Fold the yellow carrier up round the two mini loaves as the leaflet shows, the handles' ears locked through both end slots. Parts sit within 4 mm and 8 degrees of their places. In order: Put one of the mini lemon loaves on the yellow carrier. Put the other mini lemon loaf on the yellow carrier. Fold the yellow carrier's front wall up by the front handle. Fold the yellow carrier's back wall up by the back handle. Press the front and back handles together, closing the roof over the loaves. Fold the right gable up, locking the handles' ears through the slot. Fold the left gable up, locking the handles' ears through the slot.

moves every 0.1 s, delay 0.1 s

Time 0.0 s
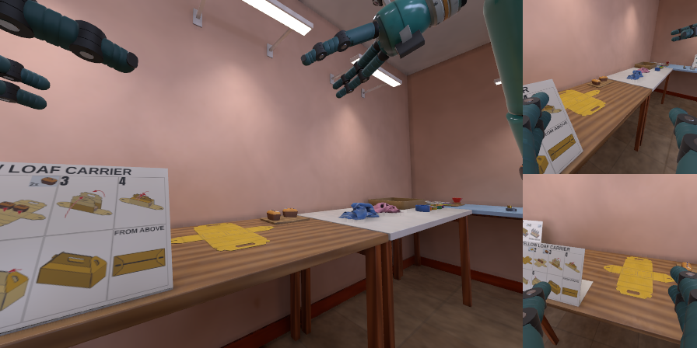C498 R530447338427528563564495576126t500425646i512574647m488574647e608496316 L453475292538507592593502462126t500575645i512426647m488426647e401530205 E459497

hold
R501496499 L501496499e497493498
R502487498501500501500e497491502 L501486499501500501500e493480493
R502478497e496483502 L501476498e493467488
R502473497501500501500e498477500 L501472498501500501500e495461486
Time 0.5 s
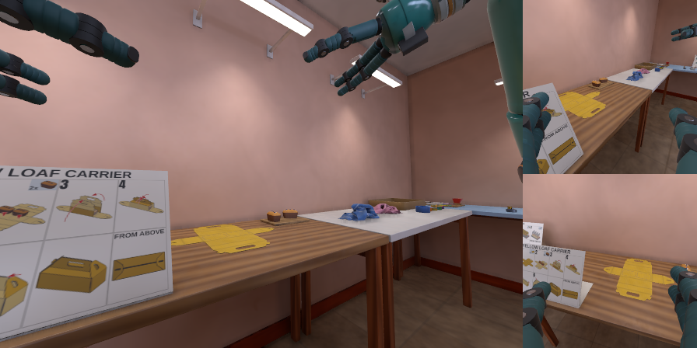C497 R530443339427527563565495576126t500425646i512574647m488574647e606493319 L451471295538506592592503462126t500575645i512426647m488426647e396524206 E459497

R502471498e501474498 L502471499e497461486
R500476499e503476495 L501476500e500465484
R499482501e504480492 L499483501e504470479
R497492504499500499500e506487489 L497493502499500499500e508476475
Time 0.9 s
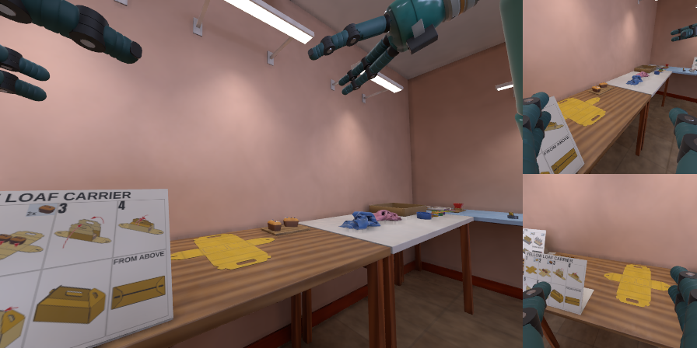C497 R533445337428526564566495575126t500425646i512574647m488574647e609495315 L455473294539506592592504461126t500575645i512426647m488426647e398521199 E459497

R496502505498500498500e504495493 L497504503498500498500e505488482
R497506503
R498504502
hold
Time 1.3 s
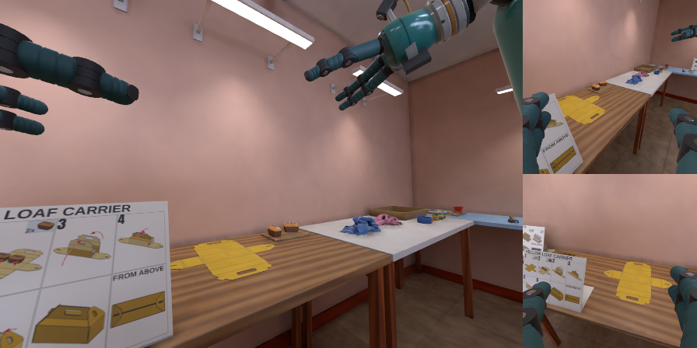C497 R533455335429529564565496575126t500425646i512574647m488574647e612503309 L455483291539507592592501461126t500575645i512426647m488426647e400527190 E459497

hold
E500515
hold
hold
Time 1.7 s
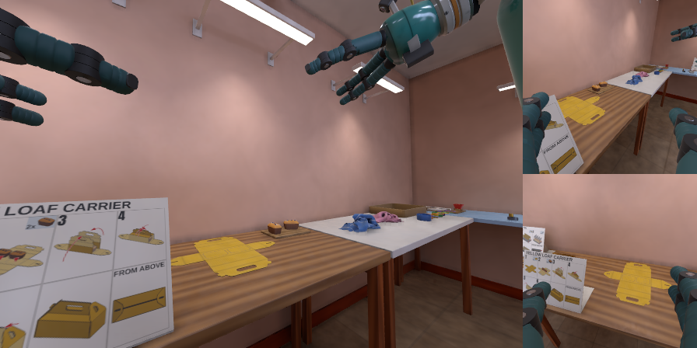C497 R534454335428528564566496575126t500425646i512574647m488574647e612502309 L455482290539507592592502461126t500575645i512426647m488426647e400526190 E459499

hold
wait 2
L500500500
B500499500
B501497501
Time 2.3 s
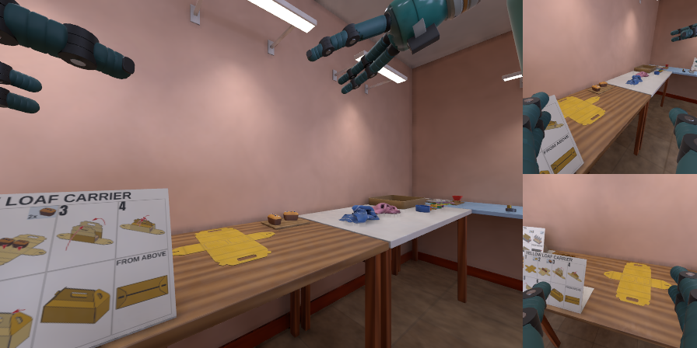C500 R534453334428528564566495575126t500425646i512574647m488574647e612501308 L455481290539507592592502461126t500575645i512426647m488426647e401525190 E459500

B502494502
B502492503
B502490504
B503487504
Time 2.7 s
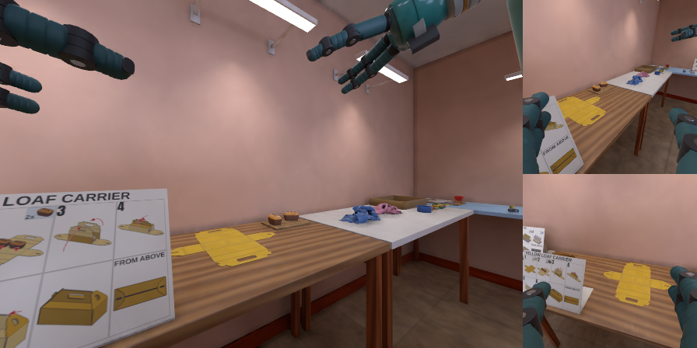C500 R535451340428528563565495576126t500425646i512574647m488574647e613500315 L457479295538507592592502462126t500575645i512426647m488426647e404524194 E459500

B504485505
B504483506
B505482506
B505480507
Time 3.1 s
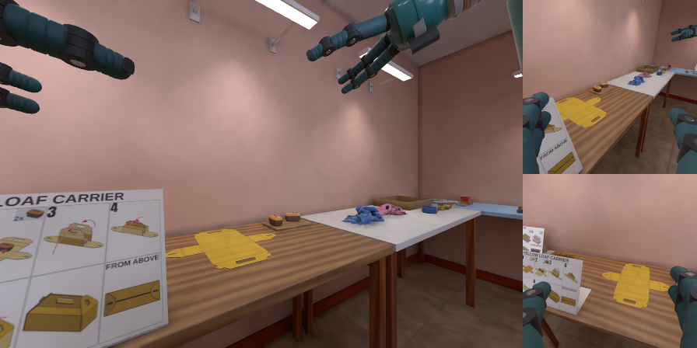C500 R533452337428528563565495576126t500425646i512574647m488574647e612500313 L456480292538507592593502462126t500575645i512426647m488426647e403524192 E459500

B506478508
B506475508
B507473508
B507472510
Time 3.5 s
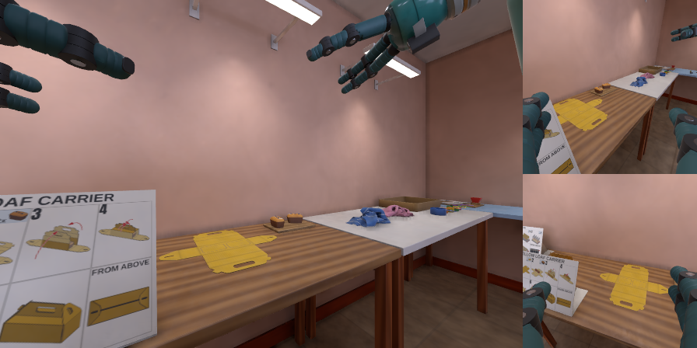C500 R535452341427528562564495577126t500425646i512574647m488574647e615500318 L458480295537507593593502463126t500575645i512426647m488426647e407524194 E459500

B508471510
B508469511
B508468511
B509466512
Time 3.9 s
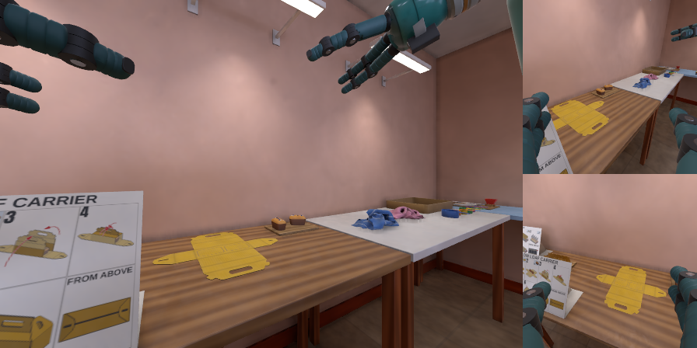C500 R535451337427528563564495576126t500425646i512574647m488574647e614499314 L457479291538507592593502462126t500575645i512426647m488426647e405523191 E459500

B509465512
B509464512
B510463512
B510462513
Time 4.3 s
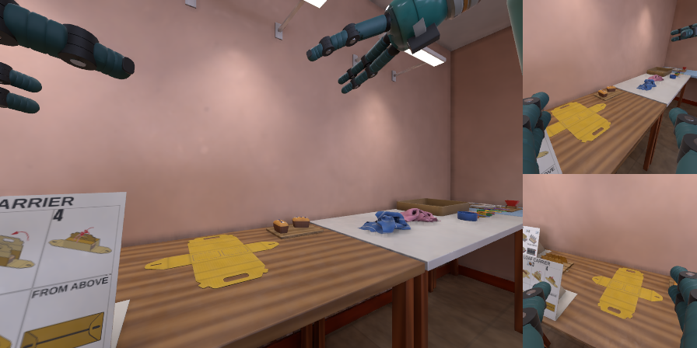C500 R532452340428528563565495576126t500425646i512574647m488574647e611500315 L454480295538507592592502462126t500575645i512426647m488426647e401525194 E459500

B510461513
B510460514
B511460514
B511460514
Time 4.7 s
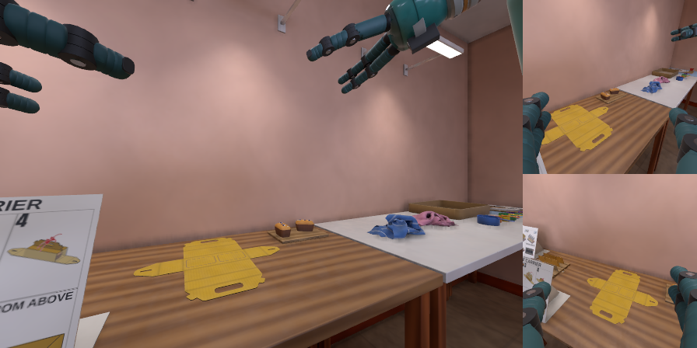C500 R533457340428528563565495576126t500425646i512574647m488574647e612505318 L455485295538507592592502462126t500575645i512426647m488426647e403530195 E459500

B511460514
B511459514
B511459514
B510459514
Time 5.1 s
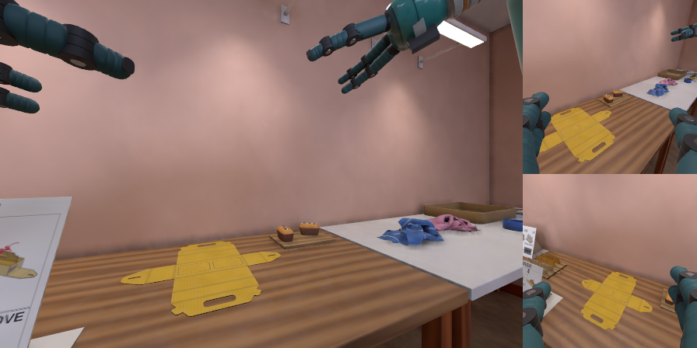C500 R535452338428528564565495576126t500425646i512574647m488574647e613501312 L457480293539507592592502461126t500575645i512426647m488426647e402525193 E459500

B510460514
B510460513
B510461513
B510461513
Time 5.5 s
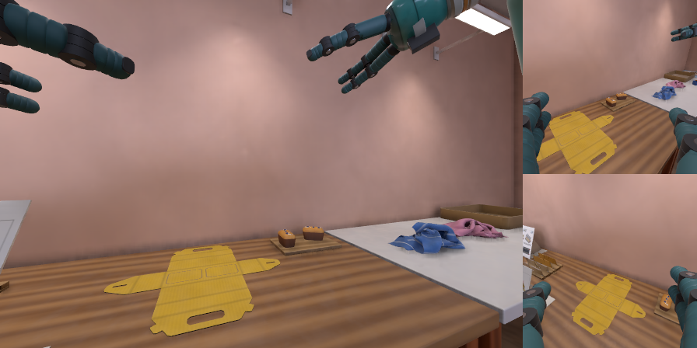C500 R531450340429528564566495575126t500425646i512574647m488574647e610499316 L453478296540507592592502460126t500575645i512426647m488426647e398523197 E459500

B511461513
B510462513
B510464513
B509465512
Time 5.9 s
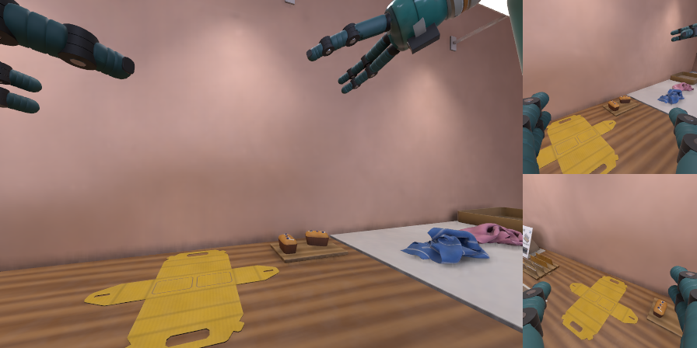C500 R535452341427528563564496577126t500425646i512574647m488574647e614501318 L458480296537507592593502462126t500575645i512426647m488426647e406525195 E459500

B509466512
B508467511
B508468511
B508470510
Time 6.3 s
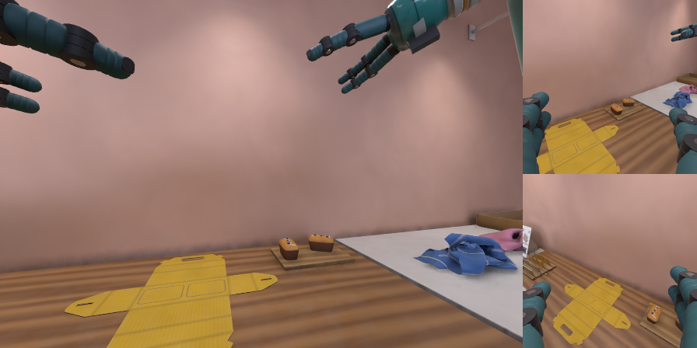C500 R536450338428528563564495576126t500425646i512574647m488574647e615499315 L458478293538507592593502462126t500575645i512426647m488426647e406523192 E459500

B508472510
B507473509
B506475508
B506477508
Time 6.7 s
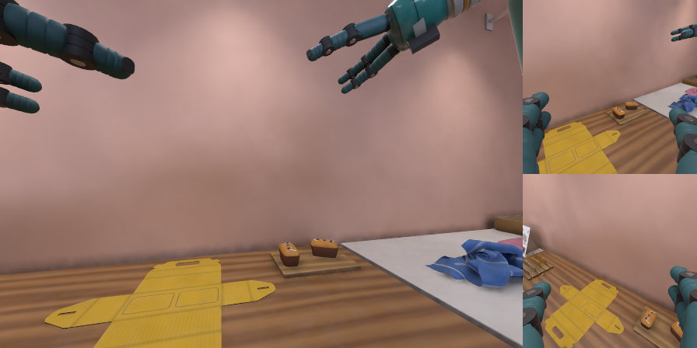C500 R533454335428528564565495576126t500425646i512574647m488574647e611502309 L455482291539507592592502461126t500575645i512426647m488426647e400527190 E459500

B505478508
B505480507
B505483506
B504485505
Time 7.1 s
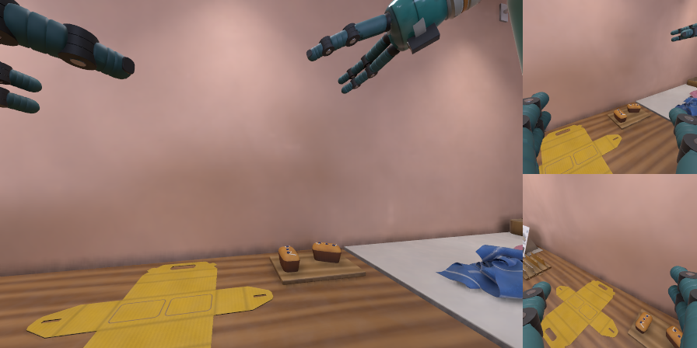C500 R530452339427528562564495577126t500425646i512574647m488574647e609501316 L453480293537507593593502463126t500575645i512426647m488426647e401525192 E459500

B503487504
B503489503
B502491503
B501493503
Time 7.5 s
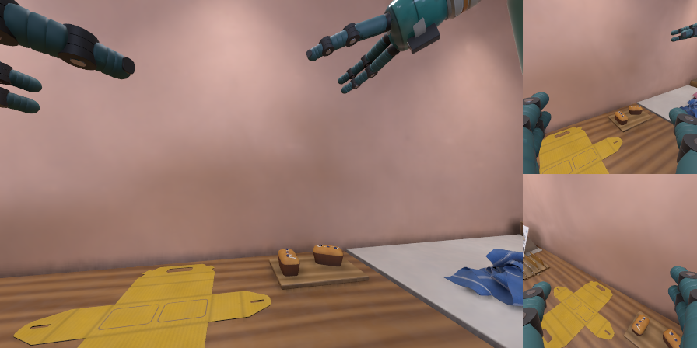C500 R539451339428528563565495576126t500425646i512574647m488574647e617499313 L461479294538507592592502462126t500575645i512426647m488426647e407524193 E459500

B501496502
hold
hold
hold
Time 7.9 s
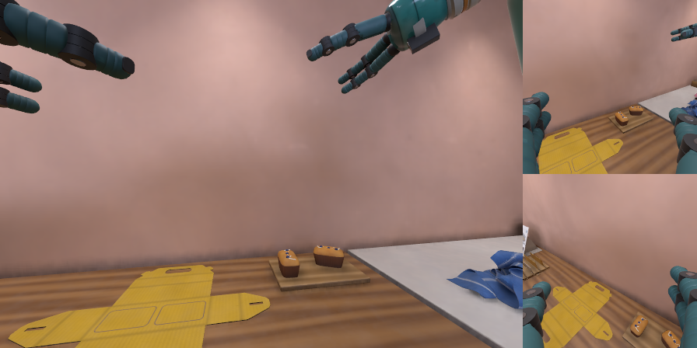C500 R531449336428528563565496576126t500425646i512574647m488574647e609497311 L453477291538507592592502462126t500575645i512426647m488426647e399521190 E459500

hold
hold
E501504
E505524
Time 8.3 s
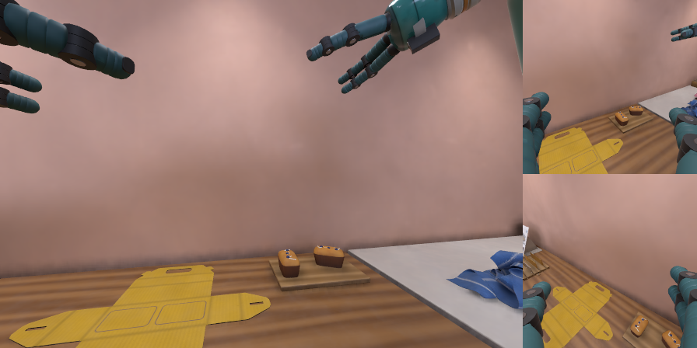C500 R531449336428528563565495576126t500425646i512574647m488574647e609497311 L453477291538507592592502462126t500575645i512426647m488426647e399521190 E459500

E512553
E518582
E521594
E519586
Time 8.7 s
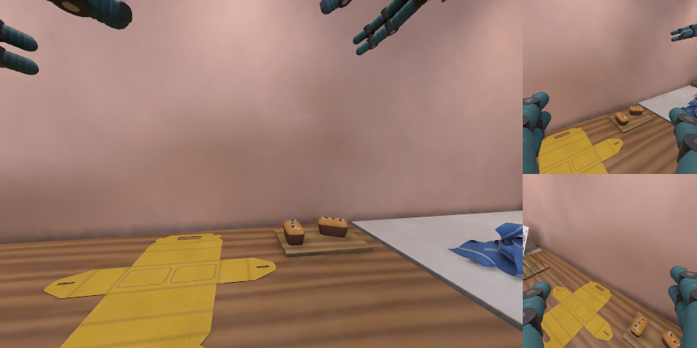C507 R536450335430528565567495574126t500425646i512574647m488574647e613498307 L456478292541507591591502459126t500575645i512426647m488426647e400523193 E462510

E513558
hold
hold
hold
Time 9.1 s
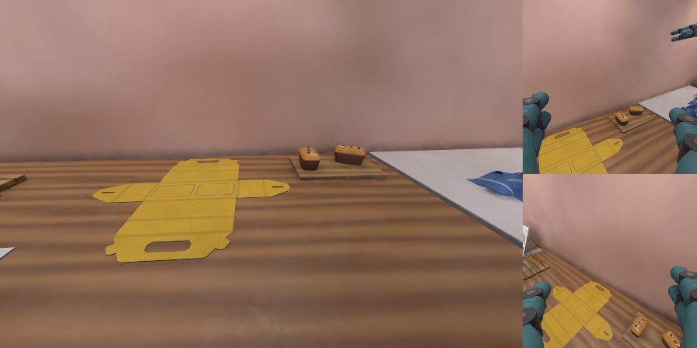C527 R544441332435528570572495569126t500425646i512574647m488574647e620489298 L462469296548507588588502452126t500575645i512426647m488426647e398513201 E465528

hold
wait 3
Le493491496
Le486481493
Le483476491
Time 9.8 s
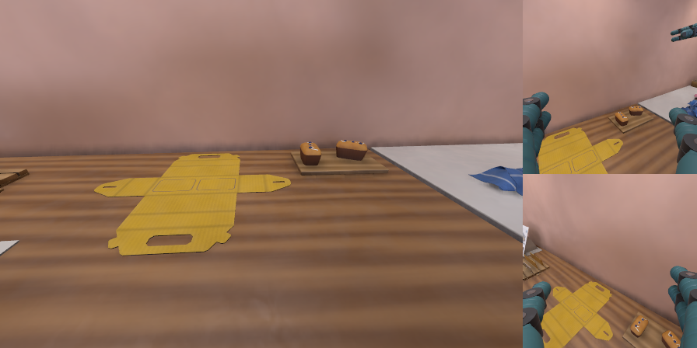C528 R545440332435528571573495568126t500425646i512574647m488574647e620488298 L462468296548507587588502452126t500575645i512426647m488426647e397511201 E466528

Le484476492
Le487478493
Re508496493
Re514493487
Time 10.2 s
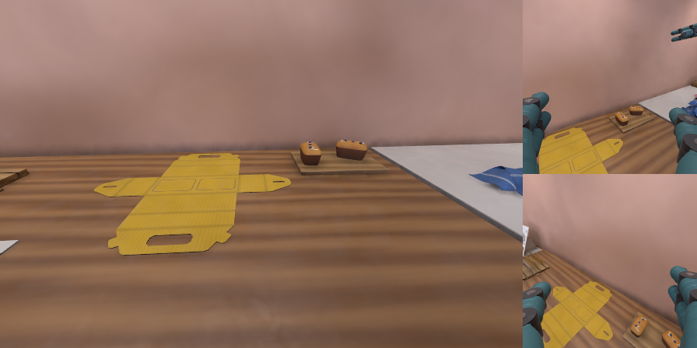C528 R545440332435528571573495568126t500425646i512574647m488574647e620488298 L462468296548507587588502452126t500575645i512426647m488426647e390501198 E466528

R501500500e515492485
Re515493485
Re514491485
R497500499498499502500t500507500i500493500m500493500e511492488 L502500499499501497500t500497501i500502501m500502501
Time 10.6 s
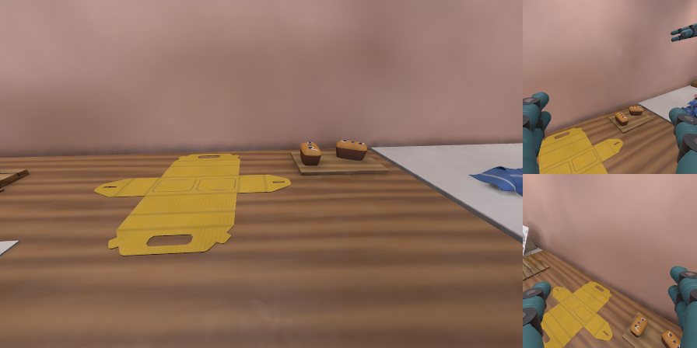C528 R545440332435528571573495568126t500425646i512574647m488574647e627484290 L462468296548507587587502452126t500575645i512426647m488426647e390501197 E466528

R490498496495496507500t500512500i500488500m500488500e507494492 L507496496497504491500t500487504i500510503m500510503
R482498493490492513500t500511500i500489500m500489500 L513493493494507484500t500496501i500503501m500503501
R475497491484489519500t500509499i500490499m500490499 L518491491491511476500t500486504i500511503m500511503
R471492488479487524500t500507500i500489500m500489500 L520486488488513471500t500503499i500498499m500498499
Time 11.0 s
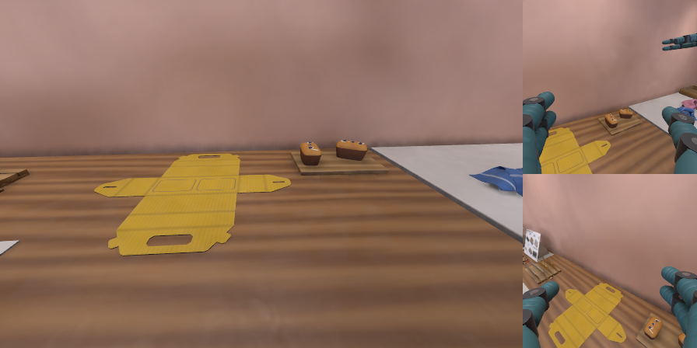C528 R539440329426526562566513574107t500437646i512561647m488561647e628484290 L467466294556503583582483446119t500568648i512432648m488432648e391504198 E466528

R470489485476486527500t500506500i500489500m500489500 L519482486486515466500t500492502i500507502m500507502
R473486483473485528500t500506500i500489500m500489500 L517479484484516464500t500506498i500496499m500496499
R477484483470484527500t500507500i500496500m500496500 L513478485483516464500t500494501i500505501m500505501
R481482485469484526500t500507500i500496500m500496500 L509477487482516464500t500504498i500496498m500496498e511514505
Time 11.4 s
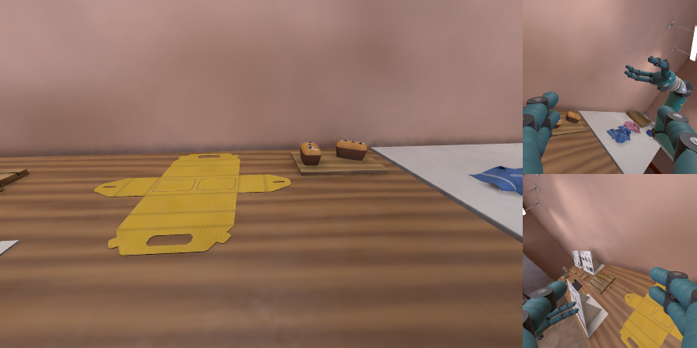C528 R528435323409514540541556572088t500444646i512550647m488550647e625487292 L474459288569490572554441440111t500563649i512435649m488435649e394508200 E466528

R486480488469485525500t500503500i500499500m500499500 L505476489481516465500t500507497i500495497m500495497e512514505
R490479491468485524500t500505501i500492500m500492500 L500476490480516465500e513515506
R494478494468484523500t500500499i500498500m500498500 L496476492480516465500
R497477498467484522500t500502500i500498500m500498500e490512506 L493477495480516465500
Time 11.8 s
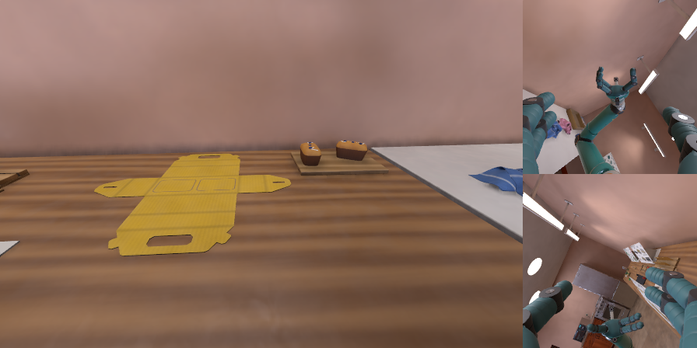C528 R521426317402491516498591541078t500450646i512546647m488546647e621492296 L476448283574470560500411455122t500570646i512431647m488431647e399515202 E466528

R500476501467484521500t500516498i500490499m500490499e492510504 L490477497480516466500e504504502
R503478505467484521500t500503500i500502500m500502500 L487480500479516466500
R506479510466484521500 L483482503479516466500
R508480514466484520500 L480484506478516466500
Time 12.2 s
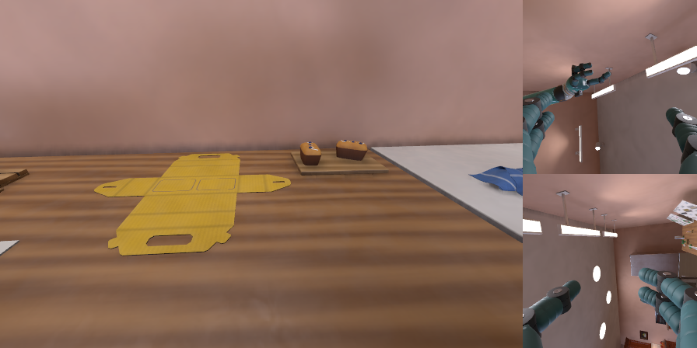C528 R521415317407465503464593488062t500460645i512539646m488539646e616497298 L472438281567450555447416489125t500572646i512430646m488430646e401517203 E466528

R510482518466483520500t500497500 L479486508478516466500
R512484522466483520500 L478490510479516466500
R513488526467483520500 L476493513479515466500
R514492531466483520500 L474497515478515465500
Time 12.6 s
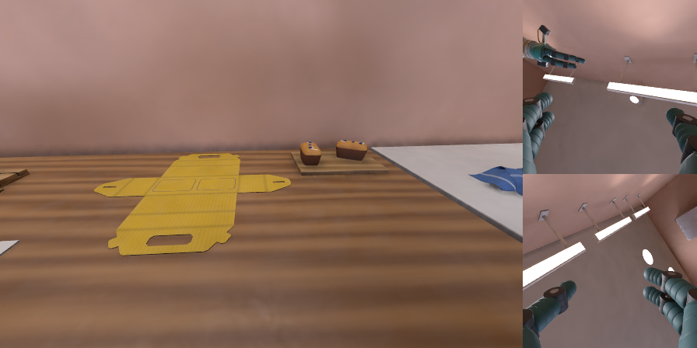C528 R526406325420440506451560436074t500454646i512545647m488545647e613501299 L462432285552438559415456528125t500572646i512430646m488430646e396511201 E466528

R514495534467483521500 L474500517479514465500
R514500537467484521500 L474505518479514465500
R514505540467484521500 L474510520479514465500
R513510542467484522500 L475514521479513465500
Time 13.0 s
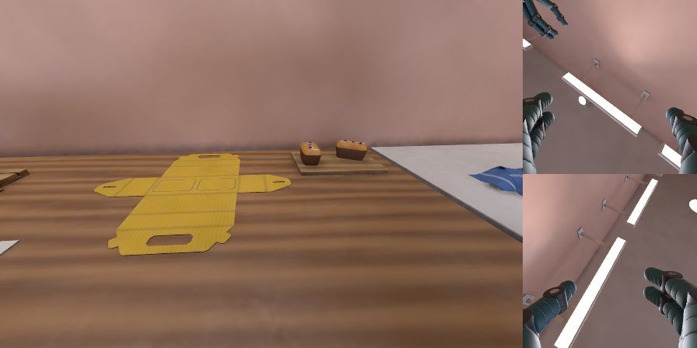C528 R533404340438425522462505408074t500454646i512545647m488545647e609506300 L451432292532436570416515552125t500572646i512430646m488430646e394507200 E466528

R512515544467484523500 L476518521479512464500e498497499
R511520544468485523500 L478522520479510464500
R510526545468486523500 L480526520479510464500
R509533545467487524500 L482530519479509464500
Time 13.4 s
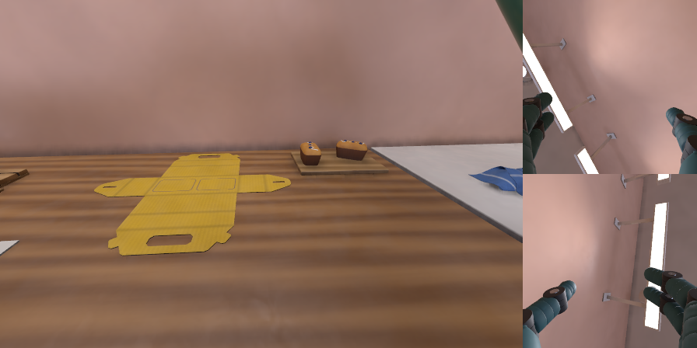C528 R539411362458424550497446416074t500454646i512545647m488545647e601513301 L439441302513450586456575550125t500572646i512430646m488430646e394507200 E466528

R508539544467488525500e481516499 L483534518479508463500
R505545542467489526500e478518498 L486538516478506463500
R504551540467491526500e474520498 L490541513478505463500
R502557537467493526500e471521497 L493544510477504464500
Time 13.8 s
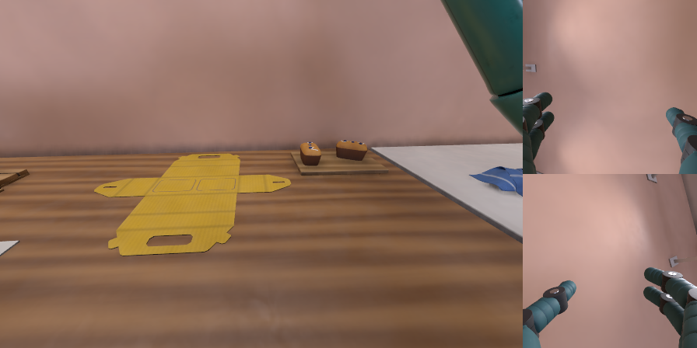C528 R542427379470439574531421447074t500454646i512545647m488545647e595519301 L432455309503472596502596528125t500572646i512430646m488430646e395509200 E466528

R500563533467495526500e468521495 L495547508476502464500
R499565527467497527500e464520493 L498547503476500464500
R497571522466499526500e461520491 L502550499475499464500e506508502
R495576515466502526500e460519490 L505551494474498465500e506507502
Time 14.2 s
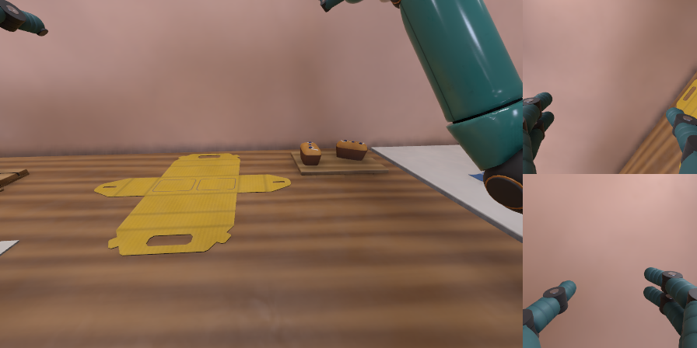C528 R543454394481472594566425491074t500454646i512545647m488545647e581528298 L430476312500506600554584495125t500572646i512430646m488430646e397512201 E466528

R494580508465504525500 L508550490473496467500e507509504
R494580500465507524500 L510547486473495469500e508509504
R493581493465509523500 L511542483474494472500e507508503
R493580485465511520500 L511536481477494477500e506506502
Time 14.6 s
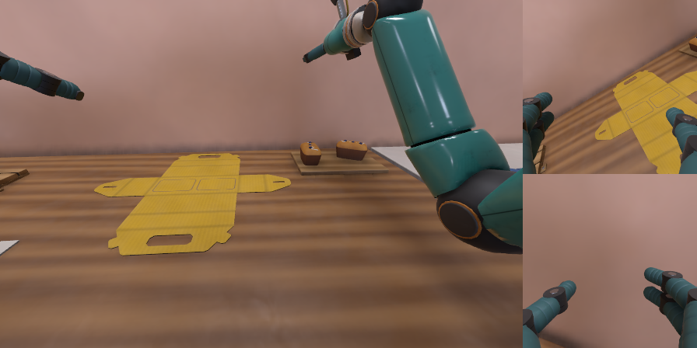C528 R541489398488516598589458517074t500454646i512545647m488545647e564535293 L434498308507542590588541474125t500572646i512430646m488430646e400516202 E466528

R494572479468512516500 L510528483481495482500
R496562477472513512500 L508521486485496487500
R496550477477512509500 L506514489489497491500
R497537480482509506500 L503508493493499495500
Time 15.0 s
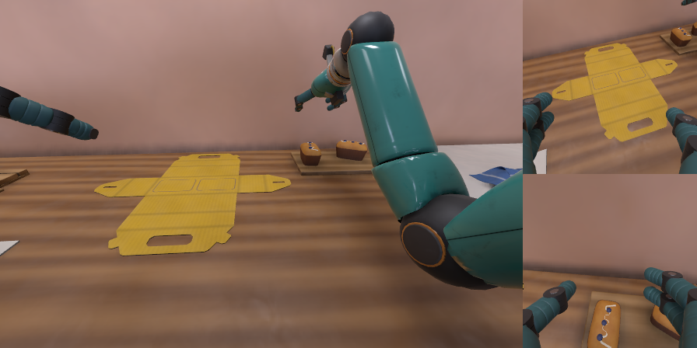C528 R538524389495560580599493511074t500454646i512545647m488545647e548539285 L438512300516564575597504475125t500572646i512430646m488430646e403519202 E466528

R499525486488506504500 L501503497497500498500
R500514491493504502500
hold
R500501499
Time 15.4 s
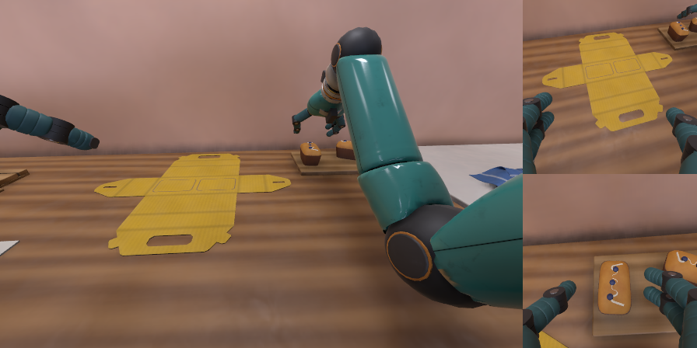C528 R538534383498572570600500503074t500454646i512545647m488545647e545539283 L439514298518567572597500476125t500572646i512430646m488430646e403519202 E466528

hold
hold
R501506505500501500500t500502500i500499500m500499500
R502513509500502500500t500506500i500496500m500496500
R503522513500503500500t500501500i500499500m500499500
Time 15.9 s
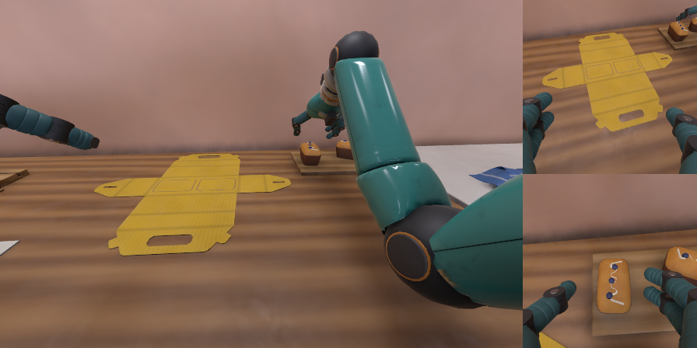C528 R538536384499572569600500502073t500455646i512545647m488545647e545539284 L439514298518567572597500476125t500572646i512430646m488430646e403519202 E466528

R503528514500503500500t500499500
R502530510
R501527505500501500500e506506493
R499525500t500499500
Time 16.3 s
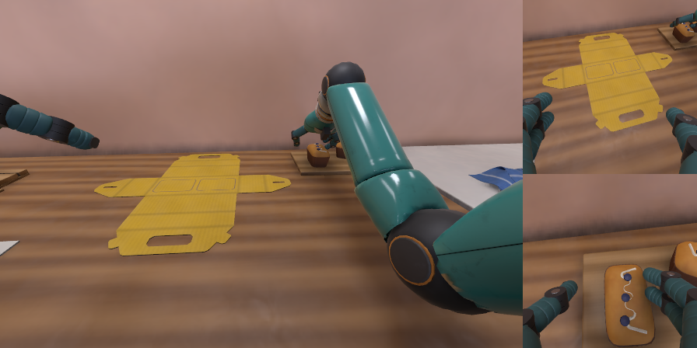C528 R539549389502572569600500498073t500455646i512544647m488547647e546541282 L439514298518567572597500476125t500572646i512430646m488430646e403519202 E466528

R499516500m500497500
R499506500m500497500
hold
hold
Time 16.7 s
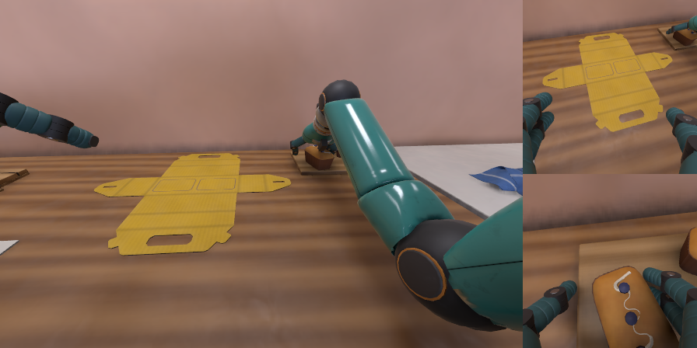C528 R539553389501572569600500498072t500455646i512544647m488545647e547541280 L439513298518567572597500476125t500572646i512430646m488430646e403519203 E466528

hold
R503500497500495500500
R506500493500489500500
R511501488500482500500
R512501485500478500500m500501500
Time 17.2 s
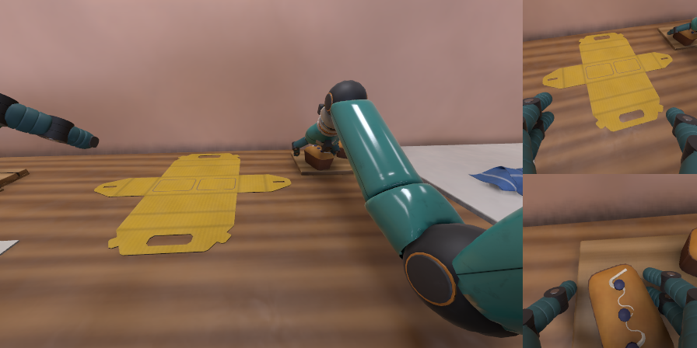C528 R540553387494572569600500509072t500455646i512544647m488544647e553543278 L439513298518567572597500476125t500572646i512430646m488430646e403519202 E466528

R511500487500480500500
R508499491500486501500
R504500495500492501500
hold
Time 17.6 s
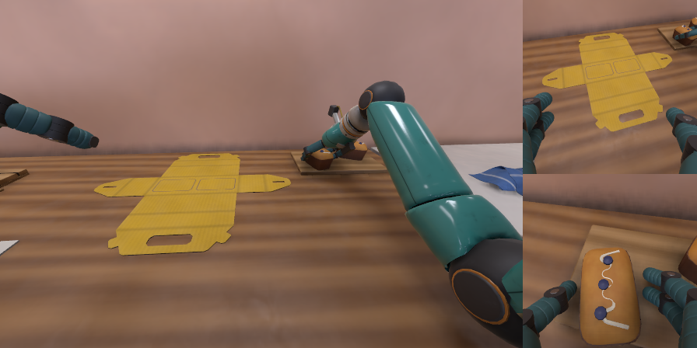C528 R544553382477572566594500533072t500455646i512544647m488544647e561545277 L439513298518567572597500476125t500572646i512430646m488430646e403519203 E466528

hold
hold
Rt500505500i500495500m500495500
hold
Rt500505500i500495500m500495500
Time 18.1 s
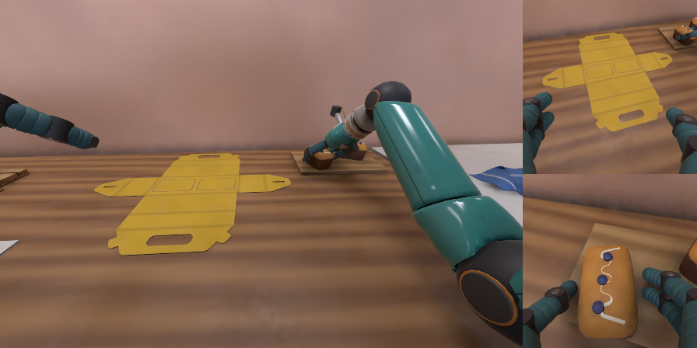C528 R544553382475572565594500535066t500458646i512541647m488541647e562545277 L439513298518567572597500476125t500572646i512430646m488430646e403519203 E466528

Rt500505500i500495500m500495500
Rt500505500i500495500m500495500
Rt500505500i500495500m500495500
Rt500505500i500495500m500495500
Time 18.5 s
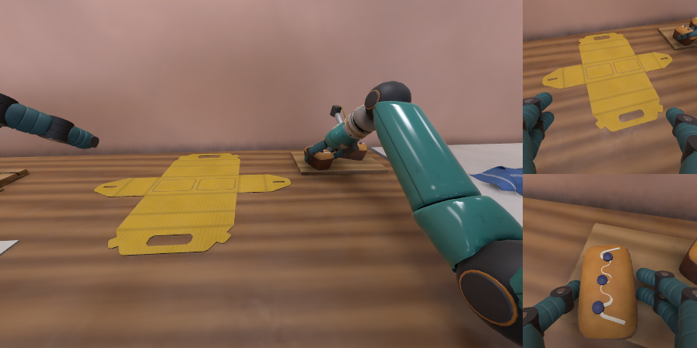C528 R544553382475572565594500535055t500463646i512536647m488536647e562545277 L439513298518567572597500476125t500572646i512430646m488430646e403519203 E466528

Rt500501500i500495500m500495500
Rt500499500i500495500m500495500
Ri500499500m500495500
Rm500495500
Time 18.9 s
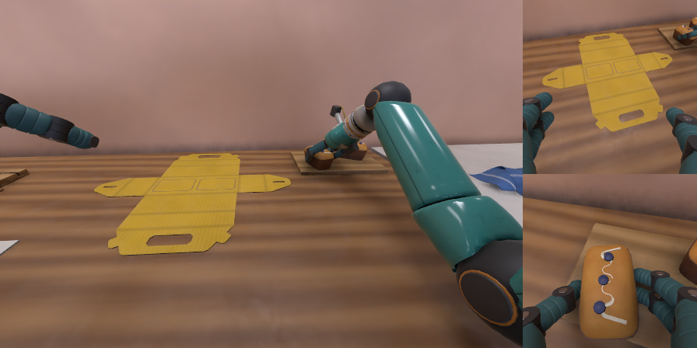C528 R544553382475572565594500535050t500463646i512532647m488530647e562545277 L439513298518567572597500476125t500572646i512430646m488430646e403519203 E466528

Ri500501500m500495500
Rt500503499i500497499m500499499
Rt500507499i500494499m500497499
hold
Rm500496499
Rt500506499m500495499
Ri500495499
hold
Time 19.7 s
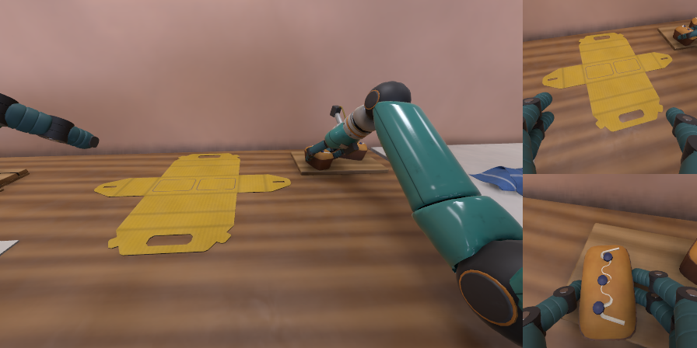C528 R544553382475572565594500535046t500466645i512530646m488528646e562545277 L439513298518567572597500476125t500572646i512430646m488430646e403519203 E466528

R500497500
R500492500
R498486500
R495481499500498500500
R486480496500495500500
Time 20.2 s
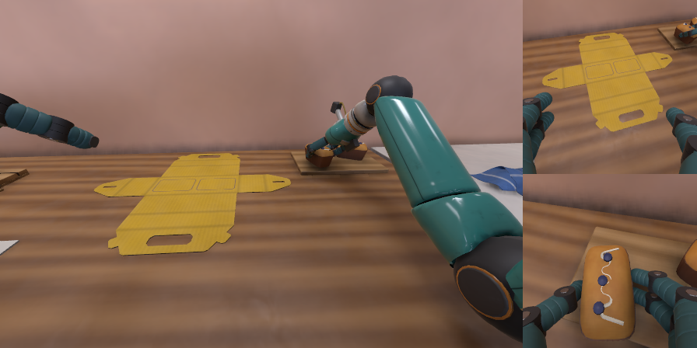C528 R544550382475572565594500535044t500466645i512529646m488527646e562544278 L439513298518567572597500476125t500572646i512430646m488430646e403519203 E466528

R474485494500491500500
R463492491500487500500
R456497489500485500500
R453498488500484500500
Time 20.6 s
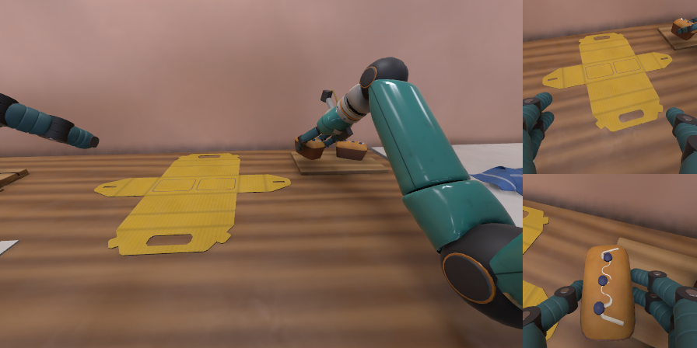C528 R533544379468572562589500546044t500467645i512529646m488527646e560543281 L439513298518567572597500476125t500572646i512430646m488430646e403519203 E466528

R452499488500483500500
R453500488500483500500
R453500489499483500500
R453500489499483500500
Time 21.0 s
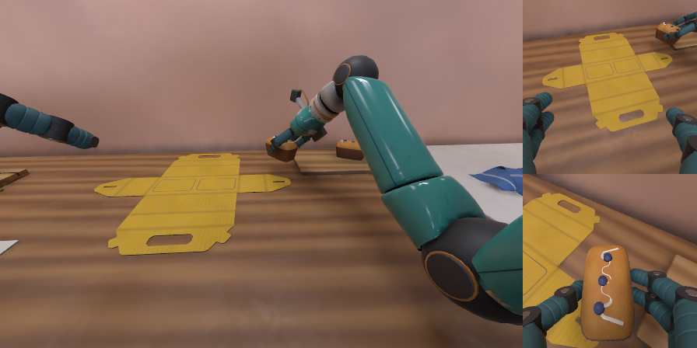C528 R510543373452572550572500569043t500467645i512529646m488527646e553541283 L439513298518567572597500476125t500572646i512430646m488430646e403519203 E466528

R453500489500483500500
R453500488500483501500
R452499488500483501500
R452499488500483500500
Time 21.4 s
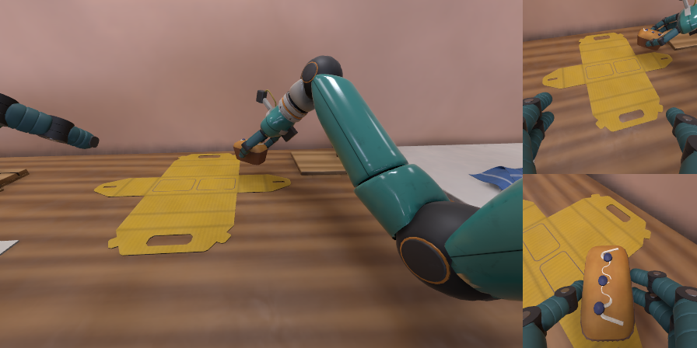C528 R492543369443572538556500583043t500467645i512529646m488527646e549539285 L439513298518567572597500476125t500572646i512430646m488430646e403519203 E466528

R452500489500483500500
R452500489500484501500
R453500489500484501500
R455501489500483500500
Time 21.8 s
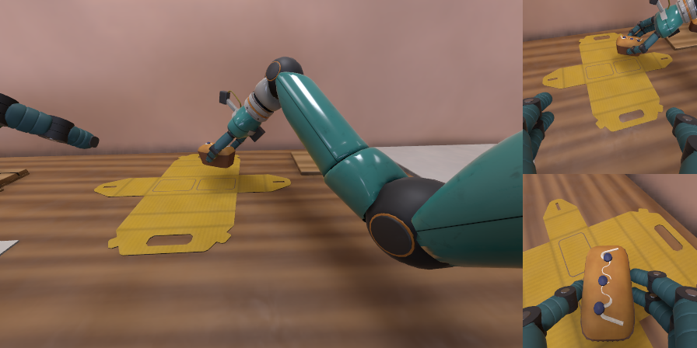C528 R471544364435572523533500594043t500467645i512529646m488527646e540534290 L439513298518567572597500476125t500572646i512430646m488430646e403519203 E466528

R459503490500483500500
R463505491500484500500
R468506493500485500500
R475506494500487500500
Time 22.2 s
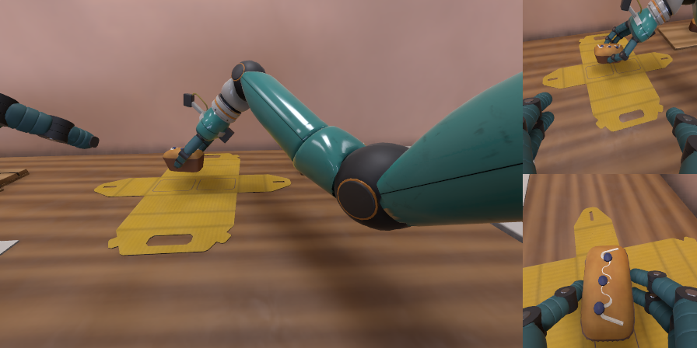C528 R453545359431572506509500600043t500467645i512529646m488527646e532526296 L439513298518567572597500476125t500572646i512430646m488430646e403519203 E466528

R484505496501491500500
R491503498501495500500
hold
hold
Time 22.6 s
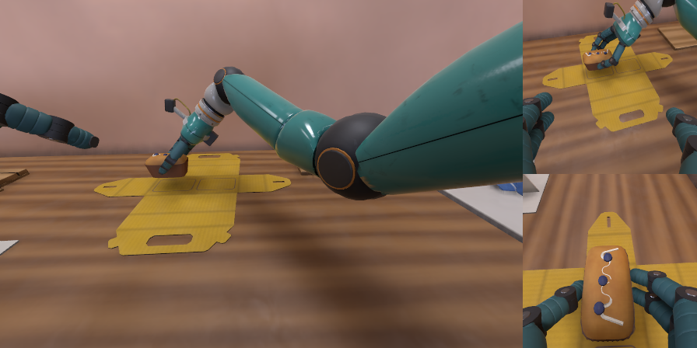C528 R444547357431572496494500600043t500467645i512529646m488527646e527519299 L439513298518567572597500476125t500572646i512430646m488430646e403519203 E466528

hold
R501503501
R501507501
R502512502
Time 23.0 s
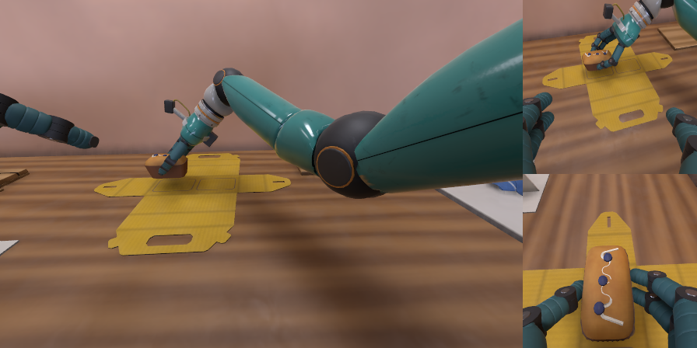C528 R445549357431572496494500600043t500467645i512529646m488527646e527520299 L439513298518567572597500476125t500572646i512430646m488430646e403519203 E466528

R503515503
R503514502
R502511501
R500508500
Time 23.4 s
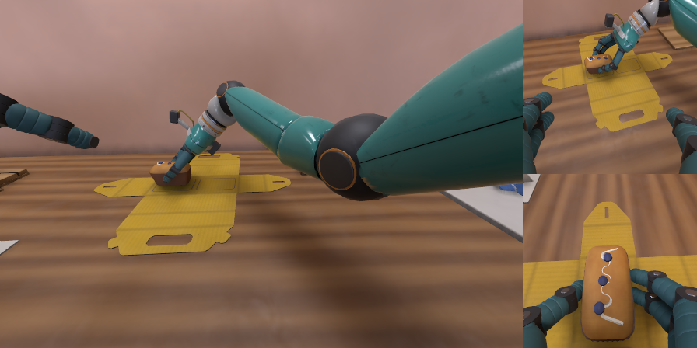C528 R446554358431572496494500600043t500467645i512529646m488527646e528520299 L439513298518567572597500476125t500572646i512430646m488430646e403519203 E466528

R500505500
R500502500
hold
hold
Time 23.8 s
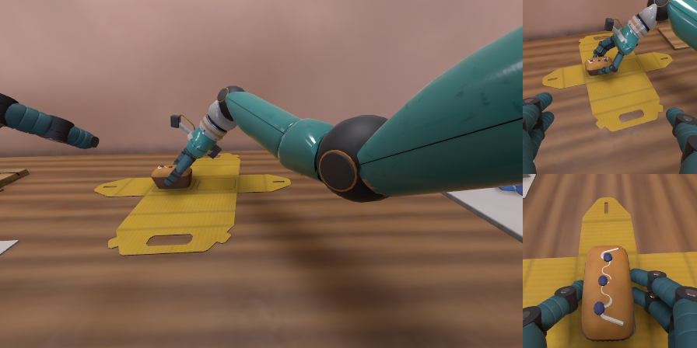C528 R446556358431572496494500600043t500467645i512529646m488527646e528520299 L439513298518567572597500476125t500572646i512430646m488430646e403519203 E466528

R500500500
hold
Rt500501500i500499500m500499500
R500499500t500499500i500501500m500501500
Rt500498500i500502500m500502500
Rt500496500i500504500m500504500
Rt500496500i500505500m500505500
R501499500t500488500i500513500m500515500
R502497500t500490500i500513500m500515500
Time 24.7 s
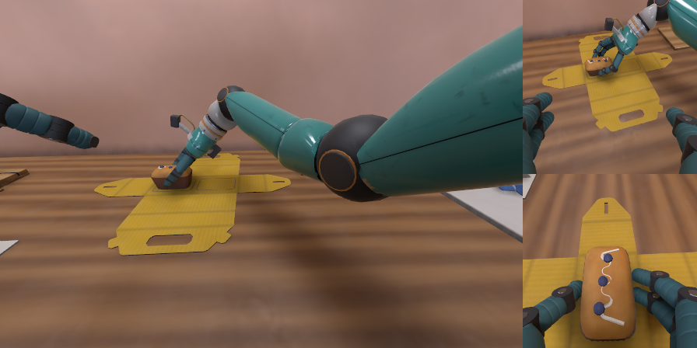C528 R445556358431572496494500600050t500463645i512532646m488530646e528520299 L439513298518567572597500476125t500572646i512430646m488430646e403519203 E466528

R504493500
R507485501i500505500
R511477501
R517474502500501500500
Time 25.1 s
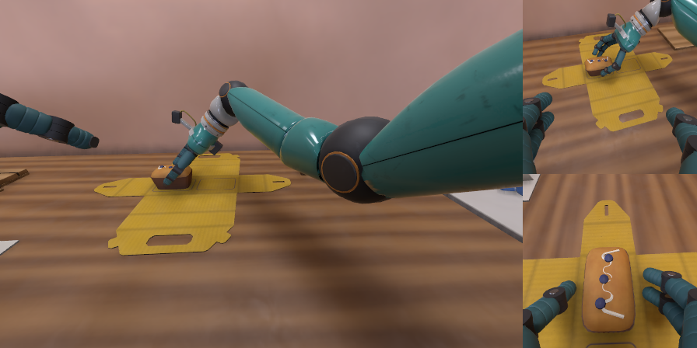C528 R448551359431572496494500600073t500454645i512545646m488545646e529521299 L439513298518567572597500476125t500572646i512430646m488430646e403519203 E466528

R523477504500502500500
R531484508500503500500
R539490510499504500500
R544494512499504500500
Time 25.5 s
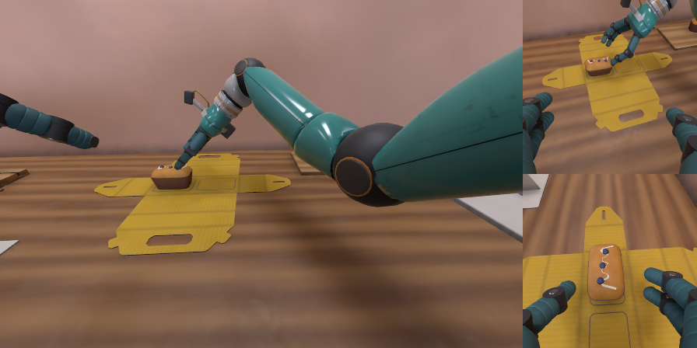C528 R457543360431572499497499600074t500454645i512545646m488545646e534523300 L439513298518567572597500476125t500572646i512430646m488430646e403519203 E466528

R546496513500505500500
R547497513500505500500
R547497513500505500500
R547497513500505500500
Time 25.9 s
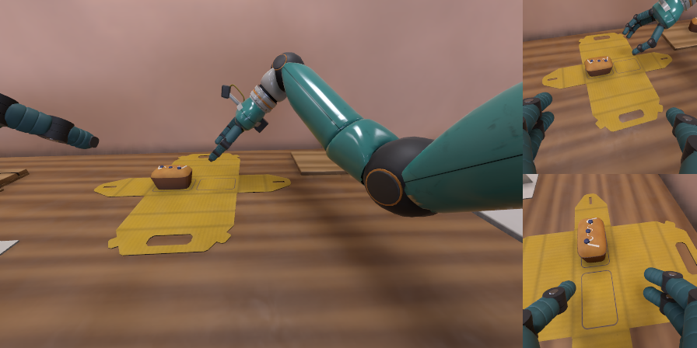C528 R479540366431572504506499600074t500454645i512545646m488545646e548528300 L439513298518567572597500476125t500572646i512430646m488430646e403519203 E466528

R546497513499505500500
R547498513499505500500
R547497513500505500500
R547497513500505500500
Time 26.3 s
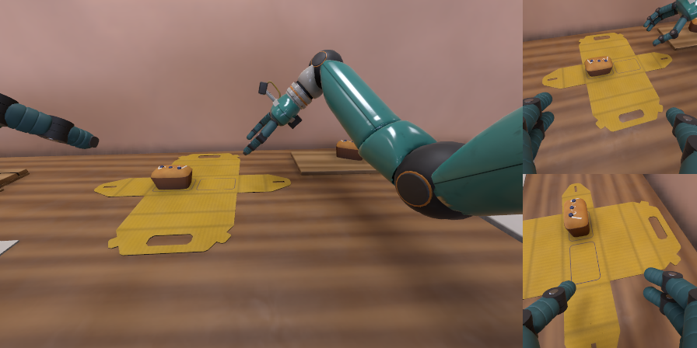C528 R500539372431572509513500599074t500454645i512545646m488545646e559529301 L439513298518567572597500476125t500572646i512430646m488430646e403519203 E466528

R547497513500505500500
R547498513500505500500
R546498513500505500500
R547498513500505500500
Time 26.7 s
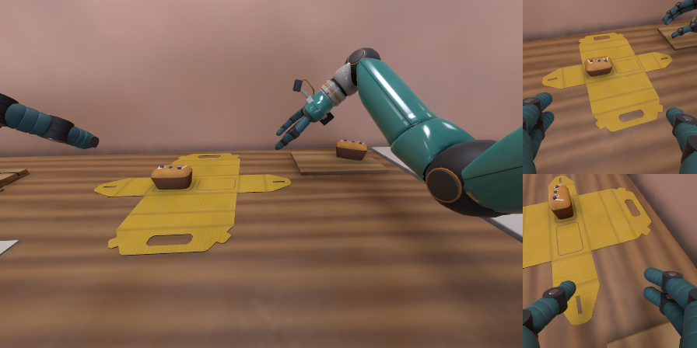C528 R520538377432572515521500598074t500454645i512545646m488545646e570527301 L439513298518567572597500476125t500572646i512430646m488430646e403519203 E466528

R547497513500505500500
R547497512500506499500
R547497513500506499500
R547497513500505500500e518489504
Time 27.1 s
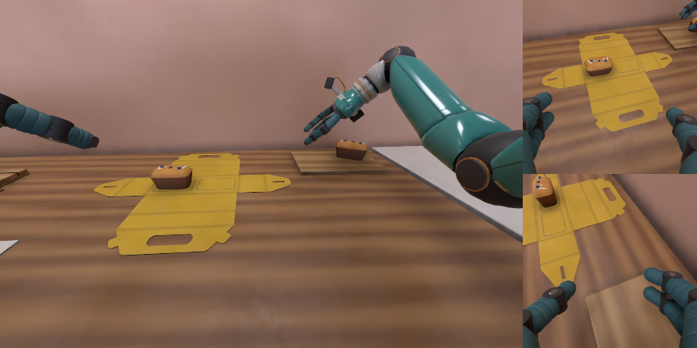C528 R540536383434572520529500596074t500454645i512545646m488545646e580524303 L439513298518567572597500476125t500572646i512430646m488430646e403519203 E466528

R547498513500505500500
R547497513500506500500
R546497513500506500500
R544497512500505500500
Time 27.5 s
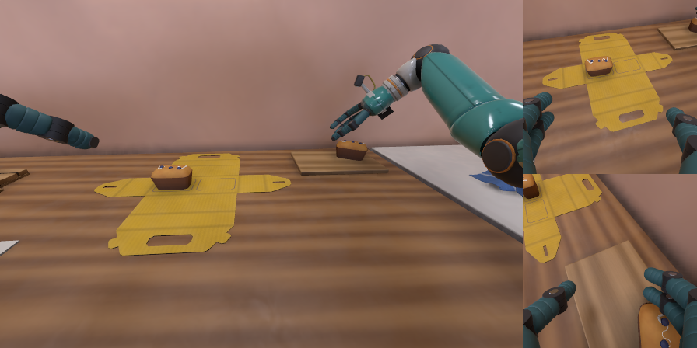C528 R561535388435572525536500593074t500454645i512545646m488545646e588518305 L439514298518567572597500476125t500572646i512430646m488430646e403519202 E466528

R541498511500505499500
R531499508
R520499505500502499500
R509499503
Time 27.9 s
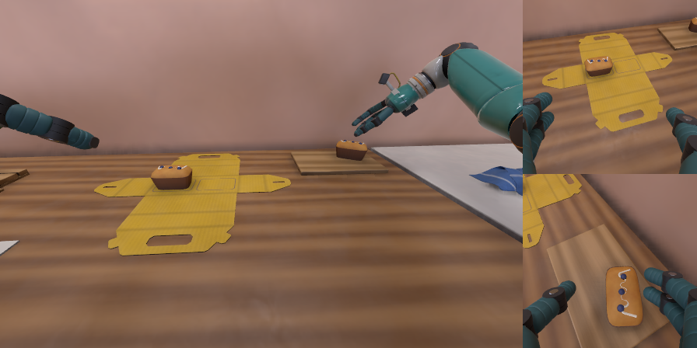C528 R575534392437572528541500591074t500454645i512545646m488545646e593512306 L439514298518567572597500476125t500572646i512430646m488430646e403519202 E466528

R502499501500501500500
hold
hold
R498507503t500501500i500499500m500499500
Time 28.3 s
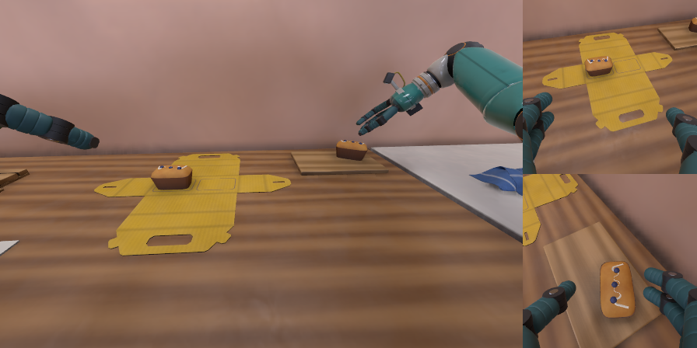C528 R578534393437572529542500591074t500454645i512545646m488545646e594511306 L439514298518567572597500476125t500572646i512430646m488430646e403519202 E466528

R496514506500499500500
R495521508500498500500
R495526508500498500500
R496528506
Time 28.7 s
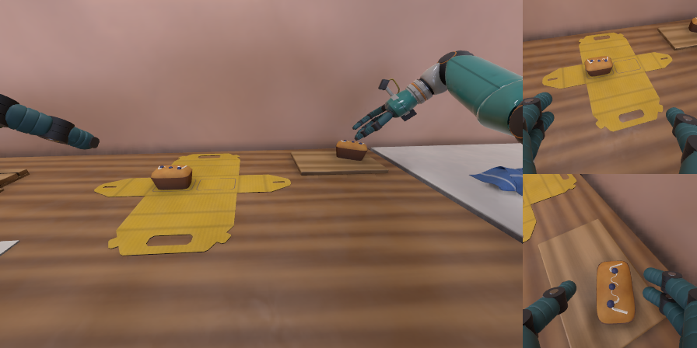C528 R576539395436572528541500591073t500454645i512545646m488544646e592510308 L439514298518567572597500476125t500572646i512430646m488430646e403519203 E466528

R497527503
R499521501
R500514500
R500506500
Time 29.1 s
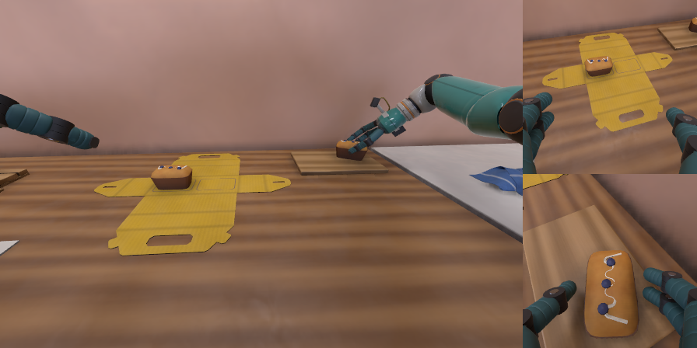C528 R575550397436572527540501592073t500454645i512545646m488544646e590509309 L439514298518567572597500476125t500572646i512430646m488430646e403519202 E466528

R500502500500500499500
hold
hold
Rt500505500i500495500m500495500
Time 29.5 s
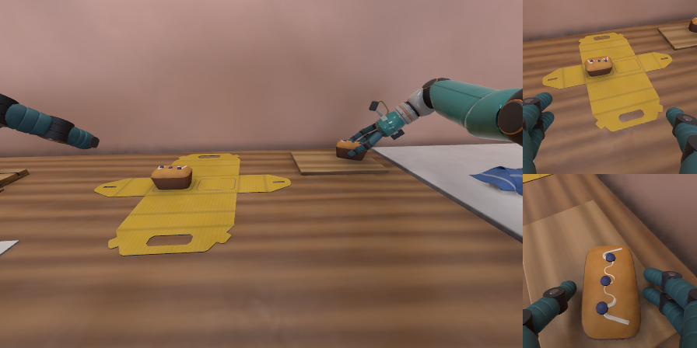C528 R575552397436572527540500592073t500454645i512545646m488544646e590510309 L439513298518567572597500476125t500572646i512430646m488430646e403519202 E466528

hold
Rt500505500i500495500m500495500
Rt500505500i500495500m500495500
Rt500505500i500495500m500495500
Rt500505500i500495500m500495500
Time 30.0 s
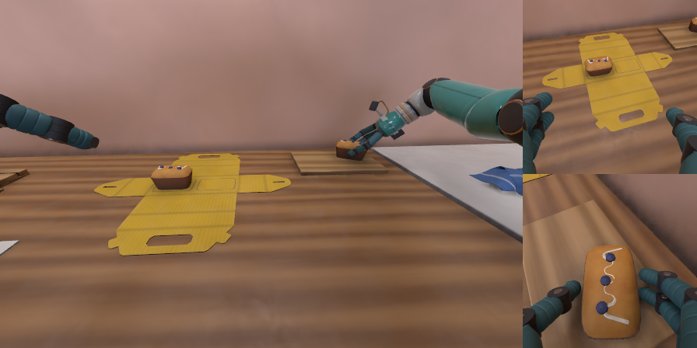C528 R575552397437572527540500592060t500461645i512538646m488538646e590510309 L439514298518567572597500476125t500572646i512430646m488430646e403519202 E466528

Rt500505500i500495500m500495500
Rt500505500i500495500m500495500
Rt500505500i500499500m500495500
Rt500499500m500495500
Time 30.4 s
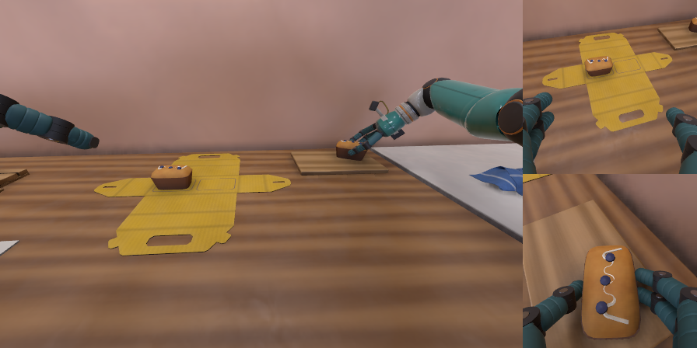C528 R575552397437572527540500592050t500466645i512534647m488533646e590510309 L439514298518567572597500476125t500572646i512430646m488430646e403519202 E466528

Rt500502500i500498500m500499500
Rt500506499i500495499m500497499
hold
Rt500506499m500496500
Rt500506499i500495500m500496500
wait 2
R500495500
R499489499
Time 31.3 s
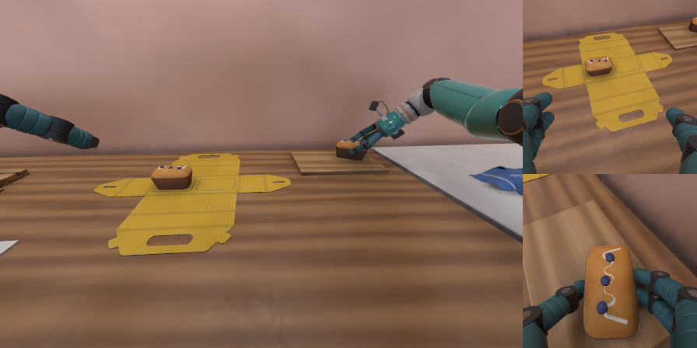C528 R575552397437572527540500592046t500468645i512532647m488530647e590510309 L439513298518567572597500476125t500572646i512430646m488430646e403519202 E466528

R495482498500499500500t500506499i500495499m500496499
R489480496500498501500
R477484492500497501500
R466491487500496500500
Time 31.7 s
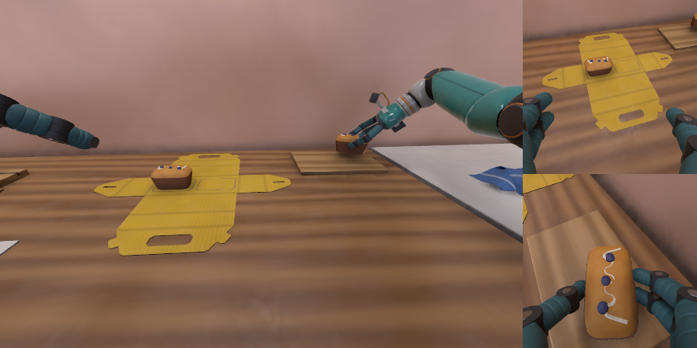C528 R572545396436572526538500592044t500469645i512531647m488530646e589512308 L439513298518567572597500476125t500572646i512430646m488430646e403519202 E466528

R457496484500495500500
R453498483500494501500
R453500482500493501500
R452500482500493500500
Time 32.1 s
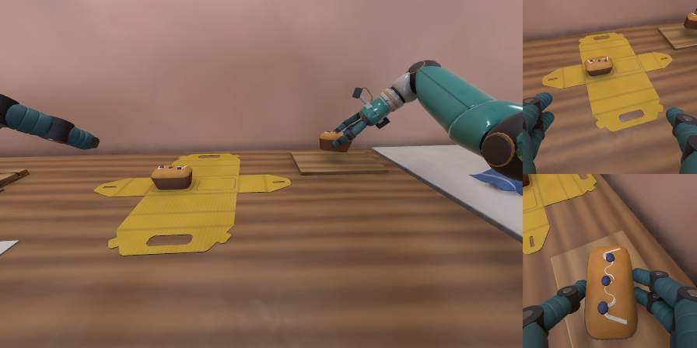C528 R556543390434572522532500595043t500470645i512531647m488529646e584520305 L439514298518567572597500476125t500572646i512430646m488430646e403519202 E466528

R452499482500494500500
R452499482500494501500t500505499i500495499m500496499
R453500482500494501500e475511495
R452499483500494500500
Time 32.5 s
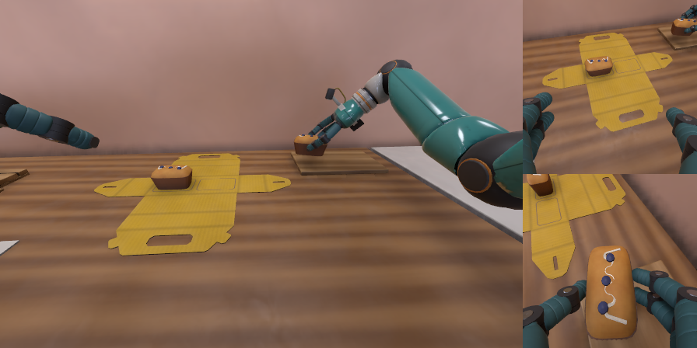C528 R535543382433572516523500597043t500470645i512531646m488529646e576526301 L439513298518567572597500476125t500572646i512430646m488430646e403519202 E466528

R452499483500494500500
R452500482499493501500
R453500482500494501500
R453499482500494500500
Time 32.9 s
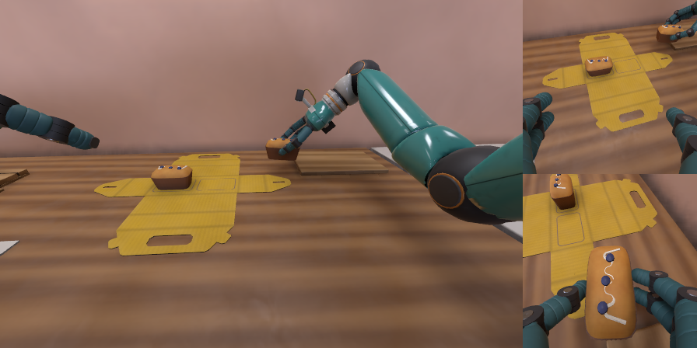C528 R512543373431572509513500599042t500470645i512530646m488529646e562530299 L439514298518567572597500476125t500572646i512430646m488430646e403519202 E466528

R453500482500494500500
R453499483500494501500
R456502483500494501500
R459504485500494500500
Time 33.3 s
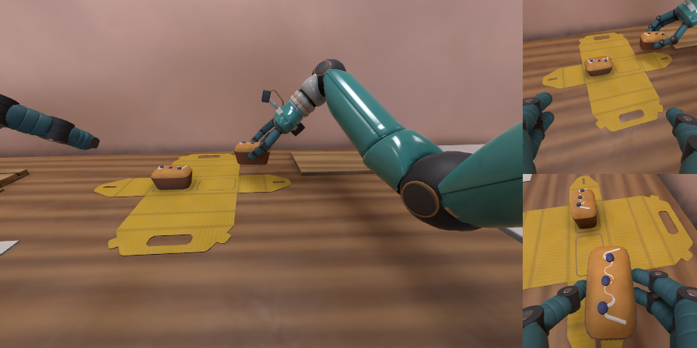C528 R491543365430572503504500600042t500470645i512530646m488529646e553530298 L439514298518567572597500476125t500572646i512430646m488430646e403519202 E466528

R465506487500494500500
R471507489500495500500
R479506492500496500500
R487504495500497500500
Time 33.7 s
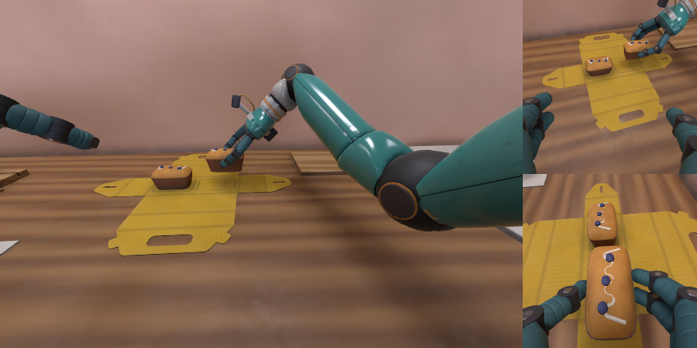C528 R478546361431572498497500600042t500470645i512530646m488529646e547530297 L439514298518567572597500476125t500572646i512430646m488430646e403519202 E466528

R493501497
R498501499
R500500500
hold
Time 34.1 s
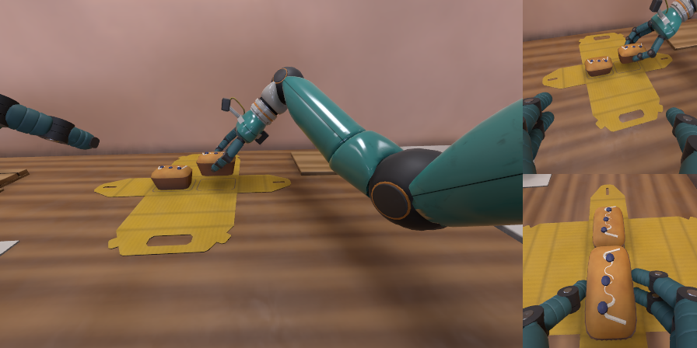C528 R474547359431572496494500600042t500470645i512530646m488529646e545529297 L439514298518567572597500476125t500572646i512430646m488430646e403519202 E466528

hold
R500503500
R499507500
R497512499
R496515499
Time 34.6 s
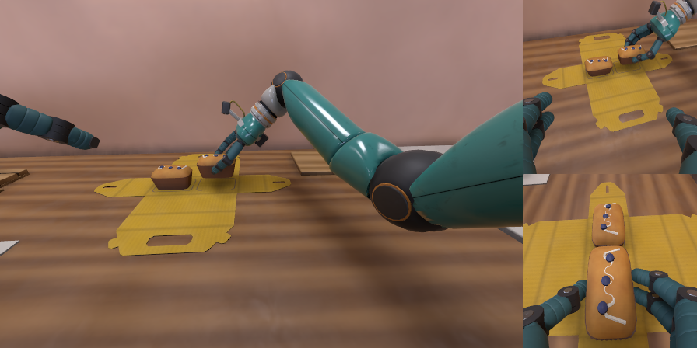C528 R474550359431572496494500600042t500470645i512530646m488529646e545530297 L439514298518567572597500476125t500572646i512430646m488430646e403519202 E466528

R497515500
R499511500
R500507500
R500505500
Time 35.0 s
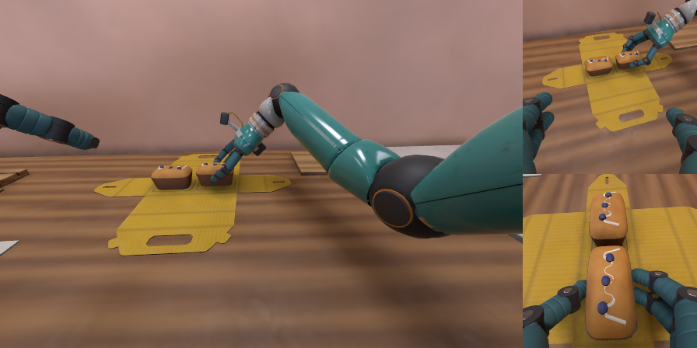C528 R473555359431572496494500600042t500470645i512530646m488529646e545531296 L439514298518567572597500476125t500572646i512430646m488430646e403519202 E466528

R500503500
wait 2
Rt500502500i500498500m500498500
R501499500t500499500i500499500m500499500
Rt500498500i500502500m500502500
Rt500497500i500503500m500503500
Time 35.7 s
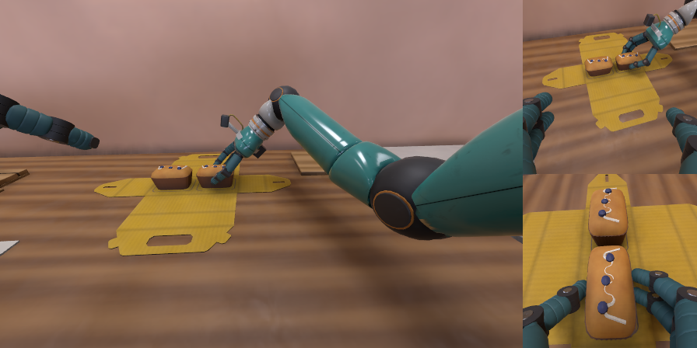C528 R473556359431572496494500600044t500469645i512531646m488529646e545531295 L439514298518567572597500476125t500572646i512430646m488430646e403519202 E466528

Rt500497500i500504500m500504500
Rt500492500i500508500m500508500
R500498501t500489500i500510500m500511500
R502496501
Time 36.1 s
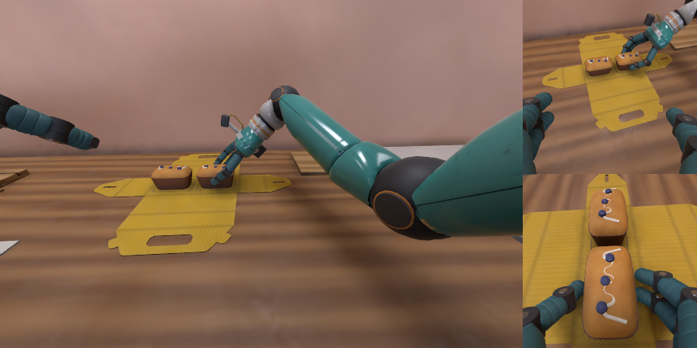C528 R473555359431572496494500600055t500463645i512537646m488535646e545531295 L439514298518567572597500476125t500572646i512430646m488430646e403519202 E466528

R505489500
R508481500
R511474501
R514471501
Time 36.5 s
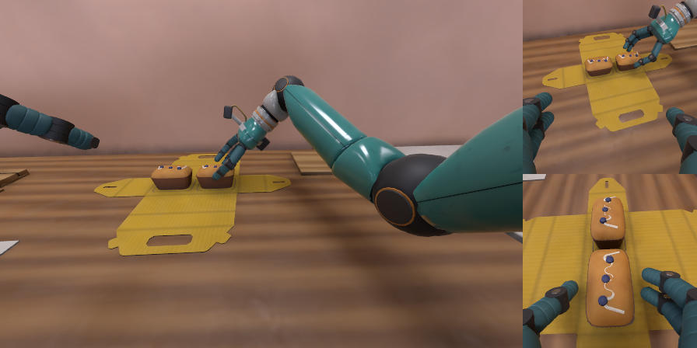C528 R476548359431572496494500600069t500456645i512543646m488542646e547530297 L439514298518567572597500476125t500572646i512430646m488430646e403519202 E466528

R516472501
R517475501
R513482501
R509488501e500498503
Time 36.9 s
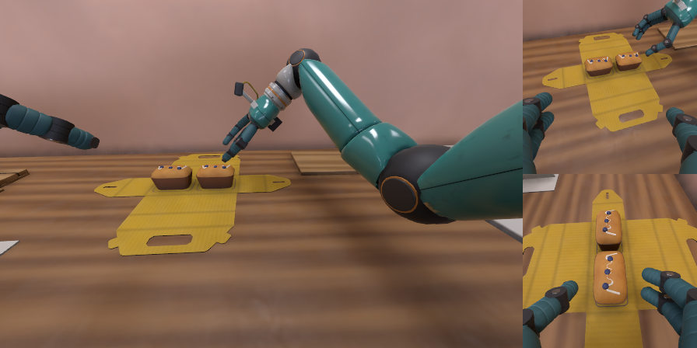C528 R483538360431572496494500600069t500456645i512543646m488542646e549529299 L439514298518567572597500476125t500572646i512430646m488430646e403519202 E466528

R504494500
hold
hold
hold
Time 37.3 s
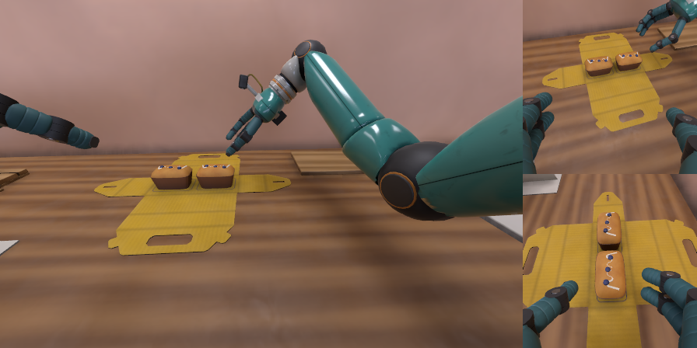C528 R484536360431572496494500600069t500456645i512543646m488542646e549528300 L439513298518567572597500476125t500572646i512430646m488430646e403519203 E466528

B499500499
B495499491
B487496477
B476493461
B468492447
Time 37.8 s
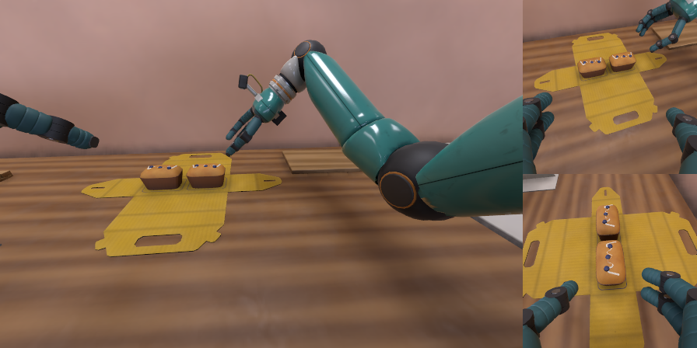C528 R489538358431572497496500600069t500456645i512543646m488542646e551530299 L443516298519567572597500474125t500572646i512430646m488430646e405521202 E466528

B461491437
B458490431
B458490431
B461490434
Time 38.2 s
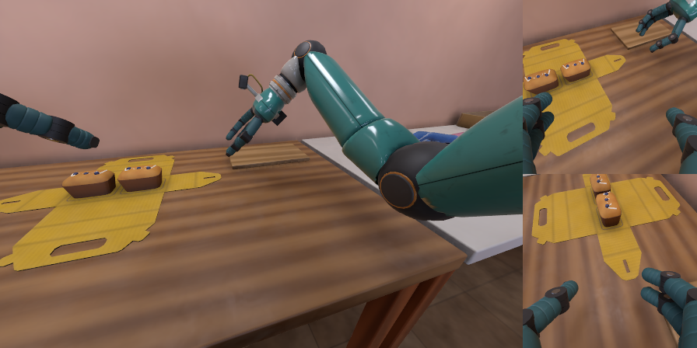C528 R490535358431572498497500600069t500456645i512543646m488542646e549528299 L443513298520567572596500473125t500572646i512430646m488430646e403519201 E466528

B465491442
B472493453
B481495467
B491498484
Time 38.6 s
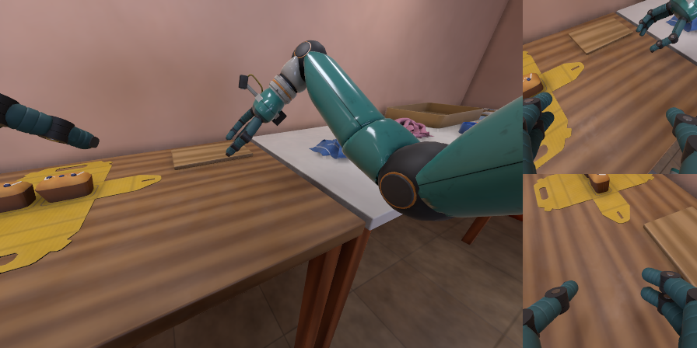C528 R490535357430572497496500600069t500456645i512543646m488542646e553528296 L444513296519567572597500474125t500572646i512430646m488430646e406519202 E466528

hold
hold
hold
hold
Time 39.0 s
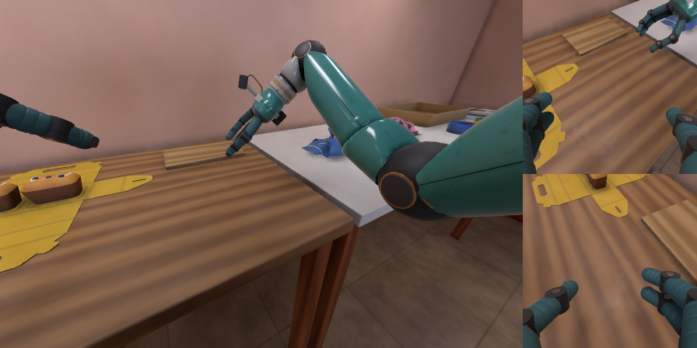C528 R483538358431572495494500600069t500456645i512543646m488542646e549530298 L438515296518567572597500476125t500572646i512430646m488430646e403521200 E466528

hold
hold
hold
E504500
E524500
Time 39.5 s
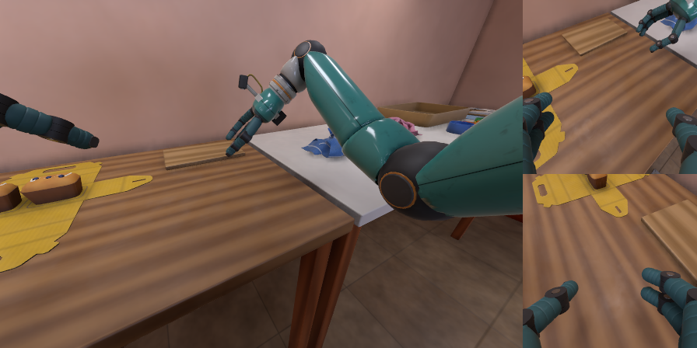C528 R483537358431572495494500600069t500456645i512543646m488542646e548530298 L438515296518567572597500476125t500572646i512430646m488430646e403521200 E466528

E554500
E583500
E595500
E585500
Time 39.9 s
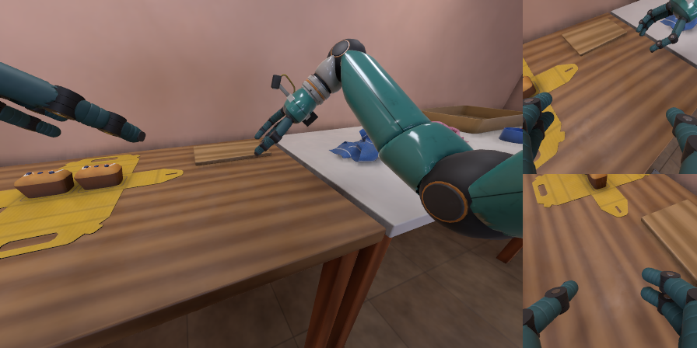C528 R502536358431572506508500600069t500456645i512543646m488542646e558529290 L449514304528567569593500462125t500572646i512430646m488430646e399520214 E479528

E556500
hold
hold
hold
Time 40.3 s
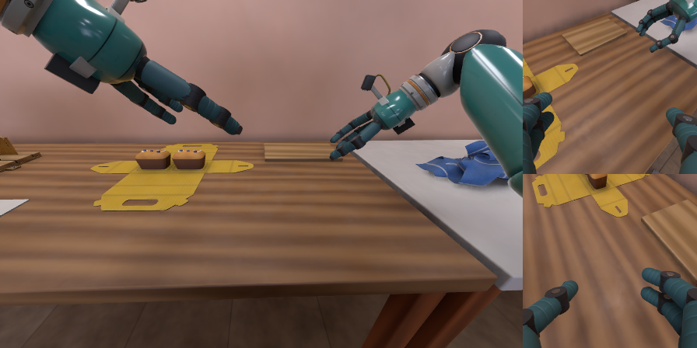C528 R549536355436572527539500592069t500456645i512543646m488542646e580528273 L481514320548567557576500435125t500572646i512430646m488430646e406520251 E493528

hold
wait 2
R499501494503497500500t500505500i500496500m500496500 L495504504
R498501487506494499500i500495500m500495500 L489508510501500499500
R496503478511489498500t500505500i500495500 L481515517503499499500
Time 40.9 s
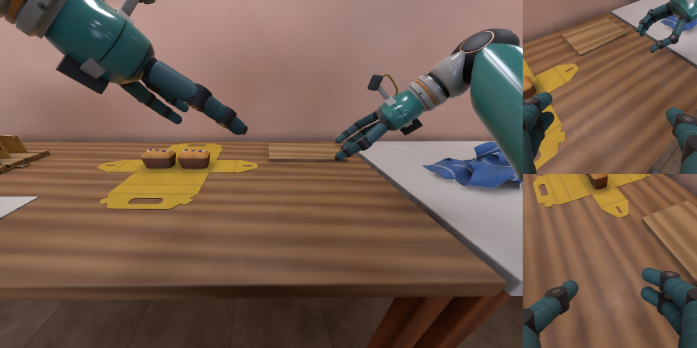C528 R551536352436571529539497592065t500458645i512541646m488541646e581530269 L482515322550567556575500434125t500572646i512430646m488430646e405520251 E493528

R495504470515485498500t500505500i500495500m500495500 L473520524504499499500
R495505464518483498500t500505500i500495500m500495500 L468525528504498498500
R494504462519481498500t500501500i500499500m500500501 L466526530504498498500
R493505461519480497500t500504500i500496500m500497500 L466527531504498498500
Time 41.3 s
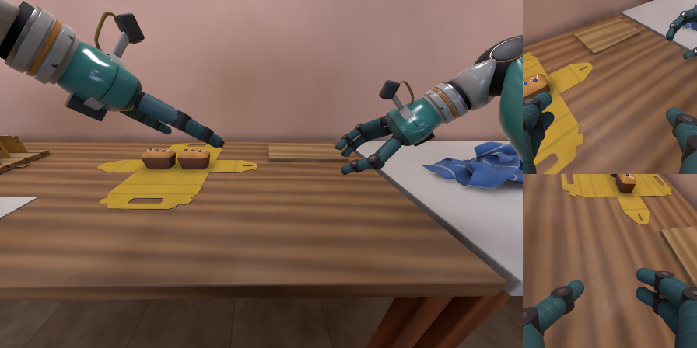C528 R549538341433568530521478595055t500464645i512536646m488536646e583537259 L472522331550563559576501435125t500572646i512430646m488430646e402523246 E493528

R493505462519481497500t500502500i500498500m500498500 L466526531505498498500
R494506462520481498500t500503500i500498500m500497500 L465527531504498498500
R494505462520480498500t500500501m500499500e504512466 L465526531504498498500
R494505461519480497500t500499500e504510467 L466526531505498498500
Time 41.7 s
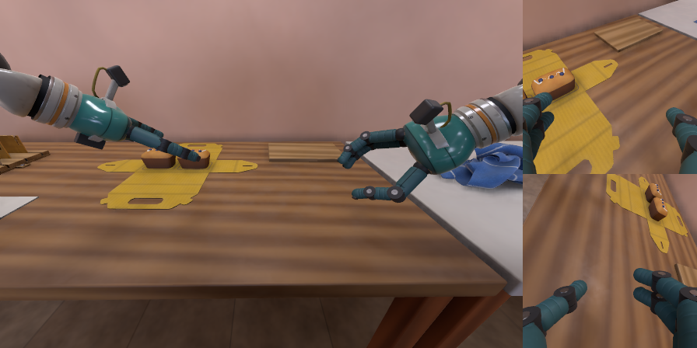C528 R546540325428562530493450586050t500466645i512534647m488533646e587544244 L457534345551558564577503436125t500572646i512430646m488430646e401524242 E493528

R494505462519481497500t500499500e505508467 L467526530505498498500
R494506462519481497500e506507466 L469526528504498498500
R494505462519480498500e506505467 L473524524504499498500
R494505462519480497500 L478523519504498499500
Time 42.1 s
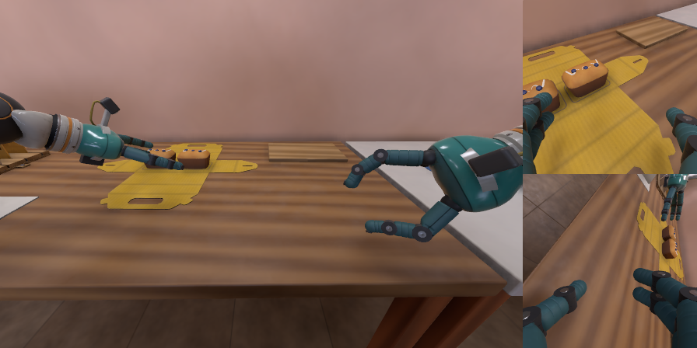C528 R543542308423558526468429563050t500466646i512534647m488533646e589548229 L443545358551552568579504438125t500572646i512430646m488430646e403524244 E493528

R494505462520481497500 L483520515504498499500
R494505464519482498500 L489515510503499499500
R494504467517483498500 L493510506
R496503475512487498500e502499481 L497504503501499500500
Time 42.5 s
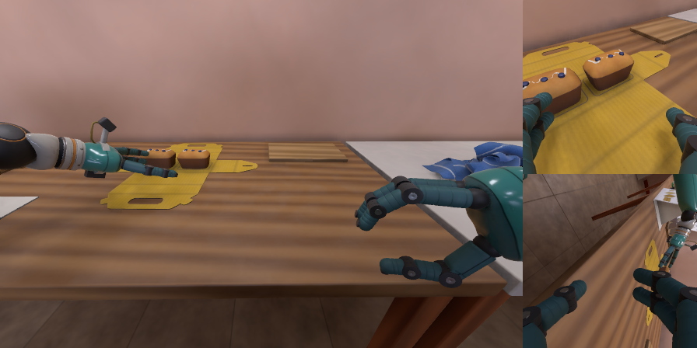C528 R540544291419555519451417528050t500466646i512533647m488533646e592549215 L435554364551547572580505440125t500572646i512430646m488430646e407524248 E493528

R498502484508491499500
R499501493
R499501498
R500500500500500500500
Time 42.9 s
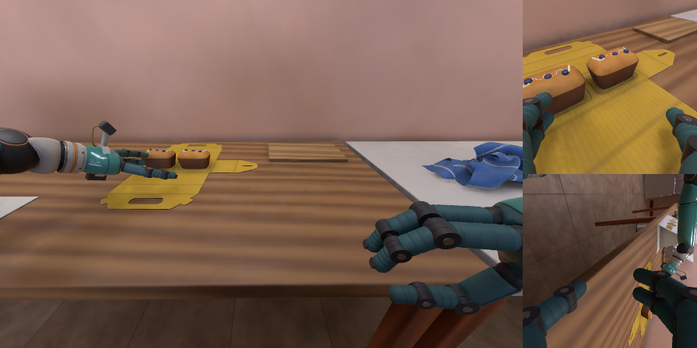C528 R539545284417554515447416510050t500466646i512533647m488533646e592548209 L434555365551547572580505440125t500572646i512430646m488430646e408525248 E493528

R500500500
hold
L499502500
L499504500
L500505500
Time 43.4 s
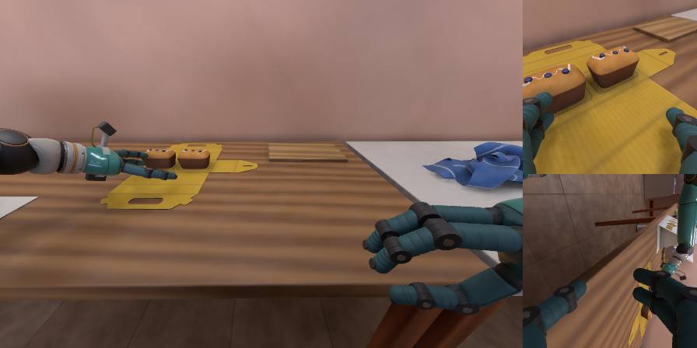C528 R539545284417554515447416510050t500466646i512533647m488533646e592548209 L434555365551547572580506440125t500572646i512430646m488430646e408525248 E493528

L500505500
L499505500
L499505499
L499505499
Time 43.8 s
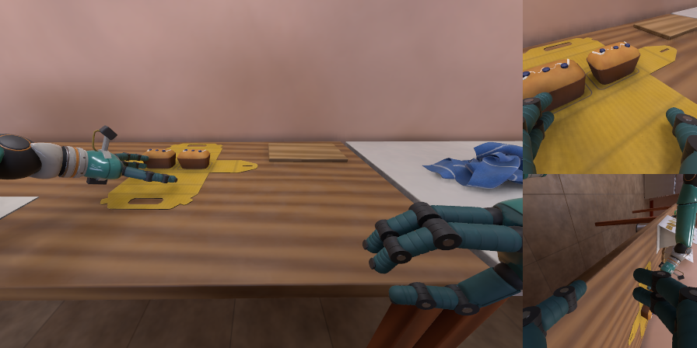C528 R539545284417554515447416510050t500466646i512533647m488533646e592548209 L434558365551547572580506440125t500572646i512430646m488430646e408525248 E493528

L500505499
L500505500
L499506500
L499505500
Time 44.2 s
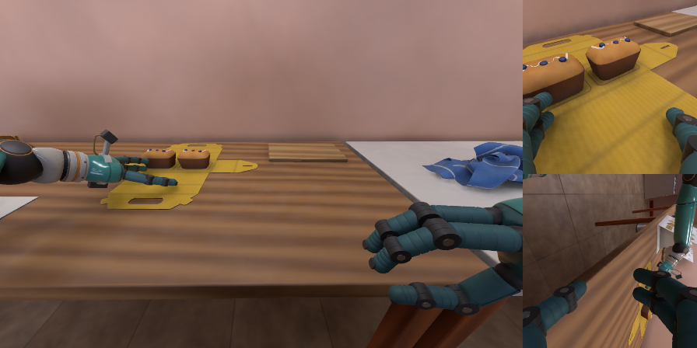C528 R539545284417554515447416510050t500466646i512533647m488533646e592548209 L434560365551547572580505440125t500572646i512430646m488430646e409526248 E493528

L500505499
L500504499
L499504500
L499504500
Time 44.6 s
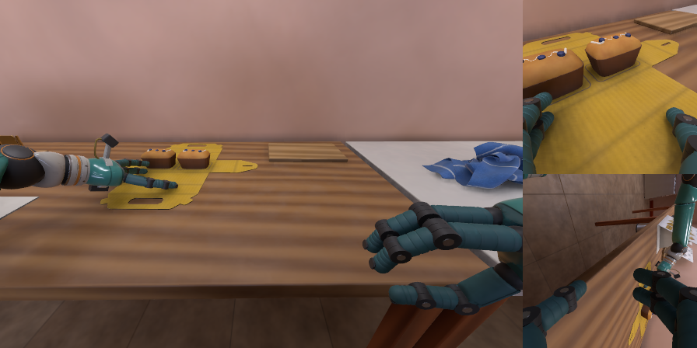C528 R539545284417554515447416510050t500466646i512533647m488533646e592548209 L434561364551547573580506440125t500572646i512430646m488429646e410526248 E493528

L500505500
L500500500
hold
Lm500500501
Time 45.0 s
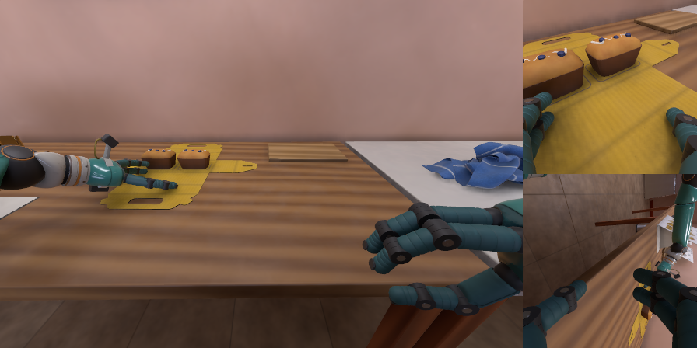C528 R539545284417554515447416510050t500466646i512533647m488533646e592549209 L434561365551547573580506440125t500572646i512430646m488430646e410526248 E493528

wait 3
L500502500
L500503499
L500504499m500500499
L500505499
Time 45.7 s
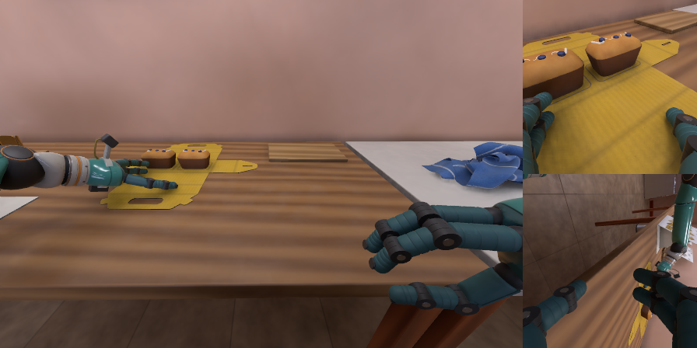C528 R539545284417554515447416510050t500466646i512533647m488533646e592548209 L433561364551546573580506440125t500572646i512430646m488429647e410526248 E493528

L501506498
L503506495
L506507490
L509507486
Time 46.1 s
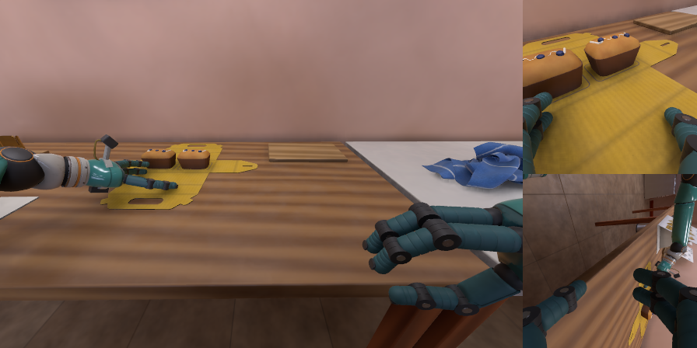C528 R539545284417554515447416510050t500466646i512533647m488533646e592548209 L434562363551546573580505441124t500569646i512430646m488427645e409528246 E493528

L513507483m500503501
L516507480t500504498m500504502
L518507477
L520507476t500505498m500506502
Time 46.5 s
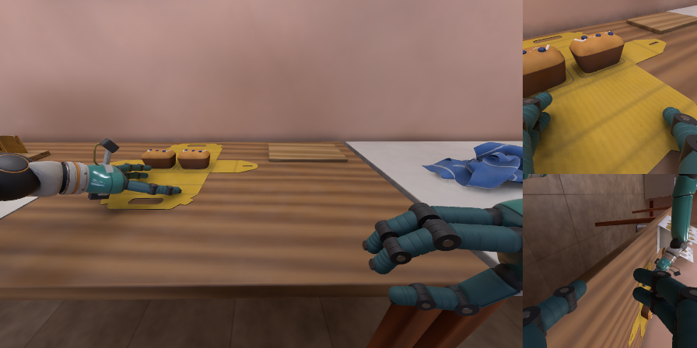C528 R539545284417554515447416510050t500466646i512533647m488533646e592548209 L439562357550546573581505441124t500568646i512430646m488426645e408531241 E493528

L522506476t500506498m500507502
L523506477m500507502
L524507478t500505498m500506502
L524507478t500505499m500506503
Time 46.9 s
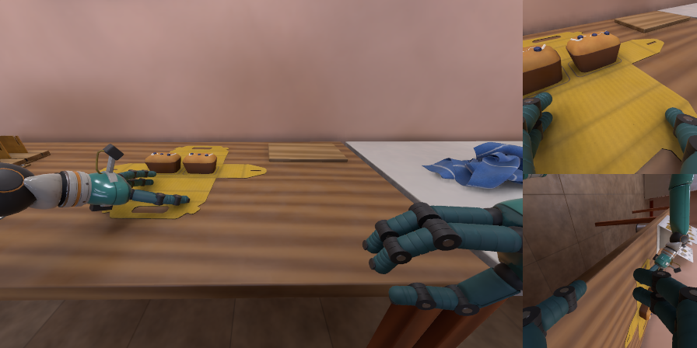C528 R539545284417554515447416510050t500466646i512533647m488533646e592548209 L448562347550546573581506441125t500571645i512430646m488428646e408536231 E493528

L524507477
L525507477m500507503
L525507477m500508503
L524507478m500509503
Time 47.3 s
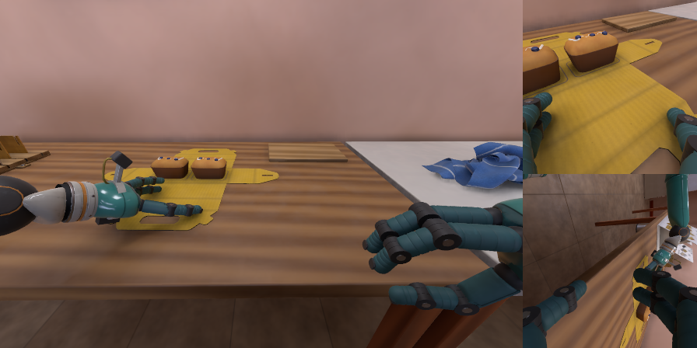C528 R539545284417554515447416510050t500466646i512533647m488533646e592548209 L457562340550546573581506441126t500573645i512430646m488427646e410539225 E493528

L524507478t500502499m500510503
L524507477
L524507477t500501499m500510502
L524507477m500510502
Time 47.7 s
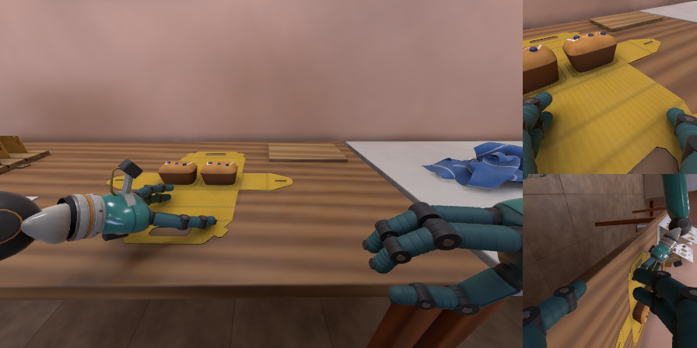C528 R539545284417554515447416510050t500466646i512533647m488533646e592548209 L466561331550546574581506441126t500572645i512430646m488428647e414544218 E493528

L524507478
L524507478498500500500
L524507477
L524507477
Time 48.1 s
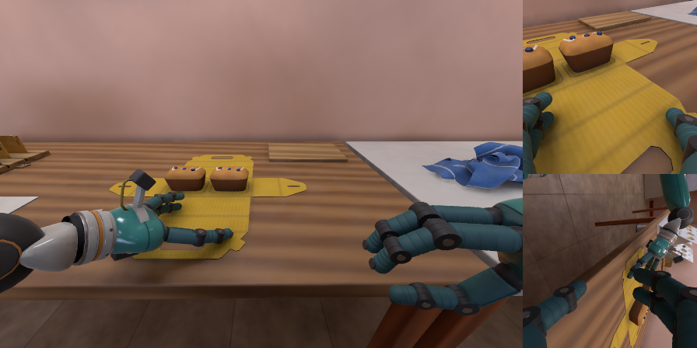C528 R539545284417554515447416510050t500466646i512533647m488533646e592548209 L476561321550546574581506442125t500571645i512430646m488429646e423548209 E493528

L524506478m500509503
L524506478t500503500
L525507479
L525506480
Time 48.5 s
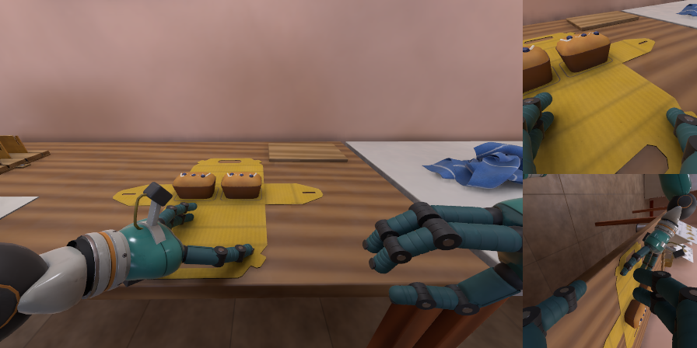C528 R539545284417554515447416510050t500466646i512533647m488533646e592548209 L484561314550546574581506442126t500572645i512430646m488429646e428550204 E493528

L524506481
L522507484t500502499
L521507486
L517506489
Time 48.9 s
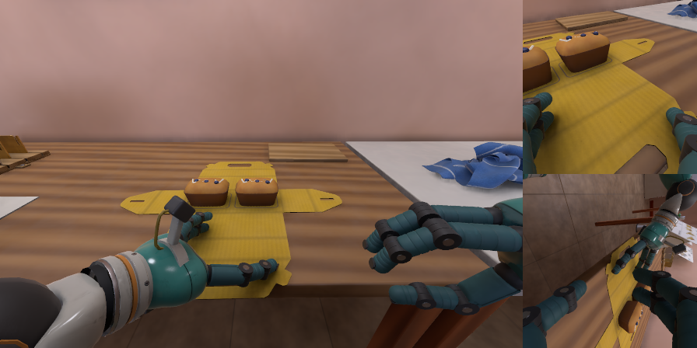C528 R539545284417554515447416510050t500466646i512533647m488533646e592548209 L494561307550546574581506442125t500572646i512430646m488429646e438552196 E493528

L514506491
L510506494
L506506496
L502506498t500502499m500510503
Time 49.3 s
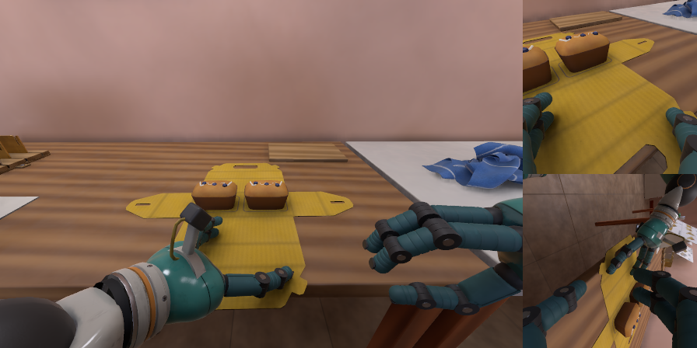C528 R539545284417554515447416510050t500466646i512533647m488533646e592548209 L498561304550546574581506442125t500572646i512430646m488429646e441552194 E493528

L500507499
hold
Lt500502499
hold
L501506499t500501499
L500500500500500500500
L500500500499501500500m500508503
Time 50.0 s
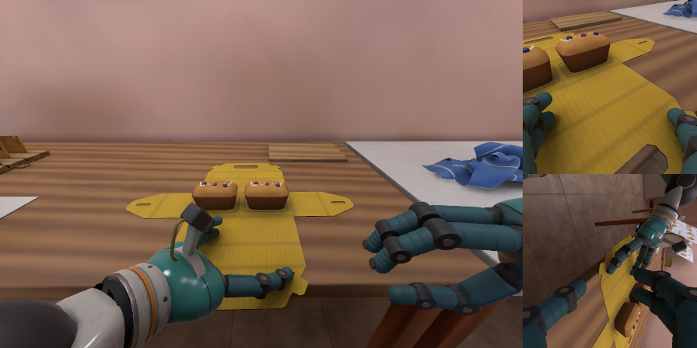C528 R539545284417554515447416510050t500466646i512533647m488533646e592548209 L498561305549546574581507442126t500573645i512430646m488430647e441552194 E493528

L500498500498501500500m500506502
L499494502t500499501
L495492506t500498501m500501500
L489494512499500499500m500495498
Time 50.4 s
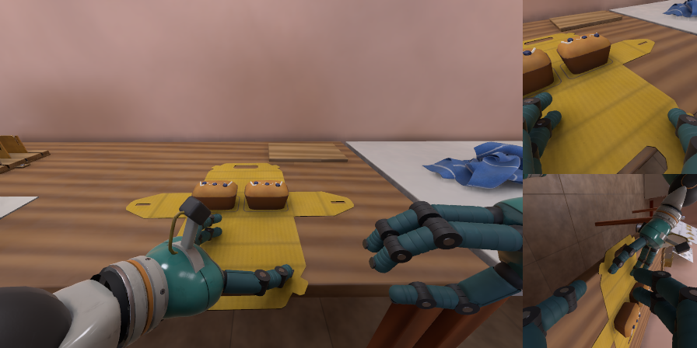C528 R539545284417554515447416510050t500466646i512533647m488533646e592548209 L497559305549547573581506442123t500573645i512430646m488437649e441552195 E493528

L485499516m500493497
L484503518499500500500m500494498
L486504516499499500500
L489504512
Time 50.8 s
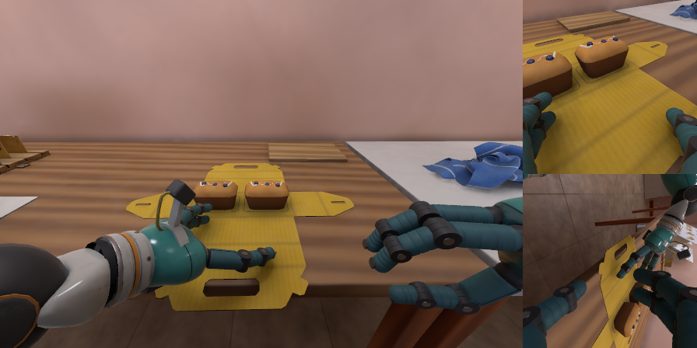C528 R539545284417554515447416510050t500466646i512533647m488533646e592548209 L490559313549548573581505442125t500572645i512430646m488430647e436552203 E493528

L494502507
L497501503
hold
hold
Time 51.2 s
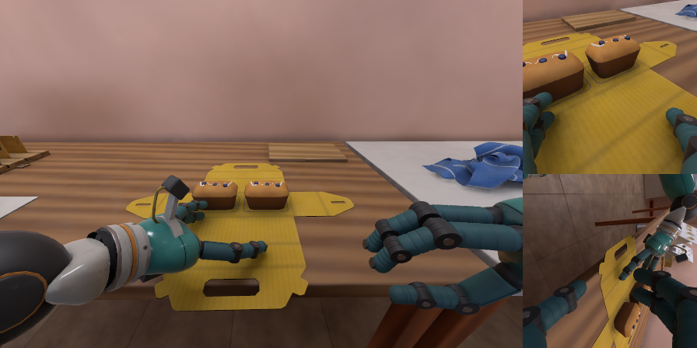C528 R539545284417554515447416510050t500466646i512533647m488533646e592548209 L488560315549548573581504442125t500572645i512430646m488430647e435552204 E493528

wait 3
L501502500
L501503500
L501504500
L500504500501500500500
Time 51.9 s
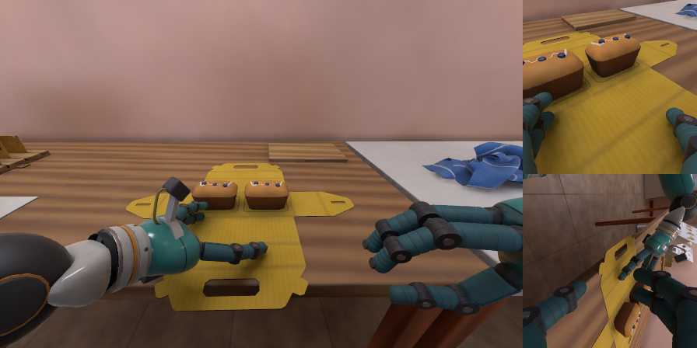C528 R539545284417554515447416510050t500466646i512533647m488533646e592548209 L489561315549548573582505442125t500572645i512430646m488430647e435552204 E493528

L500504500
L500504500
L500505500
L500500500
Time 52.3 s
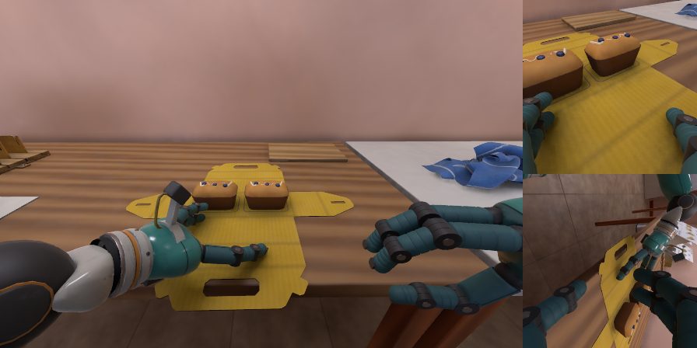C528 R539545284417554515447416510050t500466646i512533647m488533646e592548209 L489561315549546574582506442125t500572645i512430646m488430647e435552204 E493528

hold
hold
hold
L500500500500500500500
hold
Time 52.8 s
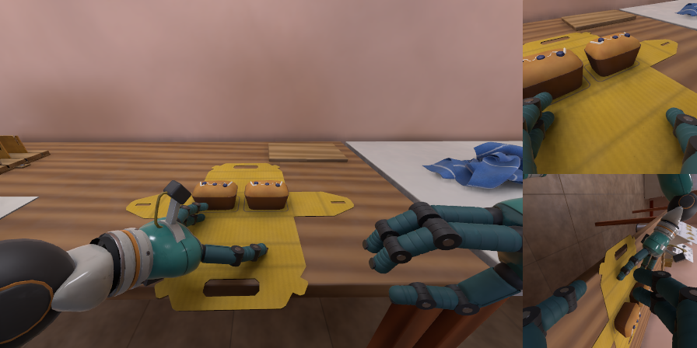C528 R539545284417554515447416510050t500466646i512533647m488533646e592548209 L489561315549547574582506442125t500572645i512430646m488430647e435552204 E493528

L500501500
L500503499m500499500
L501505499
R500500500 L501506499
L501507499
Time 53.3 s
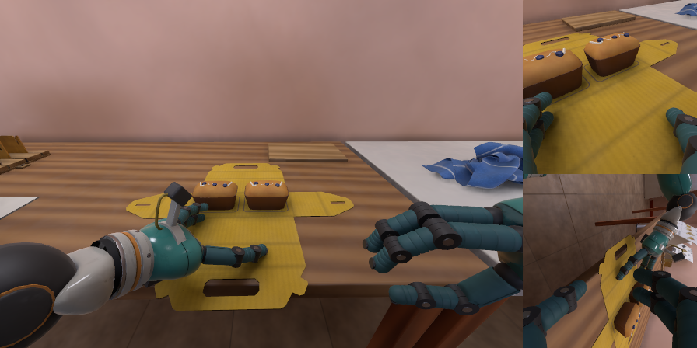C528 R539545284417554515447416510050t500466646i512533647m488533646e592548209 L489561315549546574581506442125t500571645i512430646m488428646e435552203 E493528

L503507496m500501500
L506507493
L510507489t500502500
L513507485498501501500t500504499m500504501
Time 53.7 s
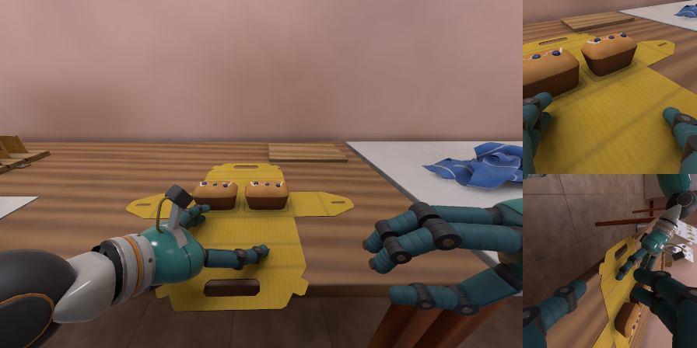C528 R539545284417554515447416510050t500466646i512533647m488533646e592548209 L491562312549546574582505442123t500568646i512430646m488425645e437552201 E493528

L514506483t500506499m500506502
L514506483m500507502
L513506485499501501500t500506498m500508503
L511506487t500505498m500509503
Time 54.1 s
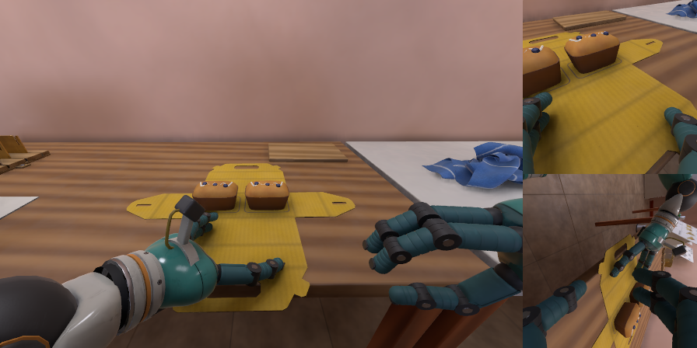C528 R539545284417554515447416510050t500466646i512533647m488533646e592548209 L496561307550546574581505442126t500570646i512430646m488425645e440552197 E493528

L508506490m500509503
L506506493498501501500m500510503
L503506497
L500506500m500510503
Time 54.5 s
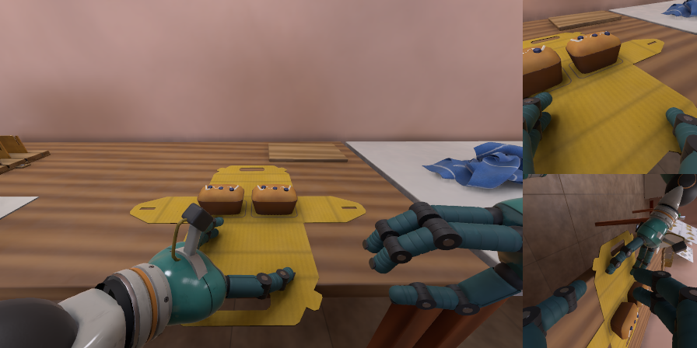C528 R539545284417554515447416510050t500466646i512533647m488533646e592548209 L498561304550546573581506441126t500572646i512430646m488427645e443552194 E493528

Lm500511503
Lt500503499m500510504
Lm500510504
hold
L500500500500500500500t500501499m500510503
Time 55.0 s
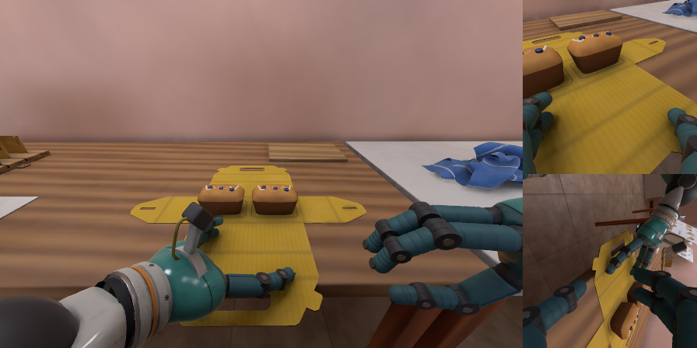C528 R539545284417554515447416510050t500466646i512533647m488533646e592548209 L498561305549546574581506442126t500574645i512430646m488429646e443552194 E493528

L501500500499501500500
L501499500
L499495501498502499500t500498501
L496492504m500503501
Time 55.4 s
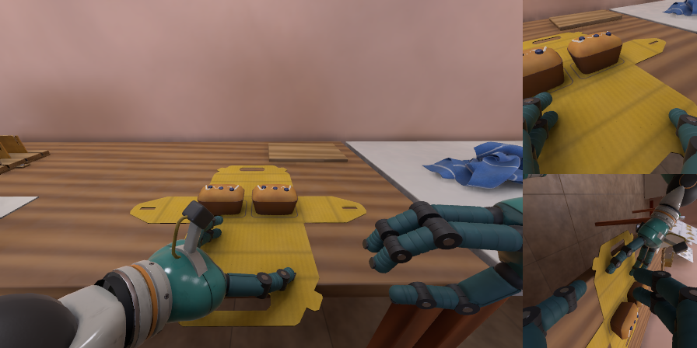C528 R539545284417554515447416510050t500466646i512533647m488533646e592548209 L498561304549547573581506441125t500574644i512430646m488435649e442552195 E493528

L492495510m500497499
L489500513t500498501m500493498
L490503512m500493497
L492502508t500499500m500495498
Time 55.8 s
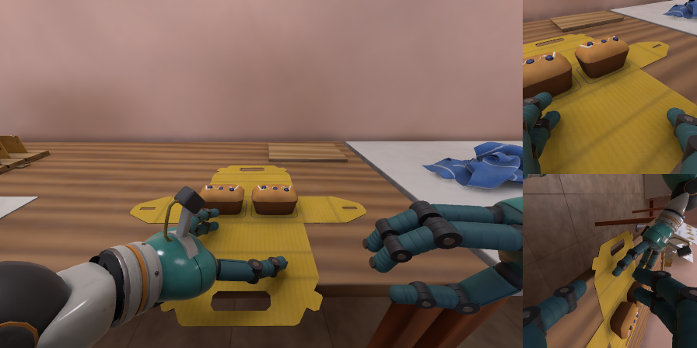C528 R539545284417554515447416510050t500466646i512533647m488533646e592548209 L494559309550547572580505441124t500572646i512430646m488433648e439552200 E493528

L496502504499500500500
L499501501
hold
hold
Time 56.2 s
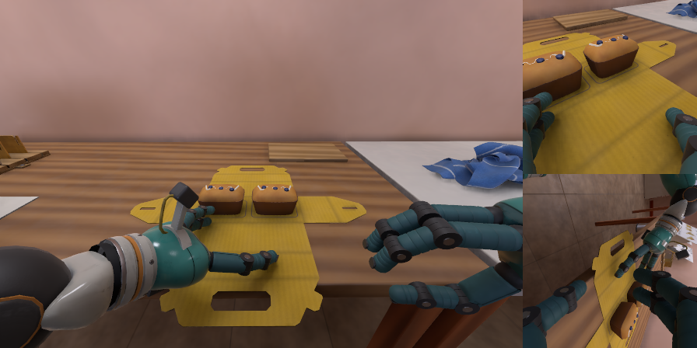C528 R539545284417554515447416510050t500466646i512533647m488533646e592548209 L493560310550548572580504441125t500571645i512430646m488430646e438552201 E493528

hold
L500502500501499500500
L500504500
L500504500
L500503500501500500500
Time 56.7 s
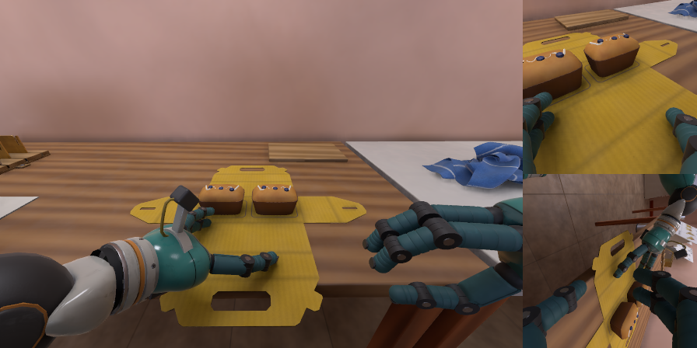C528 R539545284417554515447416510050t500466646i512533647m488533646e592548209 L493561310550547573581505441125t500571645i512430646m488430646e439552200 E493528

L500504500
L500505500
L500505500
L500500500500500500500
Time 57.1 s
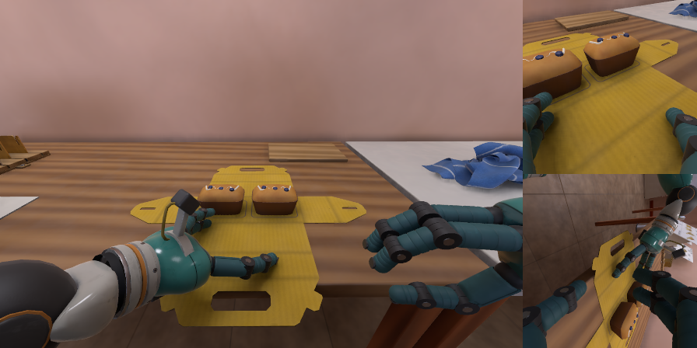C528 R539545284417554515447416510050t500466646i512533647m488533646e592548209 L493561310550546573581506441125t500571645i512430646m488429646e439552200 E493528

L500500500499500500500
hold
Lm500500501
hold
hold
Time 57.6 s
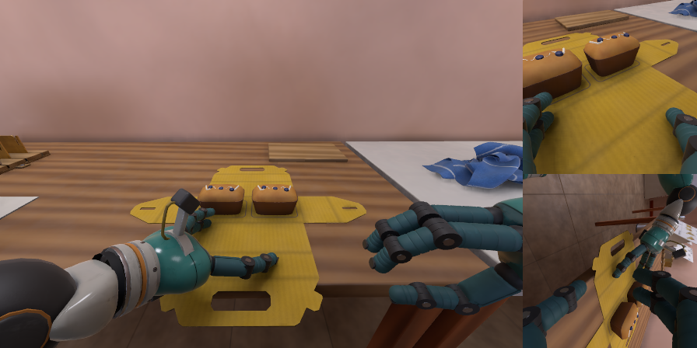C528 R539545284417554515447416510050t500466646i512533647m488533646e592548209 L493561310550547573581506441125t500571645i512430646m488429647e439552200 E493528

hold
L500502499
L500504499
R500500500 L500506499
L500507499
L502507497
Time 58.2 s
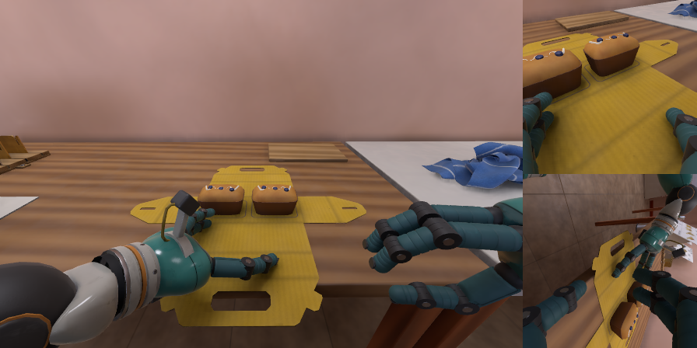C528 R539545284417554515447416510050t500466646i512533647m488533646e592548209 L493561310550546574581506442125t500571645i512430646m488429647e439552199 E493528

L505507494
L508507491t500501500m500502500
L509506489t500503499m500504500
L510506488t500505499m500506501
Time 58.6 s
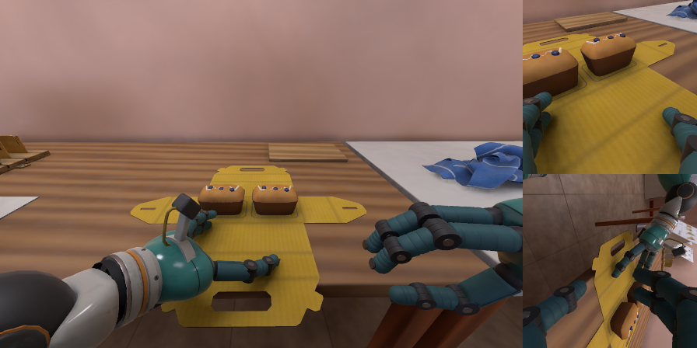C528 R539545284417554515447416510050t500466646i512533647m488533646e592548209 L495561308550545574581505442123t500568647i512430646m488425645e441552197 E493528

L509506488t500506498m500507501
L508506490t500506498m500507502
L506506492t500506498m500507502
L503506496m500507503
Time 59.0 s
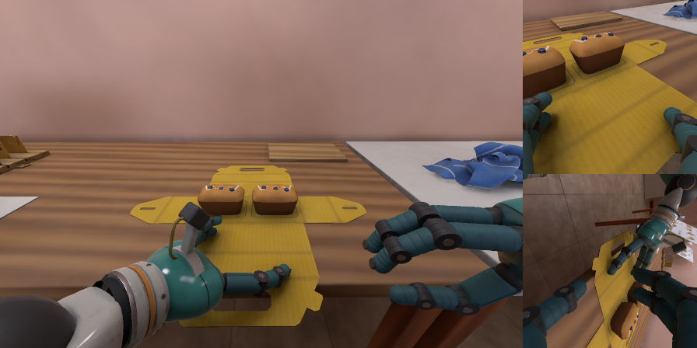C528 R539545284417554515447416510050t500466646i512533647m488533646e592548209 L498561304550545574581506442125t500570646i512430646m488427645e443552193 E493528

L500506499t500505499m500508503
L500506500
Lt500504499m500508503
Lm500508503
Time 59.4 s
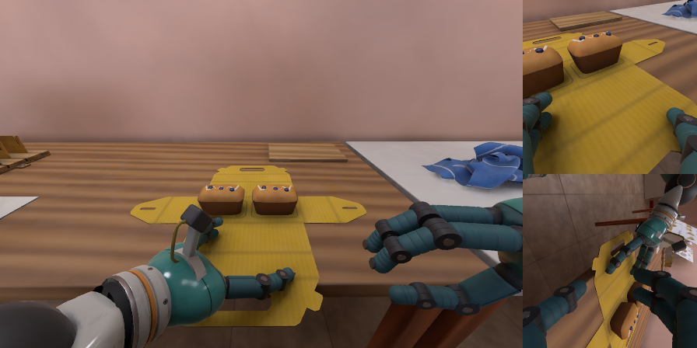C528 R539545284417554515447416510050t500466646i512533647m488533646e592548209 L498561304549546574581506442126t500573646i512430646m488429646e444552193 E493528

hold
L500500500500500500500m500508503
L501500500499501500500t500502499
L501500500
L499496501498502500500t500498500
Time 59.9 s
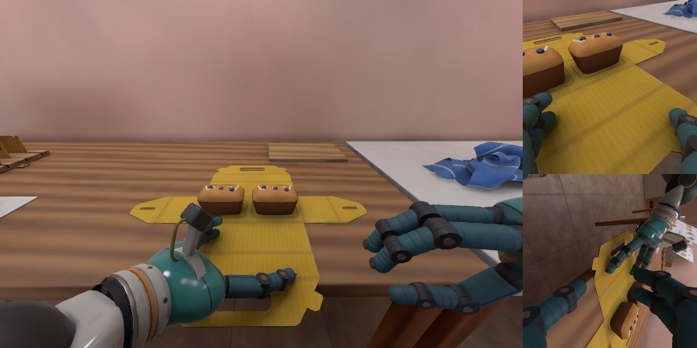C528 R539545284417554515447416510050t500466646i512533647m488533646e592548209 L498561304549546574581506442126t500575645i512430646m488431647e444552193 E493528

L497492504t500497501
L493493509m500501500
L490498513499500500500m500495498
L490502513t500499500m500494498
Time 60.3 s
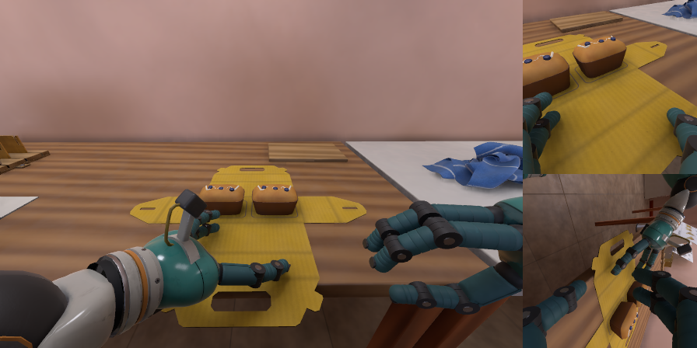C528 R539545284417554515447416510050t500466646i512533647m488533646e592548209 L495559308550547572580505441123t500572645i512430646m488434648e441552198 E493528

L492503510499500500500
L495502505
hold
hold
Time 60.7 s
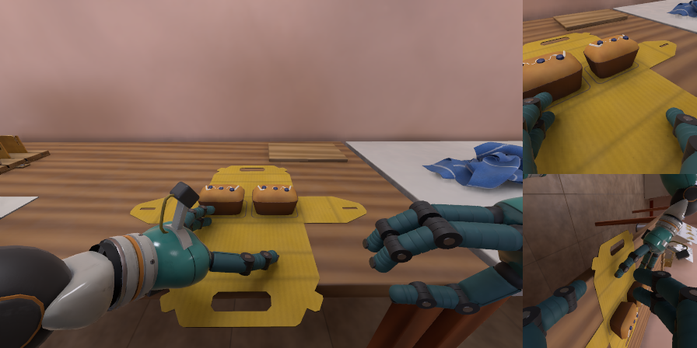C528 R539545284417554515447416510050t500466646i512533647m488533646e592548209 L493560310550548572580505441125t500572645i512430646m488430647e439552201 E493528

hold
L501501500
L500503500
L500504500501500500500
L500504500
L500504500501499500500
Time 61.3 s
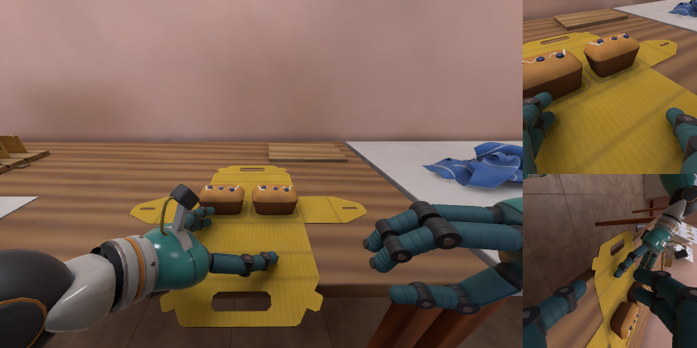C528 R539545284417554515447416510050t500466646i512533647m488533646e592548209 L493560310550548572581505441125t500572645i512430646m488430647e439552200 E493528

L500504500
L500504500
L500505500
L500500500500500500500
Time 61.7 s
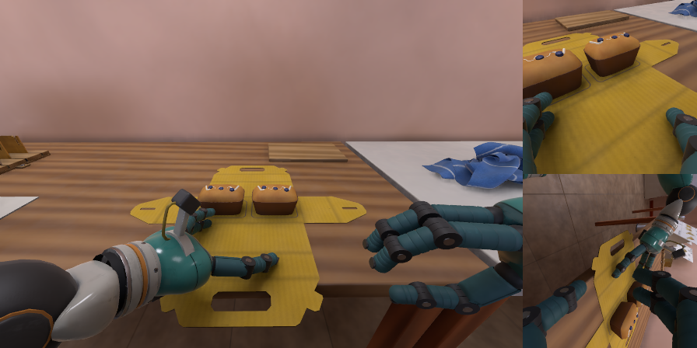C528 R539545284417554515447416510050t500466646i512533647m488533646e592548209 L493561310549546574581506442125t500572645i512430646m488430647e440552199 E493528

L500500500499500500500
hold
hold
Lm500499500
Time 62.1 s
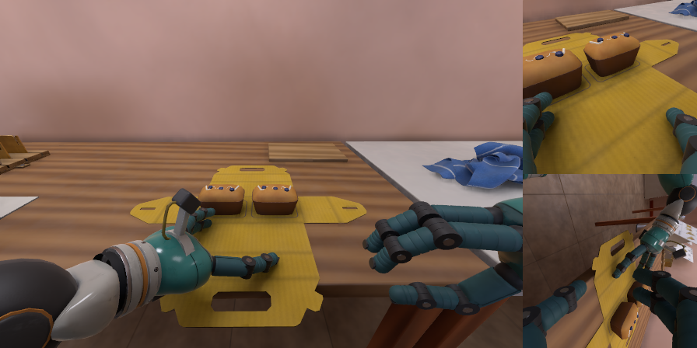C528 R539545284417554515447416510050t500466646i512533647m488533646e592548209 L493561310549547573581506442125t500572645i512430646m488429647e440552199 E493528

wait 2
L499502499
L500504499
L500506499
L500507499
L502507497
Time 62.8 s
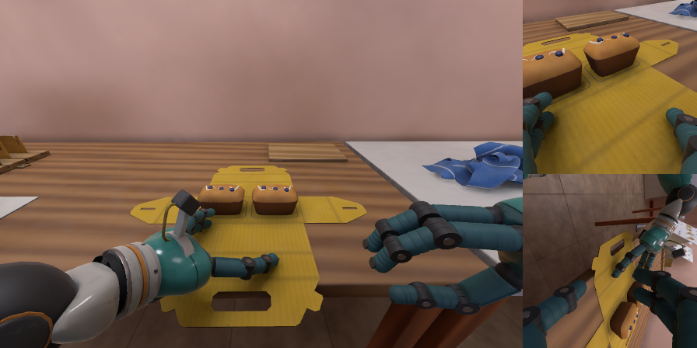C528 R539545284417554515447416510050t500466646i512533647m488533646e592548209 L493561310550546574581506442125t500572645i512430646m488429647e440552199 E493528

L505507494m500501500
L507507491t500501500
L509506489
L510506488498501501500t500505499m500505501
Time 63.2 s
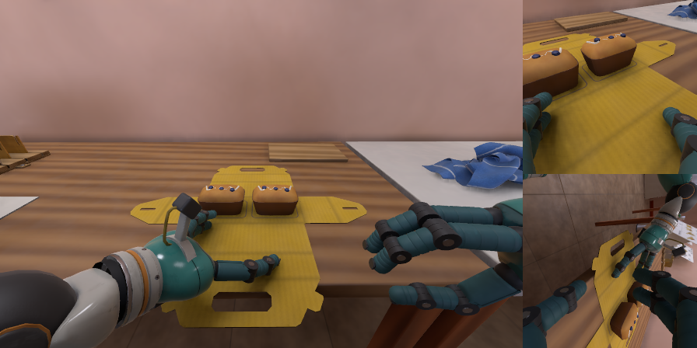C528 R539545284417554515447416510050t500466646i512533647m488533646e592548209 L494561309550545574581505442123t500568646i512430646m488426645e441552197 E493528

L510506488m500506502
L508506490t500506498
L506505492t500505498m500509503
L504505496t500505498m500509503
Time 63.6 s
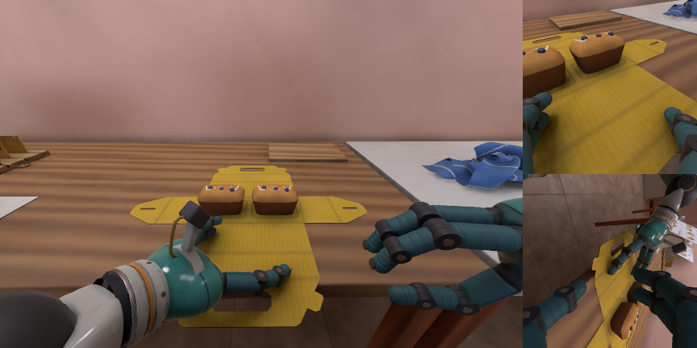C528 R539545284417554515447416510050t500466646i512533647m488533646e592548209 L497561305550546573581505441125t500570646i512430646m488425645e443552194 E493528

L501506499t500505498m500510503
L500505501t500504499m500511504
Lm500511504
L501505499499501500500m500511504
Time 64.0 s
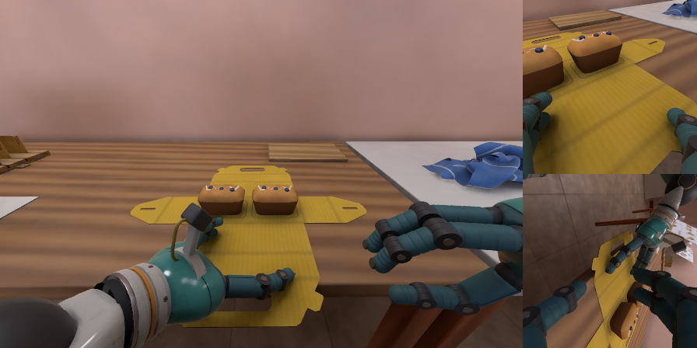C528 R539545284417554515447416510050t500466646i512533647m488533646e592548209 L498561305549546574581506442126t500574645i512430646m488427645e444552194 E493528

Lt500501499
L502506499m500511503
L503506498t500500499m500511504 B501501500
L505506495t500499500 B504502500
L507506492m500512504 B507504501
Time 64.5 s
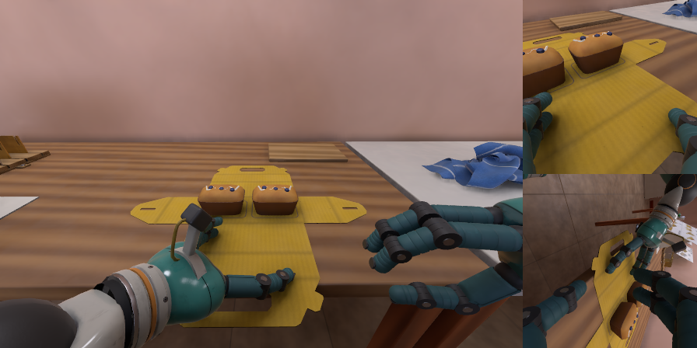C528 R539545284417554515447416510050t500466646i512533647m488533646e592548209 L498561304549546574581506442126t500573644i512430646m488428646e444552193 E493528

L509506491t500500501 B509506502
L510506490 B511507502
L510506489t500499501m500512503 B511506501
L509506490498502500500 B510506501
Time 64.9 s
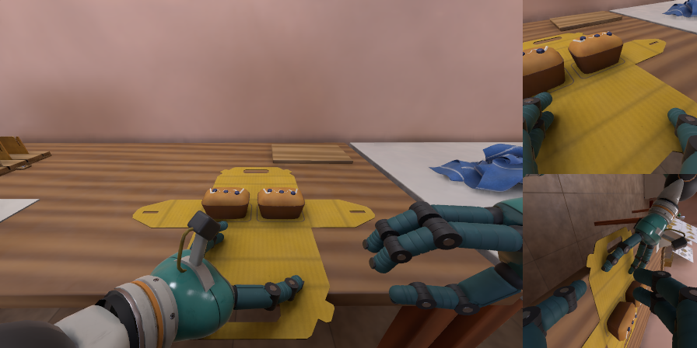C528 R533544282417554515447416510050t500466646i512533647m488533646e586548208 L495561299550546574581507442126t500574645i512430646m488429647e441551188 E493528

L508506492t500498501 B508505501
L505506495t500497501 B505503501
L503506497m500510502
Lt500496501
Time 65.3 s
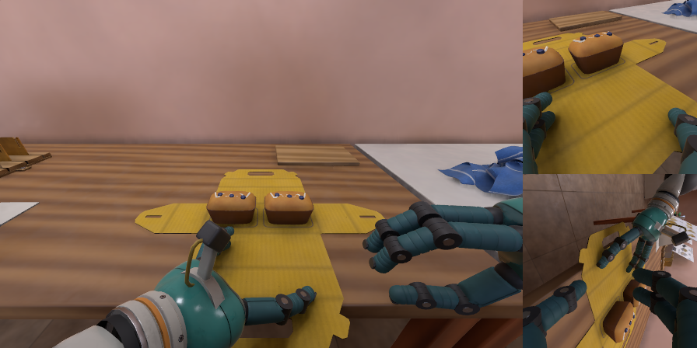C529 R535548280417554515447416510050t500466646i512533647m488533646e588552205 L499565294550546573580507441126t500574645i512430646m488431647e444555183 E493528

Lm500509502
Lt500496501
hold
hold
R500505500500501501500 L499496500500500500500t500498501i500506500m500509501
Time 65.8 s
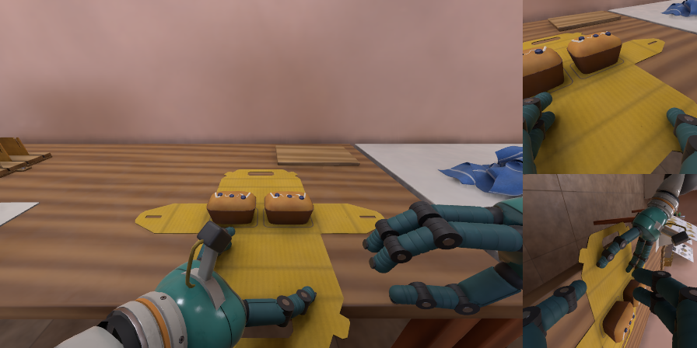C529 R535548279417554515447416510050t500466646i512533647m488533646e588552205 L500565293550546573580507441125t500572645i512430646m488430647e444555183 E493528

R499511499501502503500 L497491499t500499500i500513500m500513500
R499519497501504505500 L493484500i500512500m500510499
R498525496501505506500 L487482501499500500500i500512500m500509499
R495529495502506507500 L478485505497499502500t500499500i500506500m500504500
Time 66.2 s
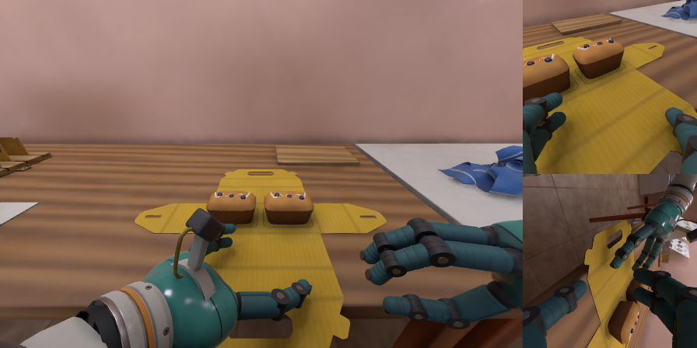C529 R534555278415548520453412511050t500466646i512533647m488533646e584552196 L496559293550546573580507441110t500571645i512443647m488445647e443555184 E493528

R492528496502506506500e477500474 L469490510495499503500t500482503i500511501m500510501
R487522497501504505500e477501482 L462495515494499504500t500494500i500503500m500503500
R481514498501503503500 L457498518494498504500t500490499i500504500m500504500
R476506499 L457500519494498504500t500491498
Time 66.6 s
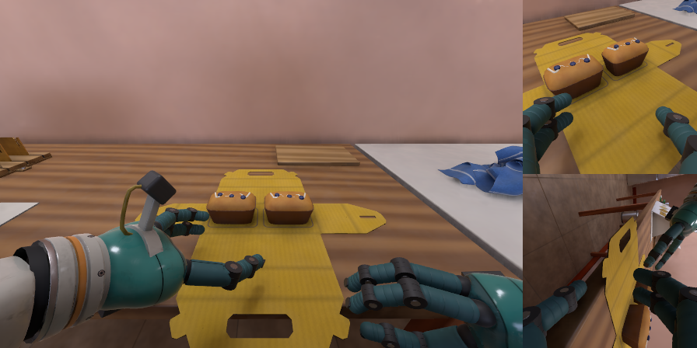C529 R530564277413541526461409512050t500466646i512533647m488533646e577552189 L483556298547554570581506441093t500561647i512450647m488451647e437555191 E493528

R473501500 L458500520494498505500t500488499
R472500500 L463502521494498505500t500488501i500511500m500511500
R474500500 L469504522493498505500t500499500i500501500m500500499
R482500500e487501500 L476506524493498505500t500496500i500504500m500504500
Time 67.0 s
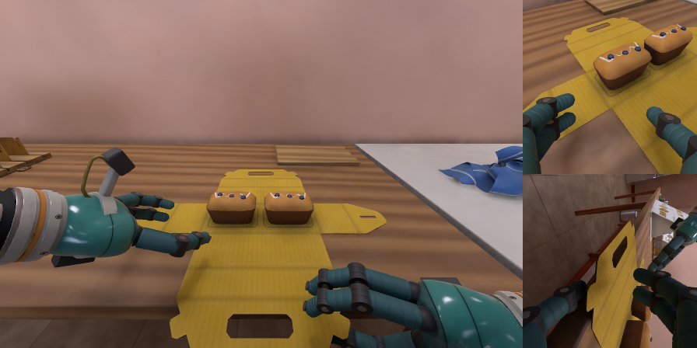C529 R517565277413541527461409512050t500466646i512533647m488533646e569553187 L464557308540564566582506443074t500548646i512457647m488457647e425553205 E493528

R488500500 L482506525494498505500t500501500i500495500m500495500
L486507524494498504500
L488506522494498504500t500501500
R500500500 L491505517496499503500
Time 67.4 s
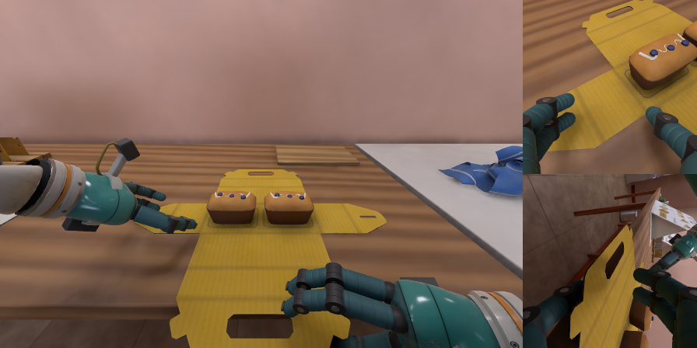C529 R514565277413541527461409512050t500466646i512533647m488533646e566553187 L458560317535571561583506445079t500549646i512453647m488453647e423551215 E493528

L494503511498499502500
L497502505499499501500
hold
hold
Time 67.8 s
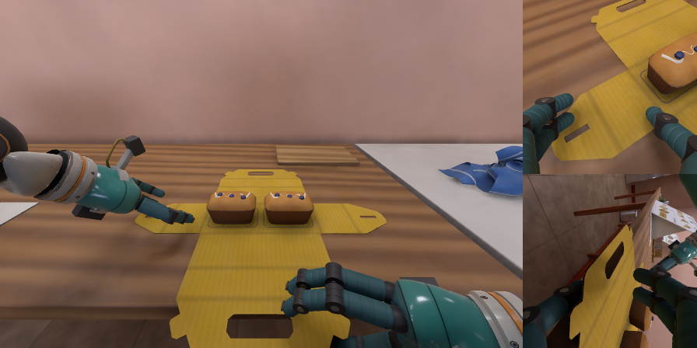C529 R514565277413541527461409512050t500466646i512533647m488533646e566553188 L456561321532574559584507446080t500549646i512452647m488452647e422549221 E493528

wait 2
L500501500
L500503500
L500505499
L500505499
L499505499499500501500
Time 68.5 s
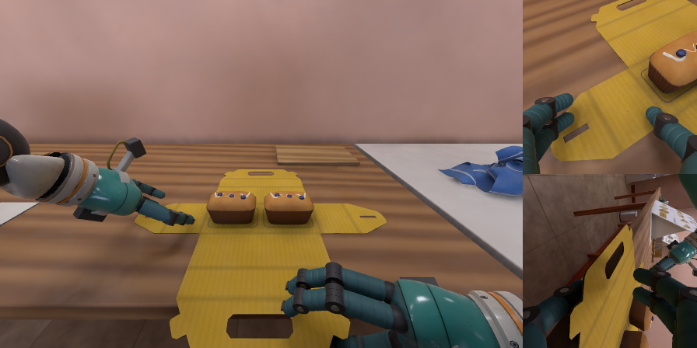C529 R514565277413541527461409512050t500466646i512533647m488533646e566553188 L456562321532574559584507446080t500549646i512452647m488452647e423549220 E493528

L499506500
L499505500
L500505499
L500505499
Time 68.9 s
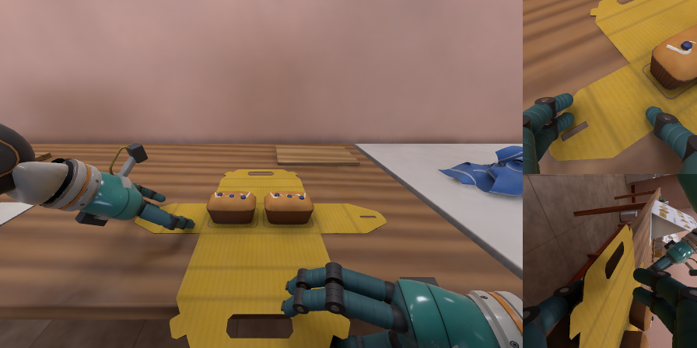C529 R514565277413541527461409512050t500466646i512533647m488533646e566553188 L456564321532574559584507446079t500549646i512452647m488452647e423550219 E493528

L500500500
hold
L499500500500500500500
hold
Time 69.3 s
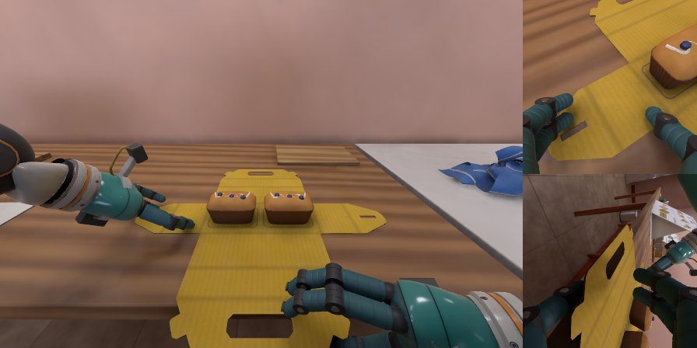C529 R514565277413541527461409512050t500466646i512533647m488533646e566553188 L456564321532575559584507445080t500549646i512452647m488452647e423550220 E493528

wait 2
L500501500
L500503500
L500506500
L500509500
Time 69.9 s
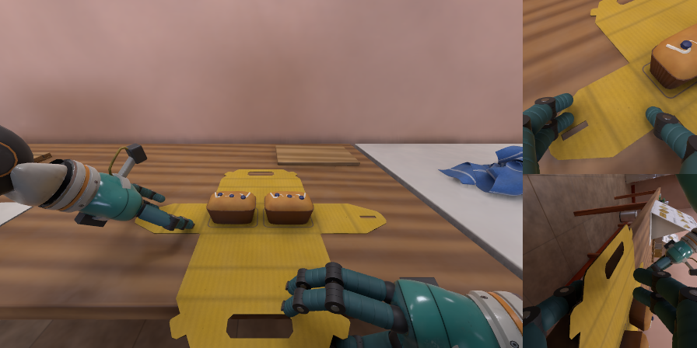C529 R514565277413541527461409512050t500466646i512533647m488533646e566553188 L455564321532574559584508445080t500549646i512452647m488452647e423550219 E493528

L500511500
L500512500t500501500
L500513500m500501500
Lt500501500
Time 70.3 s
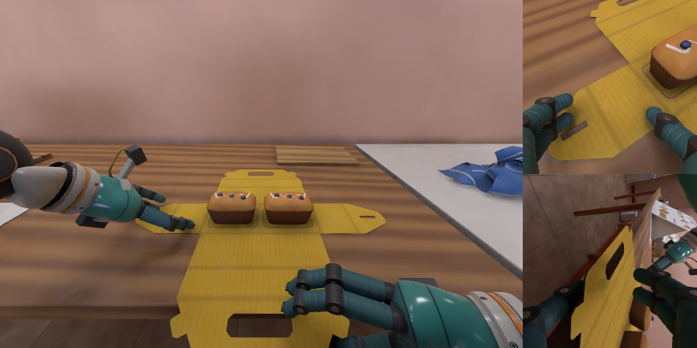C527 R513561283413541527461409512050t500466646i512533647m488533646e565549194 L454560326532573560584507446080t500549645i512452647m488452646e422546224 E493528

Lt500501500
L500513500
hold
R500498502499500500500t500505500i500495500m500495500
R501494503496500502500 L500514500
R502491504492500503500t500505500i500495500m500495500
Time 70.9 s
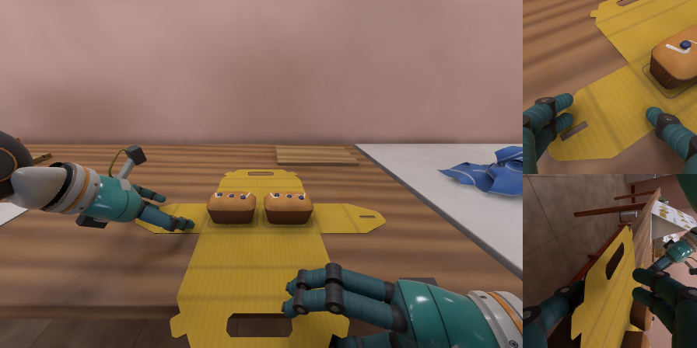C527 R513560283412540526462409514044t500469646i512530647m488530646e565549195 L454560327533573560584507446080t500549645i512452647m488452646e422546224 E493528

R502488504489500504500t500505500i500495500m500495500
R502485505487500504500t500505500i500495500m500495500 L500513500m500502502
R502484506486500504500t500506500i500495500m500495500 Lt500501501
R502483507486500505500t500500499i500495500m500495500
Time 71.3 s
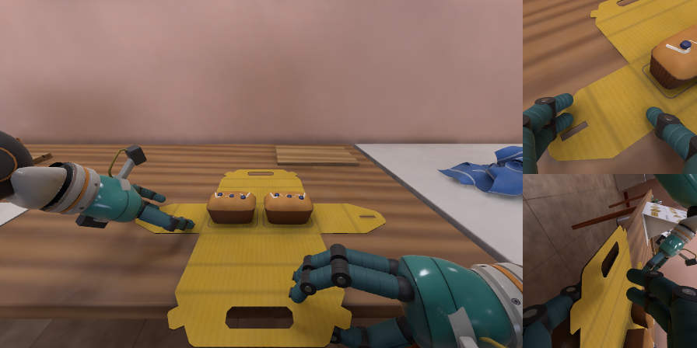C527 R514555284410540520466410529034t500474646i512525647m488525646e567550199 L454560327532573560584508446080t500549645i512452647m488452646e422546224 E493528

R502482508485501505500t500499500i500495500m500496500
R502482509484501505500i500495500m500496500e498502522
R502482510483501506500i500495500m500496500
R501482512483502506500i500495500m500496500
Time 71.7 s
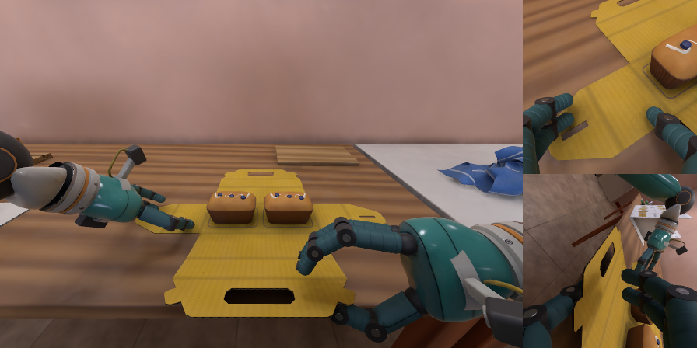C527 R515547287407536511475418552030t500472646i512519647m488519646e567552211 L454560327532573560584508446080t500549645i512452647m488452647e422546224 E493528

R501482513483503505500i500495500m500496500
R502483514483503505500i500495500m500496500
R502484516483503505500i500495500m500496500 Lm500501501
R501485517483504504500i500495500m500495500e506499523
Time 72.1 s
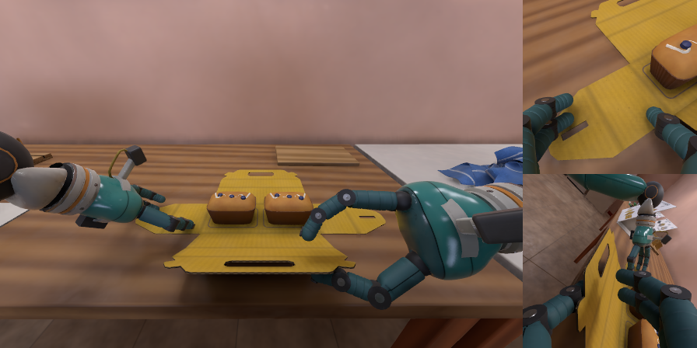C527 R515540292405531507482431570025t500472646i512514647m488515646e567552218 L454560326532573560584508446080t500549645i512452647m488452647e422546224 E493528

R500485519483504504500i500495500m500495500e512498522
R500486520483504504500i500495500m500495500
R501487521485504503500i500495500m500495500
R500490520485504503500i500495500m500495500
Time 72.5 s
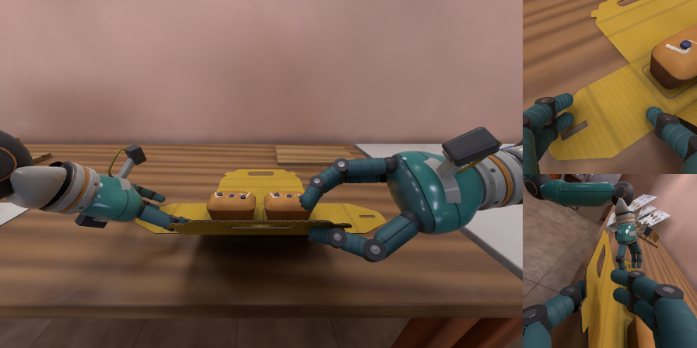C527 R516533300404528505491452587019t500472646i512508647m488509647e570550231 L454560327532573560584508446080t500549646i512452647m488452647e422546224 E493528

R500492519486504503500m500495500
R500493519487504502500t500505499i500498499m500499499
R500495518489504501500t500513496i500494496m500494496
R500496515490504501500t500520493i500488493m500489494
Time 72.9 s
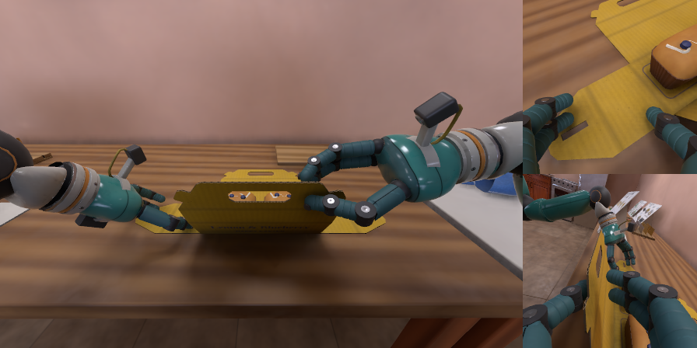C527 R516530307403526505497467594013t500474646i512504646m488505646e570549236 L454560327532573560584508446080t500549646i512452647m488452647e422546224 E493528

R500498509t500522491i500486492m500487493
Rt500515494i500490495
R501501502t500515494i500487494m500491496
hold
R500501503498500500500t500515493
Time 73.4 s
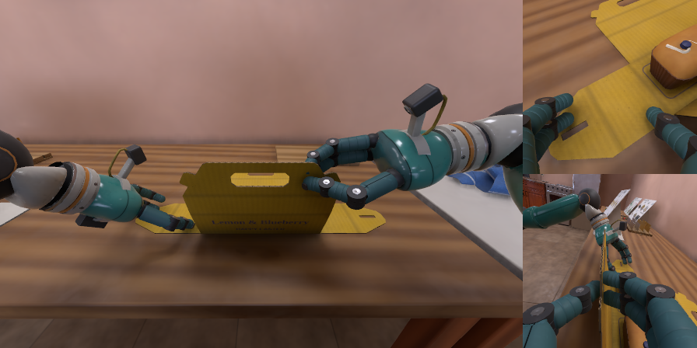C527 R516529310403525507500474596000t500485643i512499644m488498642e569548239 L454560327532573560584508446080t500549646i512452647m488452647e422546224 E493528

R500501506494500500500t500516493i500486493m500490496
R500501511489500500500
R500502516482500499500 Lm500501500
R500503519476499499500e508490525 L500514500
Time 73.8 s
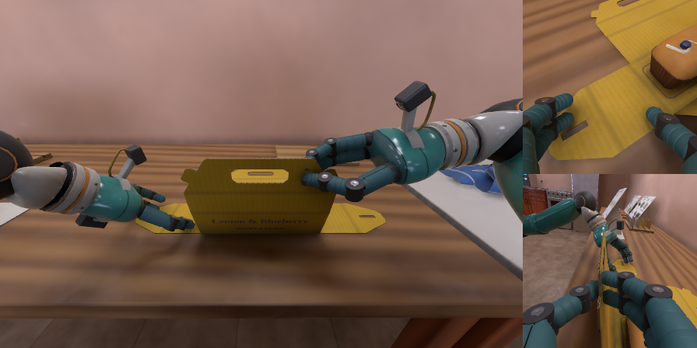C527 R516528312403525504500485599000t500484643i512498644m488497643e570547242 L454560327532573560584508446080t500549646i512452647m488452647e422546224 E493528

R500504521474499500500e512488526 Lt500502501
R500505521474500500500
R500507520474500499500
R499509518474500499500t500518492 Lt500502500
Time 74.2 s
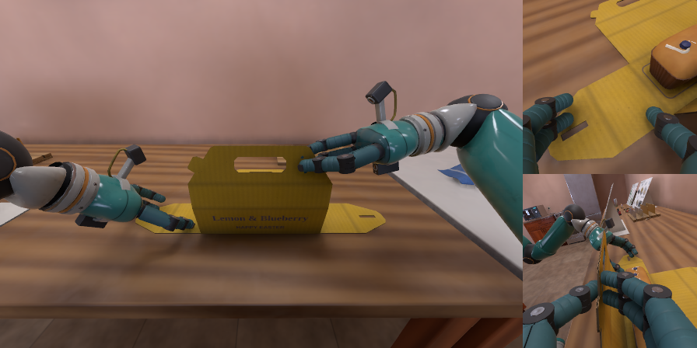C527 R516529321403524492499527596000t500484643i512497644m488497643e573541256 L454560327533573560584507446080t500549646i512452647m488452646e421546225 E493528

R499511517474500499500e503488519
R499512515474500499500e508487517
R499512515474500499500e506487517 L501514500m500501501
R499512515475500499500
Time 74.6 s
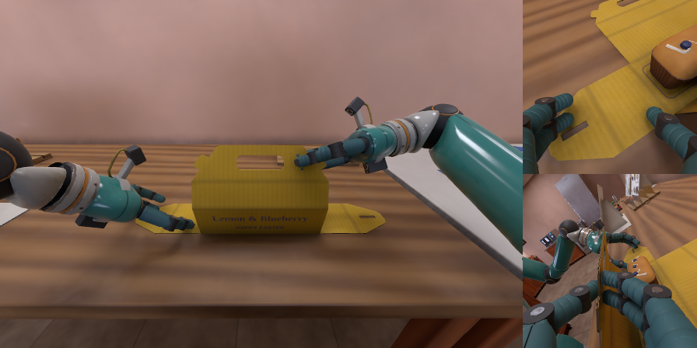C527 R516532327404521484499557582000t500484643i512497644m488497643e575537262 L454560327533573560584507446080t500549646i512452647m488452646e421546224 E493528

R499511514481500499500
R499509512490500499500
R499508510505500500500
R499508509518500500500
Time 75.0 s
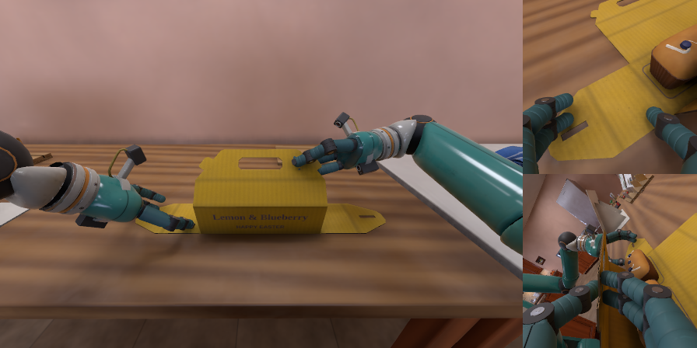C527 R516535332404518480499573568000t500484643i512497644m488497643e574532269 L454560327532573560584507446080t500549645i512452647m488452646e422546224 E493528

R499507507524501500500
R499507505526501499500
R499506501526500499500i500483491m500494497
R499505499527500500500 Lm500501502
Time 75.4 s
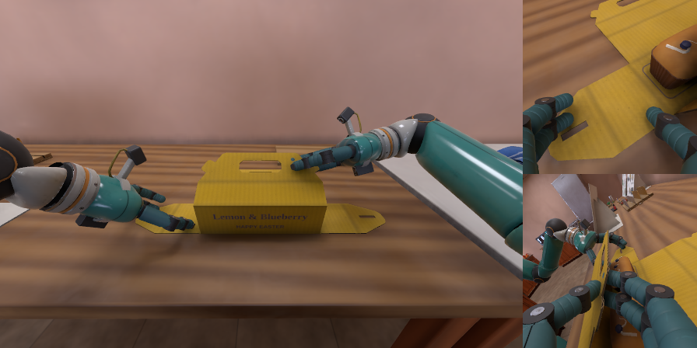C527 R516537334403524489500542591000t500483644i512501646m488494642e575533267 L454560327532573560584507446080t500549645i512452647m488452646e422546224 E493528

R498505498527500500500i500480489m500497498
R498504497527499500500
R498504497527499499500
R499505498526500500500
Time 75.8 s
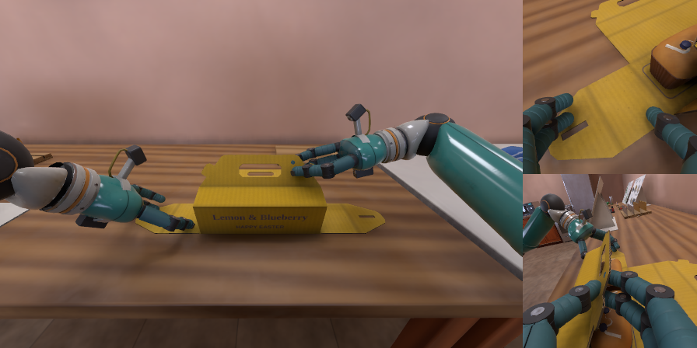C527 R516538333403526498500506600000t500483644i512502646m488494642e576537261 L454560327532573560584508446080t500549646i512452647m488452647e422546224 E493528

R499504499522500500500 Lm500501501
R498504499516500499500i500479488
Lm500501500
R499503501503499500500
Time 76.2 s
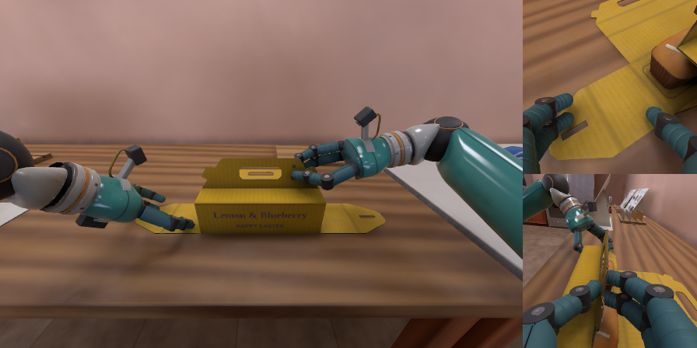C527 R516538332404526504500484599000t500484644i512500645m488495643e576540257 L454560327532573560584508446080t500549645i512452647m488452647e422546224 E493528

hold
hold
hold
R499501498t500512495i500487493m500497498
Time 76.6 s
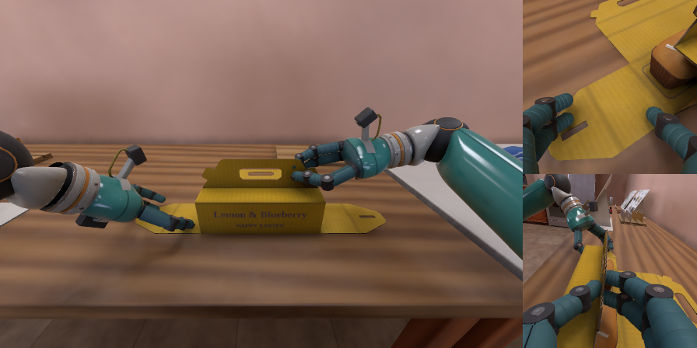C527 R516538332403526504500483599000t500484644i512500645m488496643e576540257 L454560327532573560584508446080t500549645i512452647m488452646e422546224 E493528

R499499495t500503499i500497499m500499500
R499496492t500499500i500501500m500501500
R499493488t500498500i500502500m500502500
R498491486t500497500i500503500m500504500
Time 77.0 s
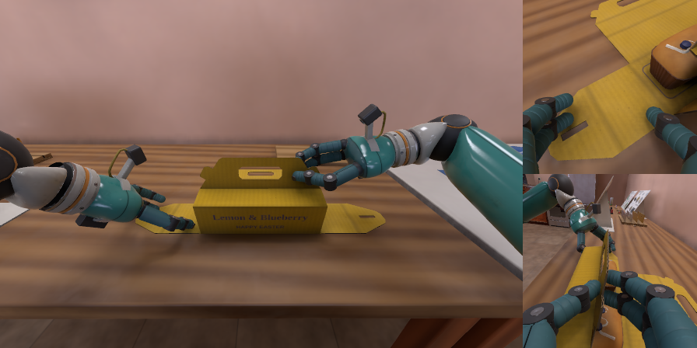C527 R516536329404526504500483599001t500481644i512503646m488497643e577541254 L454560327532573560584508446080t500549645i512452647m488452646e422546224 E493528

R499490485t500495500i500506500m500508501
R502491485t500484501i500522500m500525503
R507491487t500473500i500528500m500531503 Lt500502500
R515493491t500463498i500531500m500535502
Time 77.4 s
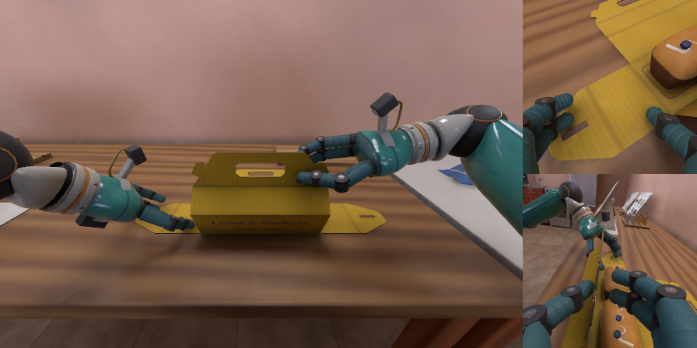C527 R518531322404526504499482598036t500465645i512520646m488517646e579543250 L454560327532573560584508446080t500549645i512452647m488452646e422546224 E493528

R523496495t500464496i500527500m500530501
R530498498t500486499i500518500e512499496 Lm500501501
R532499500498501500500t500501502m500511500 L501515500
R527502505494504501500
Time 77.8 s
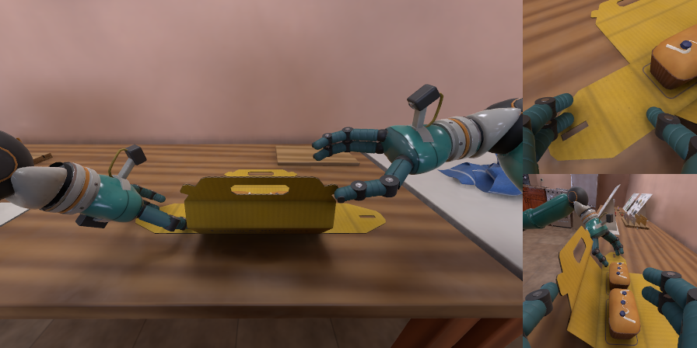C527 R528530320404526504500482598092t500436643i512545647m488545647e583543248 L454560327532573560584508446080t500549645i512452647m488452646e422546224 E493528

R521505510490508501500t500506502
R512507516485512502500t500505500 Lt500502501
R506509521481515502500t500506500
R503511523479517502500t500506500
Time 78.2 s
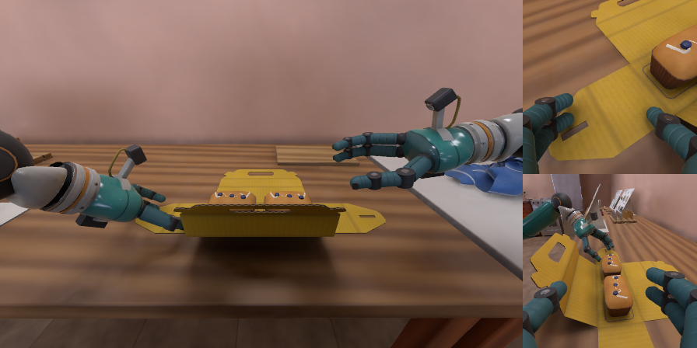C527 R535531325404525513513500599086t500444645i512547646m488548647e586542247 L454560327532573560584508446080t500549645i512452647m488452646e422546224 E493528

R503511524479518502500t500506500
R501511524479518502500t500504500
R499510524478518502500
R497509524478517502500
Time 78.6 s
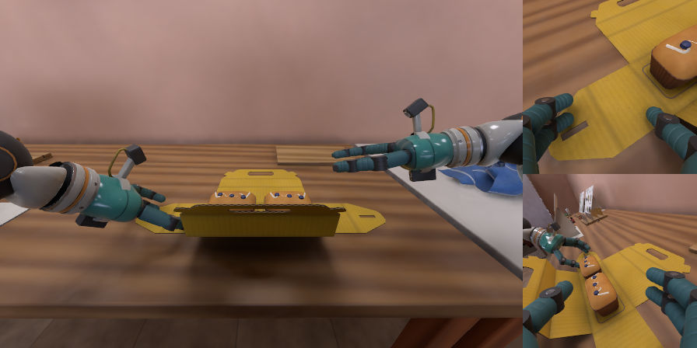C527 R536536336410530531540535585079t500451645i512547646m488548647e583543248 L454560327532573560584508446080t500549646i512452647m488452646e422546225 E493528

R495507524479517502500
R493506524479518502500
R492506524478518502500e486499510
R491506524478518502500e484497513
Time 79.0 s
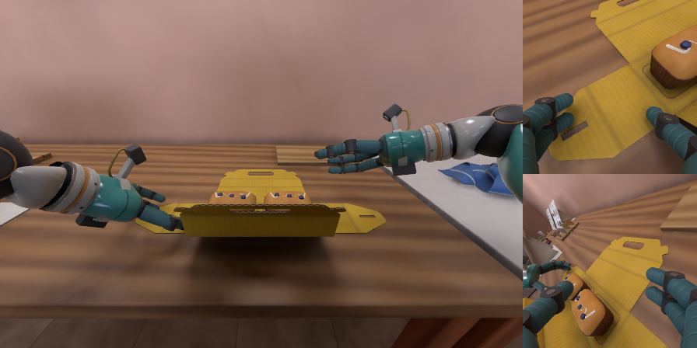C527 R534538345417538541556556561079t500451645i512547646m488548647e581542250 L454560327532573560584508446080t500549646i512452647m488452646e422546224 E493528

R491507525478518501500 Lm500501502
R491506525479518501500
R492506524479518502500
R492506524478517502500 Lm500501501
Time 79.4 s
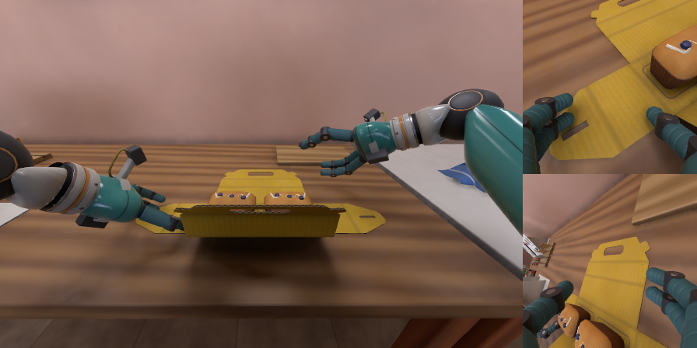C527 R531541356429551548566573519079t500451645i512547646m488548647e573539259 L454560327532573560584508446080t500549646i512452647m488452647e422546224 E493528

R491507525478517502500
R491508525480516502500
R491509523483514501500
R491511520488511500500 L501515500
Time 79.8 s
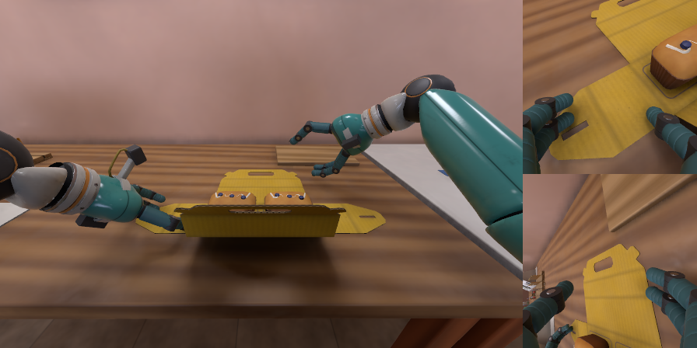C527 R527544366438563547563575482079t500451645i512547646m488548647e566533269 L454560327532573560584508446080t500549646i512452647m488452647e422546224 E493528

R492513517492507500500 Lt500502500
R494513512 Lm500501500
R496509508
R498505504
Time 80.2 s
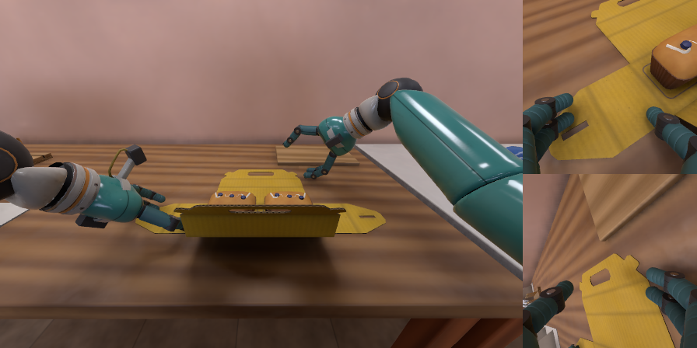C527 R525549371441567546562574472079t500451645i512547646m488548647e563530272 L454560327532573560584508446080t500549645i512452647m488452647e422546224 E493528

Lm500501501
hold
Lm500501501
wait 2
R500502502
R499503503
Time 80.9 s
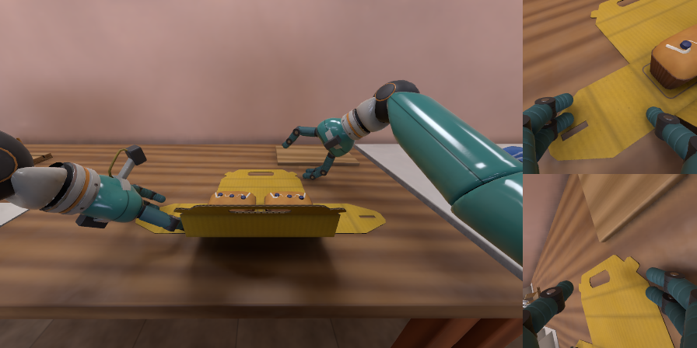C527 R525549371441566546562574473079t500451645i512547646m488548647e563530273 L454560327532573560584508446080t500549645i512452647m488452646e422546224 E493528

hold
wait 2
R500502502
R500503503
R501503504
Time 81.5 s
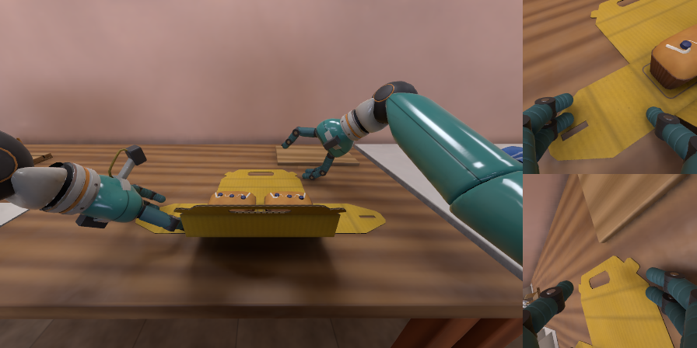C527 R524550372441566546562574473079t500451645i512547646m488548647e563530273 L454560327532573560584508446080t500549645i512452647m488452646e422546224 E493528

R501503504
R500504504
R500505502
R500505501
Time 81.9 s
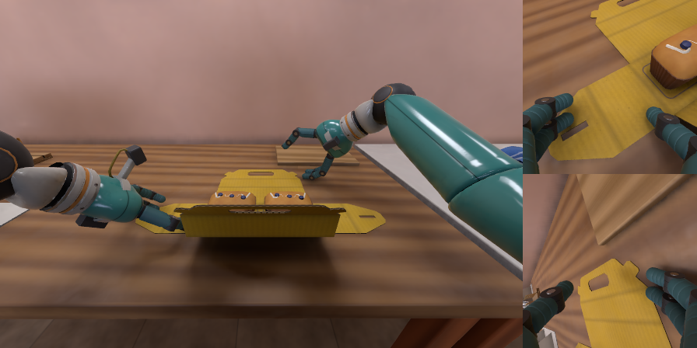C527 R525550373441566546562574473079t500451645i512547646m488548647e563529274 L454560327532573560584508446080t500549645i512452647m488452646e422546224 E493528

R500505501
R500505501
R500505501
R499506501
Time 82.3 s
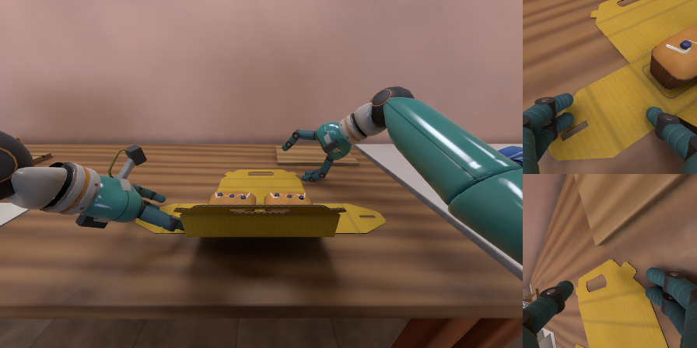C527 R525552373441566546562574473079t500451645i512547646m488547647e563529273 L454560327532573560584508446080t500549645i512452647m488452646e422546224 E493528

R499500502m500502500
Rm500503500
Rm500503500 Lt500501501
Rm500501500
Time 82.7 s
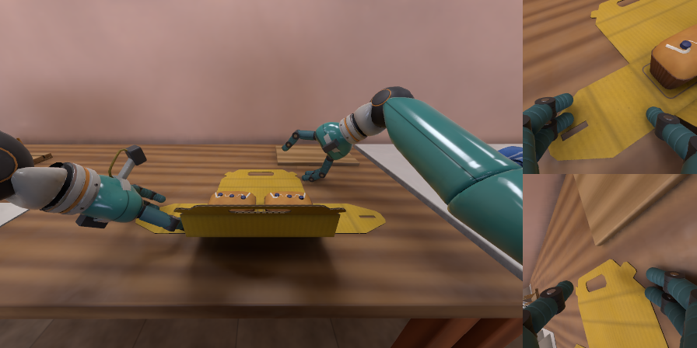C527 R525552373441567546562574473079t500451645i512547646m488547647e563529274 L454560327532573560584508446080t500549645i512452647m488452646e422546224 E493528

hold
R500502501 Lt500502500
R499502501
R498502501
R496502501
R496501501
R496501501
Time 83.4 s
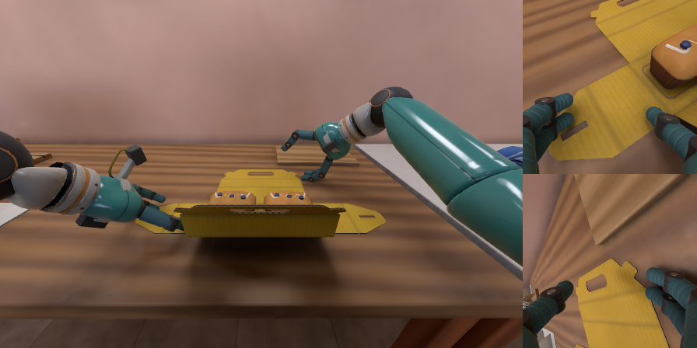C527 R524552373441566546562574473079t500451645i512547646m488547647e562529274 L454560327532573560584508446080t500549645i512452647m488452646e422546224 E493528

R496502502
R496502502
R500501501
R501502501
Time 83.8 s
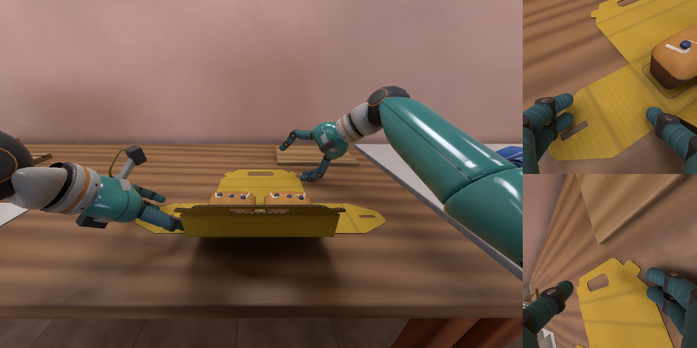C527 R523551373441567546562574473080t500451645i512547646m488549646e562529274 L454560327532573560584508446080t500549645i512452647m488452646e422546224 E493528

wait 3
Lm500502501
Lt500501501
R498502502
R497502502
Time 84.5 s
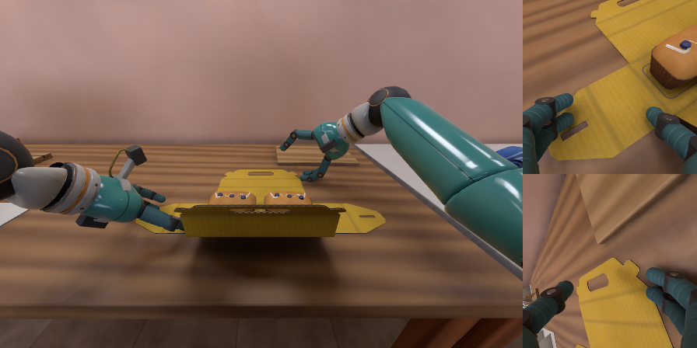C527 R523551373441566546562574473079t500451645i512547646m488548646e562529274 L454560327532573560584508446080t500549645i512452647m488452647e422546224 E493528

R497499501
R498497501
R501498501m500498500
R504500501
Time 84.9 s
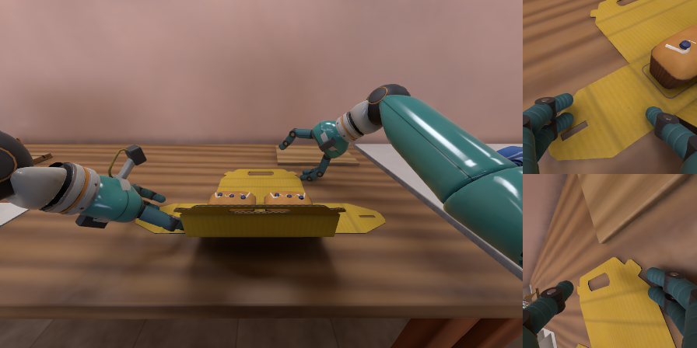C527 R523550373441566546562574473080t500451645i512547646m488550646e562529274 L454560327532573560584508446080t500549646i512452647m488452647e422546224 E493528

R504505502
R502508502
R498507501 Lt500502500
R495504501
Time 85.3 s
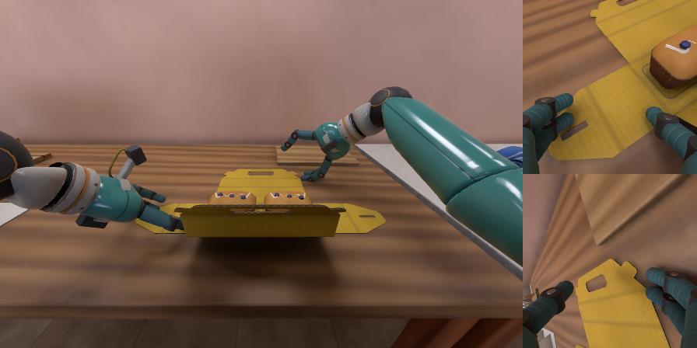C527 R524552373441566546562574473078t500451645i512547646m488546646e562529273 L454560327532573560584508446080t500549646i512452647m488452647e422546224 E493528

R494503501m500502500
R494503501
R495501501m500502501
R496499501
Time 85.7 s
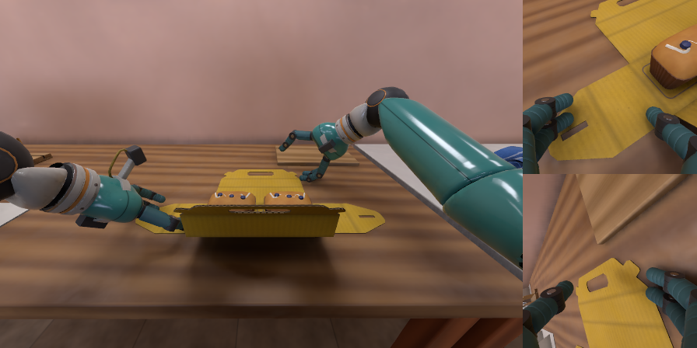C527 R523552373442567546562573473080t500451645i512547646m488548646e561529274 L454560327532573560584508446080t500549645i512452647m488452647e422546224 E493528

R496497501
R497496501
hold
R498498500m500496500
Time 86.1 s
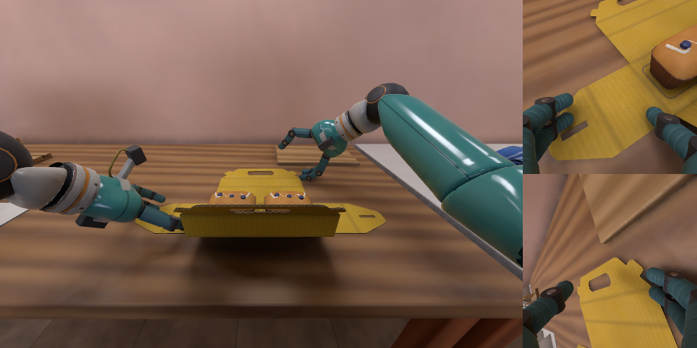C527 R522550373441567546562573473081t500451645i512547646m488552647e561529274 L454560327532573560584508446080t500549645i512452647m488452647e422546224 E493528

hold
Rm500495500
R498501501m500494500
R499498500501501501500
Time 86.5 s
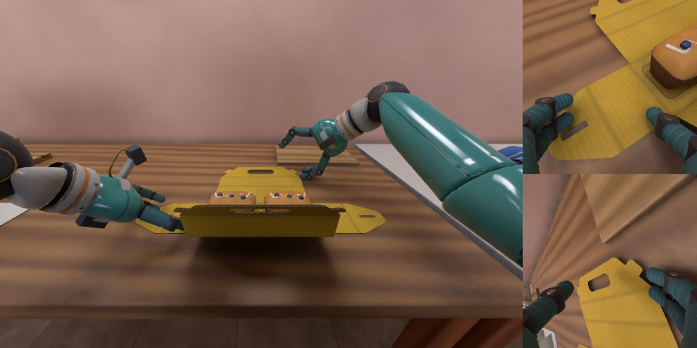C527 R522550373441567546562573473081t500451645i512547646m488551647e561529274 L454560327532573560584508446080t500549645i512452647m488452647e422546224 E493528

R499494499504501501500m500494500
R499490497507500501500m500493500
R499487496509500501500
R499484493511500501500m500493500
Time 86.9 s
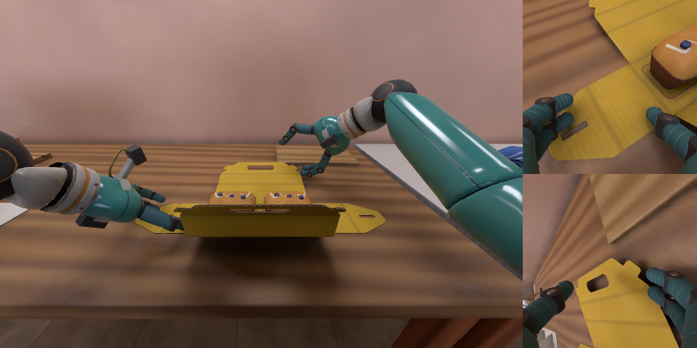C527 R523545372441562553562576480080t500451645i512547646m488549646e562532270 L454560327532573560584508446080t500549645i512452647m488452647e422546224 E493528

R499483491513500500500 Lt500501501
R499483488514500500500m500494500
R499484487513500501500
R500486486512500501500m500496500 Lm500503501
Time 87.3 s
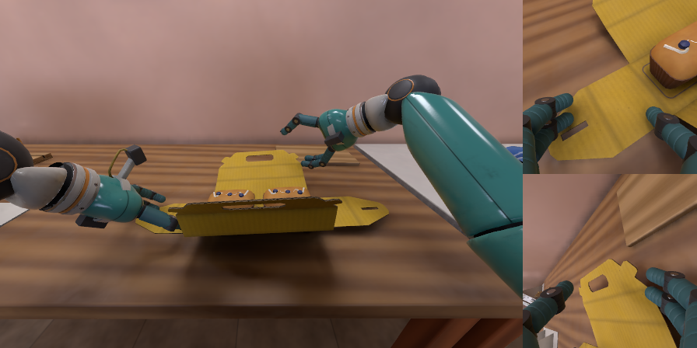C527 R523537367441550564562578496079t500451645i512547646m488546647e562539261 L454560326532573560584508446080t500549646i512452647m488452647e422546224 E493528

R500488486512500501500
R499490487510500500500m500497500
R499492490508500500500 Lt500501500
R500494492507500500500m500498500
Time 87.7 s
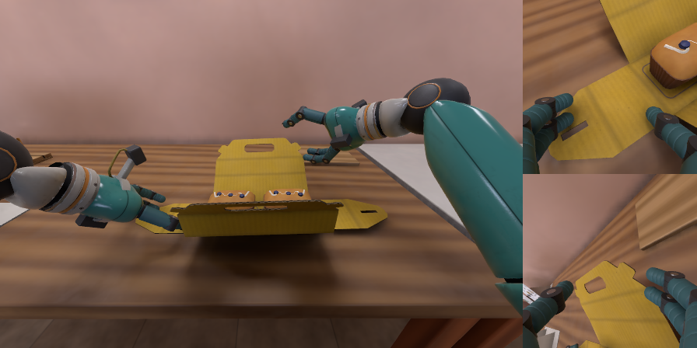C527 R522532361442539571562578508078t500451645i512547646m488546647e562543253 L454560327532573560584508446080t500549646i512452647m488452647e422546224 E493528

R500496493505500501500
Lt500501500
R500500500m500499500
hold
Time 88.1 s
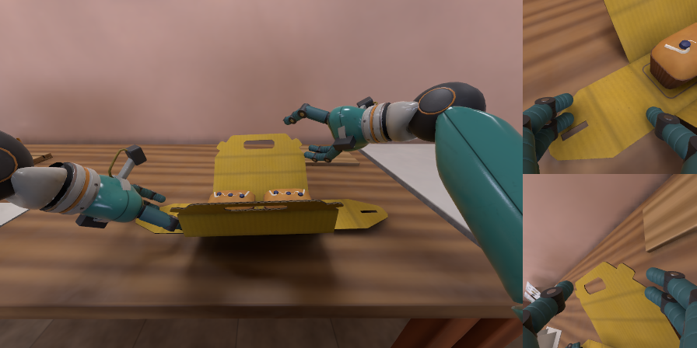C527 R523531359441535573561578512079t500451645i512547646m488547647e562545250 L454560327532573560584508446080t500549645i512452647m488452647e422546224 E493528

R500501501500500500500
hold
R500502501t500504500i500495500m500499500
R503503501t500512500i500488500m500499500
R506505502m500500499
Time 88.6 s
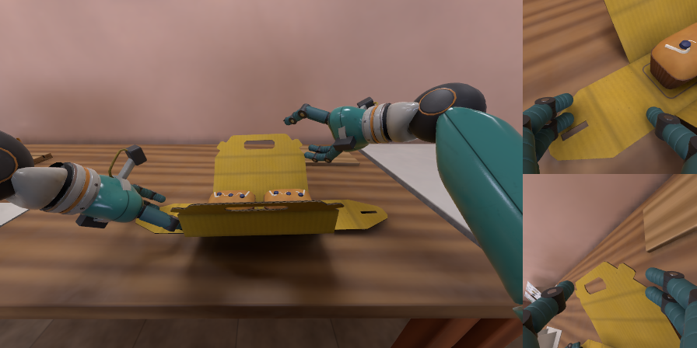C527 R523531359441535573561578512076t500453645i512545646m488548647e562545250 L454560327532573560584508446080t500549645i512452647m488452647e422546224 E493528

R510509504497500499500t500502500i500499500m500495500
R512513507493500499500t500505500i500496500m500489500
R509515513487500498500t500506499i500495500m500488500 Lt500501501
R505518518482501498500t500503500i500497500m500495500
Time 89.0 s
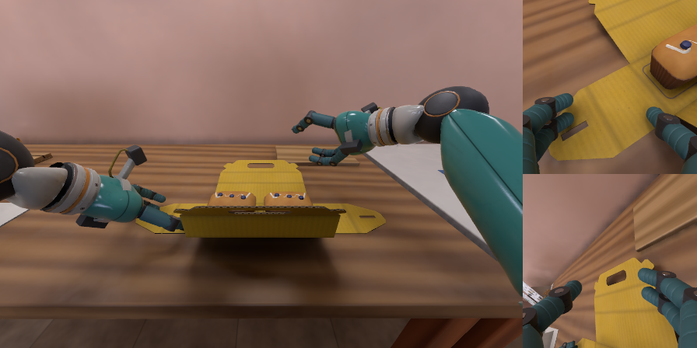C527 R527536362442543569562578504056t500463645i512536647m488538646e565543254 L454560327532573560584508446080t500549645i512452647m488452647e422546224 E493528

R502519521478501497500t500504500i500497500m500498500 Lt500501501
R503521522477501497500t500499500i500501500m500499500
R503520522477501497500
R502520522478501497500t500498500
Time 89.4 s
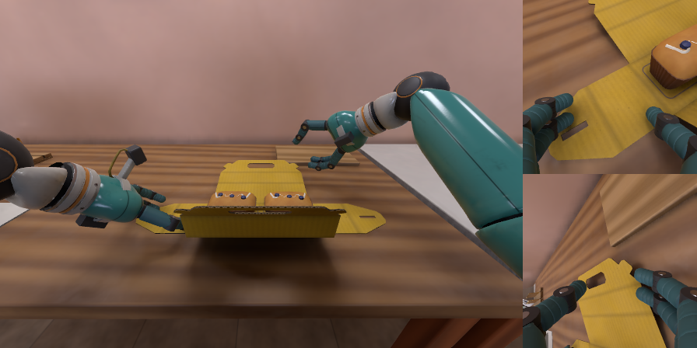C527 R528543369444562555565574482053t500465645i512535647m488536646e565536265 L454560327532573560584508446080t500549646i512452647m488452647e422546224 E493528

R500519522484501497500
R497520522490501498500
R493518518
R489513514
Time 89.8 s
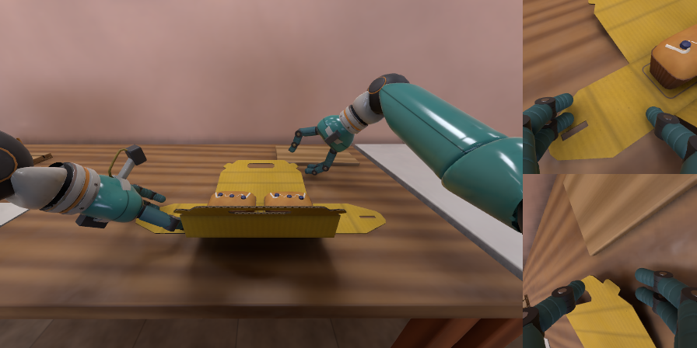C527 R528551377446574541566567466054t500464645i512535646m488536646e563523279 L454560327532573560584508446080t500549646i512452647m488452647e422546224 E493528

R484508509
R481504504 Lt500501500
R483502502 Lm500503500
R488502501
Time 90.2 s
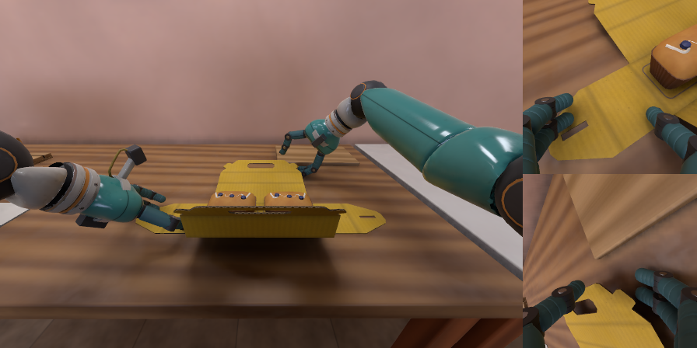C527 R520554380446574541566567466054t500464645i512535646m488536646e558519282 L454560327532573560584508446080t500549645i512452647m488452647e422546224 E493528

hold
R498501501
Lm500503501
hold
R500501500500499500500t500504500i500496500m500496500
R500498497503496503500t500505500i500495500m500495500
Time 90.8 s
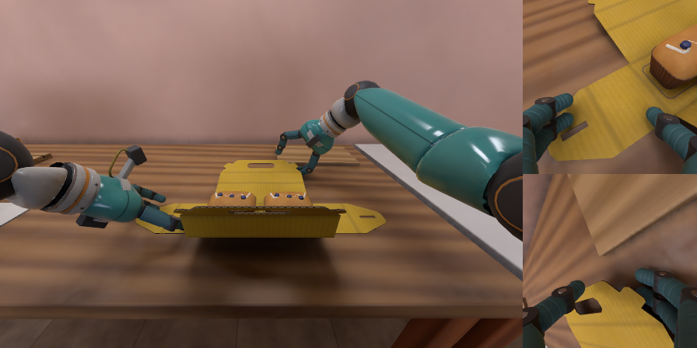C527 R519554380447574541566567466054t500464645i512535646m488536646e558519282 L454560327533573560584508446080t500549645i512452647m488452646e422546224 E493528

R501495494508492505500t500505500i500495500m500495500
R501493493511489507500t500505500i500495500m500495500
R500492494511488508500t500505500i500495500m500495500
R499491494512487508500t500505500i500495500m500495500
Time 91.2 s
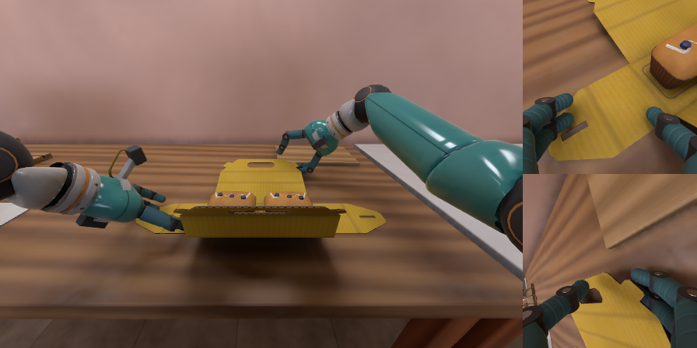C527 R519551377436564542564575483042t500470645i512529647m488530647e561524279 L454560327532573560584508446080t500549645i512452647m488452646e422546224 E493528

R498491494513487507500t500505500i500495500m500495500 Lm500503502
R498491493514486507500t500505500i500495500m500501500
R498491492515485506500t500505500i500495500
R498491492515484505500t500505500i500495500 Lt500500501
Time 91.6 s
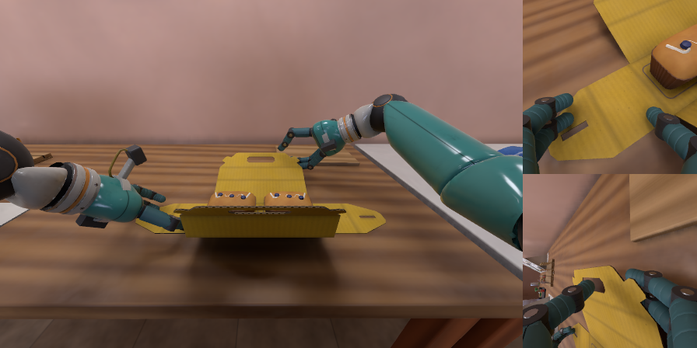C527 R518546374422548539556582512032t500476645i512524647m488527647e563526277 L454560327532573560584508446080t500549645i512452647m488452647e422546224 E493528

R497491493515484505500t500505500i500498500 Lm500503501
R497490493516484504500t500505500i500501500
R496491492516485503500t500505500
R496492491516485502500t500505500
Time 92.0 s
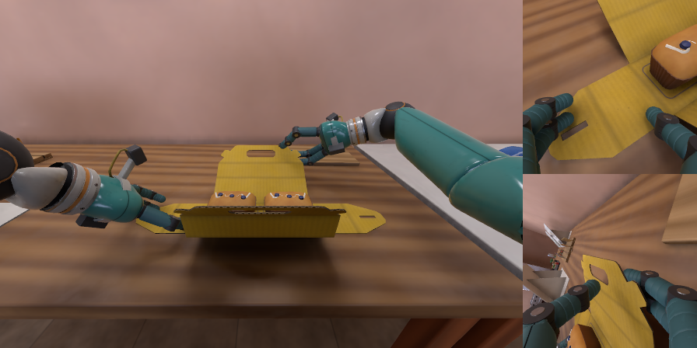C527 R517541370411535529545578543026t500482645i512523647m488529647e565524278 L454560327532573560584508446080t500549646i512452647m488452647e422546224 E493528

R496492491516485501500t500505500
R498491491516486501500t500505500 Lm500503500
R499491490515487500500t500504500
R500492489515488499500t500505500
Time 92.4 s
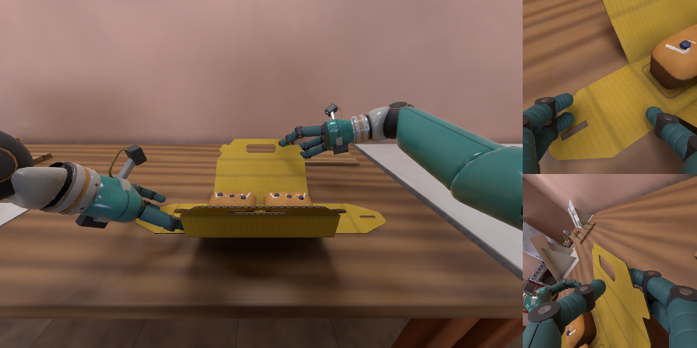C527 R515537366406529519533567566022t500488645i512524647m488529647e566522280 L454560327532573560584508446080t500549646i512452647m488452647e422546224 E493528

R501492488515489499500t500504500
R501492488514491499500t500505500
R500493488513492498500t500504498i500495498m500496499 Lt500501500
R500494487513493498500t500510494i500488496m500489497
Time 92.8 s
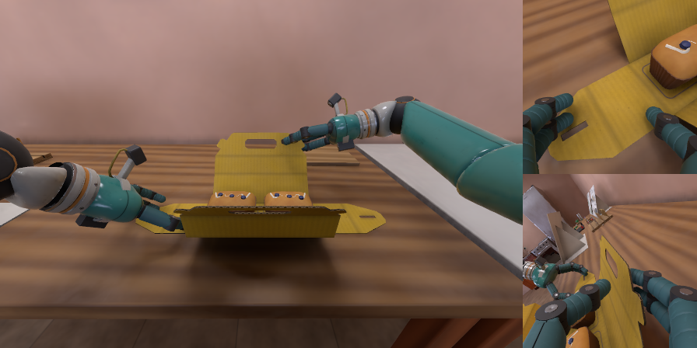C527 R516533359404527509522548585016t500494645i512525647m488529647e567523279 L454560327533573560584507446080t500549646i512452647m488452646e422546224 E493528

R500494488512494498500t500516490i500483495m500483496
R500496488511495498500t500515490i500484495m500485496
R500497489510496499500t500512494i500486496m500489497 Lm500503501
R500497490509498500500
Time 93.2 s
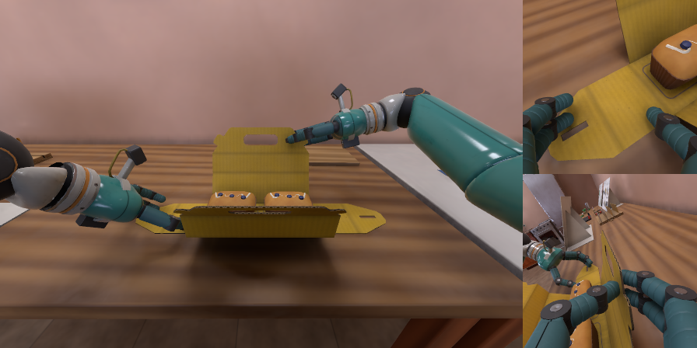C527 R516530353404529506516531594000t500503640i512516644m488517644e568527276 L454560327532573560584508446080t500549645i512452647m488452646e422546224 E493528

R500498491508499500500i500486495
R499499495505499500500t500512493i500485495m500489497
Ri500484494
R499501501
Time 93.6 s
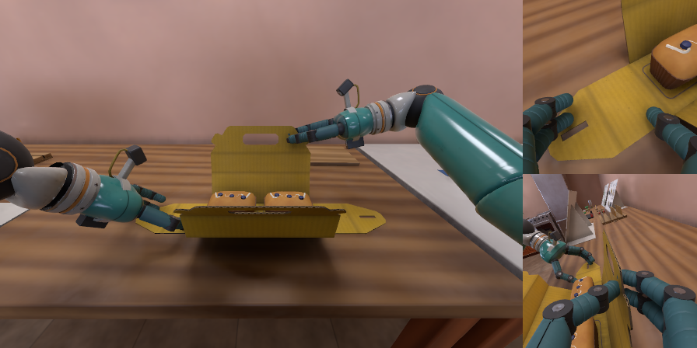C527 R516529350404528508514521597000t500503641i512516645m488517645e569530273 L454560327532573560584508446080t500549645i512452647m488452646e422546224 E493528

hold
hold
R500502497505500500500
R500502493511500500500
R499502487517500499500t500513492m500489496
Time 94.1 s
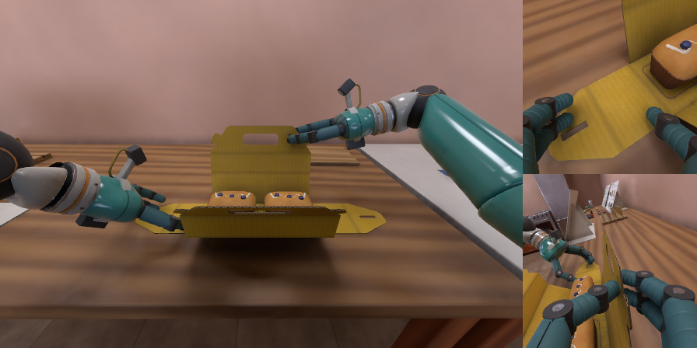C527 R516529348404527510514514598000t500503641i512516645m488517645e569532270 L454560327532573560584508446080t500549645i512452647m488452646e422546224 E493528

R499503483522500499500 Lt500500501
R500504481525499500500
R500505481525499500500
R500506483525500500500
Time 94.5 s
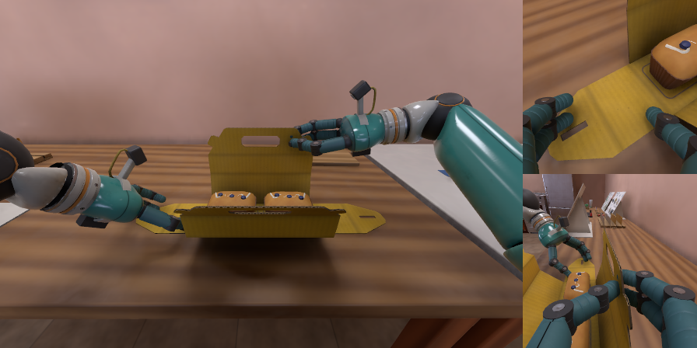C527 R516529342404524518514483598000t500503641i512516645m488517645e569538262 L454560327533573560584508446080t500549646i512452647m488452646e422546224 E493528

R500508485525500500500
R500511486526500499500
R500512487526500499500 Lm500504502
R500513488525500500500
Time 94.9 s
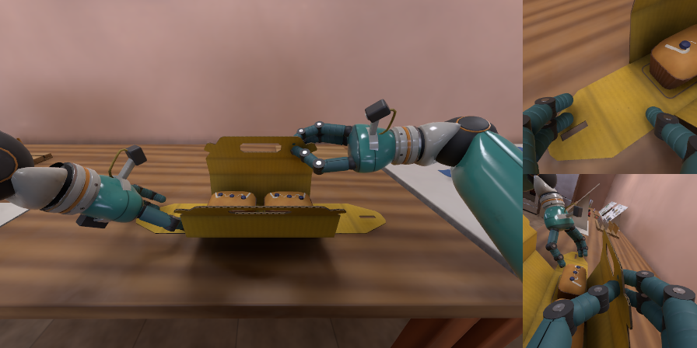C527 R516531334405514526514444582000t500503641i512516645m488517645e567546247 L454560327533573560584508446080t500549646i512452647m488452647e422546224 E493528

R500513488524500500500 Lt500501500m500504501
R500511489519500499500 Lm500504501
R500510491511500499500
R500509493496500500500
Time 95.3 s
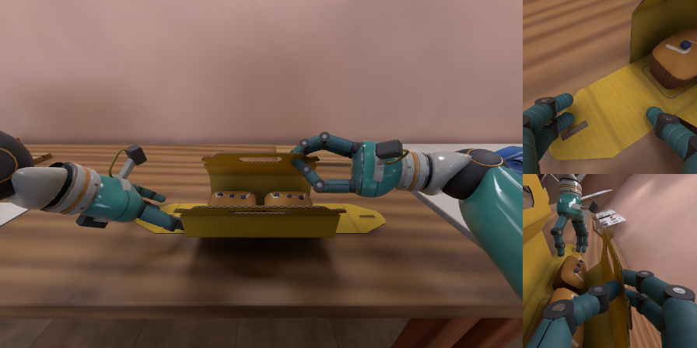C527 R516535329405507529514425564000t500503641i512516645m488517645e565548240 L454560327532573560584508446080t500549645i512452647m488452647e422546224 E493528

R500508494483500500500
R500507495476499499500
R500507497474499499500m500486495e503499504
R500506500473500500500 Lm500504500
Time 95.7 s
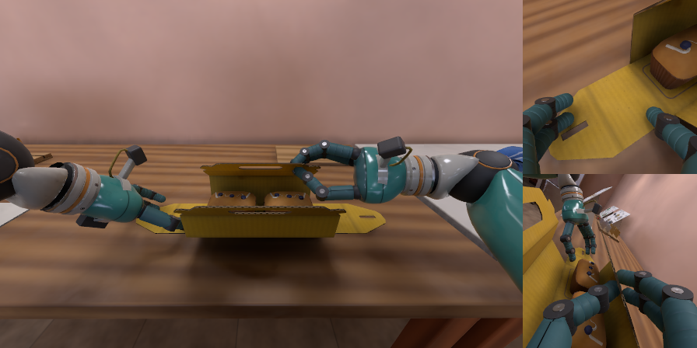C527 R516537326404513526514442580000t500503641i512514645m488520646e567549238 L454560327532573561584508446080t500549645i512452647m488452647e422546224 E493528

R500505503473500500500t500513492i500488495m500483494
R500504504473500499500
R500505504472499499500m500480493 Lt500501501
R500506505471499500500
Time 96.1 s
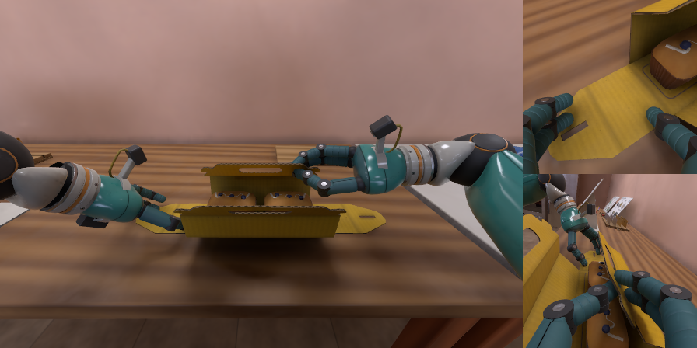C527 R516537326404523519514479597000t500503641i512512645m488522646e569547244 L454560327532573560584508446080t500549645i512452647m488452646e422546224 E493528

R499505505472500500500
R499504504477500499500
R499504503483500499500
R500504502490500500500i500490496
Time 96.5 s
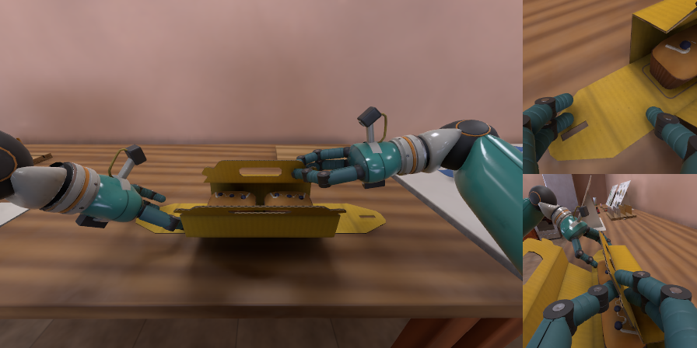C527 R516538327404527511514507599000t500503641i512512645m488522646e570545249 L454560327533573560584507446080t500549646i512452647m488452646e422546224 E493528

hold
hold
hold
L499503500499500501500t500507500i500494499m500498501
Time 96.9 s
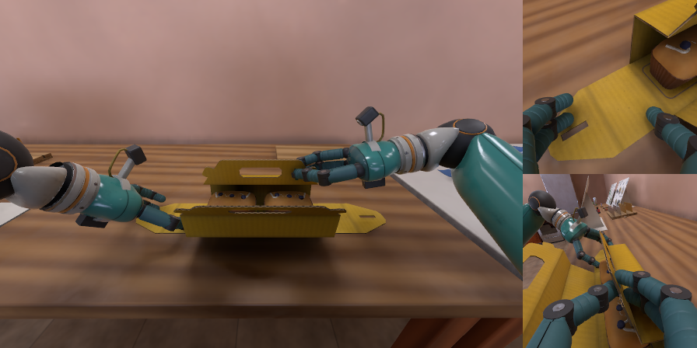C527 R516538327404527510514512598000t500503641i512513645m488521646e570544250 L454560327533573560584507446080t500549646i512452647m488452646e422546224 E493528

L498503500498500501500t500510500i500492500m500495501
L497494500t500511500m500493501
L496483498499501501500t500508499i500497500m500491500
R500503500 L497475496501504501500t500501500
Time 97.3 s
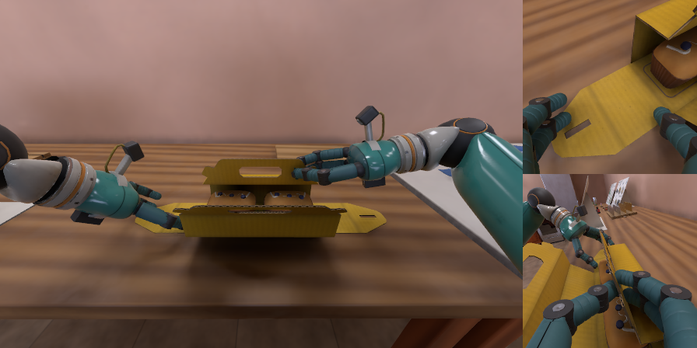C529 R517541322404527510514512598000t500503641i512513645m488521646e571548244 L454561321532574559583507445096t500559646i512445647m488447648e422549220 E493528

L499476493502509502500t500497500m500498499
L502481488503515504500
L504484484505520505500
L507487482506524506500
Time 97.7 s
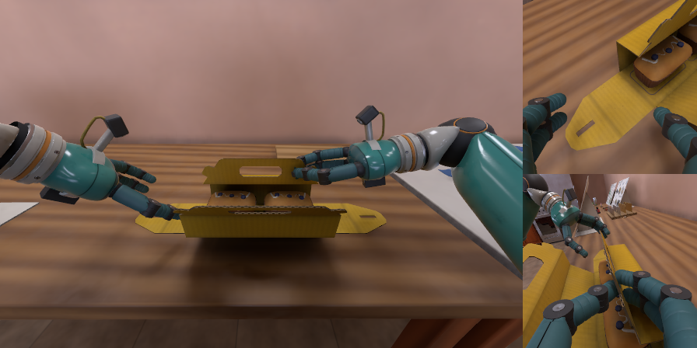C529 R517541322404527511514512598000t500503641i512513645m488520646e571548244 L455551317538573556572514432096t500557646i512445647m488444647e417547222 E493528

L507488481506526506500
L508488481506526506500
L508487481505525506500
L508487480505525506500
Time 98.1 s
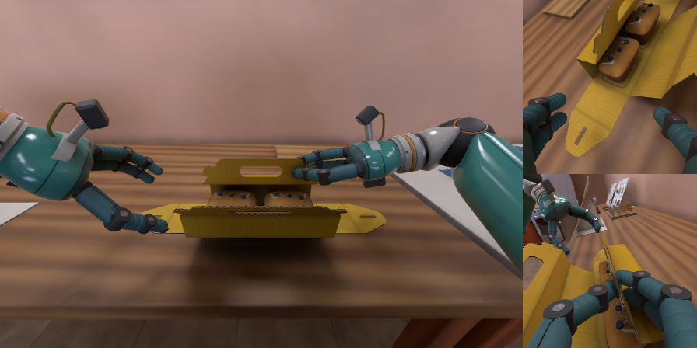C529 R517541322404527511514512598000t500503641i512513645m488520646e571548244 L459544307552573544537528411095t500557646i512445647m488444647e406542223 E493528

L509488481506525506500
L514489483506522505500
L521491487505517505500
L531494492505510504500
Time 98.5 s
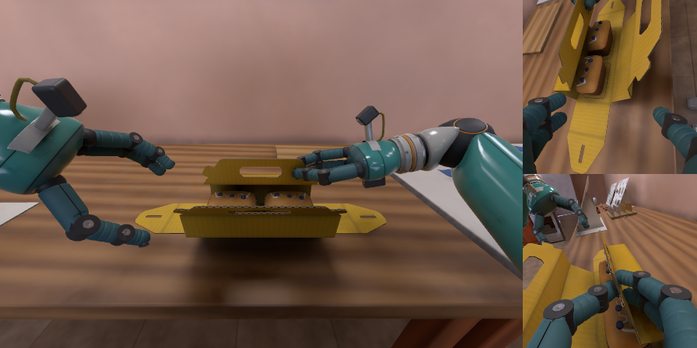C529 R517541322404527511514512598000t500503641i512513645m488520646e571548244 L464539300559574534507537407095t500557646i512445647m488444647e402538225 E493528

L538495497504505503500
L536496503503502501500
L528496509
L518496516499500499500
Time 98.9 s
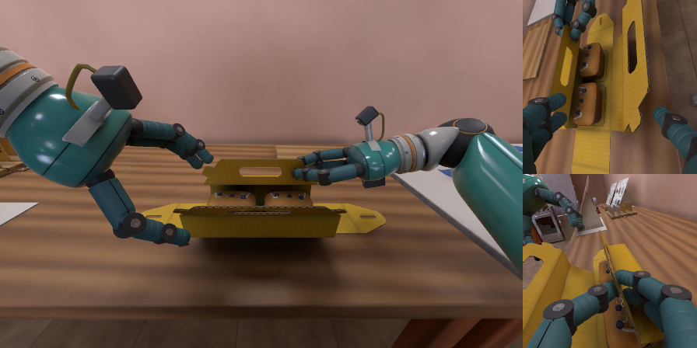C529 R517541322404527511514512598000t500503641i512513645m488520646e571548244 L480537301558574534499543410095t500557646i512445647m488444647e408538234 E493528

L510495522497500499500
L504497524494500498500
L502499525491501496500
L501501523487502495500e513490522
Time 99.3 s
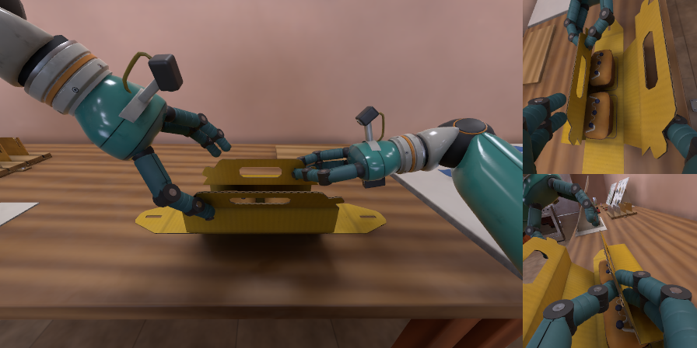C529 R517541322404527511514512598000t500503641i512513645m488520646e571548244 L482535309560575529500536407095t500557646i512445647m488444647e412535241 E493528

L500503520484502494500
L500504515486501495500
L499503510490500497500
L499502505
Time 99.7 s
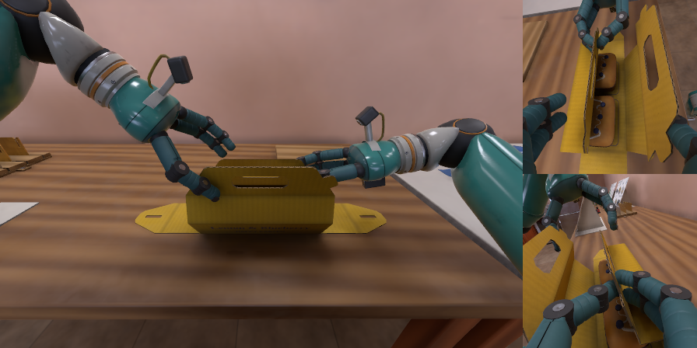C529 R517542322404527510514512598000t500503641i512513645m488520646e571548244 L483536316566574512499517401095t500557646i512445647m488444647e417530250 E493528

Ri500491497m500482493 L500501502498500500500
L500501500
L500501500500500500500t500499499
R499503501t500510494i500493497m500486495
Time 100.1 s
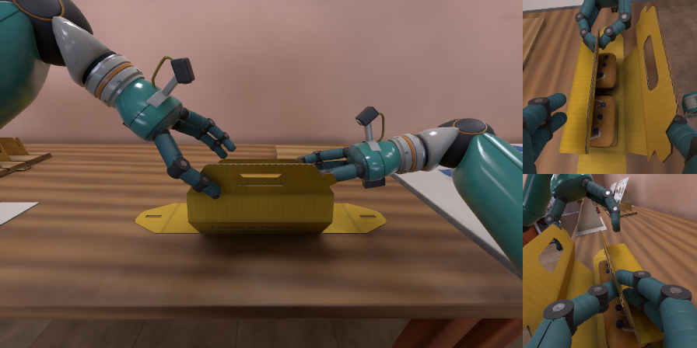C529 R517542322404527510514512598000t500503641i512513645m488520645e571548244 L483536317567574510499514401095t500557646i512445647m488444647e417529252 E493528

R499501503t500504498i500497499m500495499 L500501503500500501500
R500498506t500499500i500501500m500501500 L501501505498500502500
R500495510t500498500i500502500m500502500 L503501508497500502500t500500501
R499493514t500497500i500503500m500502500 L504501511497499503500
R499491515t500496500i500505500m500502500 L504502512497499504500t500500501
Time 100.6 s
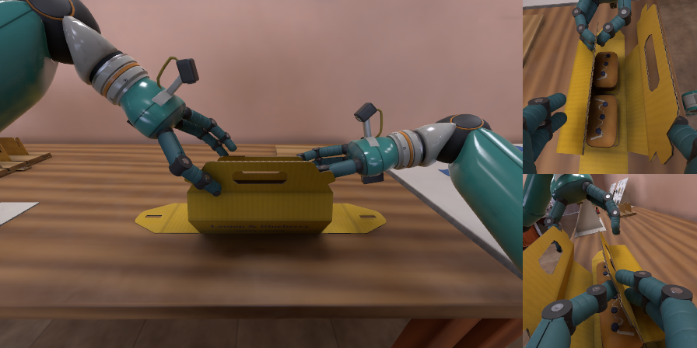C529 R517540324404527510514512598001t500501642i512514645m488524646e571547247 L483536319565576508499511401095t500557645i512445647m488444647e418527254 E493528

R500490515t500475502i500513501m500512500 L504502510497499504500
R502490515t500475503i500510501m500514500 L505505507498499506500
R506491514m500511500 L505507504499500508500
R516493510m500501500 L506508501499500509500
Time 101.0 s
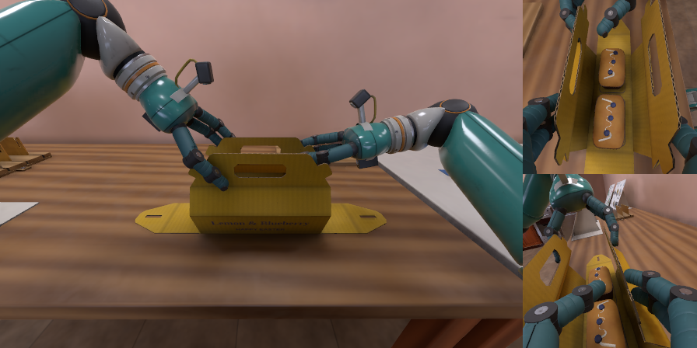C529 R518535331404528510514513598034t500478644i512525646m488535646e572542255 L485538323558581506500507400096t500557646i512444647m488444647e422522260 E493528

R525495506i500500501m500495500 L506508500499499509500
R532496504m500493500 L505507500499499507500t500499500
R534497503i500499500m500493500 L503505500499499505500
R528498502m500493500 L502504500500500503500
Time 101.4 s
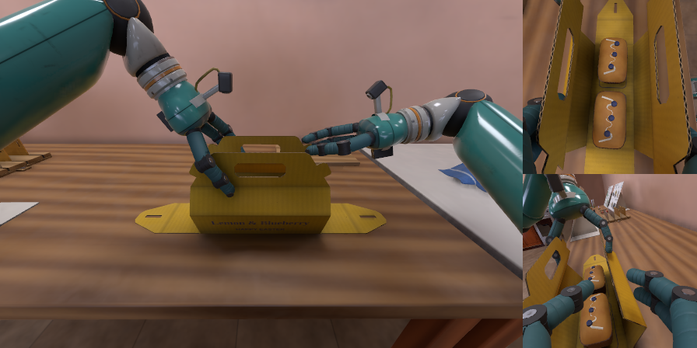C529 R529533334404528510514513598037t500474645i512526647m488532646e579539257 L487541323549587505500506400096t500557646i512444646m488444647e424520262 E493528

R520498501 Lm500501500
R510499501 Lt500499500
hold
hold
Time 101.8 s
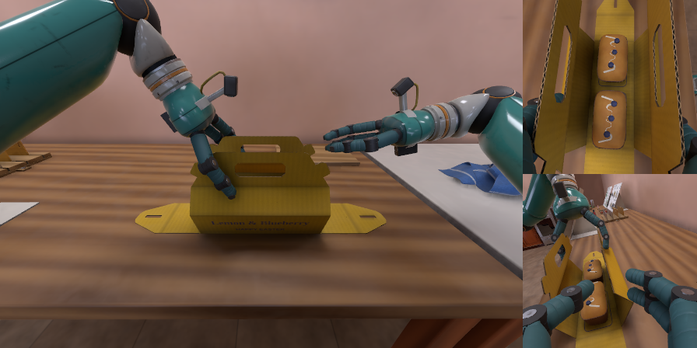C529 R536532334404527510514513598034t500474645i512525647m488526646e582538257 L487541323547588505499506400096t500557646i512444646m488444646e425520262 E493528

hold
Lt500499500
hold
R500500499
Lm500502500
R500500499
Lt500499500
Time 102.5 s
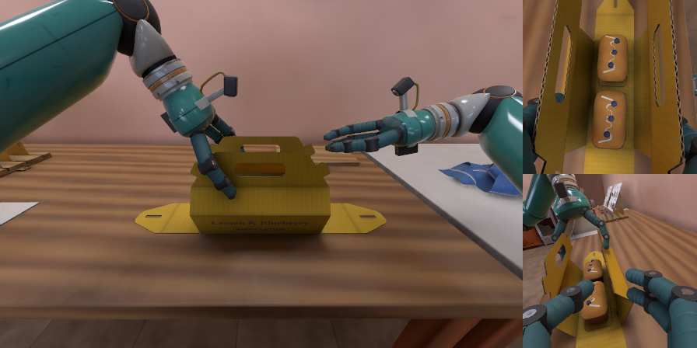C529 R536532334404528510514513598034t500474645i512525647m488526646e582538257 L487542323547588505499506400095t500557645i512444646m488444646e425520262 E493528

hold
R502501500502499499500t500490500i500509500m500508500 L500501500500500501500i500505500
R505503499505498497500t500487500i500513500m500512500 L500501500500500502500t500501500m500501500
R511505497511495495500 L501502500500500503500i500505500
R517508495517493492500 L501502500501499503500t500492501i500505501m500507501
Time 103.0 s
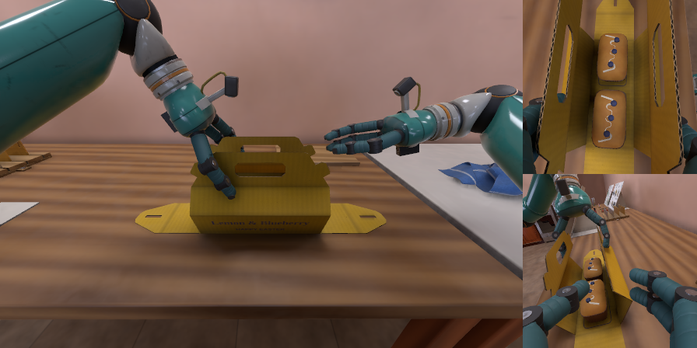C529 R538533334405530509512507599052t500464645i512534647m488534646e583538257 L487542323545589505499506400094t500557645i512447646m488445646e425520263 E493528

R522510494522491490500 L501502500501499503500t500475500i500515501m500518501
R524511493524490490500 L501502500501500503500t500473499i500516500m500519500
R525510492525490490500e524495491 L501501500501500504500t500484499i500513499
R525511492525490489500e526495489 L501501500t500495499m500510499
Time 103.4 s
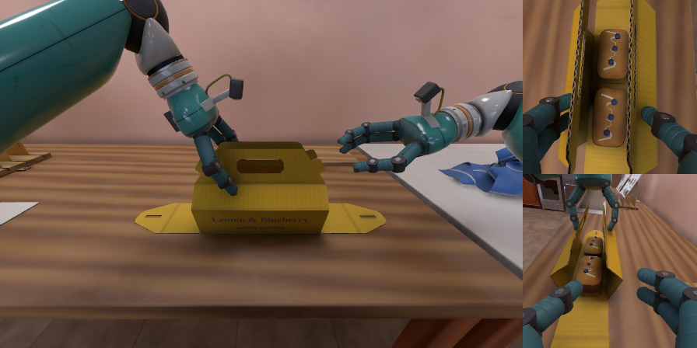C529 R546537331408539508500478598059t500461645i512538647m488538646e589537256 L488542323542591506500507400063t500539646i512459647m488457647e425519263 E493528

R525511492525490489500 L501501500500500503500t500495499i500509499m500513498
R524512492524489489500 L501502499500500503500t500498499i500506499m500509499
R522511493525489489500 L501502500500499504500t500497500i500505500
R518512494525490489500 L501502500501499504500t500497500
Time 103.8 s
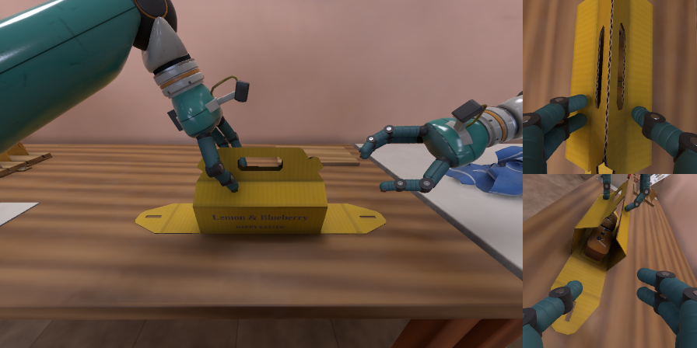C529 R557542328414550511479446582059t500461645i512538647m488538646e598536250 L488543323537593507499507400047t500532645i512469646m488468646e426519264 E493528

R513514496525490489500 L501502500501500503500
R507516498525490489500 L501503499500500503500
R502516499524490490500 L502503500500500503500
R500517499523490490500 L502503500500500503500
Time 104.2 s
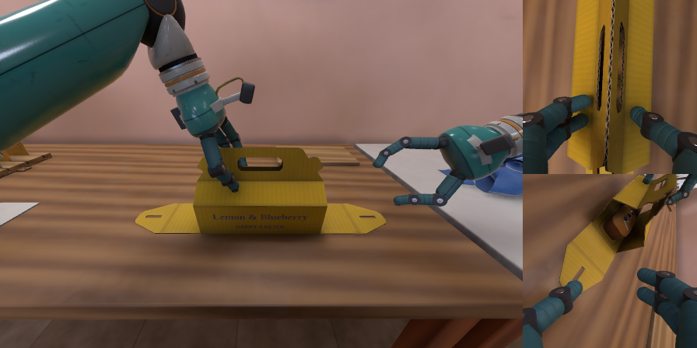C529 R563549326422559520456424548059t500461645i512538647m488538646e602538243 L488543323532594508500508400043t500531645i512471646m488469646e427517265 E493528

R499514499520492491500 L502504500501500503500
R499510500514494494500 L502504500501499503500
R500506500508496496500 L502504499500499503500
R500502501504499499500 L502504499500500503500
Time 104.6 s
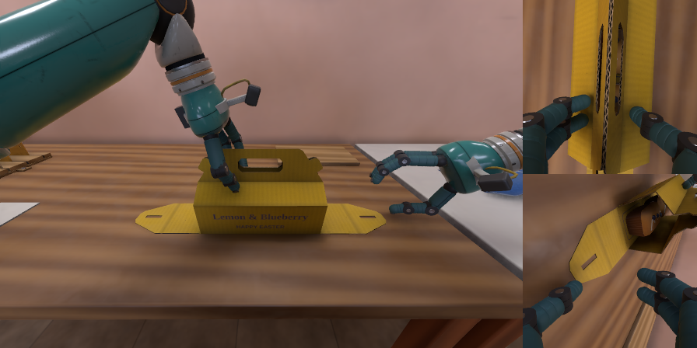C529 R562554326425561526444421524059t500461645i512538647m488538646e602540239 L488543323528596509500509400043t500530645i512471646m488469646e428517266 E493528

R500500500501500500500 L502504500501500503500
L502505500501500503500
L502506500501500503500
L502507500500500503500
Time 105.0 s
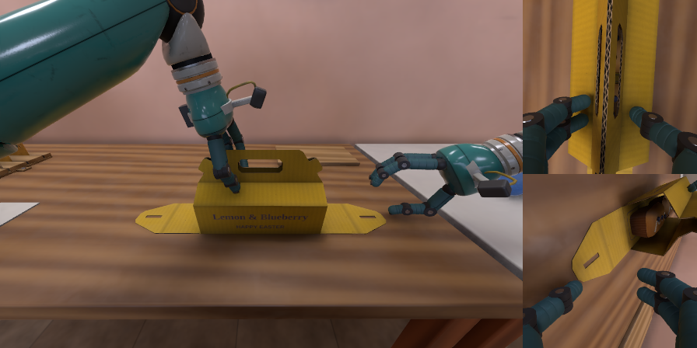C529 R562554326426561528442421521059t500461645i512538647m488538646e602540238 L489544323523597510499510401043t500530644i512471646m488469646e429516267 E493528

L501508500500499503500
L501510500501499503500
L501511500501500503500
L501511500t500497500i500504500m500506500
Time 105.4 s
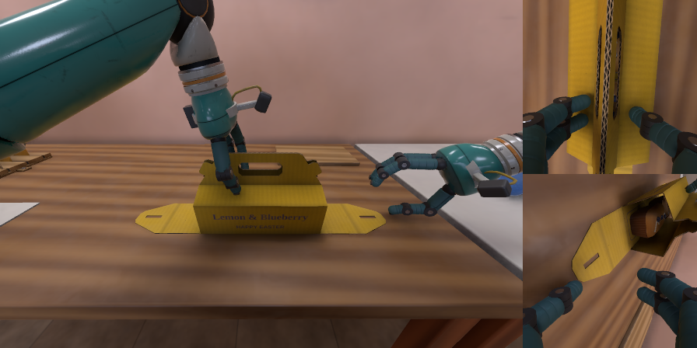C529 R562554326426561527442421521059t500461645i512538647m488538646e602540238 L489545323518598511500511401042t500529644i512471646m488468646e431515267 E493528

L501511500
L500511499t500495500i500505499m500508499
L500511499t500495500i500504499m500509499
Lt500495500i500504499m500510499
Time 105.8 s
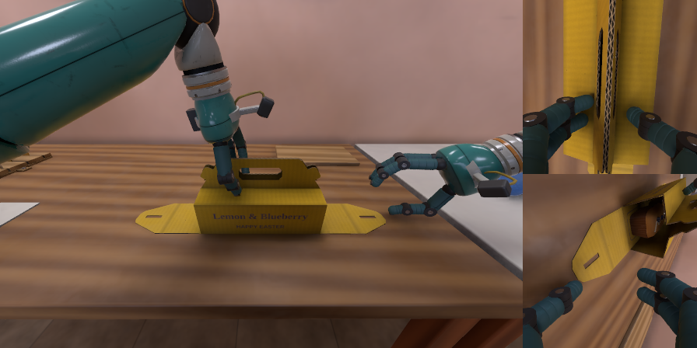C529 R562554326426561527442421521059t500461645i512538647m488538646e602540238 L489546323517598511499511401037t500526643i512475646m488469646e431516267 E493528

R500500501 L500510500t500495500i500505499m500511499
Lt500495499i500506499m500511498
Lt500495499i500506499m500512498
Lt500495499i500506499m500512498
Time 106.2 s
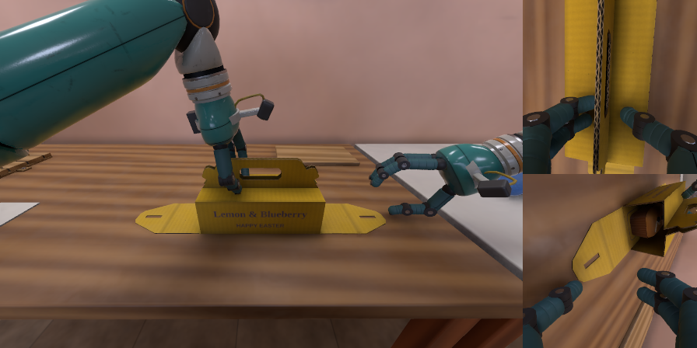C529 R562554326426561527442421521059t500461645i512538647m488538646e602540238 L489547323517598511499512401025t500519642i512480645m488474646e431516267 E493528

L500507499t500495500i500506499m500511499
Lt500496500i500506499m500510499
Lt500495500i500506499m500510499
Lt500494499i500506499m500510499
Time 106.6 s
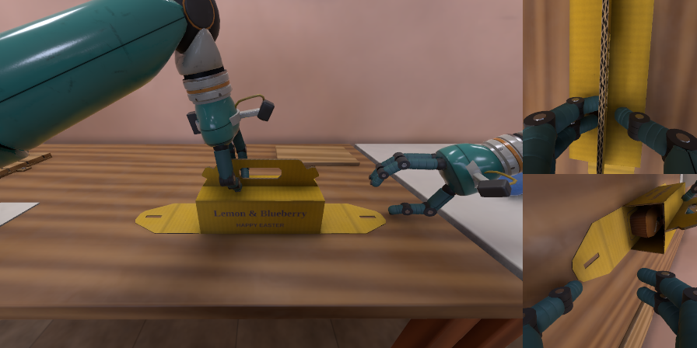C529 R562554326426561527442421521059t500461645i512538647m488538646e602540238 L489547323517598512499512401012t500513641i512486644m488482644e430516267 E493528

Lt500494499i500506499m500510498
Lt500494498i500506498m500509498
Lt500493498i500507498m500509498
Lt500493498i500509497
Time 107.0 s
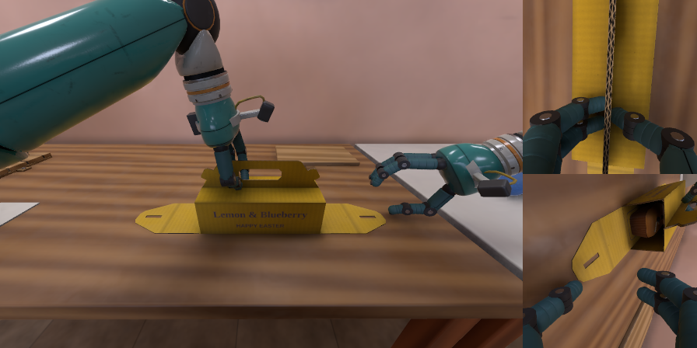C529 R562554326426561527442421521059t500461645i512538647m488538646e602540238 L489547323517598511499512401001t500508640i512490644m488490643e430516266 E493528

Lt500492498i500510497m500507499
Lt500490496i500511496m500509498
Lt500489495i500512495m500510497
Lt500488494i500513494m500511496
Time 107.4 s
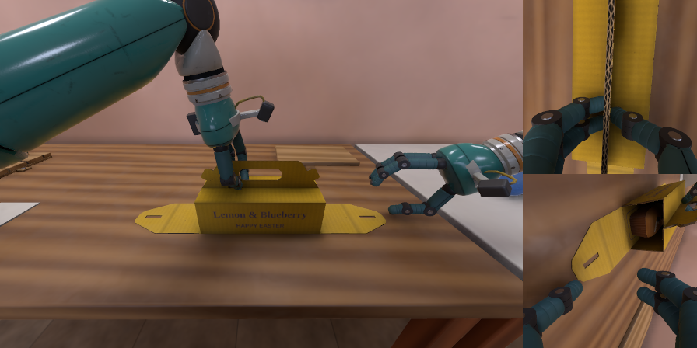C529 R562554326426561528442421521059t500461645i512538647m488538646e602540238 L489547323517598511499512401000t500507641i512491644m488491644e430516266 E493528

hold
Lt500486494i500515494m500512496
R499502500
R498503500 Lt500485492i500516493m500513495
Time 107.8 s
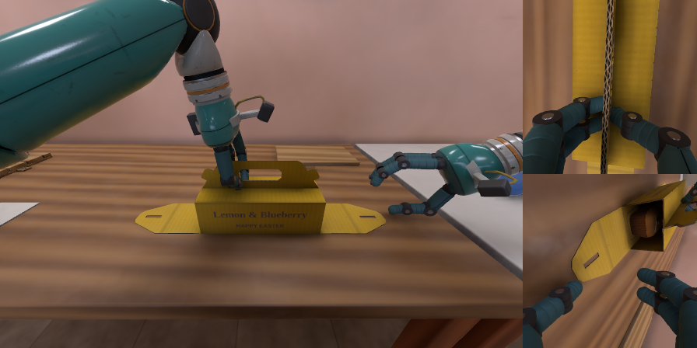C529 R562554326426561528442421521059t500461645i512538647m488538646e602540238 L489547323517598511499512401000t500507641i512491645m488491644e430516266 E493528

R498504499 Lt500483491i500518491m500514494
R498504499500499500500
R498504500 Lt500482490i500519491m500516494
R499503501 Lt500481489i500520490m500516493
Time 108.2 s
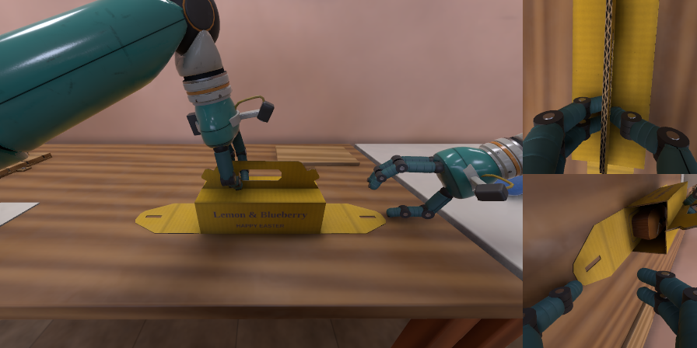C529 R561556325426561527442421520059t500461645i512538647m488538646e602540238 L489547323517598511499512401000t500506641i512491645m488491644e430516266 E493528

R500503500
R501504500 Lt500480488i500521489m500517492
R500504500 Lt500479487i500522489m500518492
R500504501t500499501
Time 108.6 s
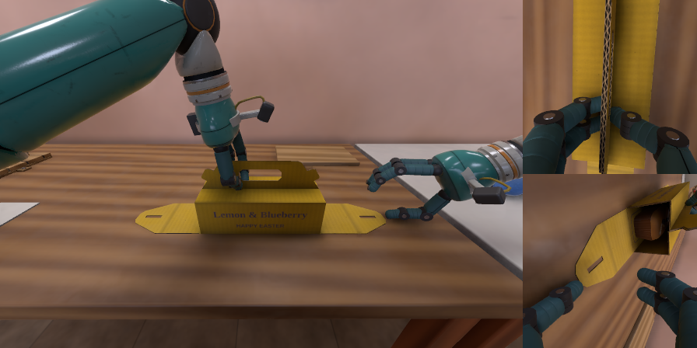C529 R562557325426561527442421520058t500463645i512538647m488538646e601541237 L489547323517598511499512401000t500506642i512491645m488492644e430516266 E493528

R500500501t500498501 L500500501500500500500t500478486i500523488m500519491
hold
Rt500496501 Lt500476485i500524487m500519491
hold
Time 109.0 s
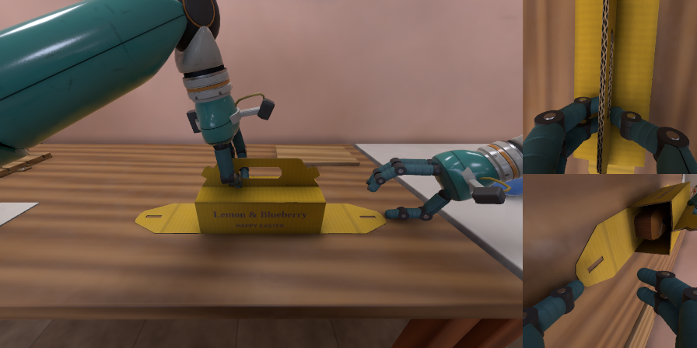C529 R562557325426561527442421520058t500463645i512538647m488538646e602540237 L489547323517598512499512401000t500506641i512492645m488492644e431516267 E493528

Rt500496500
Rt500496500
R499501500
R498501500
R497501500
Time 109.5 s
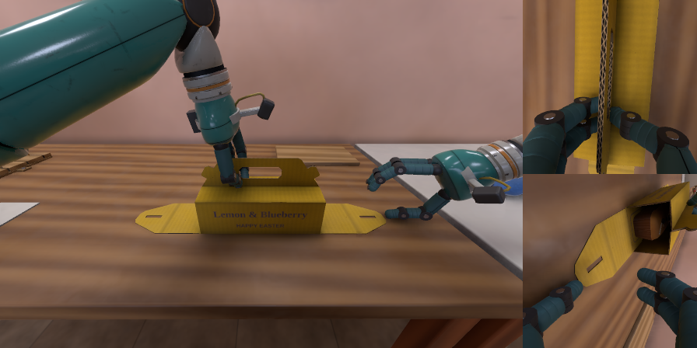C529 R561557325426561527442421520059t500461645i512538647m488538646e602541237 L489546323517598512499512401000t500506641i512492645m488492644e431516267 E493528

R497501500t500496500
R496501500
R496502500
R496502500t500497501 Li500525486
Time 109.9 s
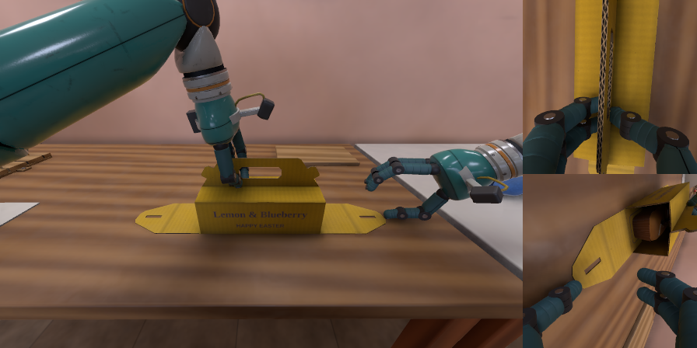C529 R560557325426561527442421520060t500460645i512538647m488538646e601541237 L489547323517598512499512401000t500506641i512492645m488492644e430516267 E493528

R496502500
R495502500
R500501500 L500500501500500500500
hold
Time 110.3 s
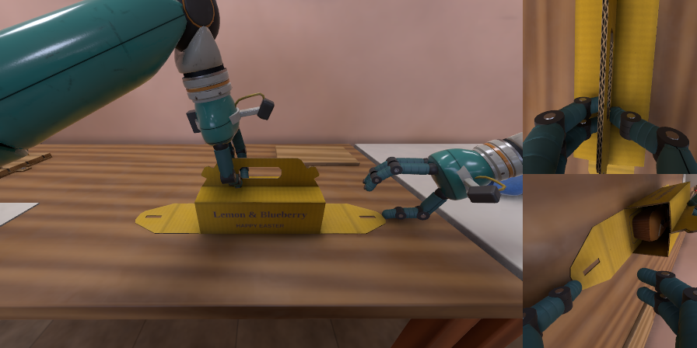C529 R560556325426562527442421520060t500460646i512538647m488538646e601541237 L489546323517598512500512401000t500506641i512492645m488492645e430516267 E493528

hold
hold
hold
hold
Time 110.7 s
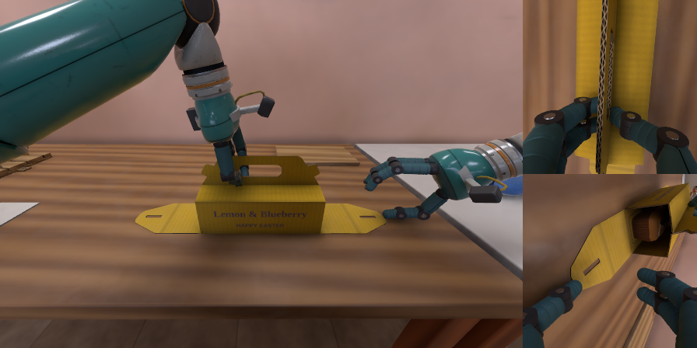C529 R560556325426561527442421520060t500460646i512538647m488538646e601541237 L489546323517598513500513401000t500506641i512492645m488492645e431516267 E493528

R498502501
Rt500498500
R497500500
R497497500
R497493500
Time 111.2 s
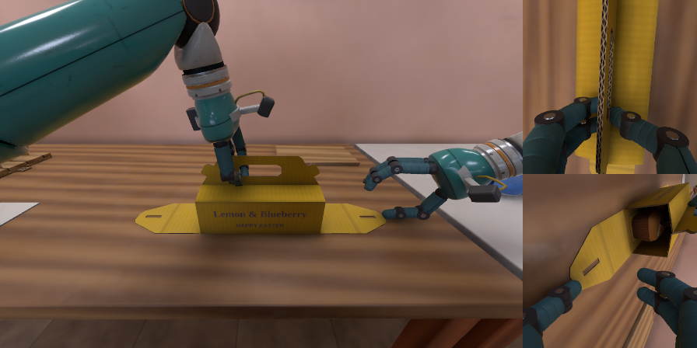C529 R560556325426562527442421520061t500459646i512538647m488538646e601541238 L489546324517598513500513401000t500506641i512492645m488492645e430516267 E493528

R497489500
R496487501t500502500
R495486501t500503499
R493485500t500505499
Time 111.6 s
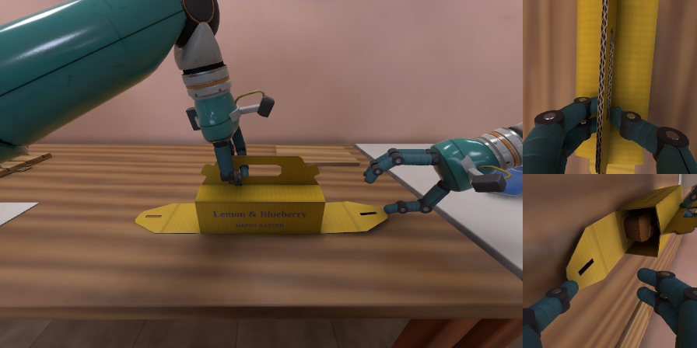C529 R559552325426562527442421520064t500456646i512538647m488538646e602540238 L489546324517598513500513401000t500506641i512492645m488492645e430516267 E493528

R491485500
R489485500t500506500
R488485501t500506500
R487484501
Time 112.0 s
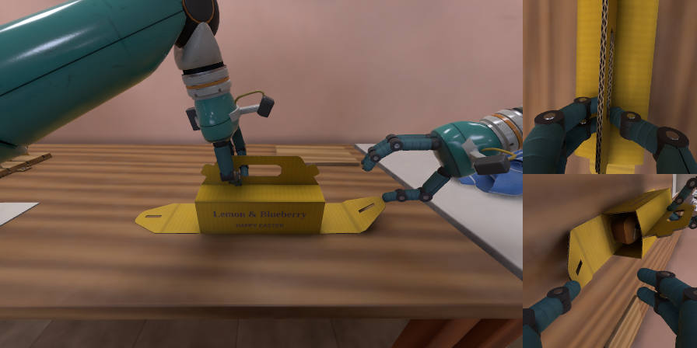C529 R555544325426562527442421520060t500461645i512538647m488538646e602539241 L489546324517598513500513401000t500506641i512492645m488492645e430516267 E493528

R486485501
R491491500
R497498500
Rt500500501
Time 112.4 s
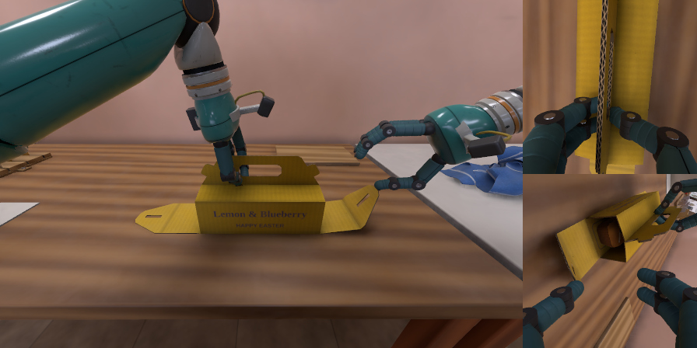C529 R551540325426562527442421520057t500463645i512538647m488538646e601538243 L489546324517598513500513401000t500506641i512492645m488492645e431516267 E493528

hold
R501501500 L500504499
R510505500
R519510500t500499500 L500505499500500500500t500477485i500526485
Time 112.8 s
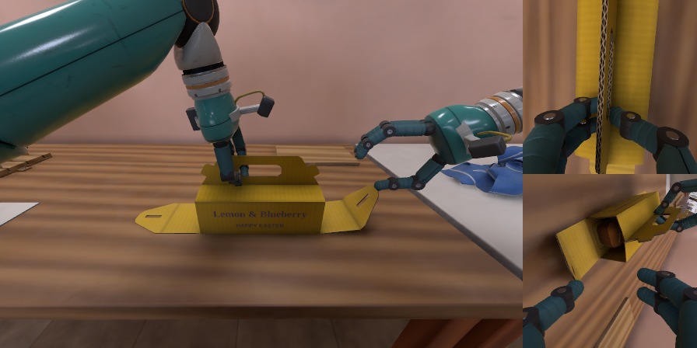C529 R553541325426561527442421520058t500462646i512538647m488538646e602538242 L489546323517598513500513401000t500506641i512492645m488492645e430516267 E493528

R524519500499500500500 L500506499
R522527499 L500506499
R513531497 L500506499501501500500
R502529496e492510489
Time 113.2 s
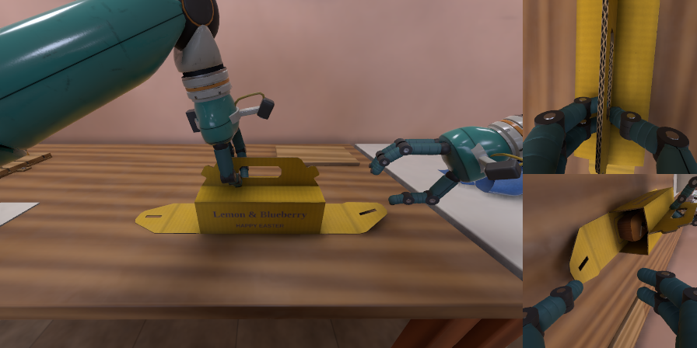C529 R561549325426561526442421521059t500462646i512538647m488538646e604538239 L489546323517598513500514401000t500506641i512492645m488492645e430516267 E493528

R488518495e489510492 L500506499
R477504494 L500506499500500500500
R473489494
R473479494 L500506499500500500500
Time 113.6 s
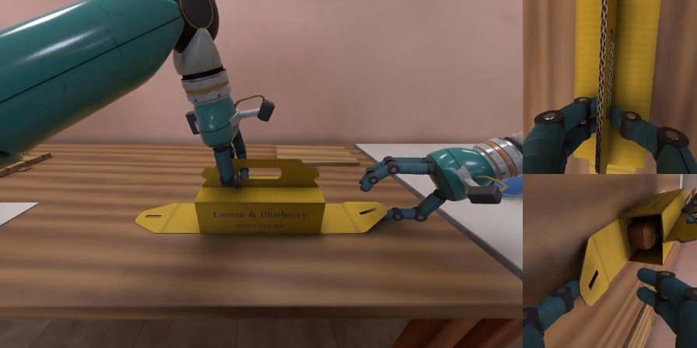C529 R553554322426561526442421521059t500461646i512538647m488538646e599542236 L489547323517597515500515401000t500506641i512492645m488492645e430517266 E493528

R477471496
R479468498
R477470500t500500499
R473472501
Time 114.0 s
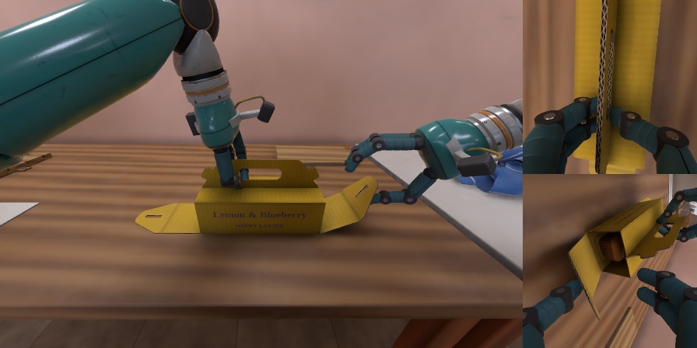C529 R545543321426562527442421521059t500461646i512538647m488538646e599542239 L489547323517597515500516401000t500506641i512492645m488492645e430517266 E493528

R469476501
R467481500e483500515
R469488500
R475492500
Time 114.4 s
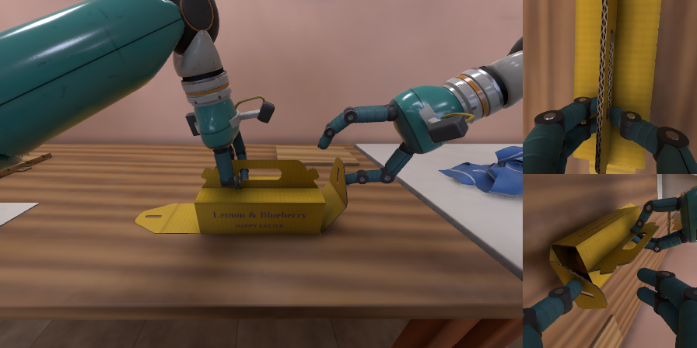C529 R530533321426562527442421521060t500461645i512538647m488538646e592541247 L489547323517597515500516401000t500506641i512492645m488492645e430517266 E493528

R486497500
hold
Rt500500501
hold
hold
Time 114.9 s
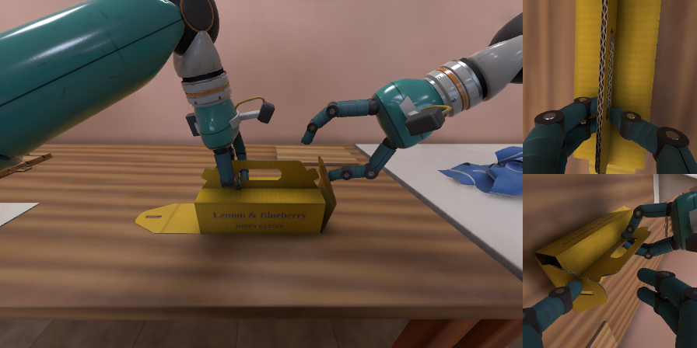C529 R527532321426562526442421521059t500461646i512538647m488538646e590541249 L489547323517597515500516401000t500506641i512492645m488492645e430517266 E493528

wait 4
R499501501
R497501501
R495500501
R495500500 Li500526483m500519491
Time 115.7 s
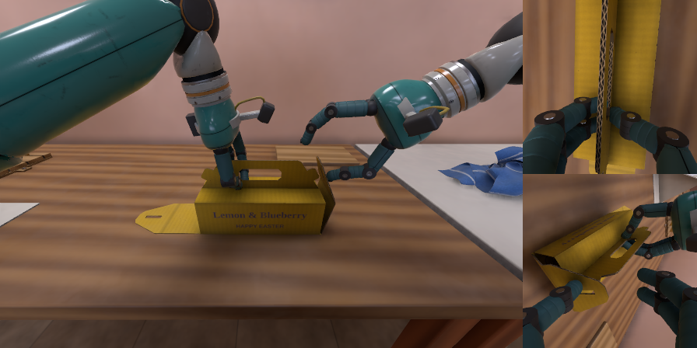C529 R526532321426562526442421521059t500461646i512538647m488538646e590541249 L489547323517597515500516401000t500506641i512492645m488492645e430517266 E493528

R495501500t500500499
R495501500
R495501501
R495501501
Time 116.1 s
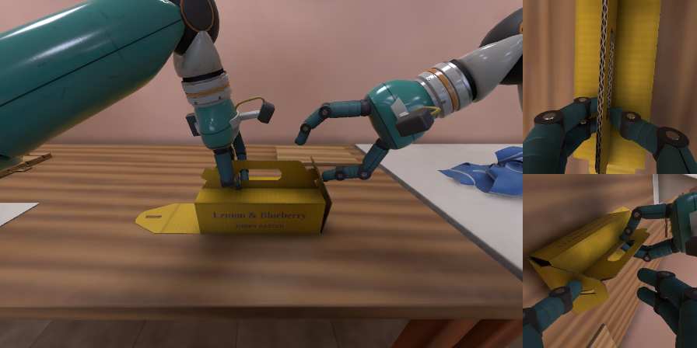C529 R524532321426562526442421521060t500461645i512538647m488538646e589541249 L489547323516597515500516401000t500506641i512492645m488492645e430517266 E493528

R495501500
R495501500
R495501500
R495501501
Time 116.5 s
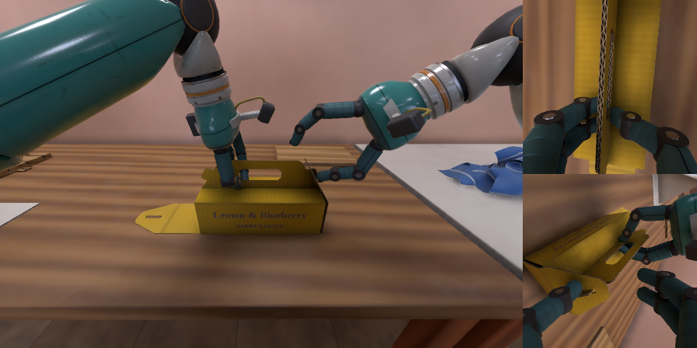C529 R522533321426562526442421521059t500461645i512538647m488538646e588541249 L489547323516597515500516401000t500506641i512492645m488492645e430517266 E493528

R495500501t500500501
R494501500
R494501500
R500501501 L500500501500500500500
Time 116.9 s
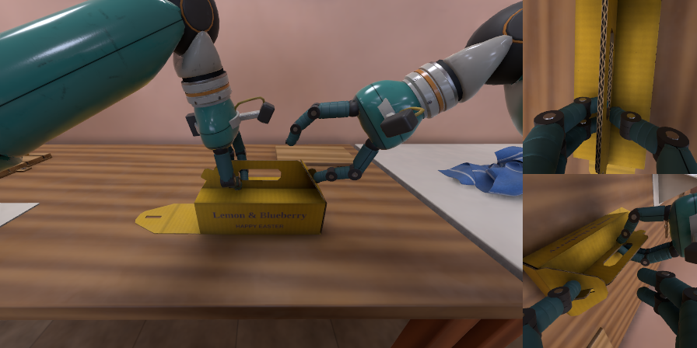C529 R520533321426562527441422521061t500459645i512538647m488538646e587541250 L489547323516597515500516401000t500506641i512492645m488492645e429517266 E493528

Rt500503500
hold
R499500500t500502500
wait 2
Lt500482490i500520489m500514494
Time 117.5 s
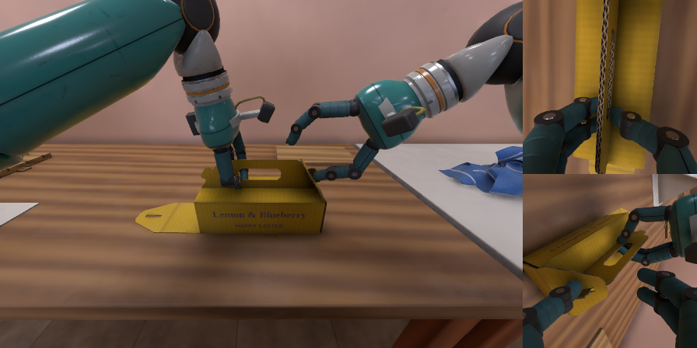C529 R521532321426562526442421521059t500461646i512538647m488538646e587541250 L489547323516597516500516401000t500506641i512492645m488492645e430517266 E493528

L500499499t500494497i500507497m500505498
L500497499t500501500i500499500m500499500
L499494500t500502500i500498500m500498500
L497490500500500498500t500503500i500497500m500497500
L492488500499500496500t500503500i500497500m500496500
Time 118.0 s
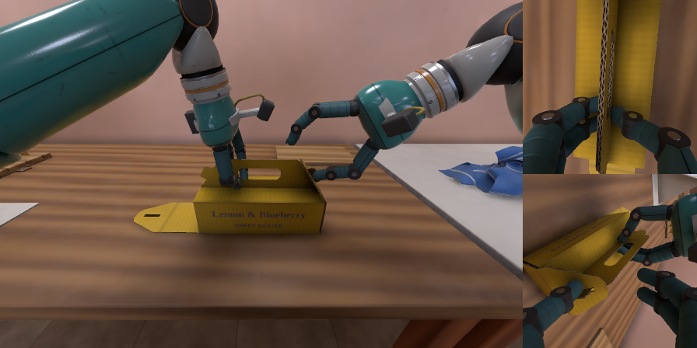C529 R521532321426562526442421521059t500462646i512538647m488538646e587541250 L489545323517597516500516401002t500509642i512489645m488489645e429516266 E493528

Rt500499500 L483487501497501492500t500515502i500487501m500486501e478493499
L474485501495502486500t500524503i500478501m500478501e469493495
R500501500 L465485502493502482500t500524503i500477501m500478501e467499489
L458487502493503480500t500516501m500485500
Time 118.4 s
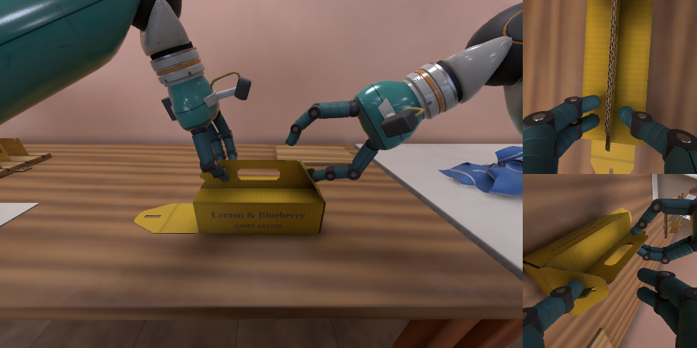C529 R520533321426562526442421521059t500461646i512538647m488538646e587541250 L480539323532594510500511401036t500527645i512474646m488473647e418514264 E493528

L455490501495504480500t500508500
L454492500499506482500
L459499499507511488500
L466505497517516494500t500501500m500499500
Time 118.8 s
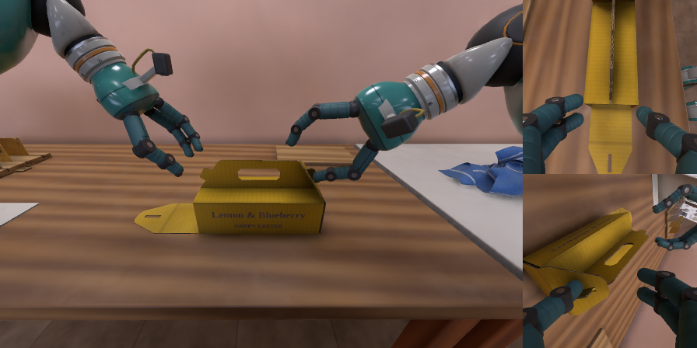C529 R521533321426562526442421521059t500461646i512538647m488538646e587541250 L464535323555584503497506400058t500538645i512463647m488463646e408516258 E493528

L472508496524520497500
L474510496526521499500
L474511496528521500500
L475512498528521500500
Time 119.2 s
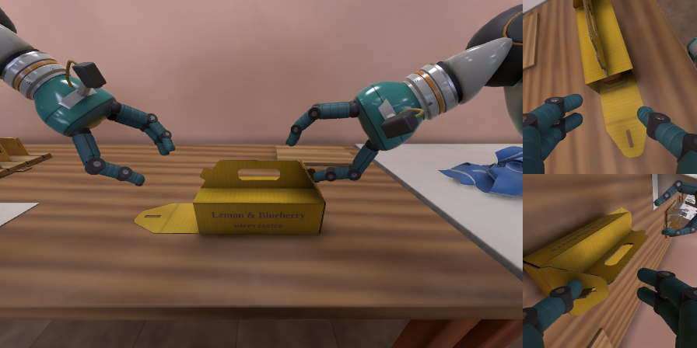C529 R521533321426562526442421521059t500461646i512538647m488538646e587541250 L450538322562577514468541415059t500539645i512463647m488462646e397521245 E493528

L478515501528522499500
L481518505528521499500
L483521507527520499500
L486522508525519500500
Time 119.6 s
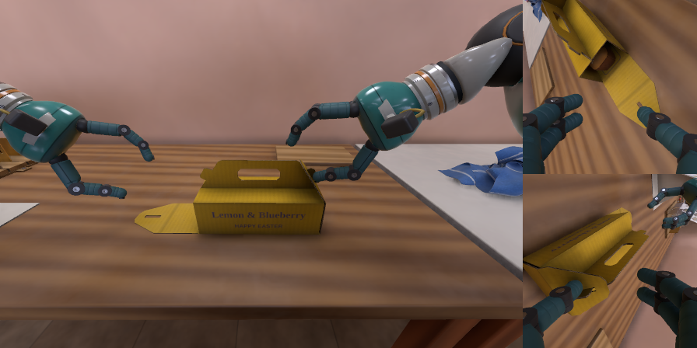C529 R521533321426562526442421521059t500461646i512538647m488538646e587541250 L442543323569569523449568447059t500539645i512463647m488462646e395525239 E493528

R500500500 L490524506518514500500
L494524504510508500500
L498520501505503500500
L500514500
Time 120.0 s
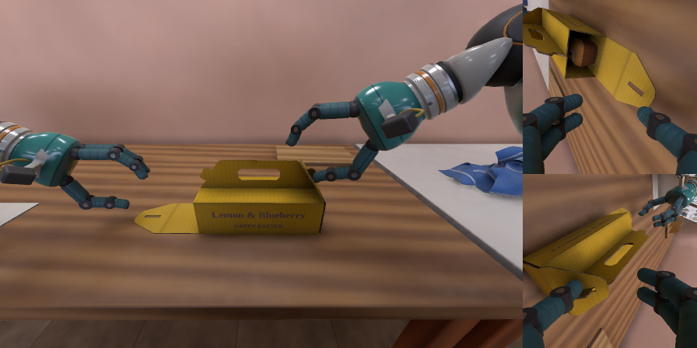C529 R521533321426562526442421521059t500461646i512538647m488538646e587541250 L437554325575562525442579479059t500539645i512463647m488462646e397528237 E493528

L500508500
hold
hold
hold
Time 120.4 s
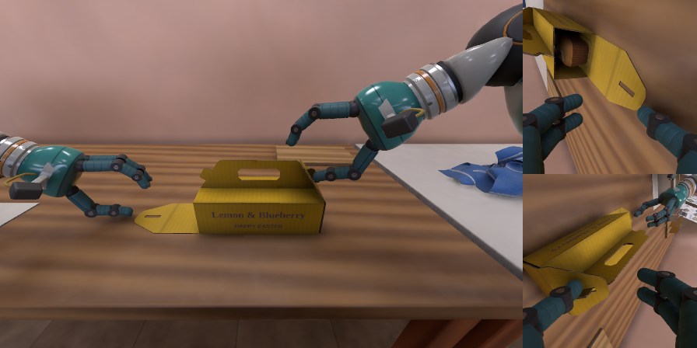C529 R521533321426562526442421521059t500461646i512538647m488538646e587541250 L437557325575561526442579480059t500539645i512463647m488462646e397529236 E493528

L501500500
L502502501
L502503502
L502503503
L502503502
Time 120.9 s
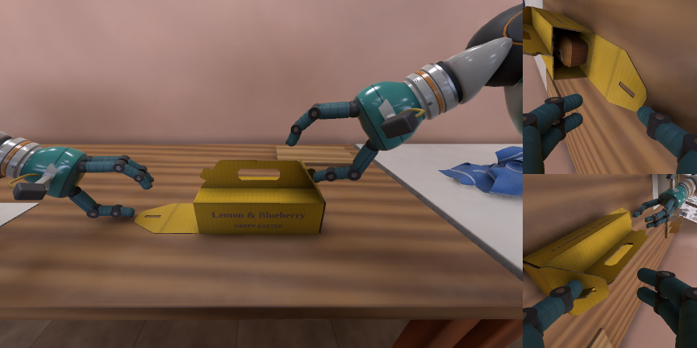C529 R521533321426562526442421521059t500461646i512538647m488538646e587541250 L438558326575561526442579480059t500539645i512463647m488462646e398529237 E493528

L501504501
L500504500
L500500500
hold
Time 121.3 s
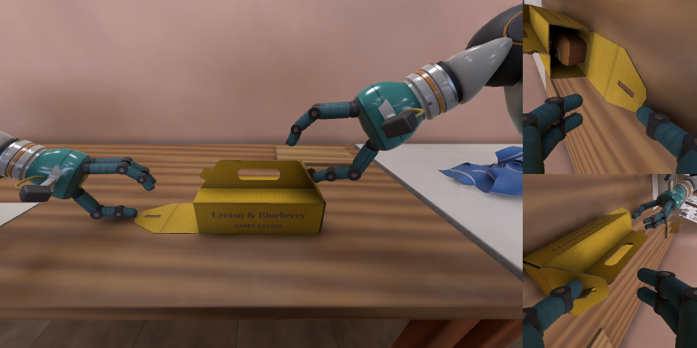C529 R521533321426562526442421521059t500461646i512538647m488538646e587541250 L438559326574561526442579480058t500538645i512463647m488462646e398529237 E493528

Lt500502501
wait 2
Lt500502500
hold
L501500500
L502500500
L503501500t500502500
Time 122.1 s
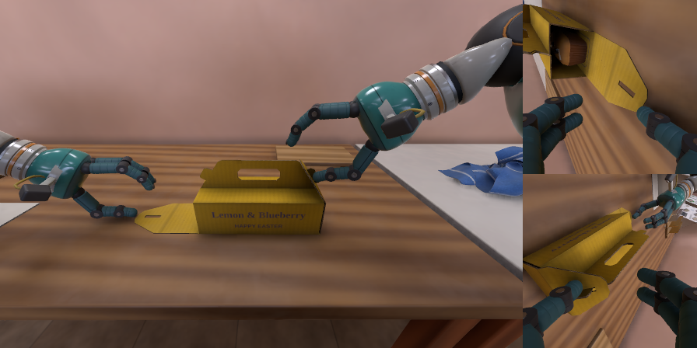C529 R521533321426562526442421521059t500461646i512538647m488538646e587541250 L438558326574562526442579480060t500539646i512463647m488462646e398529237 E493528

L504501500
L504501499
L503501499
L504501500
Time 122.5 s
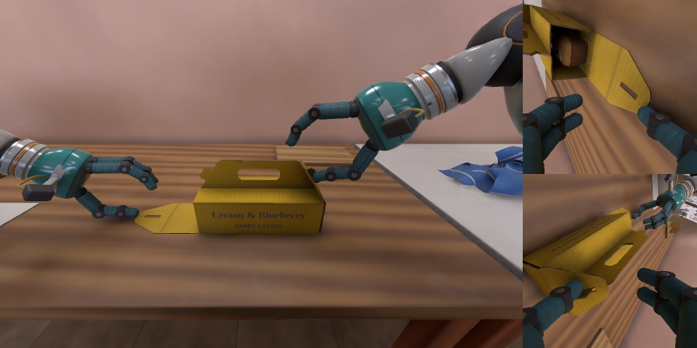C529 R521533321426562526442421521059t500461646i512538647m488538646e587541250 L439558326574562526442579480060t500539645i512463647m488462646e399529237 E493528

L505501500
L500501500
hold
L499501500
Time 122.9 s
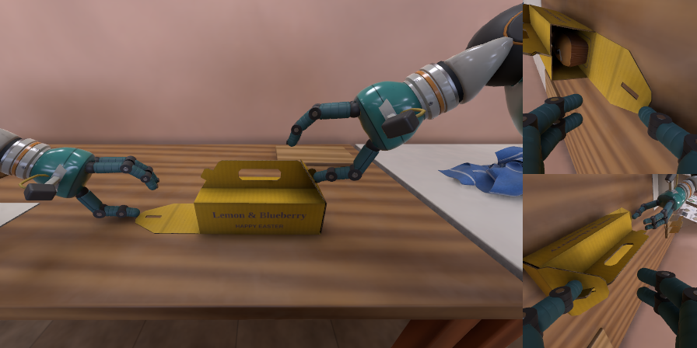C529 R521533321426562526442421521059t500461646i512538647m488538646e588541250 L440558326574562526441579480060t500540645i512463647m488462646e399529237 E493528

L500500500500500500500
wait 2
L501501500
L502500500
L502498500t500501501
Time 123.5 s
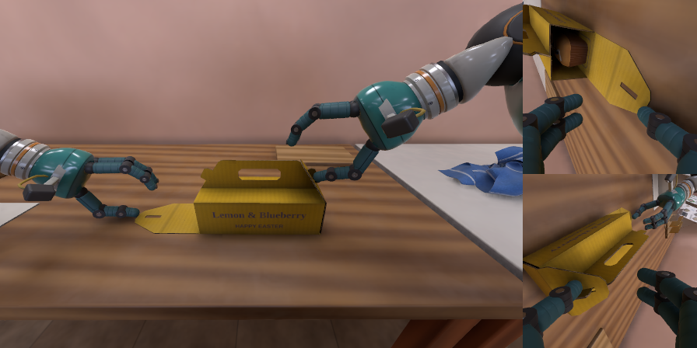C529 R521533321426562526442421521060t500461646i512538647m488538646e587541250 L440558326574562526441579480060t500540645i512463647m488462646e399529237 E493528

Rt500500499 L502496500
L502492500
L502489500
R500500500 L503487500t500497500
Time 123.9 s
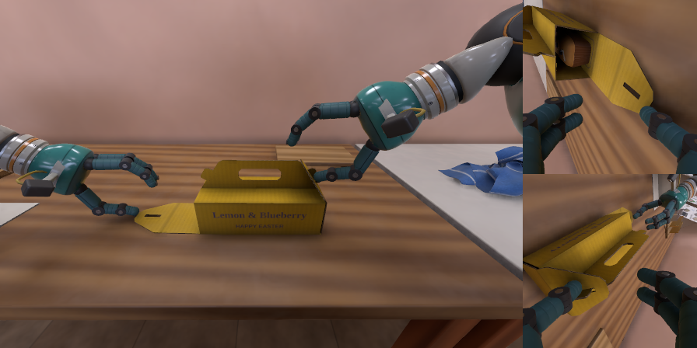C529 R521533321426562526442421521060t500460645i512538647m488538646e588541250 L440555326574562526441578480063t500542646i512463647m488462646e398529237 E493528

L505486500
L507485500t500496499
Rt500502501 L508486500t500495499
L510485500
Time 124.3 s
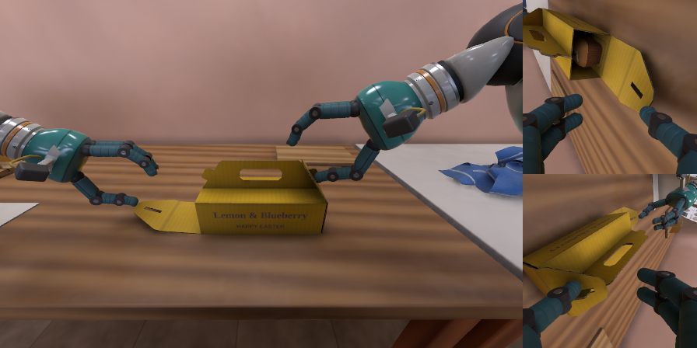C529 R521533321426562526442421521061t500460645i512538647m488538646e588541250 L442550326574562526441578480062t500542646i512463647m488462646e398528238 E493528

L512485500t500496499
L513485500t500496500
Rt500502500 L513486500
L508491500
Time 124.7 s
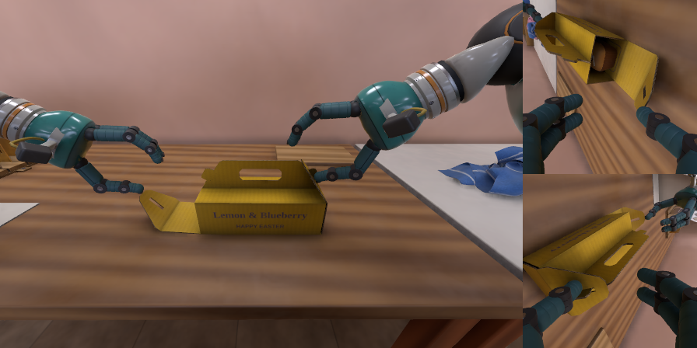C529 R521533321426562526442422521060t500461646i512538647m488538646e588541250 L447542326574562526441578480057t500537645i512463647m488462646e398527240 E493528

L503497500t500499500
Lt500501500
hold
L498501500t500502500
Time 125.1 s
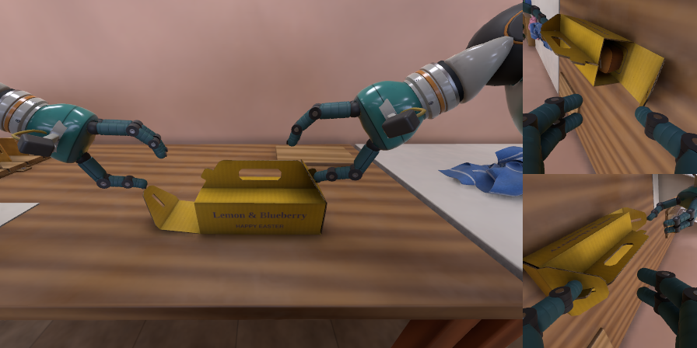C529 R521533321426562526442421521060t500461645i512538647m488538646e588541250 L448541326574562526441578480057t500537645i512463647m488462646e398527240 E493528

L490505500t500502500
L481510500500500499500
L477519500t500501500
L478527499
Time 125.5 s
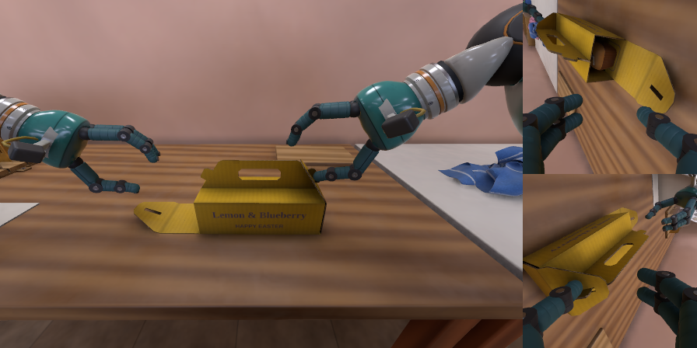C529 R521533321426562526442421521059t500461646i512538647m488538646e587541250 L443544326575561526442579480059t500539645i512463647m488462646e397526239 E493528

L487530498
L499528496
L514518494
L523504493
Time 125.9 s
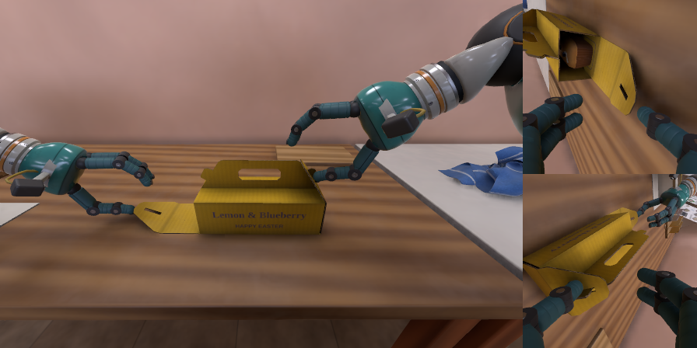C529 R521533321426562526442421521059t500462645i512538647m488538646e588541250 L441557324575561526442579480059t500539645i512463647m488462646e398530235 E493528

L527489493
L526479493
Rt500499500 L523471496
L521468498
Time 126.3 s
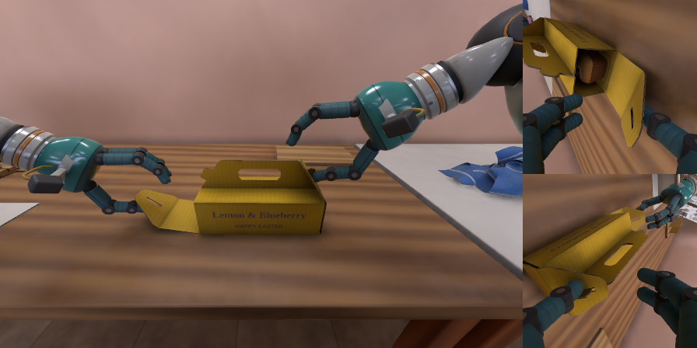C529 R521533321426562526442421521059t500462645i512538647m488538646e587541250 L452549322575561526442579480060t500539645i512463647m488462646e399531235 E493528

L523469499
L527473499
L531477500
Rt500499500 L533482500
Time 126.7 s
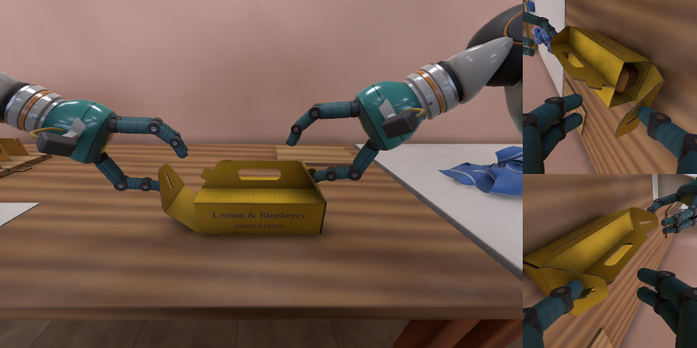C529 R521533321426562526442421521059t500461645i512538647m488538646e588541250 L463537322574562526442579480060t500539645i512463647m488462646e401529240 E493528

L530487500
L524492499
L514496499
hold
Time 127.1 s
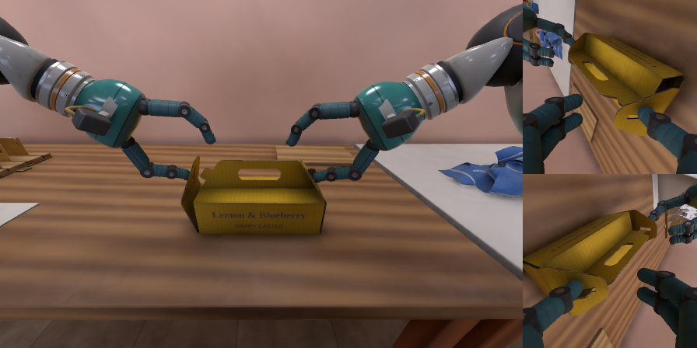C529 R521533321426562526442421521059t500461645i512538647m488538646e587541250 L473533321574561526442579480060t500539645i512463647m488462646e405529244 E493528

Lt500499501
hold
hold
L502500500
L504501500
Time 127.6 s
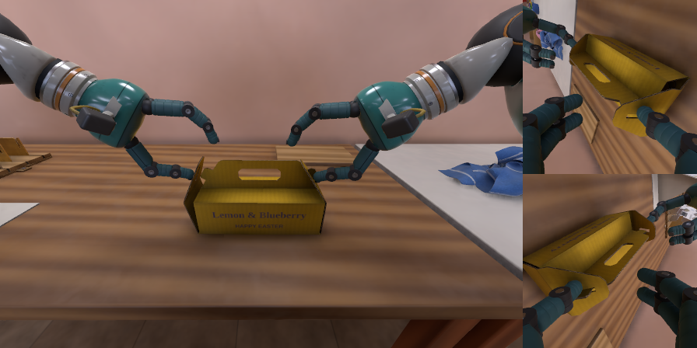C529 R521533321426562526442421521060t500461645i512538647m488538646e587541250 L473533321575561526442579480059t500539646i512463647m488462646e405529244 E493528

L505501500
L505501500t500500499
L505500500t500501499
L505500500
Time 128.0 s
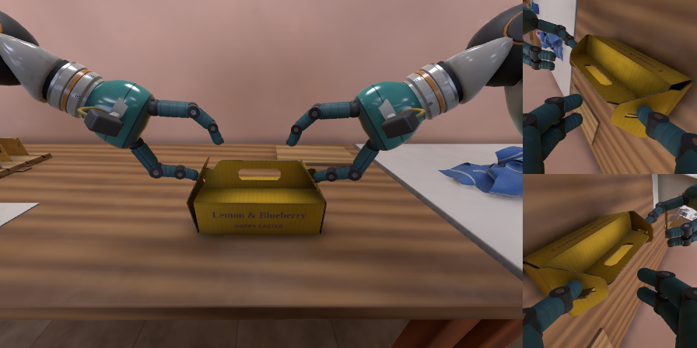C529 R521533321426562526442421521060t500461645i512538647m488538646e587541250 L475534321575561526442579480059t500538646i512463647m488462646e406530244 E493528

L505500500
L506501500
L506501500
L505501500
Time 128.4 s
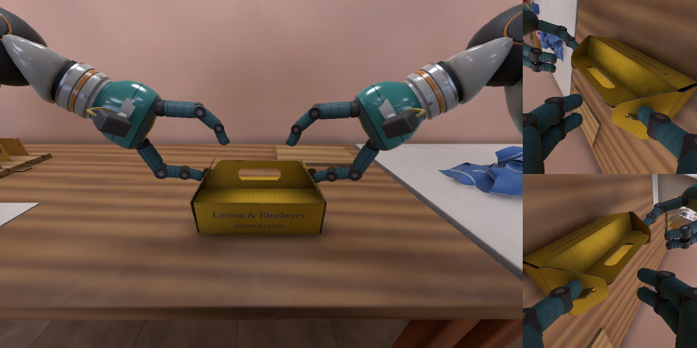C529 R521533321426562526442421521060t500461645i512538647m488538646e587541250 L478534321575561526442579480060t500539645i512463647m488462646e407530244 E493528

L505500500
L505501500
L506501500
R500500500t500501500 L500500500500500500500
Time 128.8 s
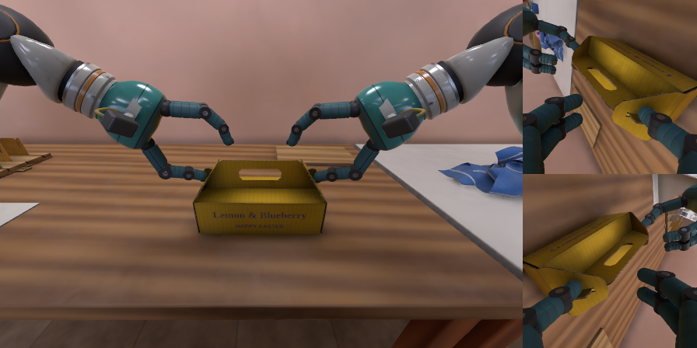C529 R521533321426562526442421521060t500460645i512538647m488538646e588541250 L479534322574562526442579480061t500540645i512463647m488462646e408530245 E493528

hold
hold
hold
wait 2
R504498500 L496498500499500499500
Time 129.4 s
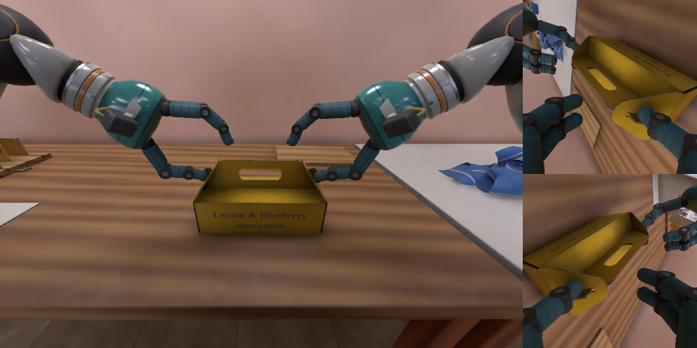C529 R521533321426562526442421521060t500461645i512538647m488538646e588541250 L479534321574562526442579480060t500540645i512463647m488462646e408530245 E493528

R508494500t500501501 L491495500
R516489498 L484489498
R522485496t500499500 L478484495
R527481489t500500499 L473480489
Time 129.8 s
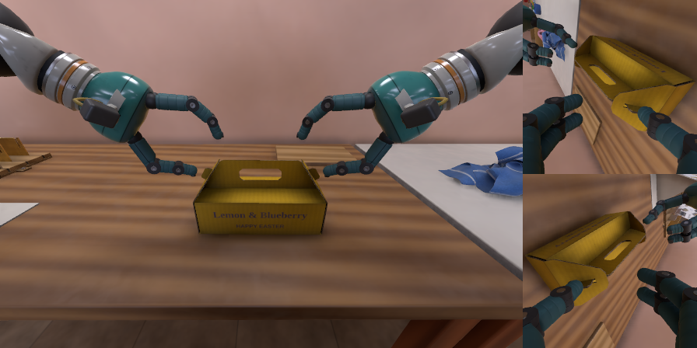C529 R527528320426562527442421521059t500461646i512538647m488538646e592539250 L473529320575561526442579479060t500540645i512463647m488462646e404528244 E493528

R530477483 L471478483
R530476479 L470477479
R528477478 L472478478
R521483483e519492493 L479482483
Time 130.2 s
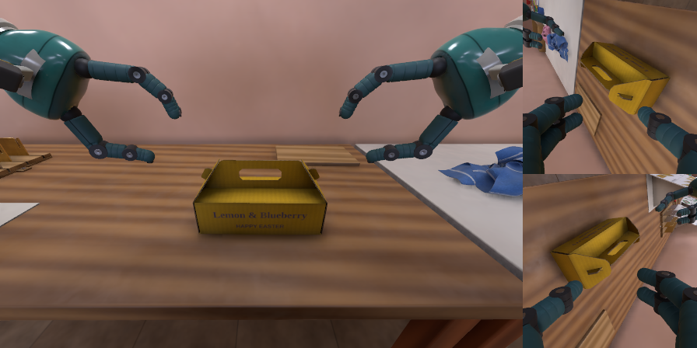C529 R540518311426562527442421521059t500461645i512538647m488538646e601536247 L460519312575561526442579480060t500540645i512463647m488462646e395525239 E493528

R514489489e520490494 L486489489
R507495495e514493496 L493495495
hold
R500500500
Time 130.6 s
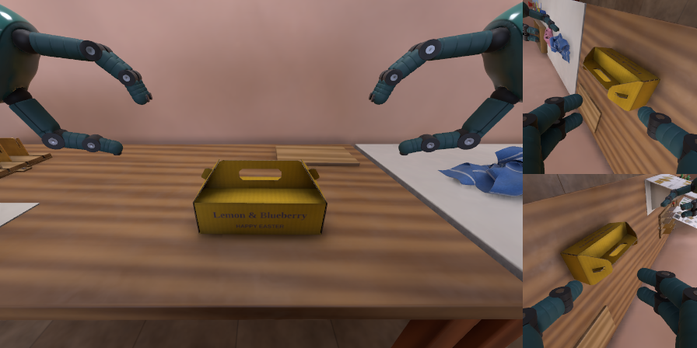C529 R543515308426562527442421521059t500461645i512538647m488538646e606534245 L456516309575561526442579479060t500540645i512463647m488462646e392524237 E493528

hold
hold
hold
hold
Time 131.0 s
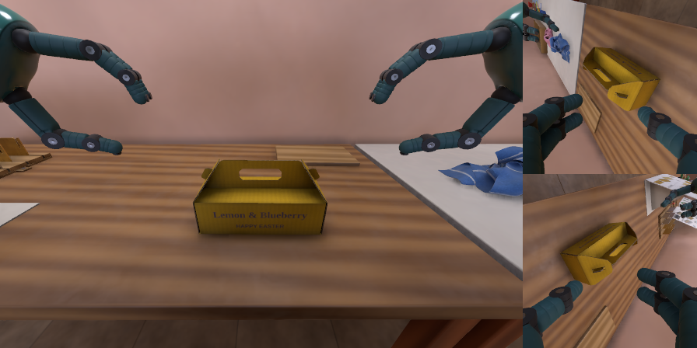C529 R543515308426562526442421521059t500461645i512538647m488538646e606534245 L456516309575561526442579479060t500540645i512463647m488462646e392524237 E493528

hold
hold
hold
hold
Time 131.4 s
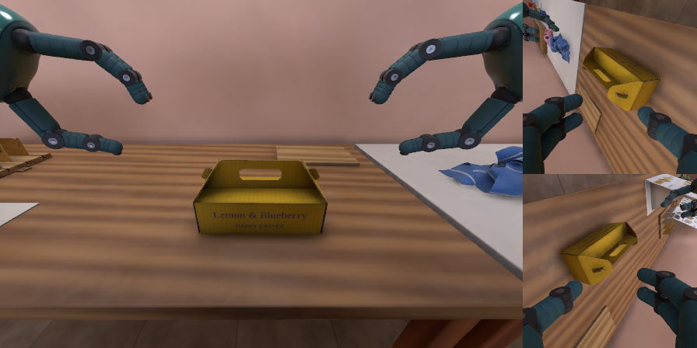C529 R543515308426562526442421521059t500461645i512538647m488538646e606534245 L456516309575561526442579479060t500540645i512463647m488462646e392524237 E493528

done
